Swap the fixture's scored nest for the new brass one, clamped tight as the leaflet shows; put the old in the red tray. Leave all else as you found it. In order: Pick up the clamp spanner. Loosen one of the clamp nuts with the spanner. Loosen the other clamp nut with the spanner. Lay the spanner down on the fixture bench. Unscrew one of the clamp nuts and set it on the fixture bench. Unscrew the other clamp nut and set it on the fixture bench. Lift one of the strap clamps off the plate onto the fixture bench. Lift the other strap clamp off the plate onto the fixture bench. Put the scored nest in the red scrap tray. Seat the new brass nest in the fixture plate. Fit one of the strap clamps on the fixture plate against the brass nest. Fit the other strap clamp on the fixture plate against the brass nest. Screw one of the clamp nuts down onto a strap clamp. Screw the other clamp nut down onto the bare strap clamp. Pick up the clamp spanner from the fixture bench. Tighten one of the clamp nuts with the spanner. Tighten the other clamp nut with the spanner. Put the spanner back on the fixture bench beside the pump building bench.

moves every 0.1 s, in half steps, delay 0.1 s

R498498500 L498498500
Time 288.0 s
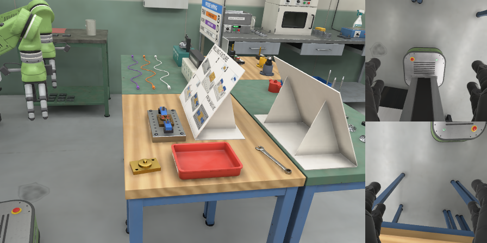C526 R392603477500600500464500593126t518426647i518574647m482574647r482426647e320568472 L373603543500600500536500407126t518574647i518426647m482426647r482574647e300558560

R498498502500494500500 L498496512500496500500
R500496504500484500500 L499490530500492500500
R502496506500472500500 L501484552500484498500e498502510
R504494510500462500500 L500478574500478498500e500504514
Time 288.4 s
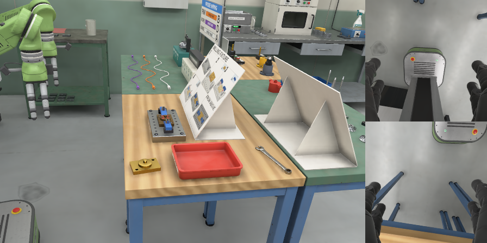C526 R392603477500600500453500588126t518426647i518574647m482574647r482426647e321568472 L374601549500600500542500409126t518574647i518426647m482426647r482574647e300557561

R506492510500456500500 L500476590500474500500
R508490512500454498500e510494502 L500476598500470502500e508490518
R506492510500454498500e510500502 L494480600502468502500e506494518
R506492510500454500500 L488484602502468500500
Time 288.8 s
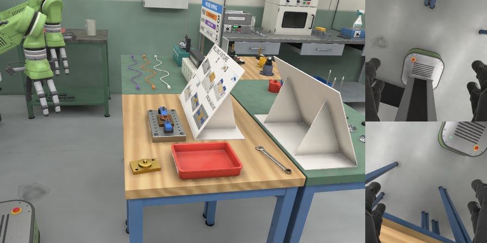C526 R394602479500600500429500570126t518426647i518574647m482574647r482426647e322566472 L374597567500600499559499419126t518574647i518426647m482426647r482574647e300557564

R506492510500454500500 L480490602502468500500
R506492510500454500500 L474496601502468500500
R506492510500454498500e508494502 L468498599502468500500
R508492512500452498500e510498502 L462498599502468500500
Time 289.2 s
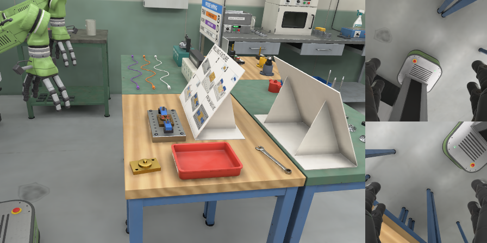C526 R396600482500600500409500541126t518426647i518574647m482574647r482426647e324564472 L370596590500600499577499436126t518574647i518426647m482426647r482574647e299556568

R508492510500452500500e514496502 L456498595502468502500
R508492510500454500500 L452500591502468502500
R506494510500454500500 L446500589502466500500
R506492510502454500500 L440500587502466500500
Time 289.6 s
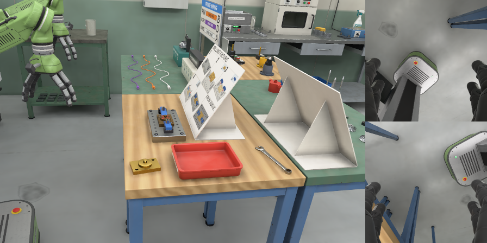C526 R398599485500600500400500501126t518426647i518574647m482574647r482426647e327562473 L359596613500600499592499460126t518574647i518426647m482426647r482574647e297556573

R506492510502454500500 L434498582502468500500
R506492510500454498500 L430498576502468502500
R508492508500454498500 L424498572502468502500
R508492508500456500500e512494502 L420500568502468502500
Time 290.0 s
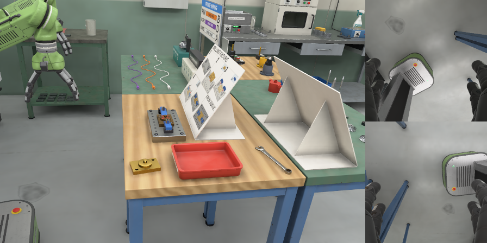C526 R400597487500600500405500470126t518426647i518574647m482574647r482426647e328560473 L346595629500600499598499481126t518574647i518426647m482426647r482574647e295556576

R506494508500462500500e512500502 L416500562502468502500
R504494506500470500500 L413498556502466500500
R502496502500482500500 L409498550502466500500
L405500546500468502500
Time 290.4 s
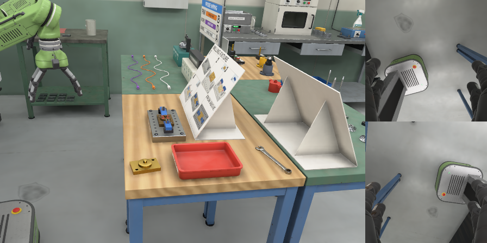C526 R401596488499600500416499446126t518426647i518574647m482574647r482426647e330558474 L327595642501600500600499506126t518574647i518426647m482426647r482574647e291556578

L403500540500468502500
L401500534502468502500
L399500528502468502500
L397498522500466502500
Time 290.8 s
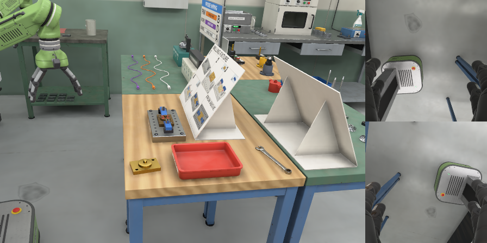C526 R401596488499600500417500445126t518426647i518574647m482574647r482426647e330558474 L306596651501600500595499531126t518574647i518426647m482426647r482574647e287556580

L396498514500466502500
L396500508500468502500
L396500502500468502500
L396498494500466502500
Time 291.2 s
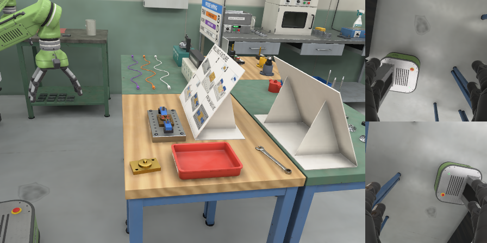C526 R401596488499600500416500445126t518426647i518574647m482574647r482426647e330558474 L280596654501600500583499556126t518574647i518426647m482426647r482574647e282555581

L398498486500468502500
L406498482500470502500
L422498484500474502500
L440500489500482502500
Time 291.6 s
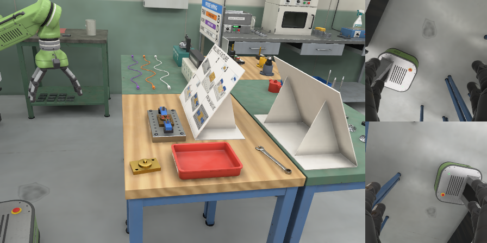C526 R401596488499600500416500445126t518426647i518574647m482574647r482426647e330558474 L260595651501600500567499574126t518574647i518426647m482426647r482574647e278555580

L466500491500490502500
L486498496
hold
hold
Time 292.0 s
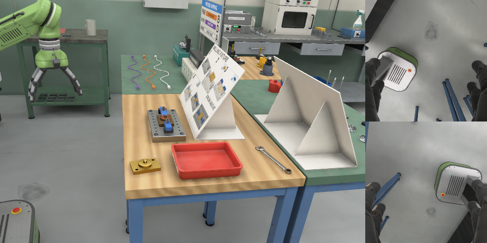C526 R401596488499600500416500445126t518426647i518574647m482574647r482426647e330558474 L255595650500600500564500577126t518574647i518426647m482426647r482574647e278555580

hold
L500500498
R498498498
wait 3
E510506
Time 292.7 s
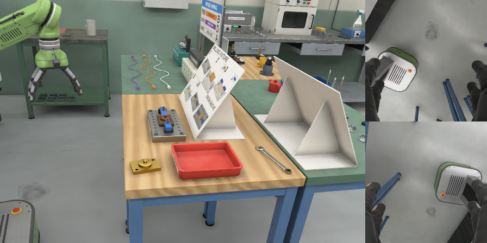C526 R401596488499600500416500445126t518426647i518574647m482574647r482426647e330558474 L256596650500600500564500577126t518574647i518426647m482426647r482574647e278555580

E534520
E561535
E575543
E566538
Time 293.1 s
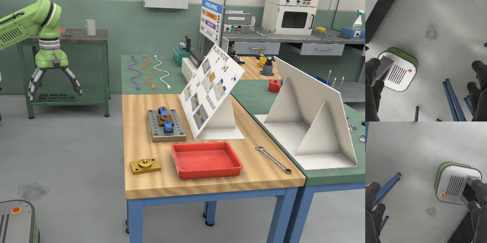C526 R401596488499600500416500445126t518426647i518574647m482574647r482426647e330558474 L256596650500600500564500577126t518574647i518426647m482426647r482574647e278555580

hold
hold
hold
hold
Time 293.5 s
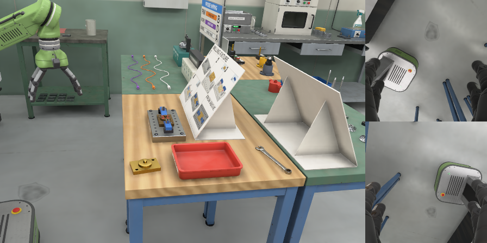C526 R401596488499600500416500445126t518426647i518574647m482574647r482426647e330558474 L256596650500600500564500577126t518574647i518426647m482426647r482574647e278555580

hold
hold
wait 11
Re500508500
Re502518501
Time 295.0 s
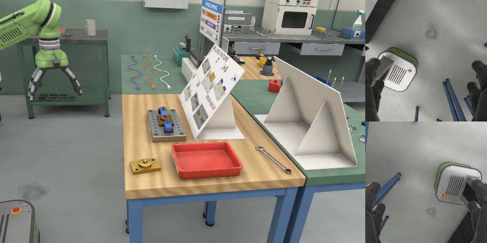C526 R401596488499600500416500445126t518426647i518574647m482574647r482426647e330558474 L256595650500600500564500577126t518574647i518426647m482426647r482574647e278555580

Re502516501
R499498497
hold
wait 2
B502498500
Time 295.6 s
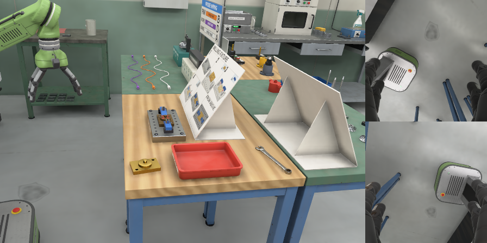C526 R401596488499600500416500445126t518426647i518574647m482574647r482426647e330559474 L256596650500600500564500577126t518574647i518426647m482426647r482574647e278556580

B507495501
B514490501
B520485502
B526480502
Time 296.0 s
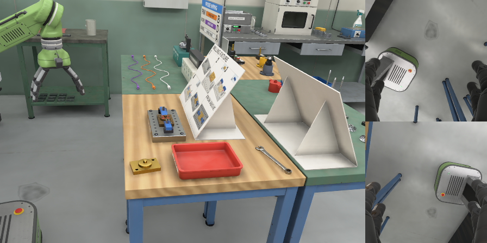C526 R405595488500600500417500445126t518426647i518574647m482574647r482426647e334559473 L259596649501600500564500577126t518574647i518426647m482426647r482574647e281556579

B532476503
B538472503
B542469504
B546466504
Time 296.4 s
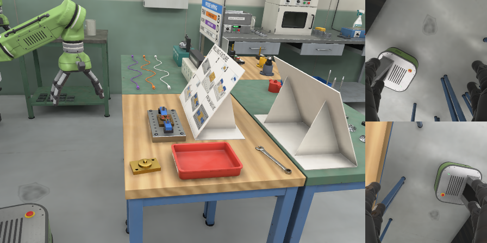C526 R427596483500600500417500444126t518426647i518574647m482574647r482426647e357559468 L279596643500600500563500578126t518574647i518426647m482426647r482574647e303556573

B550464504
B553462505
B554460505
B556459505
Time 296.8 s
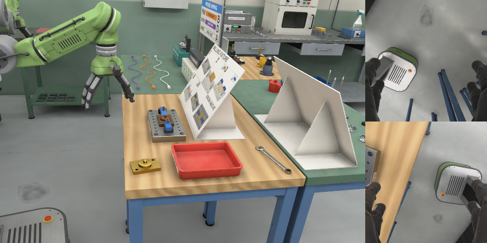C526 R455596478500600500418500443126t518426647i518574647m482574647r482426647e385559461 L305596636500600500562500578126t518574647i518426647m482426647r482574647e329556566

B557459505
B556459505
B555459505
B554460505
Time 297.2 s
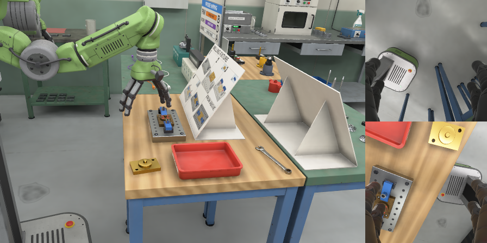C526 R482596473499600500419499442126t518426647i518574647m482574647r482426647e408559457 L330595629500600500561500579126t518574647i518426647m482426647r482574647e351556561

B552462505
B548464504
B543467504
B539471503
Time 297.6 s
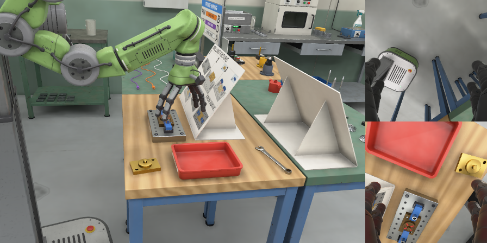C526 R512596468499600500420499440126t518426647i518574647m482574647r482426647e442559450 L358595622500600500560500580126t518574647i518426647m482426647r482574647e383556553

R494496499501500498500 B535475503
B529479503
B523483502
B517488501
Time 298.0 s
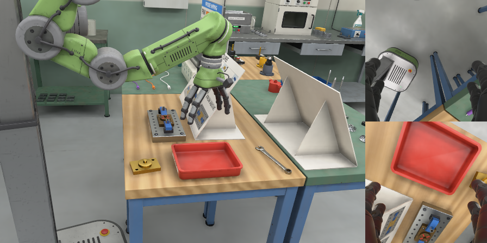C526 R527596466500600500420500440126t518426647i518574647m482574647r482426647e455559447 L371595618500600500559500581126t518574647i518426647m482426647r482574647e396556550

B511492501
hold
hold
hold
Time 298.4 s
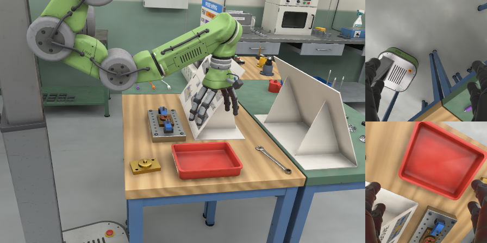C526 R532596465500600500420500440126t518426647i518574647m482574647r482426647e461559446 L376595617500600500559500581126t518574647i518426647m482426647r482574647e402556549

R497502501 L497504501 B500500500
R503518499e502518501 L503516499e500518500
R504536497e500534500 L505532498e500534500
R502548496e498544499 L504546497e500544500
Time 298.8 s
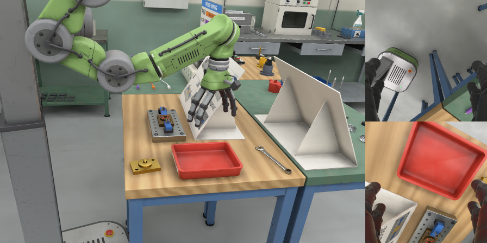C526 R531600465500600500420500440126t518426647i518574647m482574647r482426647e461563446 L375600618500600500559500581126t518574647i518426647m482426647r482574647e402560549

R501550498e500548500 L499550497e500548500
R498546499e500548500 L496548498e500546500
R497536501e500540500 L496536498e500540500
R498520499e503526499 L498522499e501528503
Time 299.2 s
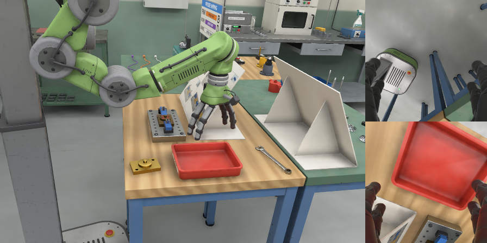C526 R531610465500600500420500440126t518426647i518574647m482574647r482426647e461571446 L375609617500600500559500581126t518574647i518426647m482426647r482574647e402567549

Re503512499 Le501512503
hold
hold
hold
R498500499
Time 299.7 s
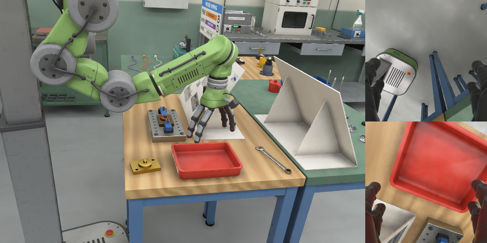C526 R531611465500600500420500440126t518426647i518574647m482574647r482426647e462575446 L375611618500600500559500581126t518574647i518426647m482426647r482574647e402571549

R504500497t500505500i500495500m500495500r500505500
R513500495500502500500t500510500i500490500m500490500r500510500
R526500492500504500500t500511500i500489500m500489500r500511500 L499498497
R537502491500504500500t500509500i500489500m500489500r500511500
R547502489500504500500t500507500i500489500m500489500r500511500
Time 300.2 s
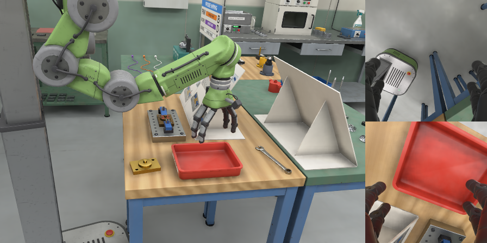C526 R534611465500600500419500441112t518436647i518564647m482564647r482436647e464575447 L375611618500600500559500581126t518574647i518426647m482426647r482574647e402571549

R552500487500506500500t500505500i500489500m500489500r500511500e542490504 Le500502500
R551500486501506498500t500505500i500489500m500489500r500511500
R550498488499506497500t500506499i500489498m500489498r500511498
R550500488499506497500t500508500i500489494m500489494r500511494
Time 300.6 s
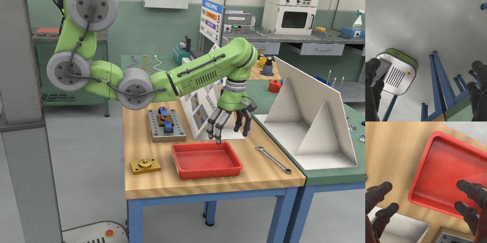C526 R547612462499600500417499445087t518445647i518549647m482549647r482451647e477573448 L375611617500600500559500581126t518574647i518426647m482426647r482574647e402571549

R550500488501506498500t500509500i500488488m500488488r500512488
R550500488501506498500t500509497i500488486m500488486r500512486
R551498486501506498500t500509493i500489490m500489490r500511490
R551498486501506498500t500509490i500491495m500491495r500509495
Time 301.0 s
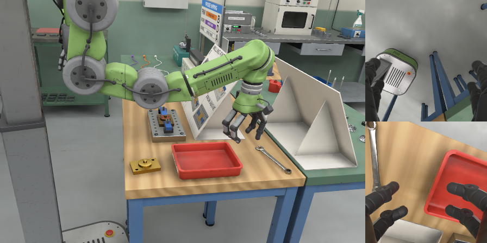C526 R557612460499600500415499448062t518455646i518534635m482534635r482466635e485572449 L375611617500600500559500581126t518574647i518426647m482426647r482574647e402571549

R550498488499504497500t500511488i500498499m500498499r500502499
R550500488499506497500t500510491i500497500m500497500r500503500
R550500488501506498500t500509495
R550500488501506498500t500498502i500496499m500496499r500504499
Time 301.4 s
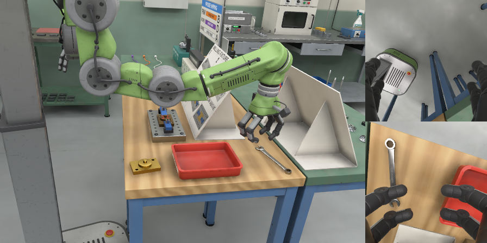C526 R570612457499600500412499452040t518471632i518526631m482526631r482474631e498569449 L375611617500600500559500581126t518574647i518426647m482426647r482574647e402571549

R550498488501506498500t500504500i500499500m500499500r500501500
R551500486499506497500
R550502488499506497500
R547508489t500501499
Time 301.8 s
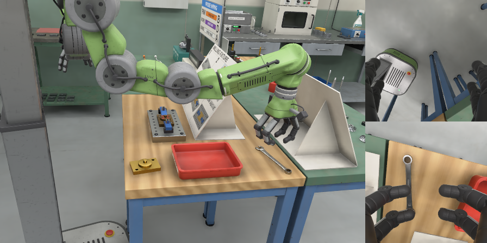C526 R580612455499600500410499456034t518474632i518524631m482524631r482476631e506566448 L375611617500600500559500581126t518574647i518426647m482426647r482574647e402571549

R544518490501504498500
R535530492501506498500
R518538495
R504542497
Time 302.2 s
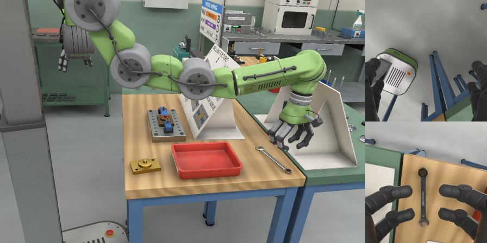C526 R590616453498600500409499459033t518475631i518524631m482524631r482476631e514563448 L375611617500600500559500581126t518574647i518426647m482426647r482574647e402571549

R499534497
R498522499
L498500499
hold
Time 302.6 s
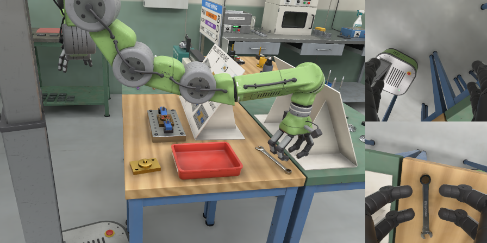C526 R591624453499600500409499460033t518475631i518524631m482524631r482476631e514566447 L375611617500600500559500581126t518574647i518426647m482426647r482574647e402571549

hold
R497518501
R497536501
R497544501501502498500
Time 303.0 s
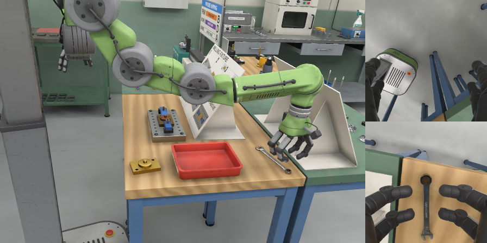C526 R591627453499600500409499459033t518475631i518524631m482524631r482476631e514567448 L375611617500600500559500581126t518574647i518426647m482426647r482574647e402571549

R497542501
R497534501
R498522499
R498514499
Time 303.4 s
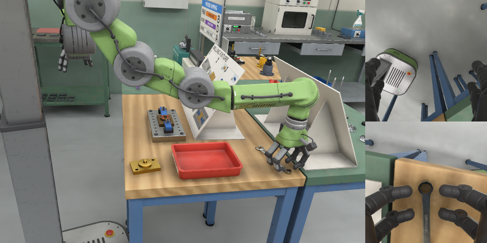C526 R591635453500600500408500460033t518475631i518524631m482524631r482476631e514570448 L375611617500600500559500581126t518574647i518426647m482426647r482574647e402571549

R498508499
hold
hold
hold
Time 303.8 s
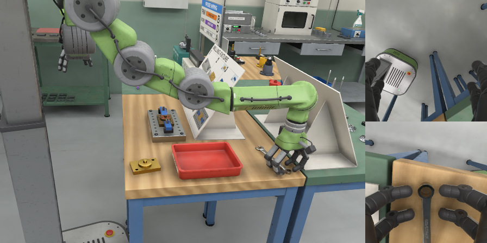C526 R591636453500600500408500460033t518475631i518524630m482524631r482476631e514570448 L375611617500600500559500581126t518574647i518426647m482426647r482574647e402571549

Rt500505500i500495500m500495500r500505500
hold
Ri500495500m500495500r500505500
Rt500502500i500495500m500495500r500505500
Rt500502500i500495500m500495500r500505500
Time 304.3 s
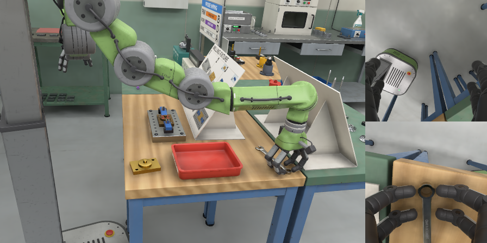C526 R591637454500600500408501460023t518480631i518519630m482519630r482481630e514570448 L375611617500600500559500581126t518574647i518426647m482426647r482574647e402571549

Rt500503500i500495500m500495500r500505500
Rt500503500i500495500m500495500r500505500
Rt500504500i500495500m500495500r500505500
Rt500499500i500501500m500495500r500500501
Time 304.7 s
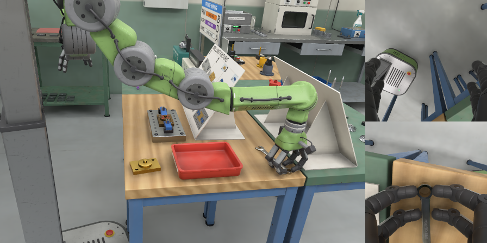C526 R591637454501600500408501460016t518483631i518515630m482514630r482486630e514570448 L375611617500600500559500581126t518574647i518426647m482426647r482574647e402571549

Rt500500499i500499500m500499500r500501500
Rt500506497i500491495m500492495r500509495
Rt500512494i500482490m500485490r500517490
Rt500515491i500478485m500479486r500522485
Rm500480487
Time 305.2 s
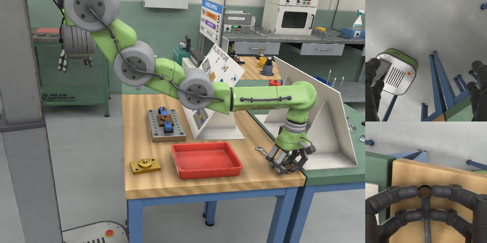C526 R591637454500600500408501460014t518484630i518514630m482511629r482488630e514570448 L375611617500600500559500581126t518574647i518426647m482426647r482574647e402571549

Rr500520487
hold
Ri500478485
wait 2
R496492498
R496482498
R498466499
R498452499
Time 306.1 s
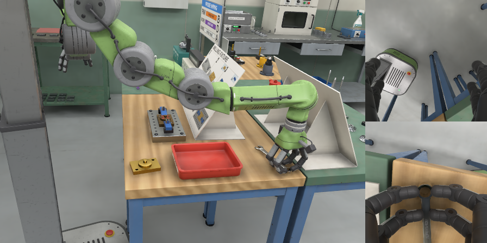C526 R591635453500600500408500460013t518485630i518514630m482511629r482488629e513570448 L376611617500600500559500581126t518574647i518426647m482426647r482574647e402571549

R498430499
R494410499499504502500
R470404499499522502500
R440412496499542502500
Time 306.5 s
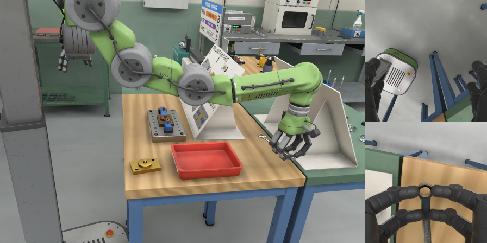C526 R589618453501600500407501463013t518485630i518514630m482511629r482488629e512566448 L375611617500600500559500581126t518574647i518426647m482426647r482574647e402571549

R408446494501564503500
R385478495501582503500
R377496493501590503500
R377500493500590504500
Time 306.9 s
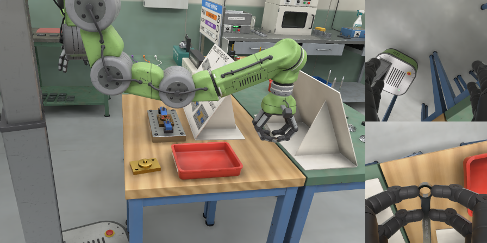C526 R572608453502600500400502506013t518485630i518514630m482511629r482488629e498571447 L375611617500600500559500581126t518574647i518426647m482426647r482574647e402571549

R384502494500586504500
R392504496500580504500
R414506495500564504500
R436510495500546504500
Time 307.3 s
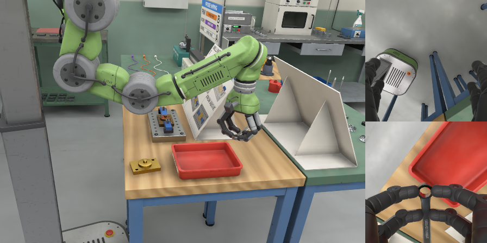C526 R547608452502600500424502565013t518485630i518514630m482511629r482488629e475575445 L375611617500600500559500581126t518574647i518426647m482426647r482574647e402571549

R464516496500526504500
R485520500501512503500i500477484m500481487r500520488
R496514498
R499504497501500503500
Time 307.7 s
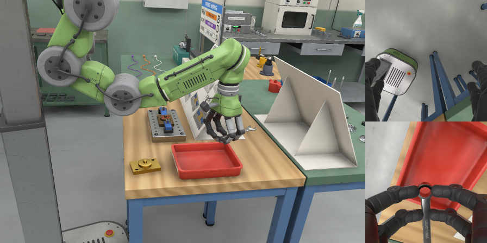C526 R538611451501600500441501581013t518485630i518514630m482511629r482488629e466577445 L375611617500600500559500581126t518574647i518426647m482426647r482574647e402571549

Re494482499
hold
hold
R498500499
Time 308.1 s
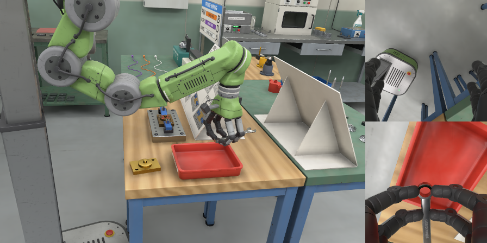C526 R538612451500600500441500581013t518485630i518514630m482511629r482488629e466576445 L375611617500600500559500581126t518574647i518426647m482426647r482574647e402571549

R499500502 B500500499
R503500504 B500500497
R506500507501498498500 B499501495
R507498510501496498500 B498502494
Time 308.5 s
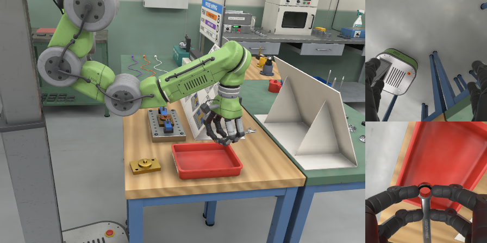C526 R538612451500600500441500581013t518485630i518514630m482511629r482488629e466577445 L376611618500600500560500580126t518574647i518426647m482426647r482574647e402571549

R506498511 B498502492
R507498514500496500500 B498502490
R511498516500494500500 B497503488
R514498519501494498500 B497504487
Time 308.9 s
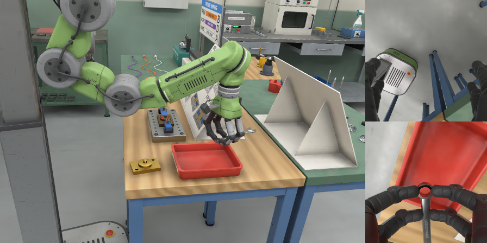C526 R538612451500600500441500581013t518485630i518514630m482511629r482488629e466577444 L379611619500600500562500579126t518574647i518426647m482426647r482574647e403571550

R513498521501494498500 B496504485
R514498523501494498500 B496504483
R516498526500494500500 B496504482
R517498528500492500500 B496504481
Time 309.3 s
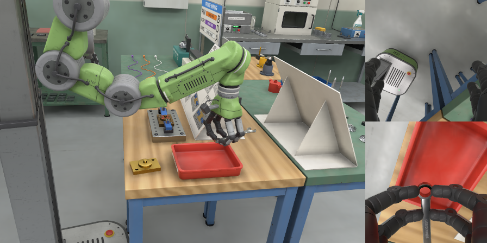C526 R538612451500600500441500581013t518485630i518514630m482511629r482488629e466577444 L383611621500600500565500576126t518574647i518426647m482426647r482574647e404571551

R519500530501492498500 B495505480
R519498530503492499500 B495505479
R519496532503492499500 B495505478
R521496534501492498500 B495505478
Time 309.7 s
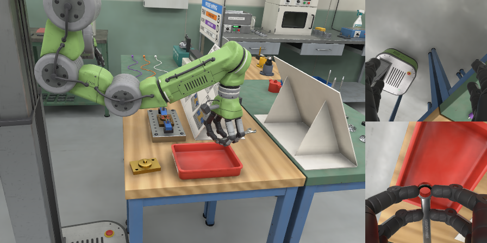C526 R538612451500600500441500581013t518485630i518514630m482511629r482488629e466576444 L390611624500600500571500571126t518574647i518426647m482426647r482574647e406571553

R521500533500490500500 B494506477
R522498535501490498500 B494506476
R522498535500492498500 B494506476
R520498536500492498500 B495506476
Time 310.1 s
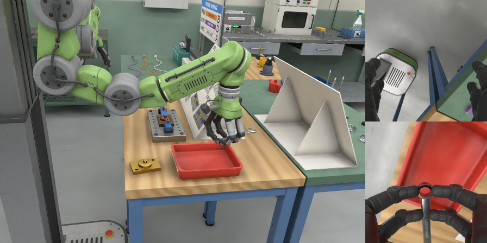C526 R538612451500600500441500581013t518485630i518514630m482511629r482488629e466576444 L396611626500600500575500566126t518574647i518426647m482426647r482574647e407571554

R521498535502490498500 B495506477
R522496535502490498500 B494506477
R523498532500490498500t500514491i500477483r500520489 B494506477
R519498533500490498500 B495505477
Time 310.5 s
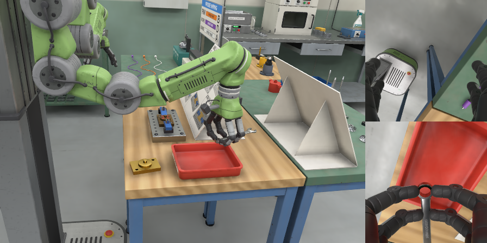C526 R538612451500600500441500581013t518485630i518514630m482511629r482488629e465575444 L405611629500600500580500560126t518574647i518426647m482426647r482574647e410571556

R520496531500492498500 B495505478
R521498529502492500500 B495505478
R517498528502492500500 B495505479
R516498527500492498500 B496505481
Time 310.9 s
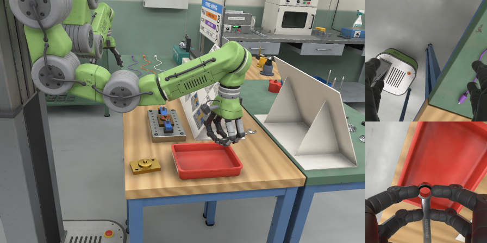C526 R538612450499600500441500581013t518485630i518514630m482511629r482488630e465574444 L412611630500600500584500555126t518574647i518426647m482426647r482574647e412571556

R516498525500494498500 B496504483
R515498525500494498500 B496504484
R513498523500494498500 B496504485
R511498518502494498500 B497503486
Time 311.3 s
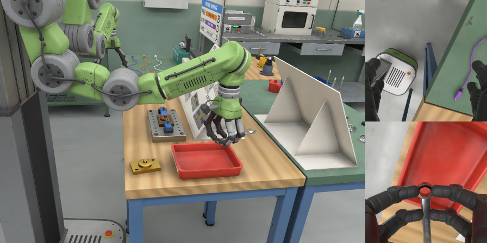C526 R538612451500600499442500581013t518485630i518514630m482511629r482488630e464573445 L417611631500600500586500550126t518574647i518426647m482426647r482574647e413571557

R510498516 B497503487
R508498512500496500500 B497503489
R506498510 B498502492
R504498508500498498500 B499501494
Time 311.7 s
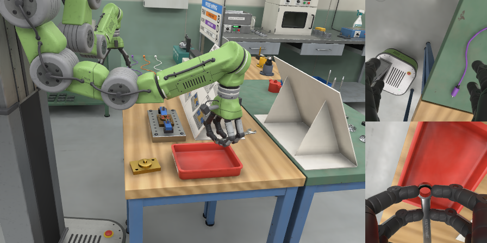C526 R538612450500600500442500581013t518485630i518514630m482511629r482488630e464572445 L420611631500600500588500548126t518574647i518426647m482426647r482574647e414571558

R504498506 B499501495
R502498502502498500500 B499501497
R498498500
hold
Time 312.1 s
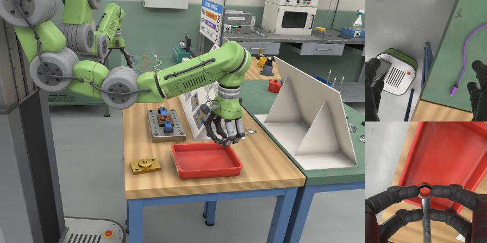C526 R538612450500600500442500581013t518485630i518514630m482511629r482488630e464572445 L422611631500600500589500546126t518574647i518426647m482426647r482574647e415571558

hold
hold
R492498502500502500500
R484498508500504500500
R476498514500506498500
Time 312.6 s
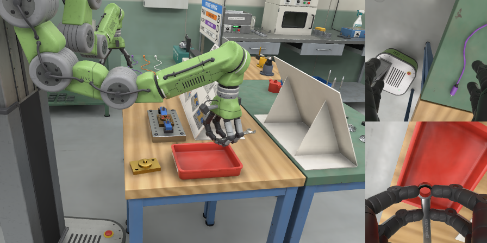C526 R536612451500600500443500582013t518485630i518514630m482511629r482488630e463572446 L422611631500600500589500546126t518574647i518426647m482426647r482574647e415571558

R468500519500510500500
R453500529500516500500
R435500541500520500500
R417502556500526500500
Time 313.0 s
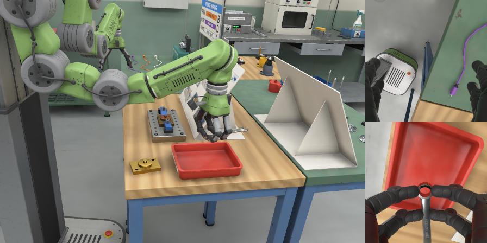C526 R528612457501600500451501587013t518485630i518514630m482511629r482488630e457575447 L422611631500600500589500546126t518574647i518426647m482426647r482574647e415571558

R403502566502532502500
R397502568502534502500
R397504568500534502500
R397504568500534502500
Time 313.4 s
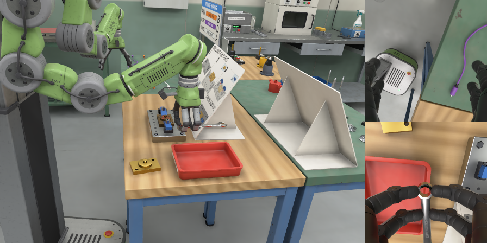C526 R508613471501600500473500596013t518485630i518514630m482511630r482488630e441579450 L421611631500600500589500546126t518574647i518426647m482426647r482574647e415571558

R397502570502532502500
R399502570502532502500
R399504572502532502500
R406502580502526502500
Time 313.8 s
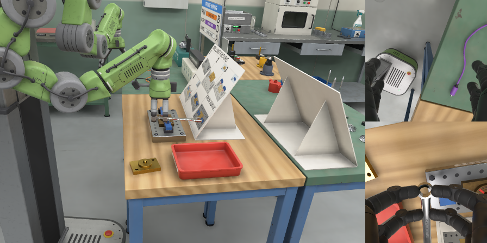C526 R483613489501600500500500600013t518485630i518514630m482511630r482488630e423580449 L421611631500600500589500546126t518574647i518426647m482426647r482574647e415571558

R412500586502518502500
R416500590
R416500592
R416500592
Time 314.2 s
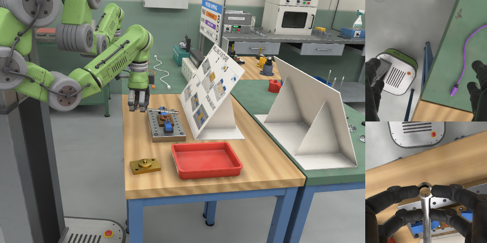C526 R464614509501600500508500600013t518485630i518514630m482511630r482488630e420579452 L421611631500600500589500546126t518574647i518426647m482426647r482574647e415571558

R418500590
R420500588502500502500
R428504579
R453518555
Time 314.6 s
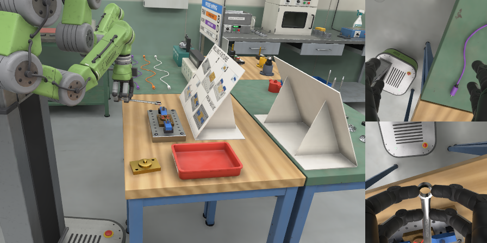C526 R449614525501600499508501600013t518485630i518514630m482511630r482488630e420579459 L421611631500600500589500546126t518574647i518426647m482426647r482574647e415571558

R483530528
R506526510
R516516500
R512506498
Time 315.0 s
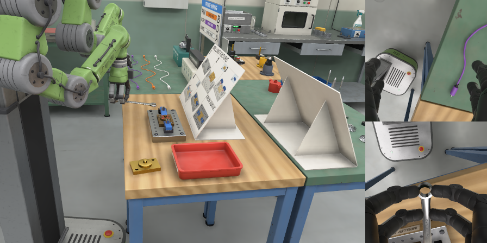C526 R447620531500600500508500600013t518485630i518514630m482511630r482488630e420584464 L421611631500600500589500546126t518574647i518426647m482426647r482574647e415571558

Re498456490
hold
hold
R508506496498500500500
R516512496494502500500
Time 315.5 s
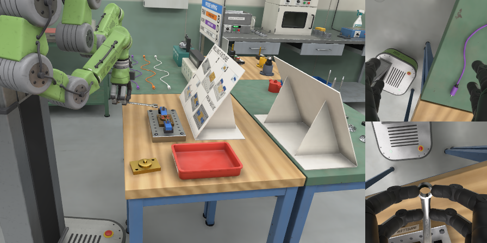C526 R448620532500600500508500600013t518485630i518514630m482511630r482488630e421585465 L421611631500600500589500546126t518574647i518426647m482426647r482574647e415571558

R516510496
R514506498e504496504
R512502498e504490500 Le500500500
R512500498
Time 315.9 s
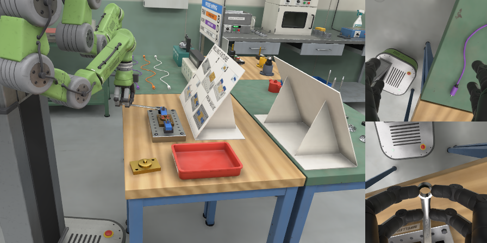C526 R451622531500600497509503600013t518485630i518514630m482511630r482488630e422584466 L421611631500600500589500546126t518574647i518426647m482426647r482574647e415571558

R512498496
R510498498
R506498498
hold
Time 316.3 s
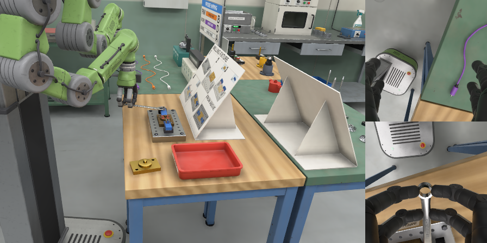C526 R454622531500600498509502600013t518485630i518514630m482511630r482488630e423583466 L421611631500600500589500546126t518574647i518426647m482426647r482574647e415571558

hold
hold
hold
R504500500502500498500i500476482m500480486r500519489
R510500500504500498500
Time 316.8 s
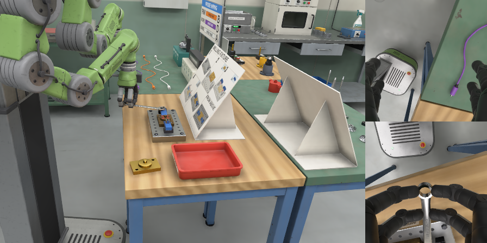C526 R454622531500600498509502600013t518485630i518514630m482511630r482488630e423583466 L421611631500600500589500546126t518574647i518426647m482426647r482574647e415571558

R510498500504500500500
R504498498
R502498490500494500500
R502498480500486500500
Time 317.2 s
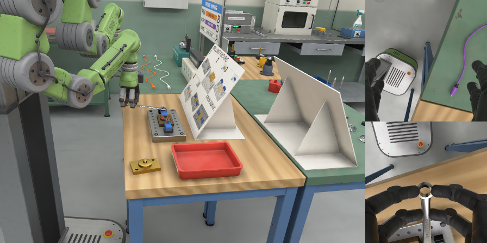C526 R456622531500600500508500600013t518485630i518514630m482511630r482488630e423584466 L421611631500600500589500546126t518574647i518426647m482426647r482574647e415571558

R501500470500476498500
R503500462500468498500
R507498458500466500500
R509498458500466500500
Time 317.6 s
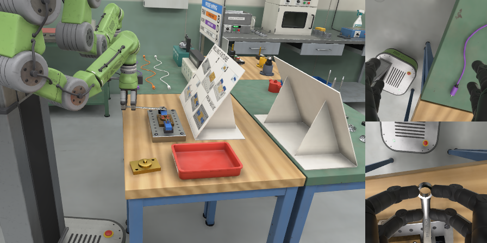C526 R456622524500600500489500599013t518485630i518514630m482511630r482488630e421584461 L421611631500600500589500546126t518574647i518426647m482426647r482574647e415571558

R511500460500466500500
R513500462500466500500
R515498462500466498500
R517498462498466498500
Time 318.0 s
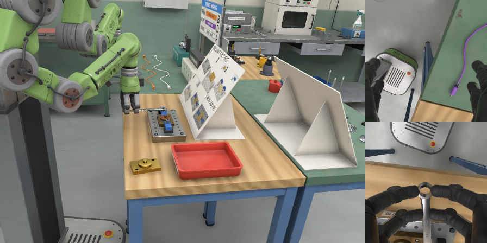C526 R458622516500600501463499593013t518485630i518514630m482511630r482488630e419583454 L421611631500600500589500546126t518574647i518426647m482426647r482574647e415571558

R521500464498466500500
R521500466500466500500
R523498468500468500500
R525500469498468500500
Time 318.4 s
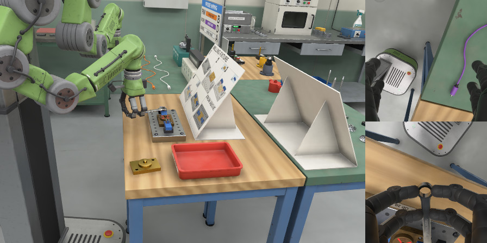C526 R463622508500600501440500580013t518485630i518514630m482511630r482488630e418581450 L421611631500600500589500546126t518574647i518426647m482426647r482574647e415571558

R522500476500474498500
R514500484500482498500
R504500494500496500500
R494498502500506500500
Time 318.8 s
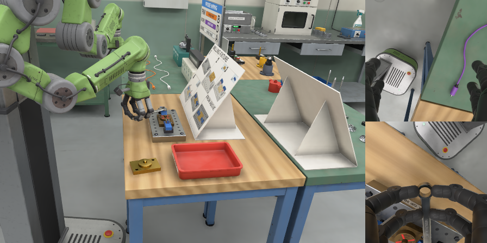C526 R467623504500600500428500569013t518485630i518514630m482511630r482488630e417580448 L421611631500600500589500546126t518574647i518426647m482426647r482574647e415571558

R492498500498506500500
R494498492
R492500486
R490500482
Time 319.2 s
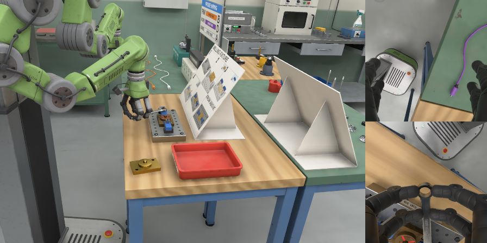C526 R466622504500600499429500571013t518485630i518514630m482511630r482488630e417580448 L421611631500600500589500546126t518574647i518426647m482426647r482574647e415571558

R490498480
R490498480
hold
R496500496
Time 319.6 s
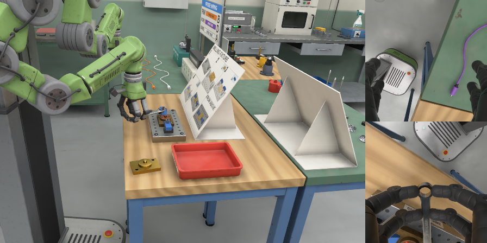C526 R464622500500600500429500571013t518485630i518514630m482511630r482488630e414580445 L421611631500600500589500546126t518574647i518426647m482426647r482574647e415571558

hold
hold
R498494494
R494488490502502500500
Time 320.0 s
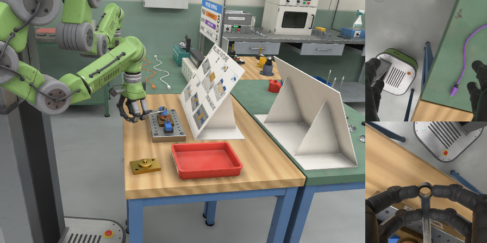C526 R463622500500600499429500571013t518485630i518514630m482511630r482488630e414580445 L421611631500600500589500546126t518574647i518426647m482426647r482574647e415571558

R484486486502510500500
R474486487500520500500
R458490493500540500500
R448494501500560500500e484502478
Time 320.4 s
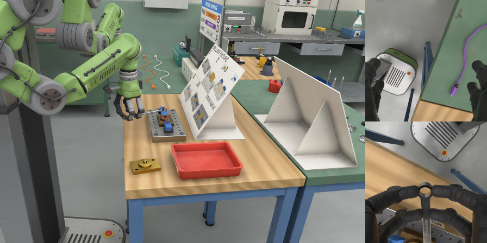C526 R458619498500600500443500582013t518485630i518514630m482511630r482488630e411580441 L421611631500600500589500546126t518574647i518426647m482426647r482574647e415571558

R458496509500576500500e492498488
R478498514500582500500e502498500
R490498518500570500500e506498508
R496496518500552500500e508494510
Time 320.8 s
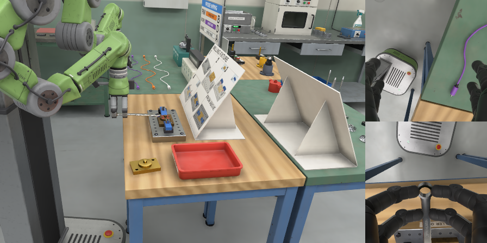C526 R452619500501600500490500600013t518485630i518514630m482511630r482488630e410580440 L421611631500600500589500546126t518574647i518426647m482426647r482574647e415571558

R504500510502530502500e506496510
R514506502502512502500e504498506 Le500502500
R512506498
hold
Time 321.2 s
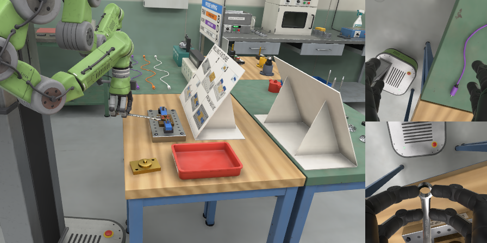C526 R453620503499600500510500600013t518485630i518514630m482511630r482488630e412579442 L421611631500600500589500546126t518574647i518426647m482426647r482574647e415571558

R498500498500500498500
R498498498
hold
R502500498
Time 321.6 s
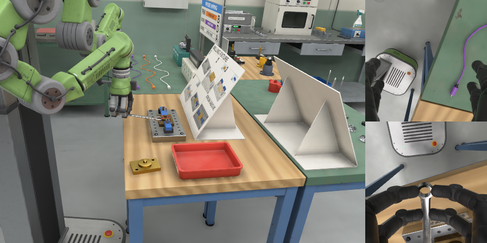C526 R453620503500600500510500600013t518485630i518514630m482511630r482488630e411579442 L421611631500600500589500546126t518574647i518426647m482426647r482574647e415571558

R508506500498500500500t500513492m500480485r500519490
R514510500494498500500
R516508500
R516506498
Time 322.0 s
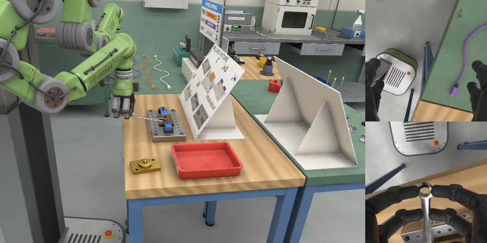C526 R456621503500600497509503600013t518485630i518514630m482511630r482488630e413579443 L421611631500600500589500546126t518574647i518426647m482426647r482574647e415571558

R514502498
R512500496
R512498496
R510498498
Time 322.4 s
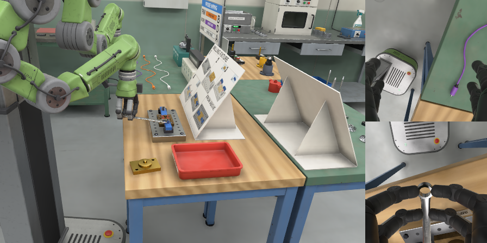C526 R459622502500600497509503600013t518485630i518514630m482511630r482488630e414579445 L421611631500600500589500546126t518574647i518426647m482426647r482574647e415571558

hold
R502500498
hold
hold
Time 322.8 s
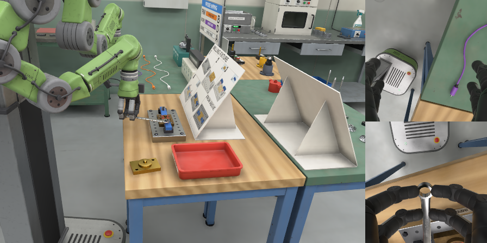C526 R460622503500600497509503600013t518485630i518514630m482511630r482488630e414579445 L421611631500600500589500546126t518574647i518426647m482426647r482574647e415571558

R504498500504502500500
R510498500506502500500
R510498500
R506500498502498498500
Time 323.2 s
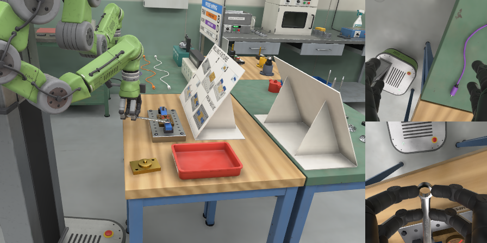C526 R461622503500600500509500600013t518485630i518514630m482511630r482488630e415580446 L421611631500600500589500546126t518574647i518426647m482426647r482574647e415571558

R502500490502492498500
R502498480500486500500
R503498470500476500500
R503500462500468500500
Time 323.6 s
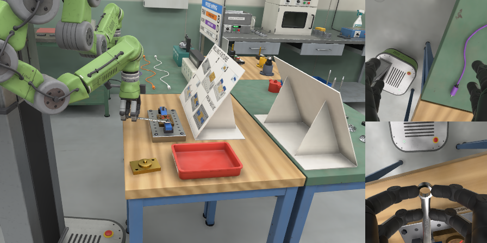C526 R461622500500600500499500600013t518485630i518514630m482511630r482488630e413579443 L421611631500600500589500546126t518574647i518426647m482426647r482574647e415571558

R507500458500466498500
R509498460500466500500
R511498460498466500500
R513500460498466500500
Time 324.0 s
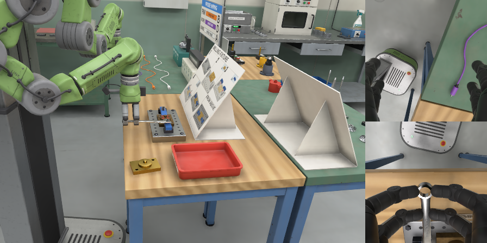C526 R463622492500600500476500597013t518485630i518514630m482511630r482488630e410578440 L421611631500600500589500546126t518574647i518426647m482426647r482574647e415571558

R517500462500466500500
R519498464500466498500
R521498464500466498500
R523500466500466500500
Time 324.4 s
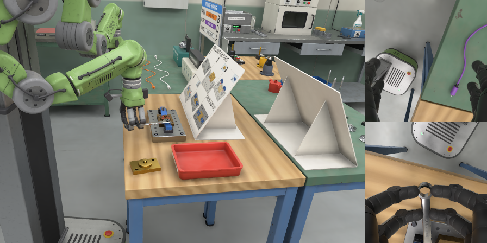C526 R467622483500600501449500586013t518485630i518514630m482511630r482488630e406575438 L421611631500600500589500546126t518574647i518426647m482426647r482574647e415571558

R525500467498466500500m500479483r500519489e502502506
R525498469498468498500e504508506
R522498476500474498500
R516500484500482500500
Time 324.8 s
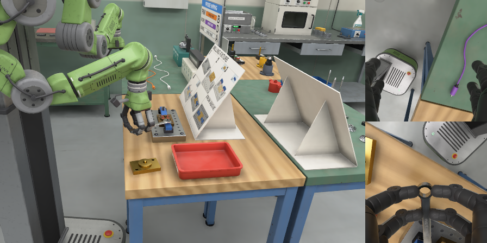C526 R471622477500600500431500573013t518485630i518514630m482511630r482488630e406576439 L421611631500600500589500546126t518574647i518426647m482426647r482574647e415571558

R504500494500496500500
R494498502500506498500
R492500500
R494500494500504500500
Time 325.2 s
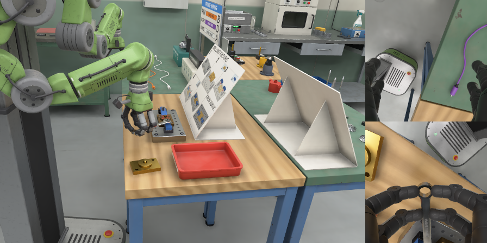C526 R472622476500600500429500570013t518485630i518514630m482511630r482488630e406576439 L421611631500600500589500546126t518574647i518426647m482426647r482574647e415571558

R492498488
R492498484
R490500480
R490500480
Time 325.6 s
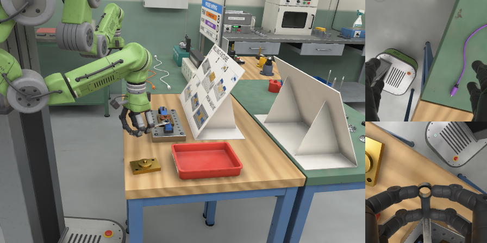C526 R470622473500600500430500571013t518485630i518514630m482511630r482488630e403575437 L421611631500600500589500546126t518574647i518426647m482426647r482574647e415571558

R494498486
hold
hold
hold
R498500500
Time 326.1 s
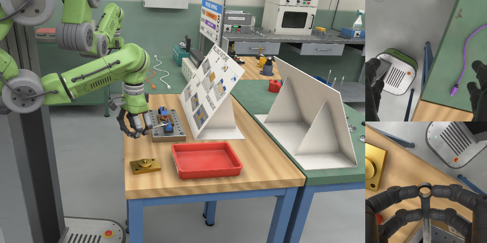C526 R469622472500600500430500571013t518485630i518514630m482511630r482488630e402575437 L421611631500600500589500546126t518574647i518426647m482426647r482574647e415571558

R498498500
R500488498e504502502
R500476500500498500500e508500504
R500466514500494500500e514496506
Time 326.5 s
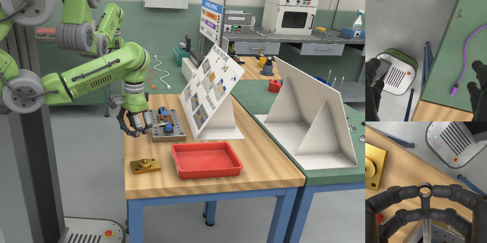C526 R469620472500600500430500571013t518485630i518514630m482511630r482488630e402575437 L421611631500600500589500546126t518574647i518426647m482426647r482574647e415571558

R501462534500488500500e526494511
R503474570500478500500e544498521
R506486604500466500500
R506494620500460500500
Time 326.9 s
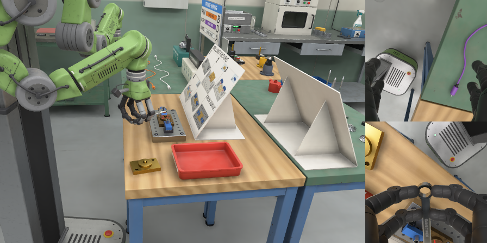C526 R470614487500600499419501558013t518485630i518514630m482511630r482488630e412574442 L421611631500600500589500546126t518574647i518426647m482426647r482574647e415571558

R507498628502458500500
R507498630504458500500
R505498630504458500500
R505498626504458500500e546486585
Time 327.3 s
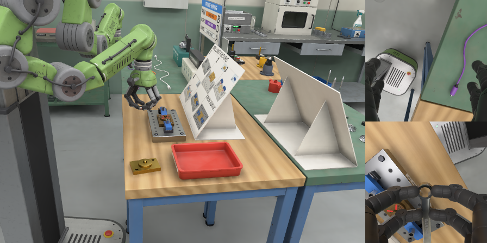C526 R471614512500600499406500534013t518485630i518514630m482511630r482488630e422573454 L421611631500600500589500546126t518574647i518426647m482426647r482574647e415571558

R507498626504458500500e544478589
R507498626504460500500
R507502626504460498500
R506524616506462498500
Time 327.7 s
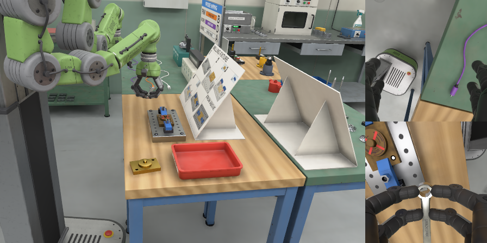C526 R473614540499600498400499503013t518485630i518514630m482511630r482488630e432568474 L421611631500600500589500546126t518574647i518426647m482426647r482574647e415571558

R504550598506468500500
R501570558506480498500
R500574520506492498500
R498562500
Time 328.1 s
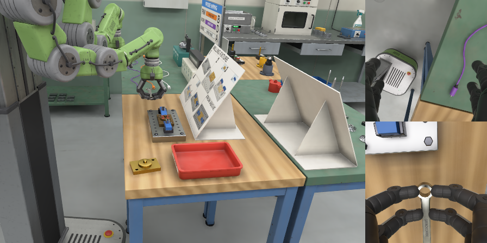C526 R474626558499600498401499483013t518485630i518514630m482511630r482488630e438567490 L422611631500600500589500546126t518574647i518426647m482426647r482574647e415571558

R498544496
R500530496
R500520498
R500510498
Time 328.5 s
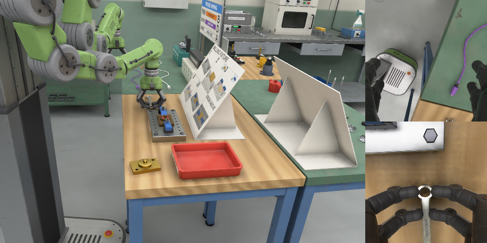C526 R474635557500600500401500483013t518485630i518514630m482511630r482488630e437572490 L421611631500600500589500546126t518574647i518426647m482426647r482574647e415571558

R498508498
hold
hold
hold
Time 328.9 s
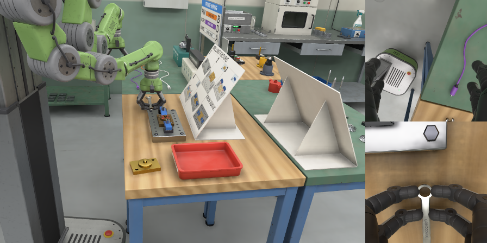C526 R474636558500600501401500483013t518484630i518514630m482511630r482488630e437573489 L421611631500600500589500546126t518574647i518426647m482426647r482574647e415571558

Rt500507497i500487493m500488493r500511496
Rt500500501i500499500m500499500r500501500
Rt500499500i500501500m500501500r500499500
Rt500499499i500502500m500502500
Rt500498499i500502499m500502500r500498500
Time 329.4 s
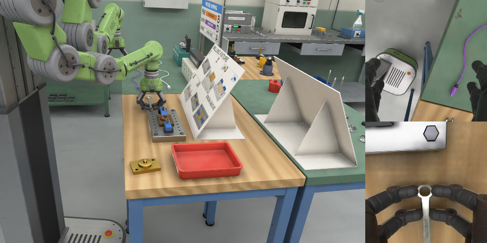C526 R474636558500600501401500483016t518483631i518515631m482511630r482488630e437573489 L421611631500600500589500546126t518574647i518426647m482426647r482574647e415571558

Rt500497499i500502499m500503500r500497500
Rt500492500i500508499m500510500r500489500
Rt500494500i500508500m500511500r500489500
Rm500509501r500492501
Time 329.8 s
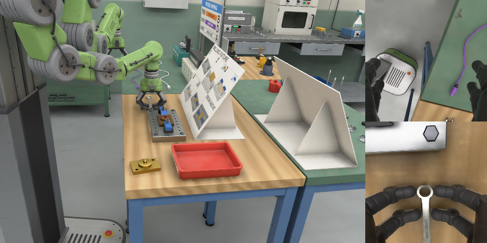C526 R474636558500600500401500483024t518479630i518518630m482516630r482483630e437573489 L421611631500600500589500546126t518574647i518426647m482426647r482574647e415571558

hold
hold
hold
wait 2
R498488498
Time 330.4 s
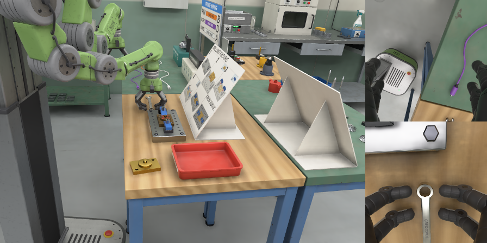C526 R474636558500600500401500483033t518475630i518524630m482524631r482475631e437573489 L421611631500600500589500546126t518574647i518426647m482426647r482574647e415571558

R498474498
R500460498
R500446496
R498432496
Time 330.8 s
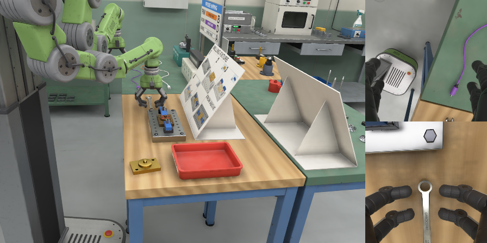C526 R474630558500600501401500483033t518475630i518524630m482524631r482475631e437570489 L421611631500600500589500546126t518574647i518426647m482426647r482574647e415571558

R498424498
R498434500
R498450500
R498472498
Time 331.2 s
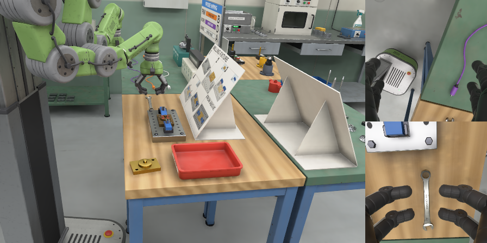C526 R474615557500600501401500483033t518475630i518524630m482524631r482475631e438564490 L421611631500600500589500546126t518574647i518426647m482426647r482574647e415571558

R498490498
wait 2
Ri500500501
Rt500495506i500506506m500506506r500494506
Rt500480515i500521515m500521515r500479515
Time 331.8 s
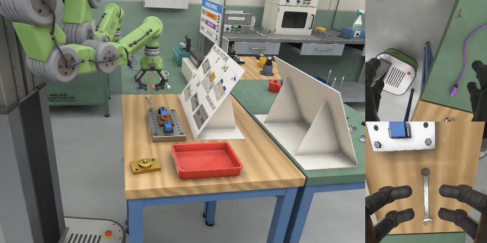C526 R474613558500600500401500483034t518475631i518525631m482525631r482475631e438564490 L421611631500600500589500546126t518574647i518426647m482426647r482574647e415571558

Rt500464516i500538516m500538516r500463516
Rt500464509i500540508m500540508r500460508
Rt500476501i500526501
Rt500486498i500512498m500512498r500488498
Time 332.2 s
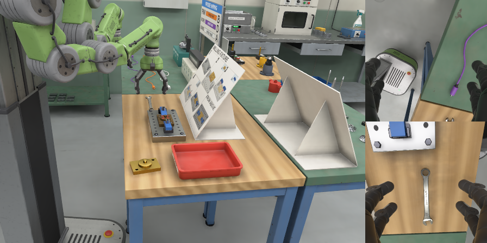C526 R474613558500600500401500483106t518440648i518562648m482562648r482438648e438564490 L421611631500600500589500546126t518574647i518426647m482426647r482574647e415571558

Ri500504499
Ri500502500m500502500
R498496498
R498486498
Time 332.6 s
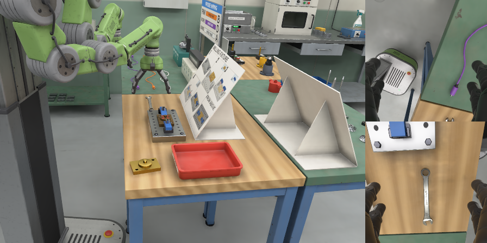C526 R474613558500600500401500483126t518426646i518574646m482574646r482426646e438564490 L421611631500600500589500546126t518574647i518426647m482426647r482574647e415571558

R500476494500504500500t500505500i500496500m500497500r500503500
R506474482500520500500t500510500i500491500m500491500r500509500
R509478468500538500500t500513500i500488500m500489500r500512500
R513486460498548500500t500511500i500489500m500489500r500512500
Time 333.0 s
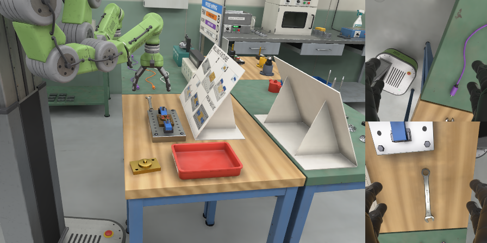C526 R475609555500600501400500494118t518433646i518567647m482567647r482433647e438563488 L421611631500600500589500546126t518574647i518426647m482426647r482574647e415571558

R515494456498554500500t500507500i500489500m500489500r500512500
R515498456500556500500t500504500i500489500m500489500r500512500
R515500456500556500500t500504500i500489500m500489500r500512500
R515500456498556500500t500505500i500489500m500489500r500512500
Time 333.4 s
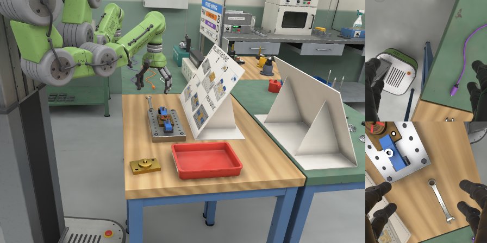C526 R478607547500600501404500529096t518443646i518555647m482555647r482447647e438565484 L421611631500600500589500546126t518574647i518426647m482426647r482574647e415571558

R515500456498556500500t500507500i500489500m500489500r500512500
R513500456500556500500t500509500i500489500m500489500r500512500e500504478
R515498456500556500500t500509500i500488500m500489500r500512500
R515500456500556500500t500509500i500488500m500488500r500512500
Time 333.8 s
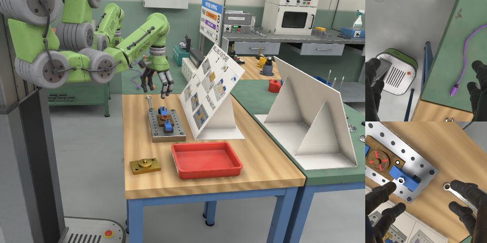C526 R482608538500600500426500567074t518451647i518541647m482542647r482461647e438568478 L421611631500600500589500546126t518574647i518426647m482426647r482574647e415571558

R515500456498556500500t500509500i500488500m500488500r500512500
R515498456498556500500t500511500i500488500m500487500r500512500
R515498456500556500500t500512500i500489500m500488500r500505500
R515500456500554500500t500512500i500494500m500494500r500505500
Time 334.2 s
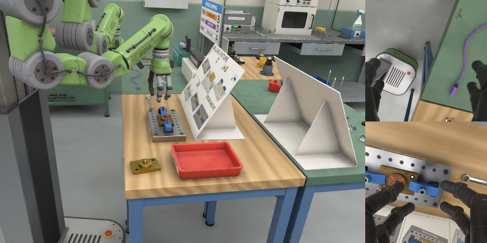C526 R486607527500600500466500594043t518466647i518525647m482525647r482477647e438571471 L421611631500600500589500546126t518574647i518426647m482426647r482574647e415571558

R513500456500554502500t500512500i500496500m500496500
R513500456500556502500t500502499i500494498m500494498r500506498
R515500456498556500500t500509497i500483494m500483494r500517494
R515500456498556500500t500504500i500501500m500501500r500500501
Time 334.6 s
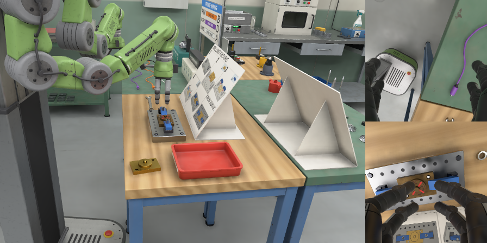C526 R489607519500600501503499600026t518477646i518519647m482519647r482481646e438573468 L421611631500600500589500546126t518574647i518426647m482426647r482574647e415571558

R515498456498556500500t500506499i500495499m500495499r500504499
R515498456500556500500t500500502i500508503m500508503r500492503
R515500456500556500500t500499501
R515500456498556500500
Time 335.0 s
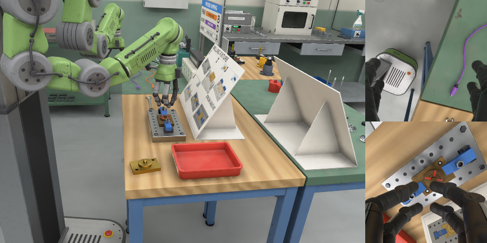C526 R493607508500600501549500587017t518482646i518515646m482515646r482485646e437573462 L421611631500600500589500546126t518574647i518426647m482426647r482574647e415571558

R515500456498554500500
R513502458500552498500m500501500r500499500
R511506462500548498500
R507514474500532500500
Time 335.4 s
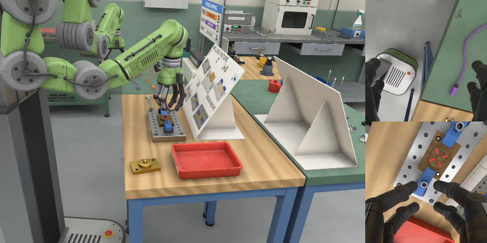C526 R496608499500600500580500560022t518481646i518519647m482519647r482481647e437574458 L421611631500600500589500546126t518574647i518426647m482426647r482574647e415571558

R502518488500514500500
R500512496
hold
R498500498500500500500
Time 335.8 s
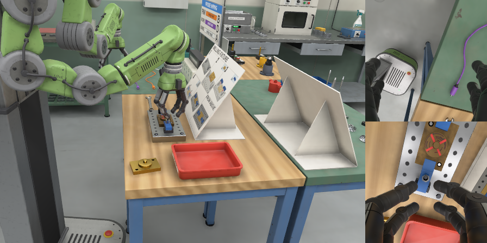C526 R498611497500600500586500551022t518481646i518519647m482519647r482481647e437576458 L422611631500600500589500546126t518574647i518426647m482426647r482574647e415571558

hold
hold
hold
R498508498500498500500
R496518498500496500500
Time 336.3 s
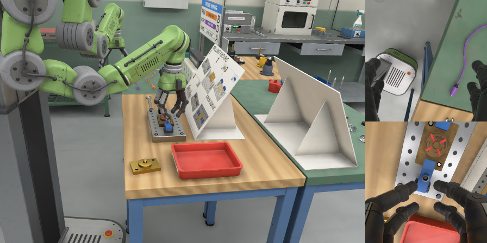C526 R497611497500600500586500551022t518481646i518519647m482519647r482481647e437576458 L421611631500600500589500546126t518574647i518426647m482426647r482574647e415571558

R496526500500496500500e496512498
R498526500500496500500e494508496
R498522498e494504496
R496516498e494504496
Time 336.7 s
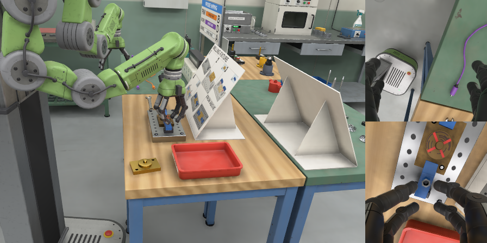C526 R497617497499600500584501554022t518481646i518519647m482519647r482481647e436579457 L421611631500600500589500546126t518574647i518426647m482426647r482574647e415571558

R496512498
R498508498
hold
hold
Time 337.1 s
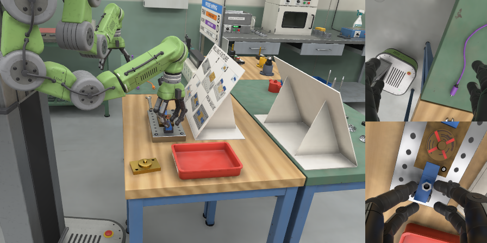C526 R497620497499600500584501554022t518481646i518519647m482519647r482481647e435580457 L421611631500600500589500546126t518574647i518426647m482426647r482574647e415571558

Rt500502500i500497500m500497500r500503500
Rt500505500i500495500m500495500r500505500
Ri500495500m500495500r500505500
Rt500505500i500494500m500494500r500506500
Rt500505500i500495500m500495500r500505500
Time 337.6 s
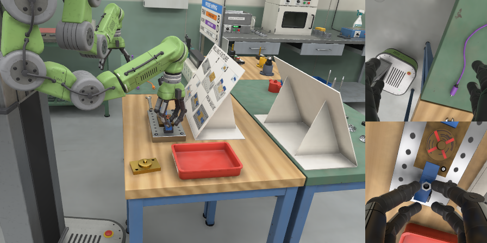C526 R497619497500600500584500554013t518486646i518515647m482514647r482486647e435580457 L421611631500600500589500546126t518574647i518426647m482426647r482574647e415571558

Rt500501499i500496498m500497498r500503498
Rt500507497i500487494m500489495r500511495
Rt500513494i500479490m500482491r500518491
Rt500514493i500477488m500482491r500517491
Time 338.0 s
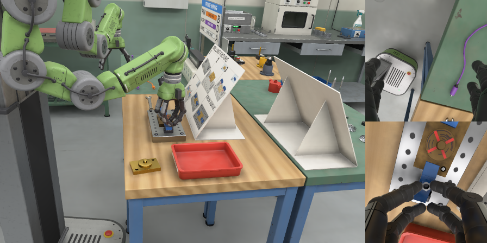C526 R497620497500600500584500554009t518488646i518513646m482506644r482494644e435580457 L422611631500600500589500546126t518574647i518426647m482426647r482574647e415571558

Ri500478489m500485492r500515492
Rm500486493r500514493
Rt500512494
Rm500486492
R498498500500492500500
R502498504500452500500
R506498508500410500500
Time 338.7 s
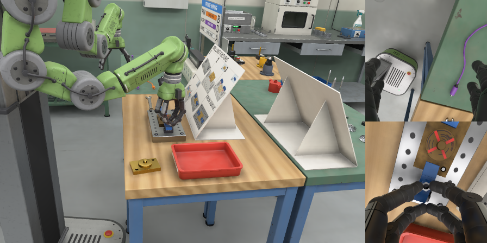C526 R497620497500600500580501560007t518489645i518512646m482505643r482495644e436579457 L422611631500600500589500546126t518574647i518426647m482426647r482574647e415571558

R506498512502392500500t500513494i500478489m500485492r500515492
R504498514502388500500
R500498516500388500500
R496498516500390500500
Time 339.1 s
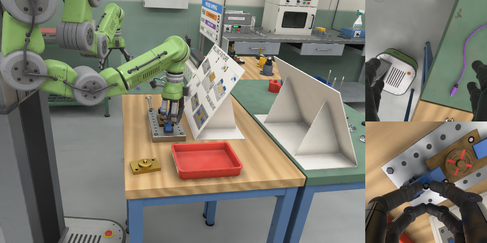C526 R499620500500600500523500597007t518489645i518512646m482505643r482495644e437576458 L422611631500600500589500546126t518574647i518426647m482426647r482574647e415571558

R492498514502388500500
R490498514502388500500
R486498510500390500500
R484498508500390500500
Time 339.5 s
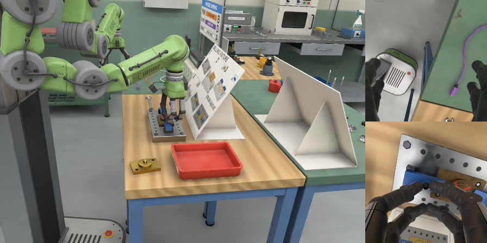C526 R498620503500600500443500582007t518488646i518512646m482505643r482495644e437573460 L422611631500600500589500546126t518574647i518426647m482426647r482574647e415571558

R482498506500390500500
R480498502502390500500
R480498498502390500500
R480498494500390500500
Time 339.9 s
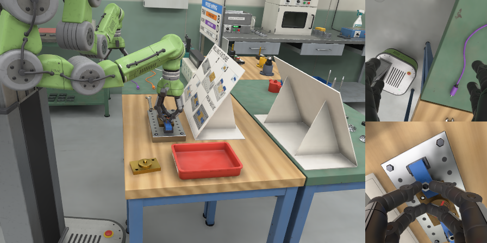C526 R495620505500600500401500512007t518488646i518511646m482505643r482495644e434569459 L422611631500600500589500546126t518574647i518426647m482426647r482574647e415571558

R482498492500390500500e488496492
R484498488500390500500e488506492
R486498486500390500500e488508490
R490498484500390500500t500515493e490506492
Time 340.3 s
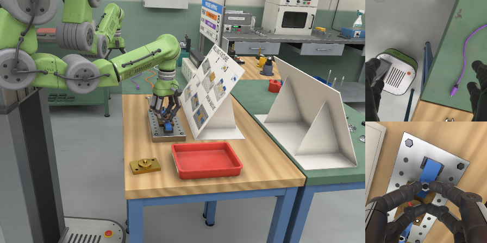C526 R492619504500600500425500433007t518488646i518511646m482505643r482495644e431568457 L421611631500600500589500546126t518574647i518426647m482426647r482574647e415571558

R492498482500390500500e492504490
R496498482500390500500e494502492
R498498482500390500500e496506494 Le500498500
R502498482500388500500e498502494
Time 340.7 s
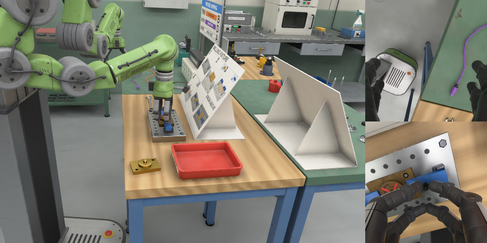C526 R490619501500600500499500400007t518488646i518511646m482505643r482495644e429569455 L421611631500600500589500546126t518574647i518426647m482426647r482574647e415571558

R506498484500390500500e500498496
R506498486500398500500t500511495i500484493m500489494r500511494e502494498
R504498492500436500500t500504498i500494498m500496498r500504498
R500498496500478500500t500499500i500501500m500501500r500499500
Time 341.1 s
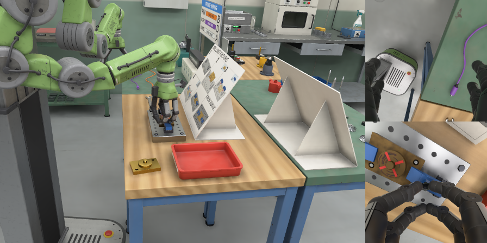C526 R492619497500600500576500436008t519488646i518512646m482506644r482494644e429569454 L422611631500600500589500547126t518574647i518426647m482426647r482574647e415571558

Rt500499500m500501500r500499500
Rt500498500i500501500m500501500r500498500
Rt500498500i500501500m500502500r500498500
Rt500497500i500502499m500503500r500497500
Rt500499500i500502499m500502500r500498500
Ri500502500m500504501r500496501
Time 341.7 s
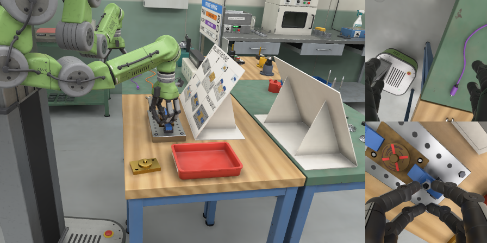C526 R492619497500600500579500439015t519484646i518515646m482509644r482490644e429569454 L421611631500600500589500546126t518574647i518426647m482426647r482574647e415571558

Rt500499500m500505501r500495501
R498500500500506500500i500502501m500506502r500494502
R494500504500548500500t500498501m500505502
R490498508500592498500i500501500m500504501r500497501
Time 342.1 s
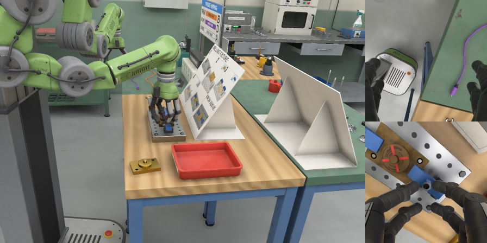C526 R492619497500600500575500433018t519483646i518517647m482515645r482485646e429569454 L421611631500600500589500546126t518574647i518426647m482426647r482574647e415571558

R490498512500610498500r500498501
R492500514500614500500
R496500514500614500500
R500498516500614500500
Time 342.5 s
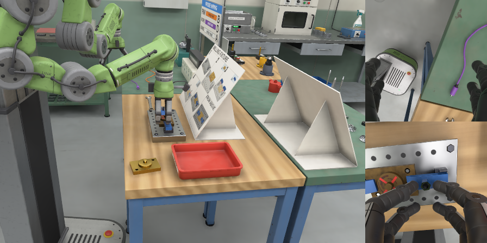C526 R490619501500600500501500400020t519482647i518518647m482518646r482483647e430573455 L421611631500600500589500546126t518574647i518426647m482426647r482574647e415571558

R504498514500614500500
R508500512500614500500
R512500510500614500500
R514498508500614498500
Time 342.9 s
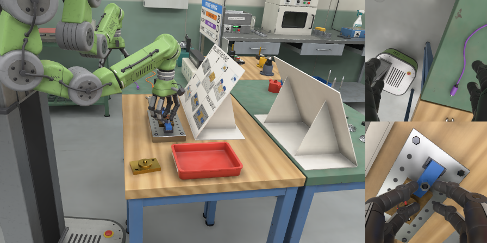C526 R492619504500600500418499443020t519482647i518518647m482518646r482483647e434578459 L421611631500600500589500546126t518574647i518426647m482426647r482574647e415571558

R514498504500614498500e514506510
R514498502502614500500e512498506
R514500496502614500500e510498504
R514500492500614500500e510500504
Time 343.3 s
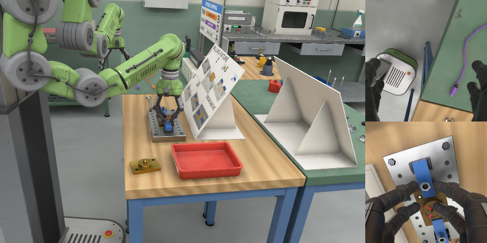C526 R496619505500600500404500527020t519482647i518518647m482518646r482483647e437579461 L421611631500600500589500546126t518574647i518426647m482426647r482574647e415571558

R514498490500614500500e508500502
R512498488500616500500e506500500
R508498484500614500500e502500496
R504498482500614500500e498500494
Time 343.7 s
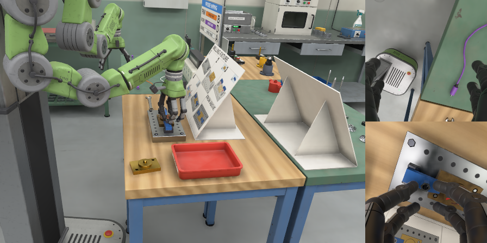C526 R498619503500600500449500586020t519482647i518518647m482518646r482483647e438579461 L422611631500600500589500546126t518574647i518426647m482426647r482574647e415571558

R502498482500614500500e496500492
R498500480500614500500e494500492
R494500480500614500500e492502490
R490500482500614500500e492502490
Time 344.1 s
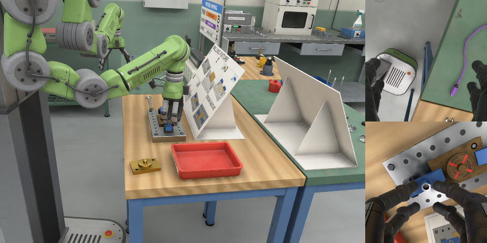C526 R499619499500600500543500590020t519482647i518518647m482518646r482483647e437579458 L421611631500600500589500547126t518574647i518426647m482426647r482574647e415571558

R486498486500614500500e490502490
R486498488500606500500e490502492
R490500492500568500500e494502496
R496500496e500500498
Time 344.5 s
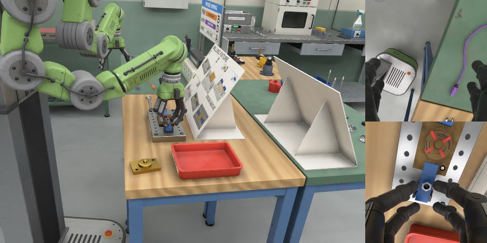C526 R496619496500600500591500542020t519482647i518518647m482518646r482483647e435580457 L421611631500600500589500546126t518574647i518426647m482426647r482574647e415571558

Re502500500
hold
R498498498500500500500
R498498498500506500500
R496500498500510500500t500503500i500497500m500498501r500503500
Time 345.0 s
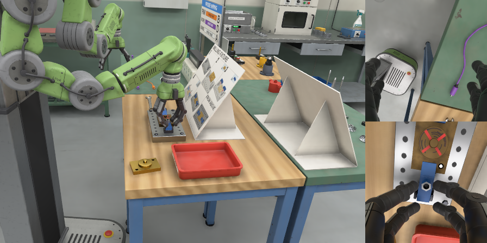C526 R496619496500600500593500537020t519482647i518518647m482518646r482483647e435580457 L422611631500600500589500546126t518574647i518426647m482426647r482574647e415571558

R496500498500508500500t500506500i500495500m500496501r500505500e498496498
Ri500495500m500496500r500505500e500494500
Rt500505500i500495500m500494500r500505500
Rt500504498i500494498m500494498r500505498
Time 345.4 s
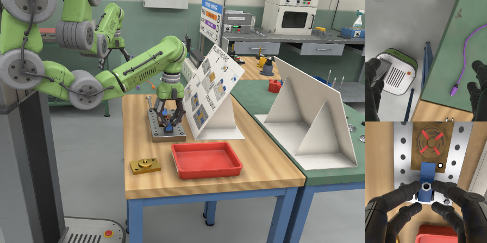C526 R496619496499600500594500533012t519487647i518514647m482515647r482486647e434579456 L421611631500600500589500546126t518574647i518426647m482426647r482574647e415570558

Rt500510495i500485493m500486493r500514493
R500498498500492498500t500514493i500478489m500481490r500519490
R506498502500450498500t500512494i500481490m500487493r500513493
R510498508500408500500t500514494i500480491m500487494r500513494
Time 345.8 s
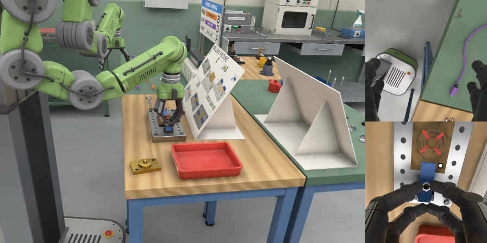C526 R496619496500600500594500535008t519489646i518513646m482506643r482495643e434579456 L422611631500600500589500546126t518574647i518426647m482426647r482574647e415570558

R510496510500388500500
R508496514502384500500i500480491
R504498516502386500500
R500498516500384500500
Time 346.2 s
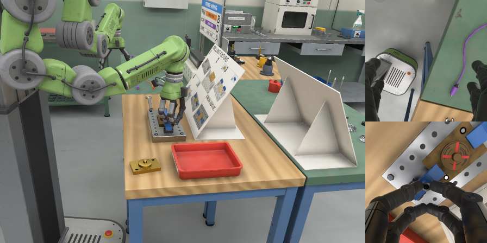C526 R499619499500600500531500595007t519489646i518512646m482506643r482495643e437575458 L422611631500600500589500546126t518574647i518426647m482426647r482574647e415570558

R496498516500384500500t500513494i500482492m500489495r500511495
R492498516502384500500t500512494i500483492r500510495
R488498512502386500500t500512495i500484493m500490496
R484496510500386500500r500510496
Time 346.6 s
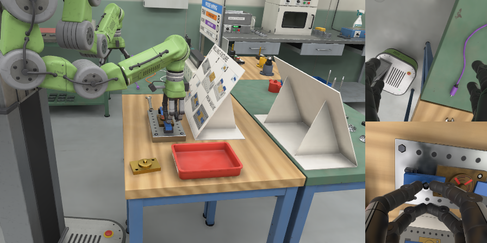C526 R499619503500600500456500590008t519488646i518512646m482506644r482495644e437572459 L422611631500600500589500546126t518574647i518426647m482426647r482574647e415570558

R482498508500384500500
R480498504502384500500
R480498500502386500500t500511495i500485494m500491496r500509496
R480498496500386500500i500486494r500508496
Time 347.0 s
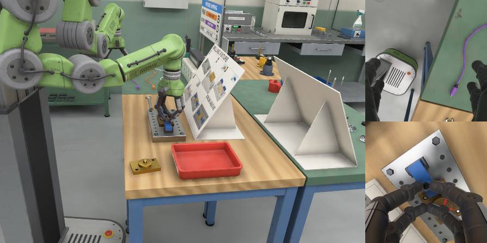C526 R496619505500600500403500523008t519488647i518512646m482506644r482495644e435568459 L422611631500600500589500547126t518574647i518426647m482426647r482574647e415570558

R480498492500384500500t500510495m500492496e488502492
R482498490500384500500i500487495r500507497e488512492
R484498486500384500500m500493497e488512492
R488498484500384500500t499511495i500486494m500491496r500508496e488504490
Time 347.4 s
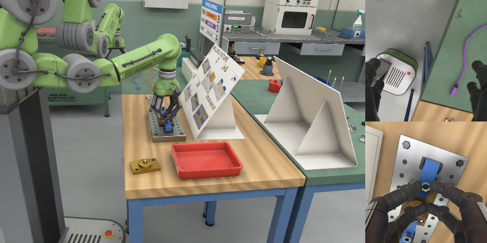C526 R492619504500600500420500440008t519488646i518512646m482506644r482495644e432568457 L421611631500600500589500546126t518574647i518426647m482426647r482574647e415571558

R492498482500386500500e490504490
R494498480500386500500e492504490
R498498480500384500500e494506492 Le500498500
R502498480500384500500t500512495i500485493r500509495e498500494
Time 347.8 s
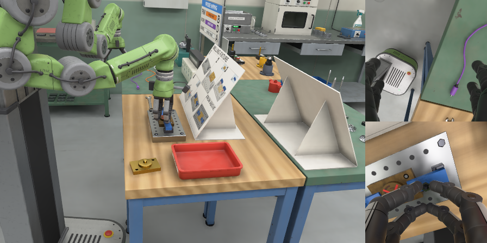C526 R490619501500600500495500400008t518488646i518512646m482506644r482495644e429569455 L421611631500600500589500546126t518574647i518426647m482426647r482574647e415571558

R506498482500384500500e500498496
R508498484500392500500t500509497i500488495m500493497r500507497e502494498
R504498490500434500500t500503499i500496499m500497499r500502499
R500498496500476500500t500499500i500501500m500501500r500499500
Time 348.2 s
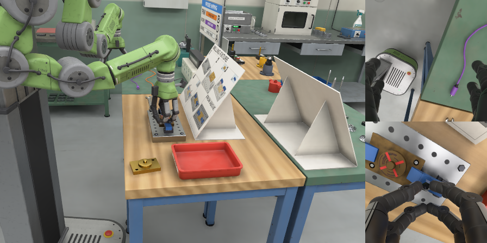C526 R492619497500600500577500436008t518488647i518512646m482506644r482494644e429569454 L421611631500600500589500546126t518574647i518426647m482426647r482574647e415570558

Ri500501500r500499500
Rt500498500i500501500m500502500r500499500
Rt500498500i500502500m500502500r500498500
Rt500496499i500504499m500504500r500496500
Rt500498499m500504500r500496500
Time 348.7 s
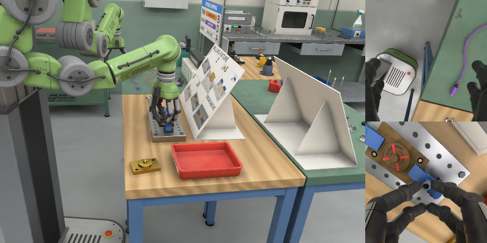C526 R492619497500600500579500439014t518485647i518515647m482509644r482492644e429569454 L421611631500600500589500546126t518574647i518426647m482426647r482574647e415570558

Rt500498500i500502500m500506501r500494501
Rm500505502r500494502
R498500498500508498500m500505502r500495502
R494500504500550498500r500496501
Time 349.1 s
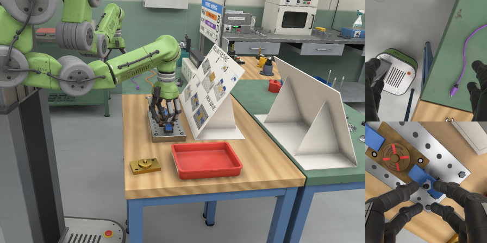C526 R492619497500600500579500439019t518483646i518518647m482515646r482485646e429569454 L421611631500600500589500546126t518574647i518426647m482426647r482574647e415570558

R488498510500592500500
R490498512500610500500
R494500514500614500500
R498500514500616500500
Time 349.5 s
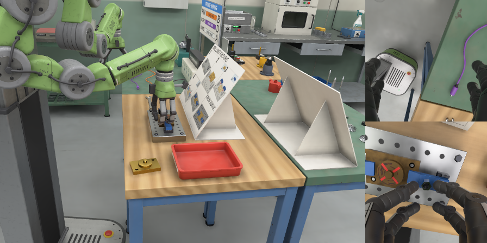C526 R490619500500600500523500403019t518482646i518518647m482517647r482482646e430573455 L421611631500600500589500546126t518574647i518426647m482426647r482574647e415570558

R500498516500614500500
R504498514500614500500
R508498512500616500500
R510498510500614498500
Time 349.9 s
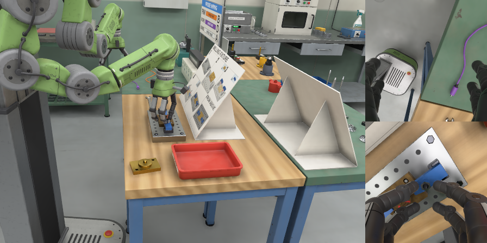C526 R491619503500600500449499414019t518482646i518518647m482517647r482482646e432576458 L421611631500600500589500546126t518574647i518426647m482426647r482574647e415570558

R512500508500614498500
R514500504500612500500e516506510
R516498502502614500500e514496508
R516498496500614500500e510498504
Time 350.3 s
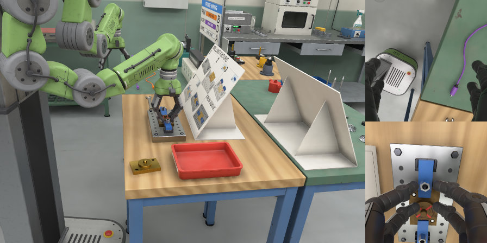C526 R494619505500600500400500494019t518482646i518518647m482517647r482482646e436579460 L421611631500600500589500546126t518574647i518426647m482426647r482574647e415570558

R514500492500614500500e510500504
R512500490500614500500e506500500
R512498488500614500500e504500498
R510498484500614498500e502500496
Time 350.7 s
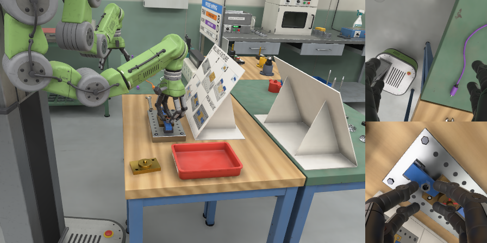C526 R497619504500600500424500565019t518482646i518518647m482517647r482482646e438579461 L421611631500600500589500546126t518574647i518426647m482426647r482574647e415570558

R506498482500614498500e498500494
R500498482500616500500e498500492
R496500480500616500500e494502492
R494500480500614500500e492504490
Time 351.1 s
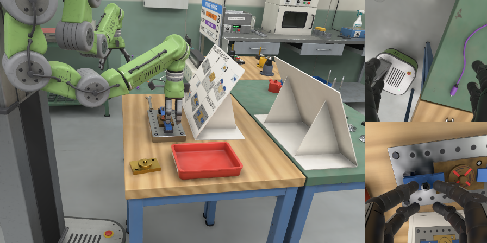C526 R499619501500600500501500600019t518482646i518518647m482517647r482482646e438579459 L421611631500600500589500546126t518574647i518426647m482426647r482574647e415570558

R492498482500614500500e492502490
R488498486500614500500e490500490
R486500488500606500500e488502490
R490500492500566500500e494502494
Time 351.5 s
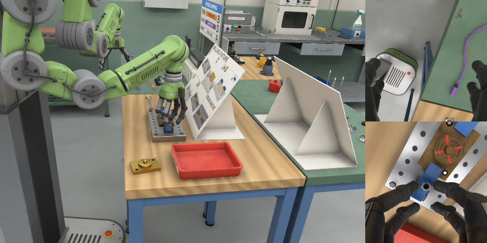C526 R498619497500600500577500563019t518482646i518518647m482517647r482482646e436579457 L422611631500600500589500546126t518574647i518426647m482426647r482574647e415570558

R494498496500524500500e498502498
hold
hold
Rt500503500i500497500m500497500r500502500
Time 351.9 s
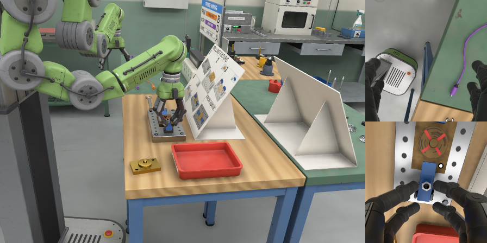C526 R496619496500600500593500538019t518482646i518518647m482517647r482482646e435580457 L421611631500600500589500546126t518574647i518426647m482426647r482574647e415570558

Rt500505500i500495500m500495500r500504500
Rt500505500i500495500m500495500r500504500
Rt500505500i500495500m500495500r500504500
Ri500499500r500504500
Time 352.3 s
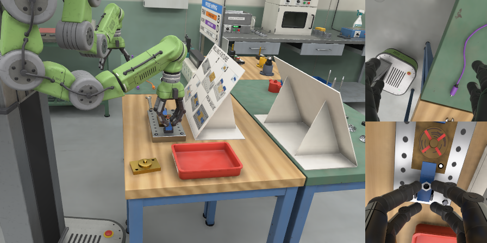C526 R496619496500600500593500538011t518487647i518514647m482513647r482486646e435580457 L421611631500600500589500546126t518574647i518426647m482426647r482574647e415570558

Rt500504498i500493497m500495498r500505498
Rt500511495i500482492m500485493r500514494
Rt500516492i500475488m500479489r500520490
R500500500500492500500t500513494i500478490m500486493r500514493
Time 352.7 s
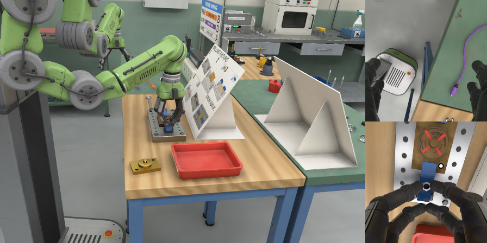C526 R496619496500600500593500538008t518489646i518513646m482505644r482493644e435580457 L421611631500600500589500546126t518574647i518426647m482426647r482574647e415570558

R504498504500452500500t500514494i500479491r500513494
R508498506500408500500t500513495i500481492m500489495r500511495
R510498510502388500500t500512495i500482492m500490495r500510495
R506498514502386500500t500511495i500483492r500509496
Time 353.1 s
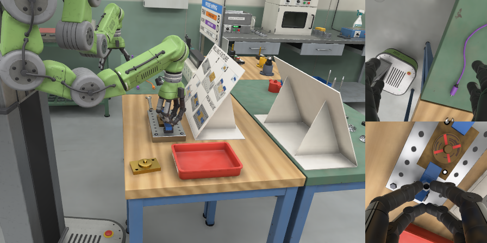C526 R498619498499600500557500582008t518489647i518512647m482505644r482493644e436577458 L422611631500600500589500546126t518574647i518426647m482426647r482574647e415570558

R502498516500386498500t500510495i500484493m500492496r500508496
R500498516500386498500t500510496i500485494m500493497r500507497
R494498516500386500500t500510496i500486494r500506497
R490500514500386500500r500507497
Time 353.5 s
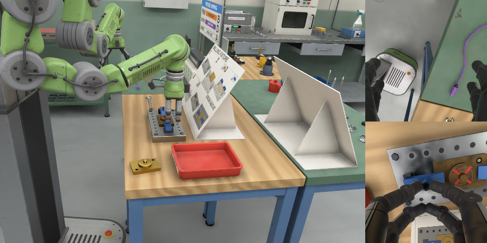C526 R499619502500600499474500596008t518488647i518512647m482505644r482493644e437573459 L422611631500600500589500546126t518574647i518426647m482426647r482574647e415570558

R488500512502384500500
R484498510502386500500
R482498506500388500500
R480500504500386500500t500510496i500487495m500494497r500506498
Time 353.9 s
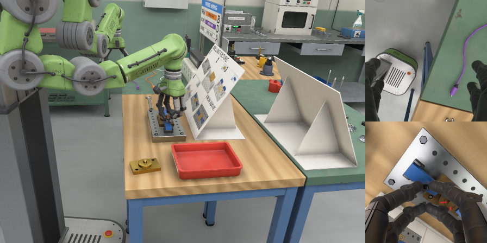C526 R497619505500600500409500541008t518488647i518512647m482505644r482493644e435569459 L422611631500600500589500547126t518574647i518426647m482426647r482574647e415570558

R480500500500386500500
R480498496500386500500
R480500492500386500500i500488495e488502492
R482500490500386500500e488510492
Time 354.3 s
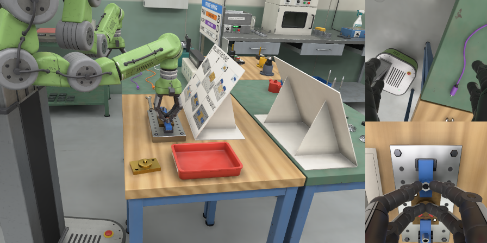C526 R493619505500600500406500467008t518488647i518512647m482505644r482493644e433567458 L421611631500600500589500547126t518574647i518426647m482426647r482574647e415570558

R484498486500386500500e490508490
R488498484500386500500e490508490 Le500498500
R490500482500384500500e492506490
R494500480500386500500e494506492 Le500498500
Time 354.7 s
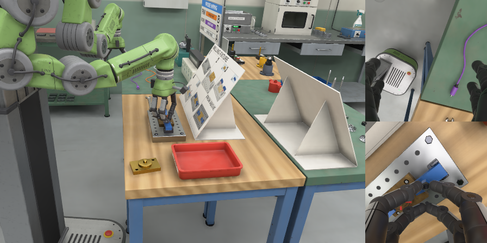C526 R490619502500600500475500403008t518488647i518512647m482505644r482493644e430569456 L422611631500600500589500546126t518574647i518426647m482426647r482574647e415570558

R498498480500386500500t500509496i500489496m500495498r500505498e496502494
R502498480500386500500e498500494 Le500506502
R506500482500386500500e500498496
R508500484500394500500t500507497i500491496m500496498r500504498e504494498
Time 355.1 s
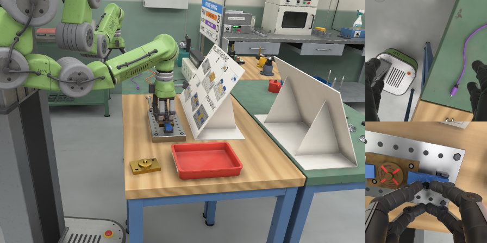C526 R491619499500600500548500413008t519488647i518513647m482505644r482493644e429570454 L421611631500600500589500546126t518574647i518426647m482426647r482574647e415571558

R506500490500432500500t500502499i500497499m500499499r500501499e504492500
Rt500499500i500501500m500501500r500499500e502496502
Rt500499500i500501500m500501500r500499500
Rt500498500i500502500m500502500r500498500
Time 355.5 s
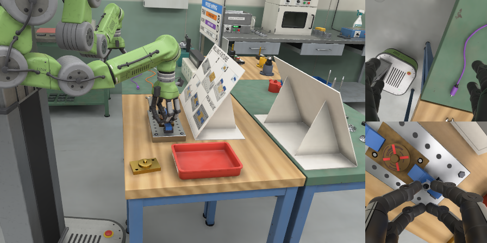C526 R492619497500600500579500439012t519487647i518514647m482507645r482491645e429568454 L421611631500600500589500546126t518574647i518426647m482426647r482574647e415571558

Rt500498500i500502500m500502500r500497500
R498498498t500495500i500504500m500507501r500495501
Rt500496500m500508502r500494502
Rt500498500m500507502r500494502
Rm500505501
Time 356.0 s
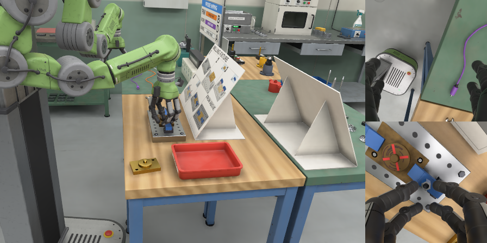C526 R492619497500600500579500439020t519482647i518518647m482513646r482486646e429569454 L421611631500600500589500546126t518574647i518426647m482426647r482574647e415571558

R498498500500508500500
R494500504500548500500m500502500
R490500510500590500500r500499500
R490500512500610500500
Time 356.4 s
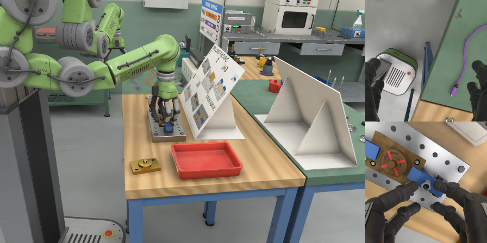C526 R491619498500600500553500415020t519482647i518518647m482517646r482483647e429571454 L421611631500600500589500546126t518574647i518426647m482426647r482574647e415571558

R492498514500614500500
R496498514500616500500
R500498516500614500500
R504500514500614500500
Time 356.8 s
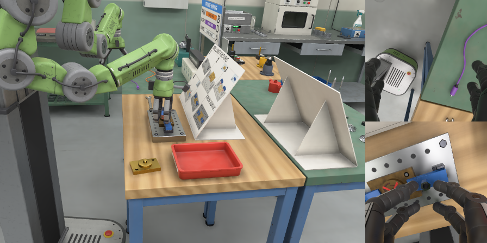C526 R490619502500600500479500402020t519482647i518518647m482518646r482482647e430574456 L421611631500600500589500546126t518574647i518426647m482426647r482574647e415571558

R508500512500616500500
R510500510500614500500
R512498508500614500500
R514498504500614500500e516502510
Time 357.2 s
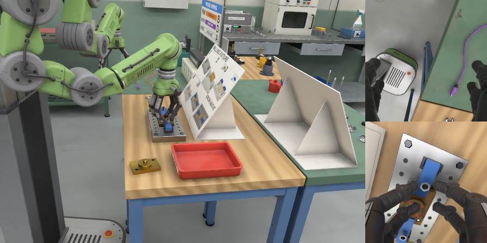C526 R492619505500600500412500453020t519482647i518518647m482518646r482482647e434578459 L421611631500600500589500546126t518574647i518426647m482426647r482574647e415571558

R516498500500614500500e512496508
R516500496500614500500e510496506
R514500494500614500500e508502504
R514498490500614498500e510504502
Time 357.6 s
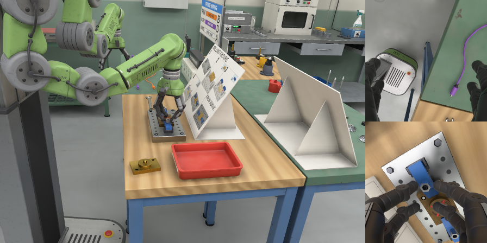C526 R497619505500600500412500547020t519482647i518518647m482518646r482482647e437578461 L421611631500600500589500546126t518574647i518426647m482426647r482574647e415571558

R512498486500614500500e504502498
R508498484500614500500e502496496
R504498484500614500500e498500494
R500500482500614500500e496502492
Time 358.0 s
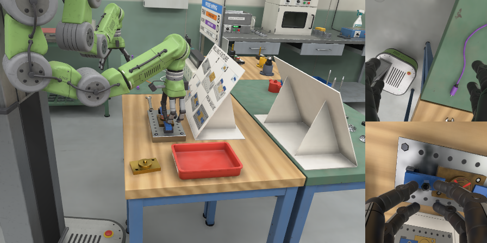C526 R499619502500600500469500595020t519482647i518518647m482518646r482482647e438578460 L422611631500600500589500546126t518574647i518426647m482426647r482574647e415571558

R498500480500616500500e492502492
R494498480500616500500e490500490
R490498482500614500500e490502490
R488500486500614500500e488502492
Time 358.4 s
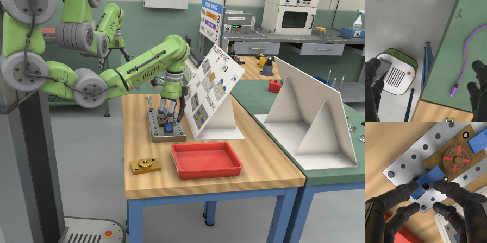C526 R498619498500600500553500585020t519482647i518518647m482518646r482482647e437579458 L421611631500600500589500547126t518574647i518426647m482426647r482574647e415571558

R486500488500606500500e490500492
R490498492500566500500e492496494
Re498496498
hold
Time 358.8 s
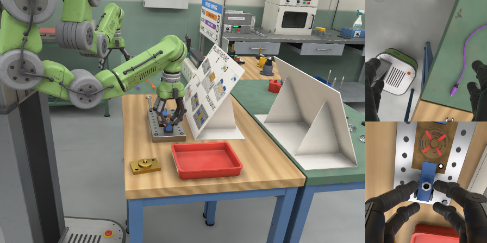C526 R496619496500600500592500538020t519482647i518518647m482518646r482482647e434578456 L421611631500600500589500546126t518574647i518426647m482426647r482574647e415570558

R498500498500500500500
hold
hold
R496500498500506500500
R496500498500514500500t500504500i500496500m500497500r500503500
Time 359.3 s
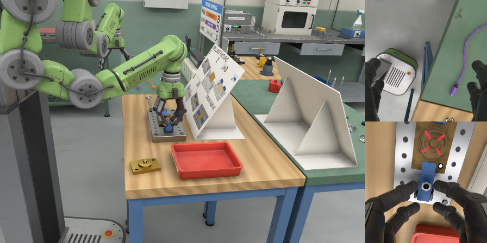C526 R496619496500600500593500537020t519482647i518518647m482518646r482482647e434579456 L421611631500600500589500546126t518574647i518426647m482426647r482574647e415570558

Rt500506500i500494500m500495500r500505500
Rt500506500i500494500r500505500
Rt500505500i500494499m500495500r500505500
Rt500504498i500493497m500496498r500504498
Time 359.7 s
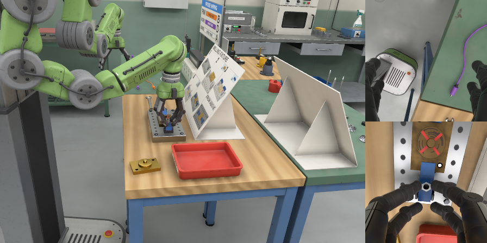C526 R496619496500600500595500532010t519487647i518514647m482513647r482488647e434579456 L421611631500600500589500546126t518574647i518426647m482426647r482574647e415570558

Rt500509495i500485493m500488494r500512494
R498498498500492500500t500513493i500480490m500484492r500516492
R504498502500452500500t500512495i500482492m500489495r500512495
R510498506500408500500t500513494i500480490m500489494r500512494
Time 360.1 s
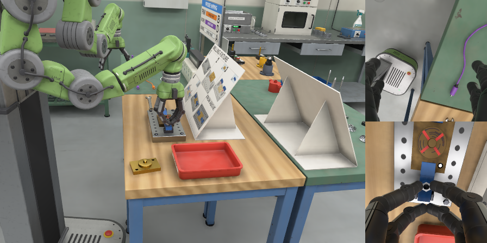C526 R496619497500600500592500539008t519489646i518513647m482506643r482494643e434579456 L422611631500600500589500546126t518574647i518426647m482426647r482574647e415570558

R510496510500388500500i500479490m500488494
R508496514502384500500i500480490
R504496516502384500500m500489495
R500496516502384498500
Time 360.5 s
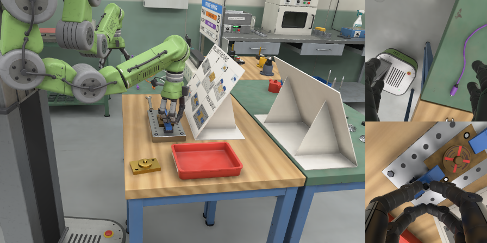C526 R499619500499600500521500598007t519489646i518512646m482506643r482495643e437574458 L422611631500600500589500546126t518574647i518426647m482426647r482574647e415570558

R496496516502386498500
R492496514500384500500
R488498514500384500500
R486498512500384500500
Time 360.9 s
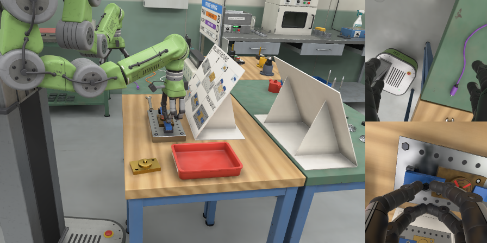C526 R499619503500600500447500585007t519489646i518512646m482506643r482495643e437571459 L422611631500600500589500546126t518574647i518426647m482426647r482574647e415570558

R482496508500384500500
R480496504500386500500
R480498500500384500500
R480498498500384500500e488500494
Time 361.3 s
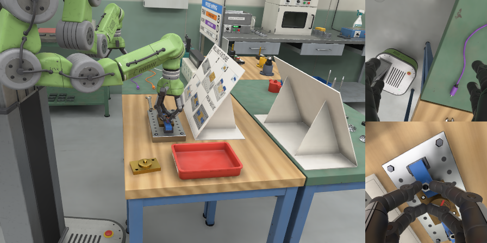C526 R495619505500600500401500513007t519488646i518512646m482506643r482495643e435568459 L422611631500600500589500546126t518574647i518426647m482426647r482574647e415570558

R480496494500386500500e490506494
R482496490500386502500e488506492
R484498486500384500500e490504490
R486498484500384500500e488506490
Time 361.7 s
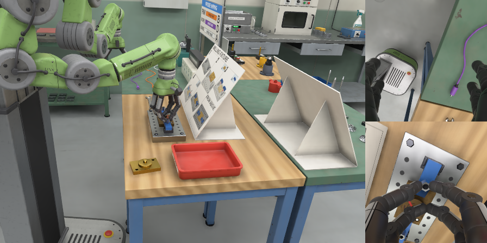C526 R492619504500600500427500432007t519488646i518512646m482506643r482495643e432568457 L422611631500600500589500547126t518574647i518426647m482426647r482574647e415570558

R490496482500384500500e492508492
R494496480500384500500e494504492
R498498480500384500500e496500492
R502498482500384500500e498500494
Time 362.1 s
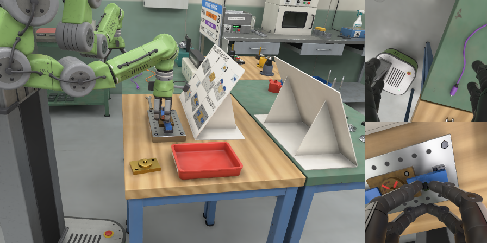C526 R490619500500600500517500402007t519488646i518512646m482506643r482495643e429570455 L422611631500600500589500546126t518574647i518426647m482426647r482574647e415571558

R506496482500384500500e500496496
R508496484500392500500t500511495i500485494m500491496r500509496e502496498
R504498490500432498500t500504499i500495499m500497499r500503499e502498500
R500498496500476498500t500499500i500501500m500501500r500499500e500500500
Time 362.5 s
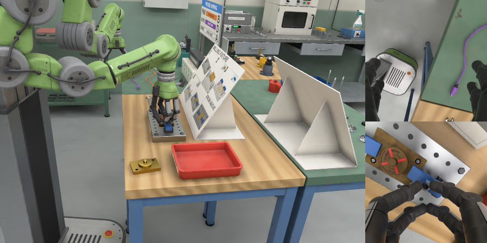C526 R492619497500600500578500438008t519488646i518513647m482506643r482494644e429569454 L422611631500600500589500546126t518574647i518426647m482426647r482574647e415571558

Rt500499500m500501500r500499500
Rt500498500i500501499m500502500r500498500
Rt500498500i500502500m500502500r500498500
Rt500497500i500503500m500503500r500497500
Rm500503500r500497500
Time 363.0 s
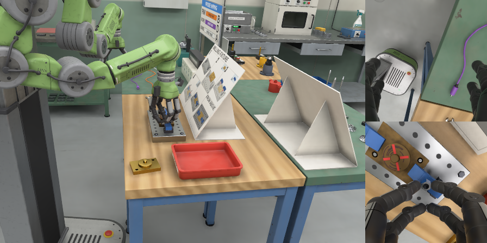C526 R492619497500600500579500439014t519485647i518515647m482509644r482492644e429569454 L421611631500600500589500546126t518574647i518426647m482426647r482574647e415571558

Rt500498500m500505502r500494502
Rm500506502r500494502
R498498498500508500500t499499500i500501500m500505502r500494502
R494498504500548500500m500504501
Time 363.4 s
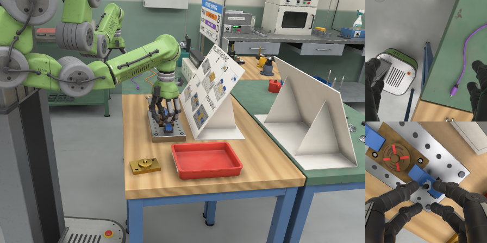C526 R492619497500600500579500438018t519483647i518517647m482515645r482486645e429569454 L421611631500600500589500546126t518574647i518426647m482426647r482574647e415571558

R488498510500592500500
R488500512500610500500
R494500514500614500500
R498500514500614500500
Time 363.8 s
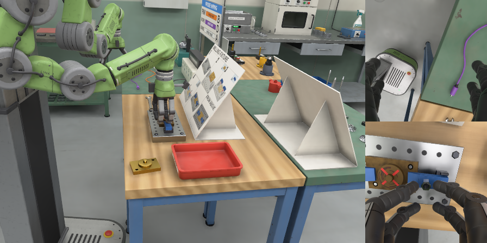C526 R490619500500600500523500403019t518482647i518518647m482517646r482483646e430572455 L421611631500600500589500546126t518574647i518426647m482426647r482574647e415571558

R500498514500614500500
R504500514500616500500
R508500514500614500500
R510498510500614500500
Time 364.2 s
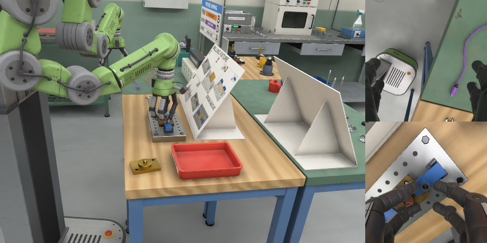C526 R491619503500600500440500420019t518482647i518518647m482517646r482483646e432577458 L421611631500600500589500546126t518574647i518426647m482426647r482574647e415571558

R512498508500614500500e514504510
R514500504500614498500e510498508
R514500500500614498500e510498506
R516498496500614500500e510500506
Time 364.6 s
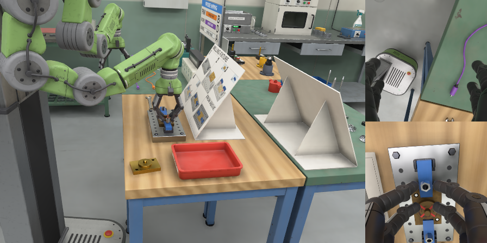C526 R494619505500600499400500495019t518482647i518518647m482517646r482483646e435578460 L421611631500600500589500546126t518574647i518426647m482426647r482574647e415571558

R516498494500614500500e512502504 Le500498502
R514498490500614500500e506500500
R510498488500616500500e502498498
R506498484500614500500e500500494
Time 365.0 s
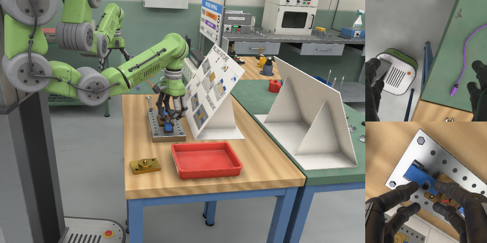C526 R498618504500600500432500573019t518482647i518518647m482517646r482483646e438578461 L422611631500600500589500546126t518574647i518426647m482426647r482574647e415570558

R504500482500614498500e498504494
R502500480500614498500e496502492
R498500480500614500500e494500492
R494498482500614500500e494500490
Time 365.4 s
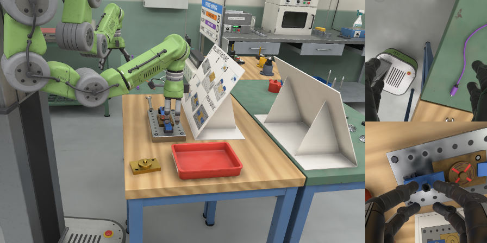C526 R499619500500600500512500599019t518482647i518518647m482517646r482483646e438578459 L421611631500600500589500546126t518574647i518426647m482426647r482574647e415570558

R492498484500616500500e490502490
R488498486500616500500e488502490
R486498488500606500500e488502490
R490500492500564500500e492504494
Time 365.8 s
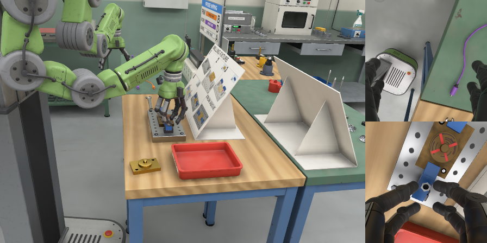C526 R497618497500600500584500555019t518482647i518518647m482517646r482483646e436578457 L422611631500600500589500546126t518574647i518426647m482426647r482574647e415570558

R496500496500522500500e496502498
R498500498500504500500
hold
hold
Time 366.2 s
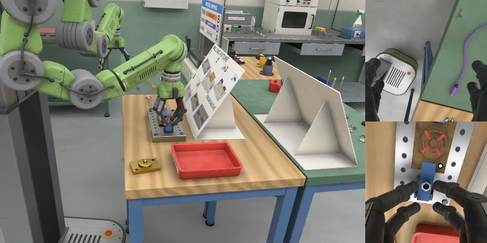C526 R496619497500600500593500538019t518482647i518518647m482517646r482483646e435579457 L421611631500600500589500546126t518574647i518426647m482426647r482574647e415570558

R496500498500508500500
R494502496500518500500t500503500i500497500m500498501r500502501e496498496
R496502496500514500500t500505500i500495500m500496501r500504501 Le500506502
R498500498t500505500i500495500m500495500r500505500
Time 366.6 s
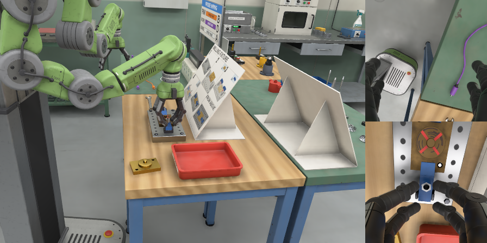C526 R496619496500600500595500530016t518484647i518517647m482517647r482484647e434579456 L421611631500600500589500546126t518574647i518426647m482426647r482574647e415570558

Rt500505500i500495500m500494500r500506500
Rt500502499i500495498m500495498r500505498
Rt500508496i500487494m500488494r500512494
R498498498500492498500t500513493i500480490m500483491r500517491
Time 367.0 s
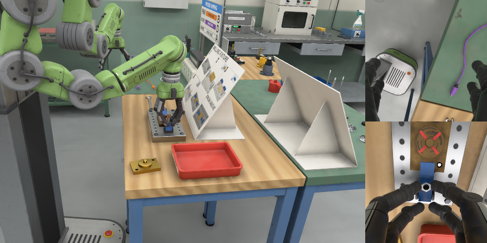C526 R496619496500600500596500530010t518487647i518513647m482510646r482491646e434579456 L422611631500600500589500546126t518574647i518426647m482426647r482574647e415571558

R504498502500454500500t500512494i500482491m500487493r500513493
R510498506502412500500t500512494i500481491m500488494r500512494e506476504 Le500502500
R510496510502394500500t500513494i500479490m500486493r500514493
R508496512500392500500t500515493i500477489m500484492r500516492
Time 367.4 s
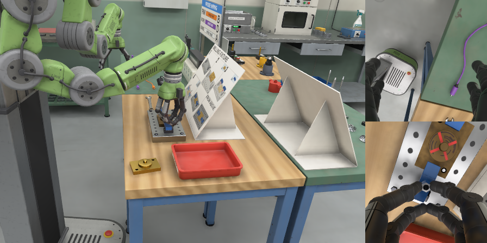C526 R498619498500600500566500575007t518489646i518512646m482506643r482495643e435575457 L422611631500600500589500546126t518574647i518426647m482426647r482574647e415571558

R504496514500392500500t500516493
R500496514502392500500i500478489
R498496514502390500500
R494496514502390500500t500515493i500479490m500485493r500515493
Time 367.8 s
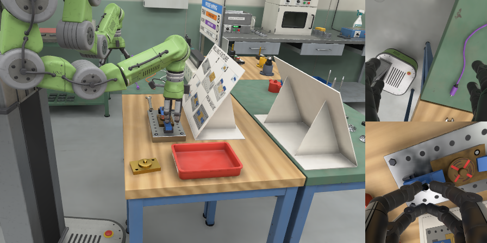C526 R499619501500600500488500599007t518489646i518512646m482506643r482495643e437571459 L422611631500600500589500546126t518574647i518426647m482426647r482574647e415571558

R490496514500392500500
R488498512500392500500t500514494i500480491m500487494r500513494
R484496510502392500500
R482496506502392500500t501513494i500482492m500488494r500512494
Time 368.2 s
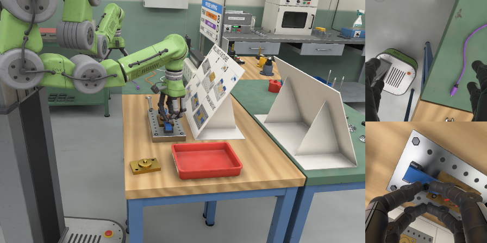C526 R497619504500600500419500559007t518488646i518512646m482506644r482495644e436568459 L422611631500600500589500546126t518574647i518426647m482426647r482574647e415571558

R482498504500390500500t501512494i500483492m500489494r500511494
R480498500500390500500i500484493m500490495r500510495e490500496
R480496496500392500500t500511495i500485493e488510494
R482496492500392500500e490508494
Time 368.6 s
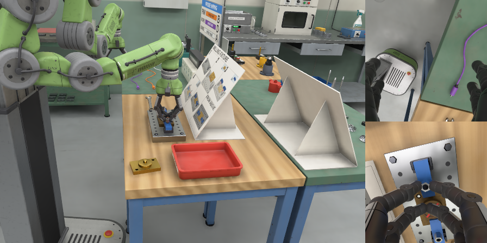C526 R494619505500600500402500480008t519488646i518512646m482506644r482495644e433568458 L421611631500600500589500547126t518574647i518426647m482426647r482574647e415571558

R484498490500390500500t499513494i500484493r500511495e488504492
R484498488500390500500e488504492
R488496484500392500500e490504492
R492496482500392500500e492504492
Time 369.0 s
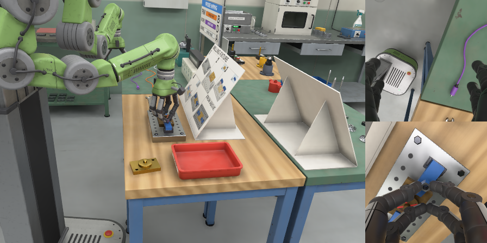C526 R491618503500600500449500414008t518488646i518512646m482506644r482495644e430569456 L421611631500600500589500547126t518574647i518426647m482426647r482574647e415571558

R494498482500392500500e492502492
R498498482500392500500e494500492
R500498482500390500500e498502494
R504494484500398500500e500502496
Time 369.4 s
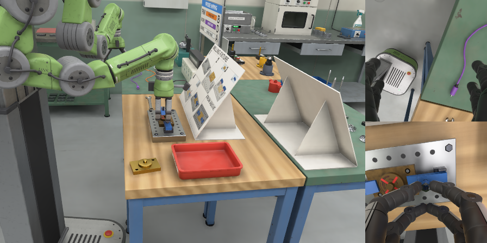C526 R490618500500600500519500402008t518488646i518512646m482506644r482495644e429569455 L421611631500600500589500546126t518574647i518426647m482426647r482574647e415571558

R502490488500436500500e502500500
R500484494e502498502
R498478498e504492504
R498474500e504490504
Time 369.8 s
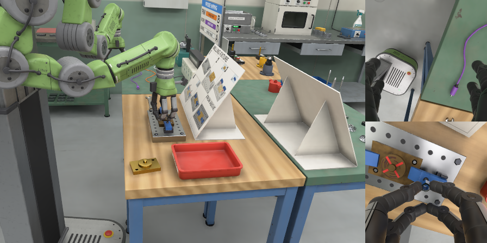C526 R491615498500600500555500417008t518488646i518512646m482506644r482495644e429569454 L421611631500600500589500546126t518574647i518426647m482426647r482574647e415572558

R498482498
hold
hold
hold
R488500500500504500500
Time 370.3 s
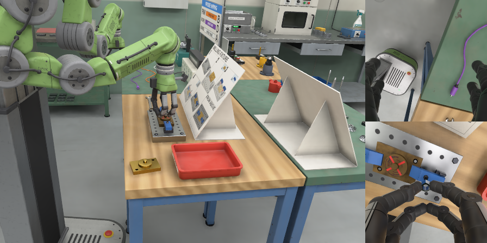C526 R491613498500600500555500416008t518488646i518512646m482506644r482495644e430568455 L421611631500600500589500546126t518574647i518426647m482426647r482574647e415571558

R476500502500512500500
R464500505500520500500
R450500509500528500500
R426502513500540500500
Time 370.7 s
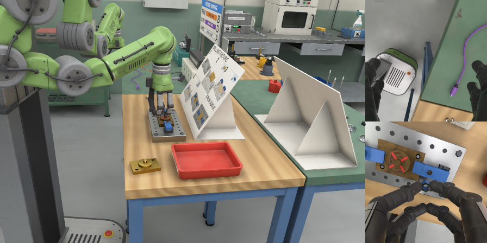C526 R487613499500600500548500412008t518488646i518512646m482506644r482495644e427569453 L422611631500600500589500546126t518574647i518426647m482426647r482574647e415571558

R406508516500550500500
R404528514500552500500
R416548514500546502500
R448558507500528502500
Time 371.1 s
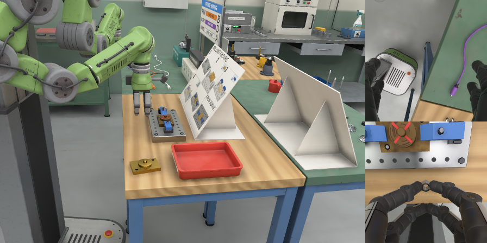C526 R469616502501600500515500401008t518488646i518512646m482506644r482495644e417574448 L421611631500600500589500546126t518574647i518426647m482426647r482574647e415571558

R482558502500510502500
R498546500
R500532498
R500522496e498520498 Le500498500
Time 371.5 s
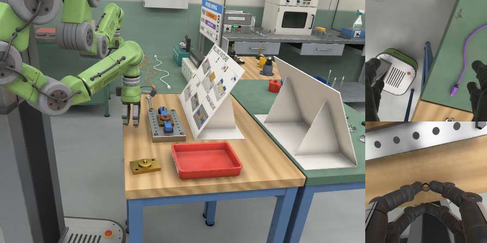C526 R462628504500600500502500400008t518488646i518512646m482506644r482495644e415582446 L421611631500600500589500546126t518574647i518426647m482426647r482574647e415571558

R498514498
R498508498
R500504498
R500502498
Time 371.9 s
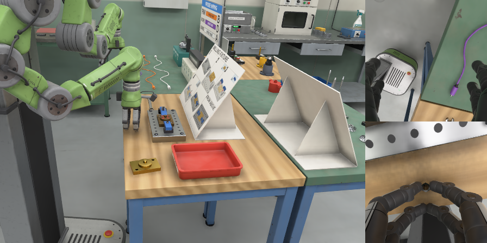C526 R462631504500600500502500400008t518488646i518512646m482506644r482495644e414584445 L421611631500600500589500546126t518574647i518426647m482426647r482574647e415571558

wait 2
Rt500506497i500491496m500494497r500506497
Rt500501500i500499500m500499500r500501500
Rt500499500i500501500m500501500r500499500
Rt500498500i500501500m500501500r500498500
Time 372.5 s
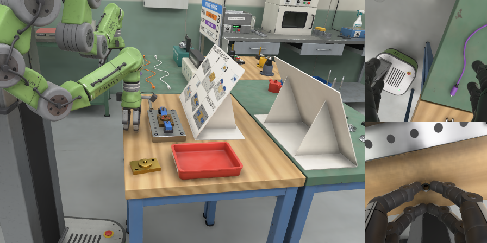C526 R462632504500600500502500400010t518487647i518513647m482507644r482493645e414585445 L421611631500600500589500546126t518574647i518426647m482426647r482574647e415571558

Rt500498500i500502500m500502500r500498500
Rt500498500i500502500m500503500r500497500
Rt500494500i500506500m500509501r500491501
Rm500510502r500490502
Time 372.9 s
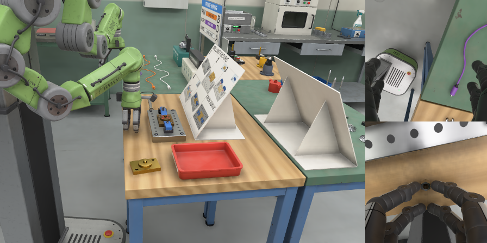C526 R462632504500600500502500400015t518484646i518515647m482510644r482491645e414585445 L421611631500600500589500546126t518574647i518426647m482426647r482574647e415571558

Rm500508502r500491502
Rm500505501
hold
Rr500498500
Rm500501500
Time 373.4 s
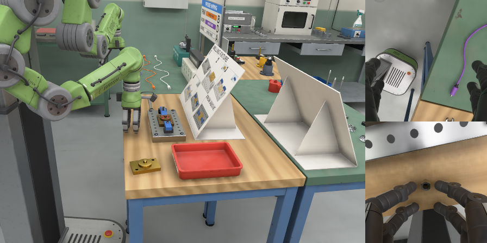C526 R462632504500600500502500400024t518480646i518520647m482520646r482480647e414585445 L421611631500600500589500546126t518574647i518426647m482426647r482574647e415571558

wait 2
R500490498
R498476498
R498460498
R500444498500502500500
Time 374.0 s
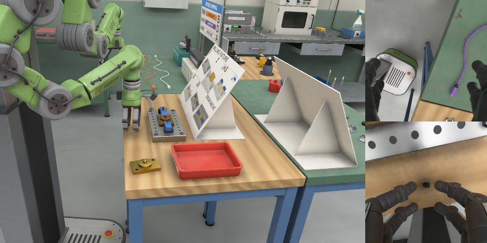C526 R462629504500600500502500400025t518480646i518520647m482520646r482479647e414584445 L421611631500600500589500546126t518574647i518426647m482426647r482574647e415571558

R502420500500510500500
R504404502500522500500i500499500
R512426508500554500500t501504499i500494498m500495499r500506499
R520458514498586502500t501501500i500499500m500499500r500501500
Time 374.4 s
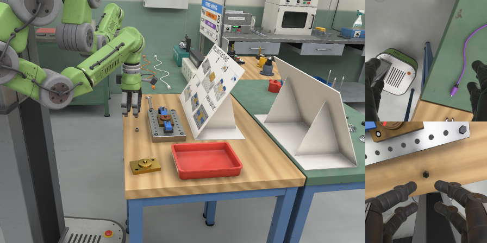C526 R463611504501600501488501401024t518480646i518520647m482520646r482479647e417573448 L421611631500600500589500546126t518574647i518426647m482426647r482574647e415571558

R524482518498600502500t500503499i500496499m500496499r500504499
R526496517500604500500t500499501i500502501m500501501r500499501
R526500517500604498500
R524498516500602500500
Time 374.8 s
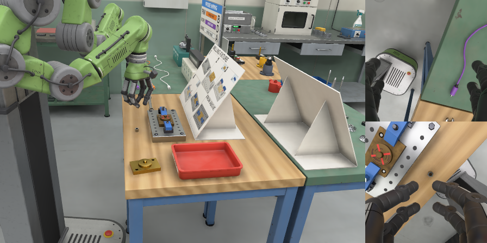C526 R468607508500600500430500429019t518482646i518517646m482517646r482483646e421573453 L421611631500600500589500546126t518574647i518426647m482426647r482574647e415571558

R522498516502602500500m500501500r500499500
R522500516500604498500
R522500516500604498500
R522498518502602500500
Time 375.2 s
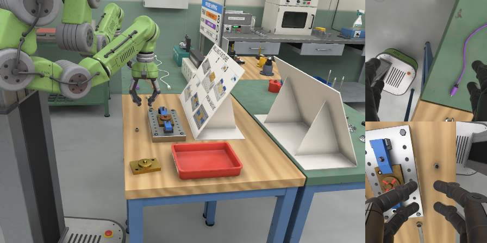C526 R473607512500600499400500500022t519481647i518519647m482519647r482481647e426573458 L421611631500600500589500546126t518574647i518426647m482426647r482574647e415571558

R524498518502602500500
R524500516500604500500
R522500516500604500500
R522498516500602498500
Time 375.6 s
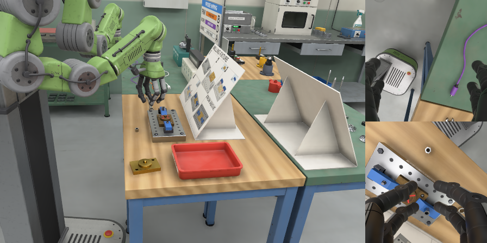C526 R479608516499600500437500577022t519481647i518519647m482519647r482481647e432573464 L421611631500600500589500546126t518574647i518426647m482426647r482574647e415571558

R524498516500602498500
R524498518502604498500
R522498518502604498500
R522498516502602500500
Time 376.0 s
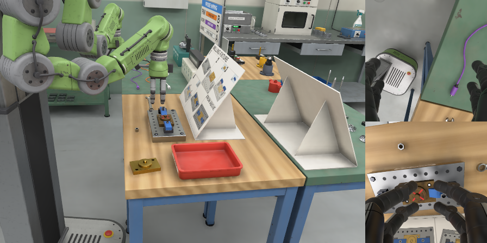C526 R484608520500600500500500600022t519481647i518519647m482519647r482481647e435573468 L421611631500600500589500546126t518574647i518426647m482426647r482574647e415571558

R522498516500600500500e518490516
R520498514500594498500e514486514
R514502510502574498500e510492510
R510508506502552498500e508498506
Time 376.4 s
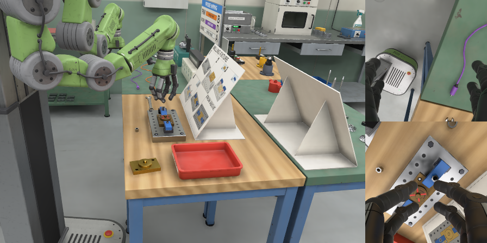C526 R490608524500600499573501568022t519481647i518519647m482519647r482481647e440570472 L422611631500600500589500546126t518574647i518426647m482426647r482574647e415571558

R506512504502532500500e504502500
R502516500502514500500
R498510498500504498500
hold
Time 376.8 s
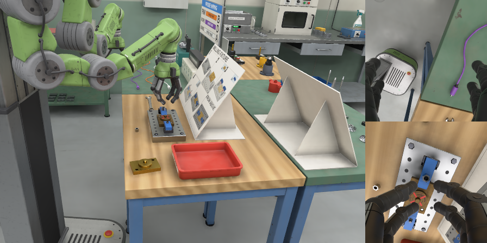C526 R492611525500600500586500552022t519481647i518519647m482519647r482481647e441571472 L421611631500600500589500546126t518574647i518426647m482426647r482574647e415571558

hold
hold
R498510498
R500520498
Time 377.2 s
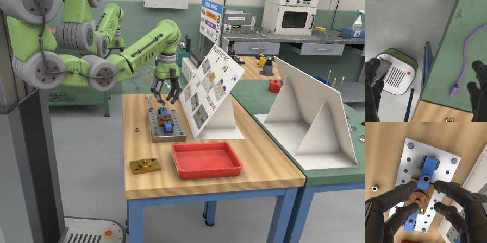C526 R491611525500600500586500552022t519481647i518519647m482519647r482481647e440572472 L421611631500600500589500546126t518574647i518426647m482426647r482574647e415571558

R500526498
R498528498
R498524498500498500500
R496516498
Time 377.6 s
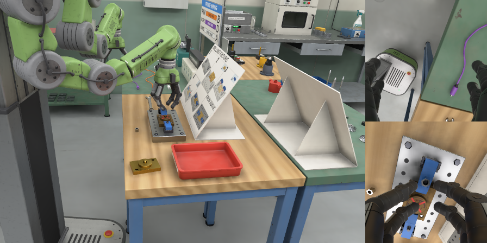C526 R491617525500600500586500552022t519481647i518519647m482519647r482481647e440576472 L422611631500600500589500546126t518574647i518426647m482426647r482574647e415571558

R498510498
R498508498
hold
hold
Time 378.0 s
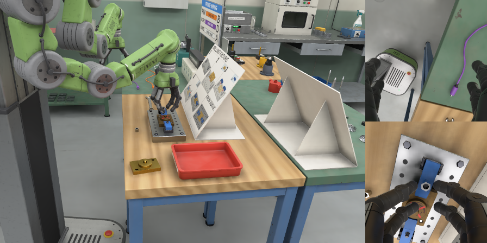C526 R491620525500600499585500552022t519481647i518519647m482519647r482481647e440577472 L421611631500600500589500546126t518574647i518426647m482426647r482574647e415571558

hold
Rt500506500i500494500m500495500r500506500
hold
Rt500506500i500494500m500495500r500506500
Rt500505500i500495500m500495500r500505500
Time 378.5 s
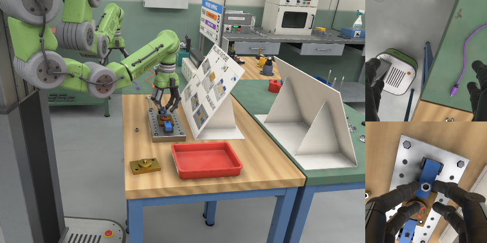C526 R491620525500600500585500552014t519485647i518515647m482516647r482485647e440577472 L421611631500600500589500546126t518574647i518426647m482426647r482574647e415571558

Rt500504498i500495498m500496498r500505498
Rt500510495i500485493m500487494r500513494
Rt500515493i500478489m500482491r500519490
Rt500513494i500480490m500487494r500513493
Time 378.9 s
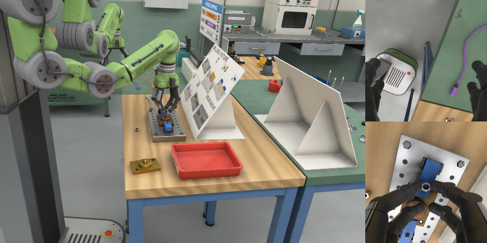C526 R491620525500600500585500552009t519488646i518513647m482509644r482492645e440577472 L421611631500600500589500546126t518574647i518426647m482426647r482574647e415571558

Rt500513494i500480491m500488495r500512495
Rm500489495r500511495
Ri500481491
hold
Ri500482492
R498496498t500512495m500490496r500510495
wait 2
R504496502502454500500
R508496508502406500500i500483493m500491496r500509496
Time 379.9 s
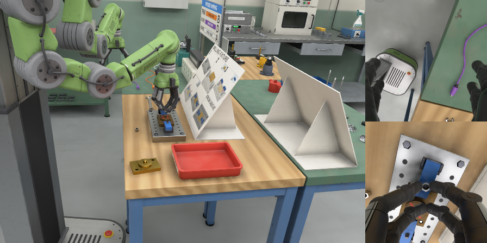C526 R492620525500600500583500556008t519488646i518512646m482506644r482495644e440577472 L422611631500600500589500546126t518574647i518426647m482426647r482574647e415571558

R506496512500390500500t500511495
R504496514500388500500i500484493m500492496r500508496
R500496516500390500500
R498496516502388500500e502474508 Le500502502
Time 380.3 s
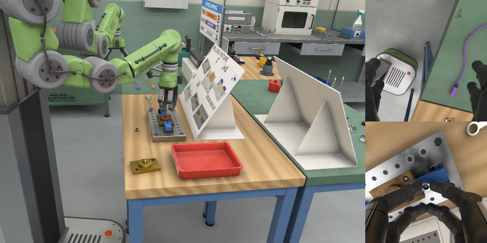C526 R494620528500600500514500599008t519488646i518512647m482506644r482495644e441573473 L422611631500600500589500546126t518574647i518426647m482426647r482574647e415571558

R494496514502390500500t500510496m500493497
R490498514500390500500
R486498512500388500500
R484496508500388500500
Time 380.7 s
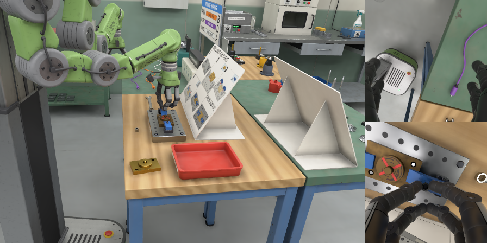C526 R492620532500600500436500577008t519488647i518512647m482506644r482495644e442568475 L421611631500600500589500546126t518574647i518426647m482426647r482574647e415571558

R482496506500388500500i500486494r500507497
R482498502500390500500
R482496498500390500500
R482496496500390500500
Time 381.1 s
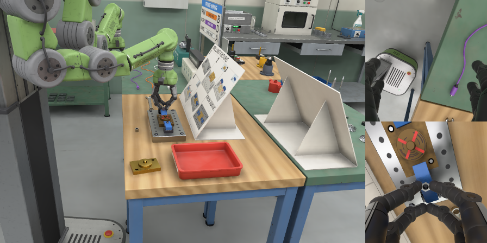C526 R489620534500600500400500491008t519488647i518512647m482506644r482494644e439565475 L421611631500600500589500546126t518574647i518426647m482426647r482574647e415571558

R482496492500390500500m500494497r500506497
R484498488500388500500t499510496i500487494
R486498486500388500500
R488496484500390500500
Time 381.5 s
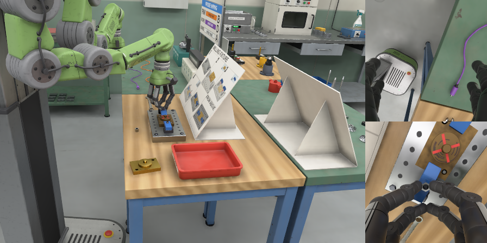C526 R486620532500600500432500426008t518488647i518512647m482506644r482494644e437563473 L421611631500600500589500546126t518574647i518426647m482426647r482574647e415571558

R492496482500390500500
R494498482500388500500e494496490
R498498482500388500500e498508492
R502496482500388500500e500508494
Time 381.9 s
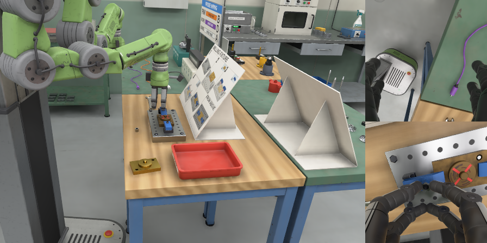C526 R485619529500600500510500400008t518488647i518512647m482506644r482494644e435561470 L422611631500600500589500546126t518574647i518426647m482426647r482574647e415571558

R506498482498388500500e500504494
R508498484500390500500e502500496
R510496488500388500500e504498498
R512496490500396500500t500507497i500490496m500496498r500504498e506492500
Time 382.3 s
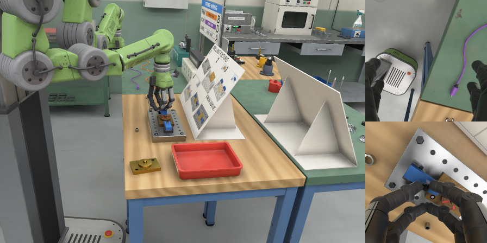C526 R486619526500600500581500441008t518488647i518512647m482506644r482494644e435562468 L421611631500600500589500547126t518574647i518426647m482426647r482574647e415571558

R508498494500436500500t500502499i500496498m500499499r500501499e504490500 Le500502500
R502498496500476498500t500499500i500501500m500501500r500499500
Rt500499500m500501500r500499500
Rt500498500i500502500m500502500r500498500
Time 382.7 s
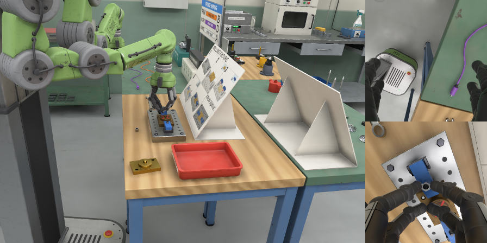C526 R488619525500600500598500478011t518487647i518514647m482508644r482493644e436561468 L421611631500600500589500547126t518574647i518426647m482426647r482574647e415572558

Rt500498500i500502500m500502500r500498500
Rt500496500i500504500m500505501r500494501
Ri500503500m500506502r500493502
Rm500506502r500493502
Rm500505501r500495501
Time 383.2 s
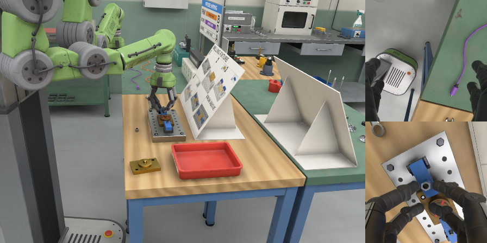C526 R488619525500600500597500478019t518483647i518517647m482512645r482488645e436561468 L421611631500600500589500546126t518574647i518426647m482426647r482574647e415572558

R496498500500508500500
R490498502500550500500m500502501
R486498504500592500500
R484500506500610500500
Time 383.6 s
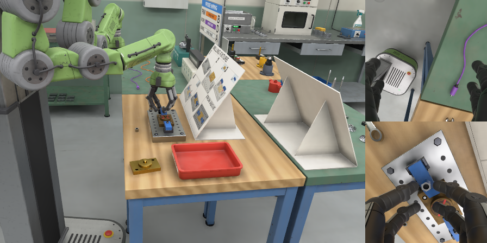C526 R487619525500600500593500462020t518482647i518518647m482517646r482483646e436562468 L421611631500600500589500546126t518574647i518426647m482426647r482574647e415572558

R486500510502614500500
R490500514502614500500
R492498516500614500500r500499501
R496498516500616500500
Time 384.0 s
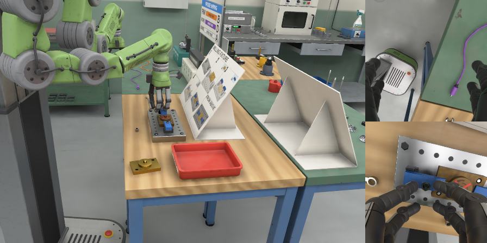C526 R485619528500600500533500405020t518482647i518518647m482518647r482483646e435566469 L421611631500600500589500546126t518574647i518426647m482426647r482574647e415572558

R500500514500614500500
R506498514500614500500
R508498512500614500500
R510498510500614500500
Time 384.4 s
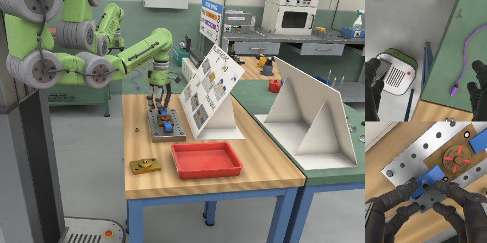C526 R486619532500600500439500421020t518482647i518518647m482518647r482482647e438571474 L421611631500600500589500546126t518574647i518426647m482426647r482574647e415572558

R512498508500614500500
R514498504500614500500
R516498500500614498500
R516498496500614498500
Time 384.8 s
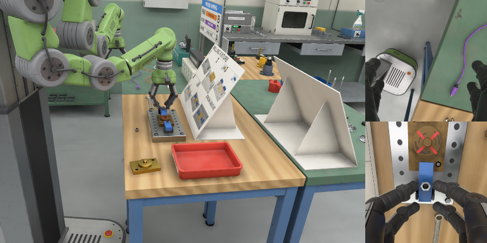C526 R488619534499600500401499485020t518482647i518518647m482518647r482482647e440573476 L421611631500600500589500546126t518574647i518426647m482426647r482574647e415572558

R514500492500616500500
R512500490500614500500
R512498488500614500500
R508498484500614500500
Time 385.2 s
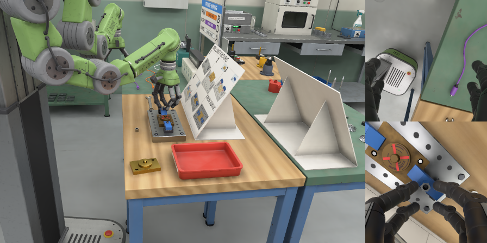C526 R492619532500600500425500566020t518482647i518518647m482518647r482482647e442576477 L421611631500600500589500546126t518574647i518426647m482426647r482574647e415572558

R504498482500614500500
R502498480500614498500
R498498480500614498500
R494500482500614500500
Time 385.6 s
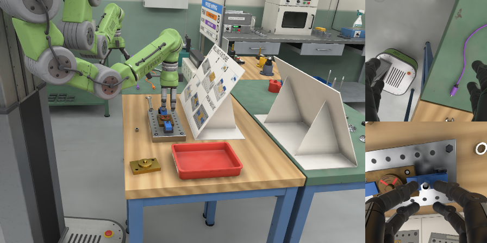C526 R493619528500600500513500599020t518482647i518518647m482518647r482482647e443581475 L421611631500600500589500546126t518574647i518426647m482426647r482574647e415572558

R492500484500606500500
R494500490500566500500
R496500494500522500500
hold
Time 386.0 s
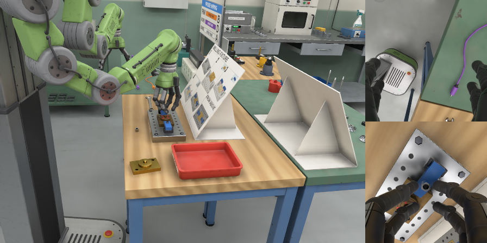C526 R492619526500600500567500574020t518482647i518518647m482518647r482482647e442583474 L421611631500600500589500546126t518574647i518426647m482426647r482574647e415572558

R498498498
Rt500504500i500496500m500497500r500504500
Rt500506500i500494500m500494500r500506500
Rt500506500i500494500r500506500
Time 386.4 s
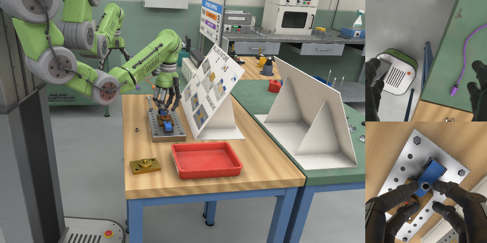C526 R492619526500600500568500573016t518484647i518516647m482516647r482484647e442583474 L421611631500600500589500546126t518574647i518426647m482426647r482574647e415572558

Rt500502499i500497499m500498499r500503499
Rt500508496i500490495m500490495r500510495
Rt500513494i500482491m500483492r500517492
R498498500500492500500t500514494i500480491m500483492r500517492
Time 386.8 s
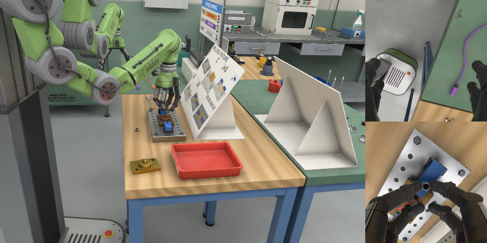C526 R492619526500600500568500573009t518488646i518513646m482508644r482493644e442583474 L421611631500600500589500546126t518574647i518426647m482426647r482574647e415572558

R502498504500452500500t500515493i500479490m500486493r500514493
R504498510500408500500t500514493
R502496514500388500500t500513494i500480491m500488494r500513494
R500496516500386500500r500512494
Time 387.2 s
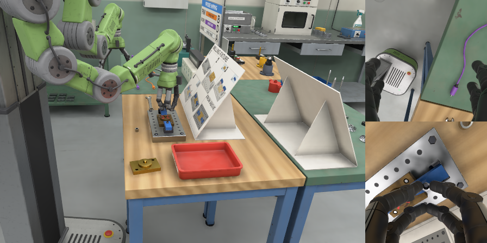C526 R494619528500600499517501599007t518489646i518512646m482506643r482495644e443580475 L422611631500600500589500546126t518574647i518426647m482426647r482574647e415572558

R496498516502386500500
R490496514502386500500
R488496512500386500500
R486498512500386500500
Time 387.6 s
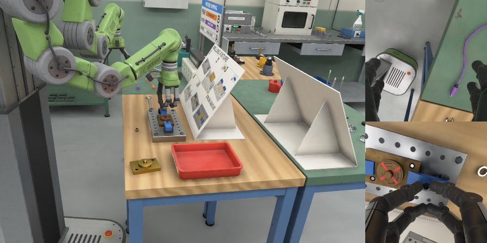C526 R493619532500600500444500583007t518489646i518512646m482506643r482495644e443578476 L422611631500600500589500546126t518574647i518426647m482426647r482574647e415572558

R482498508500386500500i500482491m500489494
R480498504500386500500m500489495
R480498500500386500500i500482492r500511495
R480496496500386500500t500512494
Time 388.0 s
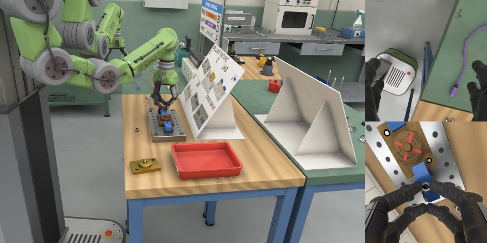C526 R490619534500600500401500511007t518488646i518512646m482506643r482495644e441575477 L422611631500600500589500546126t518574647i518426647m482426647r482574647e415572558

R480498492500386500500
R482498490500386500500
R486496486500386500500
R488498484500386500500t500514494i500482491m500488494r500512494
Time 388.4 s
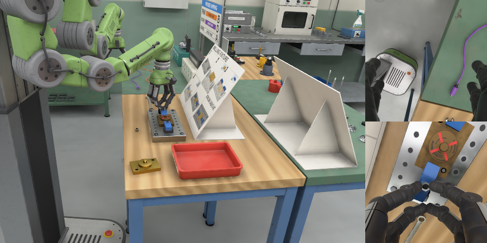C526 R486619532500600500428500431008t518488646i518512646m482506643r482494644e438573474 L421611631500600500589500546126t518574647i518426647m482426647r482574647e415572558

R492498482500386500500
R494496480500386500500
R498496480500384500500
R502498482500386500500
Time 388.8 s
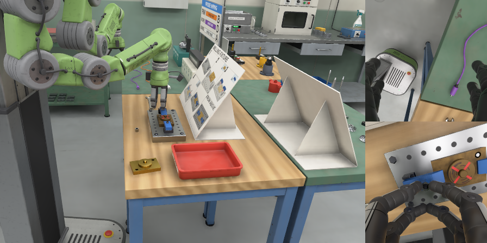C526 R485619528500600500518500402007t518488646i518512646m482506643r482494644e435569470 L422611631500600500589500546126t518574647i518426647m482426647r482574647e415572558

R506498482500386500500
R508498484500386500500
R512498488500386500500
R512498490500392500500t500509496i500486494m500492496r500509496
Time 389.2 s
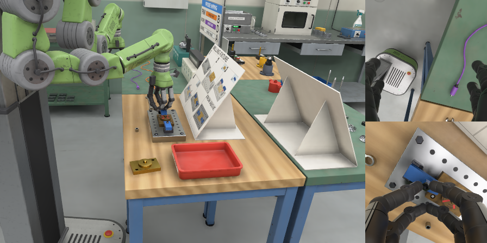C526 R486619526500600500580500440007t518489646i518512646m482506643r482494644e435566469 L421611631500600500589500546126t518574647i518426647m482426647r482574647e415572558

R508496494500432498500t500503499i500495499m500497499r500503499
Rt500499500i500501500m500501500r500499500
R498498498t500499500m500501500r500499500
R498498498500500500500t500499500i500501500m500502500r500498500
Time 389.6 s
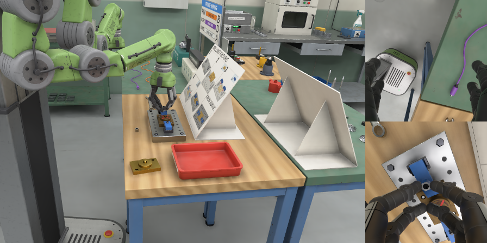C526 R488619525500600500597500477011t518487647i518514647m482507644r482493644e436563468 L421611631500600500589500546126t518574647i518426647m482426647r482574647e415572558

Rt500498500i500502500m500502500r500498500
R498500498t500497500i500503500m500503500r500497500
Rm500503500r500496500
Rm500505501r500494501
Rt500499500m500506502r500494502
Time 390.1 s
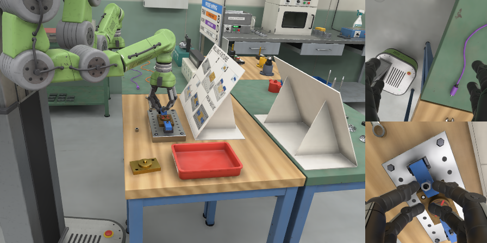C526 R488619525500600500597500477017t518483647i518517647m482511644r482488644e436563468 L421611631500600500589500546126t518574647i518426647m482426647r482574647e415572558

R496498498500508500500t500499500i500501500m500506502r500495502
R490498500500548500500
R486500504500592500500r500498501
R484500508500612500500
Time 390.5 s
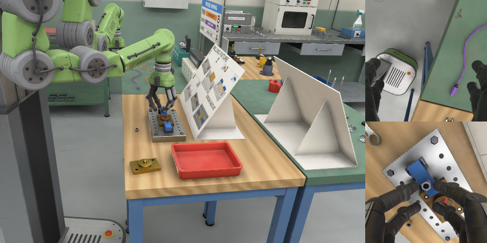C526 R487619525500600500589500453019t518483647i518518647m482517646r482484646e436564468 L421611631500600500589500546126t518574647i518426647m482426647r482574647e415572558

R486498510500614500500r500499500
R490498514500614500500
R494498516500614498500
R496498516500614498500
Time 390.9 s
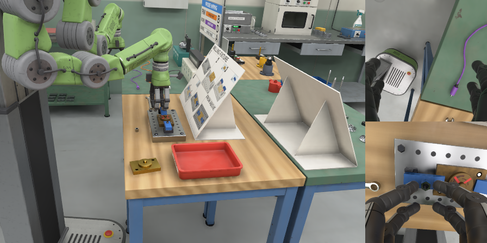C526 R485619529500600500511500401019t518483647i518518647m482517646r482483646e436569471 L421611631500600500589500546126t518574647i518426647m482426647r482574647e415572558

R500498514500614500500
R504498514502614500500
R508500512502614500500
R510500510500616500500
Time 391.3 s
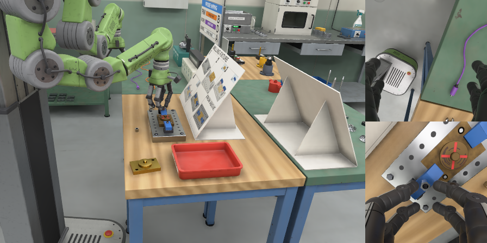C526 R485619532500600500439500421019t518483647i518518647m482517646r482482646e437572473 L421611631500600500589500546126t518574647i518426647m482426647r482574647e415572558

R514498508500614500500
R516498504500614500500
R516498500500614500500
R516498496500616498500
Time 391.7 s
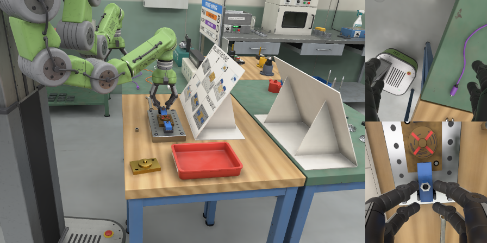C526 R489619533500600500400500506019t518483647i518518647m482517646r482482646e441575476 L421611631500600500589500546126t518574647i518426647m482426647r482574647e415572558

R514498494500614498500
R512498490500614500500
R510498486500614500500
R508498484500614500500
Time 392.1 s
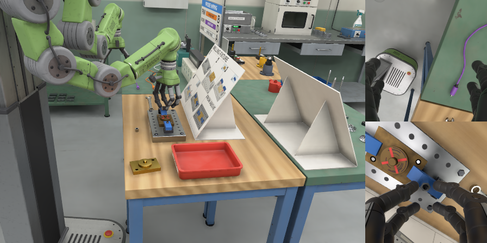C526 R492619532500600500432500574019t518483647i518518647m482517646r482482646e443578477 L421611631500600500589500546126t518574647i518426647m482426647r482574647e415572558

R506500482500614500500
R502500482500614500500
R498498480500614500500
R492498480500614500500
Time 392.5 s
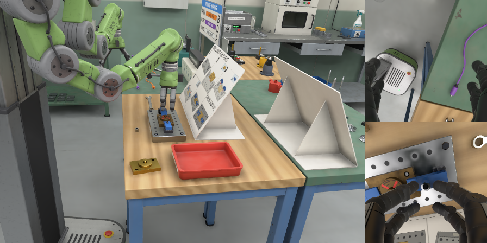C526 R493619529500600500513500599019t518483647i518518647m482517646r482482646e443581476 L421611631500600500589500546126t518574647i518426647m482426647r482574647e415572558

R490500484500606500500
R494500490500564500500
R498498496500522500500
R498498498
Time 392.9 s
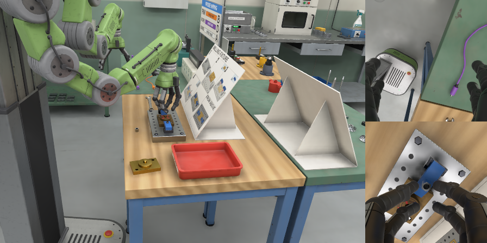C526 R492619526500600500568500573019t518483647i518518647m482517646r482482646e442584474 L421611631500600500589500546126t518574647i518426647m482426647r482574647e415572558

hold
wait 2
R496498498500510500500
R496498496500516500500t500503500i500497500m500499501r500503500
R498498496500512500500t500506500i500495500m500496501r500505500
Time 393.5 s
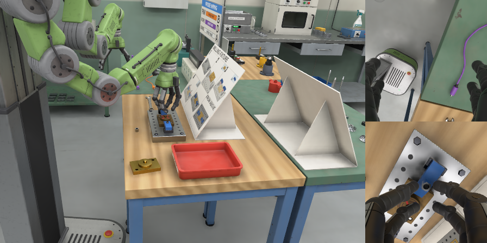C526 R492619526500600500571500571019t518483647i518518647m482517646r482482646e442584474 L421611631500600500589500546126t518574647i518426647m482426647r482574647e415572558

Ri500495500
Rt500505500i500495500m500494500r500505500
Rt500504498i500495498m500494498r500505498
Rt500510495i500486493m500487493r500513494
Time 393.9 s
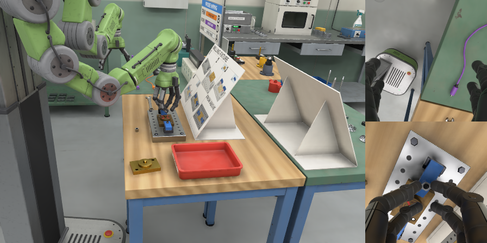C526 R492619526500600500574500567010t518487647i518514647m482513647r482487647e442584474 L421611631500600500589500546126t518574647i518426647m482426647r482574647e415572558

R498500500500492500500t500514493i500480490m500483491r500517491
R502498504500450500500t500512494i500482492m500488494r500512494
R506498510500406498500t500514494i500481492m500488495r500512495
R504498514500388500500i500480491m500487494r500512494
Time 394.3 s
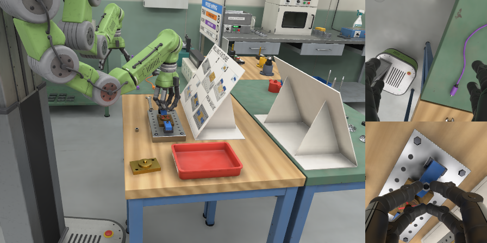C526 R493619526499600500562501578008t518489646i518513646m482506643r482494643e443583474 L422611631500600500589500546126t518574647i518426647m482426647r482574647e415572558

R500498516500386500500r500513494
R496498516502384500500
R492498516502384500500t500513494i500481492m500489495r500511495
R488498514500384500500
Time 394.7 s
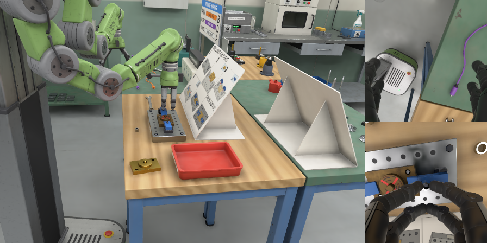C526 R493619530500600500470500595007t518489646i518512646m482505644r482494643e443579477 L422611631500600500589500546126t518574647i518426647m482426647r482574647e415572558

R486498512500384500500t500512494i500483492m500490495r500510495
R482498508502384500500
R480498506502384500500t500512495i500484493m500490496r500509496
R480498502500384500500i500484493
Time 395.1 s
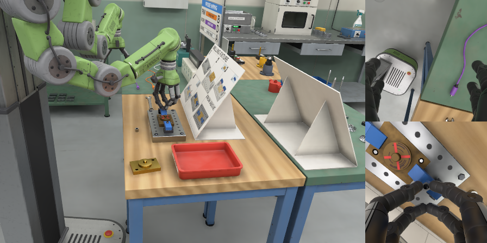C526 R491619533500600500407500537008t518488646i518512646m482506644r482494644e442577477 L422611631500600500589500546126t518574647i518426647m482426647r482574647e415572558

R480498496500386500500i500483492m500489495r500510495
R480498492500384500500
R480498490500384500500i500484493m500490495
R484498486500384500500
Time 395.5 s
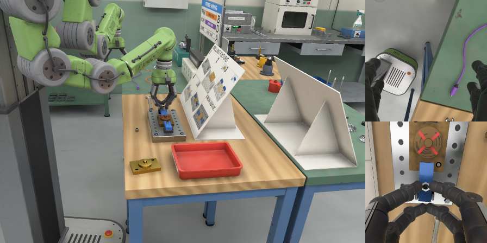C526 R487619533500600500408500462008t518488647i518512646m482505644r482494644e439575475 L421611631500600500589500546126t518574647i518426647m482426647r482574647e415572558

R486498484500384500500t500512495i500485494m500491496r500509496
R490498482500384500500
R494498480500384500500m500492496r500508496
R498498480500384500500i500485494
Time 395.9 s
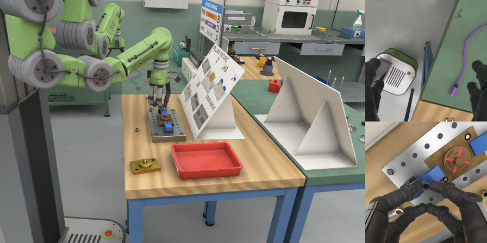C526 R485619530500600500472500404008t519488647i518512646m482506644r482494644e437572472 L421611631500600500589500546126t518574647i518426647m482426647r482574647e415572558

R502498480500384500500t500511495
R506498482500384500500
R508498484500384500500
R512498486500386500500
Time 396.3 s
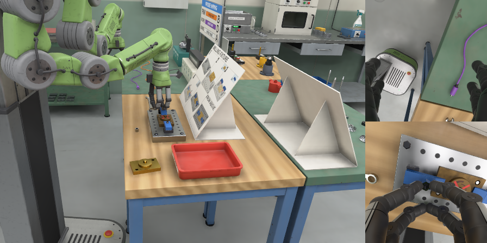C526 R485619527500600500557500418008t519488646i518512646m482506644r482494644e435568469 L421611631500600500589500546126t518574647i518426647m482426647r482574647e415572558

R512498490500392500500t500508497i500489496m500495498r500506498
R508498494500432500500t500503499i500496499m500498499r500502499
Rt500499500i500501500m500501500r500499500
Rt500499500m500501500r500499500e496464496
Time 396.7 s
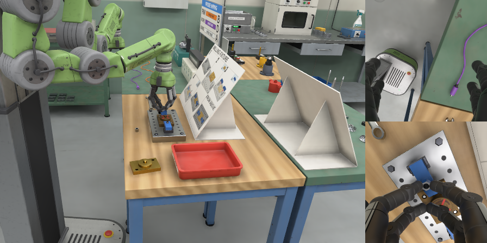C526 R488619525500600500597500476009t519488647i518513647m482506644r482494644e436565468 L421611631500600500589500546126t518574647i518426647m482426647r482574647e415572558

Rt500498500i500502500m500502500r500498500
R498500498500500500500t500498500i500502500m500502500r500498500
R498500498t500496499i500504499m500506500r500495500
Rm500507501r500493501
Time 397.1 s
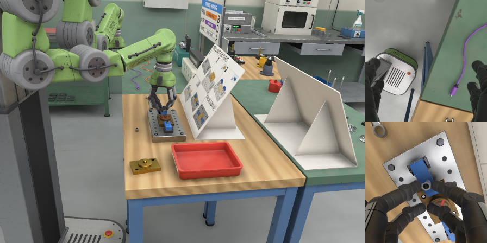C526 R488619525500600500597500477014t519486647i518515647m482508644r482491644e436563468 L421611631500600500589500546126t518574647i518426647m482426647r482574647e415572558

Rt500498500i500502500m500507502r500493502e496472496
Rm500505502r500495502e496472496
R496498498500508500500
R490498500500548500500
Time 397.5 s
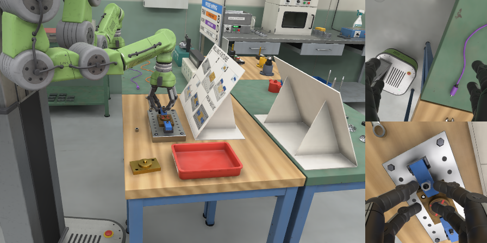C526 R488619525500600500597500477020t519482646i518518647m482516646r482484646e436561468 L421611631500600500589500546126t518574647i518426647m482426647r482574647e415572558

R486498504500592498500m500501500r500499500
R484500508500610498500
R486498512500614500500
R490498514502614500500e502510510
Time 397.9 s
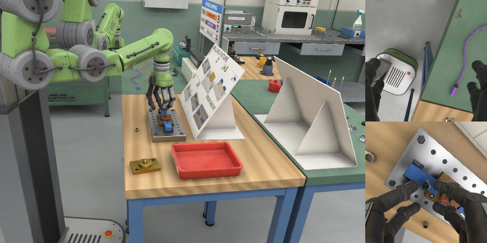C526 R486619526500600499569499428020t519482647i518518647m482517646r482483646e435564468 L421611631500600500589500546126t518574647i518426647m482426647r482574647e415572558

R494500514500614500500
R498498514500616500500
R500498516500614500500
R504498516500614500500
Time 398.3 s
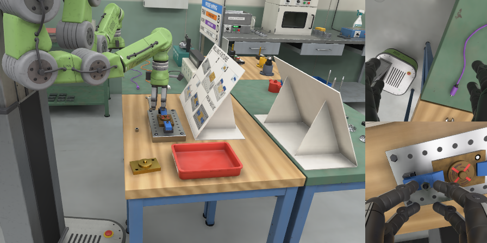C526 R485619530500600500478500402020t519482647i518518647m482518646r482483646e436568472 L421611631500600500589500546126t518574647i518426647m482426647r482574647e415572558

R508498512500614498500
R510498510500614498500
R512500508500614500500
R514498504502616500500
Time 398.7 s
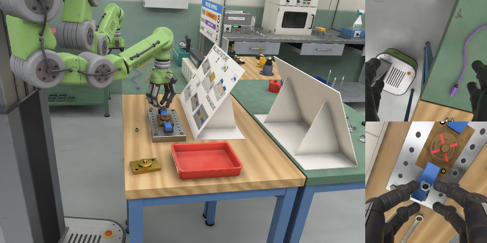C526 R487619533500600499417500444020t519482647i518518647m482518646r482483646e438570474 L421611631500600500589500546126t518574647i518426647m482426647r482574647e415572558

R516498500500614498500
R516500496500614500500
R514498492500614500500
R512498490500614500500
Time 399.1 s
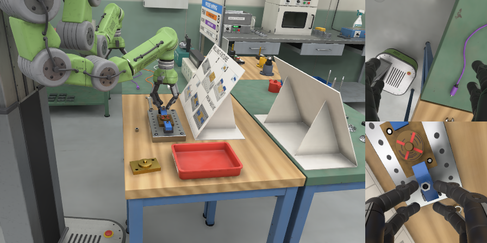C526 R490619533500600500404500528020t519482647i518518647m482518646r482483646e441573476 L421611631500600500589500546126t518574647i518426647m482426647r482574647e415572558

R512498486500614498500
R508500484500614500500
R506498482500614500500
R502498480500614500500
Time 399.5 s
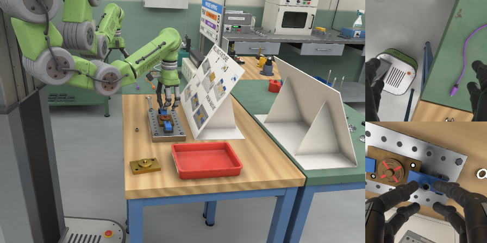C526 R493619531500600500460500592020t519482647i518518647m482518646r482483646e443577476 L421611631500600500589500546126t518574647i518426647m482426647r482574647e415572558

R496500480500614500500
R492500482500614500500e492508492
R492498484500606500500
R494498490500566500500
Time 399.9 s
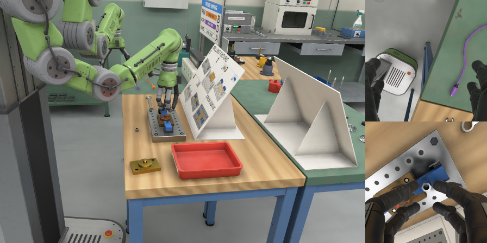C526 R493619527500600500544500590020t519482647i518518647m482518646r482483646e442580474 L422611631500600500589500546126t518574647i518426647m482426647r482574647e415571558

R496500496500522500500
hold
R498498498
R498498498500502500500
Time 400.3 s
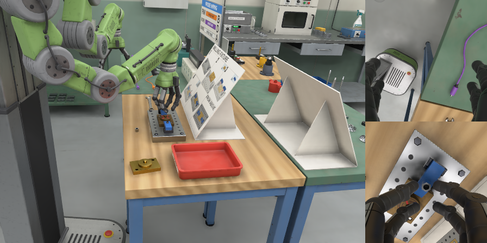C526 R492619526500600500568500573020t519482647i518518647m482518646r482483646e442581473 L421611631500600500589500546126t518574647i518426647m482426647r482574647e415571558

R498498496500510500500
R498498496500514498500t499503500i500497500m500498500r500502500
R498498496500510498500t499505500i500495500m500495500r500504500
R496500498500504500500t500505500i500495500r500504500
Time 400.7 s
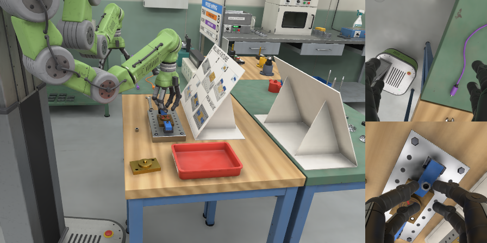C526 R492619526500600500573500568017t518484647i518517647m482517646r482483646e442581473 L421611631500600500589500546126t518574647i518426647m482426647r482574647e415571558

Rt500505500i500495500m500495500r500504500e500484500
R498498498i500499500m500496500r500504500
Rt500508497i500488495m500490496r500510496
R500500498500492500500t500514492i500478489m500481490r500519490
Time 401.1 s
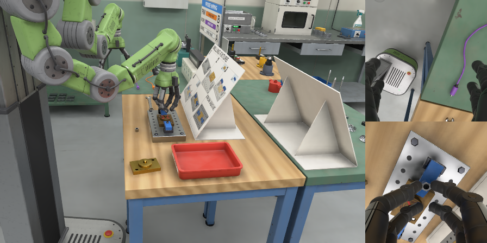C526 R492619526500600500574500567009t518488647i518514647m482509646r482490646e441581473 L421611631500600500589500546126t518574647i518426647m482426647r482574647e415571558

R504498504500450500500t500515492i500477488m500483490r500517490
R506498512500408500500t500512494i500481491m500489494r500511495
R504498514500388500500i500481491
R500496516502384500500t500513494i500480491m500488494r500512495
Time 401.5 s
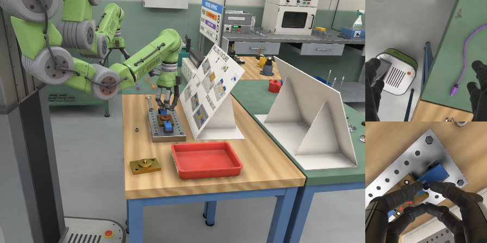C526 R493619528500600499525501597007t518489646i518512646m482505643r482494643e442578474 L422611631500600500589500546126t518574647i518426647m482426647r482574647e415571558

R496496516502384500500r500512494
R492496516500384500500
R488498514500384500500
R486496512502384500500
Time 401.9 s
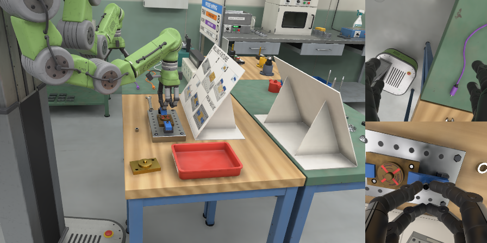C526 R493619531500600499449500586007t518489646i518512646m482505643r482494643e443575476 L422611631500600500589500546126t518574647i518426647m482426647r482574647e415571558

R484496508502384500500
R480498506500384500500
R480498502500384500500
R480496498500384500500
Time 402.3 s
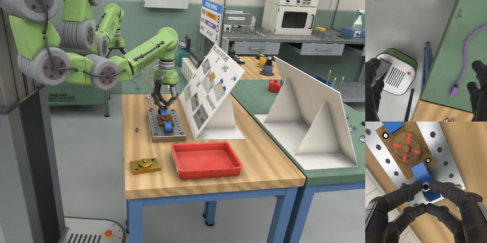C526 R490619534500600500401500515007t518488646i518512646m482505643r482494643e441572476 L421611631500600500589500546126t518574647i518426647m482426647r482574647e415571558

R480498492500384500500i500482492m500489495
R482498490500384500500
R484496486500384500500
R486496484500384500500
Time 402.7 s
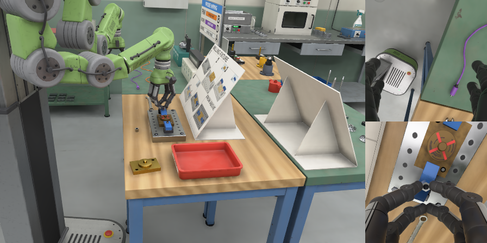C526 R486619532500600500426500433007t519488646i518512646m482505643r482494643e438569474 L421611631500600500589500546126t518574647i518426647m482426647r482574647e415571558

R490498482500384500500
R494498480500384500500r500511495
R498498480500386500500
R502498480500384500500
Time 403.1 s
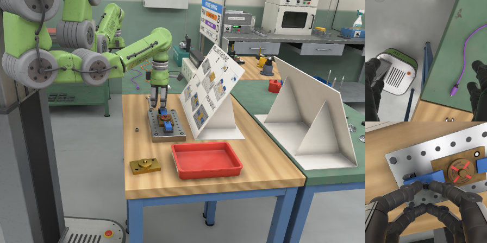C526 R485619529500600500505500400007t519488646i518512646m482505643r482494643e435567471 L421611631500600500589500546126t518574647i518426647m482426647r482574647e415571558

R506498482500384500500
R508498484500384500500
R510498486500384500500
R512498490500392500500t500510496i500487494m500492496r500508496
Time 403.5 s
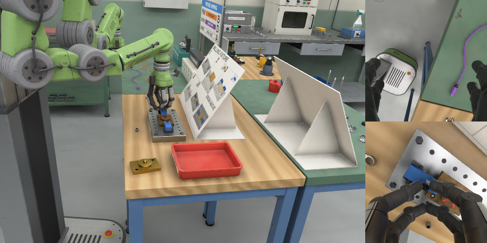C526 R486619526500600500580500440007t519488646i518512646m482505644r482494643e435563468 L421611631500600500589500546126t518574647i518426647m482426647r482574647e415571558

R508498494500432500500t500503499i500495498m500497499r500503499
Rt500499500i500501500m500501500r500499500
Rt500499500i500501500m500501500r500499500
R498498498500500498500t500498500i500501500m500502500r500498500
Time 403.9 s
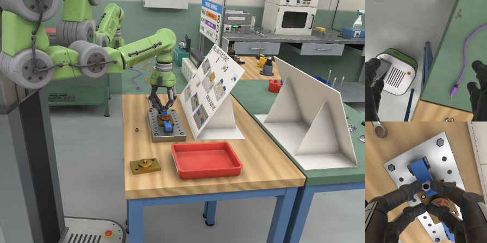C526 R488618525500600500597500477011t519487647i518514647m482507644r482493644e436560468 L421611631500600500589500546126t518574647i518426647m482426647r482574647e415571558

Rt500498500i500502500m500502500r500498500
R498498498500500500500t500497500i500503500m500503500r500497500
Rm500504500r500497500
Rt500498500m500506502r500495502
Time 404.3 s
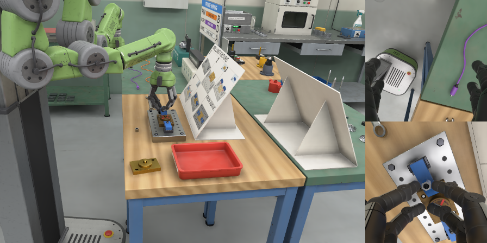C526 R488618525500600500597500477016t519484647i518516647m482509644r482490644e436560468 L421611631500600500589500546126t518574647i518426647m482426647r482574647e415571558

Ri500501500m500506502r500494502
R496500498500508500500m500505502r500495502
R492500500500548500500r500496501
R486498504500592500500m500502501
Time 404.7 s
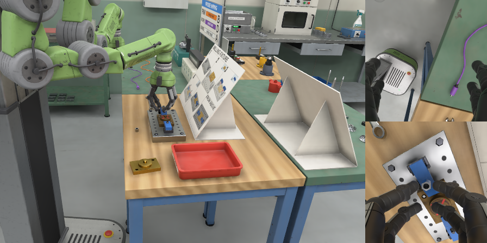C526 R487618525500600500593500463019t519483647i518517647m482516646r482484646e436561468 L421611631500600500589500546126t518574647i518426647m482426647r482574647e415571558

R484498508500612500500
R486498512500614500500m500501500
R490500514500614498500m500501500
R492500514500614500500
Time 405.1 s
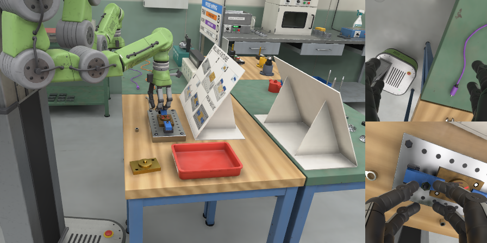C526 R485618528500600500532500405019t519483647i518518647m482517647r482483646e435566470 L421611631500600500589500546126t518574647i518426647m482426647r482574647e415571558

R496498514500614500500
R500498516500614500500
R504498514500616500500
R508500512500616500500
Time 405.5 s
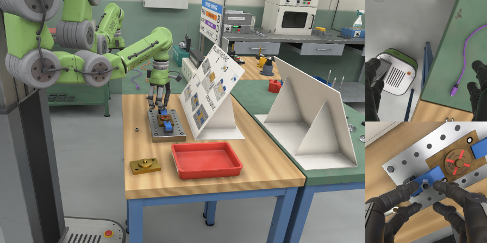C526 R485618531500600500458500409019t519483647i518518647m482518647r482483646e436568472 L421611631500600500589500546126t518574647i518426647m482426647r482574647e415571558

R510500510500614498500
R512498508500614498500
R514498504500614500500
R516498500502614500500
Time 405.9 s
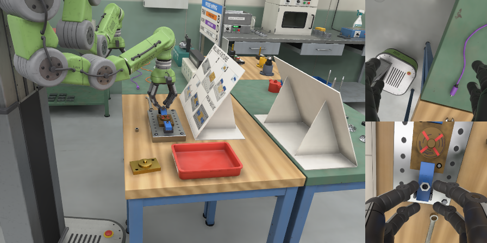C526 R488618533500600500401499485019t519483647i518518647m482518647r482483646e440572476 L421611631500600500589500546126t518574647i518426647m482426647r482574647e415571558

R516498496500614498500
R516498494500614500500
R514498490500614500500
R510498486500614500500
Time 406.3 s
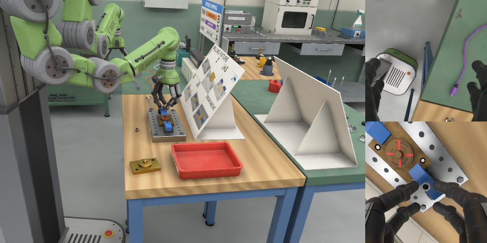C526 R492618533500600500418500558019t519483647i518518647m482518647r482483646e442574477 L421611631500600500589500546126t518574647i518426647m482426647r482574647e415571558

R508498484500614500500
R504500482500614500500
R500500480500614500500
R498498480500614500500
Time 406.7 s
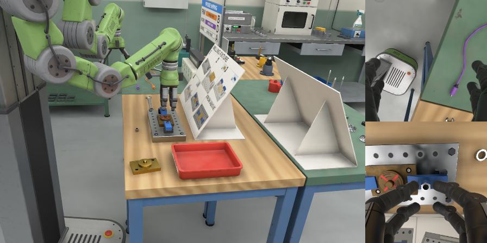C526 R493618529500600500503500600019t519483647i518518647m482518647r482483646e443579475 L421611631500600500589500546126t518574647i518426647m482426647r482574647e415571558

R494498482500614500500
R492500484500606500500
R494500490498566500500
Re494478494
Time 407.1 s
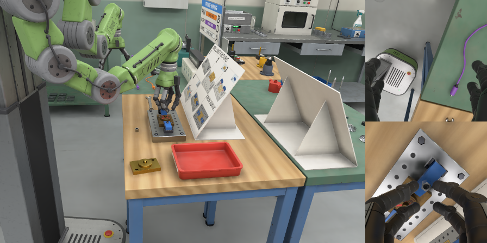C526 R492618526500600500568500574019t519483647i518518647m482518647r482483646e442582474 L421611631500600500589500546126t518574647i518426647m482426647r482574647e415571558

R496498498500502500500
hold
hold
R498500498500508500500
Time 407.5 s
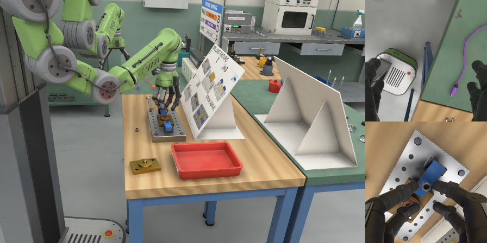C526 R492618526500600500568500573019t519483647i518518647m482518647r482483646e442582474 L421611631500600500589500546126t518574647i518426647m482426647r482574647e415571558

R498504496500514500500t500503500i500497500m500497500r500502500
R498502496500510500500t500505500i500495500m500495500r500504500
Rt500505500i500495500m500495500
Rt500505500i500495500m500495500r500504500
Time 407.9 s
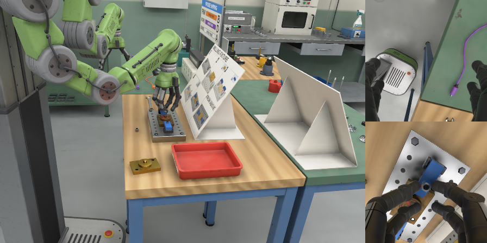C526 R492619526500600500573500568011t519487647i518514647m482514647r482486646e442583474 L421611631500600500589500546126t518574647i518426647m482426647r482574647e415571558

Rt500501500i500499500m500496500r500504501
Rt500507497i500489495m500491496r500509497
R498500500500492500500t500513493i500480490m500483491r500517491
R502500504500454500500t500514494i500479490m500484492
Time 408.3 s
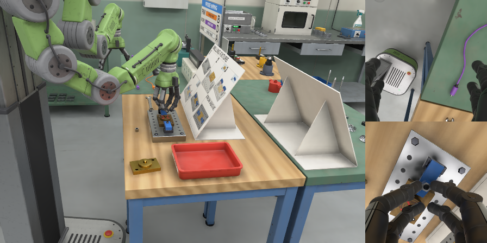C526 R492619526500600500573500569009t519488647i518513647m482507645r482492645e442583474 L421611631500600500589500546126t518574647i518426647m482426647r482574647e415571558

R504498510502414500500t500511495i500482492m500490495r500509495
R504498514502396500500
R500496514500392498500
R496496514500390498500
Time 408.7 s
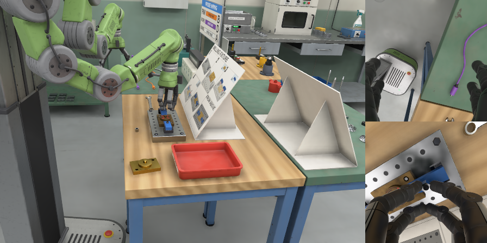C526 R494619529500600500507500600008t519489646i518512646m482505643r482494644e443580475 L422611631500600500589500546126t518574647i518426647m482426647r482574647e415571558

R494498514500392500500
R490498514500392500500
R486498512502390500500
R484498508502392500500
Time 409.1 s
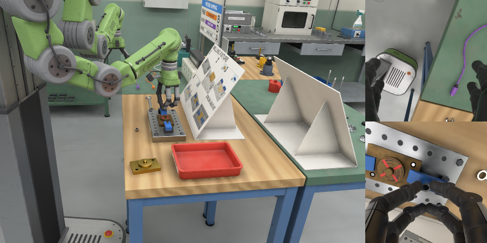C526 R493619532500600500439500579008t519488646i518512646m482505643r482494644e443577476 L422611631500600500589500546126t518574647i518426647m482426647r482574647e415571558

R482498506500392500500t500513494r500510495
R482498504500392500500
R480498500500392500500
R480496496500392500500
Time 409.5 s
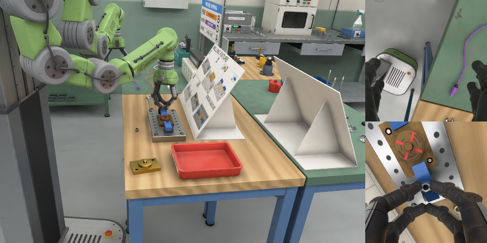C526 R490619534500600500400500509008t519488646i518512646m482505643r482494644e441575476 L422611631500600500589500546126t518574647i518426647m482426647r482574647e415571558

R480498492500392500500
R482498490500394500500
R484498488500394500500
R488496484500392500500
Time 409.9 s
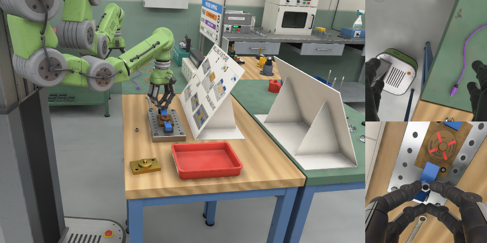C526 R486619532500600500426500433008t519488646i518512646m482505643r482494644e438573474 L422611631500600500589500546126t518574647i518426647m482426647r482574647e415571558

R490496482500392500500
R494498482500390500500
R498496482500390500500
R500496480500392500500
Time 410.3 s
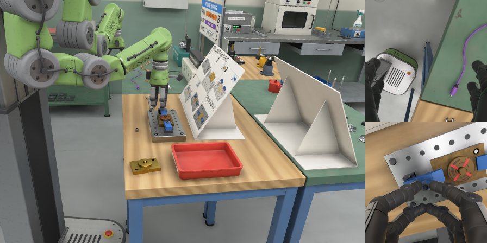C526 R485619529500600500500500400007t519488646i518512646m482505643r482494644e436570471 L421611631500600500589500546126t518574647i518426647m482426647r482574647e415571558

R502494482500400500500
R502490490500436500500
R502484496
R500476498
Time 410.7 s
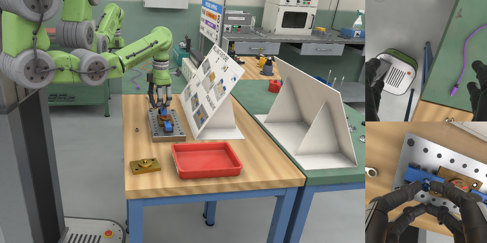C526 R485616526500600500556500417007t519488646i518512646m482505643r482494644e435566469 L421611631500600500589500546126t518574647i518426647m482426647r482574647e415571558

R498472498
R498482498
R498494498
hold
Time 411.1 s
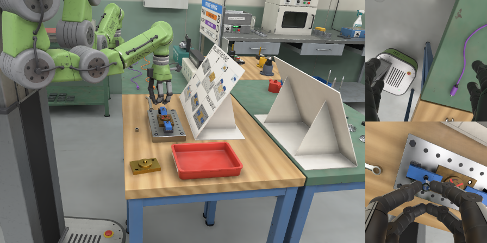C526 R485613526500600500556500417007t519488646i518512646m482505643r482494644e435564469 L421611631500600500589500546126t518574647i518426647m482426647r482574647e415571558

hold
hold
hold
R498500498
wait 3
R490498494500506500500
R478500490500512500500
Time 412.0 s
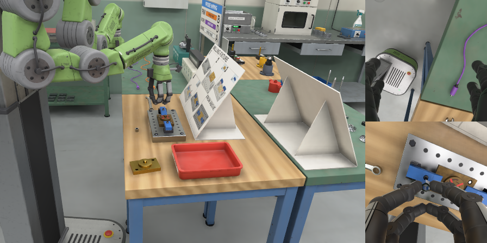C526 R485613526500600500554500416007t519488646i518512646m482505643r482494644e435564469 L421611631500600500589500546126t518574647i518426647m482426647r482574647e415571558

R466500485500520500500
R454500479500528500500
R433502469500542500500e455512459
R415508462500552500500
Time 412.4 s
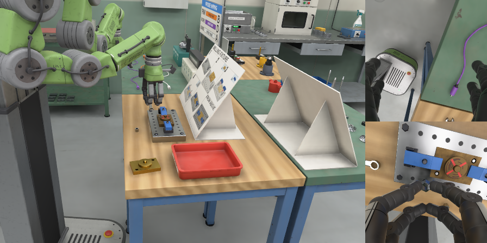C526 R477613523500600500539500408007t519488646i518512646m482505643r482494644e430566465 L421611631500600500589500546126t518574647i518426647m482426647r482574647e415571558

R415530462498552500500
R427552467498546502500
R458558481500528502500
R484556492
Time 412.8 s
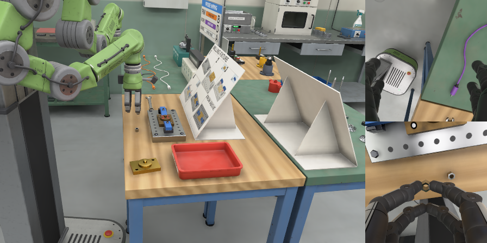C526 R460621516500600500504500400007t519488646i518512646m482505643r482494644e419573453 L421611631500600500589500546126t518574647i518426647m482426647r482574647e415571558

R498544498
R500532498
R500520498500500500500
R498514496
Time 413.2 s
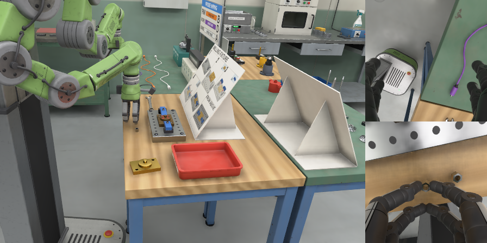C526 R460630516500600500502500400007t519488646i518512646m482505643r482494644e418578452 L421611631500600500589500546126t518574647i518426647m482426647r482574647e415571558

R498508498
R498506498
hold
hold
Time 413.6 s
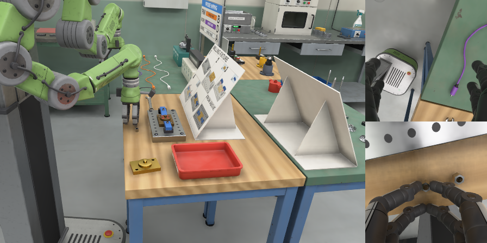C526 R459632515500600500502500400007t519488646i518512646m482505643r482494644e418579451 L421611631500600500589500546126t518574647i518426647m482426647r482574647e415571558

hold
Rt500507498i500491497m500495498r500505498
Rt500499500i500499500m500499500r500501500
Ri500501500m500501500r500499500
Rt500499500i500501500m500502500r500499500
Rt500499499i500502499r500498499
Rt500498500i500502500m500503500r500497500
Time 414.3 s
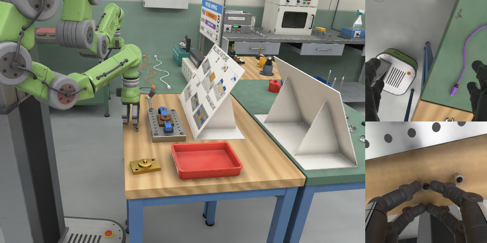C526 R459632515500600500502500400011t519486647i518514647m482507644r482492644e418579451 L421611631500600500589500546126t518574647i518426647m482426647r482574647e415571558

Rt500494500i500506500m500509501r500492501
Rm500511502r500491502
Rm500509502r500492502
Ri500502500m500506502
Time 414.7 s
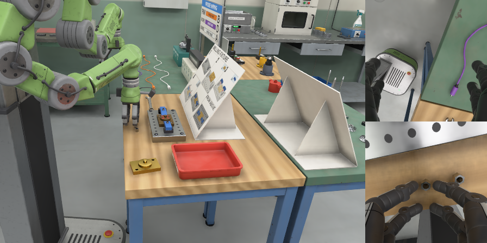C526 R459632515500600500502500400023t519480647i518519647m482516645r482484645e418579451 L421611631500600500589500546126t518574647i518426647m482426647r482574647e415571558

Rm500503501r500497501
hold
Rm500501500
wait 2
R500488498
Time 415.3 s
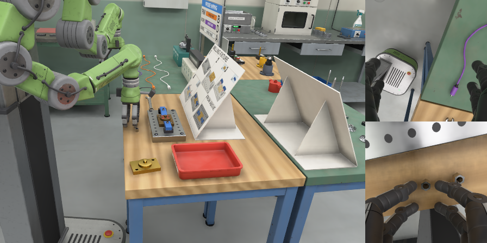C526 R459632515500600500502500400024t519480647i518520647m482520647r482480646e418579451 L421611631500600500589500546126t518574647i518426647m482426647r482574647e415571558

R500476498
R500464498
R500448500500502500500t500497500i500502500m500503500r500497500
R506426504500512500500t500494500i500505500m500505500r500494500
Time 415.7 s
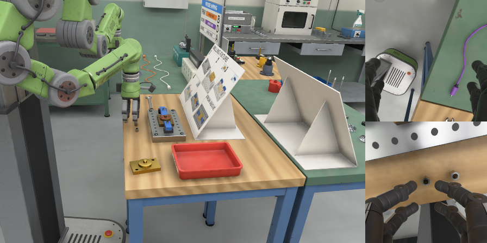C526 R460626515500600500502500400025t519480647i518520647m482520647r482480646e418577452 L421611631500600500589500546126t518574647i518426647m482426647r482574647e415571558

R516414512498526500500i500505500m500505500
R539436527498556500500
R561466543500586500500
R569486549500598502500e553492563
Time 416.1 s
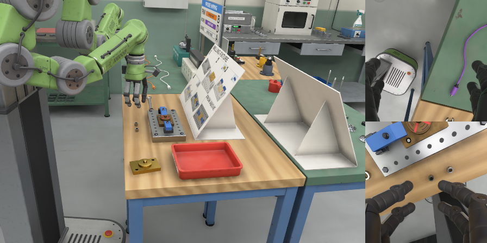C526 R466611520500600500470500405035t519474647i518525647m482526647r482475646e422570458 L421611631500600500589500546126t518574647i518426647m482426647r482574647e415571558

R569496549500598500500e553490561
R567500547500596498500
R561500541502590498500
R547500531502570498500
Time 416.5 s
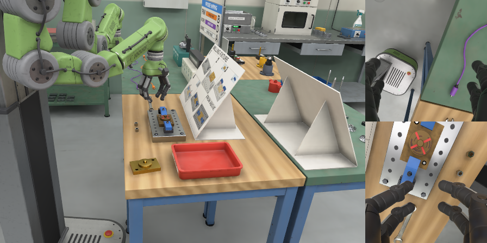C526 R481610531499600499414499450036t519474647i518526647m482526647r482474646e434568471 L422611631500600500589500547126t518574647i518426647m482426647r482574647e415572558

R532506521502550498500
R516514512502528498500
R504518504502512498500
R500512500
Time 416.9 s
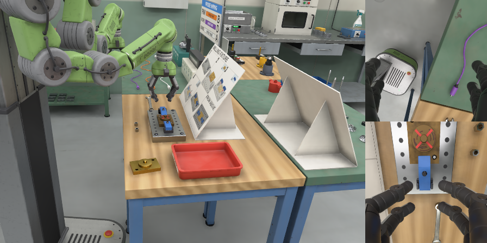C526 R488613536499600499402499481036t519474647i518526647m482526647r482474646e441570478 L422611631500600500589500546126t518574647i518426647m482426647r482574647e415572558

hold
hold
R498510498
R500522498
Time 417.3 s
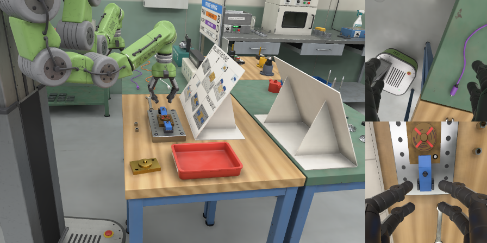C526 R488614536500600500402500481036t519474647i518526647m482526647r482474646e441571478 L421611631500600500589500546126t518574647i518426647m482426647r482574647e415572558

R500528498
R500528498
R498524498
R498516498
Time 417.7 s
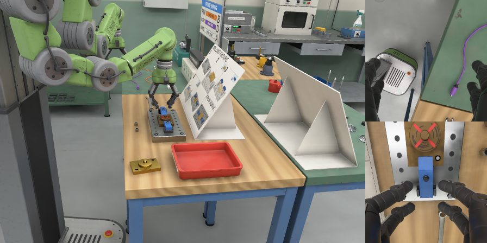C526 R488621536500600500402500481036t519474647i518526647m482526647r482474646e440574477 L422611631500600500589500546126t518574647i518426647m482426647r482574647e415572558

R498510498
R498508498
hold
hold
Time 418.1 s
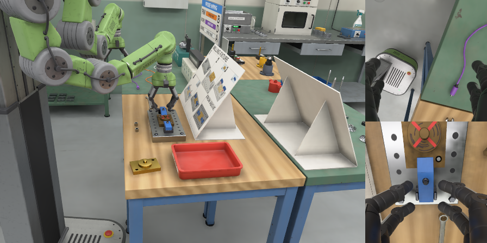C526 R488623536500600500402500481036t519474647i518526647m482526647r482474646e440575477 L421611631500600500589500546126t518574647i518426647m482426647r482574647e415572558

hold
Rt500506500i500494500m500494500r500505500
Rt500511500i500488500m500489500r500511500
Rt500512500i500487500m500488500r500512500
Rt500501499i500497499m500498499r500502499
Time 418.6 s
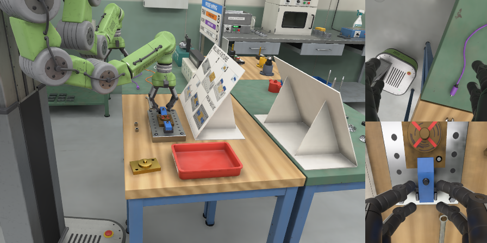C526 R488623536500600500402500481025t519480647i518521647m482521647r482479647e440575477 L421611631500600500589500546126t518574647i518426647m482426647r482574647e415572558

Rt500507497i500488495m500491496r500509496
Rt500516492i500475487m500479489r500520490
Rt500525487i500466480m500469482r500531483
Ri500467481m500477487r500523487
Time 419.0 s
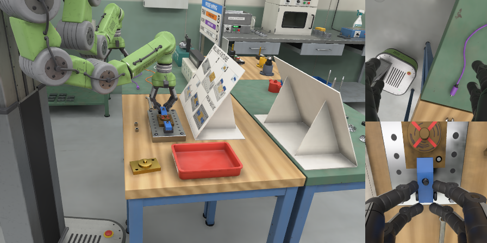C526 R488623536500600500402500481017t519483646i518516646m482507642r482492642e440575477 L421611631500600500589500546126t518574647i518426647m482426647r482574647e415572558

Rt499526488i500466481m500479488r500522488
Rt499525488r500521488
Ri500465481
hold
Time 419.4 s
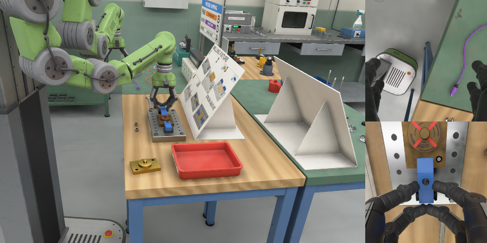C526 R488623536500600500402500481015t518484646i518516646m482505641r482495642e440575477 L421611631500600500589500546126t518574647i518426647m482426647r482574647e415572558

hold
R498492498
R498486498
R498478498
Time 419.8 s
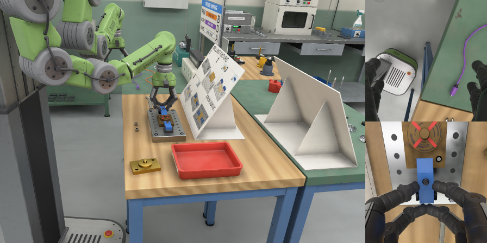C526 R488622536500600500402500481015t518485646i518516646m482505641r482495642e440575477 L421611631500600500589500546126t518574647i518426647m482426647r482574647e415572558

R494470498
R480458500
R456456503
R420468508
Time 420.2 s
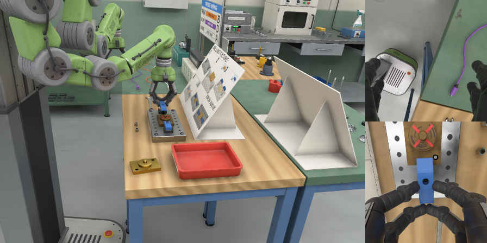C526 R486616536500600500402500481015t518485646i518516646m482505641r482495642e440573477 L422611631500600500589500546126t518574647i518426647m482426647r482574647e415572558

R390490512e448502487
R388522512e448514483
R406548510
R444560505
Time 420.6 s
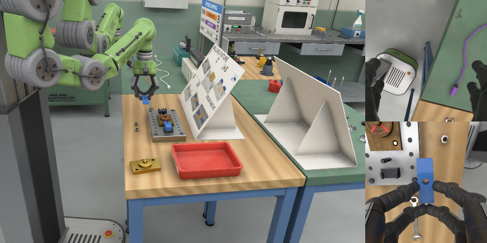C526 R466614538501600500402501481015t518485646i518516646m482505641r482495642e430573474 L421611631500600500589500546126t518574647i518426647m482426647r482574647e415571558

R482558500
R498546498
R500530498
R500514498t501525488i499465481
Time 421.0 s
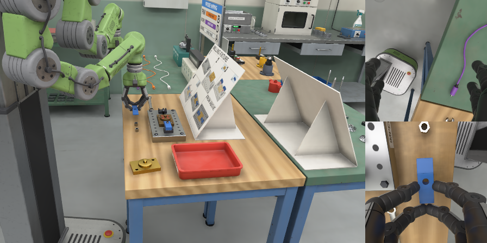C526 R459626539500600500402500481015t518485646i518516646m482505641r482495642e426580472 L421611631500600500589500546126t518574647i518426647m482426647r482574647e415571558

Ri499465481
Ri499465481
Ri498464480
Ri498464480
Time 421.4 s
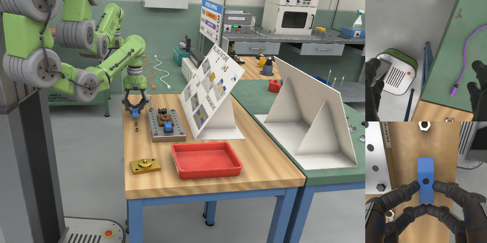C526 R459628539500600500402500481015t519485646i518516646m482505641r482495642e426581471 L421611631500600500589500546126t518574647i518426647m482426647r482574647e415571558

R498506498i499464480
R498512498i499465480
R498512498i499465480
R500508498i499465480
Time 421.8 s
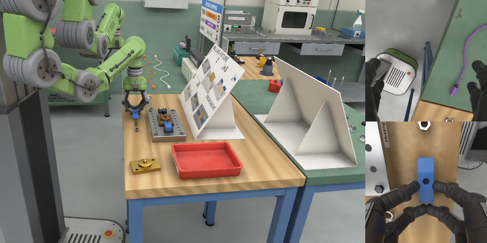C526 R459630539500600500402500481015t519485646i518516646m482505641r482495642e426582471 L421611631500600500589500546126t518574647i518426647m482426647r482574647e415571558

R500506498i499464480
R498504498i499464480
Ri499465480
Ri499465480
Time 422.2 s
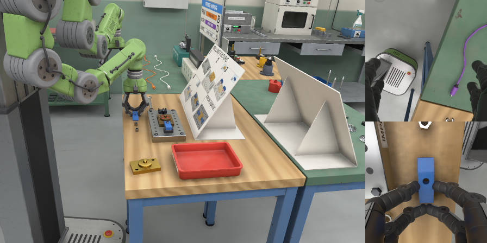C526 R459632539500600500402500481015t519485646i518516646m482505641r482495642e426583471 L421611631500600500589500546126t518574647i518426647m482426647r482574647e415571558

Ri499465480
Ri499465480
Rt500519491i499472486m500483491r500516491
Rt500507498i500490497m500494498r500506498
Rt500499500i500501500m500501500r500499500
Rt500499500i500501500
Rt500499499i500501499m500501499r500499499
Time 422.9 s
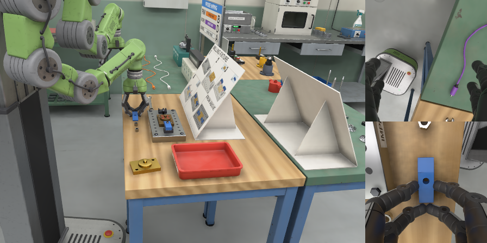C526 R459632539500600500402500481020t519483646i518519647m482507642r482493642e426583471 L421611631500600500589500546126t518574647i518426647m482426647r482574647e415571558

Rt500498500i500501500m500502500r500498500
Rt500495500i500505500m500508501r500492501
R500500498t500492500i500507500m500513503r500487503
Rt500494500m500514503r500487503
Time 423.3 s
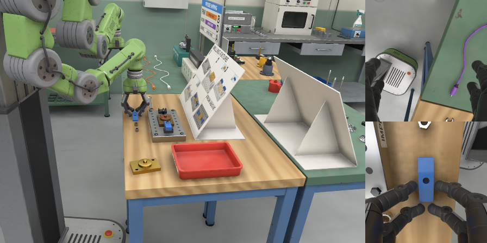C526 R459632539500600500402500481029t519477646i518523647m482514643r482486643e426583471 L421611631500600500589500546126t518574647i518426647m482426647r482574647e415571558

Ri500503500m500510503r500490503
Rt499499500m500506502r500494502
Rm500504501r500496501
hold
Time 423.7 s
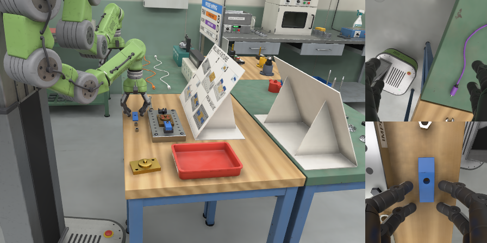C526 R460632539500600500402500481035t518474646i518526646m482524646r482476646e426583471 L421611631500600500589500546126t518574647i518426647m482426647r482574647e415571558

hold
R498488498
R498474498
R498458498
R500444498500504500500
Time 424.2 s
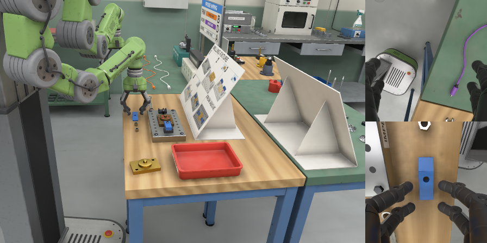C526 R459629539500600500402500481035t518474646i518526646m482526646r482475646e426582471 L421611631500600500589500546126t518574647i518426647m482426647r482574647e415571558

R506422490500518500500
R516412478500538500500
R527438465498568500500
R537474451498592502500
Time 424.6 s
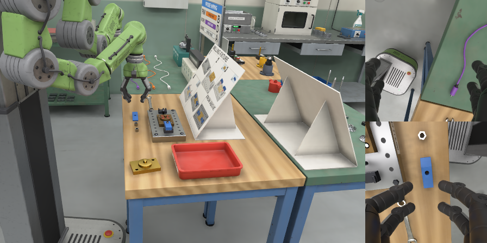C526 R462612536500600501400500502035t518474646i518526646m482526646r482475646e428574471 L421611631500600500589500546126t518574647i518426647m482426647r482574647e415571558

R541492445500602502500
R541498445498606500500
R541500447498604500500
R541500447498604500500
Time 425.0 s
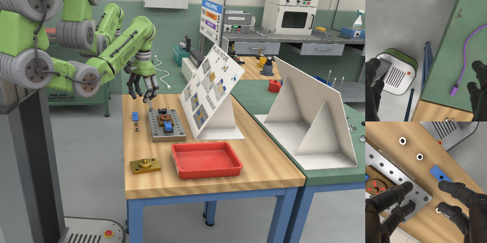C526 R471610525500600500430500572035t518474646i518526646m482526646r482474646e429576466 L421611631500600500589500546126t518574647i518426647m482426647r482574647e415571558

R541500447498604500500
R541500447500604500500
R541500445500604500500
R541500445498604500500
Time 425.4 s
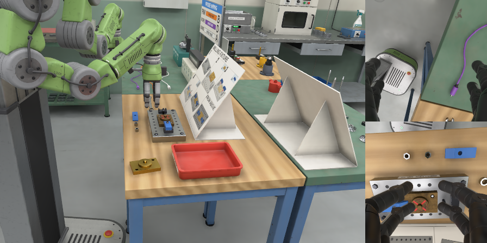C526 R479610515500600501493499600035t518474646i518526646m482526646r482474646e430575462 L421611631500600500589500546126t518574647i518426647m482426647r482574647e415571558

R539498447498604500500
R539498447498604498500
R539500447498600498500
R537500451500594498500
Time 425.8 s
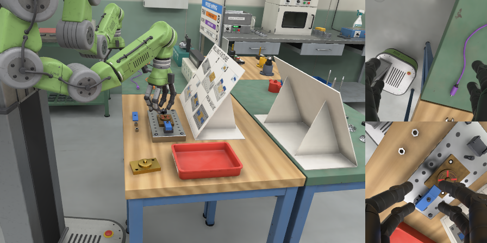C526 R490610502500600500574500568035t518474646i518526646m482526646r482474646e433575458 L421611631500600500589500546126t518574647i518426647m482426647r482574647e415571558

R529502461500576498500
R519506472500556500500
R510514484500532500500
R504518492500512498500
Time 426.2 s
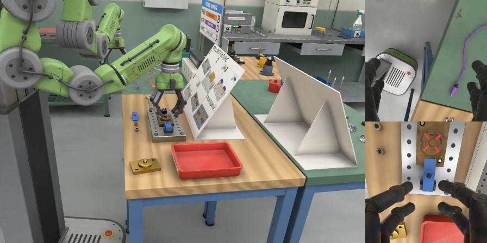C526 R495611495499600500597500525035t518474646i518526646m482526646r482474646e435576456 L421611631500600500589500546126t518574647i518426647m482426647r482574647e415571558

R500512496500504498500
hold
hold
R498510498
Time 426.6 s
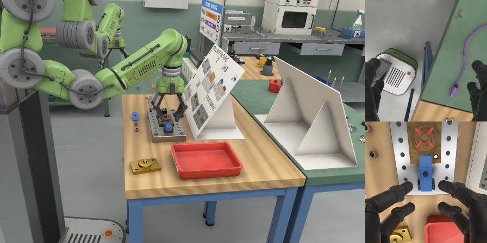C526 R496614494500600500598500519035t518474646i518526646m482526646r482474646e435579456 L421611631500600500589500546126t518574647i518426647m482426647r482574647e415571558

R498522498
R498528498e498514498
R498530498500498500500e494506496
R496526498e494504496
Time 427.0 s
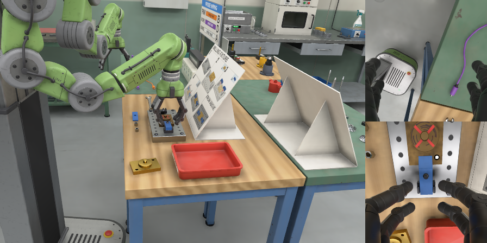C526 R496618494500600500598500519035t518474646i518526646m482526646r482474646e434581456 L421611631500600500589500546126t518574647i518426647m482426647r482574647e415571558

R496518498
R498512498
R498508498
hold
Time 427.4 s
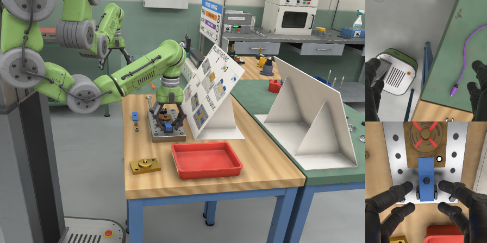C526 R496622494500600500598500520035t518474646i518526646m482526646r482474646e433583455 L421611631500600500589500546126t518574647i518426647m482426647r482574647e415571558

hold
hold
Rt500505500i500495500m500495500r500505500
Rt500510500i500489500m500490500r500511500
Rt500511500i500488500m500489500r500511500
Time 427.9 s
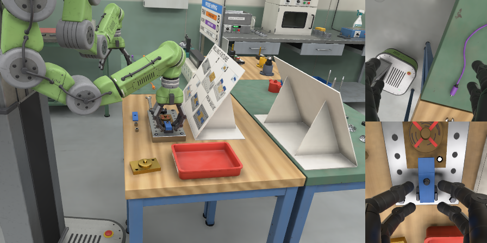C526 R496623494500600500598500520030t518477646i518523647m482523646r482477646e433583455 L421611631500600500589500546126t518574647i518426647m482426647r482574647e415571558

Ri500493500r500507500
Rt500504498i500491496m500493497r500508497
Rt500514493i500477489m500481491r500519490
Rt500522488i500466480m500472483r500529482
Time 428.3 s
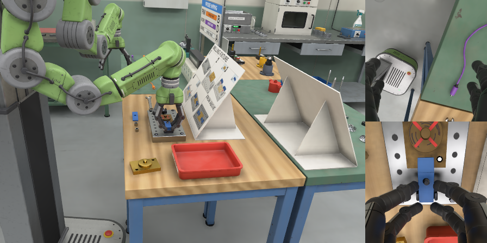C526 R496623494500600500598500520018t518483646i518517647m482512644r482489645e433583455 L421611631500600500589500546126t518574647i518426647m482426647r482574647e415571558

Rm500478486r500522486
Rt500524488i500464480m500478487r500522487
Rm500478488r500522488
hold
hold
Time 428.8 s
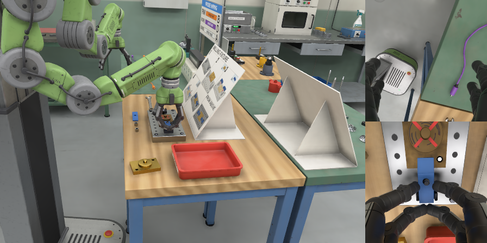C526 R496623494500600500598500520015t518485645i518516646m482505642r482495642e433583455 L421611631500600500589500546126t518574647i518426647m482426647r482574647e415571558

hold
R498492498
R498486498
R498478498
R496468496
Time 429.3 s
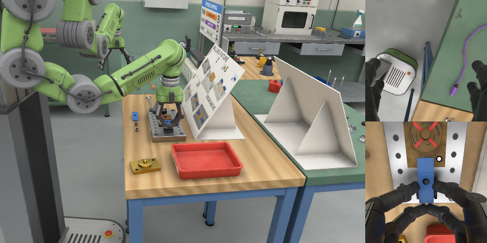C526 R496621494500600500598500520015t518485645i518516646m482505642r482495642e433582455 L422611631500600500589500546126t518574647i518426647m482426647r482574647e415571558

R484458488
R464456477
R431468453
R407488438
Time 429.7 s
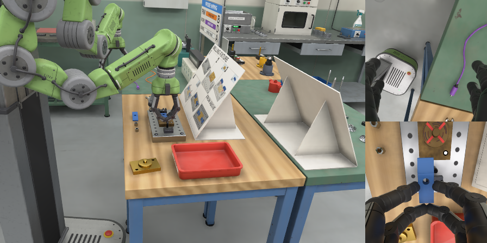C526 R488612489501600500598499520015t518485645i518516646m482506642r482495642e426577451 L422611631500600500589500546126t518574647i518426647m482426647r482574647e415571558

R405520436
R419548446
R451560467
R484562488
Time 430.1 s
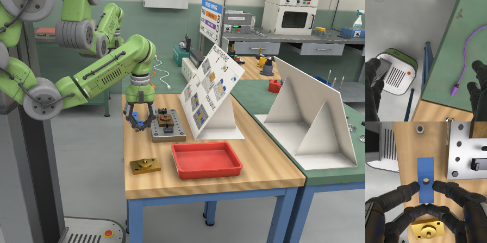C526 R471620478501600501598499520015t518485645i518516646m482505642r482495642e409584440 L421611631500600500589500546126t518574647i518426647m482426647r482574647e415571558

R500550498
R500532498
R498514498
hold
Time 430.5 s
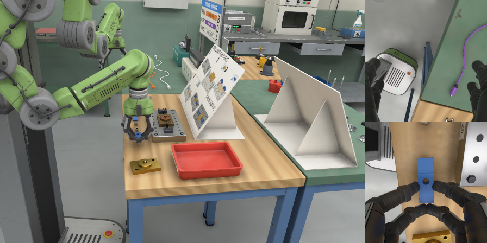C526 R471628478500600500598500520015t518485645i518516646m482505642r482495642e408589440 L422611631500600500589500546126t518574647i518426647m482426647r482574647e415571558

hold
hold
R500506498
R500514498
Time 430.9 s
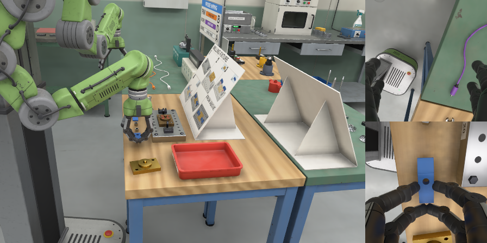C526 R471629478500600500598500520015t518485645i518516646m482505642r482495642e408589440 L421611631500600500589500546126t518574647i518426647m482426647r482574647e415571558

R498514498
R498510498
R500508498
R500504498
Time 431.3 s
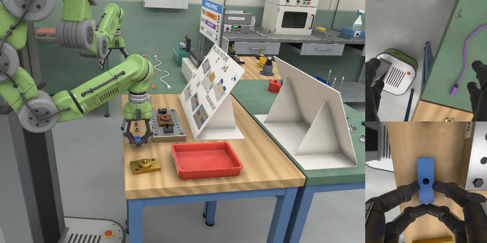C526 R471632478500600500598500520015t518485645i518516646m482505642r482495642e408591440 L421611631500600500589500546126t518574647i518426647m482426647r482574647e415571558

hold
R498500500
hold
hold
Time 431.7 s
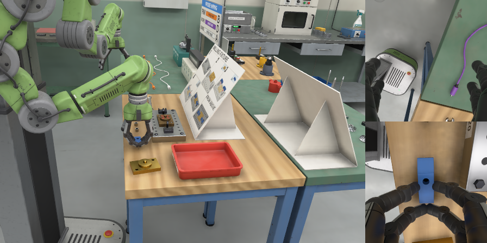C526 R471632478500600500598500520015t518485645i518516646m482505642r482495642e408591440 L421611631500600500589500546126t518574647i518426647m482426647r482574647e415571558

Rt501518492i500472487m500483491r500517491
Rt500506498i500490497m500494498r500506498
Rt500499500i500501500m500501500r500499500
hold
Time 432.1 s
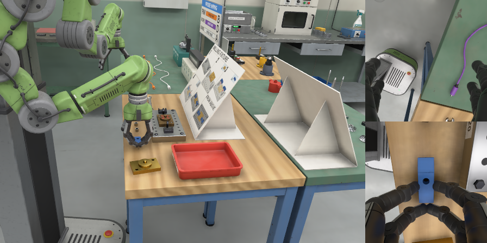C526 R471632478500600500598500520018t518483646i518517647m482507643r482494643e408591440 L421611631500600500589500546126t518574647i518426647m482426647r482574647e415571558

Rt500499499i500501499m500501499r500499499
Rt500498500i500501500m500502500r500498500
Rt500494500i500505500m500508501r500492501
Rt500492501i500507500m500513503r500486503
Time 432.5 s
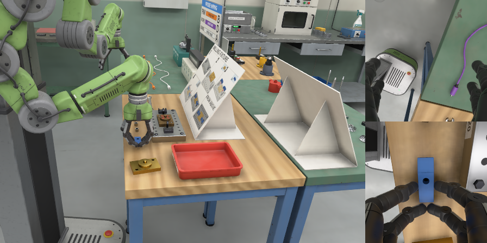C526 R471632478500600500598500520024t518480646i518520646m482510643r482491643e408591440 L421611631500600500589500546126t518574647i518426647m482426647r482574647e415571558

Rt500494501m500513503r500486503
Ri500503500m500510502r500489502
Rm500506501r500494501
Rr500496501
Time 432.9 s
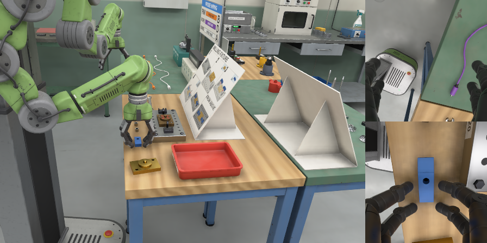C526 R471632478500600500598500520035t518474647i518525646m482523646r482477645e408591440 L421611631500600500589500546126t518574647i518426647m482426647r482574647e415571558

Rm500502501
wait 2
R500488498
R500474498
R498456498
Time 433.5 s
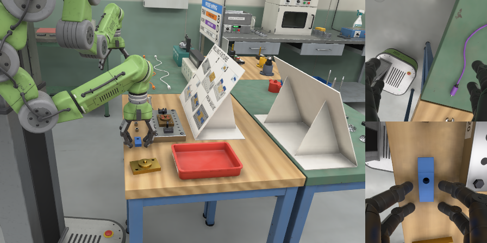C526 R471631478500600500598500520035t518474647i518525646m482526647r482475646e408590440 L421611631500600500589500546126t518574647i518426647m482426647r482574647e415571558

R500438502t500497500i500503500m500503500r500497500
R510420520t500492500i500509500m500509500r500491500
R523412542t500487500i500514500m500514500r500486500
R541440573t500487500i500514500m500513500r500486500
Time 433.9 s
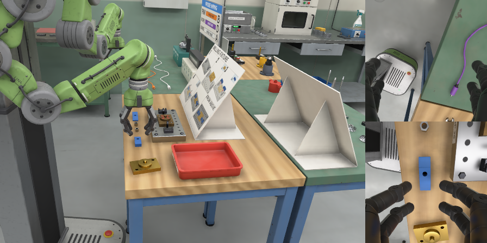C526 R473615481500600500598499520046t518468647i518531646m482531647r482469646e414578443 L421611631500600500589500546126t518574647i518426647m482426647r482574647e415571558

R556474599i500509500m500509500r500491500
R562490611
R562496609
R550500589
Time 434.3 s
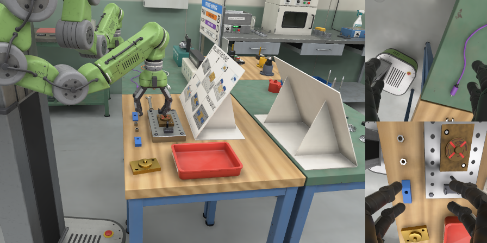C526 R483610499499600499598501520068t518458647i518542647m482542647r482458646e427574455 L421611631500600500589500546126t518574647i518426647m482426647r482574647e415571558

R533504563
R519512534
R506516512
R502512502
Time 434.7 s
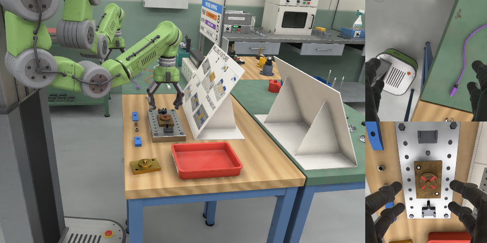C526 R492612515499600499598501520068t518458647i518542646m482542647r482458646e438576466 L422611631500600500589500546126t518574647i518426647m482426647r482574647e415571558

hold
hold
hold
R498512498
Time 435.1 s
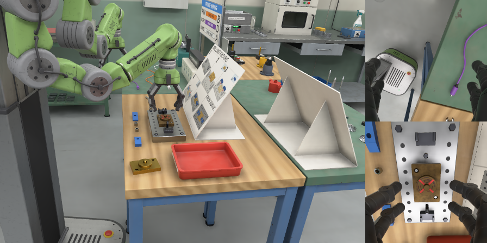C526 R492613515500600500598500520068t518458647i518542646m482542647r482458646e438577466 L421611631500600500589500546126t518574647i518426647m482426647r482574647e415571558

R498528498e496512496
R498538498
R498542498
R498536498
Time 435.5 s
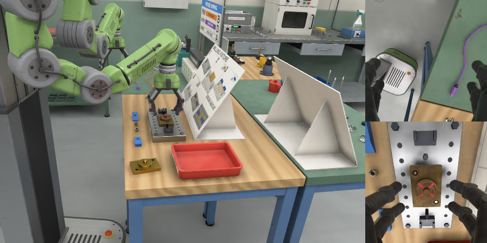C526 R492620515500600500598500520068t518458647i518542646m482542647r482458646e437581465 L421611631500600500589500546126t518574647i518426647m482426647r482574647e415571558

R498526498
R500518498
R498512498
R498504498
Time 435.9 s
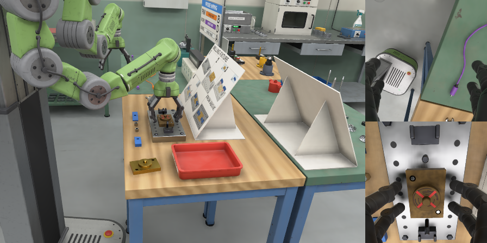C526 R492625515500600500598500520068t518458647i518542646m482542647r482458646e437583465 L422611631500600500589500546126t518574647i518426647m482426647r482574647e415571558

hold
hold
Rt500503500i500497500m500497500r500503500
Rt500508500i500492500m500492500r500508500
Rt500512500i500488500m500488500r500512500
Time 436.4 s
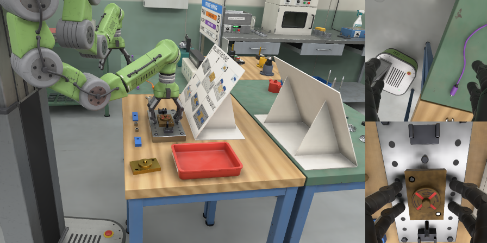C526 R492626515500600500598500520065t518459647i518541646m482541647r482459646e437584465 L421611631500600500589500546126t518574647i518426647m482426647r482574647e415571558

Rt500507499i500490499m500490499r500510499
Rt501500500i500499500m500499500r500500501
Rt500510498i500486497m500486497r500514497
Rt500521495i500472492m500472492r500528492
Rt500528491i500462486m500462486r500538486
Rt500526491i500464487m500464487r500535487
Rt500523493i500467489m500467489r500532489
Rt500521493i500469490m500469490r500530490
Rt500520494i500471491m500470491r500529491
Rm500471492r500528492
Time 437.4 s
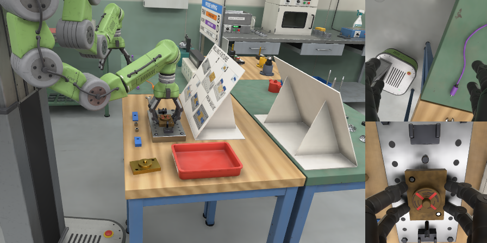C526 R492626515500600500598500520050t518467646i518533646m482533646r482467646e437584465 L421611631500600500589500546126t518574647i518426647m482426647r482574647e415571558

Rt500519495i500472492m500472492r500527492
R498492498
R498486498
R500476500
R500466498500502500500
R500450494
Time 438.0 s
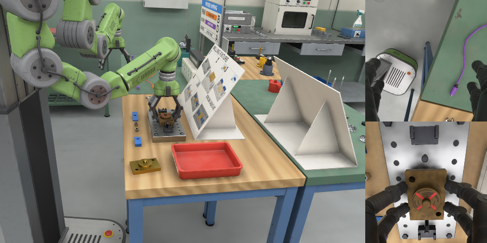C526 R492622515500600500598500519050t518467646i518533646m482533646r482467646e437582465 L422611631500600500589500546126t518574647i518426647m482426647r482574647e415571558

R506442484
R525450451
R544464417
R556482397
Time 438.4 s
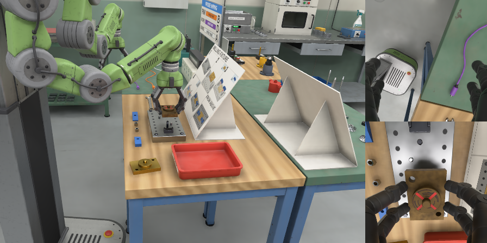C526 R497612505500600500598500519050t518467646i518533646m482533646r482467646e439576462 L421611631500600500589500546126t518574647i518426647m482426647r482574647e415571558

R560492391
R560496391
R560496391
R558496391
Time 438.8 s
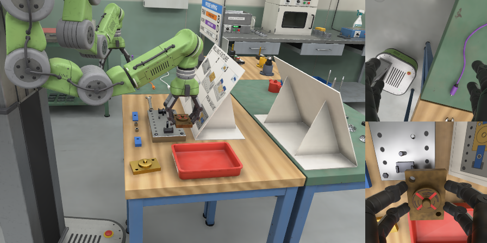C526 R511612481500600501598500519050t518467646i518533646m482533646r482467646e444575454 L422611631500600500589500546126t518574647i518426647m482426647r482574647e415571558

R556496393
R556498395
R552502405
R537514431
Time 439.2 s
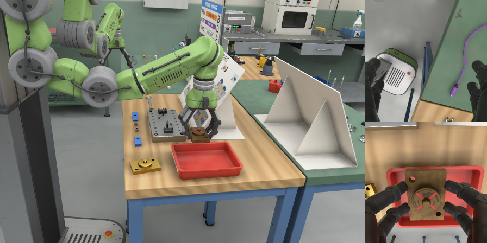C526 R522612461499600501598501519050t518467646i518533646m482533646r482467646e449574449 L422611631500600500589500546126t518574647i518426647m482426647r482574647e415571558

R521526460
R508528482
R500520494
R496508500
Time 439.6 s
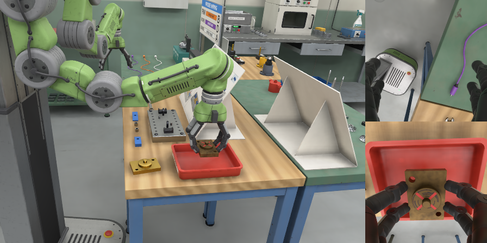C526 R527619453500600500598500519050t518467646i518533646m482533646r482467646e453576446 L422611631500600500589500546126t518574647i518426647m482426647r482574647e415571558

hold
hold
hold
R500504500
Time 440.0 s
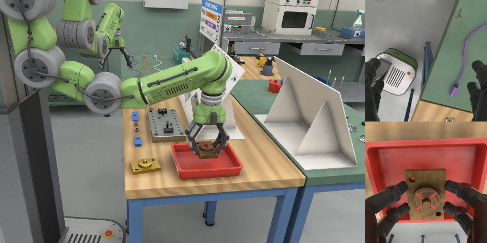C526 R527619454500600500598500519050t518467646i518533646m482533646r482467646e452577446 L421611631500600500589500546126t518574647i518426647m482426647r482574647e415571558

R502514500
R500524502
R500530502
R500530500
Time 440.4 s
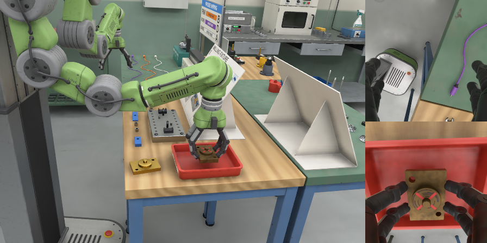C526 R527624454500600500598500519050t518467646i518533646m482533646r482467646e453578446 L422611631500600500589500546126t518574647i518426647m482426647r482574647e415571558

R498524498
R498516498
R498510498
R498506500
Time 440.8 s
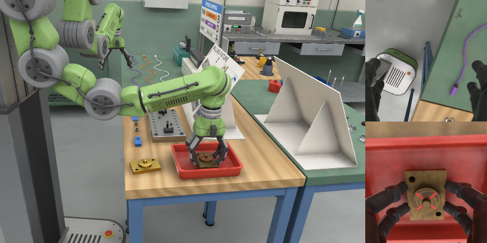C526 R527630454500600500598500519050t518467646i518533646m482533646r482467646e452581446 L422611631500600500589500546126t518574647i518426647m482426647r482574647e415571558

R498502500
R498498498
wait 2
R498500498t500510498i500486497m500486497r500514497
Rt500499500i500499500m500499500r500501500
Ri500501500m500501500r500499500
Rt500499500i500501500m500501500r500499500
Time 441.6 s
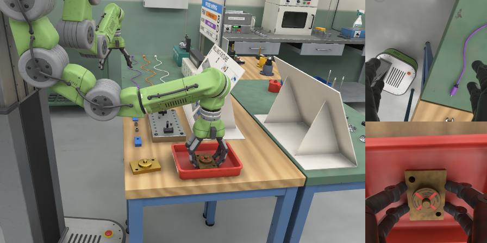C526 R528631454500600500598500519053t518466646i518535646m482534647r482466646e452582446 L421611631500600500589500546126t518574647i518426647m482426647r482574647e415571558

Rt500499500i500502500m500502500r500499500
Rt500498500i500502500m500502500r500498500
Rt500493500i500507500m500507500r500493500
Rt500494500i500505500m500508500r500494500
Rm500508500
hold
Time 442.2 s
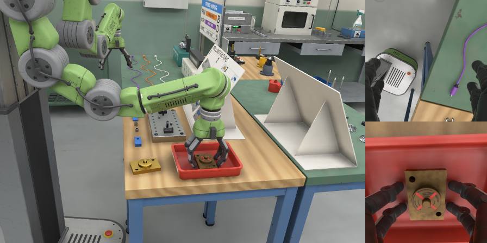C526 R527631454500600500598500519065t518459647i518541646m482540647r482460646e452582446 L421611631500600500589500546126t518574647i518426647m482426647r482574647e415571558

hold
hold
R498490498
R498478500i500501500m500500501
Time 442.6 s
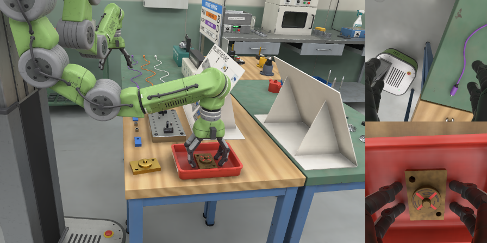C526 R527631454500600500598500519066t518459646i518541646m482544646r482459646e452582446 L421611631500600500589500546126t518574647i518426647m482426647r482574647e415571558

R498462500m500498500
R494448498500498500500t500499500r500499500
R482430494500484500500
R464422491500464500500
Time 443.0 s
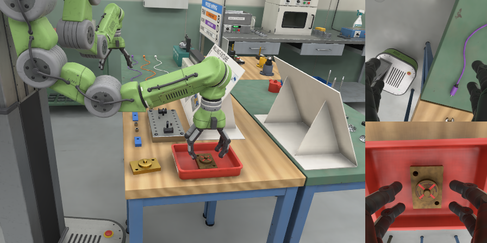C526 R527622454500600500598500521068t518458646i518542646m482543647r482458646e452579446 L422611631500600500589500546126t518574647i518426647m482426647r482574647e415571558

R438444487500436502500
R414476482500412502500
R406494480500402502500
R404498480498398502500
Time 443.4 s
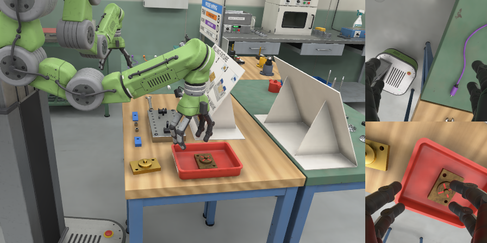C526 R512612451501600501573499568068t518458646i518542646m482543646r482458646e441574444 L421611631500600500589500546126t518574647i518426647m482426647r482574647e415571558

R406500480498398502500
R406502480498400502500
R410504480500404504500
R418508482500414504500e424502496 Le500498500
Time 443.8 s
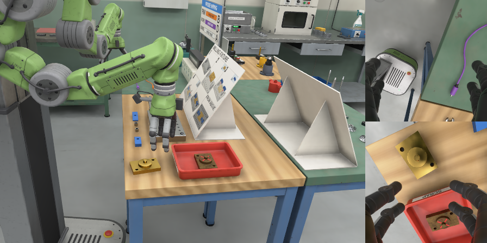C526 R492612447501600500507500600068t518458646i518542646m482543646r482458646e420572442 L421611631500600500589500546126t518574647i518426647m482426647r482574647e415571558

R438522487498436502500
R462532491498462502500
R484532494500482502500
R496528498500494502500
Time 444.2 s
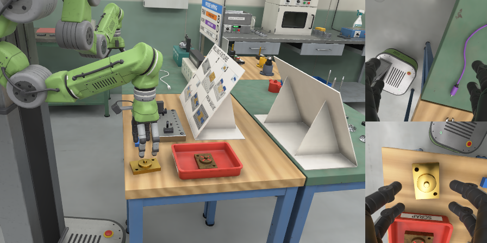C526 R480616445500600500466500594068t518458646i518542646m482543646r482458646e406573441 L421611631500600500589500546126t518574647i518426647m482426647r482574647e415571558

hold
R498504498
hold
hold
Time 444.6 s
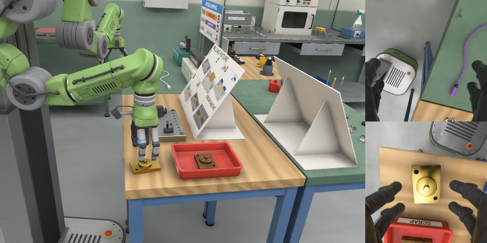C526 R480619445500600500465500594068t518458646i518542646m482543646r482458646e406575441 L421611631500600500589500546126t518574647i518426647m482426647r482574647e415571558

R500514500
R502530500
R502540500
R500542500
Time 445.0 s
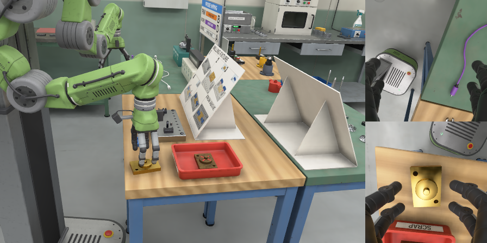C526 R480623445500600500465500594068t518458646i518542646m482543646r482458646e406577441 L421611631500600500589500546126t518574647i518426647m482426647r482574647e415571558

R500536500
R500526500
R498518498
R498512498
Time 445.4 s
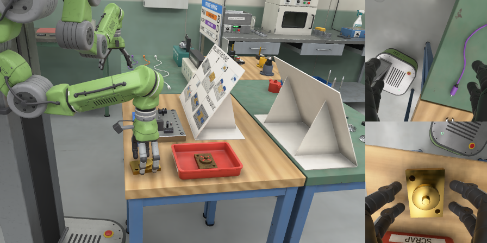C526 R481631445499600500465500594068t518458646i518542646m482543646r482458646e405580441 L421611631500600500589500546126t518574647i518426647m482426647r482574647e415571558

hold
R500502500
hold
Rt500506500i500494500m500494500r500506500
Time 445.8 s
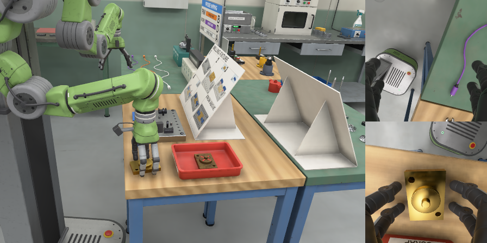C526 R481632445500600500465500594068t518458646i518542646m482543646r482458646e405581441 L421611631500600500589500546126t518574647i518426647m482426647r482574647e415571558

Rt500511500i500489500m500489500r500511500
Rt500511500i500489500m500488500r500511500
Rt500507499i500490499m500490499r500510499
Rt500515496i500477494m500478494r500523494
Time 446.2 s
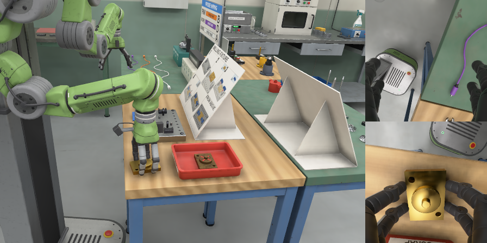C526 R481632445500600500465500594050t518467646i518533646m482533646r482467646e405581441 L421611631500600500589500546126t518574647i518426647m482426647r482574647e415571558

Rt500525492i500464487m500465488r500535487
Rr500535487
Rt500523493i500467489m500468489r500533489
R498498498t500522494i500468490m500469490r500532490
Rt500521494i500469490m500470490r500531490
Rt500520494m500471491r500530491
R498494498i500470490r500529491
R500488498
R500476500
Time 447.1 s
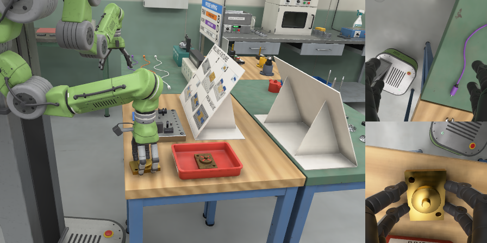C526 R480632445499600500465500594050t518467646i518533646m482533646r482467646e405581441 L421611631500600500589500546126t518574647i518426647m482426647r482574647e415571558

R500466500
R500446500
R498428502
R502422522500516500500
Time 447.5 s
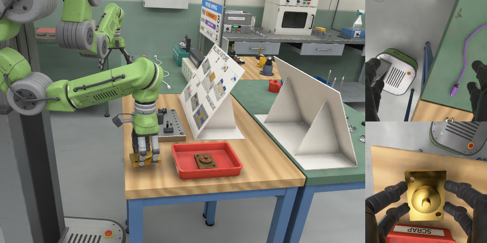C526 R481623445500600500465500594050t518467646i518533646m482533646r482467646e405578441 L421611631500600500589500546126t518574647i518426647m482426647r482574647e415571558

R509424558500542500500
R514444590500564500500
R518472610500578500500e548494511
R518490620502586500500e552498521 Le500498500
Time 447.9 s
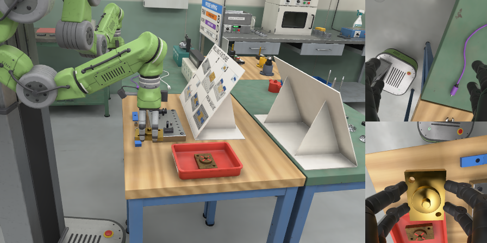C526 R484610463500600499508501600050t518467646i518533646m482533646r482467646e414573443 L421611631500600500589500546126t518574647i518426647m482426647r482574647e415571558

R518496624502588500500e553494531
R516496622502588500500e553490539
R516494622502588498500e553490547
R516496622504586498500e551490555
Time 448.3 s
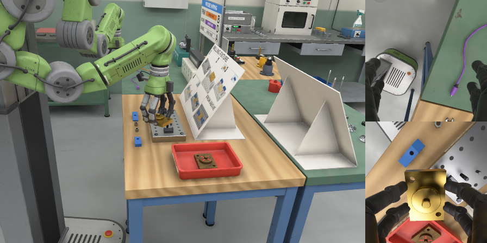C526 R487610486499600498562502579050t518467646i518533646m482533646r482467646e423572448 L422611631500600500589500547126t518574647i518426647m482426647r482574647e415571558

R516498620504586498500
R514506606504576498500
R510522580504558498500e531516545 Le500498500
R505534548502538498500
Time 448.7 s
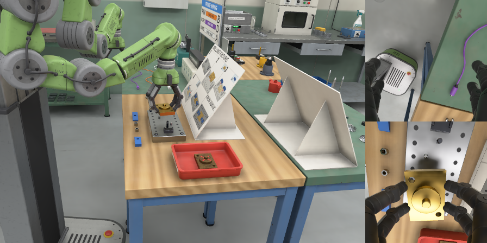C526 R491612511499600499595501531050t518467646i518533646m482533646r482467646e435572462 L422611631500600500589500546126t518574647i518426647m482426647r482574647e415571558

R500536518
R498528502504504498500
R498520498
R498508498
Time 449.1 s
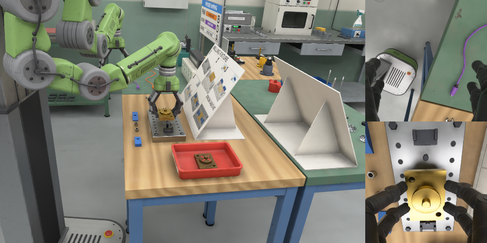C526 R492620515499600500598501519050t518467646i518533646m482533646r482467646e437576465 L421611631500600500589500546126t518574647i518426647m482426647r482574647e415570557

hold
hold
R500500500
R500504498
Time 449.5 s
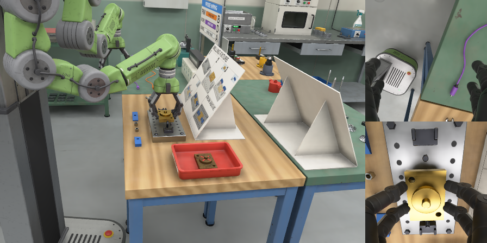C526 R492622515500600500598500519050t518467646i518533646m482533646r482467646e437577465 L422611631500600500589500546126t518574647i518426647m482426647r482574647e415570558

R498508498
R498510498
R498510498
R498510498
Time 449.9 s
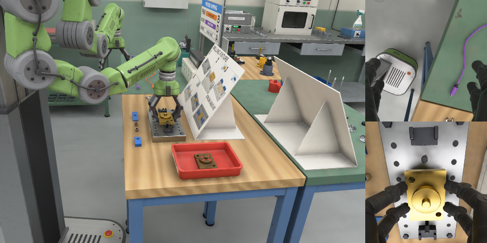C526 R492625515500600500598500519050t518467646i518533646m482533646r482467646e436579464 L422611631500600500589500546126t518574647i518426647m482426647r482574647e415570558

R498506498
R498504498
hold
hold
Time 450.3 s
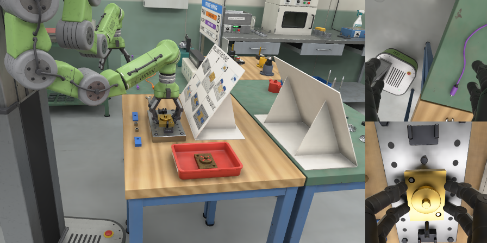C526 R492626515500600500598500519050t518467646i518533646m482533646r482467646e436580464 L421611631500600500589500546126t518574647i518426647m482426647r482574647e415570558

hold
R498502498t500515496i500477494m500478494r500522494
Rt500505499i500492499m500492499r500508499
Rt500499500i500501500m500501500r500499500
Rt500499500i500501500m500501500r500499500
Rt500499500i500502500m500502500r500499500
Rt500498500i500502500m500502500r500499500
Rt500495500i500506500m500506500r500495500
Rt500494500i500508500m500508500r500493500
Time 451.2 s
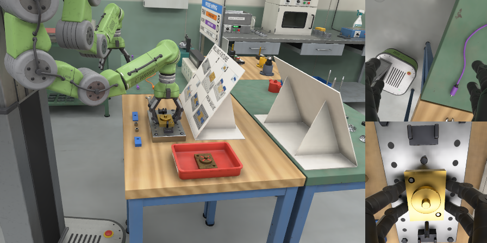C526 R492626515500600500598500519055t518464646i518535646m482536646r482465646e436580464 L421611631500600500589500546126t518574647i518426647m482426647r482574647e415571558

R498502498i500508500m500508500r500492500
Rm500506501r500493501
Ri500504501
Ri500501501
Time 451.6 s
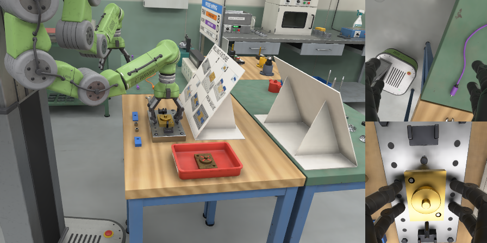C526 R492626515500600500598500519069t518458646i518544646m482543646r482457646e436580464 L421611631500600500589500546126t518574647i518426647m482426647r482574647e415570558

Ri500498500
Ri500497500r500499500
Ri500497500m500501500
R498502498m500501500
R498492498m500499500r500501500
R496478496
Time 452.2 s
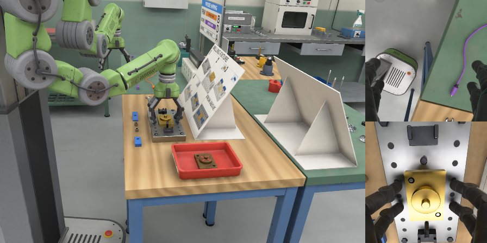C526 R492626515500600500598500519068t518458646i518542647m482544647r482456647e436580464 L421611631500600500589500546126t518574647i518426647m482426647r482574647e415571558

R498456496m500498500r500502500
R494444488t500503501i500497500m500498500r500502500
R475446454t500508501i500492500m500492500r500508500
R452458419t500512500i500488500m500488500r500512500
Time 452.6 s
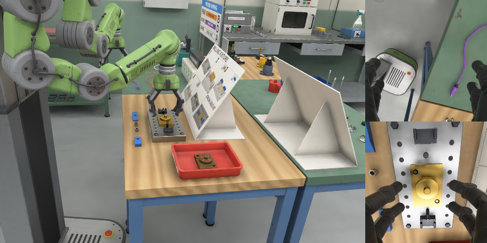C526 R491616513500600501598500519064t518460647i518540647m482542647r482458647e436576464 L422611631500600500589500546126t518574647i518426647m482426647r482574647e415570558

R440476395t500512500i500488500m500488500r500512500
R436492385t500506500i500495500m500490500r500511500e418492424
R438506387t500504500i500495500m500495500r500505500e415494428 Le500504502
R442516399496498502500t500503499i500496499m500497499r500503499
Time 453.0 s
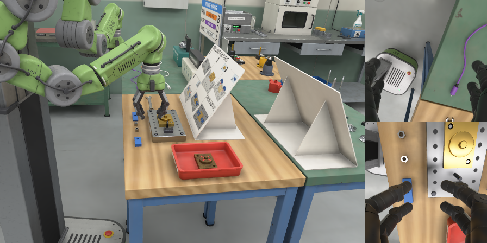C526 R477612488501600502598499519040t518473647i518529647m482528647r482472647e417574445 L421610631500600500589500547126t518574647i518426647m482426647r482574647e415570558

R459536431t500507498i500490498m500492498r500507498
R481548464t500501500i500499500m500498500r500501500
R494546486t500498501
R498532496r500498501
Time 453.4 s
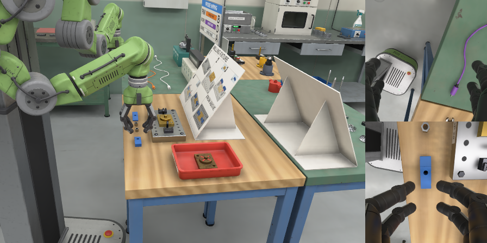C526 R471620478500600500598500520033t518476646i518524646m482524646r482475646e408579440 L421611631500600500589500546126t518574647i518426647m482426647r482574647e415571558

R500516498500500500500
Rm500501500
R498500498
hold
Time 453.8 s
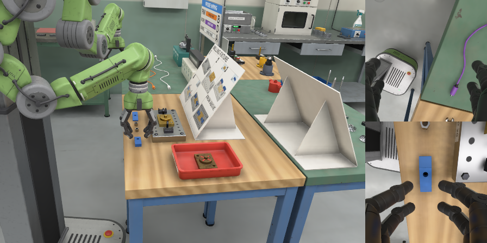C526 R471623478500600500598500520035t518474647i518526647m482525647r482474647e408580440 L421611631500600500589500546126t518574647i518426647m482426647r482574647e415571558

R498502498
R498510498
R500520496
R500528496
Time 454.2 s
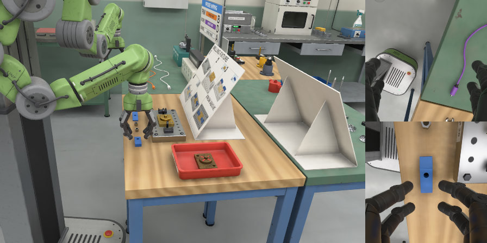C526 R471624478500600500598500520035t518474647i518526647m482526647r482474647e408581439 L421611631500600500589500546126t518574647i518426647m482426647r482574647e415571558

R498530498
R498526498
R498518498
R500512498
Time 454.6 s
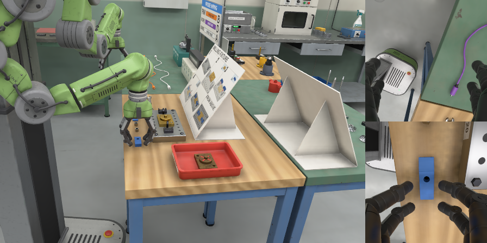C526 R471630478500600500598500520036t518474647i518526647m482526647r482474647e407584439 L421611631500600500589500546126t518574647i518426647m482426647r482574647e415571558

R500508498
R498504498
R498502498
hold
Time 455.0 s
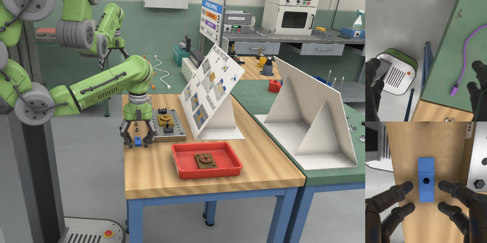C526 R471632478500600500598500520036t518474647i518526647m482526647r482474647e407585439 L421611631500600500589500546126t518574647i518426647m482426647r482574647e415571558

Rt500503500i500497500m500497500r500503500
R500500498500502500500t500509500i500492500m500492500r500508500
Rt500513500i500488500m500488500r500512500
Rt500511500i500488500m500489500r500511500
Rt500506498i500491497m500491497r500509497
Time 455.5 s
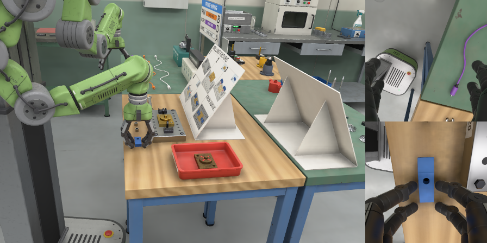C526 R471632478500600500598500519019t518484647i518518647m482517647r482483647e407585439 L421611631500600500589500546126t518574647i518426647m482426647r482574647e415571558

R498500498t500515492i500478489m500481490r500519490
Rt500521488i500469482m500475485r500525485
Rt500520490i500472485m500483490r500517490
Rt500522489i500469484m500482490r500518490
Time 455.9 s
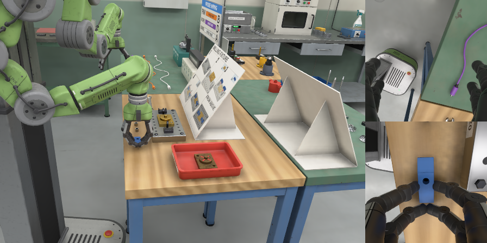C526 R471632478500600500598500519016t518485646i518516646m482505642r482495642e406585439 L421611631500600500589500546126t518574647i518426647m482426647r482574647e415571558

Rt500523488i500467482m500480489r500520489
Rt500524487i500467481m500480488r500521488
hold
R500492498
R500484498t500523488
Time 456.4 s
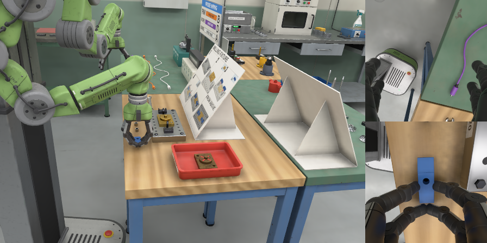C526 R471631478500600500598500519015t518485646i518516646m482505641r482495642e407585439 L421611631500600500589500546126t518574647i518426647m482426647r482574647e415571558

R498476500
R498466500
R500450498
R504436502
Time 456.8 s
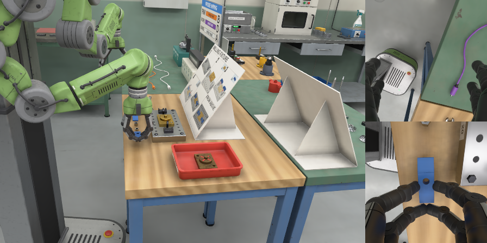C526 R471626478500600500598500519015t518485646i518516646m482505641r482495642e407583439 L421611631500600500589500546126t518574647i518426647m482426647r482574647e415571558

R524426516
R549428531
R575452547e577462548
R587482556e585480552
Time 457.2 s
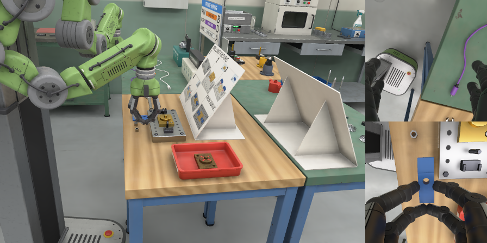C526 R478611483500600500598500519015t518485646i518516646m482505641r482495642e414575444 L421611631500600500589500546126t518574647i518426647m482426647r482574647e415571558

R579500550e573488547
R563510539e555494535
R536518521e530504519
R514524508
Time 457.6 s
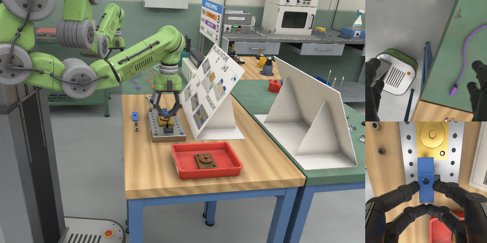C526 R495612493499600499598502519015t518485646i518516646m482505641r482495642e431570454 L422611631500600500589500546126t518574647i518426647m482426647r482574647e415571558

R502520500
R500514498
R500508498
hold
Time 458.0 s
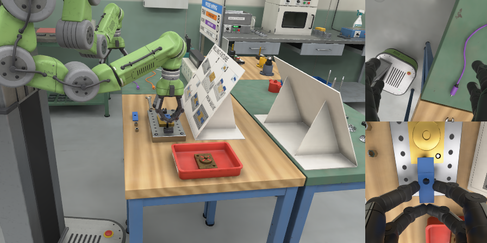C526 R496616494500600500598501519015t518485646i518516646m482505641r482495642e433573455 L421611631500600500589500546126t518574647i518426647m482426647r482574647e415571558

hold
hold
R498502500
R498506500
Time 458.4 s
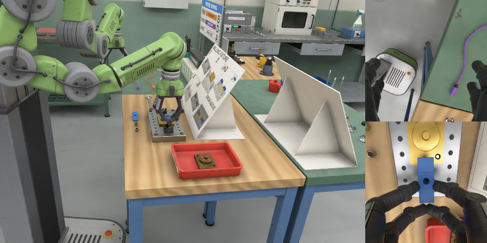C526 R496616494500600500598500519015t518485646i518516646m482505641r482495642e432573455 L422611631500600500589500546126t518574647i518426647m482426647r482574647e415571558

R500510500
R500514500
R498516498
R498514498
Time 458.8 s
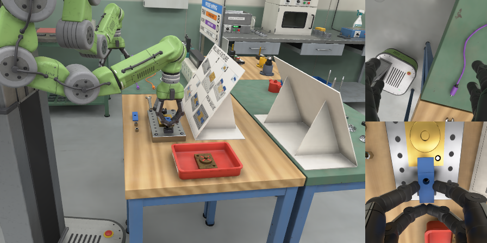C526 R496619494500600500598500519015t518485646i518516646m482505641r482495642e433575455 L421611631500600500589500546126t518574647i518426647m482426647r482574647e415571558

R498514498
R498512498
R498510498
R498506498
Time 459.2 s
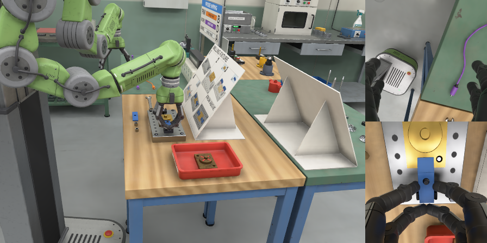C526 R496623494500600500598500519015t518485646i518516646m482505641r482495642e432577455 L421611631500600500589500546126t518574647i518426647m482426647r482574647e415571558

R498504498
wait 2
Rt500512495i500482493m500489495r500511495
Rt500499500i500499500m500499500r500501500
Ri500501500m500501500r500499500
Rt500499500i500501500m500501500r500499500
Rt500499500i500501500m500501500r500499500
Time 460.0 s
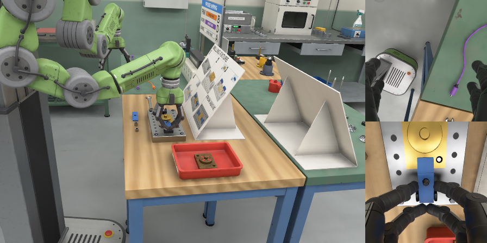C526 R496623494500600500598500519020t518483646i518518646m482507642r482493643e432577455 L421611631500600500589500546126t518574647i518426647m482426647r482574647e415571558

Rt500498500i500502500m500502500r500498500
Rt500491500i500508500m500512502r500488502
Rt500493500i500508500m500514503r500485503
Ri500504500m500513503r500487503
Rt500499500m500508502r500492502
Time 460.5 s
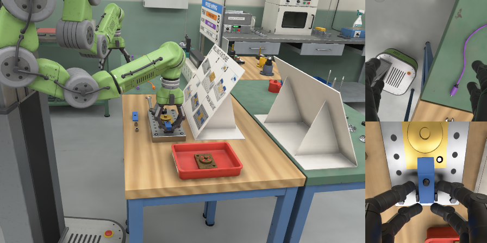C526 R496623494500600500598500519033t518476646i518525647m482517644r482483644e432577454 L421611631500600500589500546126t518574647i518426647m482426647r482574647e415571558

Rm500505501r500495501
hold
hold
R498488498
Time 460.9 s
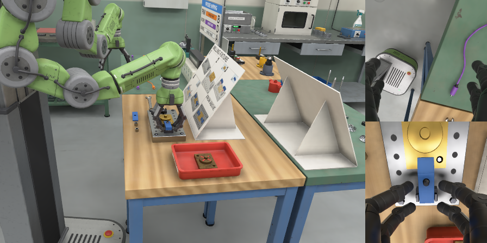C526 R496623494500600500598500519035t518475646i518526647m482525646r482475646e432577454 L421611631500600500589500546126t518574647i518426647m482426647r482574647e415571558

R498476498
R496462500500496500500
R494450504500486500500
R480456520500456500500
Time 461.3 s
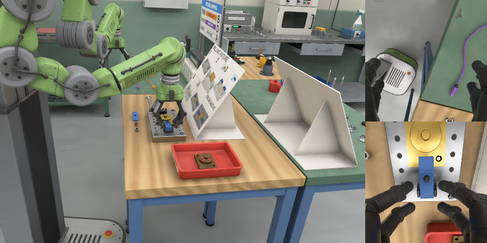C526 R496619494500600500598500520035t518475646i518526647m482525646r482475646e432575455 L421611631500600500589500546126t518574647i518426647m482426647r482574647e415571558

R467470537500424500500
R459484547500406500500
R457496549500400500500e486476508 Le500502500
R457498549500398500500
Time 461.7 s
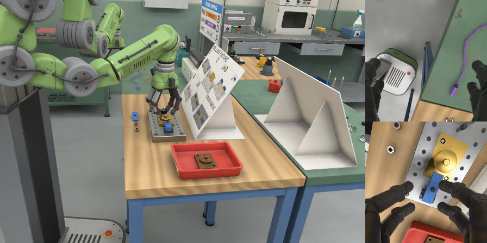C526 R490612502500600500576500565035t518475646i518526647m482525646r482475646e431569457 L421611631500600500589500546126t518574647i518426647m482426647r482574647e415571558

R457500547500398500500
R457500547500398502500e492496514
R457498549502398502500e496502518
R457500549502396502500e496502518
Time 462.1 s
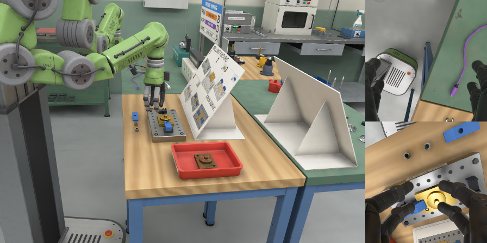C526 R479612514500600499498501600035t518475646i518526647m482525646r482475646e428566460 L421611631500600500589500546126t518574647i518426647m482426647r482574647e415571558

R457500549500398500500e494494518
R457498549502398500500e496492520
R459498549502398500500
R459498549500398500500
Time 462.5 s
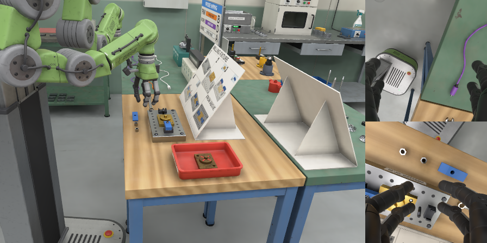C526 R470612525500600500428500569035t518475646i518526647m482525646r482475646e427565465 L421611631500600500589500546126t518574647i518426647m482426647r482574647e415571558

R457500547500398500500e497492526
R459506545502402502500e496502524
R463516541502412502500
R477532526502442500500
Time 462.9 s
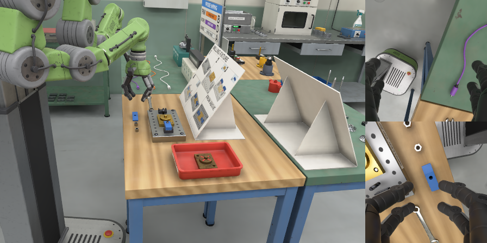C526 R462612535500600499400500509035t518475646i518526647m482525646r482475646e426564469 L421611631500600500589500546126t518574647i518426647m482426647r482574647e415571558

R488546510502474500500
R494542502502492500500
R498528498
hold
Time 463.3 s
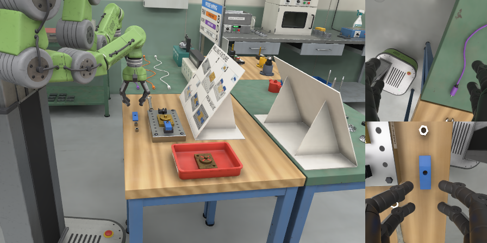C526 R459621539500600499402500481035t518475646i518526647m482525646r482475646e425567471 L421611631500600500589500546126t518574647i518426647m482426647r482574647e415571558

R500504498
R500500498
hold
hold
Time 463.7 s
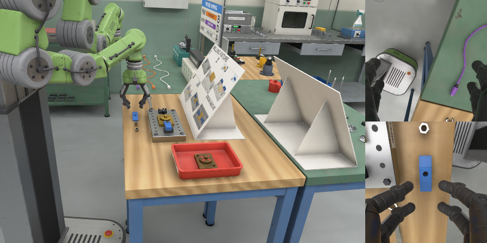C526 R459623539500600500402500481035t518475646i518526647m482525646r482475646e425568470 L421611631500600500589500546126t518574647i518426647m482426647r482574647e415571558

hold
R500510498
R500522498500502500500
R500528498
R498528498
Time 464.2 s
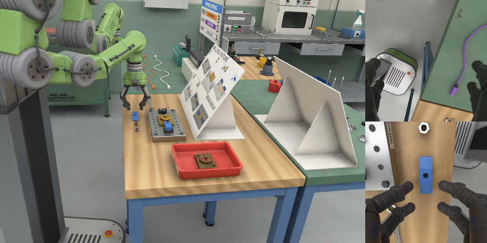C526 R459625539500600500402500481035t518475646i518526647m482525646r482475646e425569470 L421611631500600500589500546126t518574647i518426647m482426647r482574647e415571558

R500524498
R500518498
R498512498
R498508498
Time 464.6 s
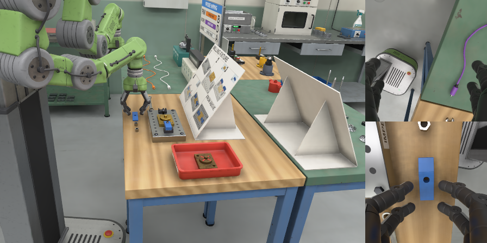C526 R460631539500600500402500482035t518475646i518526647m482525646r482475646e425572470 L421611631500600500589500546126t518574647i518426647m482426647r482574647e415571558

R498504498
hold
hold
Rt500502500i500497500m500498500r500502500
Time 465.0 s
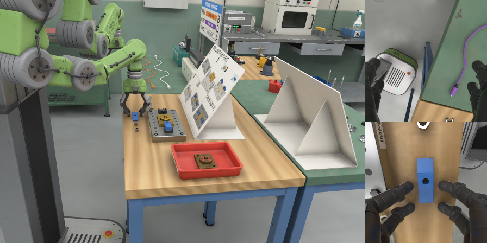C526 R459632539500600500402500482035t518475646i518526647m482525646r482475646e425572470 L421611631500600500589500546126t518574647i518426647m482426647r482574647e415571558

Rt500508500i500492500m500493500r500508500
Rt500511500i500488500m500489500r500511500
Rt500511500i500489500m500489500r500511500
Rt500502499i500496499m500497499r500504499
Rt500510495i500483492m500487494r500514494
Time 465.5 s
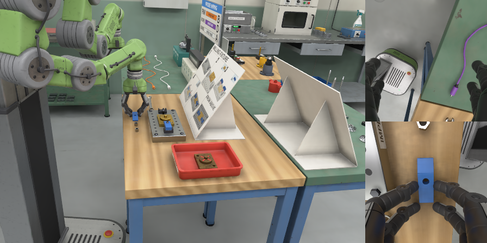C526 R459632539500600500402500482018t518483647i518518647m482516646r482484646e425572470 L421611631500600500589500546126t518574647i518426647m482426647r482574647e415571558

Rt500519490i500471484m500476487r500524486
Rt500524488i500467481m500473484r500526484
Rt500526487i500465481m500477487r500522487
hold
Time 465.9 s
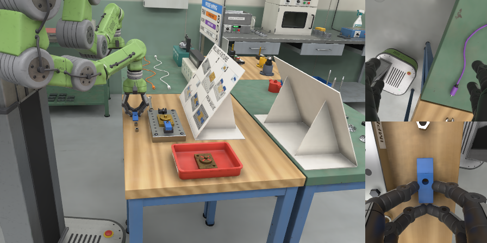C526 R459632539500600500402500482016t518484646i518516646m482505641r482495641e425572470 L421611631500600500589500546126t518574647i518426647m482426647r482574647e415571558

hold
R500490498
R500480498
R498468498
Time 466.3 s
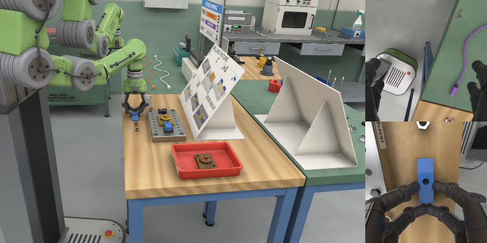C526 R459631539500600500402500482015t518485646i518516646m482505642r482495642e425572470 L421611631500600500589500546126t518574647i518426647m482426647r482574647e415571558

R498456498
R504432498
R518414498
R558424493
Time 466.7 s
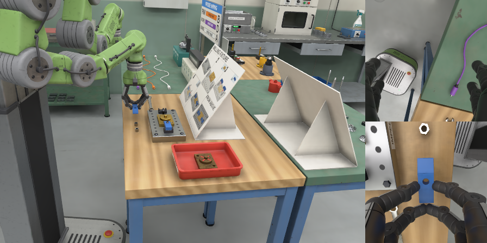C526 R460619539500600500402500482015t518485646i518516646m482505642r482495642e426565471 L421611631500600500589500546126t518574647i518426647m482426647r482574647e415571558

R596448488
R608478486498498500500
R600498488
R570512491e536492513
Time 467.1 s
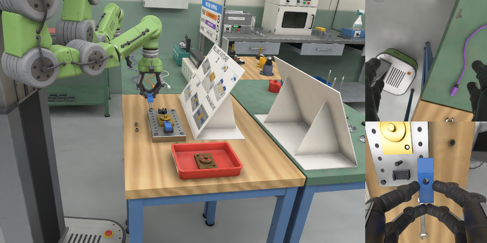C526 R480610537499600500402499481015t518485646i518516646m482505642r482495642e437560476 L421611631500600500589500546126t518574647i518426647m482426647r482574647e415571558

R536522493e518500506
R512522496
R500516498
R498508498
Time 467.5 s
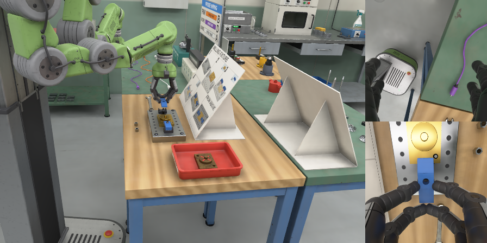C526 R488614536499600499402499481015t518485646i518516646m482505642r482495642e440560477 L422611631500600500589500546126t518574647i518426647m482426647r482574647e415571558

hold
hold
hold
R498502496
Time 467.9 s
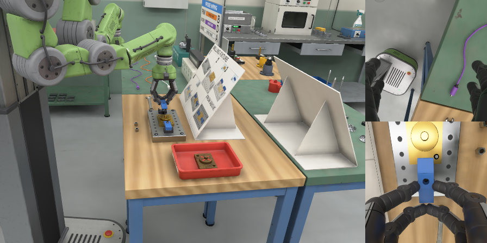C526 R488616536500600500402500481015t518485646i518516646m482505642r482495642e440561476 L422611631500600500589500546126t518574647i518426647m482426647r482574647e415571558

R498506494
R498512494
R498514496
R498516498
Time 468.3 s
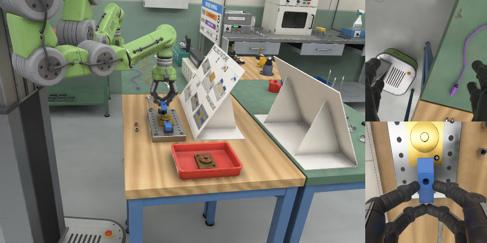C526 R488618535500600500402500481015t518485646i518516646m482505642r482495642e439562476 L421611631500600500589500546126t518574647i518426647m482426647r482574647e415571558

R498516498
R498514498
R498514498
R498510498
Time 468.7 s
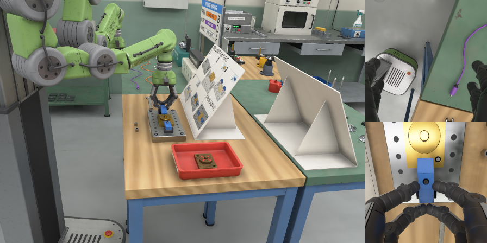C526 R488622535500600500402500481015t518485646i518516646m482505642r482495642e439564476 L422611631500600500589500546126t518574647i518426647m482426647r482574647e415571558

R498506498
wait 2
R496500498t500519492i500472487m500483491r500517491
Rt500507498i500490497m500494498r500506498
R498500498t500499500i500501500m500501500r500499500
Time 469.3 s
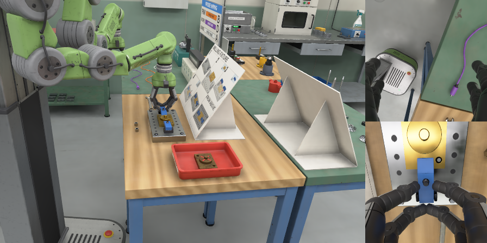C526 R488623535500600500402500481016t518484646i518516646m482505642r482495642e439564476 L421611631500600500589500546126t518574647i518426647m482426647r482574647e415571558

Ri500501500
Rt500499499i500501499m500501499r500499499
Rt500498500i500502500m500502500r500498500
Rt500494500i500505500m500508501r500492501
Rt500491500i500508500m500514503r500487503
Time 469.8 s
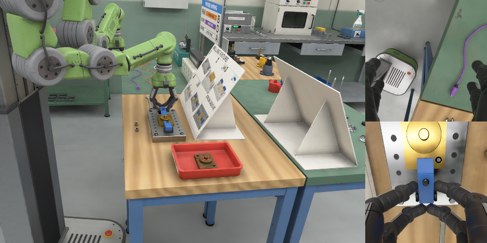C526 R488623535500600499402500481021t518482646i518519646m482508642r482492642e439564476 L421611631500600500589500546126t518574647i518426647m482426647r482574647e415571558

Rt500495500i500506500m500514503r500487503
Rm500510503r500490503
Rm500506502r500494502
Rr500496501
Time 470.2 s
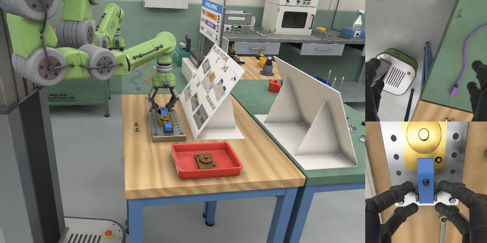C526 R488623535500600500402500481035t518475646i518526646m482522646r482478645e439564476 L421611631500600500589500546126t518574647i518426647m482426647r482574647e415571558

hold
Rm500501500
Rt500499500m500501500
R498498498
R498488498
R498478498
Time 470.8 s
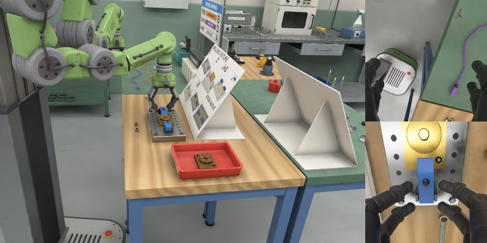C526 R488623535500600500402500481036t518474646i518526646m482525647r482475646e439564476 L421611631500600500589500546126t518574647i518426647m482426647r482574647e415571558

R496466496500498500500
R492456494500490500500t500502500i500498500m500497500r500502500
R472458481500464500500t500504500i500496500m500495500r500505500
R451466465500434500500i500496500
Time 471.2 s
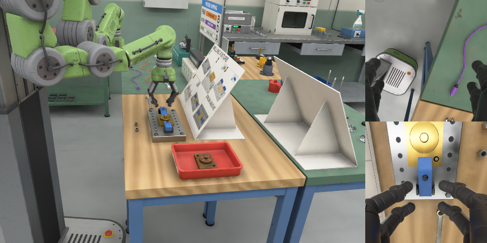C526 R487616535500600500403500478035t518474646i518526646m482525647r482475646e439561475 L422611631500600500589500546126t518574647i518426647m482426647r482574647e415571558

R437480455500416500500t500504500i500496500e455504455
R431492449500406500500t500504499i500493498m500493498r500507498
R429500449498402502500t500501500i500499500m500499500r500501500
R431502451498404502500t500502500i500496499m500495499r500505499
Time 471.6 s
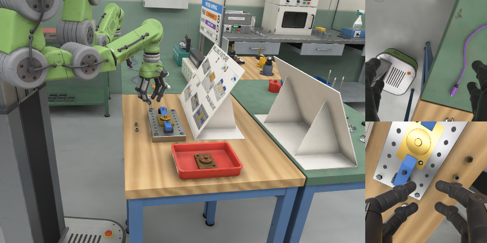C526 R475611526501600501432501427024t518480646i518520646m482519646r482481646e429561465 L421611631500600500589500547126t518574647i518426647m482426647r482574647e415571558

R435514455498410500500t500499501i500502501m500503501r500497501
R443528459498420500500
R463540473498450502500
R486544488498482502500
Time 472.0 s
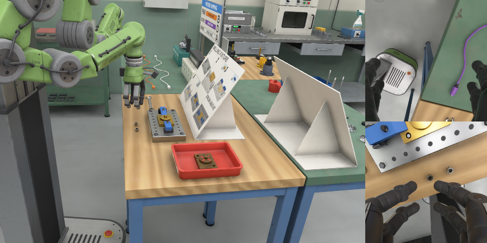C526 R461614517501600500492501400024t518480646i518520646m482519646r482481646e419564453 L421611631500600500589500546126t518574647i518426647m482426647r482574647e415571558

R498538496
R500526498
R500514498
R498504498
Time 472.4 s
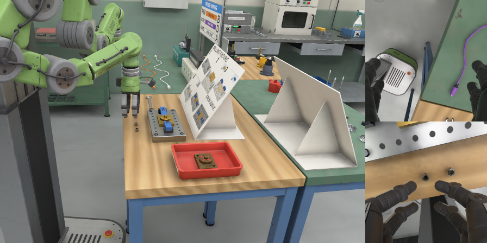C526 R460622516500600499500499400025t518479647i518520646m482520647r482480646e418568451 L421611631500600500589500546126t518574647i518426647m482426647r482574647e415572558

hold
hold
R500510498
R500522498
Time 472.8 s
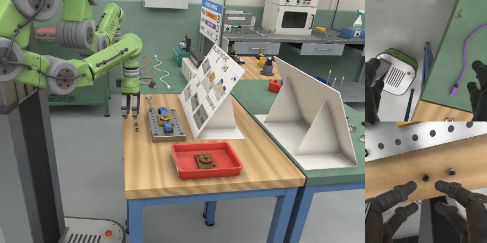C526 R459623516500600500500500400025t518479647i518520646m482520647r482480646e418568451 L421611631500600500589500546126t518574647i518426647m482426647r482574647e415572558

R500526498
R500526498
R500524498
R500518498e500522498 Le500498500
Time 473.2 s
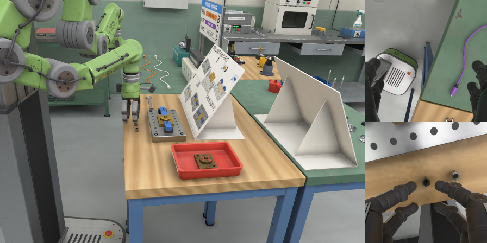C526 R460629516500600499500499400025t518479647i518520646m482520647r482480646e418571451 L421611631500600500589500546126t518574647i518426647m482426647r482574647e415572558

R500512498
R500506498
R498502498
hold
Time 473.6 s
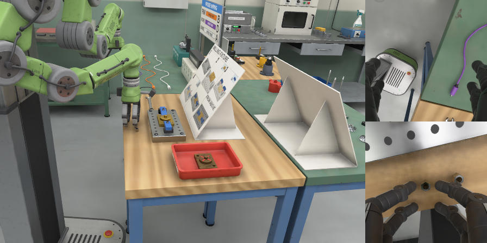C526 R460632515500600499500499400025t518479647i518520646m482520647r482480646e418574451 L421611631500600500589500546126t518574647i518426647m482426647r482574647e415571558

hold
Rt500503500i500498500m500497500r500502500
R500500498t500505500i500496500m500495500r500505500
Rt500505500m500495500
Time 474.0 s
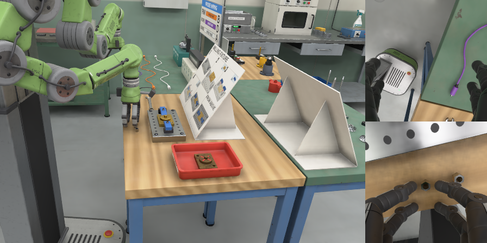C526 R460632515500600500500500400023t518481647i518520646m482519647r482480646e418574451 L421611631500600500589500546126t518574647i518426647m482426647r482574647e415571558

Rt500505500i500496500m500495500r500505500
Rt500505500i500496500m500495500r500505500
Rt500505500i500496500m500495500r500505500
Ri500496500m500496500r500504500
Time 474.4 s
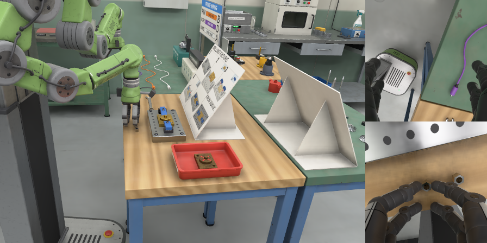C526 R460632515500600500500500400012t518487647i518515646m482513647r482487647e418574451 L421611631500600500589500546126t518574647i518426647m482426647r482574647e415571558

Rt500503498i500495498m500495498r500504498
Rt500510495i500485493m500487493r500513493
Rt500514493i500479490m500482490r500518491
Rt500513494i500481491m500486493r500514493
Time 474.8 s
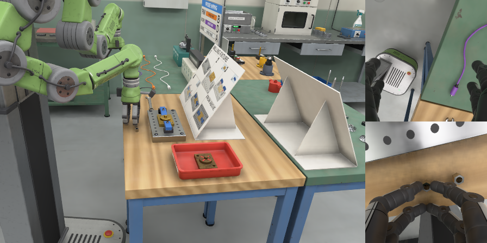C526 R460632515500600500500500400008t518489646i518513646m482506644r482494644e418574451 L421611631500600500589500546126t518574647i518426647m482426647r482574647e415571558

Rt500514493i500481491m500486493r500514493
hold
Rt500514494i500480491
hold
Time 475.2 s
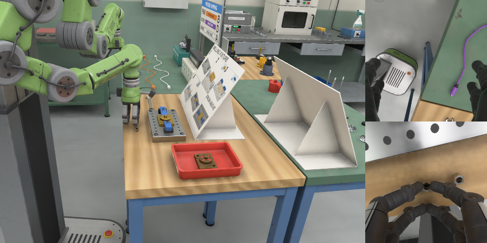C526 R460632515500600500500500400007t518489646i518513646m482505643r482494643e418574451 L421611631500600500589500546126t518574647i518426647m482426647r482574647e415571558

R500498498
R500492498
R498484498
R498476498
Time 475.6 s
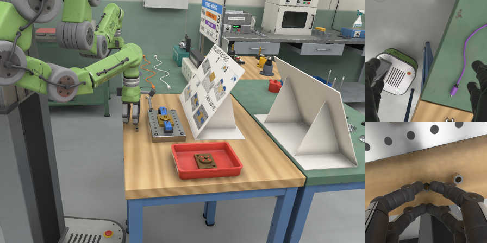C526 R460631515500600500500500400007t518489646i518513646m482505643r482494643e418573451 L421611631500600500589500546126t518574647i518426647m482426647r482574647e415571558

R498468498t500513494i500481492m500487494r500513494
R500450498500498500500
R506436500500492500500
R530430509500470500500t500512494i500482492m500488494r500512494
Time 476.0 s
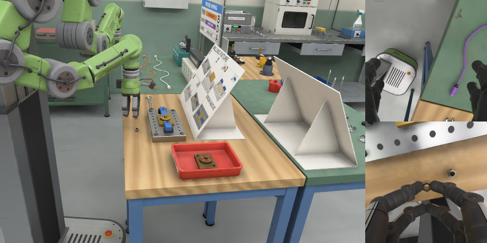C526 R460622515500600500502500400007t518489646i518513646m482505644r482494644e418570451 L421611631500600500589500546126t518574647i518426647m482426647r482574647e415571558

R558436521500442500500
R581458528500420500500t500512495i500483493r500511495
R589486530500412500500
R581500526500420500500
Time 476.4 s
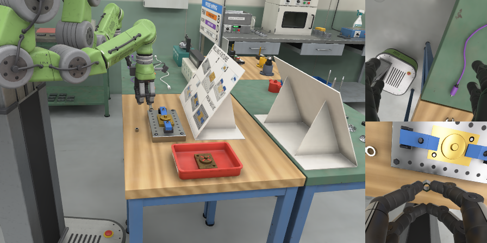C526 R476611521500600500554500416008t518489646i518513646m482505644r482494644e428560462 L421611631500600500589500546126t518574647i518426647m482426647r482574647e415571558

R562506521500434500500m500489495
R540512511502456498500
R520518506502476498500
R508520502502488498500t500510495i500484493m500490495r500510495
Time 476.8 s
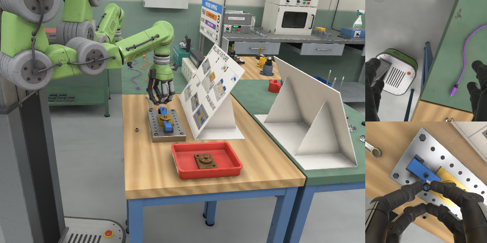C526 R486613525499600499580500440008t518490646i518513646m482505644r482494644e435558468 L422611631500600500589500546126t518574647i518426647m482426647r482574647e415571558

R500516500r500509496
R498508498i500485494
Ri500484493
R498500498t500511495m500489495r500510495
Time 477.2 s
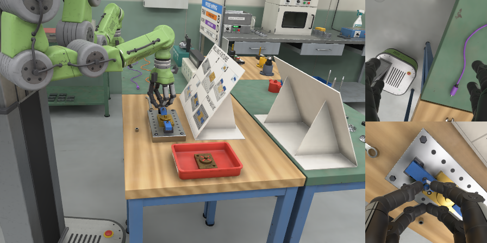C526 R487616525500600500581500442008t518489646i518513646m482505644r482494644e435559468 L421611631500600500589500546126t518574647i518426647m482426647r482574647e415571558

hold
R498500498
R498504500
R496506502
R496508502e500516502 Le500498502
R498510500e500520502 Le500496500
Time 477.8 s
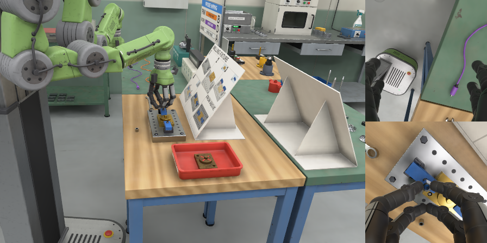C526 R487617525500600500581500442008t518489646i518513646m482505644r482494644e435560468 L421611631500600500589500546126t518574647i518426647m482426647r482574647e415571558

R498508498
R498504500500508500500
R494504504500548500500
R490500508500590500500
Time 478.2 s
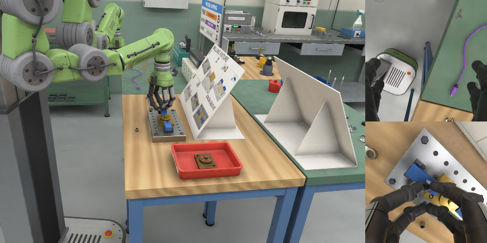C526 R486619526500600500580500440008t518489646i518513646m482505644r482494644e435563468 L421611631500600500589500547126t518574647i518426647m482426647r482574647e415571558

R490500512500606500500
R494502514500610500500
R496500516500612500500e504508514
R500500516500612500500
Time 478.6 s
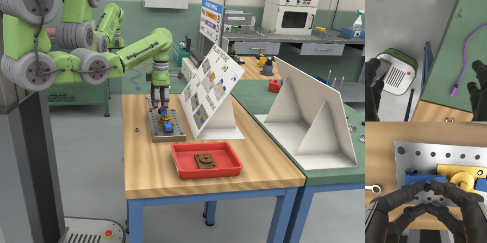C526 R485619529500600500517500402008t518489646i518513646m482505644r482494644e436567470 L421611631500600500589500546126t518574647i518426647m482426647r482574647e415571558

R504500514500610500500
R506500512500610500500
R510500512500610500500
R512500508500610500500
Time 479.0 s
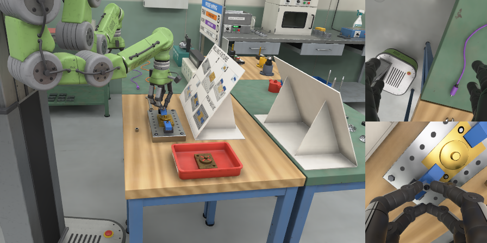C526 R486619532500600500430500429008t518489646i518513646m482505644r482494644e438570474 L421611631500600500589500546126t518574647i518426647m482426647r482574647e415571558

R514500504500610498500
R514500502500612498500i500483492r500511495
R514500498502612500500
R514500496502610500500
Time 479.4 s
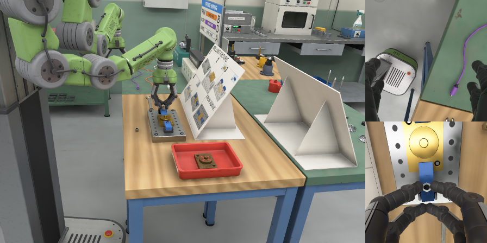C526 R490619534500600500400500506007t518489646i518513646m482505644r482494644e441573476 L421611631500600500589500546126t518574647i518426647m482426647r482574647e415571558

R514500492500610500500t500512495i500483493m500488494
R512500490500610500500
R510500486500610500500r500512494
R506500484500612500500e502508492
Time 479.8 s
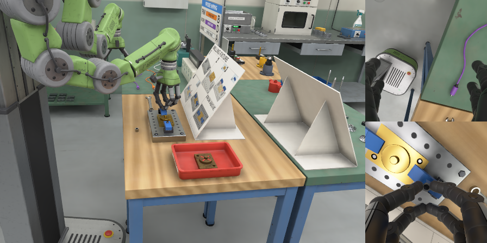C526 R493619532500600500437500578007t518489646i518513646m482505644r482494644e443576476 L421611631500600500589500546126t518574647i518426647m482426647r482574647e415571558

R504500482500612500500e500510492 Le500496500
R500500482500610500500
R496500482500610498500i500484493m500489495r500511495
R494500482500610498500
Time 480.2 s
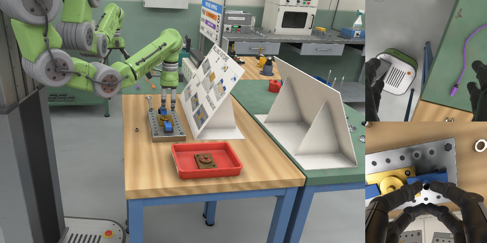C526 R493619528500600500517500599008t518489646i518512646m482505644r482494644e443579474 L421611631500600500589500546126t518574647i518426647m482426647r482574647e415570558

R490500484500612500500e492506488 Le500506504
R488500486500612500500e490498490
R486500490500610500500e490502490
R484500492500602500500e492510492
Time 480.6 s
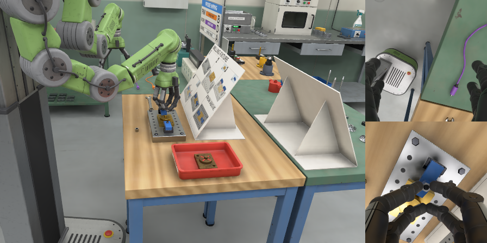C526 R492619526500600500579500561008t518489646i518512646m482505644r482494644e441580473 L421611631500600500589500546126t518574647i518426647m482426647r482574647e415571558

R490500494500564500500e496508496
R496500498500522500500e500504500
R498500498500504500500t500511495i500485494m500490495r500510495
hold
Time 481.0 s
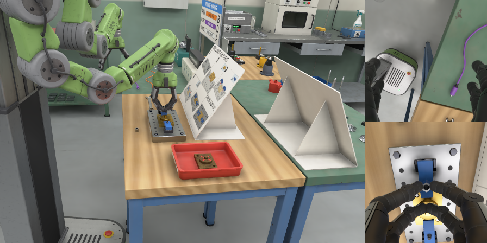C526 R490619525500600500599500516007t518489646i518513646m482505644r482494644e440582472 L421611631500600500589500546126t518574647i518426647m482426647r482574647e415571558

Rt500508497i500489496m500492497r500507497
Rt500503499i500496499m500497499r500503499
Rt500499500i500501500m500501500r500499500
Rt500499500r500499500
Rt500498500i500502500m500502500r500498500
Rt500498500i500502500m500502500r500498500
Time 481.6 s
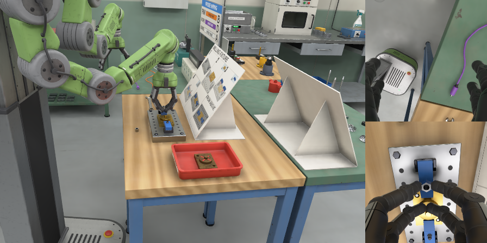C526 R490619525500600500599500516011t518487647i518515646m482507645r482492644e440582472 L421611631500600500589500546126t518574647i518426647m482426647r482574647e415571558

Rt500496500i500504500m500504500r500496500
Ri500502499m500505500r500496500
Ri500501500m500507501r500494501
Rt500499500m500506502r500495502
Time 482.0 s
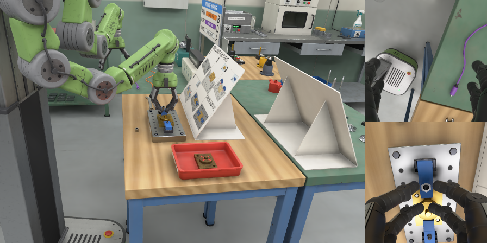C526 R490619525500600500599500516018t518483647i518517646m482513645r482487645e440582472 L421611631500600500589500546126t518574647i518426647m482426647r482574647e415571558

R500498498500492500500m500505502r500495502
R506496502500452500500
R512496506500408500500
R514498508500388500500
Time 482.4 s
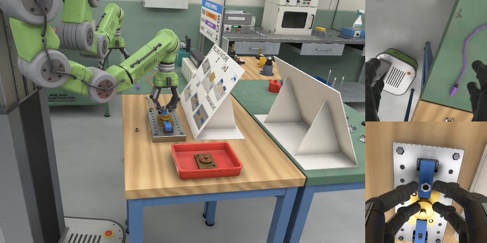C526 R491619526500600500586500550019t518482647i518518646m482517647r482483646e441580472 L421611631500600500589500546126t518574647i518426647m482426647r482574647e415571558

R512498510500386500500
R506496512502384500500
R502498514502384500500
R500498516500386498500
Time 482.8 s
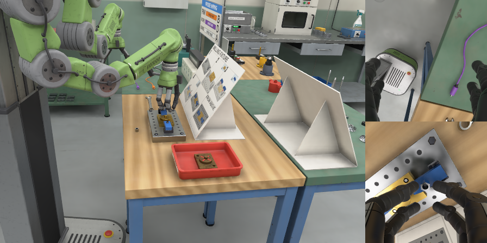C526 R493619528499600500527500596019t518482647i518518646m482517647r482483646e442576474 L422611631500600500589500546126t518574647i518426647m482426647r482574647e415571558

R498498516500384498500
R492498514500384500500
R488500512500386500500
R486500510502384500500
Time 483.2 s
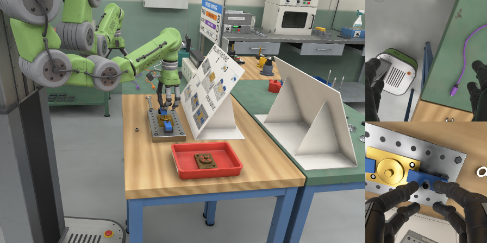C526 R493619532500600499434500575019t518482647i518517646m482517647r482483646e442572476 L421611631500600500589500546126t518574647i518426647m482426647r482574647e415571558

R482498508502384500500
R482496504500384500500
R480498500500386500500e488480496
R480498496500386500500
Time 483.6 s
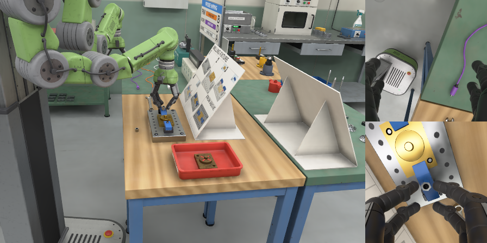C526 R490619534500600500400500508019t518482647i518517646m482517647r482483646e441569476 L421611631500600500589500546126t518574647i518426647m482426647r482574647e415571558

R482500492500386500500
R484500488500384500500
R486498488502384500500
R488500484500384500500
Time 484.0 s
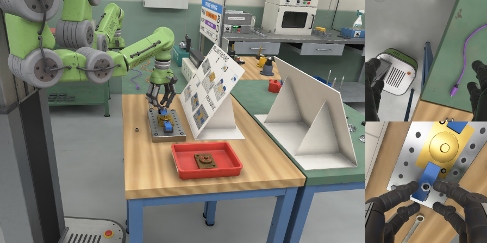C526 R486619532500600500430500428019t518482647i518517646m482517647r482483646e438566474 L421611631500600500589500547126t518574647i518426647m482426647r482574647e415571558

R492500482500384500500
R496498480500384500500
R498498480500384500500
R504498482500384500500
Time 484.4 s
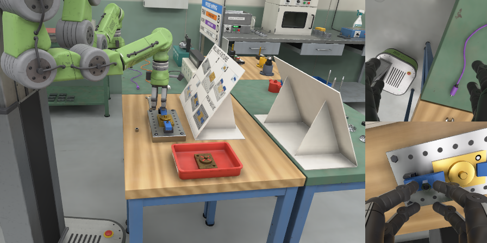C526 R485619529500600500511500401019t518482647i518517646m482517647r482483646e435563470 L421611631500600500589500546126t518574647i518426647m482426647r482574647e415571558

R506498484500394500500e500496492
R504500488500434500500
R500500496500476500500
hold
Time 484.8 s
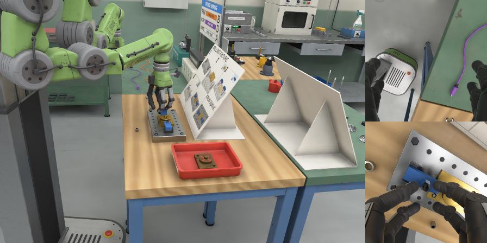C526 R486619526500600500567500426019t518482647i518517646m482517647r482483646e435562468 L421611631500600500589500546126t518574647i518426647m482426647r482574647e415571558

R498498498
Rt500503500i500498500m500497500r500502500
Rt500505500i500496500m500495500r500505500
Rt500505500m500495500
Rt500505500i500496501m500495500r500505500
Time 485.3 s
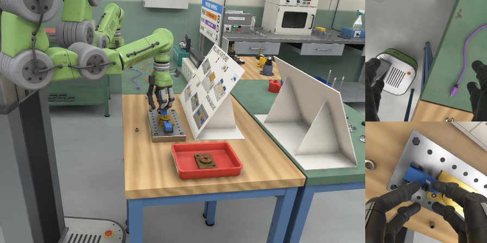C526 R486619526500600500568500426015t518485647i518516646m482515647r482485647e435562468 L421611631500600500589500546126t518574647i518426647m482426647r482574647e415571558

Rt500501500i500496501r500504500
Rt500504499i500497499m500496499r500504499
Rt500510496i500488494m500488495r500511495
Rt500514493i500482490m500483491r500516491
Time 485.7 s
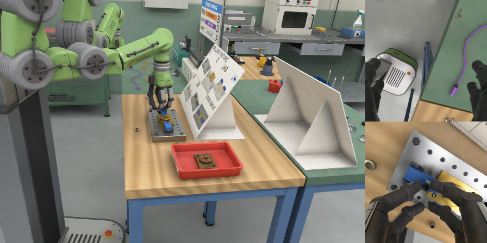C526 R486619526500600500568500426010t518487647i518513647m482510647r482490646e435562468 L421611631500600500589500546126t518574647i518426647m482426647r482574647e415571558

R498498500500508500500t500512494i500485493m500489494r500511494
R494498506500550500500t500510496i500488495m500492496r500507497
R492498512500592500500
R494498514500612500500t501510496i500486494m500491496r500508496
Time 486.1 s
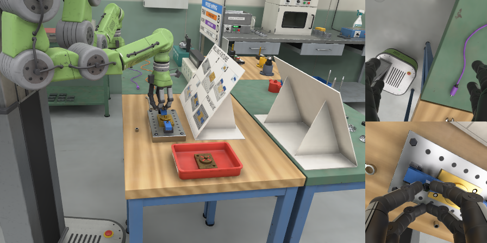C526 R485619527500600500555500416008t518489646i518513646m482506644r482494644e435562469 L421611631500600500589500546126t518574647i518426647m482426647r482574647e415571558

R496498516500616498500
R500498516500616498500
R504498514500616500500t500509496i500487495m500493497r500507497
R508498512500616500500
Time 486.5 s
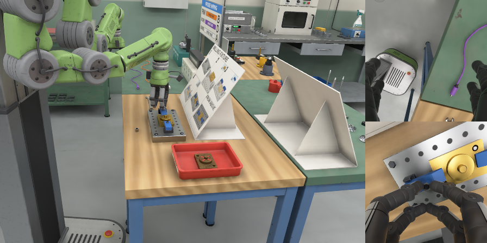C526 R485619531500600500472500404008t519489647i518513646m482505644r482494644e436567472 L421611631500600500589500546126t518574647i518426647m482426647r482574647e415571558

R510498512500616498500
R512498508500616498500
R514498504502614500500
R514498502502614500500
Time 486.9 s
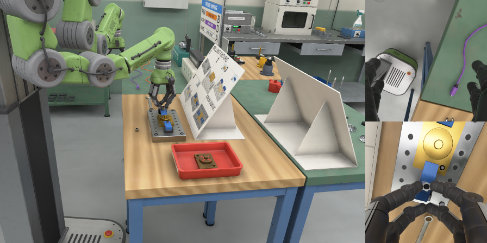C526 R488619533500600500404500471008t518489647i518513646m482506644r482494644e440571476 L422611631500600500589500546126t518574647i518426647m482426647r482574647e415571558

R514498498500616500500
R514498494500616500500
R512498492500616500500t500508496i500488495r500506497
R510498488500616500500
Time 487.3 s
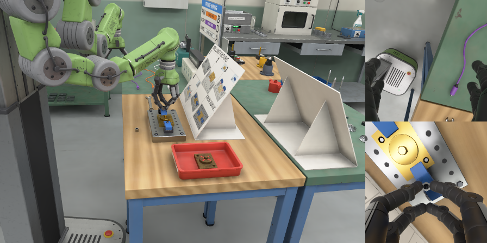C526 R492619533500600500417500555008t518488647i518513646m482506644r482494644e442574476 L422611631500600500589500546126t518574647i518426647m482426647r482574647e415571558

R508498484500616500500t500509496
R506498482500616500500t500511496i500488495m500492496r500508497
R502498482500616500500t500512495i500486494m500490495r500510496
R498498482500614500500e498510494
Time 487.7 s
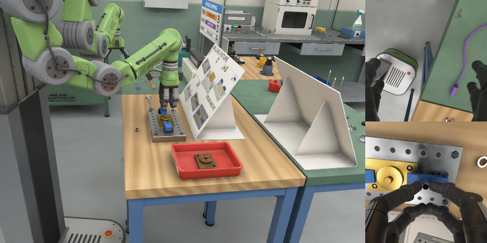C526 R494619530500600500490500600008t518488647i518512646m482506644r482494644e443578475 L421611631500600500589500546126t518574647i518426647m482426647r482574647e415571558

R494498482500614500500i500487494
R490498484500616500500t500511495m500491496r500509496
R488498486500616500500i500488494r500508496
R484498488500616500500m500492496
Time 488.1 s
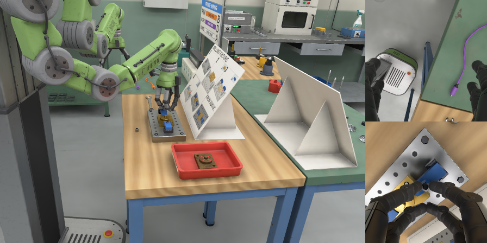C526 R492619526500600500570500571008t518488647i518512646m482506644r482494644e441582473 L421611631500600500589500546126t518574647i518426647m482426647r482574647e415571558

R484498492500608500500t500508497i500491496m500494497r500506497
R490498496500566500500t500502499i500497499m500498499r500502499
R496498498500522500500t500499500i500500501m500501500r500499500
Rt500499500i500501500m500501500r500499500
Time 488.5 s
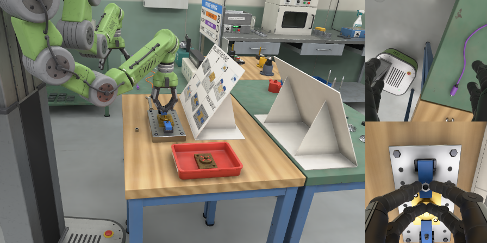C526 R490619525500600500598500518009t518487647i518512646m482506644r482494644e440584472 L421611631500600500589500546126t518574647i518426647m482426647r482574647e415571558

Rt500498500i500502500m500502500r500498500
Rt500498500m500502500r500498500
R498498498500500500500t500496500i500504500m500506501r500494501
Ri500503500m500507501r500493501
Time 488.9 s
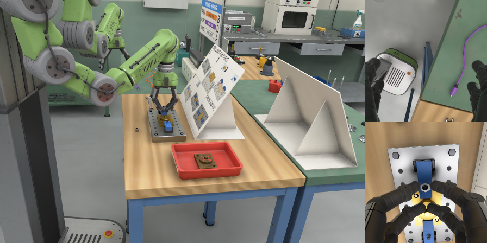C526 R490619525500600500599500516014t518484647i518515646m482509645r482491644e440584472 L421611631500600500589500546126t518574647i518426647m482426647r482574647e415571558

Rt500499499m500507501r500493501
Ri500501500m500505501r500495501
R498500498500492500500i500501500r500497501
R504500500500452500500
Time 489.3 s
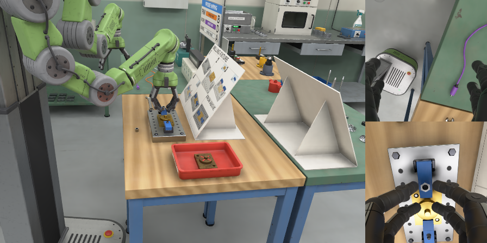C526 R490619525500600500598500519019t518482646i518517646m482517646r482483646e440584472 L421611631500600500589500546126t518574647i518426647m482426647r482574647e415571558

R512498504500410500500
R512498508500390500500m500501500
R510498510500386500500
R508498512500386500500
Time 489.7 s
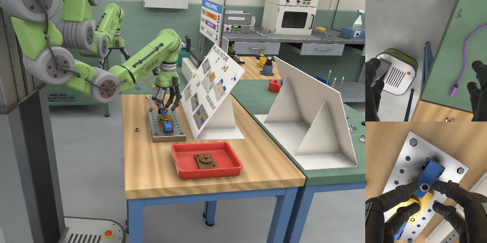C526 R493619526500600500567500575019t518482646i518518646m482517646r482483646e442581473 L422611631500600500589500546126t518574647i518426647m482426647r482574647e415571558

R504498514502386500500
R500498514502386500500
R496498514500386500500
R492498514500388500500
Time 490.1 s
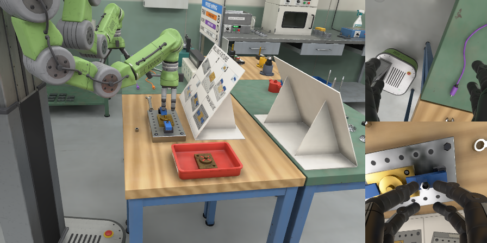C526 R494619530500600500486500599019t518482646i518518646m482518646r482483646e443577475 L421611631500600500589500546126t518574647i518426647m482426647r482574647e415571558

R488498514502386500500
R486498512502386498500
R484498508500386498500
R482500504500386500500
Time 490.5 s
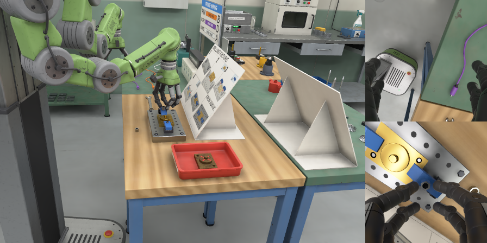C526 R491619533500600500410500544019t518482646i518518646m482518646r482483646e442573477 L421611631500600500589500546126t518574647i518426647m482426647r482574647e415571558

R480498502500386500500
R482498496500386500500
R482498492500388500500
R484500490500388500500
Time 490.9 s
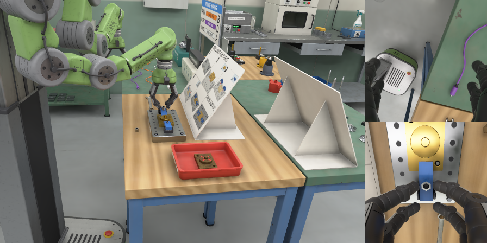C526 R487619533500600500409500460019t518482646i518518646m482518646r482483646e439571475 L421611631500600500589500546126t518574647i518426647m482426647r482574647e415571558

R484500488500386500500
R488498484500386500500
R490498482500386500500
R494498482500386500500
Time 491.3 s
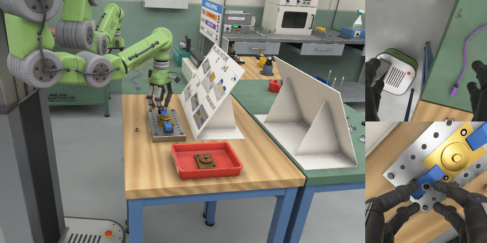C526 R485619531500600500462500408019t518482646i518518646m482518646r482483646e437569473 L421611631500600500589500546126t518574647i518426647m482426647r482574647e415571558

R498500482500386500500
R504500482500388500500
R504498482500394500500
R502498488500434500500
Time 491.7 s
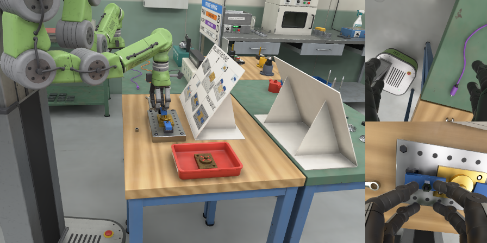C526 R485619527500600500553500415019t518482646i518518646m482518646r482483646e435565469 L421611631500600500589500546126t518574647i518426647m482426647r482574647e415571558

hold
Re502468502
R498500498500500500500
hold
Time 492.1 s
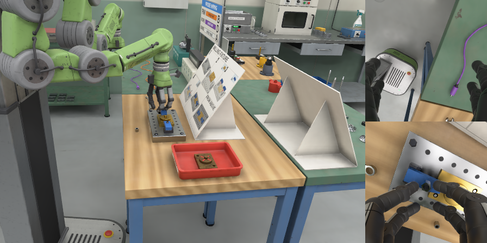C526 R486619527500600500561500421019t518482646i518518646m482518646r482483646e435564469 L421611631500600500589500546126t518574647i518426647m482426647r482574647e415571558

R498498498500498500500
R500498496500492500500
R500498496500486500500t501502500i500498500m500498500r500502500
R500500496500488500500t501504500i500495500m500496500r500504500
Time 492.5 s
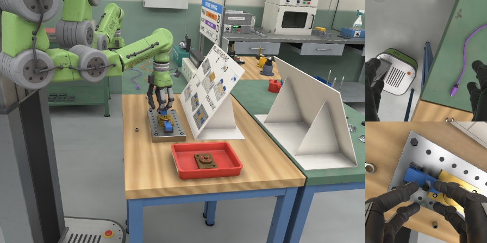C526 R486619526500600500565500424019t518483646i518518646m482518646r482483646e435564469 L421611631500600500589500546126t518574647i518426647m482426647r482574647e415571558

Rm500496500r500504500
R498498498t500504500i500495500m500496500r500504500
Rt500504500i500496500m500496500r500504500
Rt500503499i500494498m500495498r500505498
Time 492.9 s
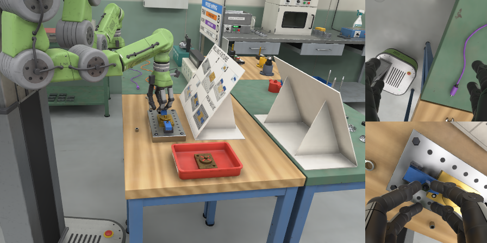C526 R486619526500600500568500426011t519487646i518514647m482513646r482487646e435563469 L421611631500600500589500546126t518574647i518426647m482426647r482574647e415571558

Rt500511495i500481491m500483492r500517492
Rt500519490i500470483m500474485r500526485
R498498500500508500500t500517491i500473485m500480489r500520489
R494498506500550500500t500518491i500473486m500481490e500494504 Le500502502
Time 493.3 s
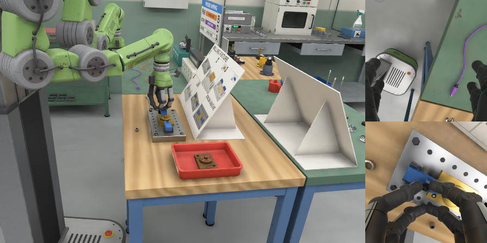C526 R486619526500600500566500425007t519488646i518511646m482505643r482495643e435563469 L422611631500600500589500546126t518574647i518426647m482426647r482574647e415571558

R490498512500592500500t500517492i500474487m500482491r500518491
R492498514500612500500i500475487
R496498516500616498500t500516493m500483491r500517491
R500498516500616498500t500515493i500476488
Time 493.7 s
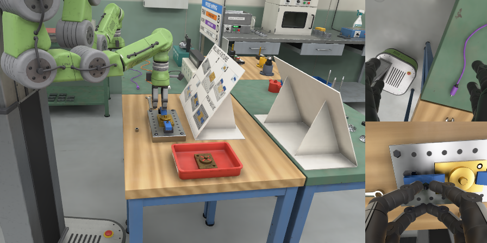C526 R485619529500600499505499400007t519489646i518512646m482505643r482495644e436564470 L421611631500600500589500546126t518574647i518426647m482426647r482574647e415571558

R504498516502616500500m500484492r500516492
R506498514502614500500t500514494i500477489m500485493r500515493
R510498512500616500500i500478489m500486493r500514493
R512498510500616500500t500513494i500479490
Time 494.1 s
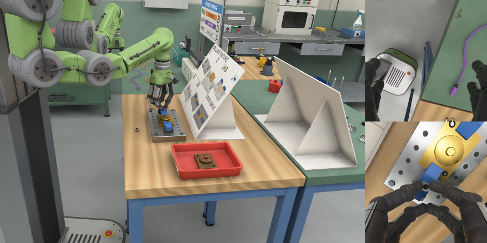C526 R486619532500600500426500433007t519489646i518512646m482506644r482495644e437568473 L421611631500600500589500546126t518574647i518426647m482426647r482574647e415571558

R514498506500614498500m500487493r500513493
R516498502500614498500t500512494i500480491m500488494r500512494
R516498498500616500500i500481491
R516498494500618500500t499512495m500489495
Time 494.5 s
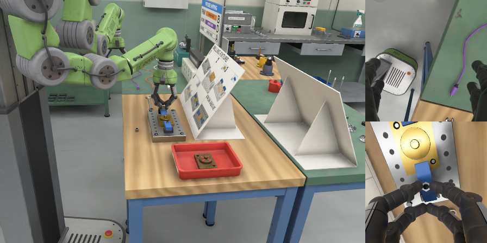C526 R490619534500600500401500514007t519488646i518512646m482506644r482495644e440571476 L421611631500600500589500546126t518574647i518426647m482426647r482574647e415571558

R514498490500616500500r500511495
R512498488500614498500
R510498486500616498500
R506498482500616500500
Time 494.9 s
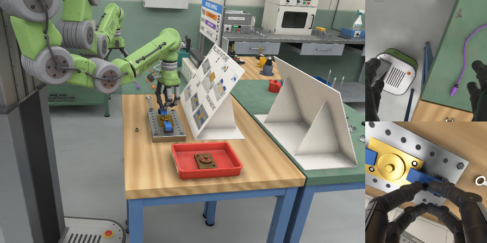C526 R493619531500600500458500591008t518488646i518511646m482506644r482495644e443576476 L421611631500600500589500546126t518574647i518426647m482426647r482574647e415571558

R502498482500616500500t500512495i500483493
R498498482500614500500m500490495r500510495
R494498480500614500500i500484493
R490500482500616500500t500512495e494514490
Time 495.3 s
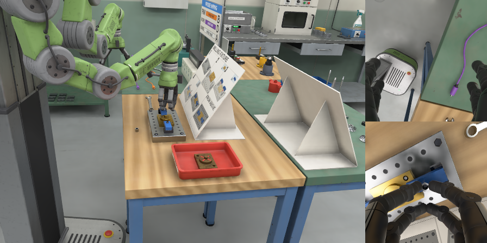C526 R493619527500600500543500590008t518488647i518511647m482506644r482495644e442580474 L422611631500600500589500546126t518574647i518426647m482426647r482574647e415571558

R488500484500616500500
R484498488500616500500t501511495i499485493m500491496r500509496
R484500490500608500500t500508496i500489495m500494497r500506497
R488500494500566500500t500503499i500496499m500498499r500502499
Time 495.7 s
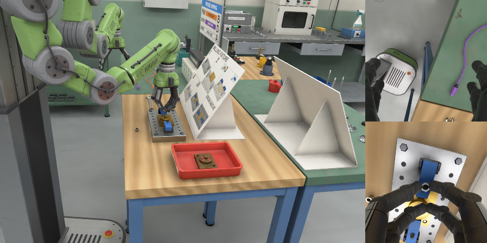C526 R491619525500600500594500535008t518488646i518512647m482506644r482495644e441582473 L421611631500600500589500546126t518574647i518426647m482426647r482574647e415571558

Rt500499500i500501500m500501500r500499500e496482498
Rt500499500m500501500r500499500
R498500498500500500500t500498500i500501500m500501500r500498500
Rt500498500i500502500m500502500r500498500e498480498
R498498498t500496500i500505499m500506500r500494500
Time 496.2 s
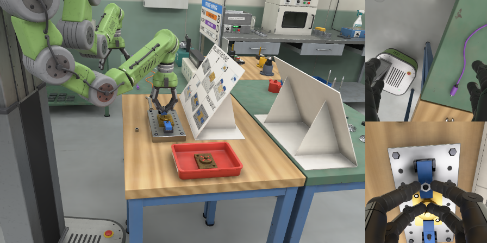C526 R490619525500600500599500516012t518485647i518514647m482508644r482492644e440584472 L421611631500600500589500546126t518574647i518426647m482426647r482574647e415571558

Rt500497500m500507501r500493501
Ri500503500m500507502r500493502
Rr500495502
R500498498500492500500m500503501
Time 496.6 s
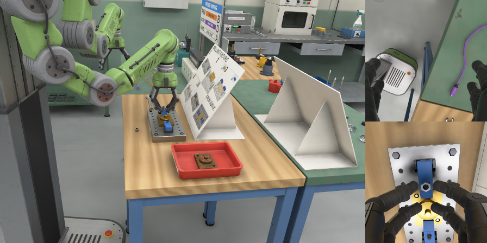C526 R490619525500600500599500516020t518482647i518518646m482515646r482485646e440584472 L421611631500600500589500546126t518574647i518426647m482426647r482574647e415571558

R506498502500452500500
R512498504500408500500r500499500
R512500506500390500500r500499500
R510500510500388500500m500501500
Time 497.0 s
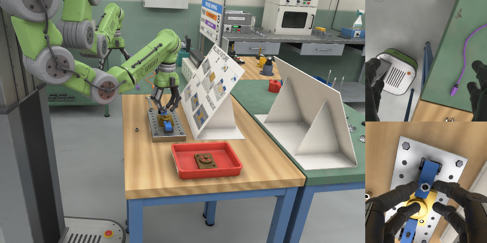C526 R492619526500600500581500559020t518482647i518518647m482517646r482483647e441582473 L421611631500600500589500546126t518574647i518426647m482426647r482574647e415571558

R508498514500386500500
R504498514502384500500
R500498514502386500500
R496498514502386498500
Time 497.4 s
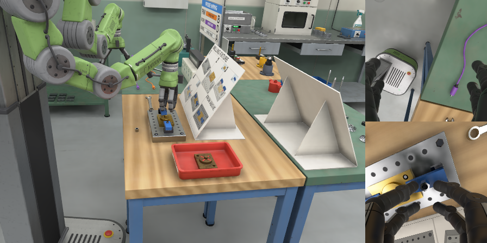C526 R494619530499600500496500600020t518482647i518518647m482518646r482482647e443577475 L421611631500600500589500546126t518574647i518426647m482426647r482574647e415571558

R492498514500386498500
R488498514500386500500
R486498512500386500500
R484498508500386500500
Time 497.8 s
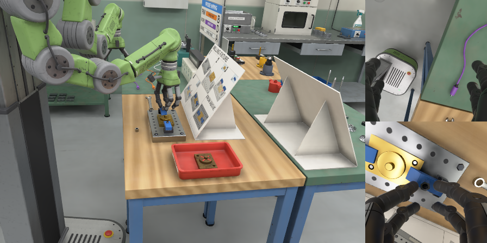C526 R492619533500600500421500561020t518482647i518518647m482518646r482482647e442574477 L421611631500600500589500546126t518574647i518426647m482426647r482574647e415571558

R482498504502386500500
R480498500502386500500
R480498496500386500500
R482498494500386500500
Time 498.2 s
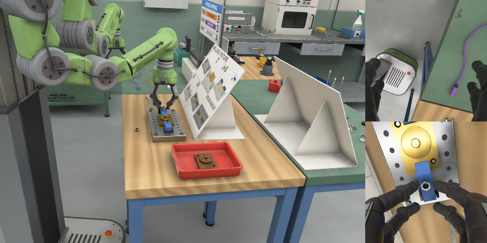C526 R489619534500600500401500489020t518482647i518518647m482518646r482482647e440572476 L421611631500600500589500546126t518574647i518426647m482426647r482574647e415571558

R484500490500386500500
R484500486500386500500
R488498484500386500500
R492498482500384500500
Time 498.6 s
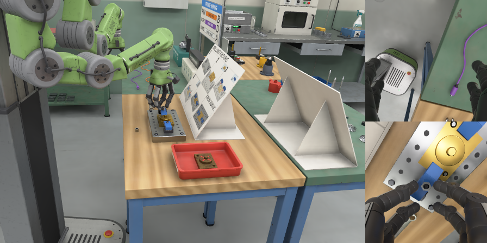C526 R485619532500600500444500417020t518482647i518518647m482518646r482482647e438570473 L421611631500600500589500546126t518574647i518426647m482426647r482574647e415571558

R496500482500386500500
R498500480500386500500
R502498480500386500500
R504498484500394500500
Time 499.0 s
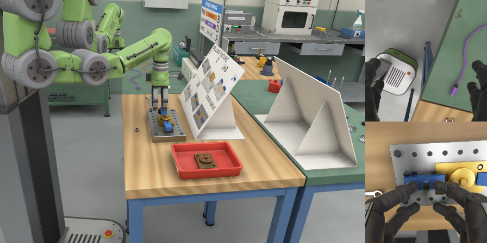C526 R485619528500600500528500404020t518482647i518518647m482518646r482482647e435567470 L421611631500600500589500546126t518574647i518426647m482426647r482574647e415571558

R504500490500434500500
R502498496500476500500
R498498498
hold
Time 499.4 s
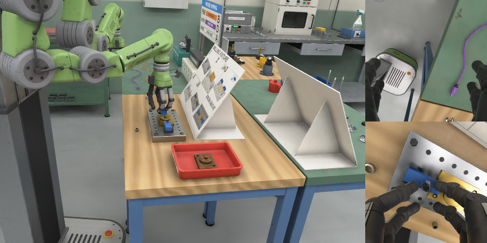C526 R486619526500600500564500423020t518482647i518518647m482518646r482482647e435565469 L421611631500600500589500546126t518574647i518426647m482426647r482574647e415571558

hold
hold
R500498496500494500500
R500500496500486500500t500503500i500497500m500498500r500503500
Rt500505500i500495500m500496500r500505500
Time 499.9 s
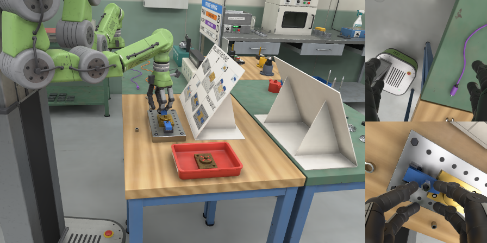C526 R486619526500600500567500426019t518483647i518518647m482518646r482483647e435564469 L421611631500600500589500546126t518574647i518426647m482426647r482574647e415571558

R498498498502496500500t500505500i500495500m500496500r500505500
Rt500505500i500495500m500496500r500505500
R498498498500500500500i500495500m500496500r500504500
Rt500503498i500494497m500496498r500505498
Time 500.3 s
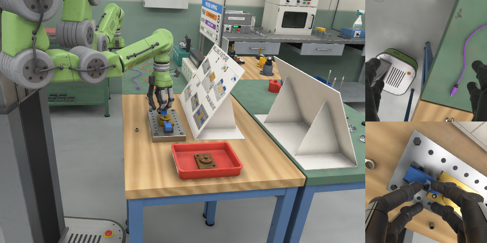C526 R486619526500600500569500427010t518488647i518514647m482513646r482489647e435564469 L421611631500600500589500546126t518574647i518426647m482426647r482574647e415571558

R498500498t500510495i500484493m500487494r500513494
Rt500515493i500478489m500481491r500519490
R498498498500508500500t500514494i500480491m500486494r500514493
R494498504500550500500i500479490
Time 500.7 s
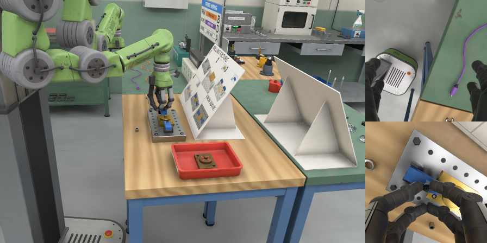C526 R486619526500600500567500426007t518489646i518512646m482506643r482495644e435564469 L421611631500600500589500546126t518574647i518426647m482426647r482574647e415571558

R492498510500592500500i500481491
R492498514500612498500t500513494m500489494r500512494
R496498516500616498500i500482492m500490495r500511495
R500498516500618500500t500512495
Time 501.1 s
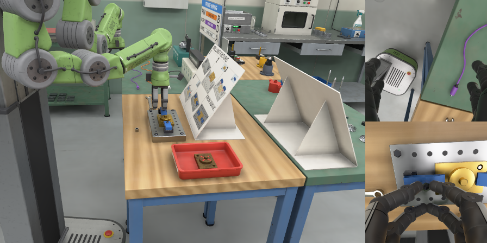C526 R485619529500600500506500400007t518489646i518512646m482506644r482495644e435567470 L421611631500600500589500546126t518574647i518426647m482426647r482574647e415571558

R504498516500616500500
R506498514502616500500
R508498512502614498500
R512498508500614500500i500483492m500491496r500510495
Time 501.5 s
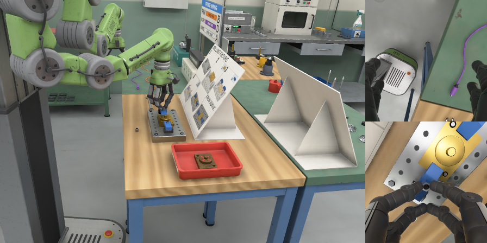C526 R487619533500600500420500440008t518489646i518512647m482506644r482495644e438571474 L422611631500600500589500546126t518574647i518426647m482426647r482574647e415571558

R514498506500616500500t501511495m500492496
R516500502500618500500i500484493r500509496
R516498498500616500500
R514498494500616500500
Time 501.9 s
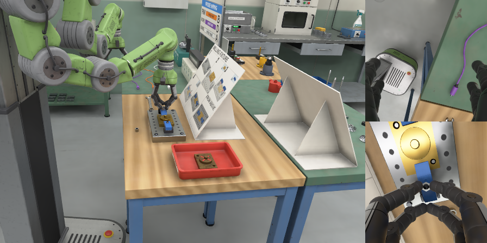C526 R490619534500600500401500514008t519489646i518512647m482506644r482495644e441573476 L421611631500600500589500546126t518574647i518426647m482426647r482574647e415571558

R514498490500616498500
R512498488500616500500
R508498486500616500500
R504498482500616500500
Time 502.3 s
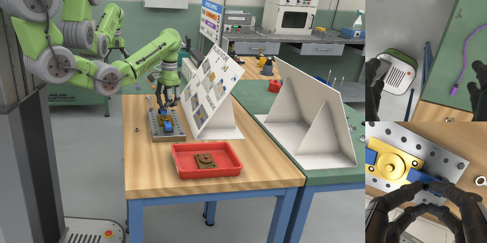C526 R493619531500600500457500591008t519488646i518512646m482506644r482495644e443577476 L421611631500600500589500546126t518574647i518426647m482426647r482574647e415571558

R502498482500616500500
R498498482500616500500
R494498482500616500500
R490500484500616500500e492504490 Le500502502
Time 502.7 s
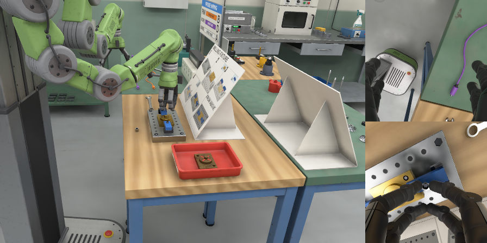C526 R493619527500600500543500590008t519488646i518512646m482506644r482495644e443581474 L421611631500600500589500546126t518574647i518426647m482426647r482574647e415571558

R488498486500616500500
R484498488500616500500
R484498492500610500500t500509496i501488495m500493497r500507496
R490498494500568500500t500503499i500496499m500498499r500502499
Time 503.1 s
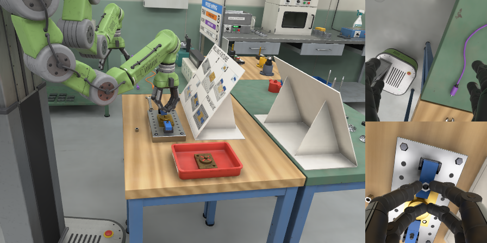C526 R491619525500600500594500535008t519488646i518512646m482506644r482495644e441583473 L421611631500600500589500546126t518574647i518426647m482426647r482574647e415571558

R496498498500522500500t500499500i500501500m500501500r500499500
Rt500499500i500501500m500501500r500499500
R498500498t500499500i500502500m500502500r500498500
R498500498500500500500t500498500i500502500m500502500r500498500
Rt500496500i500504500m500503500r500496500
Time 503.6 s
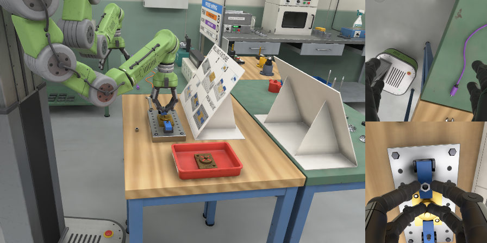C526 R490619525500600500599500516013t519485647i518514647m482509644r482492644e440584472 L421611631500600500589500546126t518574647i518426647m482426647r482574647e415571558

Rr500497500
Rt500499499m500505501r500494501
Rm500505502r500494502
R498498498500492500500m500505502r500494502
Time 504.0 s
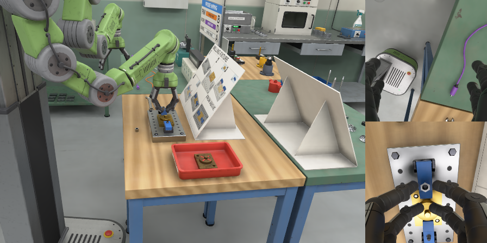C526 R490619525500600500599500516019t519482646i518517647m482514645r482486645e440584472 L421611631500600500589500546126t518574647i518426647m482426647r482574647e415571558

R504498500500452500500
R512498504500408500500m500503501
R514498508500390500500
R512498510500386500500r500499500
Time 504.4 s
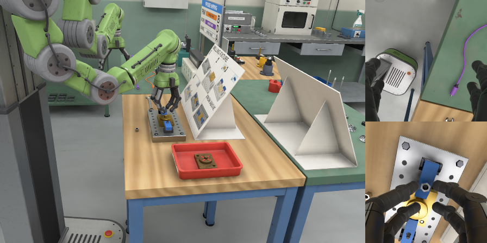C526 R492619526500600500581500559019t519483646i518517647m482517646r482483646e441582473 L421611631500600500589500546126t518574647i518426647m482426647r482574647e415571558

R508498512500384500500
R502498514502386500500
R498498514502386500500
R496498514500388500500
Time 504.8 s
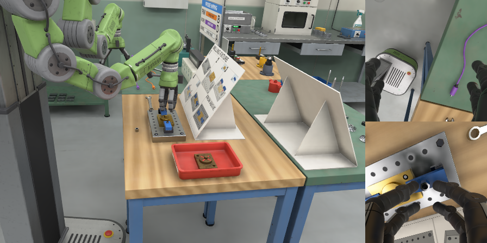C526 R494619529499600500506500600019t519483646i518517647m482518647r482482646e443579475 L422611631500600500589500546126t518574647i518426647m482426647r482574647e415571558

R492498514500386500500
R490498514502386500500
R486500512502386498500
R484500508500386498500
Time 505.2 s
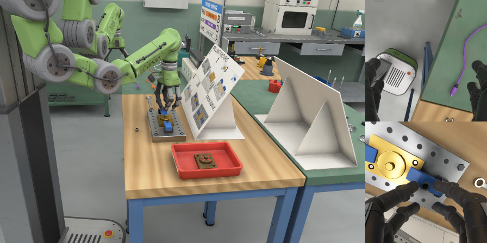C526 R492619533500600500428500569019t519483646i518517647m482518647r482482646e443575477 L421611631500600500589500546126t518574647i518426647m482426647r482574647e415571558

R482498502500386500500
R480498500500386500500
R480498496500386500500
R482498494500386500500
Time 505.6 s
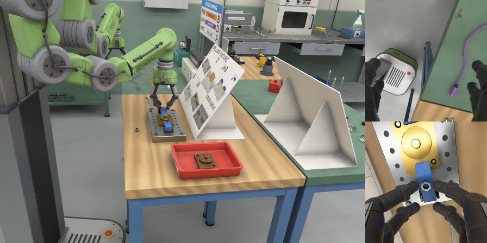C526 R489620534500600500401500489019t519483646i518517647m482518647r482482646e440573476 L421611631500600500589500546126t518574647i518426647m482426647r482574647e415571558

R484498490500386500500
R486500486500386500500
R488500484500386500500
R490498484500386500500
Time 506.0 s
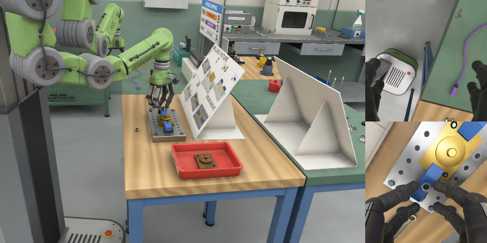C526 R486620532500600500444500417019t519483646i518517647m482518647r482482646e437571473 L421611631500600500589500546126t518574647i518426647m482426647r482574647e415571558

R494498482500386500500
R498498480500386500500
R504498480500386500500
R506500484500394500500
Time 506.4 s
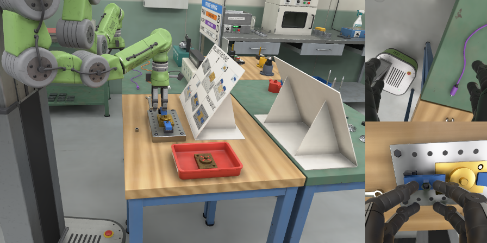C526 R485619528500600500538500408019t519483646i518517647m482518647r482482646e435567469 L421611631500600500589500546126t518574647i518426647m482426647r482574647e415571558

R502500490500434500500
R500498496500478500500
R500498498500496500500
R498500498
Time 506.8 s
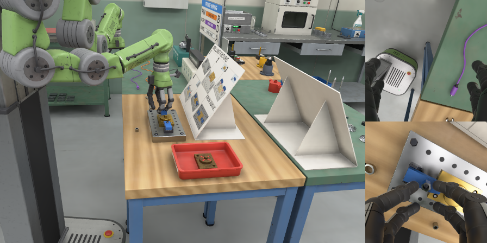C526 R486619527500600500563500423019t519483646i518517647m482518647r482482646e435566469 L421611631500600500589500546126t518574647i518426647m482426647r482574647e415571558

hold
Rt500501501i500497500m500497500r500502500
Rt500504501i500494500m500495500r500504500
Rm500495500r500504500
Rt500506500i500495500m500495500r500505500
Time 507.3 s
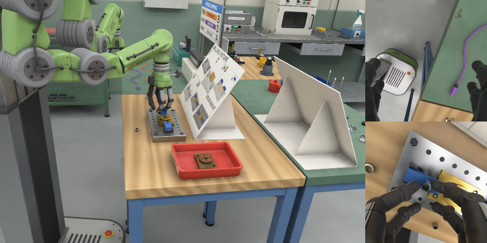C526 R486619526500600500564500423013t519485647i518514647m482515647r482485646e435566469 L421611631500600500589500546126t518574647i518426647m482426647r482574647e415571558

Ri500499499m500496500r500505500
Rt500506497i500489496m500492497r500508497
R498498500500508500500t500512494i500480491m500485492r500515493
R496498504500546500500t500512494i500479491m500486493r500513493
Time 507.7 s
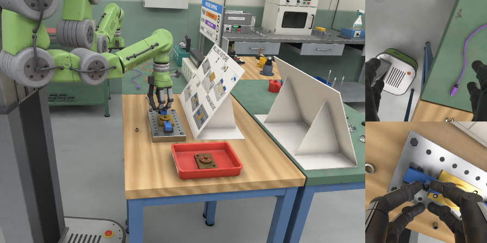C526 R486619527500600500562500421008t519488647i518512647m482506644r482493644e435566469 L421611631500600500589500546126t518574647i518426647m482426647r482574647e415571558

R492498510500586500500t500511495i500482492m500491496r500508496
R492498514500604500500t500510495i500483492m500492496
R496498516500608500500i500484492
R500498516500610500500i500484493r500507497
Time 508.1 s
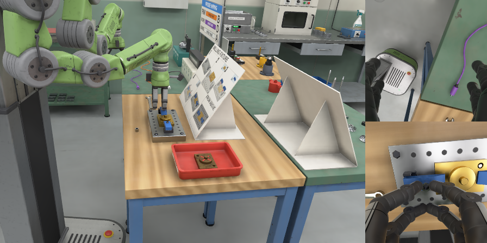C526 R485620529500600500504500400008t519488646i518512647m482506644r482494644e436568470 L421611631500600500589500546126t518574647i518426647m482426647r482574647e415571558

R502498514500610498500i500483492r500508496
R506498512500608498500t500511495i500481491m500490495r500509495
R508498512502608500500
R512498510502608500500t500512495i500480491m500489495r500510495
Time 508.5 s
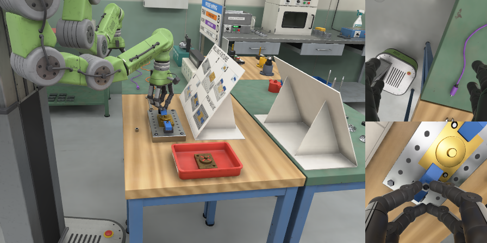C526 R486620532500600500429500430008t519488646i518512647m482505644r482494643e438571474 L421611631500600500589500546126t518574647i518426647m482426647r482574647e415571558

R514498506500608500500r500511495
R514498502500608500500t500513494i500480490m500489494
R514498500500608498500
R514498496500608498500
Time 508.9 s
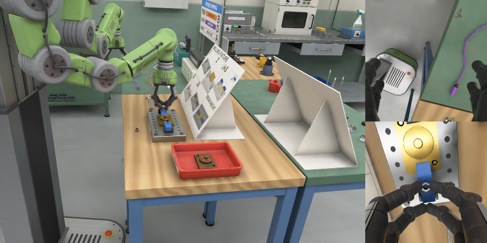C526 R490620534500600500401500515007t519488646i518512646m482505643r482494643e441575476 L422611631500600500589500546126t518574647i518426647m482426647r482574647e415571558

R514498494500608500500
R512498490500608500500
R510498488500610500500
R508498486500608500500
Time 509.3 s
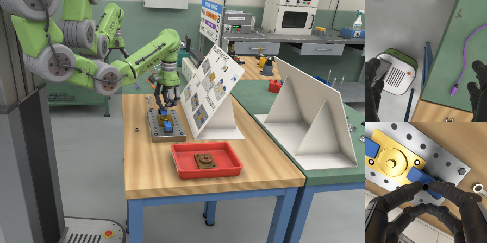C526 R493620532500600500436500577007t519488646i518511646m482505643r482494643e442576477 L421611631500600500589500546126t518574647i518426647m482426647r482574647e415571558

R506498484500608500500
R502498482500608500500
R498498482500608500500
R494498482500608500500
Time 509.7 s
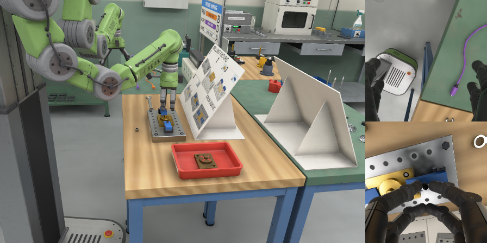C526 R494620529500600500513500599007t519488646i518511646m482505643r482494643e443580475 L421611631500600500589500546126t518574647i518426647m482426647r482574647e415571558

R492498484500602500500t500510496i500485494m500491496r500509496
R494498490500564500500t500504499i500495498m500497499r500503499
Rt500499500i500501500m500501500r500499500
Ri500501500m500501500r500499500
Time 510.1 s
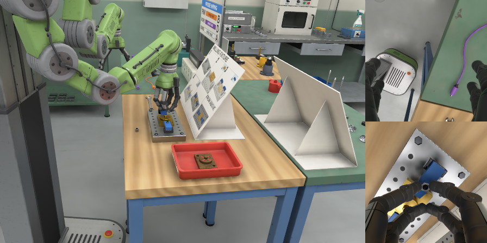C526 R493620526500600500566500575010t518486647i518512647m482506644r482493644e442583474 L421611631500600500589500546126t518574647i518426647m482426647r482574647e415571558

R498498498500500500500t501499500i500502500m500502500r500498500
Rt500498500i500502500m500502500r500498500
Rt500497500i500503500m500503500r500497500
Rt500497499
Rt500499499i500502500m500505501r500496501
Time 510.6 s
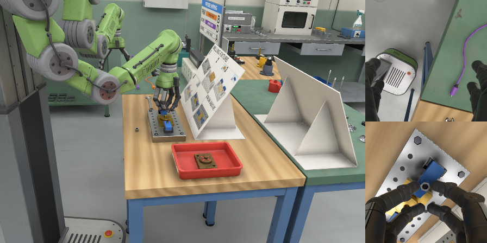C526 R493620526500600500566500575016t518483647i518515647m482509644r482490644e442583474 L422611631500600500589500546126t518574647i518426647m482426647r482574647e415571558

Ri500502500m500506502r500495502
Rm500506502r500495502
Rm500505502r500496502
Rm500503501r500497501
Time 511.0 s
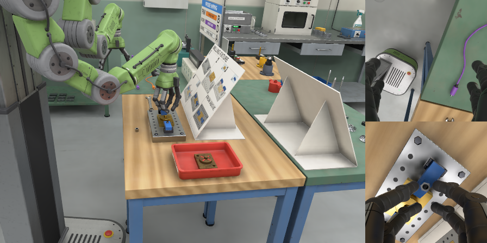C526 R493620526500600500566500575019t518483646i518517647m482515646r482485646e442583474 L421611631500600500589500546126t518574647i518426647m482426647r482574647e415571558

hold
hold
R498488498
R498474498500498500500t500497501i500503500m500503500r500497500
R494464496500484500500
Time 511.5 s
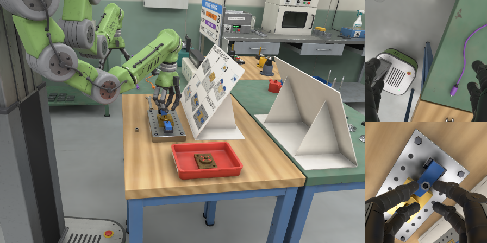C526 R493618526500600500566500575019t518482646i518518647m482517647r482482647e442582474 L421611631500600500589500546126t518574647i518426647m482426647r482574647e415571558

R490464490500464500500
R482476484500436500500t500499500
R474488479500410500500
R470496477498398500500
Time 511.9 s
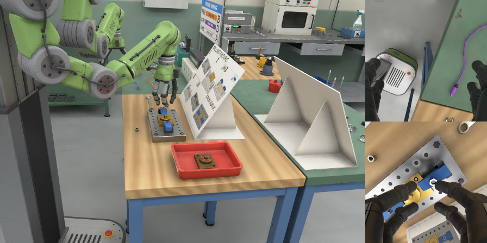C526 R490612524500600501534499594025t518480647i518520647m482520647r482480647e441578472 L421611631500600500589500546126t518574647i518426647m482426647r482574647e415571558

R468498477498394500500
R470500479500392500500
R470500479500392500500
R470500477498392500500
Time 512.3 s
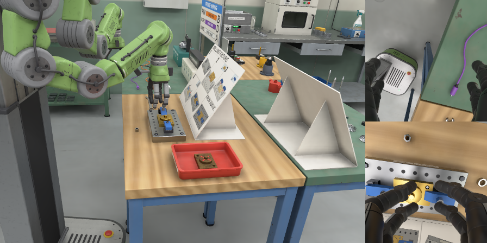C526 R483612519500600500455500589025t518480647i518521647m482520647r482480647e434575467 L421611631500600500589500546126t518574647i518426647m482426647r482574647e415571558

R470500477498392500500
R470500477500392502500
R470500477500392502500
R470498477500392500500
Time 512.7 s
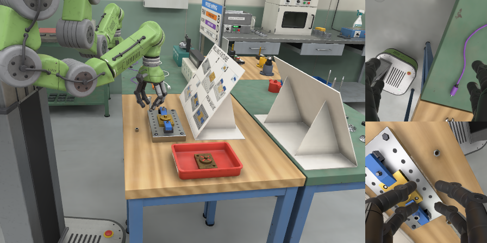C526 R477612515500600500404500527025t518480647i518521647m482520647r482480647e428572460 L421611631500600500589500546126t518574647i518426647m482426647r482574647e415571558

R470498477500392500500
R470500477500392500500
R468500477500392500500e475496474
R468500477500392500500e478504476
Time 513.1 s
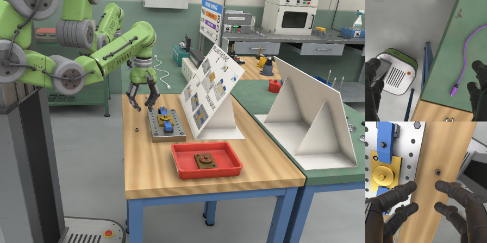C526 R469612509500600500421500439025t518480647i518521647m482520647r482480647e421569453 L421611631500600500589500546126t518574647i518426647m482426647r482574647e415571558

R470502477498392500500e478504476
R472506477498394500500e480506476
R474514479500404500500e480506476
R482534484500434500500e484516480 Le500498500
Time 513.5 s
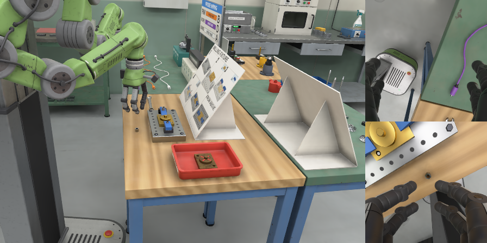C526 R464613505500600500479500402025t518480647i518521647m482520647r482480647e417570448 L421611631500600500589500546126t518574647i518426647m482426647r482574647e415571558

R490550490500466500500e490518486 Le500496500
R496546496500486502500
R498530498
R500516498
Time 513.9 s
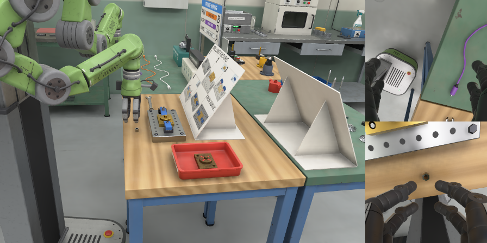C526 R462622504500600500504500400025t518480647i518521647m482520647r482480647e414573445 L421611631500600500589500546126t518574647i518426647m482426647r482574647e415571558

hold
hold
R498498498
R498500498
R498510498
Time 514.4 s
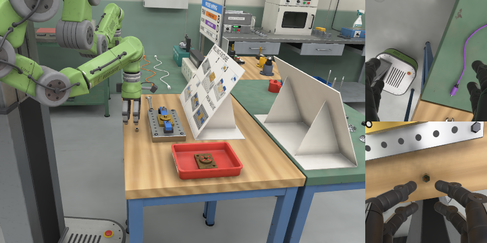C526 R462623504500600500503500400025t518480647i518521647m482520647r482480647e414574445 L421611631500600500589500546126t518574647i518426647m482426647r482574647e415571558

R500520498
R500526496
R500528498500498498500
R500524498
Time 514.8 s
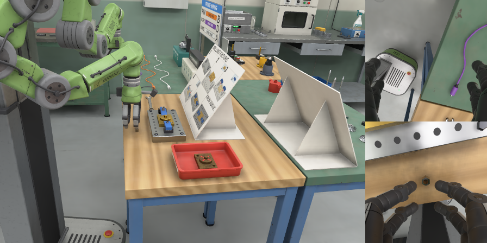C526 R462629504500600499504499400025t518480647i518521647m482520647r482480647e414576445 L421611631500600500589500546126t518574647i518426647m482426647r482574647e415571558

R498516498
R498510498502500500500
R498508498
R500504498
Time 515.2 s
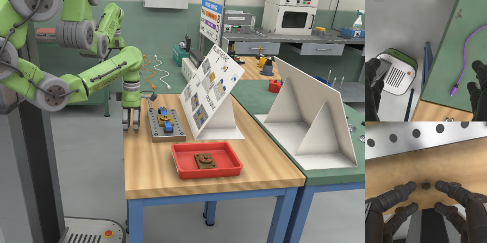C526 R462632504500600500504500400025t518480647i518521647m482520647r482480647e414578444 L421611631500600500589500546126t518574647i518426647m482426647r482574647e415571558

hold
hold
Rt500506500i500495500m500495500r500505500
hold
Rt500506500i500495500m500495500r500505500
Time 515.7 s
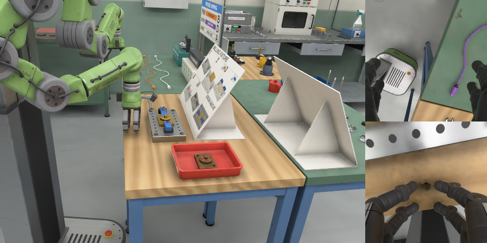C526 R462632504500600500504500400020t518483647i518518647m482518647r482482647e414578444 L421611631500600500589500546126t518574647i518426647m482426647r482574647e415571558

Rt500506500i500494500m500495500r500505500
Ri500495500m500495500r500505500
Rt500504498i500494498m500495498r500505498
Rt500510494i500484492m500486493r500514493
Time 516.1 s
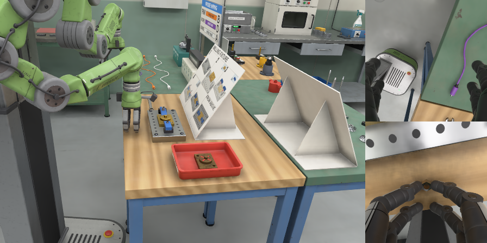C526 R462632504500600500504500400010t518488647i518514647m482512647r482488647e414578444 L421611631500600500589500546126t518574647i518426647m482426647r482574647e415571558

Rt500515492i500477488m500481490r500520490
Rt500514494i500480491m500486493r500514493
Rt500515493i500479490m500486493r500514493
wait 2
R500492498
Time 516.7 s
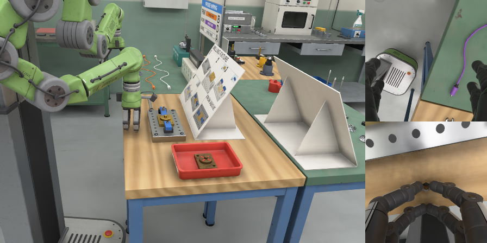C526 R462632504500600500504500400007t518489646i518512646m482506643r482495643e414578444 L421611631500600500589500546126t518574647i518426647m482426647r482574647e415571558

R500482498
R500472498
R500460496
R504436498500498500500
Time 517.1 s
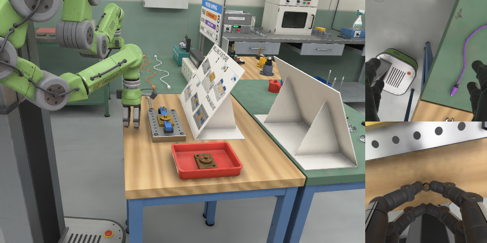C526 R462628504500600500504500400007t518489646i518512646m482506643r482495643e414577444 L421611631500600500589500546126t518574647i518426647m482426647r482574647e415571558

R518420496500494500500
R558432489498486500500e533470529 Le500498500
R594454484498476502500e553480541
R606478484500472502500e559484539
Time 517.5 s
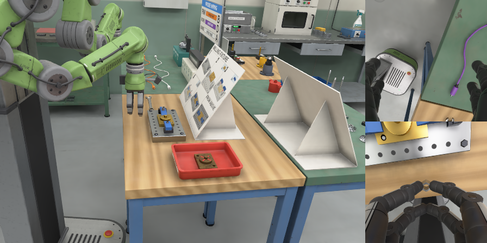C526 R468614503500600500510500400007t518489646i518512646m482506643r482495643e417570448 L421611631500600500589500546126t518574647i518426647m482426647r482574647e415571558

R596498484500476500500
R568510489500482498500
R538516491500488496500
R516518494
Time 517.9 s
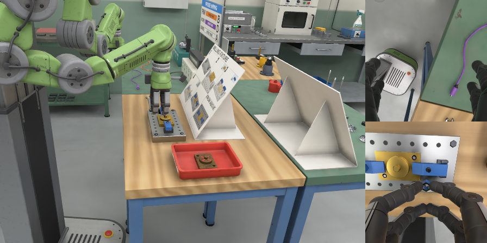C526 R488612500499600500527500404007t518489646i518512646m482506643r482495643e429567455 L422611631500600500589500547126t518574647i518426647m482426647r482574647e415571558

R502516498
R496510498
hold
hold
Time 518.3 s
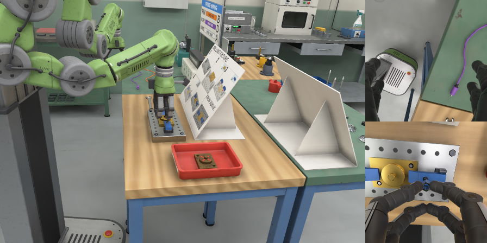C526 R490615499500600500529500404007t518489646i518512646m482506643r482495643e430569455 L421611631500600500589500547126t518574647i518426647m482426647r482574647e415571558

R500506500
R500510500
R500510500
R500510498
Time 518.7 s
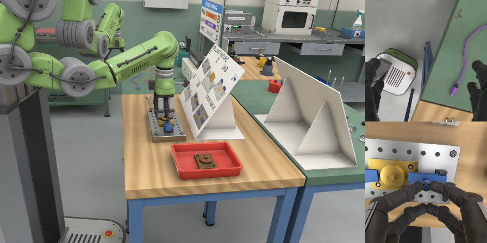C526 R491617500500600500529500404007t518489646i518512646m482506643r482495643e430570455 L421611631500600500589500546126t518574647i518426647m482426647r482574647e415571558

R500508498
R498504500500508500500
R498502506502548500500
R498502512502592500500
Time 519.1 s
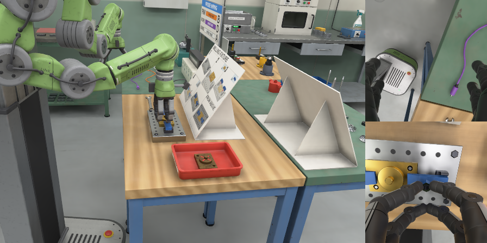C526 R491619500500600500527500404007t518489646i518512646m482506643r482495643e430571455 L421611631500600500589500546126t518574647i518426647m482426647r482574647e415571558

R500502516500610500500
R504502516500614500500
R508500514500616500500
R510500512500614502500
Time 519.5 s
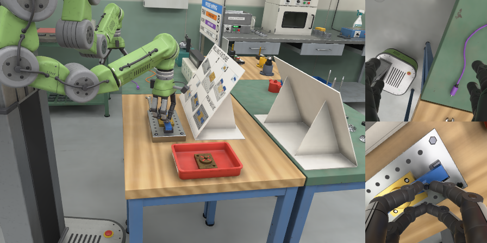C526 R491619503501600500443500418007t518489646i518512646m482506643r482495643e433576458 L421611631500600500589500546126t518574647i518426647m482426647r482574647e415571558

R514502508502614500500
R516500506502614500500
R516500502500614500500
R516502498500614500500e514504508
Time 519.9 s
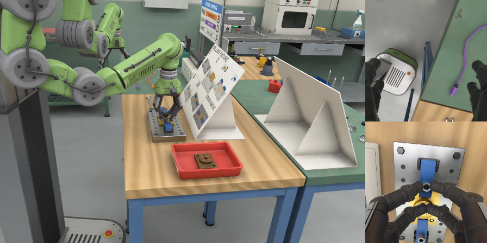C526 R495619505500600500400500490007t518489646i518513646m482506643r482495643e437579461 L421611631500600500589500546126t518574647i518426647m482426647r482574647e415571558

R516500494500614500500e508498502
R514500490500614500500e506498500
R512500488500614500500e504500498
R510500486502614500500e502502496
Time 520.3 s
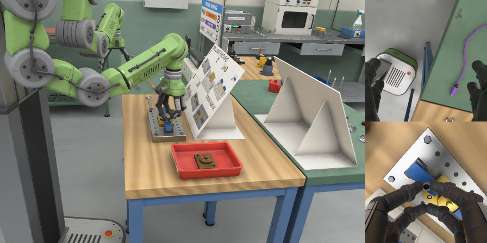C526 R498619504500600499429500570007t519489646i518512646m482506643r482495643e439579461 L421611631500600500589500546126t518574647i518426647m482426647r482574647e415571558

R506500484502614498500e498504494
R502500482500614500500e496502492
R498500482500614500500e494502492
R496502482500616500500e492504490
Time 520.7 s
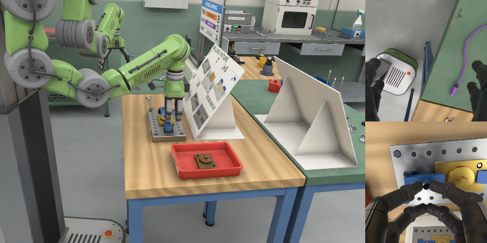C526 R499619500500600500507500600007t518489646i518512646m482506643r482495643e438579459 L421611631500600500589500546126t518574647i518426647m482426647r482574647e415571558

R492502484500614500500e492502490
R488500486500614500500e488502490
R486500488500614500500
R484502490500616500500
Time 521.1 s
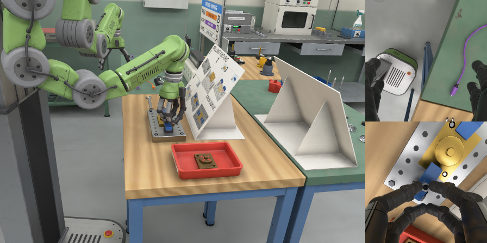C526 R498619497500600500574500567007t518488646i518512646m482506643r482495643e436579458 L421611631500600500589500546126t518574647i518426647m482426647r482574647e415570558

R482502494500616500500
R482500498500606500500
R490500498500566500500
R496500500500524500500
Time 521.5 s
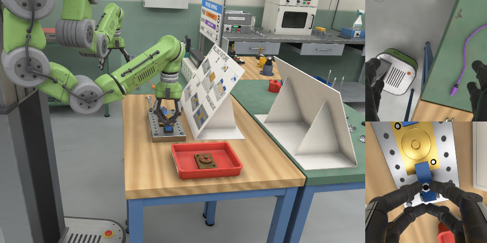C526 R494619496500600500599500489007t518489646i518512646m482506643r482495643e434584457 L421611631500600500589500546126t518574647i518426647m482426647r482574647e415570558

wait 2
R500500498t500512495i500484493m500489495r500511495
Rt500504498i500495498m500496498r500504498
Rt500499500i500501500m500501500r500499500
Rt500499500i500501500m500501500r500499500
Rt500499500i500502500m500502500r500498500
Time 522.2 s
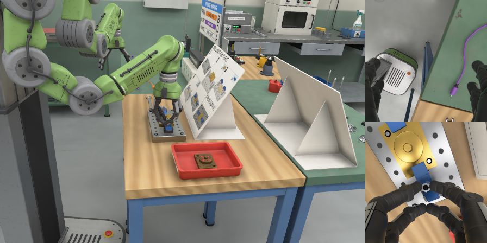C526 R494619497500600500598500479011t518486646i518514646m482507644r482493644e434584457 L421611631500600500589500546126t518574647i518426647m482426647r482574647e415570558

Rt500498500i500502500m500502500r500498500
R498500498t500497500i500503500m500503500r500497500
Ri500502500m500502500r500498500
Rm500504501r500496501
Ri500501500m500505502r500494502
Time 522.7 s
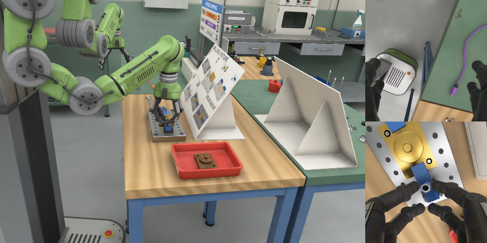C526 R494619497500600500598500479017t518483646i518516646m482510644r482490644e434584457 L421611631500600500589500546126t518574647i518426647m482426647r482574647e415570558

R500498498500492500500t500499500m500506502r500494502
R506498498500452500500i500501501m500505502r500495502
R512498498500408500500
R516498502500388500500i500501500
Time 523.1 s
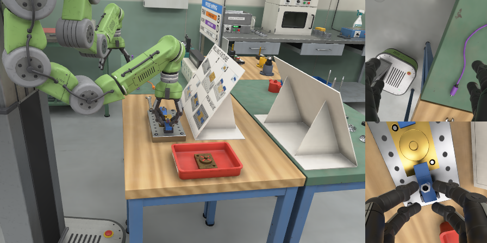C526 R495619497500600500600500504019t518482646i518517647m482516646r482484646e434584457 L421611631500600500589500546126t518574647i518426647m482426647r482574647e415570558

R514498506500384500500
R512498508500384500500m500501500r500499500
R510498510500384498500
R506498514502384498500
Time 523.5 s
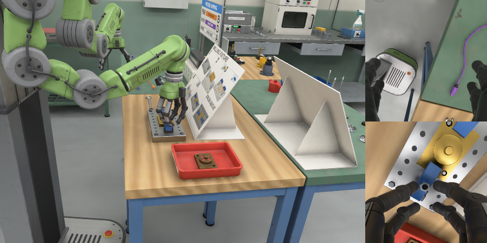C526 R499619498499600500561501579019t518482646i518518646m482517646r482483646e437579458 L422611631500600500589500546126t518574647i518426647m482426647r482574647e415570558

R502500516502384500500
R498500516500384500500
R494498516500386500500
R490498514500386500500
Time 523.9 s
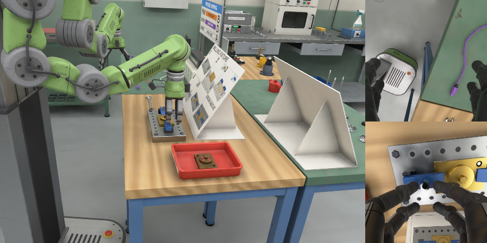C526 R499619502500600500477500597020t518482646i518518646m482518646r482482646e438576460 L421611631500600500589500546126t518574647i518426647m482426647r482574647e415570558

R488498512500384500500
R486498508502384500500
R482500506502386500500
R480498504500384500500
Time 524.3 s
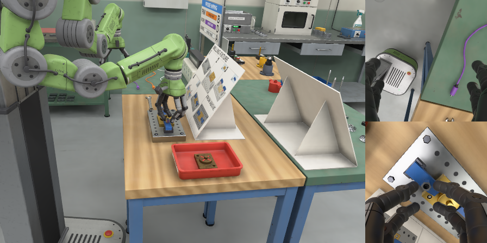C526 R497619505500600500410500545020t518482646i518518646m482518646r482482646e437572460 L421611631500600500589500546126t518574647i518426647m482426647r482574647e415570558

R482498500500384500500
R482500494500384500500
R482500492500384500500
R484498488502386500500
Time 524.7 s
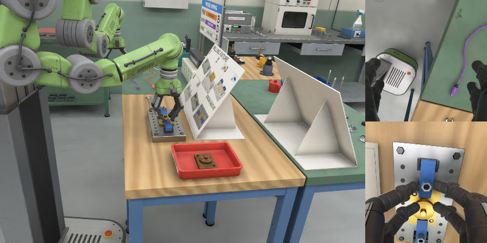C526 R493619505500600499414499449020t518482646i518518646m482518646r482482646e433568458 L421611631500600500589500546126t518574647i518426647m482426647r482574647e415570558

R486498486502386500500
R488500482500384500500e488500488
R494498482500386500500e492506490
R498498482500384500500e494502492
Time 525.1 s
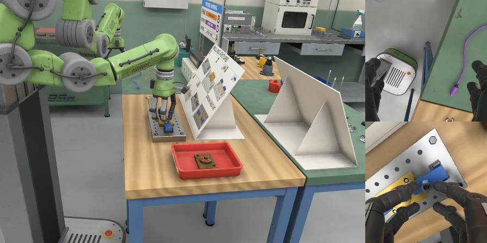C526 R491619502500600500473500404020t518482646i518518646m482518646r482482646e430567456 L421611631500600500589500546126t518574647i518426647m482426647r482574647e415571558

R500500482500392500500e496502492
R500500488500432500500e498504496
R498498494500476500500e500502500
hold
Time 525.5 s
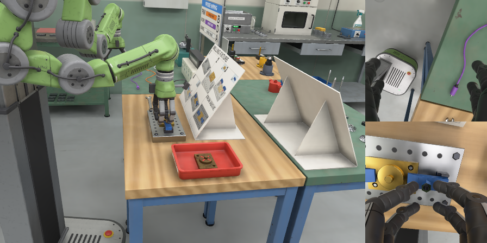C526 R491619499500600500535500406020t518482646i518518646m482518646r482482646e429567455 L421611631500600500589500546126t518574647i518426647m482426647r482574647e415571558

hold
Rt500502500i500498500m500498500r500503500
R500500498t500504500i500496500m500496500r500505500
Rt500504500i500496500m500496500
Rt500504500i500496500m500495500r500505500
Rt500504500i500496500m500495500r500504500
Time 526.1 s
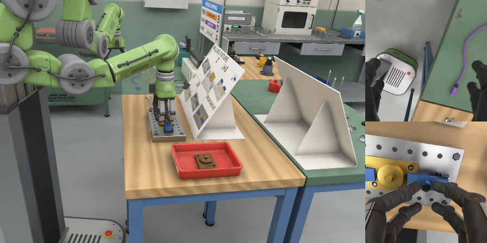C526 R491619499500600500535500406012t518486646i518515646m482514646r482486647e429568455 L421611631500600500589500546126t518574647i518426647m482426647r482574647e415571558

Rt500504499i500494498m500495498r500506498
Rt500512494i500482491m500484492r500517491
Rt501519489i500472484m500475485r500525485
R498498500500508500500t500516492i500476488m500482490r500518490
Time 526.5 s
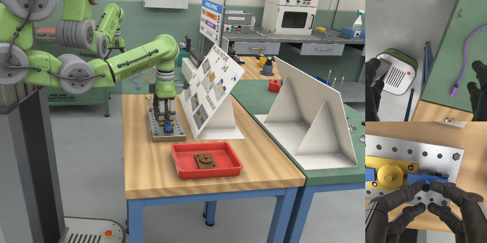C526 R491619499500600500535500406008t518488646i518513646m482507644r482494644e429568455 L421611631500600500589500546126t518574647i518426647m482426647r482574647e415571558

R496498506500548500500m500483492
R496498512500592500500t500516492i500476488m500482491
R498498516500612498500
R502498516500616498500
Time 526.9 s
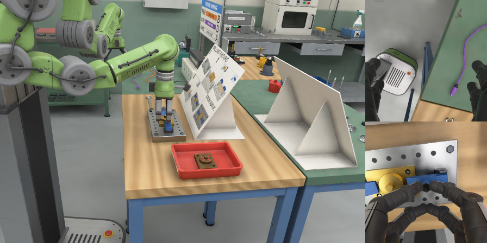C526 R491619501500600500489500401007t518489646i518512646m482506643r482495643e430571456 L421611631500600500589500546126t518574647i518426647m482426647r482574647e415571558

R506498514502616500500
R508498512502616500500
R512496510500614500500t500515493m500483492
R514498508500614500500
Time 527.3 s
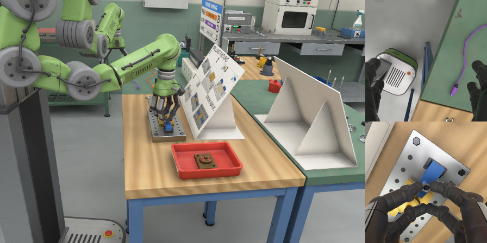C526 R493619504500600500416500446007t518489646i518512646m482505643r482495643e434575459 L422611631500600500589500546126t518574647i518426647m482426647r482574647e415571558

R514498504500616500500
R516498500500616500500i500477489m500484491r500517492
R516498496500616500500
R514498492500616498500t500515493i500478490m500485492r500516492
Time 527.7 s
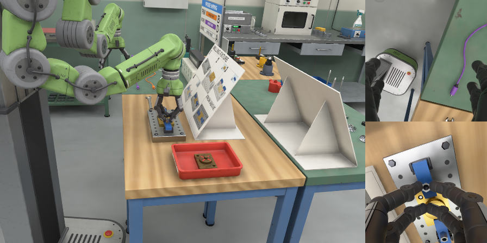C526 R496619505499600500402499519007t518489646i518512646m482505644r482495644e437577461 L421611631500600500589500546126t518574647i518426647m482426647r482574647e415571558

R512498490500616498500i500479490m500486492r500515492e506504500
R510498488500616500500t500514494i500480491m500486493e506498498
R506498484500614500500m500487493r500514493e502498496
R504498482500614500500i500482491r500513493e500502494
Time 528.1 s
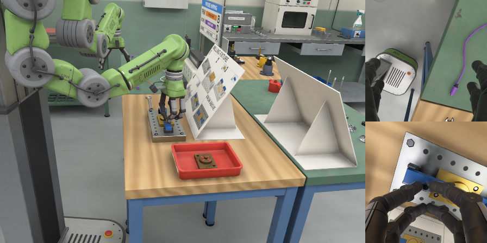C526 R499619503500600500453500588007t518488646i518511646m482506644r482495644e438579461 L421611631500600500589500546126t518574647i518426647m482426647r482574647e415570558

R500498482500616500500t500513494i501482492m500488494e496502492
R496498482500616500500i501483492r500512494e494500490
R492498482500616500500i501484493m500489494e490500490
R490498484500616500500i501484493
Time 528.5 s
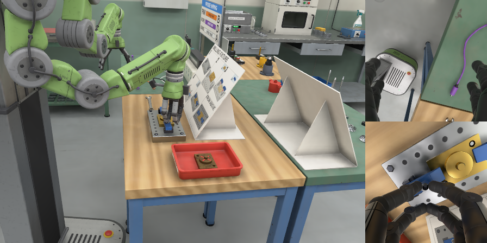C526 R499619499500600500538500593007t518488646i518511646m482506644r482495644e438579459 L421611631500600500589500546126t518574647i518426647m482426647r482574647e415570558

R486498488500616500500i501484493
R484498490500616500500
R482498494500616500500
R482498496500608500500t500510496i501487495m500491496r500509496
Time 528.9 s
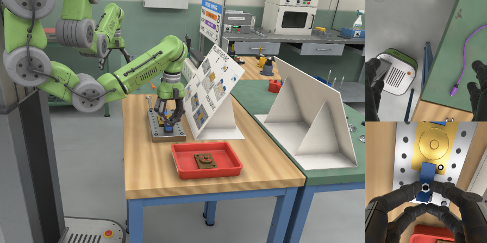C526 R496619497500600500598500519008t518488646i518512646m482506644r482495644e435584457 L421611631500600500589500546126t518574647i518426647m482426647r482574647e415570558

R488498498500566500500t500503499i500496499m500497499r500503499
R496498498500522500500t500499500i500501500m500501500r500499500
R498500498500504500500t500499500m500501500r500499500
Rt500498500i500501500m500501500r500498500
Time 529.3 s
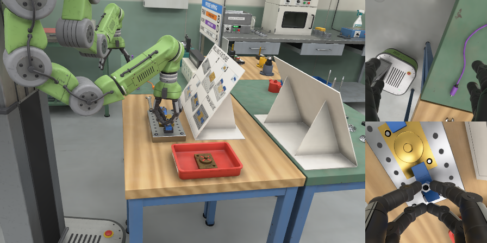C526 R494619497500600500598500479011t518486647i518513647m482508644r482494644e434584457 L421611631500600500589500546126t518574647i518426647m482426647r482574647e415570558

Rt500498500i500502500m500502500r500498500
Rt500496500i500504500m500503500r500497500
Rt500498499m500504500r500496500
Rt500499500i500502500m500506501r500493501
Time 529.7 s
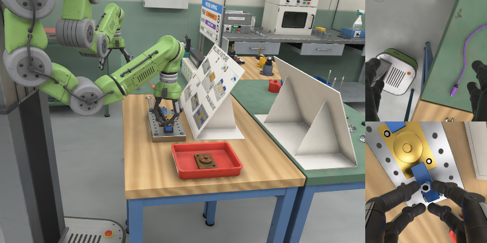C526 R494619497500600500598500478017t518483647i518516647m482510644r482491644e434585457 L421611631500600500589500546126t518574647i518426647m482426647r482574647e415570558

R498498498i500501500m500506502r500493502
R500498498500492500500
R506498498500452500500m500503501r500497501
R512500498500408500500
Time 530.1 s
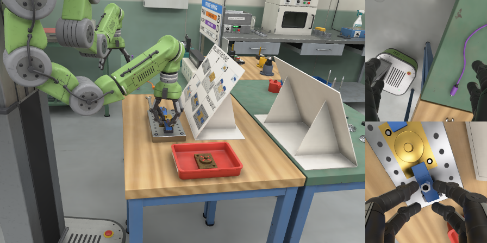C526 R494619497500600500599500486019t518483647i518517647m482516646r482484646e434584457 L421611631500600500589500546126t518574647i518426647m482426647r482574647e415570558

R514500502500388500500t500499500
R514498506502386500500m500501500r500499500
R512498508502386500500
R510498510500386498500
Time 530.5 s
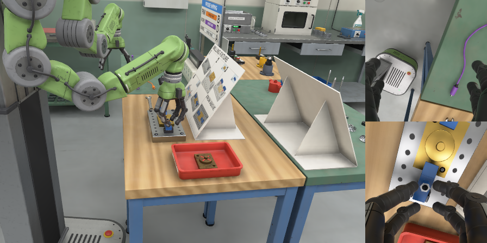C526 R498619498499600500570500572020t518482647i518517647m482517646r482483646e437580458 L421611631500600500589500546126t518574647i518426647m482426647r482574647e415570558

R506498514500386498500
R502498516500388500500
R498498514502388500500
R496498514502388500500
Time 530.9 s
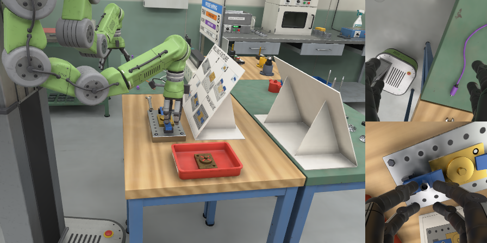C526 R499619501500600500491500600020t518482647i518517647m482518646r482482646e438576459 L421611631500600500589500546126t518574647i518426647m482426647r482574647e415570558

R492500514500386500500
R488500512500384500500
R486498510500386500500
R484498508502386500500
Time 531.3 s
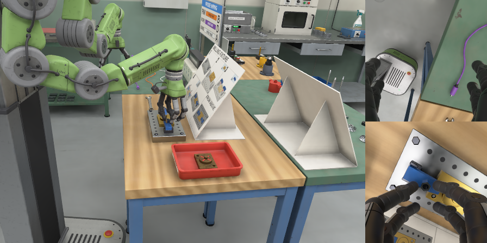C526 R497619505499600499418500557020t518482647i518517647m482518646r482482646e437572460 L421611631500600500589500546126t518574647i518426647m482426647r482574647e415570558

R482498504502388500500
R480498500500388498500
R480498496500386498500
R482500492500386500500
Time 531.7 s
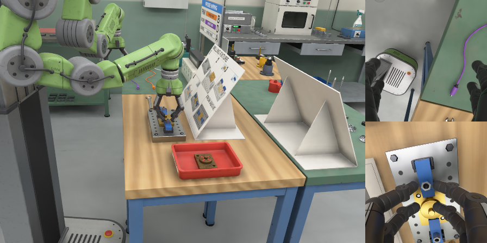C526 R494619505500600500401500485020t518482647i518517647m482518646r482482646e434570459 L421611631500600500589500546126t518574647i518426647m482426647r482574647e415570558

R484500488500388500500
R486498486500386500500
R490498484500386500500
R492500484500386502500e492502490
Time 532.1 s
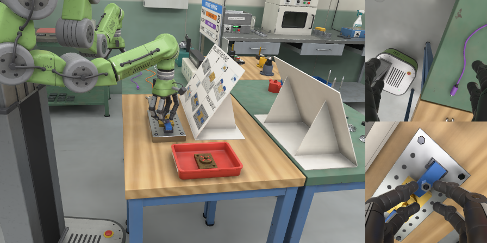C526 R491619503500600500448500415020t518482647i518517647m482518646r482482646e431567457 L421611631500600500589500546126t518574647i518426647m482426647r482574647e415570558

R496500482500386500500e494508492
R500500482500394500500e496506492
R500498488500436500500e498502496
R498500494500478500500e500502500
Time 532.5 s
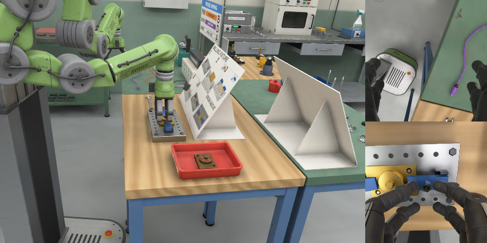C526 R491619500500600500524500403020t518482647i518517647m482518646r482482646e429567455 L421611631500600500589500546126t518574647i518426647m482426647r482574647e415571558

hold
hold
Rt500503500i500497500m500498500r500502500
Rt500505500i500495500m500496500r500504500
Rt500505500i500495500m500496500r500504500
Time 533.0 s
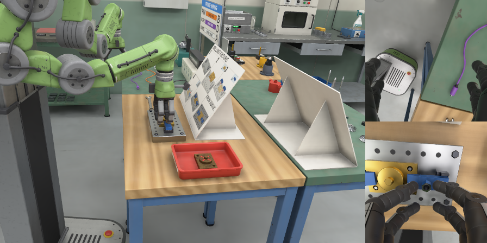C526 R491619500500600500528500404018t518482647i518517647m482517646r482483646e429568455 L421611631500600500589500546126t518574647i518426647m482426647r482574647e415571558

Rt500505500i500495500m500496500r500504500
Ri500500499m500495500r500504500
Rt500505498i500493497m500494498r500505498
Rt500511494i500482492m500485493r500515493
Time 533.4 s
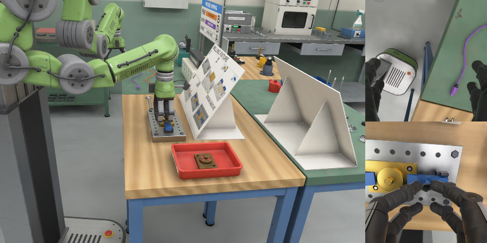C526 R491619500500600500528500404010t518487647i518514647m482512646r482488646e429568455 L421611631500600500589500546126t518574647i518426647m482426647r482574647e415571558

Rt500516492i500475488m500481489r500520489
R498498498500508500500t500514494i500478490m500486493r500514493
R498498506500548500500t500514494i500478490r500513494
R498498514500590500500
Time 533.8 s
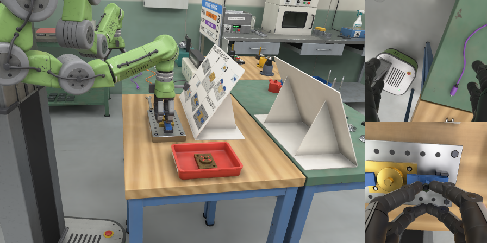C526 R491619500500600500526500403007t518489646i518512646m482505643r482494643e429568455 L421611631500600500589500546126t518574647i518426647m482426647r482574647e415571558

R500498516500610500500i500479490m500488494
R504498516500614500500t501513494i500480491m500489495r500512495
R506498514500614498500r500511495
R510498512500614498500t500512494i500481491m500490495r500510495
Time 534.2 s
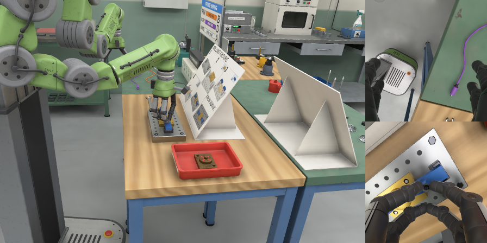C526 R491619503499600500451499413007t518489646i518512646m482506643r482494643e431571457 L421611631500600500589500546126t518574647i518426647m482426647r482574647e415571558

R512498508502614500500t500512495i500481492
R514498506502612500500t500511495i500482492m500491496r500509496
R516498502500614500500
R516498498500614500500
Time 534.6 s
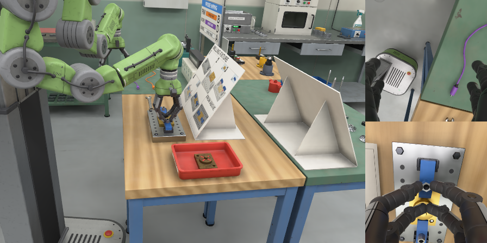C526 R494619505500600500402500480008t519489646i518512646m482506644r482494644e435576460 L421611631500600500589500546126t518574647i518426647m482426647r482574647e415571558

R514498496500614500500i500483493r500508496
R514498492500614500500
R512498488500614500500m500492496
R510498486500614500500e504504498
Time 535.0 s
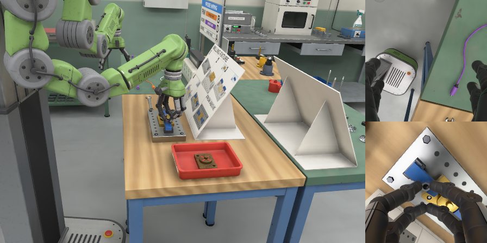C526 R498619504499600500422499562008t519488646i518512646m482506644r482494644e438579461 L421611631500600500589500546126t518574647i518426647m482426647r482574647e415571558

R506498484500614500500e500496494
R502498482498614500500e496498492
R498498482498614500500e496502492
R496498482500614498500
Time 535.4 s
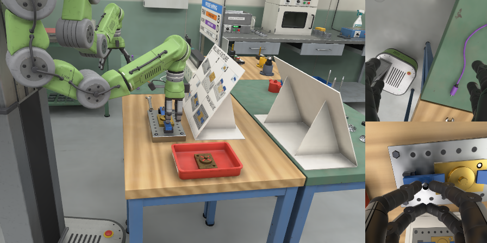C526 R499619501500600500497500600008t519488647i518511646m482506644r482494644e438580460 L421611631500600500589500546126t518574647i518426647m482426647r482574647e415570558

R492498482500614498500
R488498484500614500500
R486498488500614500500
R484500490500614500500
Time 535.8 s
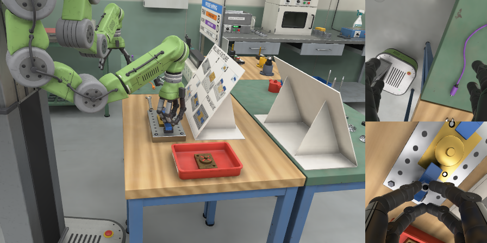C526 R498619498500600500574500567008t518488647i518511646m482506644r482494644e437583458 L421611631500600500589500547126t518574647i518426647m482426647r482574647e415570558

R482498494500614500500
R482498496500606500500t500510496i501488495m500493497r500507497
R488500498500566500500t500503499i500496499m500498499r500502499
Rt500499500i500500499m500501500r500499500
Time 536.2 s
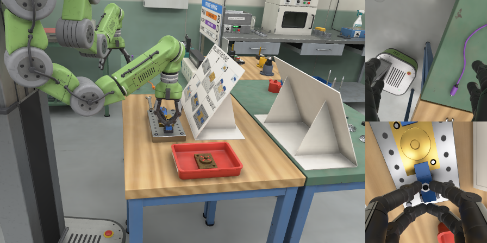C526 R494619496500600500599500489008t518488647i518512647m482506644r482494644e434585457 L421611631500600500589500546126t518574647i518426647m482426647r482574647e415570558

Rt500498500i500501500m500501500r500499500
Rt500498500i500501500m500502500r500498500
Rt500498500i500502500m500502500r500498500
R498498498t500496500i500504500m500504500r500496500
Rt500497500r500496500
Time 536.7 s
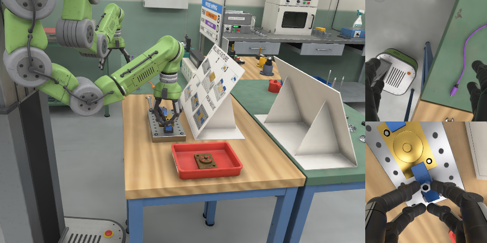C526 R494619497500600500598500479013t518485647i518514647m482508644r482492644e434585457 L421611631500600500589500546126t518574647i518426647m482426647r482574647e415570558

Rm500505502r500494502
Rm500505502r500494502
R500500498502492500500i500501500m500505502
R506500498502452500500r500497501
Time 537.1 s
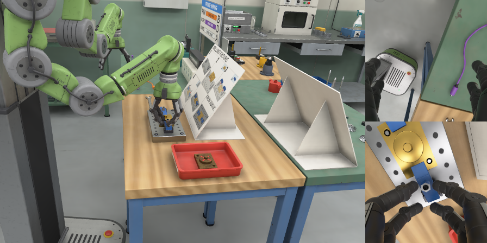C526 R494619497500600500598500479019t518482647i518517647m482514646r482486645e434585457 L421611631500600500589500546126t518574647i518426647m482426647r482574647e415570558

R512498498500408500500m500503501
R514498502500388500500
R516498506500386498500m500501500r500499500
R514498508500386498500
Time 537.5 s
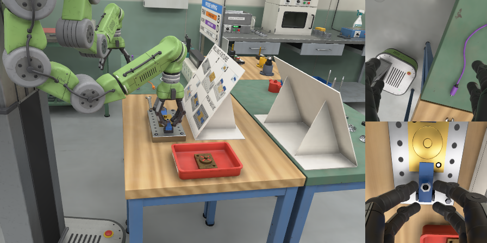C526 R496619497499600500593501536020t518482647i518518647m482517647r482483646e436582457 L421611631500600500589500546126t518574647i518426647m482426647r482574647e415570558

R508498512500384500500
R504498514500384500500
R502500514502386500500
R500500514502386500500
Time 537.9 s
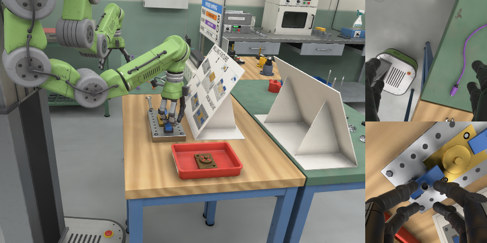C526 R499619500500600500532501595020t518482647i518518647m482518647r482482646e437578459 L421611631500600500589500546126t518574647i518426647m482426647r482574647e415570558

R496498516500386498500
R492498514500384498500
R488498512500384500500
R484498510500386500500
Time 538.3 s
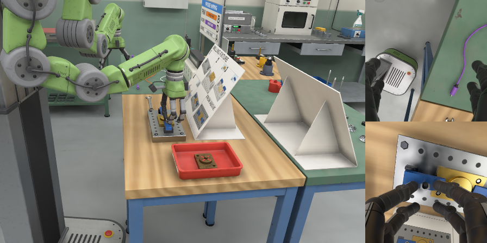C526 R499619503500600500447500585020t518482647i518518647m482518647r482482646e437575460 L421611631500600500589500546126t518574647i518426647m482426647r482574647e415570558

R482500506500386500500
R482498502500384500500
R482498500502384500500
R480498496502386500500
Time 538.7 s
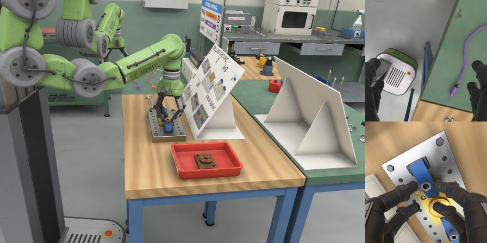C526 R495619505500600500400500502020t518482647i518518647m482518647r482482646e434570459 L421611631500600500589500546126t518574647i518426647m482426647r482574647e415570558

R482500492500386500500
R484500488500384500500
R486498486500384500500
R490498482500386500500
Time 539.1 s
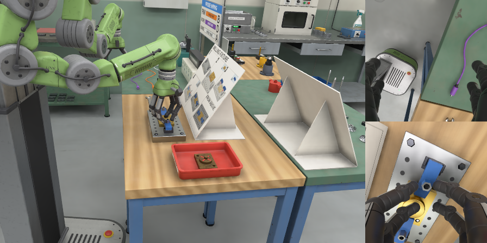C526 R492619504500600500435500424020t518482647i518518647m482518647r482482646e431567457 L421611631500600500589500546126t518574647i518426647m482426647r482574647e415570558

R494498482500386500500e490502490
R498500482500386500500e494508492
R500500482500392500500e494502492
R500498488500432500500e498498496
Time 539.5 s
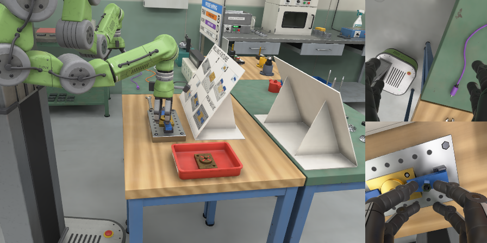C526 R491619500500600500515500401020t518482647i518518647m482518647r482482646e429567455 L421611631500600500589500546126t518574647i518426647m482426647r482574647e415571558

R498500494500476500500e500500498
hold
hold
Rt500504500i500497500m500497500r500502500
Rt500506500i500494500m500495500r500504500
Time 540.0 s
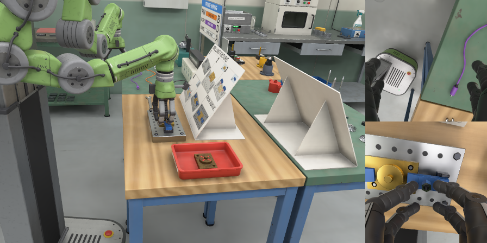C526 R491619499500600500535500406020t518482647i518518647m482518647r482482646e429567454 L421611631500600500589500546126t518574647i518426647m482426647r482574647e415571558

Rt500506500m500495500r500504500
Rt500505500i500495500m500495500r500504500
Rt500501499i500499499r500504500
Rt500505498i500493497m500495498r500505498
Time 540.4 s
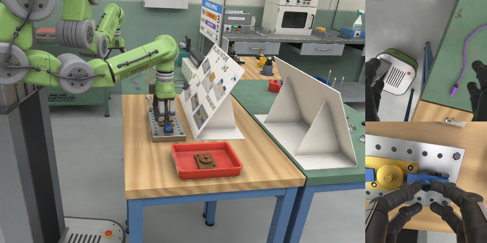C526 R491619499500600500535500406010t518487647i518514647m482512647r482486646e429567454 L421611631500600500589500546126t518574647i518426647m482426647r482574647e415571558

R498500500500508500500t500511495i500484493m500488494r500512495
R498498506500548500500t500515493i500479490m500483491r500516492
R496498512500592500500t500513494i500480491m500488494r500512494
R500498516500612500500i500481492
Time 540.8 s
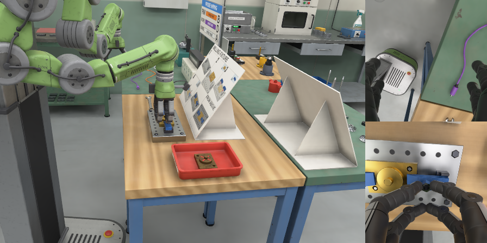C526 R490619500500600500510500400008t518489646i518512646m482505643r482494644e430569455 L421611631500600500589500546126t518574647i518426647m482426647r482574647e415571558

R502498516500616500500i500482492m500490496r500509496
R506498514500616498500t500512495m500491496
R508498512500616498500
R512498510500616500500
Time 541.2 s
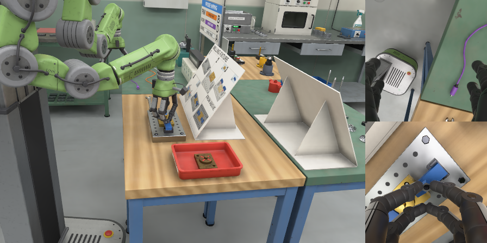C526 R492620504500600500430500429008t518489646i518513647m482505644r482494644e433573458 L422611631500600500589500546126t518574647i518426647m482426647r482574647e415571558

R514498506500616500500t500511496i500483493m500492497r500508497
R514498502500614500500i500484493r500507497
R514498500500614498500t500510496i500484494m500493497
R514498496500614498500i500486494m500494497r500506497
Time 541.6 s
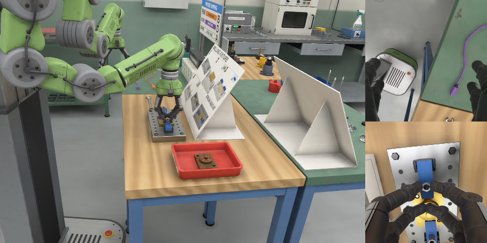C526 R495620505499600500400499498008t518489647i518513647m482505644r482493644e436576460 L422611631500600500589500546126t518574647i518426647m482426647r482574647e415571558

R514498492502616500500t500509496i500487495m500496498r500504498
R512498488502616500500t500508496i500488495
R510498486500616500500i500489496m500497499r500503499e506506498
R506498484500616500500e500498496
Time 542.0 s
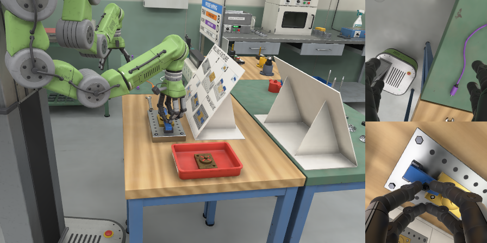C526 R498619504500600500435500576008t518488647i518512647m482505644r482493644e438580461 L421611631500600500589500546126t518574647i518426647m482426647r482574647e415571558

R504498482500616500500t500510496i500488495m500495498r500505498e500500494
R500498482500616500500t500511496i500488495e496502492
R496498482500614500500r500506497e492500490
R492498482500616500500e490500490
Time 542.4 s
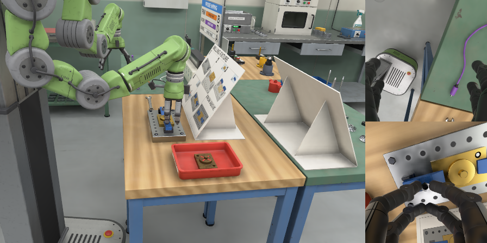C526 R499620500500600500517500599008t518487647i518512647m482505644r482493644e438580459 L421611631500600500589500546126t518574647i518426647m482426647r482574647e415571558

R488498484500616500500e488502490
R486500488500616500500t500510496i500489496m500496498r500504498
R484500490500616500500
R482498494500616500500
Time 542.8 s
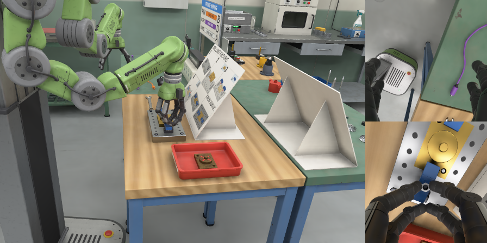C526 R497620497500600500592500540008t518488647i518512647m482505644r482493644e435583457 L421611631500600500589500546126t518574647i518426647m482426647r482574647e415570558

R482498498500608500500t500507497i500492497m500497499r500503499
R488498498500568500500t500502499i500497499m500499500r500501500
Rt500499500i500500499m500501500r500499500
R498500498t500499500i500501500m500501500r500499500
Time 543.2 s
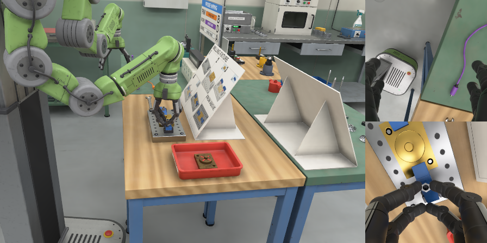C526 R494620497500600500598500480009t518487647i518513647m482506644r482492644e434585457 L421611631500600500589500546126t518574647i518426647m482426647r482574647e415570558

R498500498500500500500t500498500i500501500m500502500r500498500
Rt500498500i500502500m500503500r500498500
Rt500495499i500505499m500507500r500495500
Rt500497499m500508501r500494501
Ri500503500m500507502r500494502
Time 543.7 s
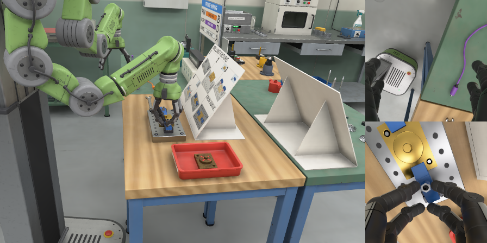C526 R494620497500600500598500479016t518483647i518515647m482510644r482489644e434585457 L421611631500600500589500546126t518574647i518426647m482426647r482574647e415570558

hold
R500498498500492500500m500503501r500497501
R506498498500452500500
R512500498500408500500i500499500
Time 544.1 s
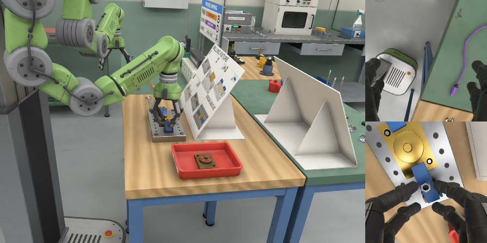C526 R494620497500600500598500481021t518482646i518519647m482516646r482483646e434585457 L421611631500600500589500546126t518574647i518426647m482426647r482574647e415570558

R514500502500388500500
R514498506500386500500
R512498510502386500500
R510498512502386500500
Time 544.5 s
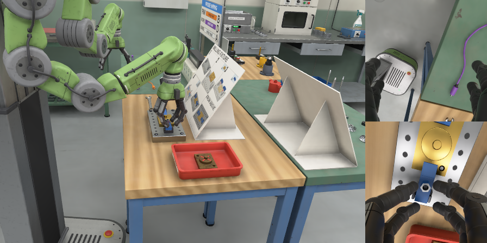C526 R497620497500600500583501555020t518482646i518518647m482518646r482482646e436581458 L421611631500600500589500546126t518574647i518426647m482426647r482574647e415570558

R506498514500384498500
R502498514500384498500
R498498514500386500500
R496498516500386500500
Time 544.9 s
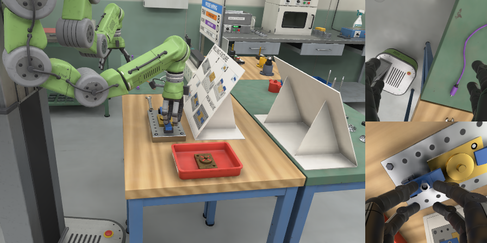C526 R499620501500600500511500599020t518482646i518518647m482518646r482482646e437578459 L421611631500600500589500546126t518574647i518426647m482426647r482574647e415570558

R492500514502386500500
R488500512502384500500
R486498510500384500500
R484498506500386500500
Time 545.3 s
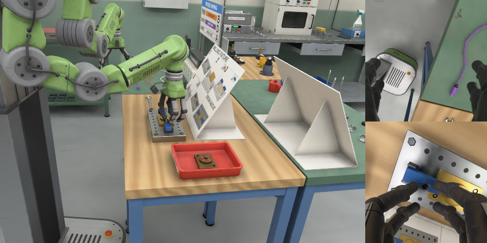C526 R498620504500600500431500572020t518482646i518518647m482518646r482482646e437574460 L422611631500600500589500546126t518574647i518426647m482426647r482574647e415570558

R482498502500386500500
R480498500502386500500
R480498496502386500500
R482500492500384500500
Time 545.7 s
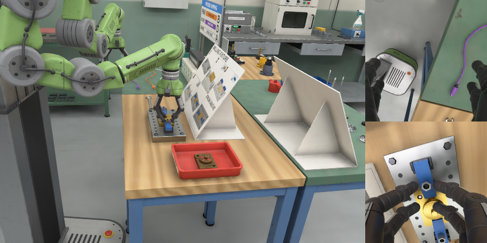C526 R494620505500600500402500482020t518482646i518518647m482518646r482482646e433570459 L421611631500600500589500546126t518574647i518426647m482426647r482574647e415570558

R484500488500386500500
R486500486500386500500
R490498484500384500500
R492498482500386500500e490498488
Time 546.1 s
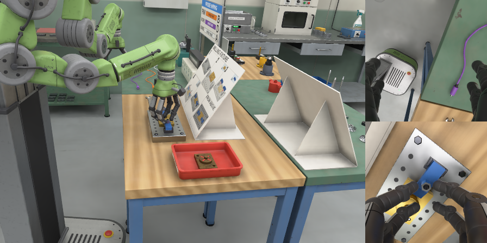C526 R491620503500600500442500419020t518482646i518518647m482518646r482482646e431567457 L421611631500600500589500546126t518574647i518426647m482426647r482574647e415570558

R496500480500386500500e492508490
R500498482500392500500e494504492
R500498488502434500500e498500496
R498500496500478500500e500502498
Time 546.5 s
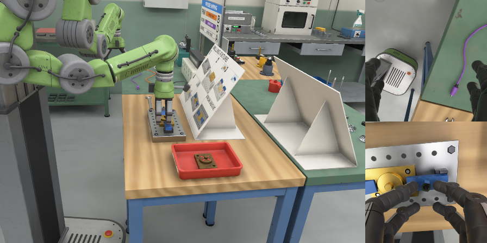C526 R491620500500600500523500403020t518482646i518518647m482518646r482482646e429567455 L421611631500600500589500546126t518574647i518426647m482426647r482574647e415571558

R498500498500496500500
hold
hold
R500500496500492500500
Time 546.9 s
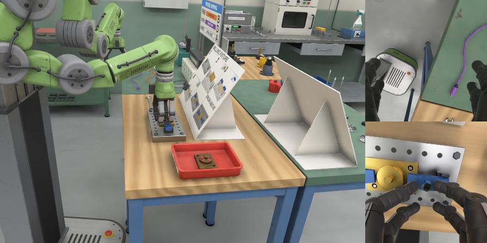C526 R491620500500600500533500405020t518482646i518518647m482518646r482482646e429568454 L421611631500600500589500546126t518574647i518426647m482426647r482574647e415571558

R500500496500484500500t500502500i500497500m500498500r500502500
Rt500505500i500495500m500495500r500505500
Ri500495500
Rt500505500i500495500m500495500r500505500
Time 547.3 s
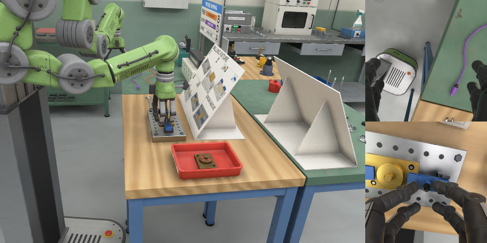C526 R491620499500600500539500408015t518484646i518515647m482516647r482484646e429567454 L421611631500600500589500546126t518574647i518426647m482426647r482574647e415571558

Rt501500500i500498499m500499500r500501500
Rt500505498i500490496m500492497r500508497
Rt500512494i500480490m500483491r500517491
R498498498500498500500t500516492i500475487m500478488r500522488
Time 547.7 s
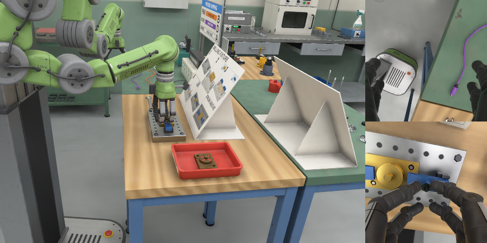C526 R491620499500600500539500408009t518488646i518513646m482508645r482492645e429567454 L421611631500600500589500546126t518574647i518426647m482426647r482574647e415571558

R498498500500506500500m500484491r500516491
R496498506500546500500t500516492i500475487m500483491r500517491
R496498512500586500500i500474487m500482491r500518491
R498498514500604498500
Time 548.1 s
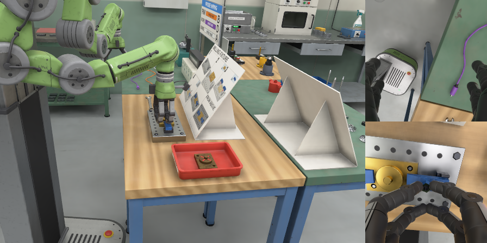C526 R491620500500600500517500401007t518489645i518512646m482505643r482495643e430569455 L421611631500600500589500546126t518574647i518426647m482426647r482574647e415571558

R500496514500606498500
R504498514500606500500
R506498514502608500500
R510496512502608498500t500515493i500475488m500483491r500517491
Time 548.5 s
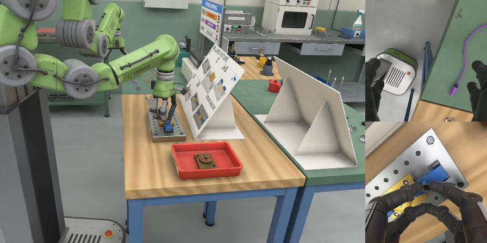C526 R491620503500600499448499414007t518489645i518512646m482505643r482495643e431572457 L421611631500600500589500546126t518574647i518426647m482426647r482574647e415571558

R512498508500608500500
R514498506500608500500
R514498504500606500500i500476488m500484492r500516492
R514498500500606500500
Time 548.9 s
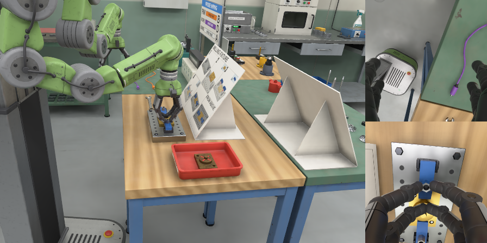C526 R494620505500600500402500480007t518489645i518512646m482505643r482495643e435576460 L421611631500600500589500546126t518574647i518426647m482426647r482574647e415571558

R514498496500606500500
R514498494500606498500t500514494i500477489m500485492r500515492
R512498490500608498500i500478489
R510498488500608500500r500514493
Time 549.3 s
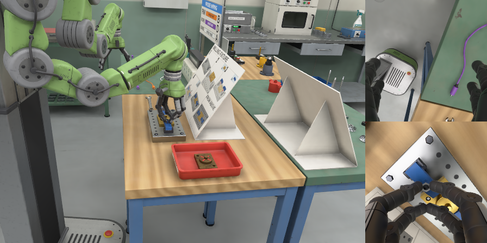C526 R497620504500600500418500557007t518488646i518512646m482505644r482495644e438579461 L421611631500600500589500546126t518574647i518426647m482426647r482574647e415571558

R508498486500608500500i500479490m500486493e506502496
R506498484500608500500t500514493i500480490m500487493r500513493
R502498482500606500500
R498498482500608500500t500513494i500481491m500488494r500512494
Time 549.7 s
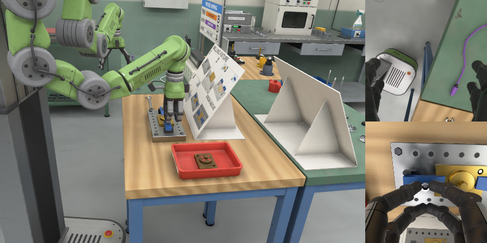C526 R499620501500600500496500600007t518488646i518511646m482505644r482495644e439582460 L421611631500600500589500546126t518574647i518426647m482426647r482574647e415570558

R496498482500608500500t500514494
R492498484500606500500m500487494r500513494
R488498486500606500500
R486498488500608500500
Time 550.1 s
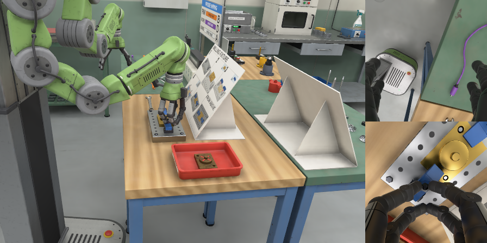C526 R498620498500600500562500578007t518487646i518511646m482505644r482495644e438585459 L421611631500600500589500546126t518574647i518426647m482426647r482574647e415570558

R486498490500602500500t500511495i500486493m500490495r500510495
R490498494500562500500t500504498i500495498m500497498r500503498
R496498496500522500500t500499500i500501500m500501500r500499500
Ri500501500m500501500r500499500
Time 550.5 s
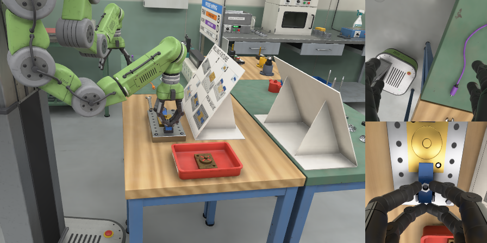C526 R496620497500600500598500522008t518487646i518512646m482506644r482494644e436585457 L421611631500600500589500546126t518574647i518426647m482426647r482574647e415570558

Rt501498500i500501500m500502500r500498500
R498500498t501498500i500502500m500502500r500498500
Rt500497500i500503500m500503500r500497500
hold
Rt500499500i500503500m500506501r500494501
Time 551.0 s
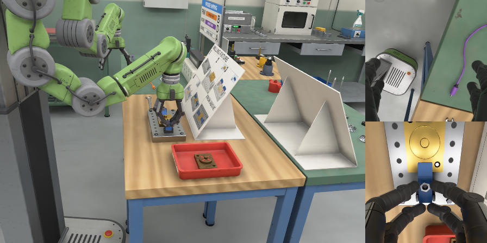C526 R496620496500600500598500521015t519483647i518514646m482509644r482491644e436585457 L421611631500600500589500546126t518574647i518426647m482426647r482574647e415570558

Rm500506502r500494502
Rm500506502r500494502
Ri500501500
hold
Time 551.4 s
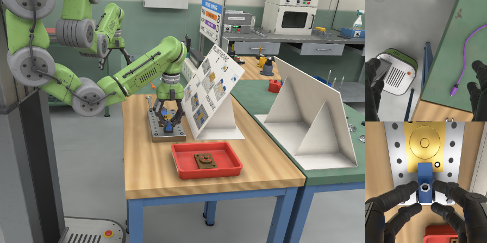C526 R496620497500600500598500521019t518482647i518517647m482516646r482484646e436585457 L421611631500600500589500546126t518574647i518426647m482426647r482574647e415570558

hold
R498488498m500501500r500499500
R498478498
R498470498
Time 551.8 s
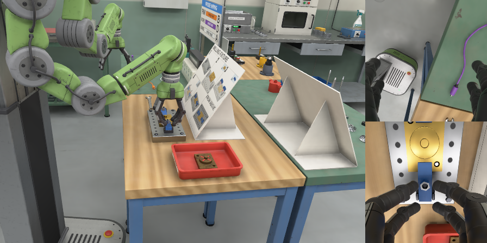C526 R496618496500600500598500521019t518482647i518518647m482517646r482483646e436583457 L422611631500600500589500546126t518574647i518426647m482426647r482574647e415570558

R498468498
R498478498
hold
hold
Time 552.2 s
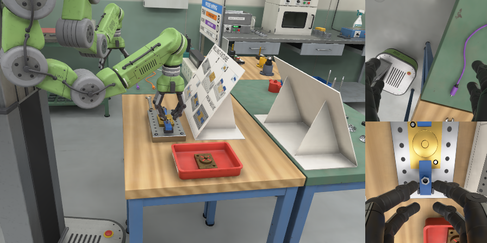C526 R496613496500600500598500521020t518482647i518518647m482518646r482482646e436579457 L421611631500600500589500546126t518574647i518426647m482426647r482574647e415570558

hold
Ri500501500m500501500
Rt500492503i500508503m500508503r500492503
Rt500474505i500526505m500526505r500474505
Rt500455502i500543502m500541503r500459503
Rt500456497i500545497m500544498r500456498
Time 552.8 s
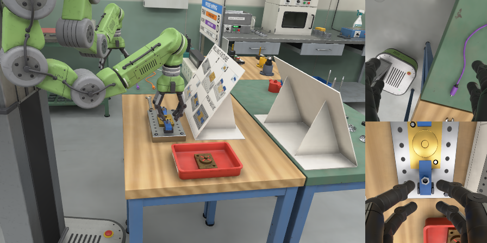C526 R496613496500600500598500521041t518471650i518528650m482528650r482473650e436579457 L421611631500600500589500546126t518574647i518426647m482426647r482574647e415570558

R498498498i500531495m500532495r500468495
Rt500487496
hold
Ri500502499
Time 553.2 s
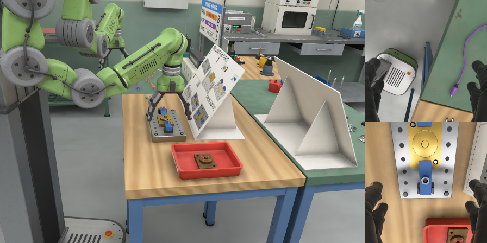C526 R496613496500600500598500521126t519427647i518572647m482572648r482428648e436579457 L421611631500600500589500546126t518574647i518426647m482426647r482574647e415570558

Rt500500499
R498500500500498500500t500506500i500498500m500498500r500502500
R496500504500490500500t500512500i500492500m500492500r500508500
R492498512500480500500t500513501i500488500m500489500r500511500
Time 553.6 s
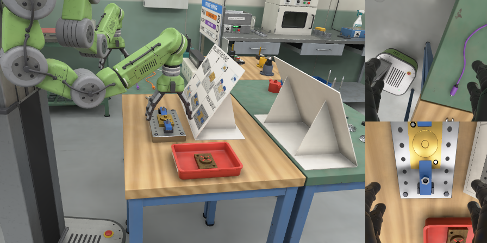C526 R496613497500600500598500522126t519430646i518572647m482572647r482428647e436578458 L421611631500600500589500546126t518574647i518426647m482426647r482574647e415570558

R488498522500466498500t500510500i500489499m500490499r500511499
R487498530500452498500t500506500i500489500m500490500r500510500
R481498544500434500500t500504500i500489500m500489500r500511500
R479496554500418500500t500504500i500488500m500489500r500512500
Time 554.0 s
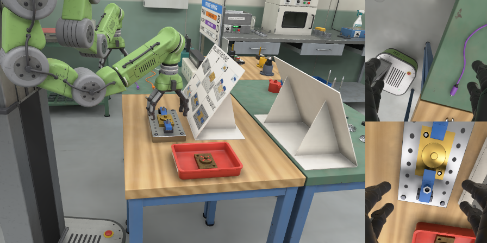C526 R494613502500600500589500545100t518442647i518558647m482559647r482441647e436578459 L421611631500600500589500546126t518574647i518426647m482426647r482574647e415570558

R477496558502412500500t500505500i500488499m500489500r500511500
R475498561502410500500t500507500i500488494m500489496r500511495
R475498561500410500500t500508500i500488488m500489492r500512490
R477496558500408500500t500508499i500488486m500488486r500512485
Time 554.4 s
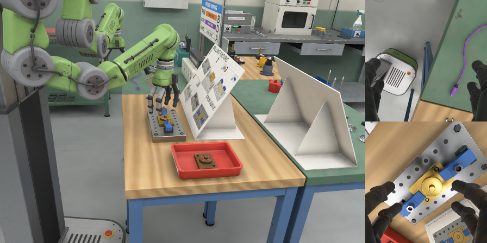C526 R489613515500600500543500590078t518449647i518543645m482545646r482456646e436575465 L421611631500600500589500546126t518574647i518426647m482426647r482574647e415570558

R477496558502408500500t500509494i500490490m500489487r500511488
R475498561502410500500t500509491i500491495m500490492r500510494
R475498561502410500500t500509488i500498498m500497497r500503498
R475496561502410500500t500511490i500496500m500496500r500504500
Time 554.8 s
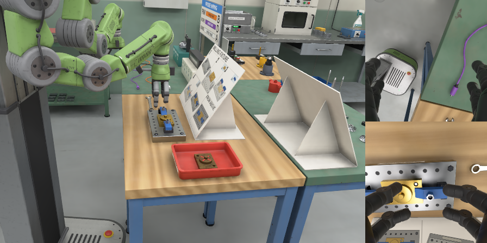C526 R485613528500600499475501597051t518461641i518528631m482530631r482471631e437571472 L421611631500600500589500546126t518574647i518426647m482426647r482574647e415570558

R475496561502408500500t500509493m500496500
R475496559502408500500t500508497
R477498558502408500500t500499501i500494498m500494498r500507498
R477498558502410500500t500502500i500499500m500499500r500501500
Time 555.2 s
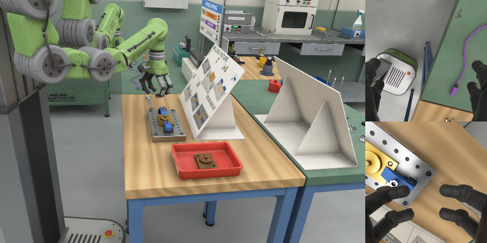C526 R479612544500600499413500550035t518474631i518524631m482525631r482475631e437565482 L421611631500600500589500546126t518574647i518426647m482426647r482574647e415570557

R475504559502410500500t500504498i500495498m500495498r500505498
R477516554502416500500t500503499i500502501m500502501r500497501
R485536536502444498500
R492548516502474498500r500497501
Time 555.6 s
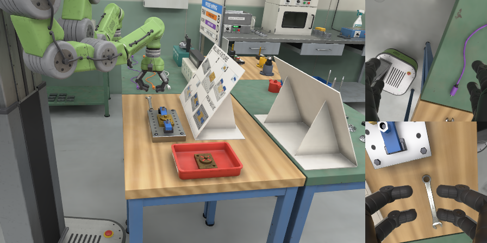C526 R475614555499600499400499493029t518476630i518521630m482522630r482479630e438561489 L421611631500600500589500546126t518574647i518426647m482426647r482574647e415570557

R496544502i500502500
R498530496502500500500
R498516496
R500504496
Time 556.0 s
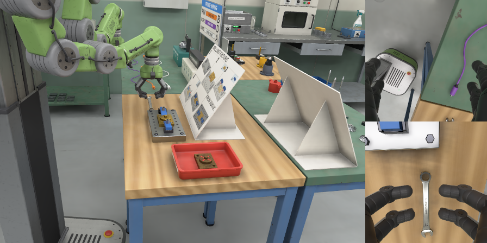C526 R474623558500600499402500481033t518475631i518524631m482524631r482476631e437564490 L421611631500600500589500546126t518574647i518426647m482426647r482574647e415570557

hold
R498498498
R498502498
R498518498
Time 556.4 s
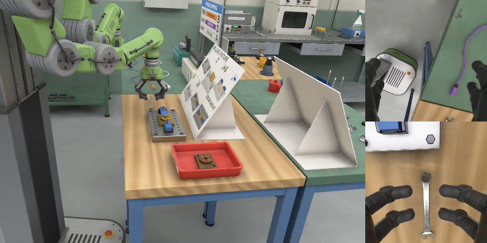C526 R474624558500600500402500482033t518475631i518525630m482524631r482476631e437565490 L421611631500600500589500546126t518574647i518426647m482426647r482574647e415570557

R498534498
R498542498
R498540498
R500532498
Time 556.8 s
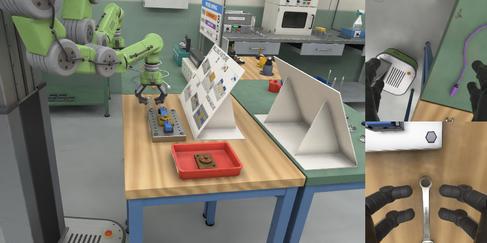C526 R474631558500600499402500482033t518475631i518525630m482524631r482476631e437567490 L421611631500600500589500546126t518574647i518426647m482426647r482574647e415570557

R500522498
R498514496
R498508496
R498504498
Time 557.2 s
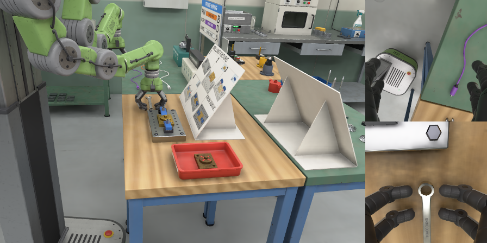C526 R474636558500600500402500482033t518475631i518525630m482524631r482476631e437569490 L421611631500600500589500546126t518574647i518426647m482426647r482574647e415570557

hold
hold
Rt500504500i500497500m500497500r500503500
Rt500506500i500495500m500495500r500505500
hold
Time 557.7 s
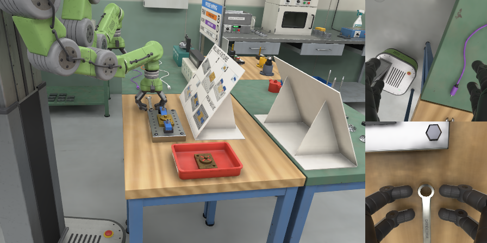C526 R474636558500600500402500482031t518476631i518524630m482524630r482476630e437569490 L421611631500600500589500546126t518574647i518426647m482426647r482574647e415570557

Ri500495500m500495500r500505500
Rt500502500i500495500m500495500r500505500
Ri500495500m500495500r500505500
Rt500503500i500495500m500495500r500505500
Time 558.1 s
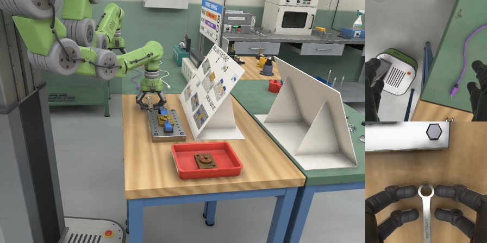C526 R474637558500600500402500482020t518482630i518518630m482518630r482483630e437569490 L421611631500600500589500546126t518574647i518426647m482426647r482574647e415570557

Rt500503500i500495500m500496500r500504500
Rt500498500i500501500m500496500r500504500
Rt500498500m500496500r500499500
Rt500501500i500499500m500500501r500501500
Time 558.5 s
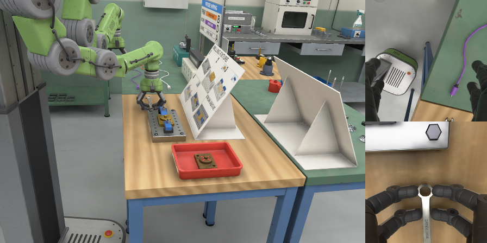C526 R474637558500600500402500482016t518483631i518515631m482513630r482487630e437569490 L421611631500600500589500546126t518574647i518426647m482426647r482574647e415570557

Rt500507497i500490495m500492495r500509495
Rt500513494i500482490m500484490r500517490
Rt500515491i500478485m500479485r500522485
Ri500478486m500480487r500521487
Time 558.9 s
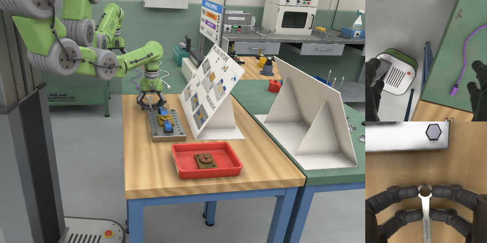C526 R474637558500600500402500482014t518484630i518514630m482511629r482488629e437569490 L421611631500600500589500546126t518574647i518426647m482426647r482574647e415570557

hold
Rr500520488
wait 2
R498494498
R498484498
R498472498
R498462498
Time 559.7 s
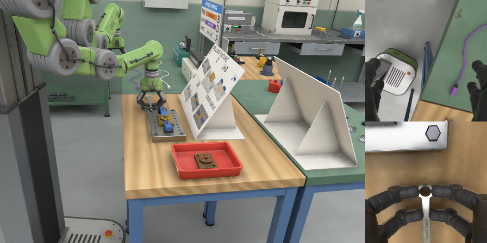C526 R474635558500600500402500482013t518485630i518514630m482511629r482488629e437569490 L421611631500600500589500546126t518574647i518426647m482426647r482574647e415570557

R498440498
R500424492
R509420464
R519426432500502500500
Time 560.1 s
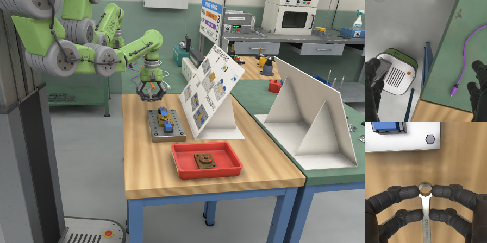C526 R474624557500600500402500482013t518485630i518514630m482511629r482488629e437566489 L421611631500600500589500546126t518574647i518426647m482426647r482574647e415570557

R526454401
R530484383498502502500
R532498377498502502500
R532498379498504500500
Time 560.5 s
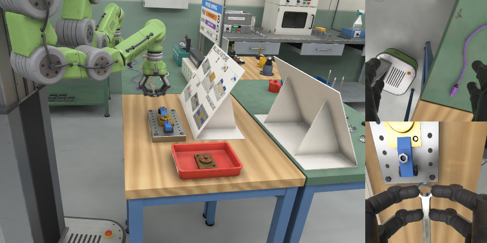C526 R479613538500600501401500483013t518485630i518514630m482511629r482488629e435566475 L421611631500600500589500546126t518574647i518426647m482426647r482574647e415570557

R532500379
R532500379t500514491i500477485m500481488
R532500379496502500500
R532500377498504500500
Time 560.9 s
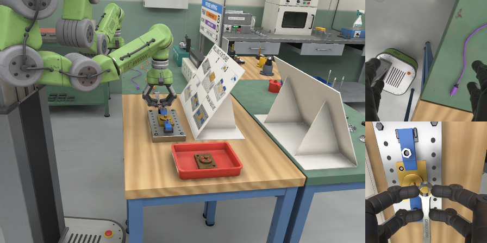C526 R487613509500600501401500485013t519485630i518514630m482511629r482488629e430568457 L421611631500600500589500546126t518574647i518426647m482426647r482574647e415570558

R532500379498504500500
R532500377
R532500377498502500500e491504470
R532500379498504500500e497506474
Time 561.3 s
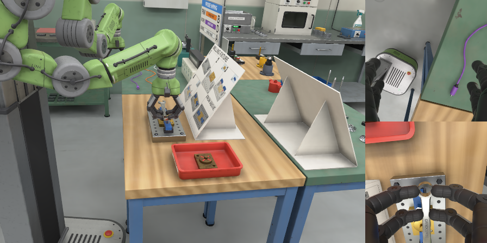C526 R494613483500600501401500487013t519485630i518514630m482511630r482488630e427569448 L421611631500600500589500546126t518574647i518426647m482426647r482574647e415570558

R532504381e502500478
R528508393498502500500e504500482
R517522432e504506490
R507534474e500512496 Le500498500
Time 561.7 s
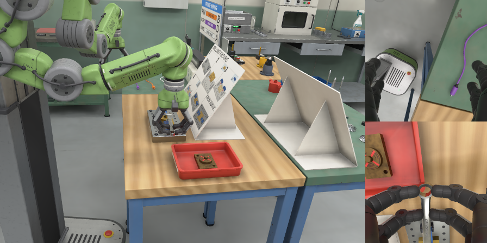C526 R500614461500600501401500489013t519485630i518514630m482511630r482488630e427569445 L421611631500600500589500546126t518574647i518426647m482426647r482574647e415570558

R500528502e498508500
R496518512e498508502 Le500496500
R496508510
hold
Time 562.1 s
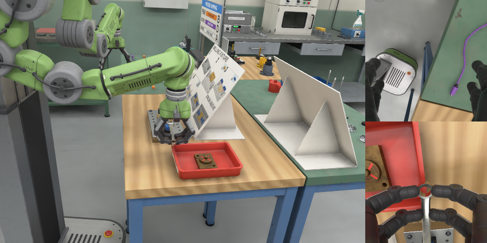C526 R501620460500600500401500489013t519485630i518514630m482511630r482488630e427571445 L422611631500600500589500546126t518574647i518426647m482426647r482574647e415570558

hold
hold
R496506504500500498500
R494512510
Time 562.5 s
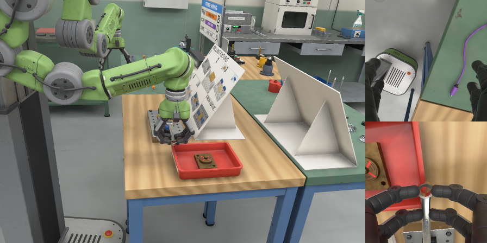C526 R501621460500600500401500489013t519485630i518514630m482511630r482488630e426572445 L421611631500600500589500546126t518574647i518426647m482426647r482574647e415570558

R494510512502498498500
R496506512
R496502512
R496500512
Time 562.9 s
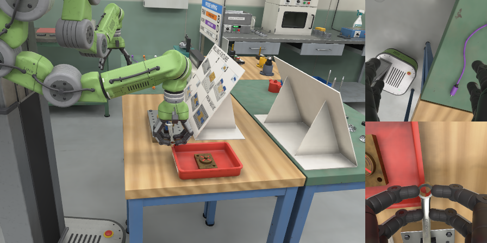C526 R500623463501600500401501488013t519485630i518514630m482511630r482488630e426573445 L421611631500600500589500546126t518574647i518426647m482426647r482574647e415570558

R496500510
R496498510
hold
Rt500514490i500477483m500481488
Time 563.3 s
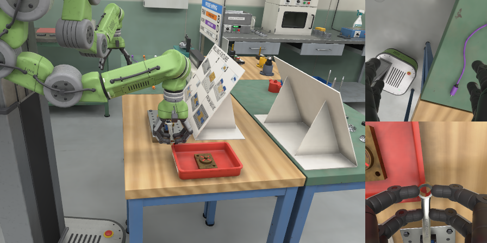C526 R500623466501600500401501488013t519485630i518514630m482511630r482488630e426573446 L421611631500600500589500546126t518574647i518426647m482426647r482574647e415570558

hold
hold
R496500504
R494500510500502502500
R494500510
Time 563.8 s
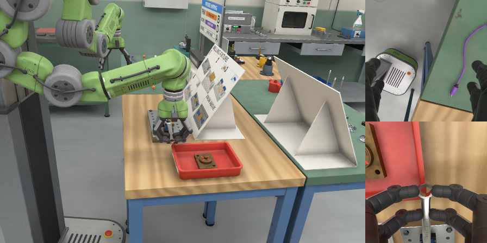C526 R500623466501600500401501488013t519485630i518514630m482511630r482488630e426573446 L421611631500600500589500546126t518574647i518426647m482426647r482574647e415570558

R496498506
R488498502500508500500
R480498498500516500500
R468498499500526500500
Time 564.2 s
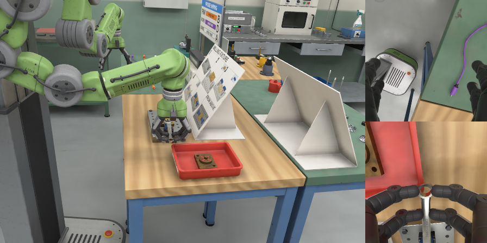C526 R498623468500600500400500491013t519485630i518514630m482511630r482488630e425573446 L421611631500600500589500546126t518574647i518426647m482426647r482574647e415570558

R460498501500534500500
R456498503502538500500
R454500507502540500500
R456500511500538502500
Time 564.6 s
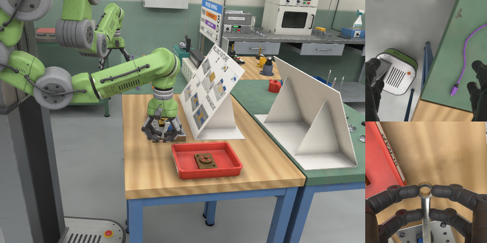C526 R491623468501600500401501514013t519485630i518514630m482511630r482488630e418575444 L421611631500600500589500546126t518574647i518426647m482426647r482574647e415570558

R458498513500538502500
R458500517500538500500
R458500519500538500500
R460498521502538502500
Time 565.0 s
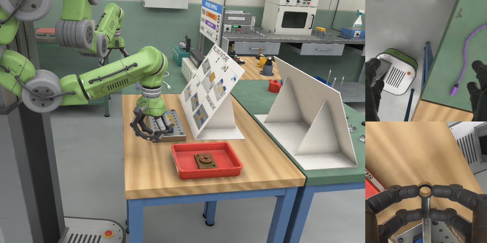C526 R480623471501600500410501544013t519485630i518514630m482511630r482488630e410577441 L421611631500600500589500546126t518574647i518426647m482426647r482574647e415570558

R462500525502538502500
R465500527500538502500
R467498529500538500500
R469500531500538500500
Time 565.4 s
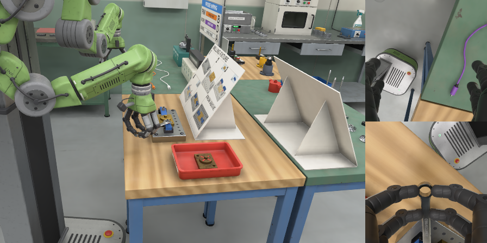C526 R474623475500600500424501565013t519485630i518514630m482511630r482488630e408579440 L421611631500600500589500546126t518574647i518426647m482426647r482574647e415570558

R471500535502538502500
R473500537502538502500
R477500536500538500500
R479498538500538500500
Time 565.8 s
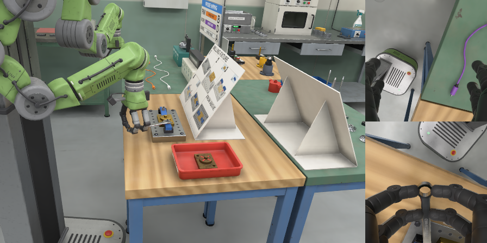C526 R467623482500600500445500584013t519485630i518514630m482511630r482488630e407581439 L421611631500600500589500546126t518574647i518426647m482426647r482574647e415570558

R481498542502538502500
R485498542502538502500
R487498542502536500500e514498514
R491500536500530500500e512492512
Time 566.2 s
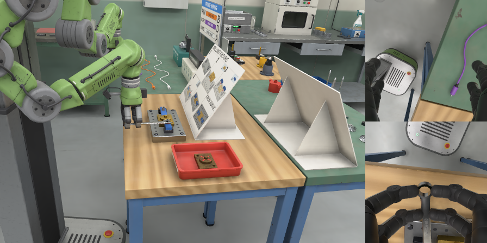C526 R463623491500600500474500597013t519484630i518514630m482511630r482488630e410583441 L421611631500600500589500546126t518574647i518426647m482426647r482574647e415570557

R495498526500522500500e510496512
R498498516502512500500e506500508
hold
hold
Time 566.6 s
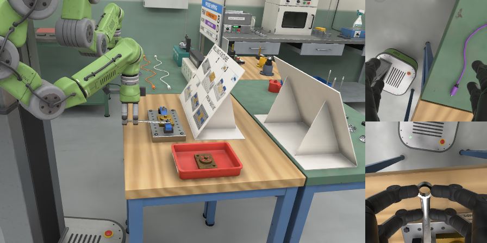C526 R462623496500600499487501599013t519484630i518513630m482510630r482488630e412582442 L421611631500600500589500546126t518574647i518426647m482426647r482574647e415570557

hold
R498498512500510500500
R498498524500520500500
R499498534500528500500
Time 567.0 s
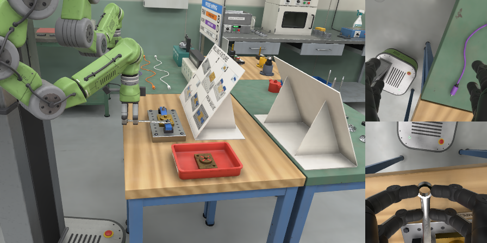C526 R462623496500600500489500599013t519484630i518513630m482511630r482488630e412582442 L421611631500600500589500546126t518574647i518426647m482426647r482574647e415570557

R501498544502536500500
R505498548502538500500
R507498548500540500500
R511498548500540500500
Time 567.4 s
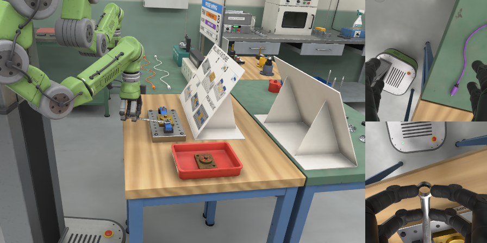C526 R462623505500600499517500599013t519484630i518513630m482510630r482488630e417584449 L421611631500600500589500546126t518574647i518426647m482426647r482574647e415570557

R515498548502540500500
R519498546502540500500
R521496544502540500500
R525496542502540500500i501479484m501482489r501521487
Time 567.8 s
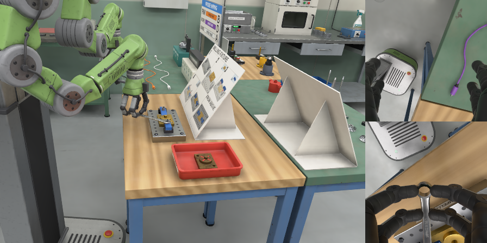C526 R465623515500600499544501590013t519484630i518513630m482510630r482488630e423585457 L421611631500600500589500546126t518574647i518426647m482426647r482574647e415570557

R527498539502538500500
R525498534502530500500
R521496526502524500500
R514496516
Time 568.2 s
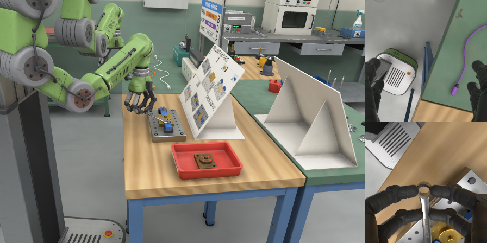C526 R468623521500600500563501577013t519483630i518513630m482510630r482488630e426585462 L421611631500600500589500546126t518574647i518426647m482426647r482574647e415570557

hold
R506496504500502500500
hold
hold
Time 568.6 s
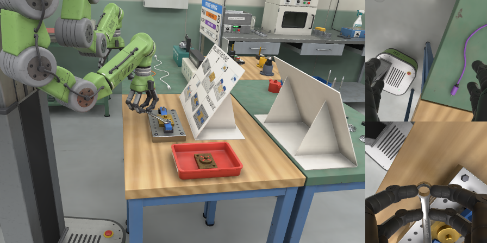C526 R469623522500600500567501574013t519483630i518513630m482510630r482488630e427585464 L421611631500600500589500546126t518574647i518426647m482426647r482574647e415570557

R514498512502512500500
R522498520502520500500
R526498523500524500500
R526498521500524500500
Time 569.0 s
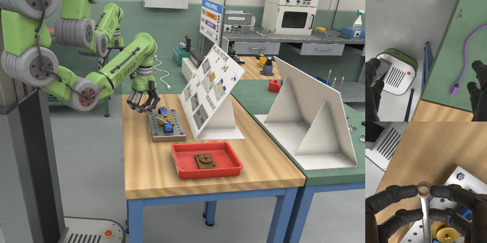C526 R471623524499600500572501569013t519483630i518513630m482510630r482488630e429585465 L421611631500600500589500546126t518574647i518426647m482426647r482574647e415570557

hold
R512496508502506498500
Rt499517489i501480485m501482489r501521486
hold
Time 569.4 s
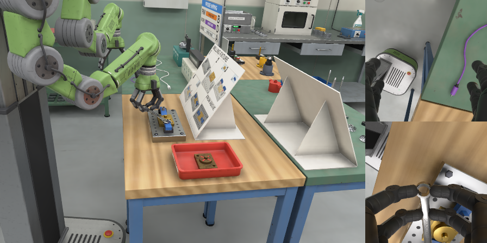C526 R473623526500600499579501561013t519483630i518512630m482510630r482488630e431585468 L421611631500600500589500546126t518574647i518426647m482426647r482574647e415570557

R506496502500498500500
R494498492500486500500
R484498484500476500500
R484498488500480500500
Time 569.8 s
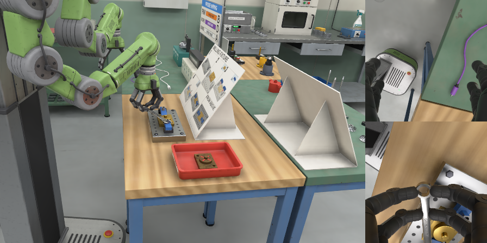C526 R472623525500600500575500566013t517484630i518513630m482510630r482488630e429585466 L421611631500600500589500546126t518574647i518426647m482426647r482574647e415570557

R488498496
R486498502
R484498506
R482500508
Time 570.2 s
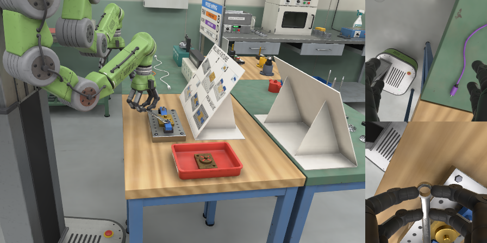C526 R469623525500600500571500570013t517484630i518514630m482511630r482488630e428586465 L421611631500600500589500546126t518574647i518426647m482426647r482574647e415570557

R482500508
R488498506
hold
hold
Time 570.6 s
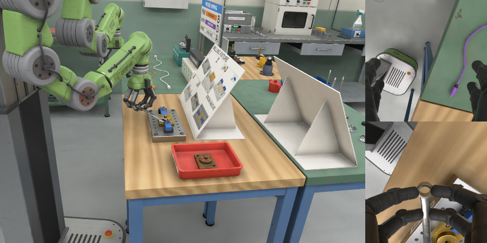C526 R466623527500600500571500571013t517484630i518514630m482511630r482488630e427586466 L421611631500600500589500546126t518574647i518426647m482426647r482574647e415570557

R498500496
hold
R494494500
R490488502500498500500
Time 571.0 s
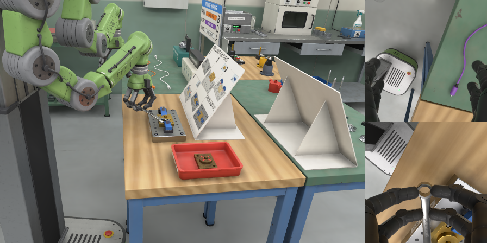C526 R466623527500600500571500571013t517484630i518514630m482511630r482488630e427586466 L421611631500600500589500546126t518574647i518426647m482426647r482574647e415570557

R482486496500488500500
R472486487500476500500
R457490473500458500500
R449494455500438500500
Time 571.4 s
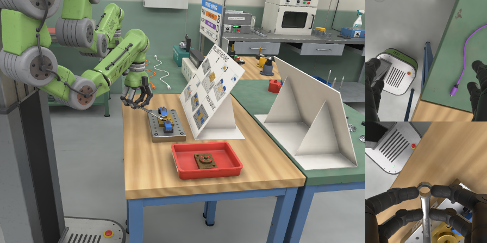C526 R462620526500600500564500577013t517484630i518514630m482511630r482488630e425584464 L421611631500600500589500546126t518574647i518426647m482426647r482574647e415570557

R451496435500418500500
R458498421498404500500
R480498416498398500500
R508500416498398500500
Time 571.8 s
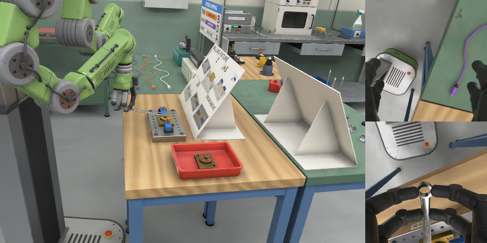C526 R452619513500600500510500599013t517484630i518514630m482511630r482488630e416583450 L421611631500600500589500546126t518574647i518426647m482426647r482574647e415570557

R542502419498398500500
R573502427498398500500
R589498438498402500500
R593496450498408498500
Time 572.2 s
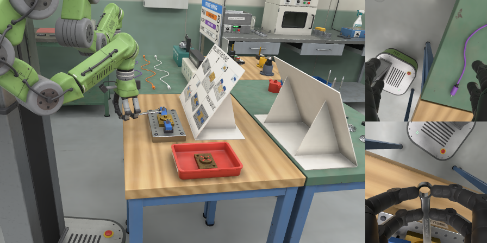C526 R460619496500600501437499578013t517484630i518514630m482511630r482488630e411578441 L421611631500600500589500546126t518574647i518426647m482426647r482574647e415570558

R579496464498428498500
R560498477498448498500
R536502495500470498500
R518506508500488498500
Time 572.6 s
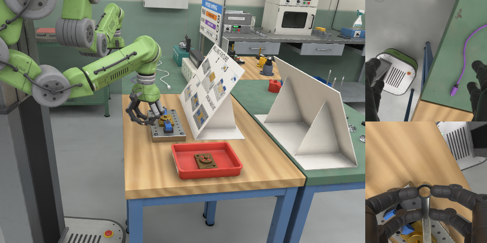C526 R478619488499600500404499529013t517484630i518514630m482511630r482488630e417573446 L421611631500600500589500546126t518574647i518426647m482426647r482574647e415570557

R506504508
hold
R500498498502500498500
hold
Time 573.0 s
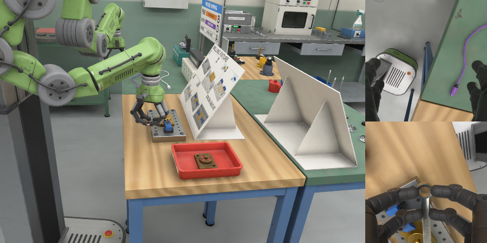C526 R480620489500600499404500527013t517484630i518514630m482511630r482488630e418573447 L421611631500600500589500546126t518574647i518426647m482426647r482574647e415570557

hold
R494504506500506500500
R490508512502508502500i499478485m499481488
R494508514502506502500
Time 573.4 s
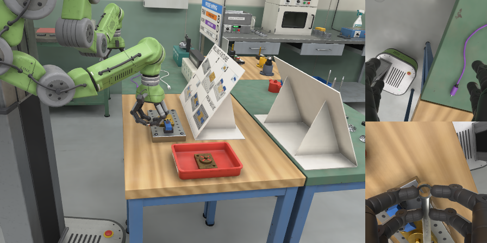C526 R479620490500600500404500528013t517484630i518514630m482511630r482488630e418574446 L421611631500600500589500546126t518574647i518426647m482426647r482574647e415570557

R500506512
R502502512
R502500512
R502500510
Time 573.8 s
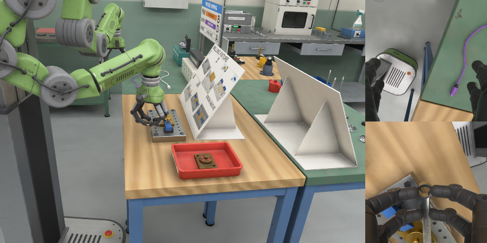C526 R479622493499600500405499531013t517484630i518513630m482511630r482488630e419575448 L421611631500600500589500546126t518574647i518426647m482426647r482574647e415570557

R502498508t502515490i499478484m499481487r499521485
R500498504i499478485m499481487r499521485
hold
hold
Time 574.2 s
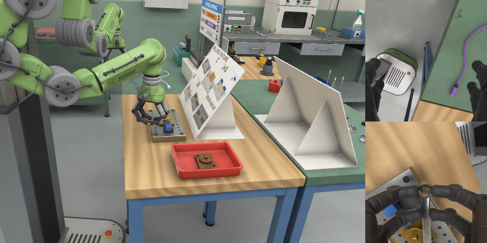C526 R480622495499600500405499530014t520484630i518514630m482511630r482488630e421575449 L421611631500600500589500546126t518574647i518426647m482426647r482574647e415570557

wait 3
R502498498
hold
hold
R500498504
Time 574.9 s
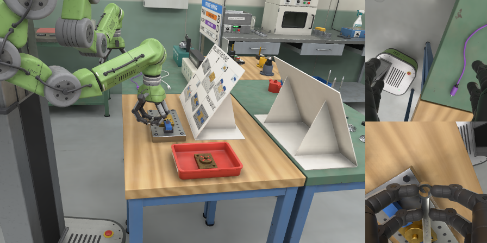C526 R480622495499600500405499530014t520484630i518514630m482511630r482488630e421575449 L421611631500600500589500546126t518574647i518426647m482426647r482574647e415570557

R500498510500502498500
R500498508
R498500504
R492500502502508500500
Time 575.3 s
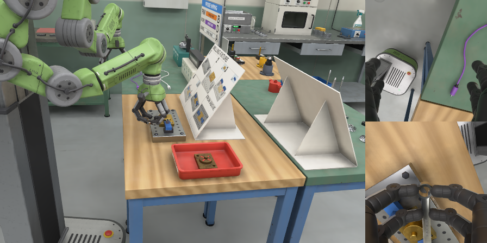C526 R480622497500600500405500530014t520484630i518514630m482511630r482488630e421575450 L421611631500600500589500546126t518574647i518426647m482426647r482574647e415570557

R482498506502518500500
R472498511500528500500
R464498517500534500500
R462500519500538500500
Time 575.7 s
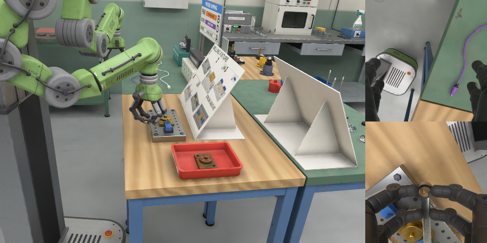C526 R476622498500600500409500541014t520484630i518514630m482511630r482488630e420576449 L421611631500600500589500546126t518574647i518426647m482426647r482574647e415570557

R462498523502540500500
R464500525502538500500
R469498527500538500500
R471498531500538500500
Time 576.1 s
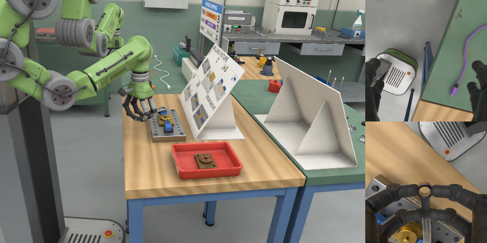C526 R468622504500600500425500567014t520484630i518514630m482511630r482488630e417579449 L421611631500600500589500546126t518574647i518426647m482426647r482574647e415570557

R473498533502538500500
R475498535502540500500
R477498536500538500500
R481498538500538500500
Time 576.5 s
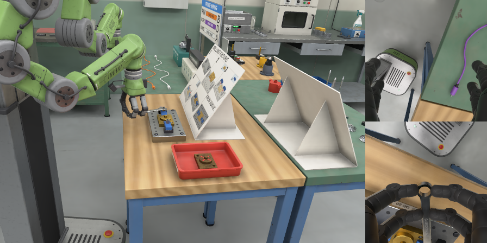C526 R461622511500600500447500585014t520484630i518514630m482511630r482488630e418581452 L421611631500600500589500546126t518574647i518426647m482426647r482574647e415570557

R483498538502538500500
R487498540502538500500
R489498540502540500500
R493498542500538500500
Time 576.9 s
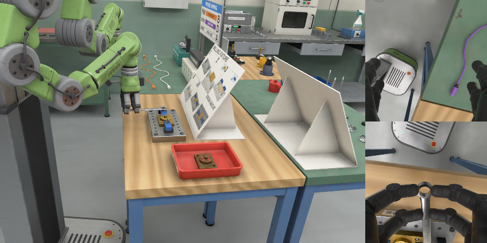C526 R458622518500600500469500595014t520484630i518513630m482511630r482488630e420582455 L421611631500600500589500546126t518574647i518426647m482426647r482574647e415570557

R495498542500538500500
R499498542502540500500
R501498544502538500500
R505498544502538498500
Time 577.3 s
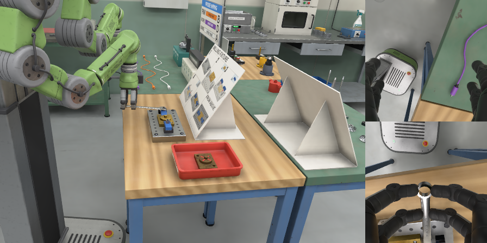C526 R456622527500600500497500600014t520484630i518513630m482511630r482488630e422583462 L421611631500600500589500546126t518574647i518426647m482426647r482574647e415570557

R507498542502538500500
R509498534502530500500
R508498524500522500500
R506498512500514500500
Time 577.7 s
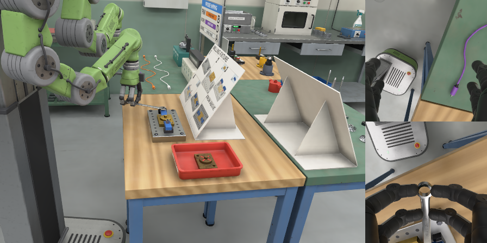C526 R457622536500600500524500597014t520484630i518513630m482510630r482488630e425583471 L421611631500600500589500546126t518574647i518426647m482426647r482574647e415570557

hold
hold
hold
R506498508500510498500
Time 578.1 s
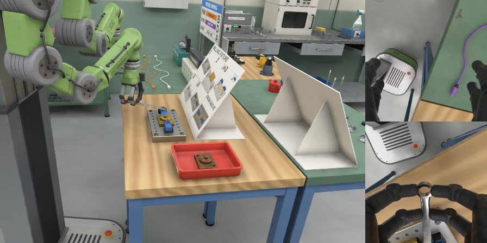C526 R457622537500600500527500596014t520484630i518513630m482511630r482488630e426583471 L421611631500600500589500546126t518574647i518426647m482426647r482574647e415570557

R510498520500518498500t498515490i501479485m501481487r501521484
R515498530500528500500
R519496536502536500500i501479485m501481487r501522484
R525498540502540498500t500515491i501479486m501481488r501522485
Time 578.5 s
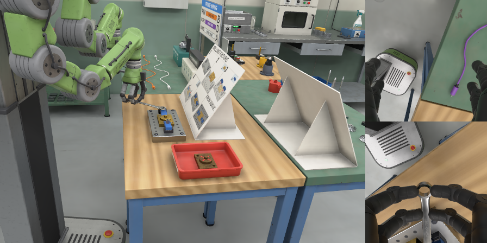C526 R459622543500600500545500590013t518484630i518513630m482511630r482488630e428582477 L421611631500600500589500546126t518574647i518426647m482426647r482574647e415570557

R527498539500540498500i501479486m501481488r501522485
R531498535500538500500
R533496533502538500500i501480486m501481487r501522484
R537496533502538498500
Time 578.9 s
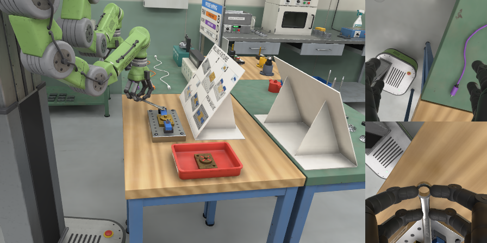C526 R464622551499600499568501573013t518483631i518513630m482510630r482488630e432580484 L421611631500600500589500546126t518574647i518426647m482426647r482574647e415570557

R539498531502538498500
R541498527502540498500
R541496525502538498500
R538496519500532498500
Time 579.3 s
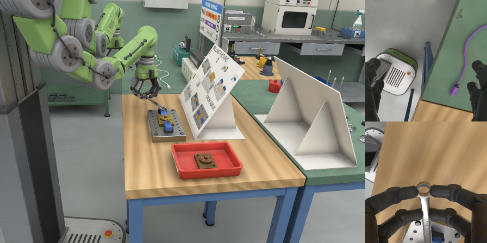C526 R471622557499600500586501552013t518483631i518512630m482511630r482488630e437576490 L421611631500600500589500546126t518574647i518426647m482426647r482574647e415570557

R530496513500522498500
R522496506502512498500
R514496502502506498500
hold
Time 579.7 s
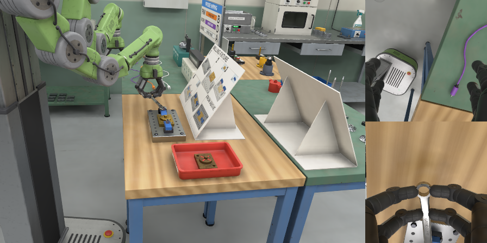C526 R474622559499600500590501543013t518483631i518512630m482510630r482488630e438575492 L421611631500600500589500546126t518574647i518426647m482426647r482574647e415570557

hold
R520498506500512498500
R528498509500520498500
R524496506500514500500
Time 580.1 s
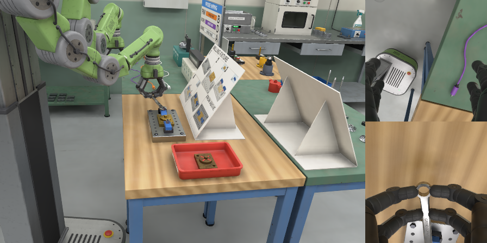C526 R475622559500600500592500538013t518483631i518512630m482510630r482488630e439574493 L421611631500600500589500546126t518574647i518426647m482426647r482574647e415570557

R516496502
hold
hold
R496496492500488498500
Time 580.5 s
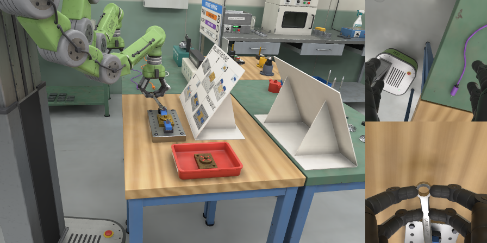C526 R476622560499600500594501535013t518483631i518512630m482510630r482488630e440573493 L421611631500600500589500546126t518574647i518426647m482426647r482574647e415570557

R482496486500476498500t501516489r501522484
R482500490500482500500
R488500498500492500500
R488500506
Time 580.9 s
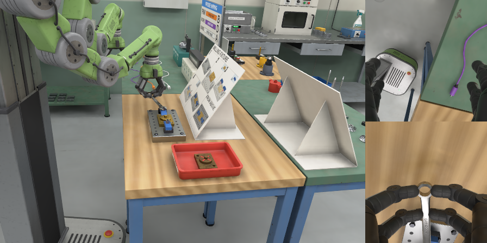C526 R473622559500600501589500545013t519484630i518514630m482511630r482488630e438575491 L422611631500600500589500546126t518574647i518426647m482426647r482574647e415570557

R484498510
R484498512
R484498512
R490498508
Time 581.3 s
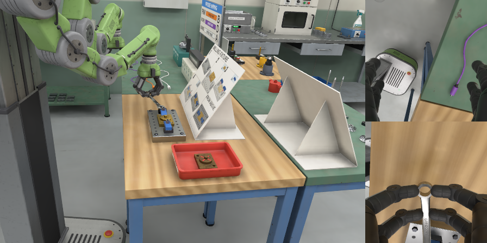C526 R471622561500600500589500546013t519484630i518514630m482511630r482488630e437575493 L421611631500600500589500546126t518574647i518426647m482426647r482574647e415570557

hold
R498498496
hold
R498496498
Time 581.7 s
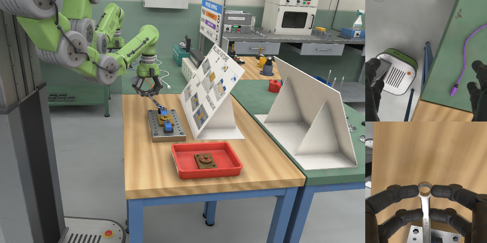C526 R470622562500600500589500546013t519484630i518514630m482511630r482488630e437574494 L421611631500600500589500546126t518574647i518426647m482426647r482574647e415570557

R498488498
R498478498
R498464498
R502454492498500500500
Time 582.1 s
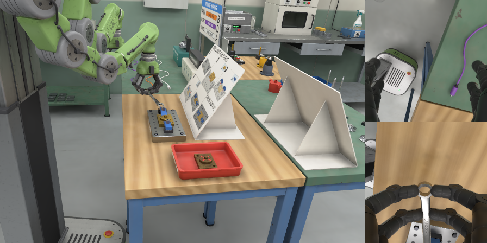C526 R470618562500600500589500546013t519484630i518514630m482511630r482488630e437573494 L421611631500600500589500546126t518574647i518426647m482426647r482574647e415570557

R519448466
R539452433
R554472407
R564490393
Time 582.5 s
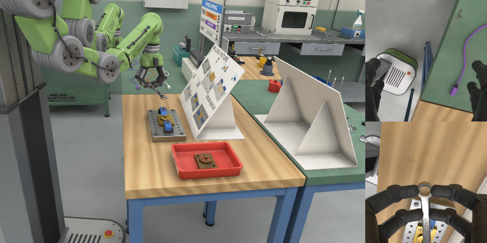C526 R476609553500600501589500546013t519484630i518514630m482511630r482488630e439572491 L421611631500600500589500546126t518574647i518426647m482426647r482574647e415570557

R568498387
R568500387498498500500
R566502389498492500500
R566500391498480500500
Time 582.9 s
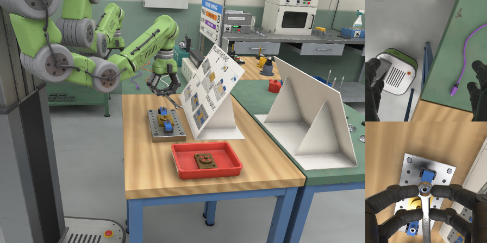C526 R491608528500600501588499547013t519484630i518514630m482511630r482488630e442574476 L422611631500600500589500546126t518574647i518426647m482426647r482574647e415570557

R566500389496456500500
R566500387496432500500
R568500387498416498500
R568500387498408498500t499515491i501478486m501481488r501522484
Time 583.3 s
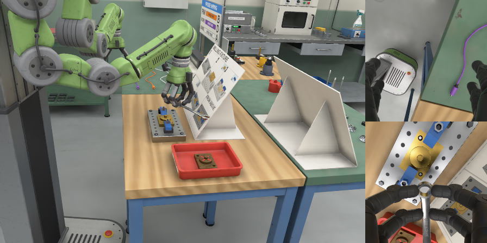C526 R505608504500600500563500578013t519484630i518514630m482511630r482488630e445572465 L421611631500600500589500547126t518574647i518426647m482426647r482574647e415570557

R566500389498408500500i501478486m501481488r501522484
R566498387498406500500i501478485m501481487r501522483
R566498387500406498500i501478485m501481487r501522484
R566498389500406498500
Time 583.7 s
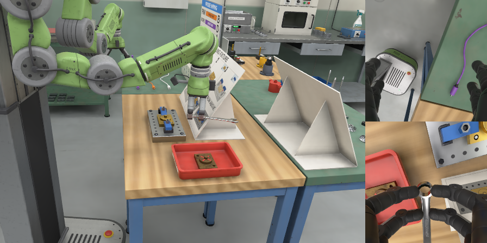C526 R522608477499600501488499599013t518485630i518514630m482511630r482488630e452566454 L421611631500600500589500546126t518574647i518426647m482426647r482574647e415570557

R564498393498408498500
R560498399498414496500
R548502417500430496500
R533506439500450498500
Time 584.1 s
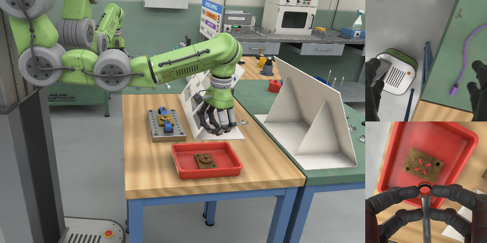C526 R534609458499600500436499577013t518485630i518514630m482511630r482488630e458561449 L422611631500600500589500546126t518574647i518426647m482426647r482574647e415570557

R517512464498472498500
R506516486498488498500
R500512496500496498500
hold
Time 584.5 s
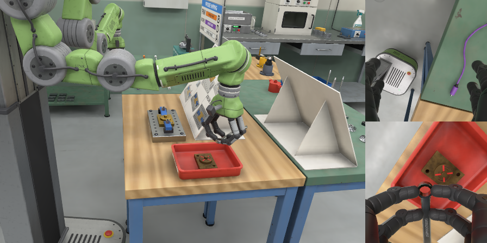C526 R538612451499600500422500563013t518485630i518514630m482511630r482488630e462560445 L421611631500600500589500546126t518574647i518426647m482426647r482574647e415570557

hold
hold
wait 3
R496498500
hold
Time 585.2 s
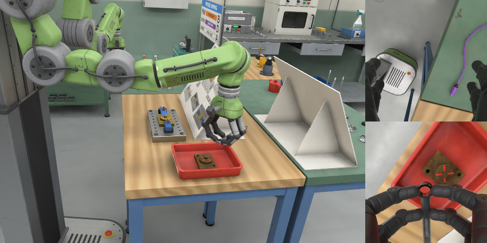C526 R538612451500600500422500563013t518485630i518514630m482511630r482488630e462560445 L422611631500600500589500546126t518574647i518426647m482426647r482574647e415570557

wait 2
R498498496
R496498494 B500500501
R494498492500502500500 B501499504
R492498490 B501499506
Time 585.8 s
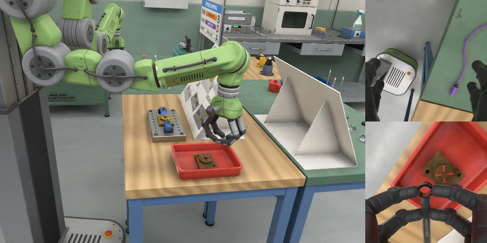C526 R538612451500600500422500563013t518485630i518514630m482511630r482488630e461560445 L421611631500600500588500547126t518574647i518426647m482426647r482574647e415570557

R492498486500502500500 B502498507
R490498484500504500500 B502498509
R488498482500506500500 B502497511
R486500478500506500500 B503497512
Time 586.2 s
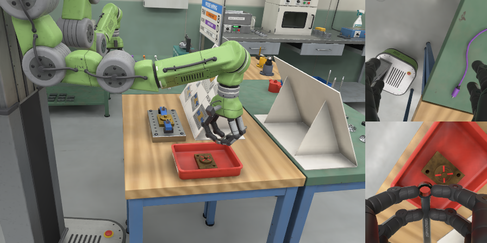C526 R538612451500600500422500563013t518485630i518514630m482511630r482488630e462561445 L418611631500600500587500549126t518574647i518426647m482426647r482574647e414570557

R482498476502506500500 B503497514
R483498476502506500500 B503497515
R481500473500506500500 B504496517
R479498471500506500500 B504496518
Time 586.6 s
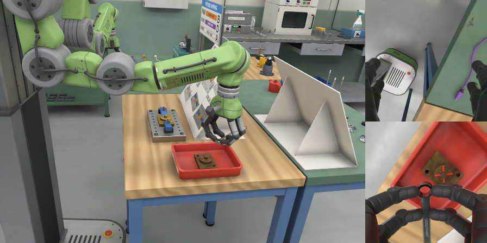C526 R537612451500600500423500563013t518485630i518514630m482511630r482488630e462562445 L414611630500600500585500552126t518574647i518426647m482426647r482574647e412570557

R480500469500508500500 B504496519
R478500466500508500500 B504495520
R477498466500508500500 B505495521
R476498463500508500500 B505495522
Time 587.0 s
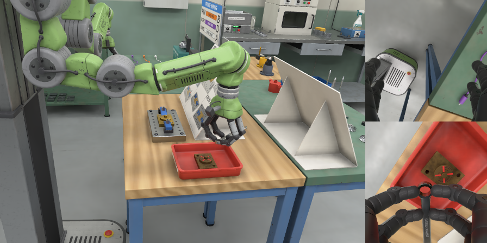C526 R537612451500600500422500563013t518485630i518514630m482511630r482488630e462564444 L408611630500600500582500557126t518574647i518426647m482426647r482574647e410570556

R474500463500510500500 B505495523
R475500464500510500500 B505495523
R475498464500510502500 B505495524
R474498463500510502500 B505495524
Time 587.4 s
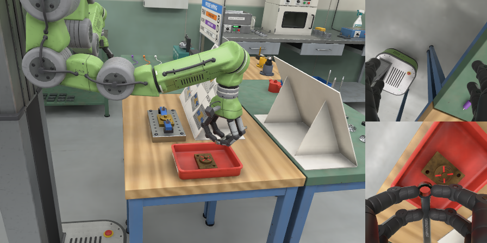C526 R537612451501600500423500563013t518485630i518514630m482511630r482488630e462565444 L401611628500600500578500563126t518574647i518426647m482426647r482574647e408570555

R473500462500508500500 B506494524
R473498462500508500500 B506494524
R476500462500510500500 B505495524
R476500463500510500500 B505495523
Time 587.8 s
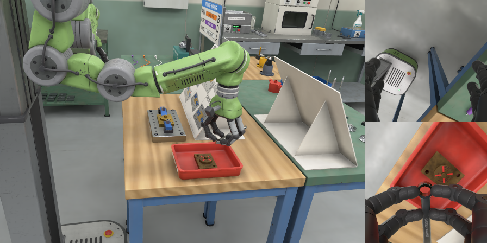C526 R537612451500600500422500563013t518485630i518514630m482511630r482488630e462566443 L393611626500600500573500568126t518574647i518426647m482426647r482574647e406570553

R474498466500510500500 B505495523
R475498466499508502500 B505495523
R477500466499508502500 B505495522
R479498468500508500500 B504495520
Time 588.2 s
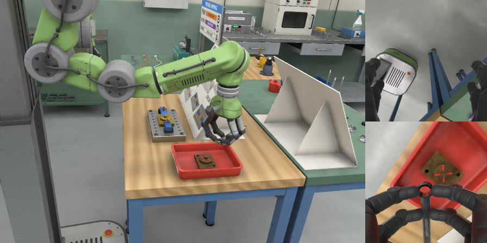C526 R537612451500600500422500563013t518485630i518514630m482511630r482488630e463567444 L385611623500600500567500574126t518574647i518426647m482426647r482574647e403570551

R480500467500508500500 B504496519
R479500469500508500500 B504496519
R480498473500508500500 B504496518
R482498476500506500500 B504496516
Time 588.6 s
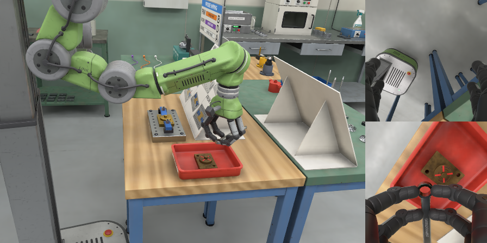C526 R538612451500600500422500563013t518485630i518514630m482511630r482488630e463567444 L379611621500600500564500577126t518574647i518426647m482426647r482574647e402570550

R484498476500506500500 B503497514
R487500479 B503497513
R488500482500504500500 B503497512
R488498483500504500500 B502498510
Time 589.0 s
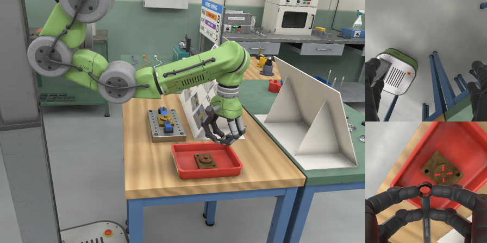C526 R538612451500600500422500563013t518485630i518514630m482511630r482488630e463568445 L375611618500600500560500580126t518574647i518426647m482426647r482574647e400570549

R491500487499504502500 B501498508
R492498489 B501498506
R495498491 B501499504
R496498494 B501500502
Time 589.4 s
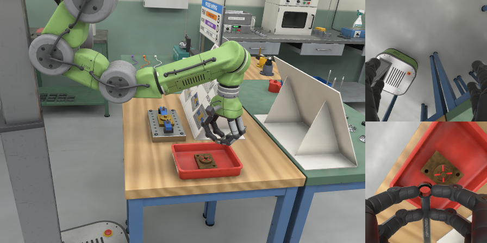C526 R537612451500600500422500563013t518485630i518514630m482511630r482488630e463568445 L372611617500600500558500582126t518574647i518426647m482426647r482574647e400570548

hold
Rt501514491i500478484
hold
hold
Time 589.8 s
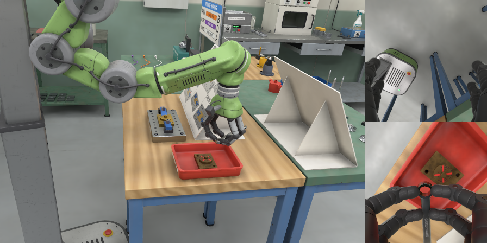C526 R537612451499600500422500563013t518485630i518514630m482511630r482488630e463567445 L372611617500600500558500582126t518574647i518426647m482426647r482574647e400570548

R510500498500494500500
R521500499501486498500
R536500500501478498500
R551500500500472500500
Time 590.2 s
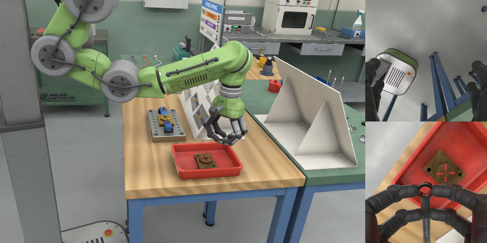C526 R540612451500600500419500559013t519485630i518514630m482511630r482488630e465567445 L372611617500600500558500582126t518574647i518426647m482426647r482574647e400570549

R575502501500458500500
R598502501501444498500
R611502501501436498500
R617502502502432496500
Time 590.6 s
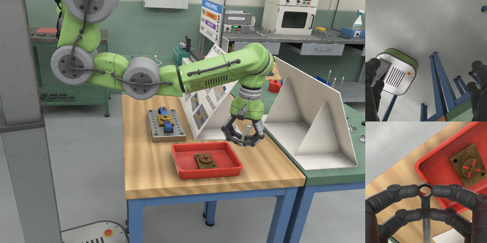C526 R559613452499600500403499525013t519485630i518514630m482511630r482488630e487562447 L372611617500600500558500582126t518574647i518426647m482426647r482574647e400570549

R619504502502430496500e608472506
R615510502502432496500
R590540502502446496500
R562568501501464494500
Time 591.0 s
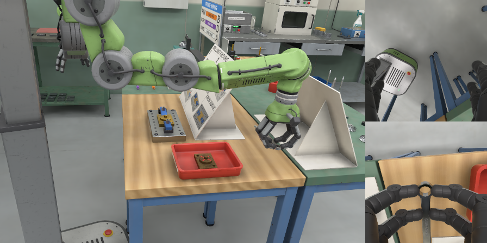C526 R584616453498600500403498475013t519485630i518514630m482511630r482488630e510555448 L372611617500600500558500582126t518574647i518426647m482426647r482574647e400570549

R531576500501480494500
R509562500
R498548499
R496534498
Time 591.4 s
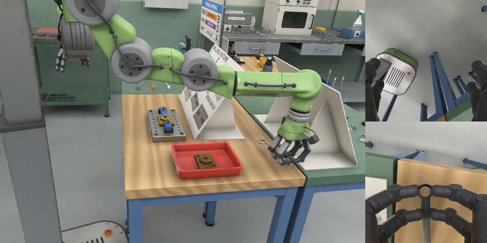C526 R590630453499600500407499463013t519485630i518514630m482511630r482488630e515557448 L372611617500600500558500582126t518574647i518426647m482426647r482574647e400570549

R498522499
R500514500
R498510499
R498506499
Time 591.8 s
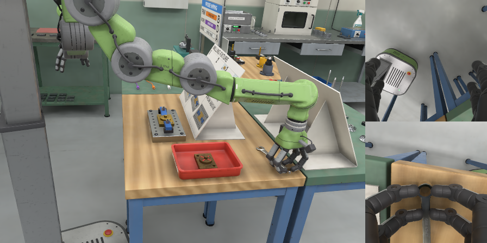C526 R590635453500600500407500463013t519484630i518514630m482511630r482488630e514560448 L372611617500600500558500582126t518574647i518426647m482426647r482574647e400570549

hold
hold
hold
Rt499507496i500487493m500490495r500512494
Rt500499500i500499500m500499500r500501500
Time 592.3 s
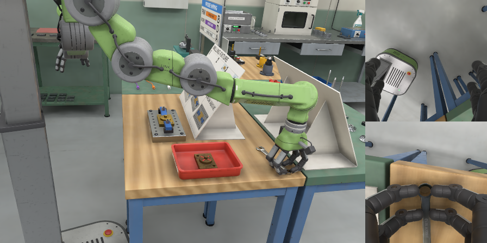C526 R590636453500600501407500463013t520484630i518514631m482511630r482488630e515560448 L372611617500600500558500582126t518574647i518426647m482426647r482574647e400570549

Ri500501500m500501500r500499500
Rt500499500i500502500m500502500
Rt500498499i500502499m500502500r500498500
Rt500497499i500502499m500503500r500497500
Rt500492500i500508499m500511500r500489500
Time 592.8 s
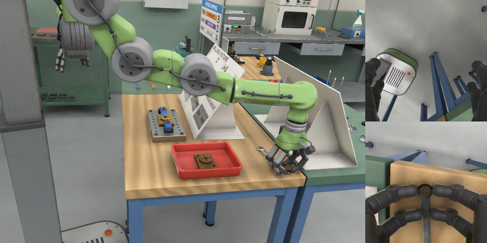C526 R590636453500600500407500463019t519482630i518516631m482513630r482486630e514560448 L372611617500600500558500582126t518574647i518426647m482426647r482574647e400570549

Rt499494500i500508500m500511500r500489500
Rt499496501
hold
hold
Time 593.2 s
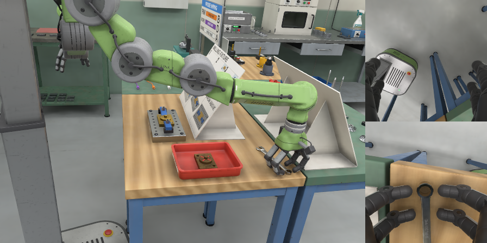C526 R590636453500600500407500463033t518475631i518524630m482523630r482476630e514560448 L372611617500600500558500582126t518574647i518426647m482426647r482574647e400570549

Rt500501500m500501501r500500501
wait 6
R497500501r500501500
hold
hold
hold
R496488498
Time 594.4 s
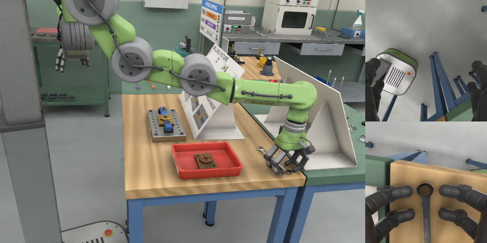C526 R590636453500600500407500463032t518476631i518524630m482524631r482476631e514560448 L372611617500600500558500582126t518574647i518426647m482426647r482574647e400570549

R496474498
R498458499
R496442498t500497500i500503500m500502500r500497500
R482420496t500493500i500507500m500506500r500493500
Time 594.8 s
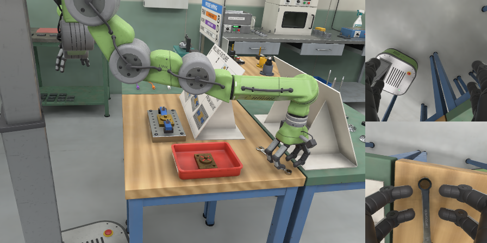C526 R590628453501600500407501463034t518475631i518525630m482525631r482476631e513558448 L372611617500600500558500582126t518574647i518426647m482426647r482574647e400570549

R461408492m500506500
R429418485
R405438480
R407456481
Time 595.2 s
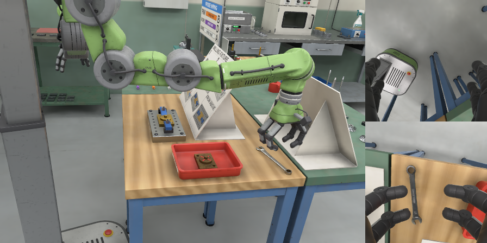C526 R579612451502600500407501463046t518469631i518531631m482530631r482470631e504557447 L372611617500600500558500582126t518574647i518426647m482426647r482574647e400570549

R425470486
R445482489
R466490492
R482494496
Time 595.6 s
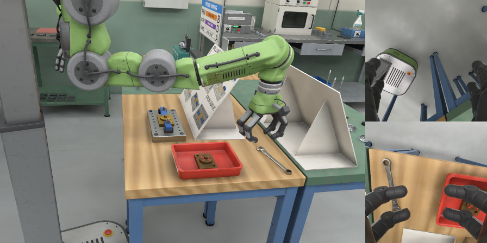C526 R564606448502600500407502463046t518469631i518531631m482531631r482469631e489558445 L372611617500600500558500582126t518574647i518426647m482426647r482574647e400570549

hold
hold
hold
hold
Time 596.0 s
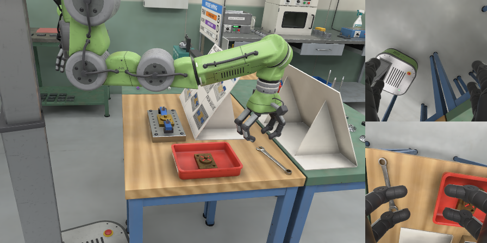C526 R563606448500600500407500463046t518469631i518531631m482531631r482469631e487558445 L372611617500600500558500582126t518574647i518426647m482426647r482574647e400570549

hold
hold
hold
hold
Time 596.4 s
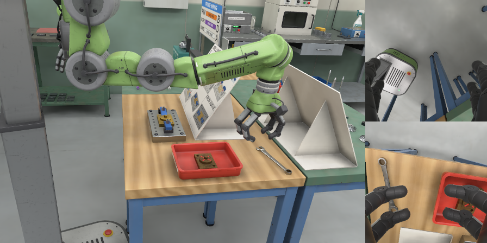C526 R563606448500600500407500463046t518469631i518531631m482531631r482469631e488558445 L372611617500600500558500582126t518574647i518426647m482426647r482574647e400570549

hold
hold
hold
hold
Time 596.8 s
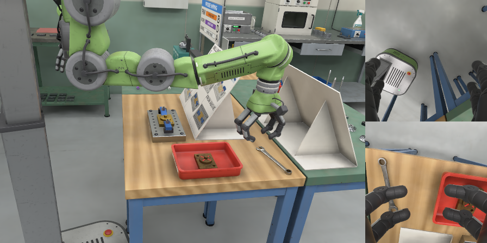C526 R563606448500600500407500463046t518469631i518531631m482531631r482469631e488558445 L372611617500600500558500582126t518574647i518426647m482426647r482574647e400570549

done
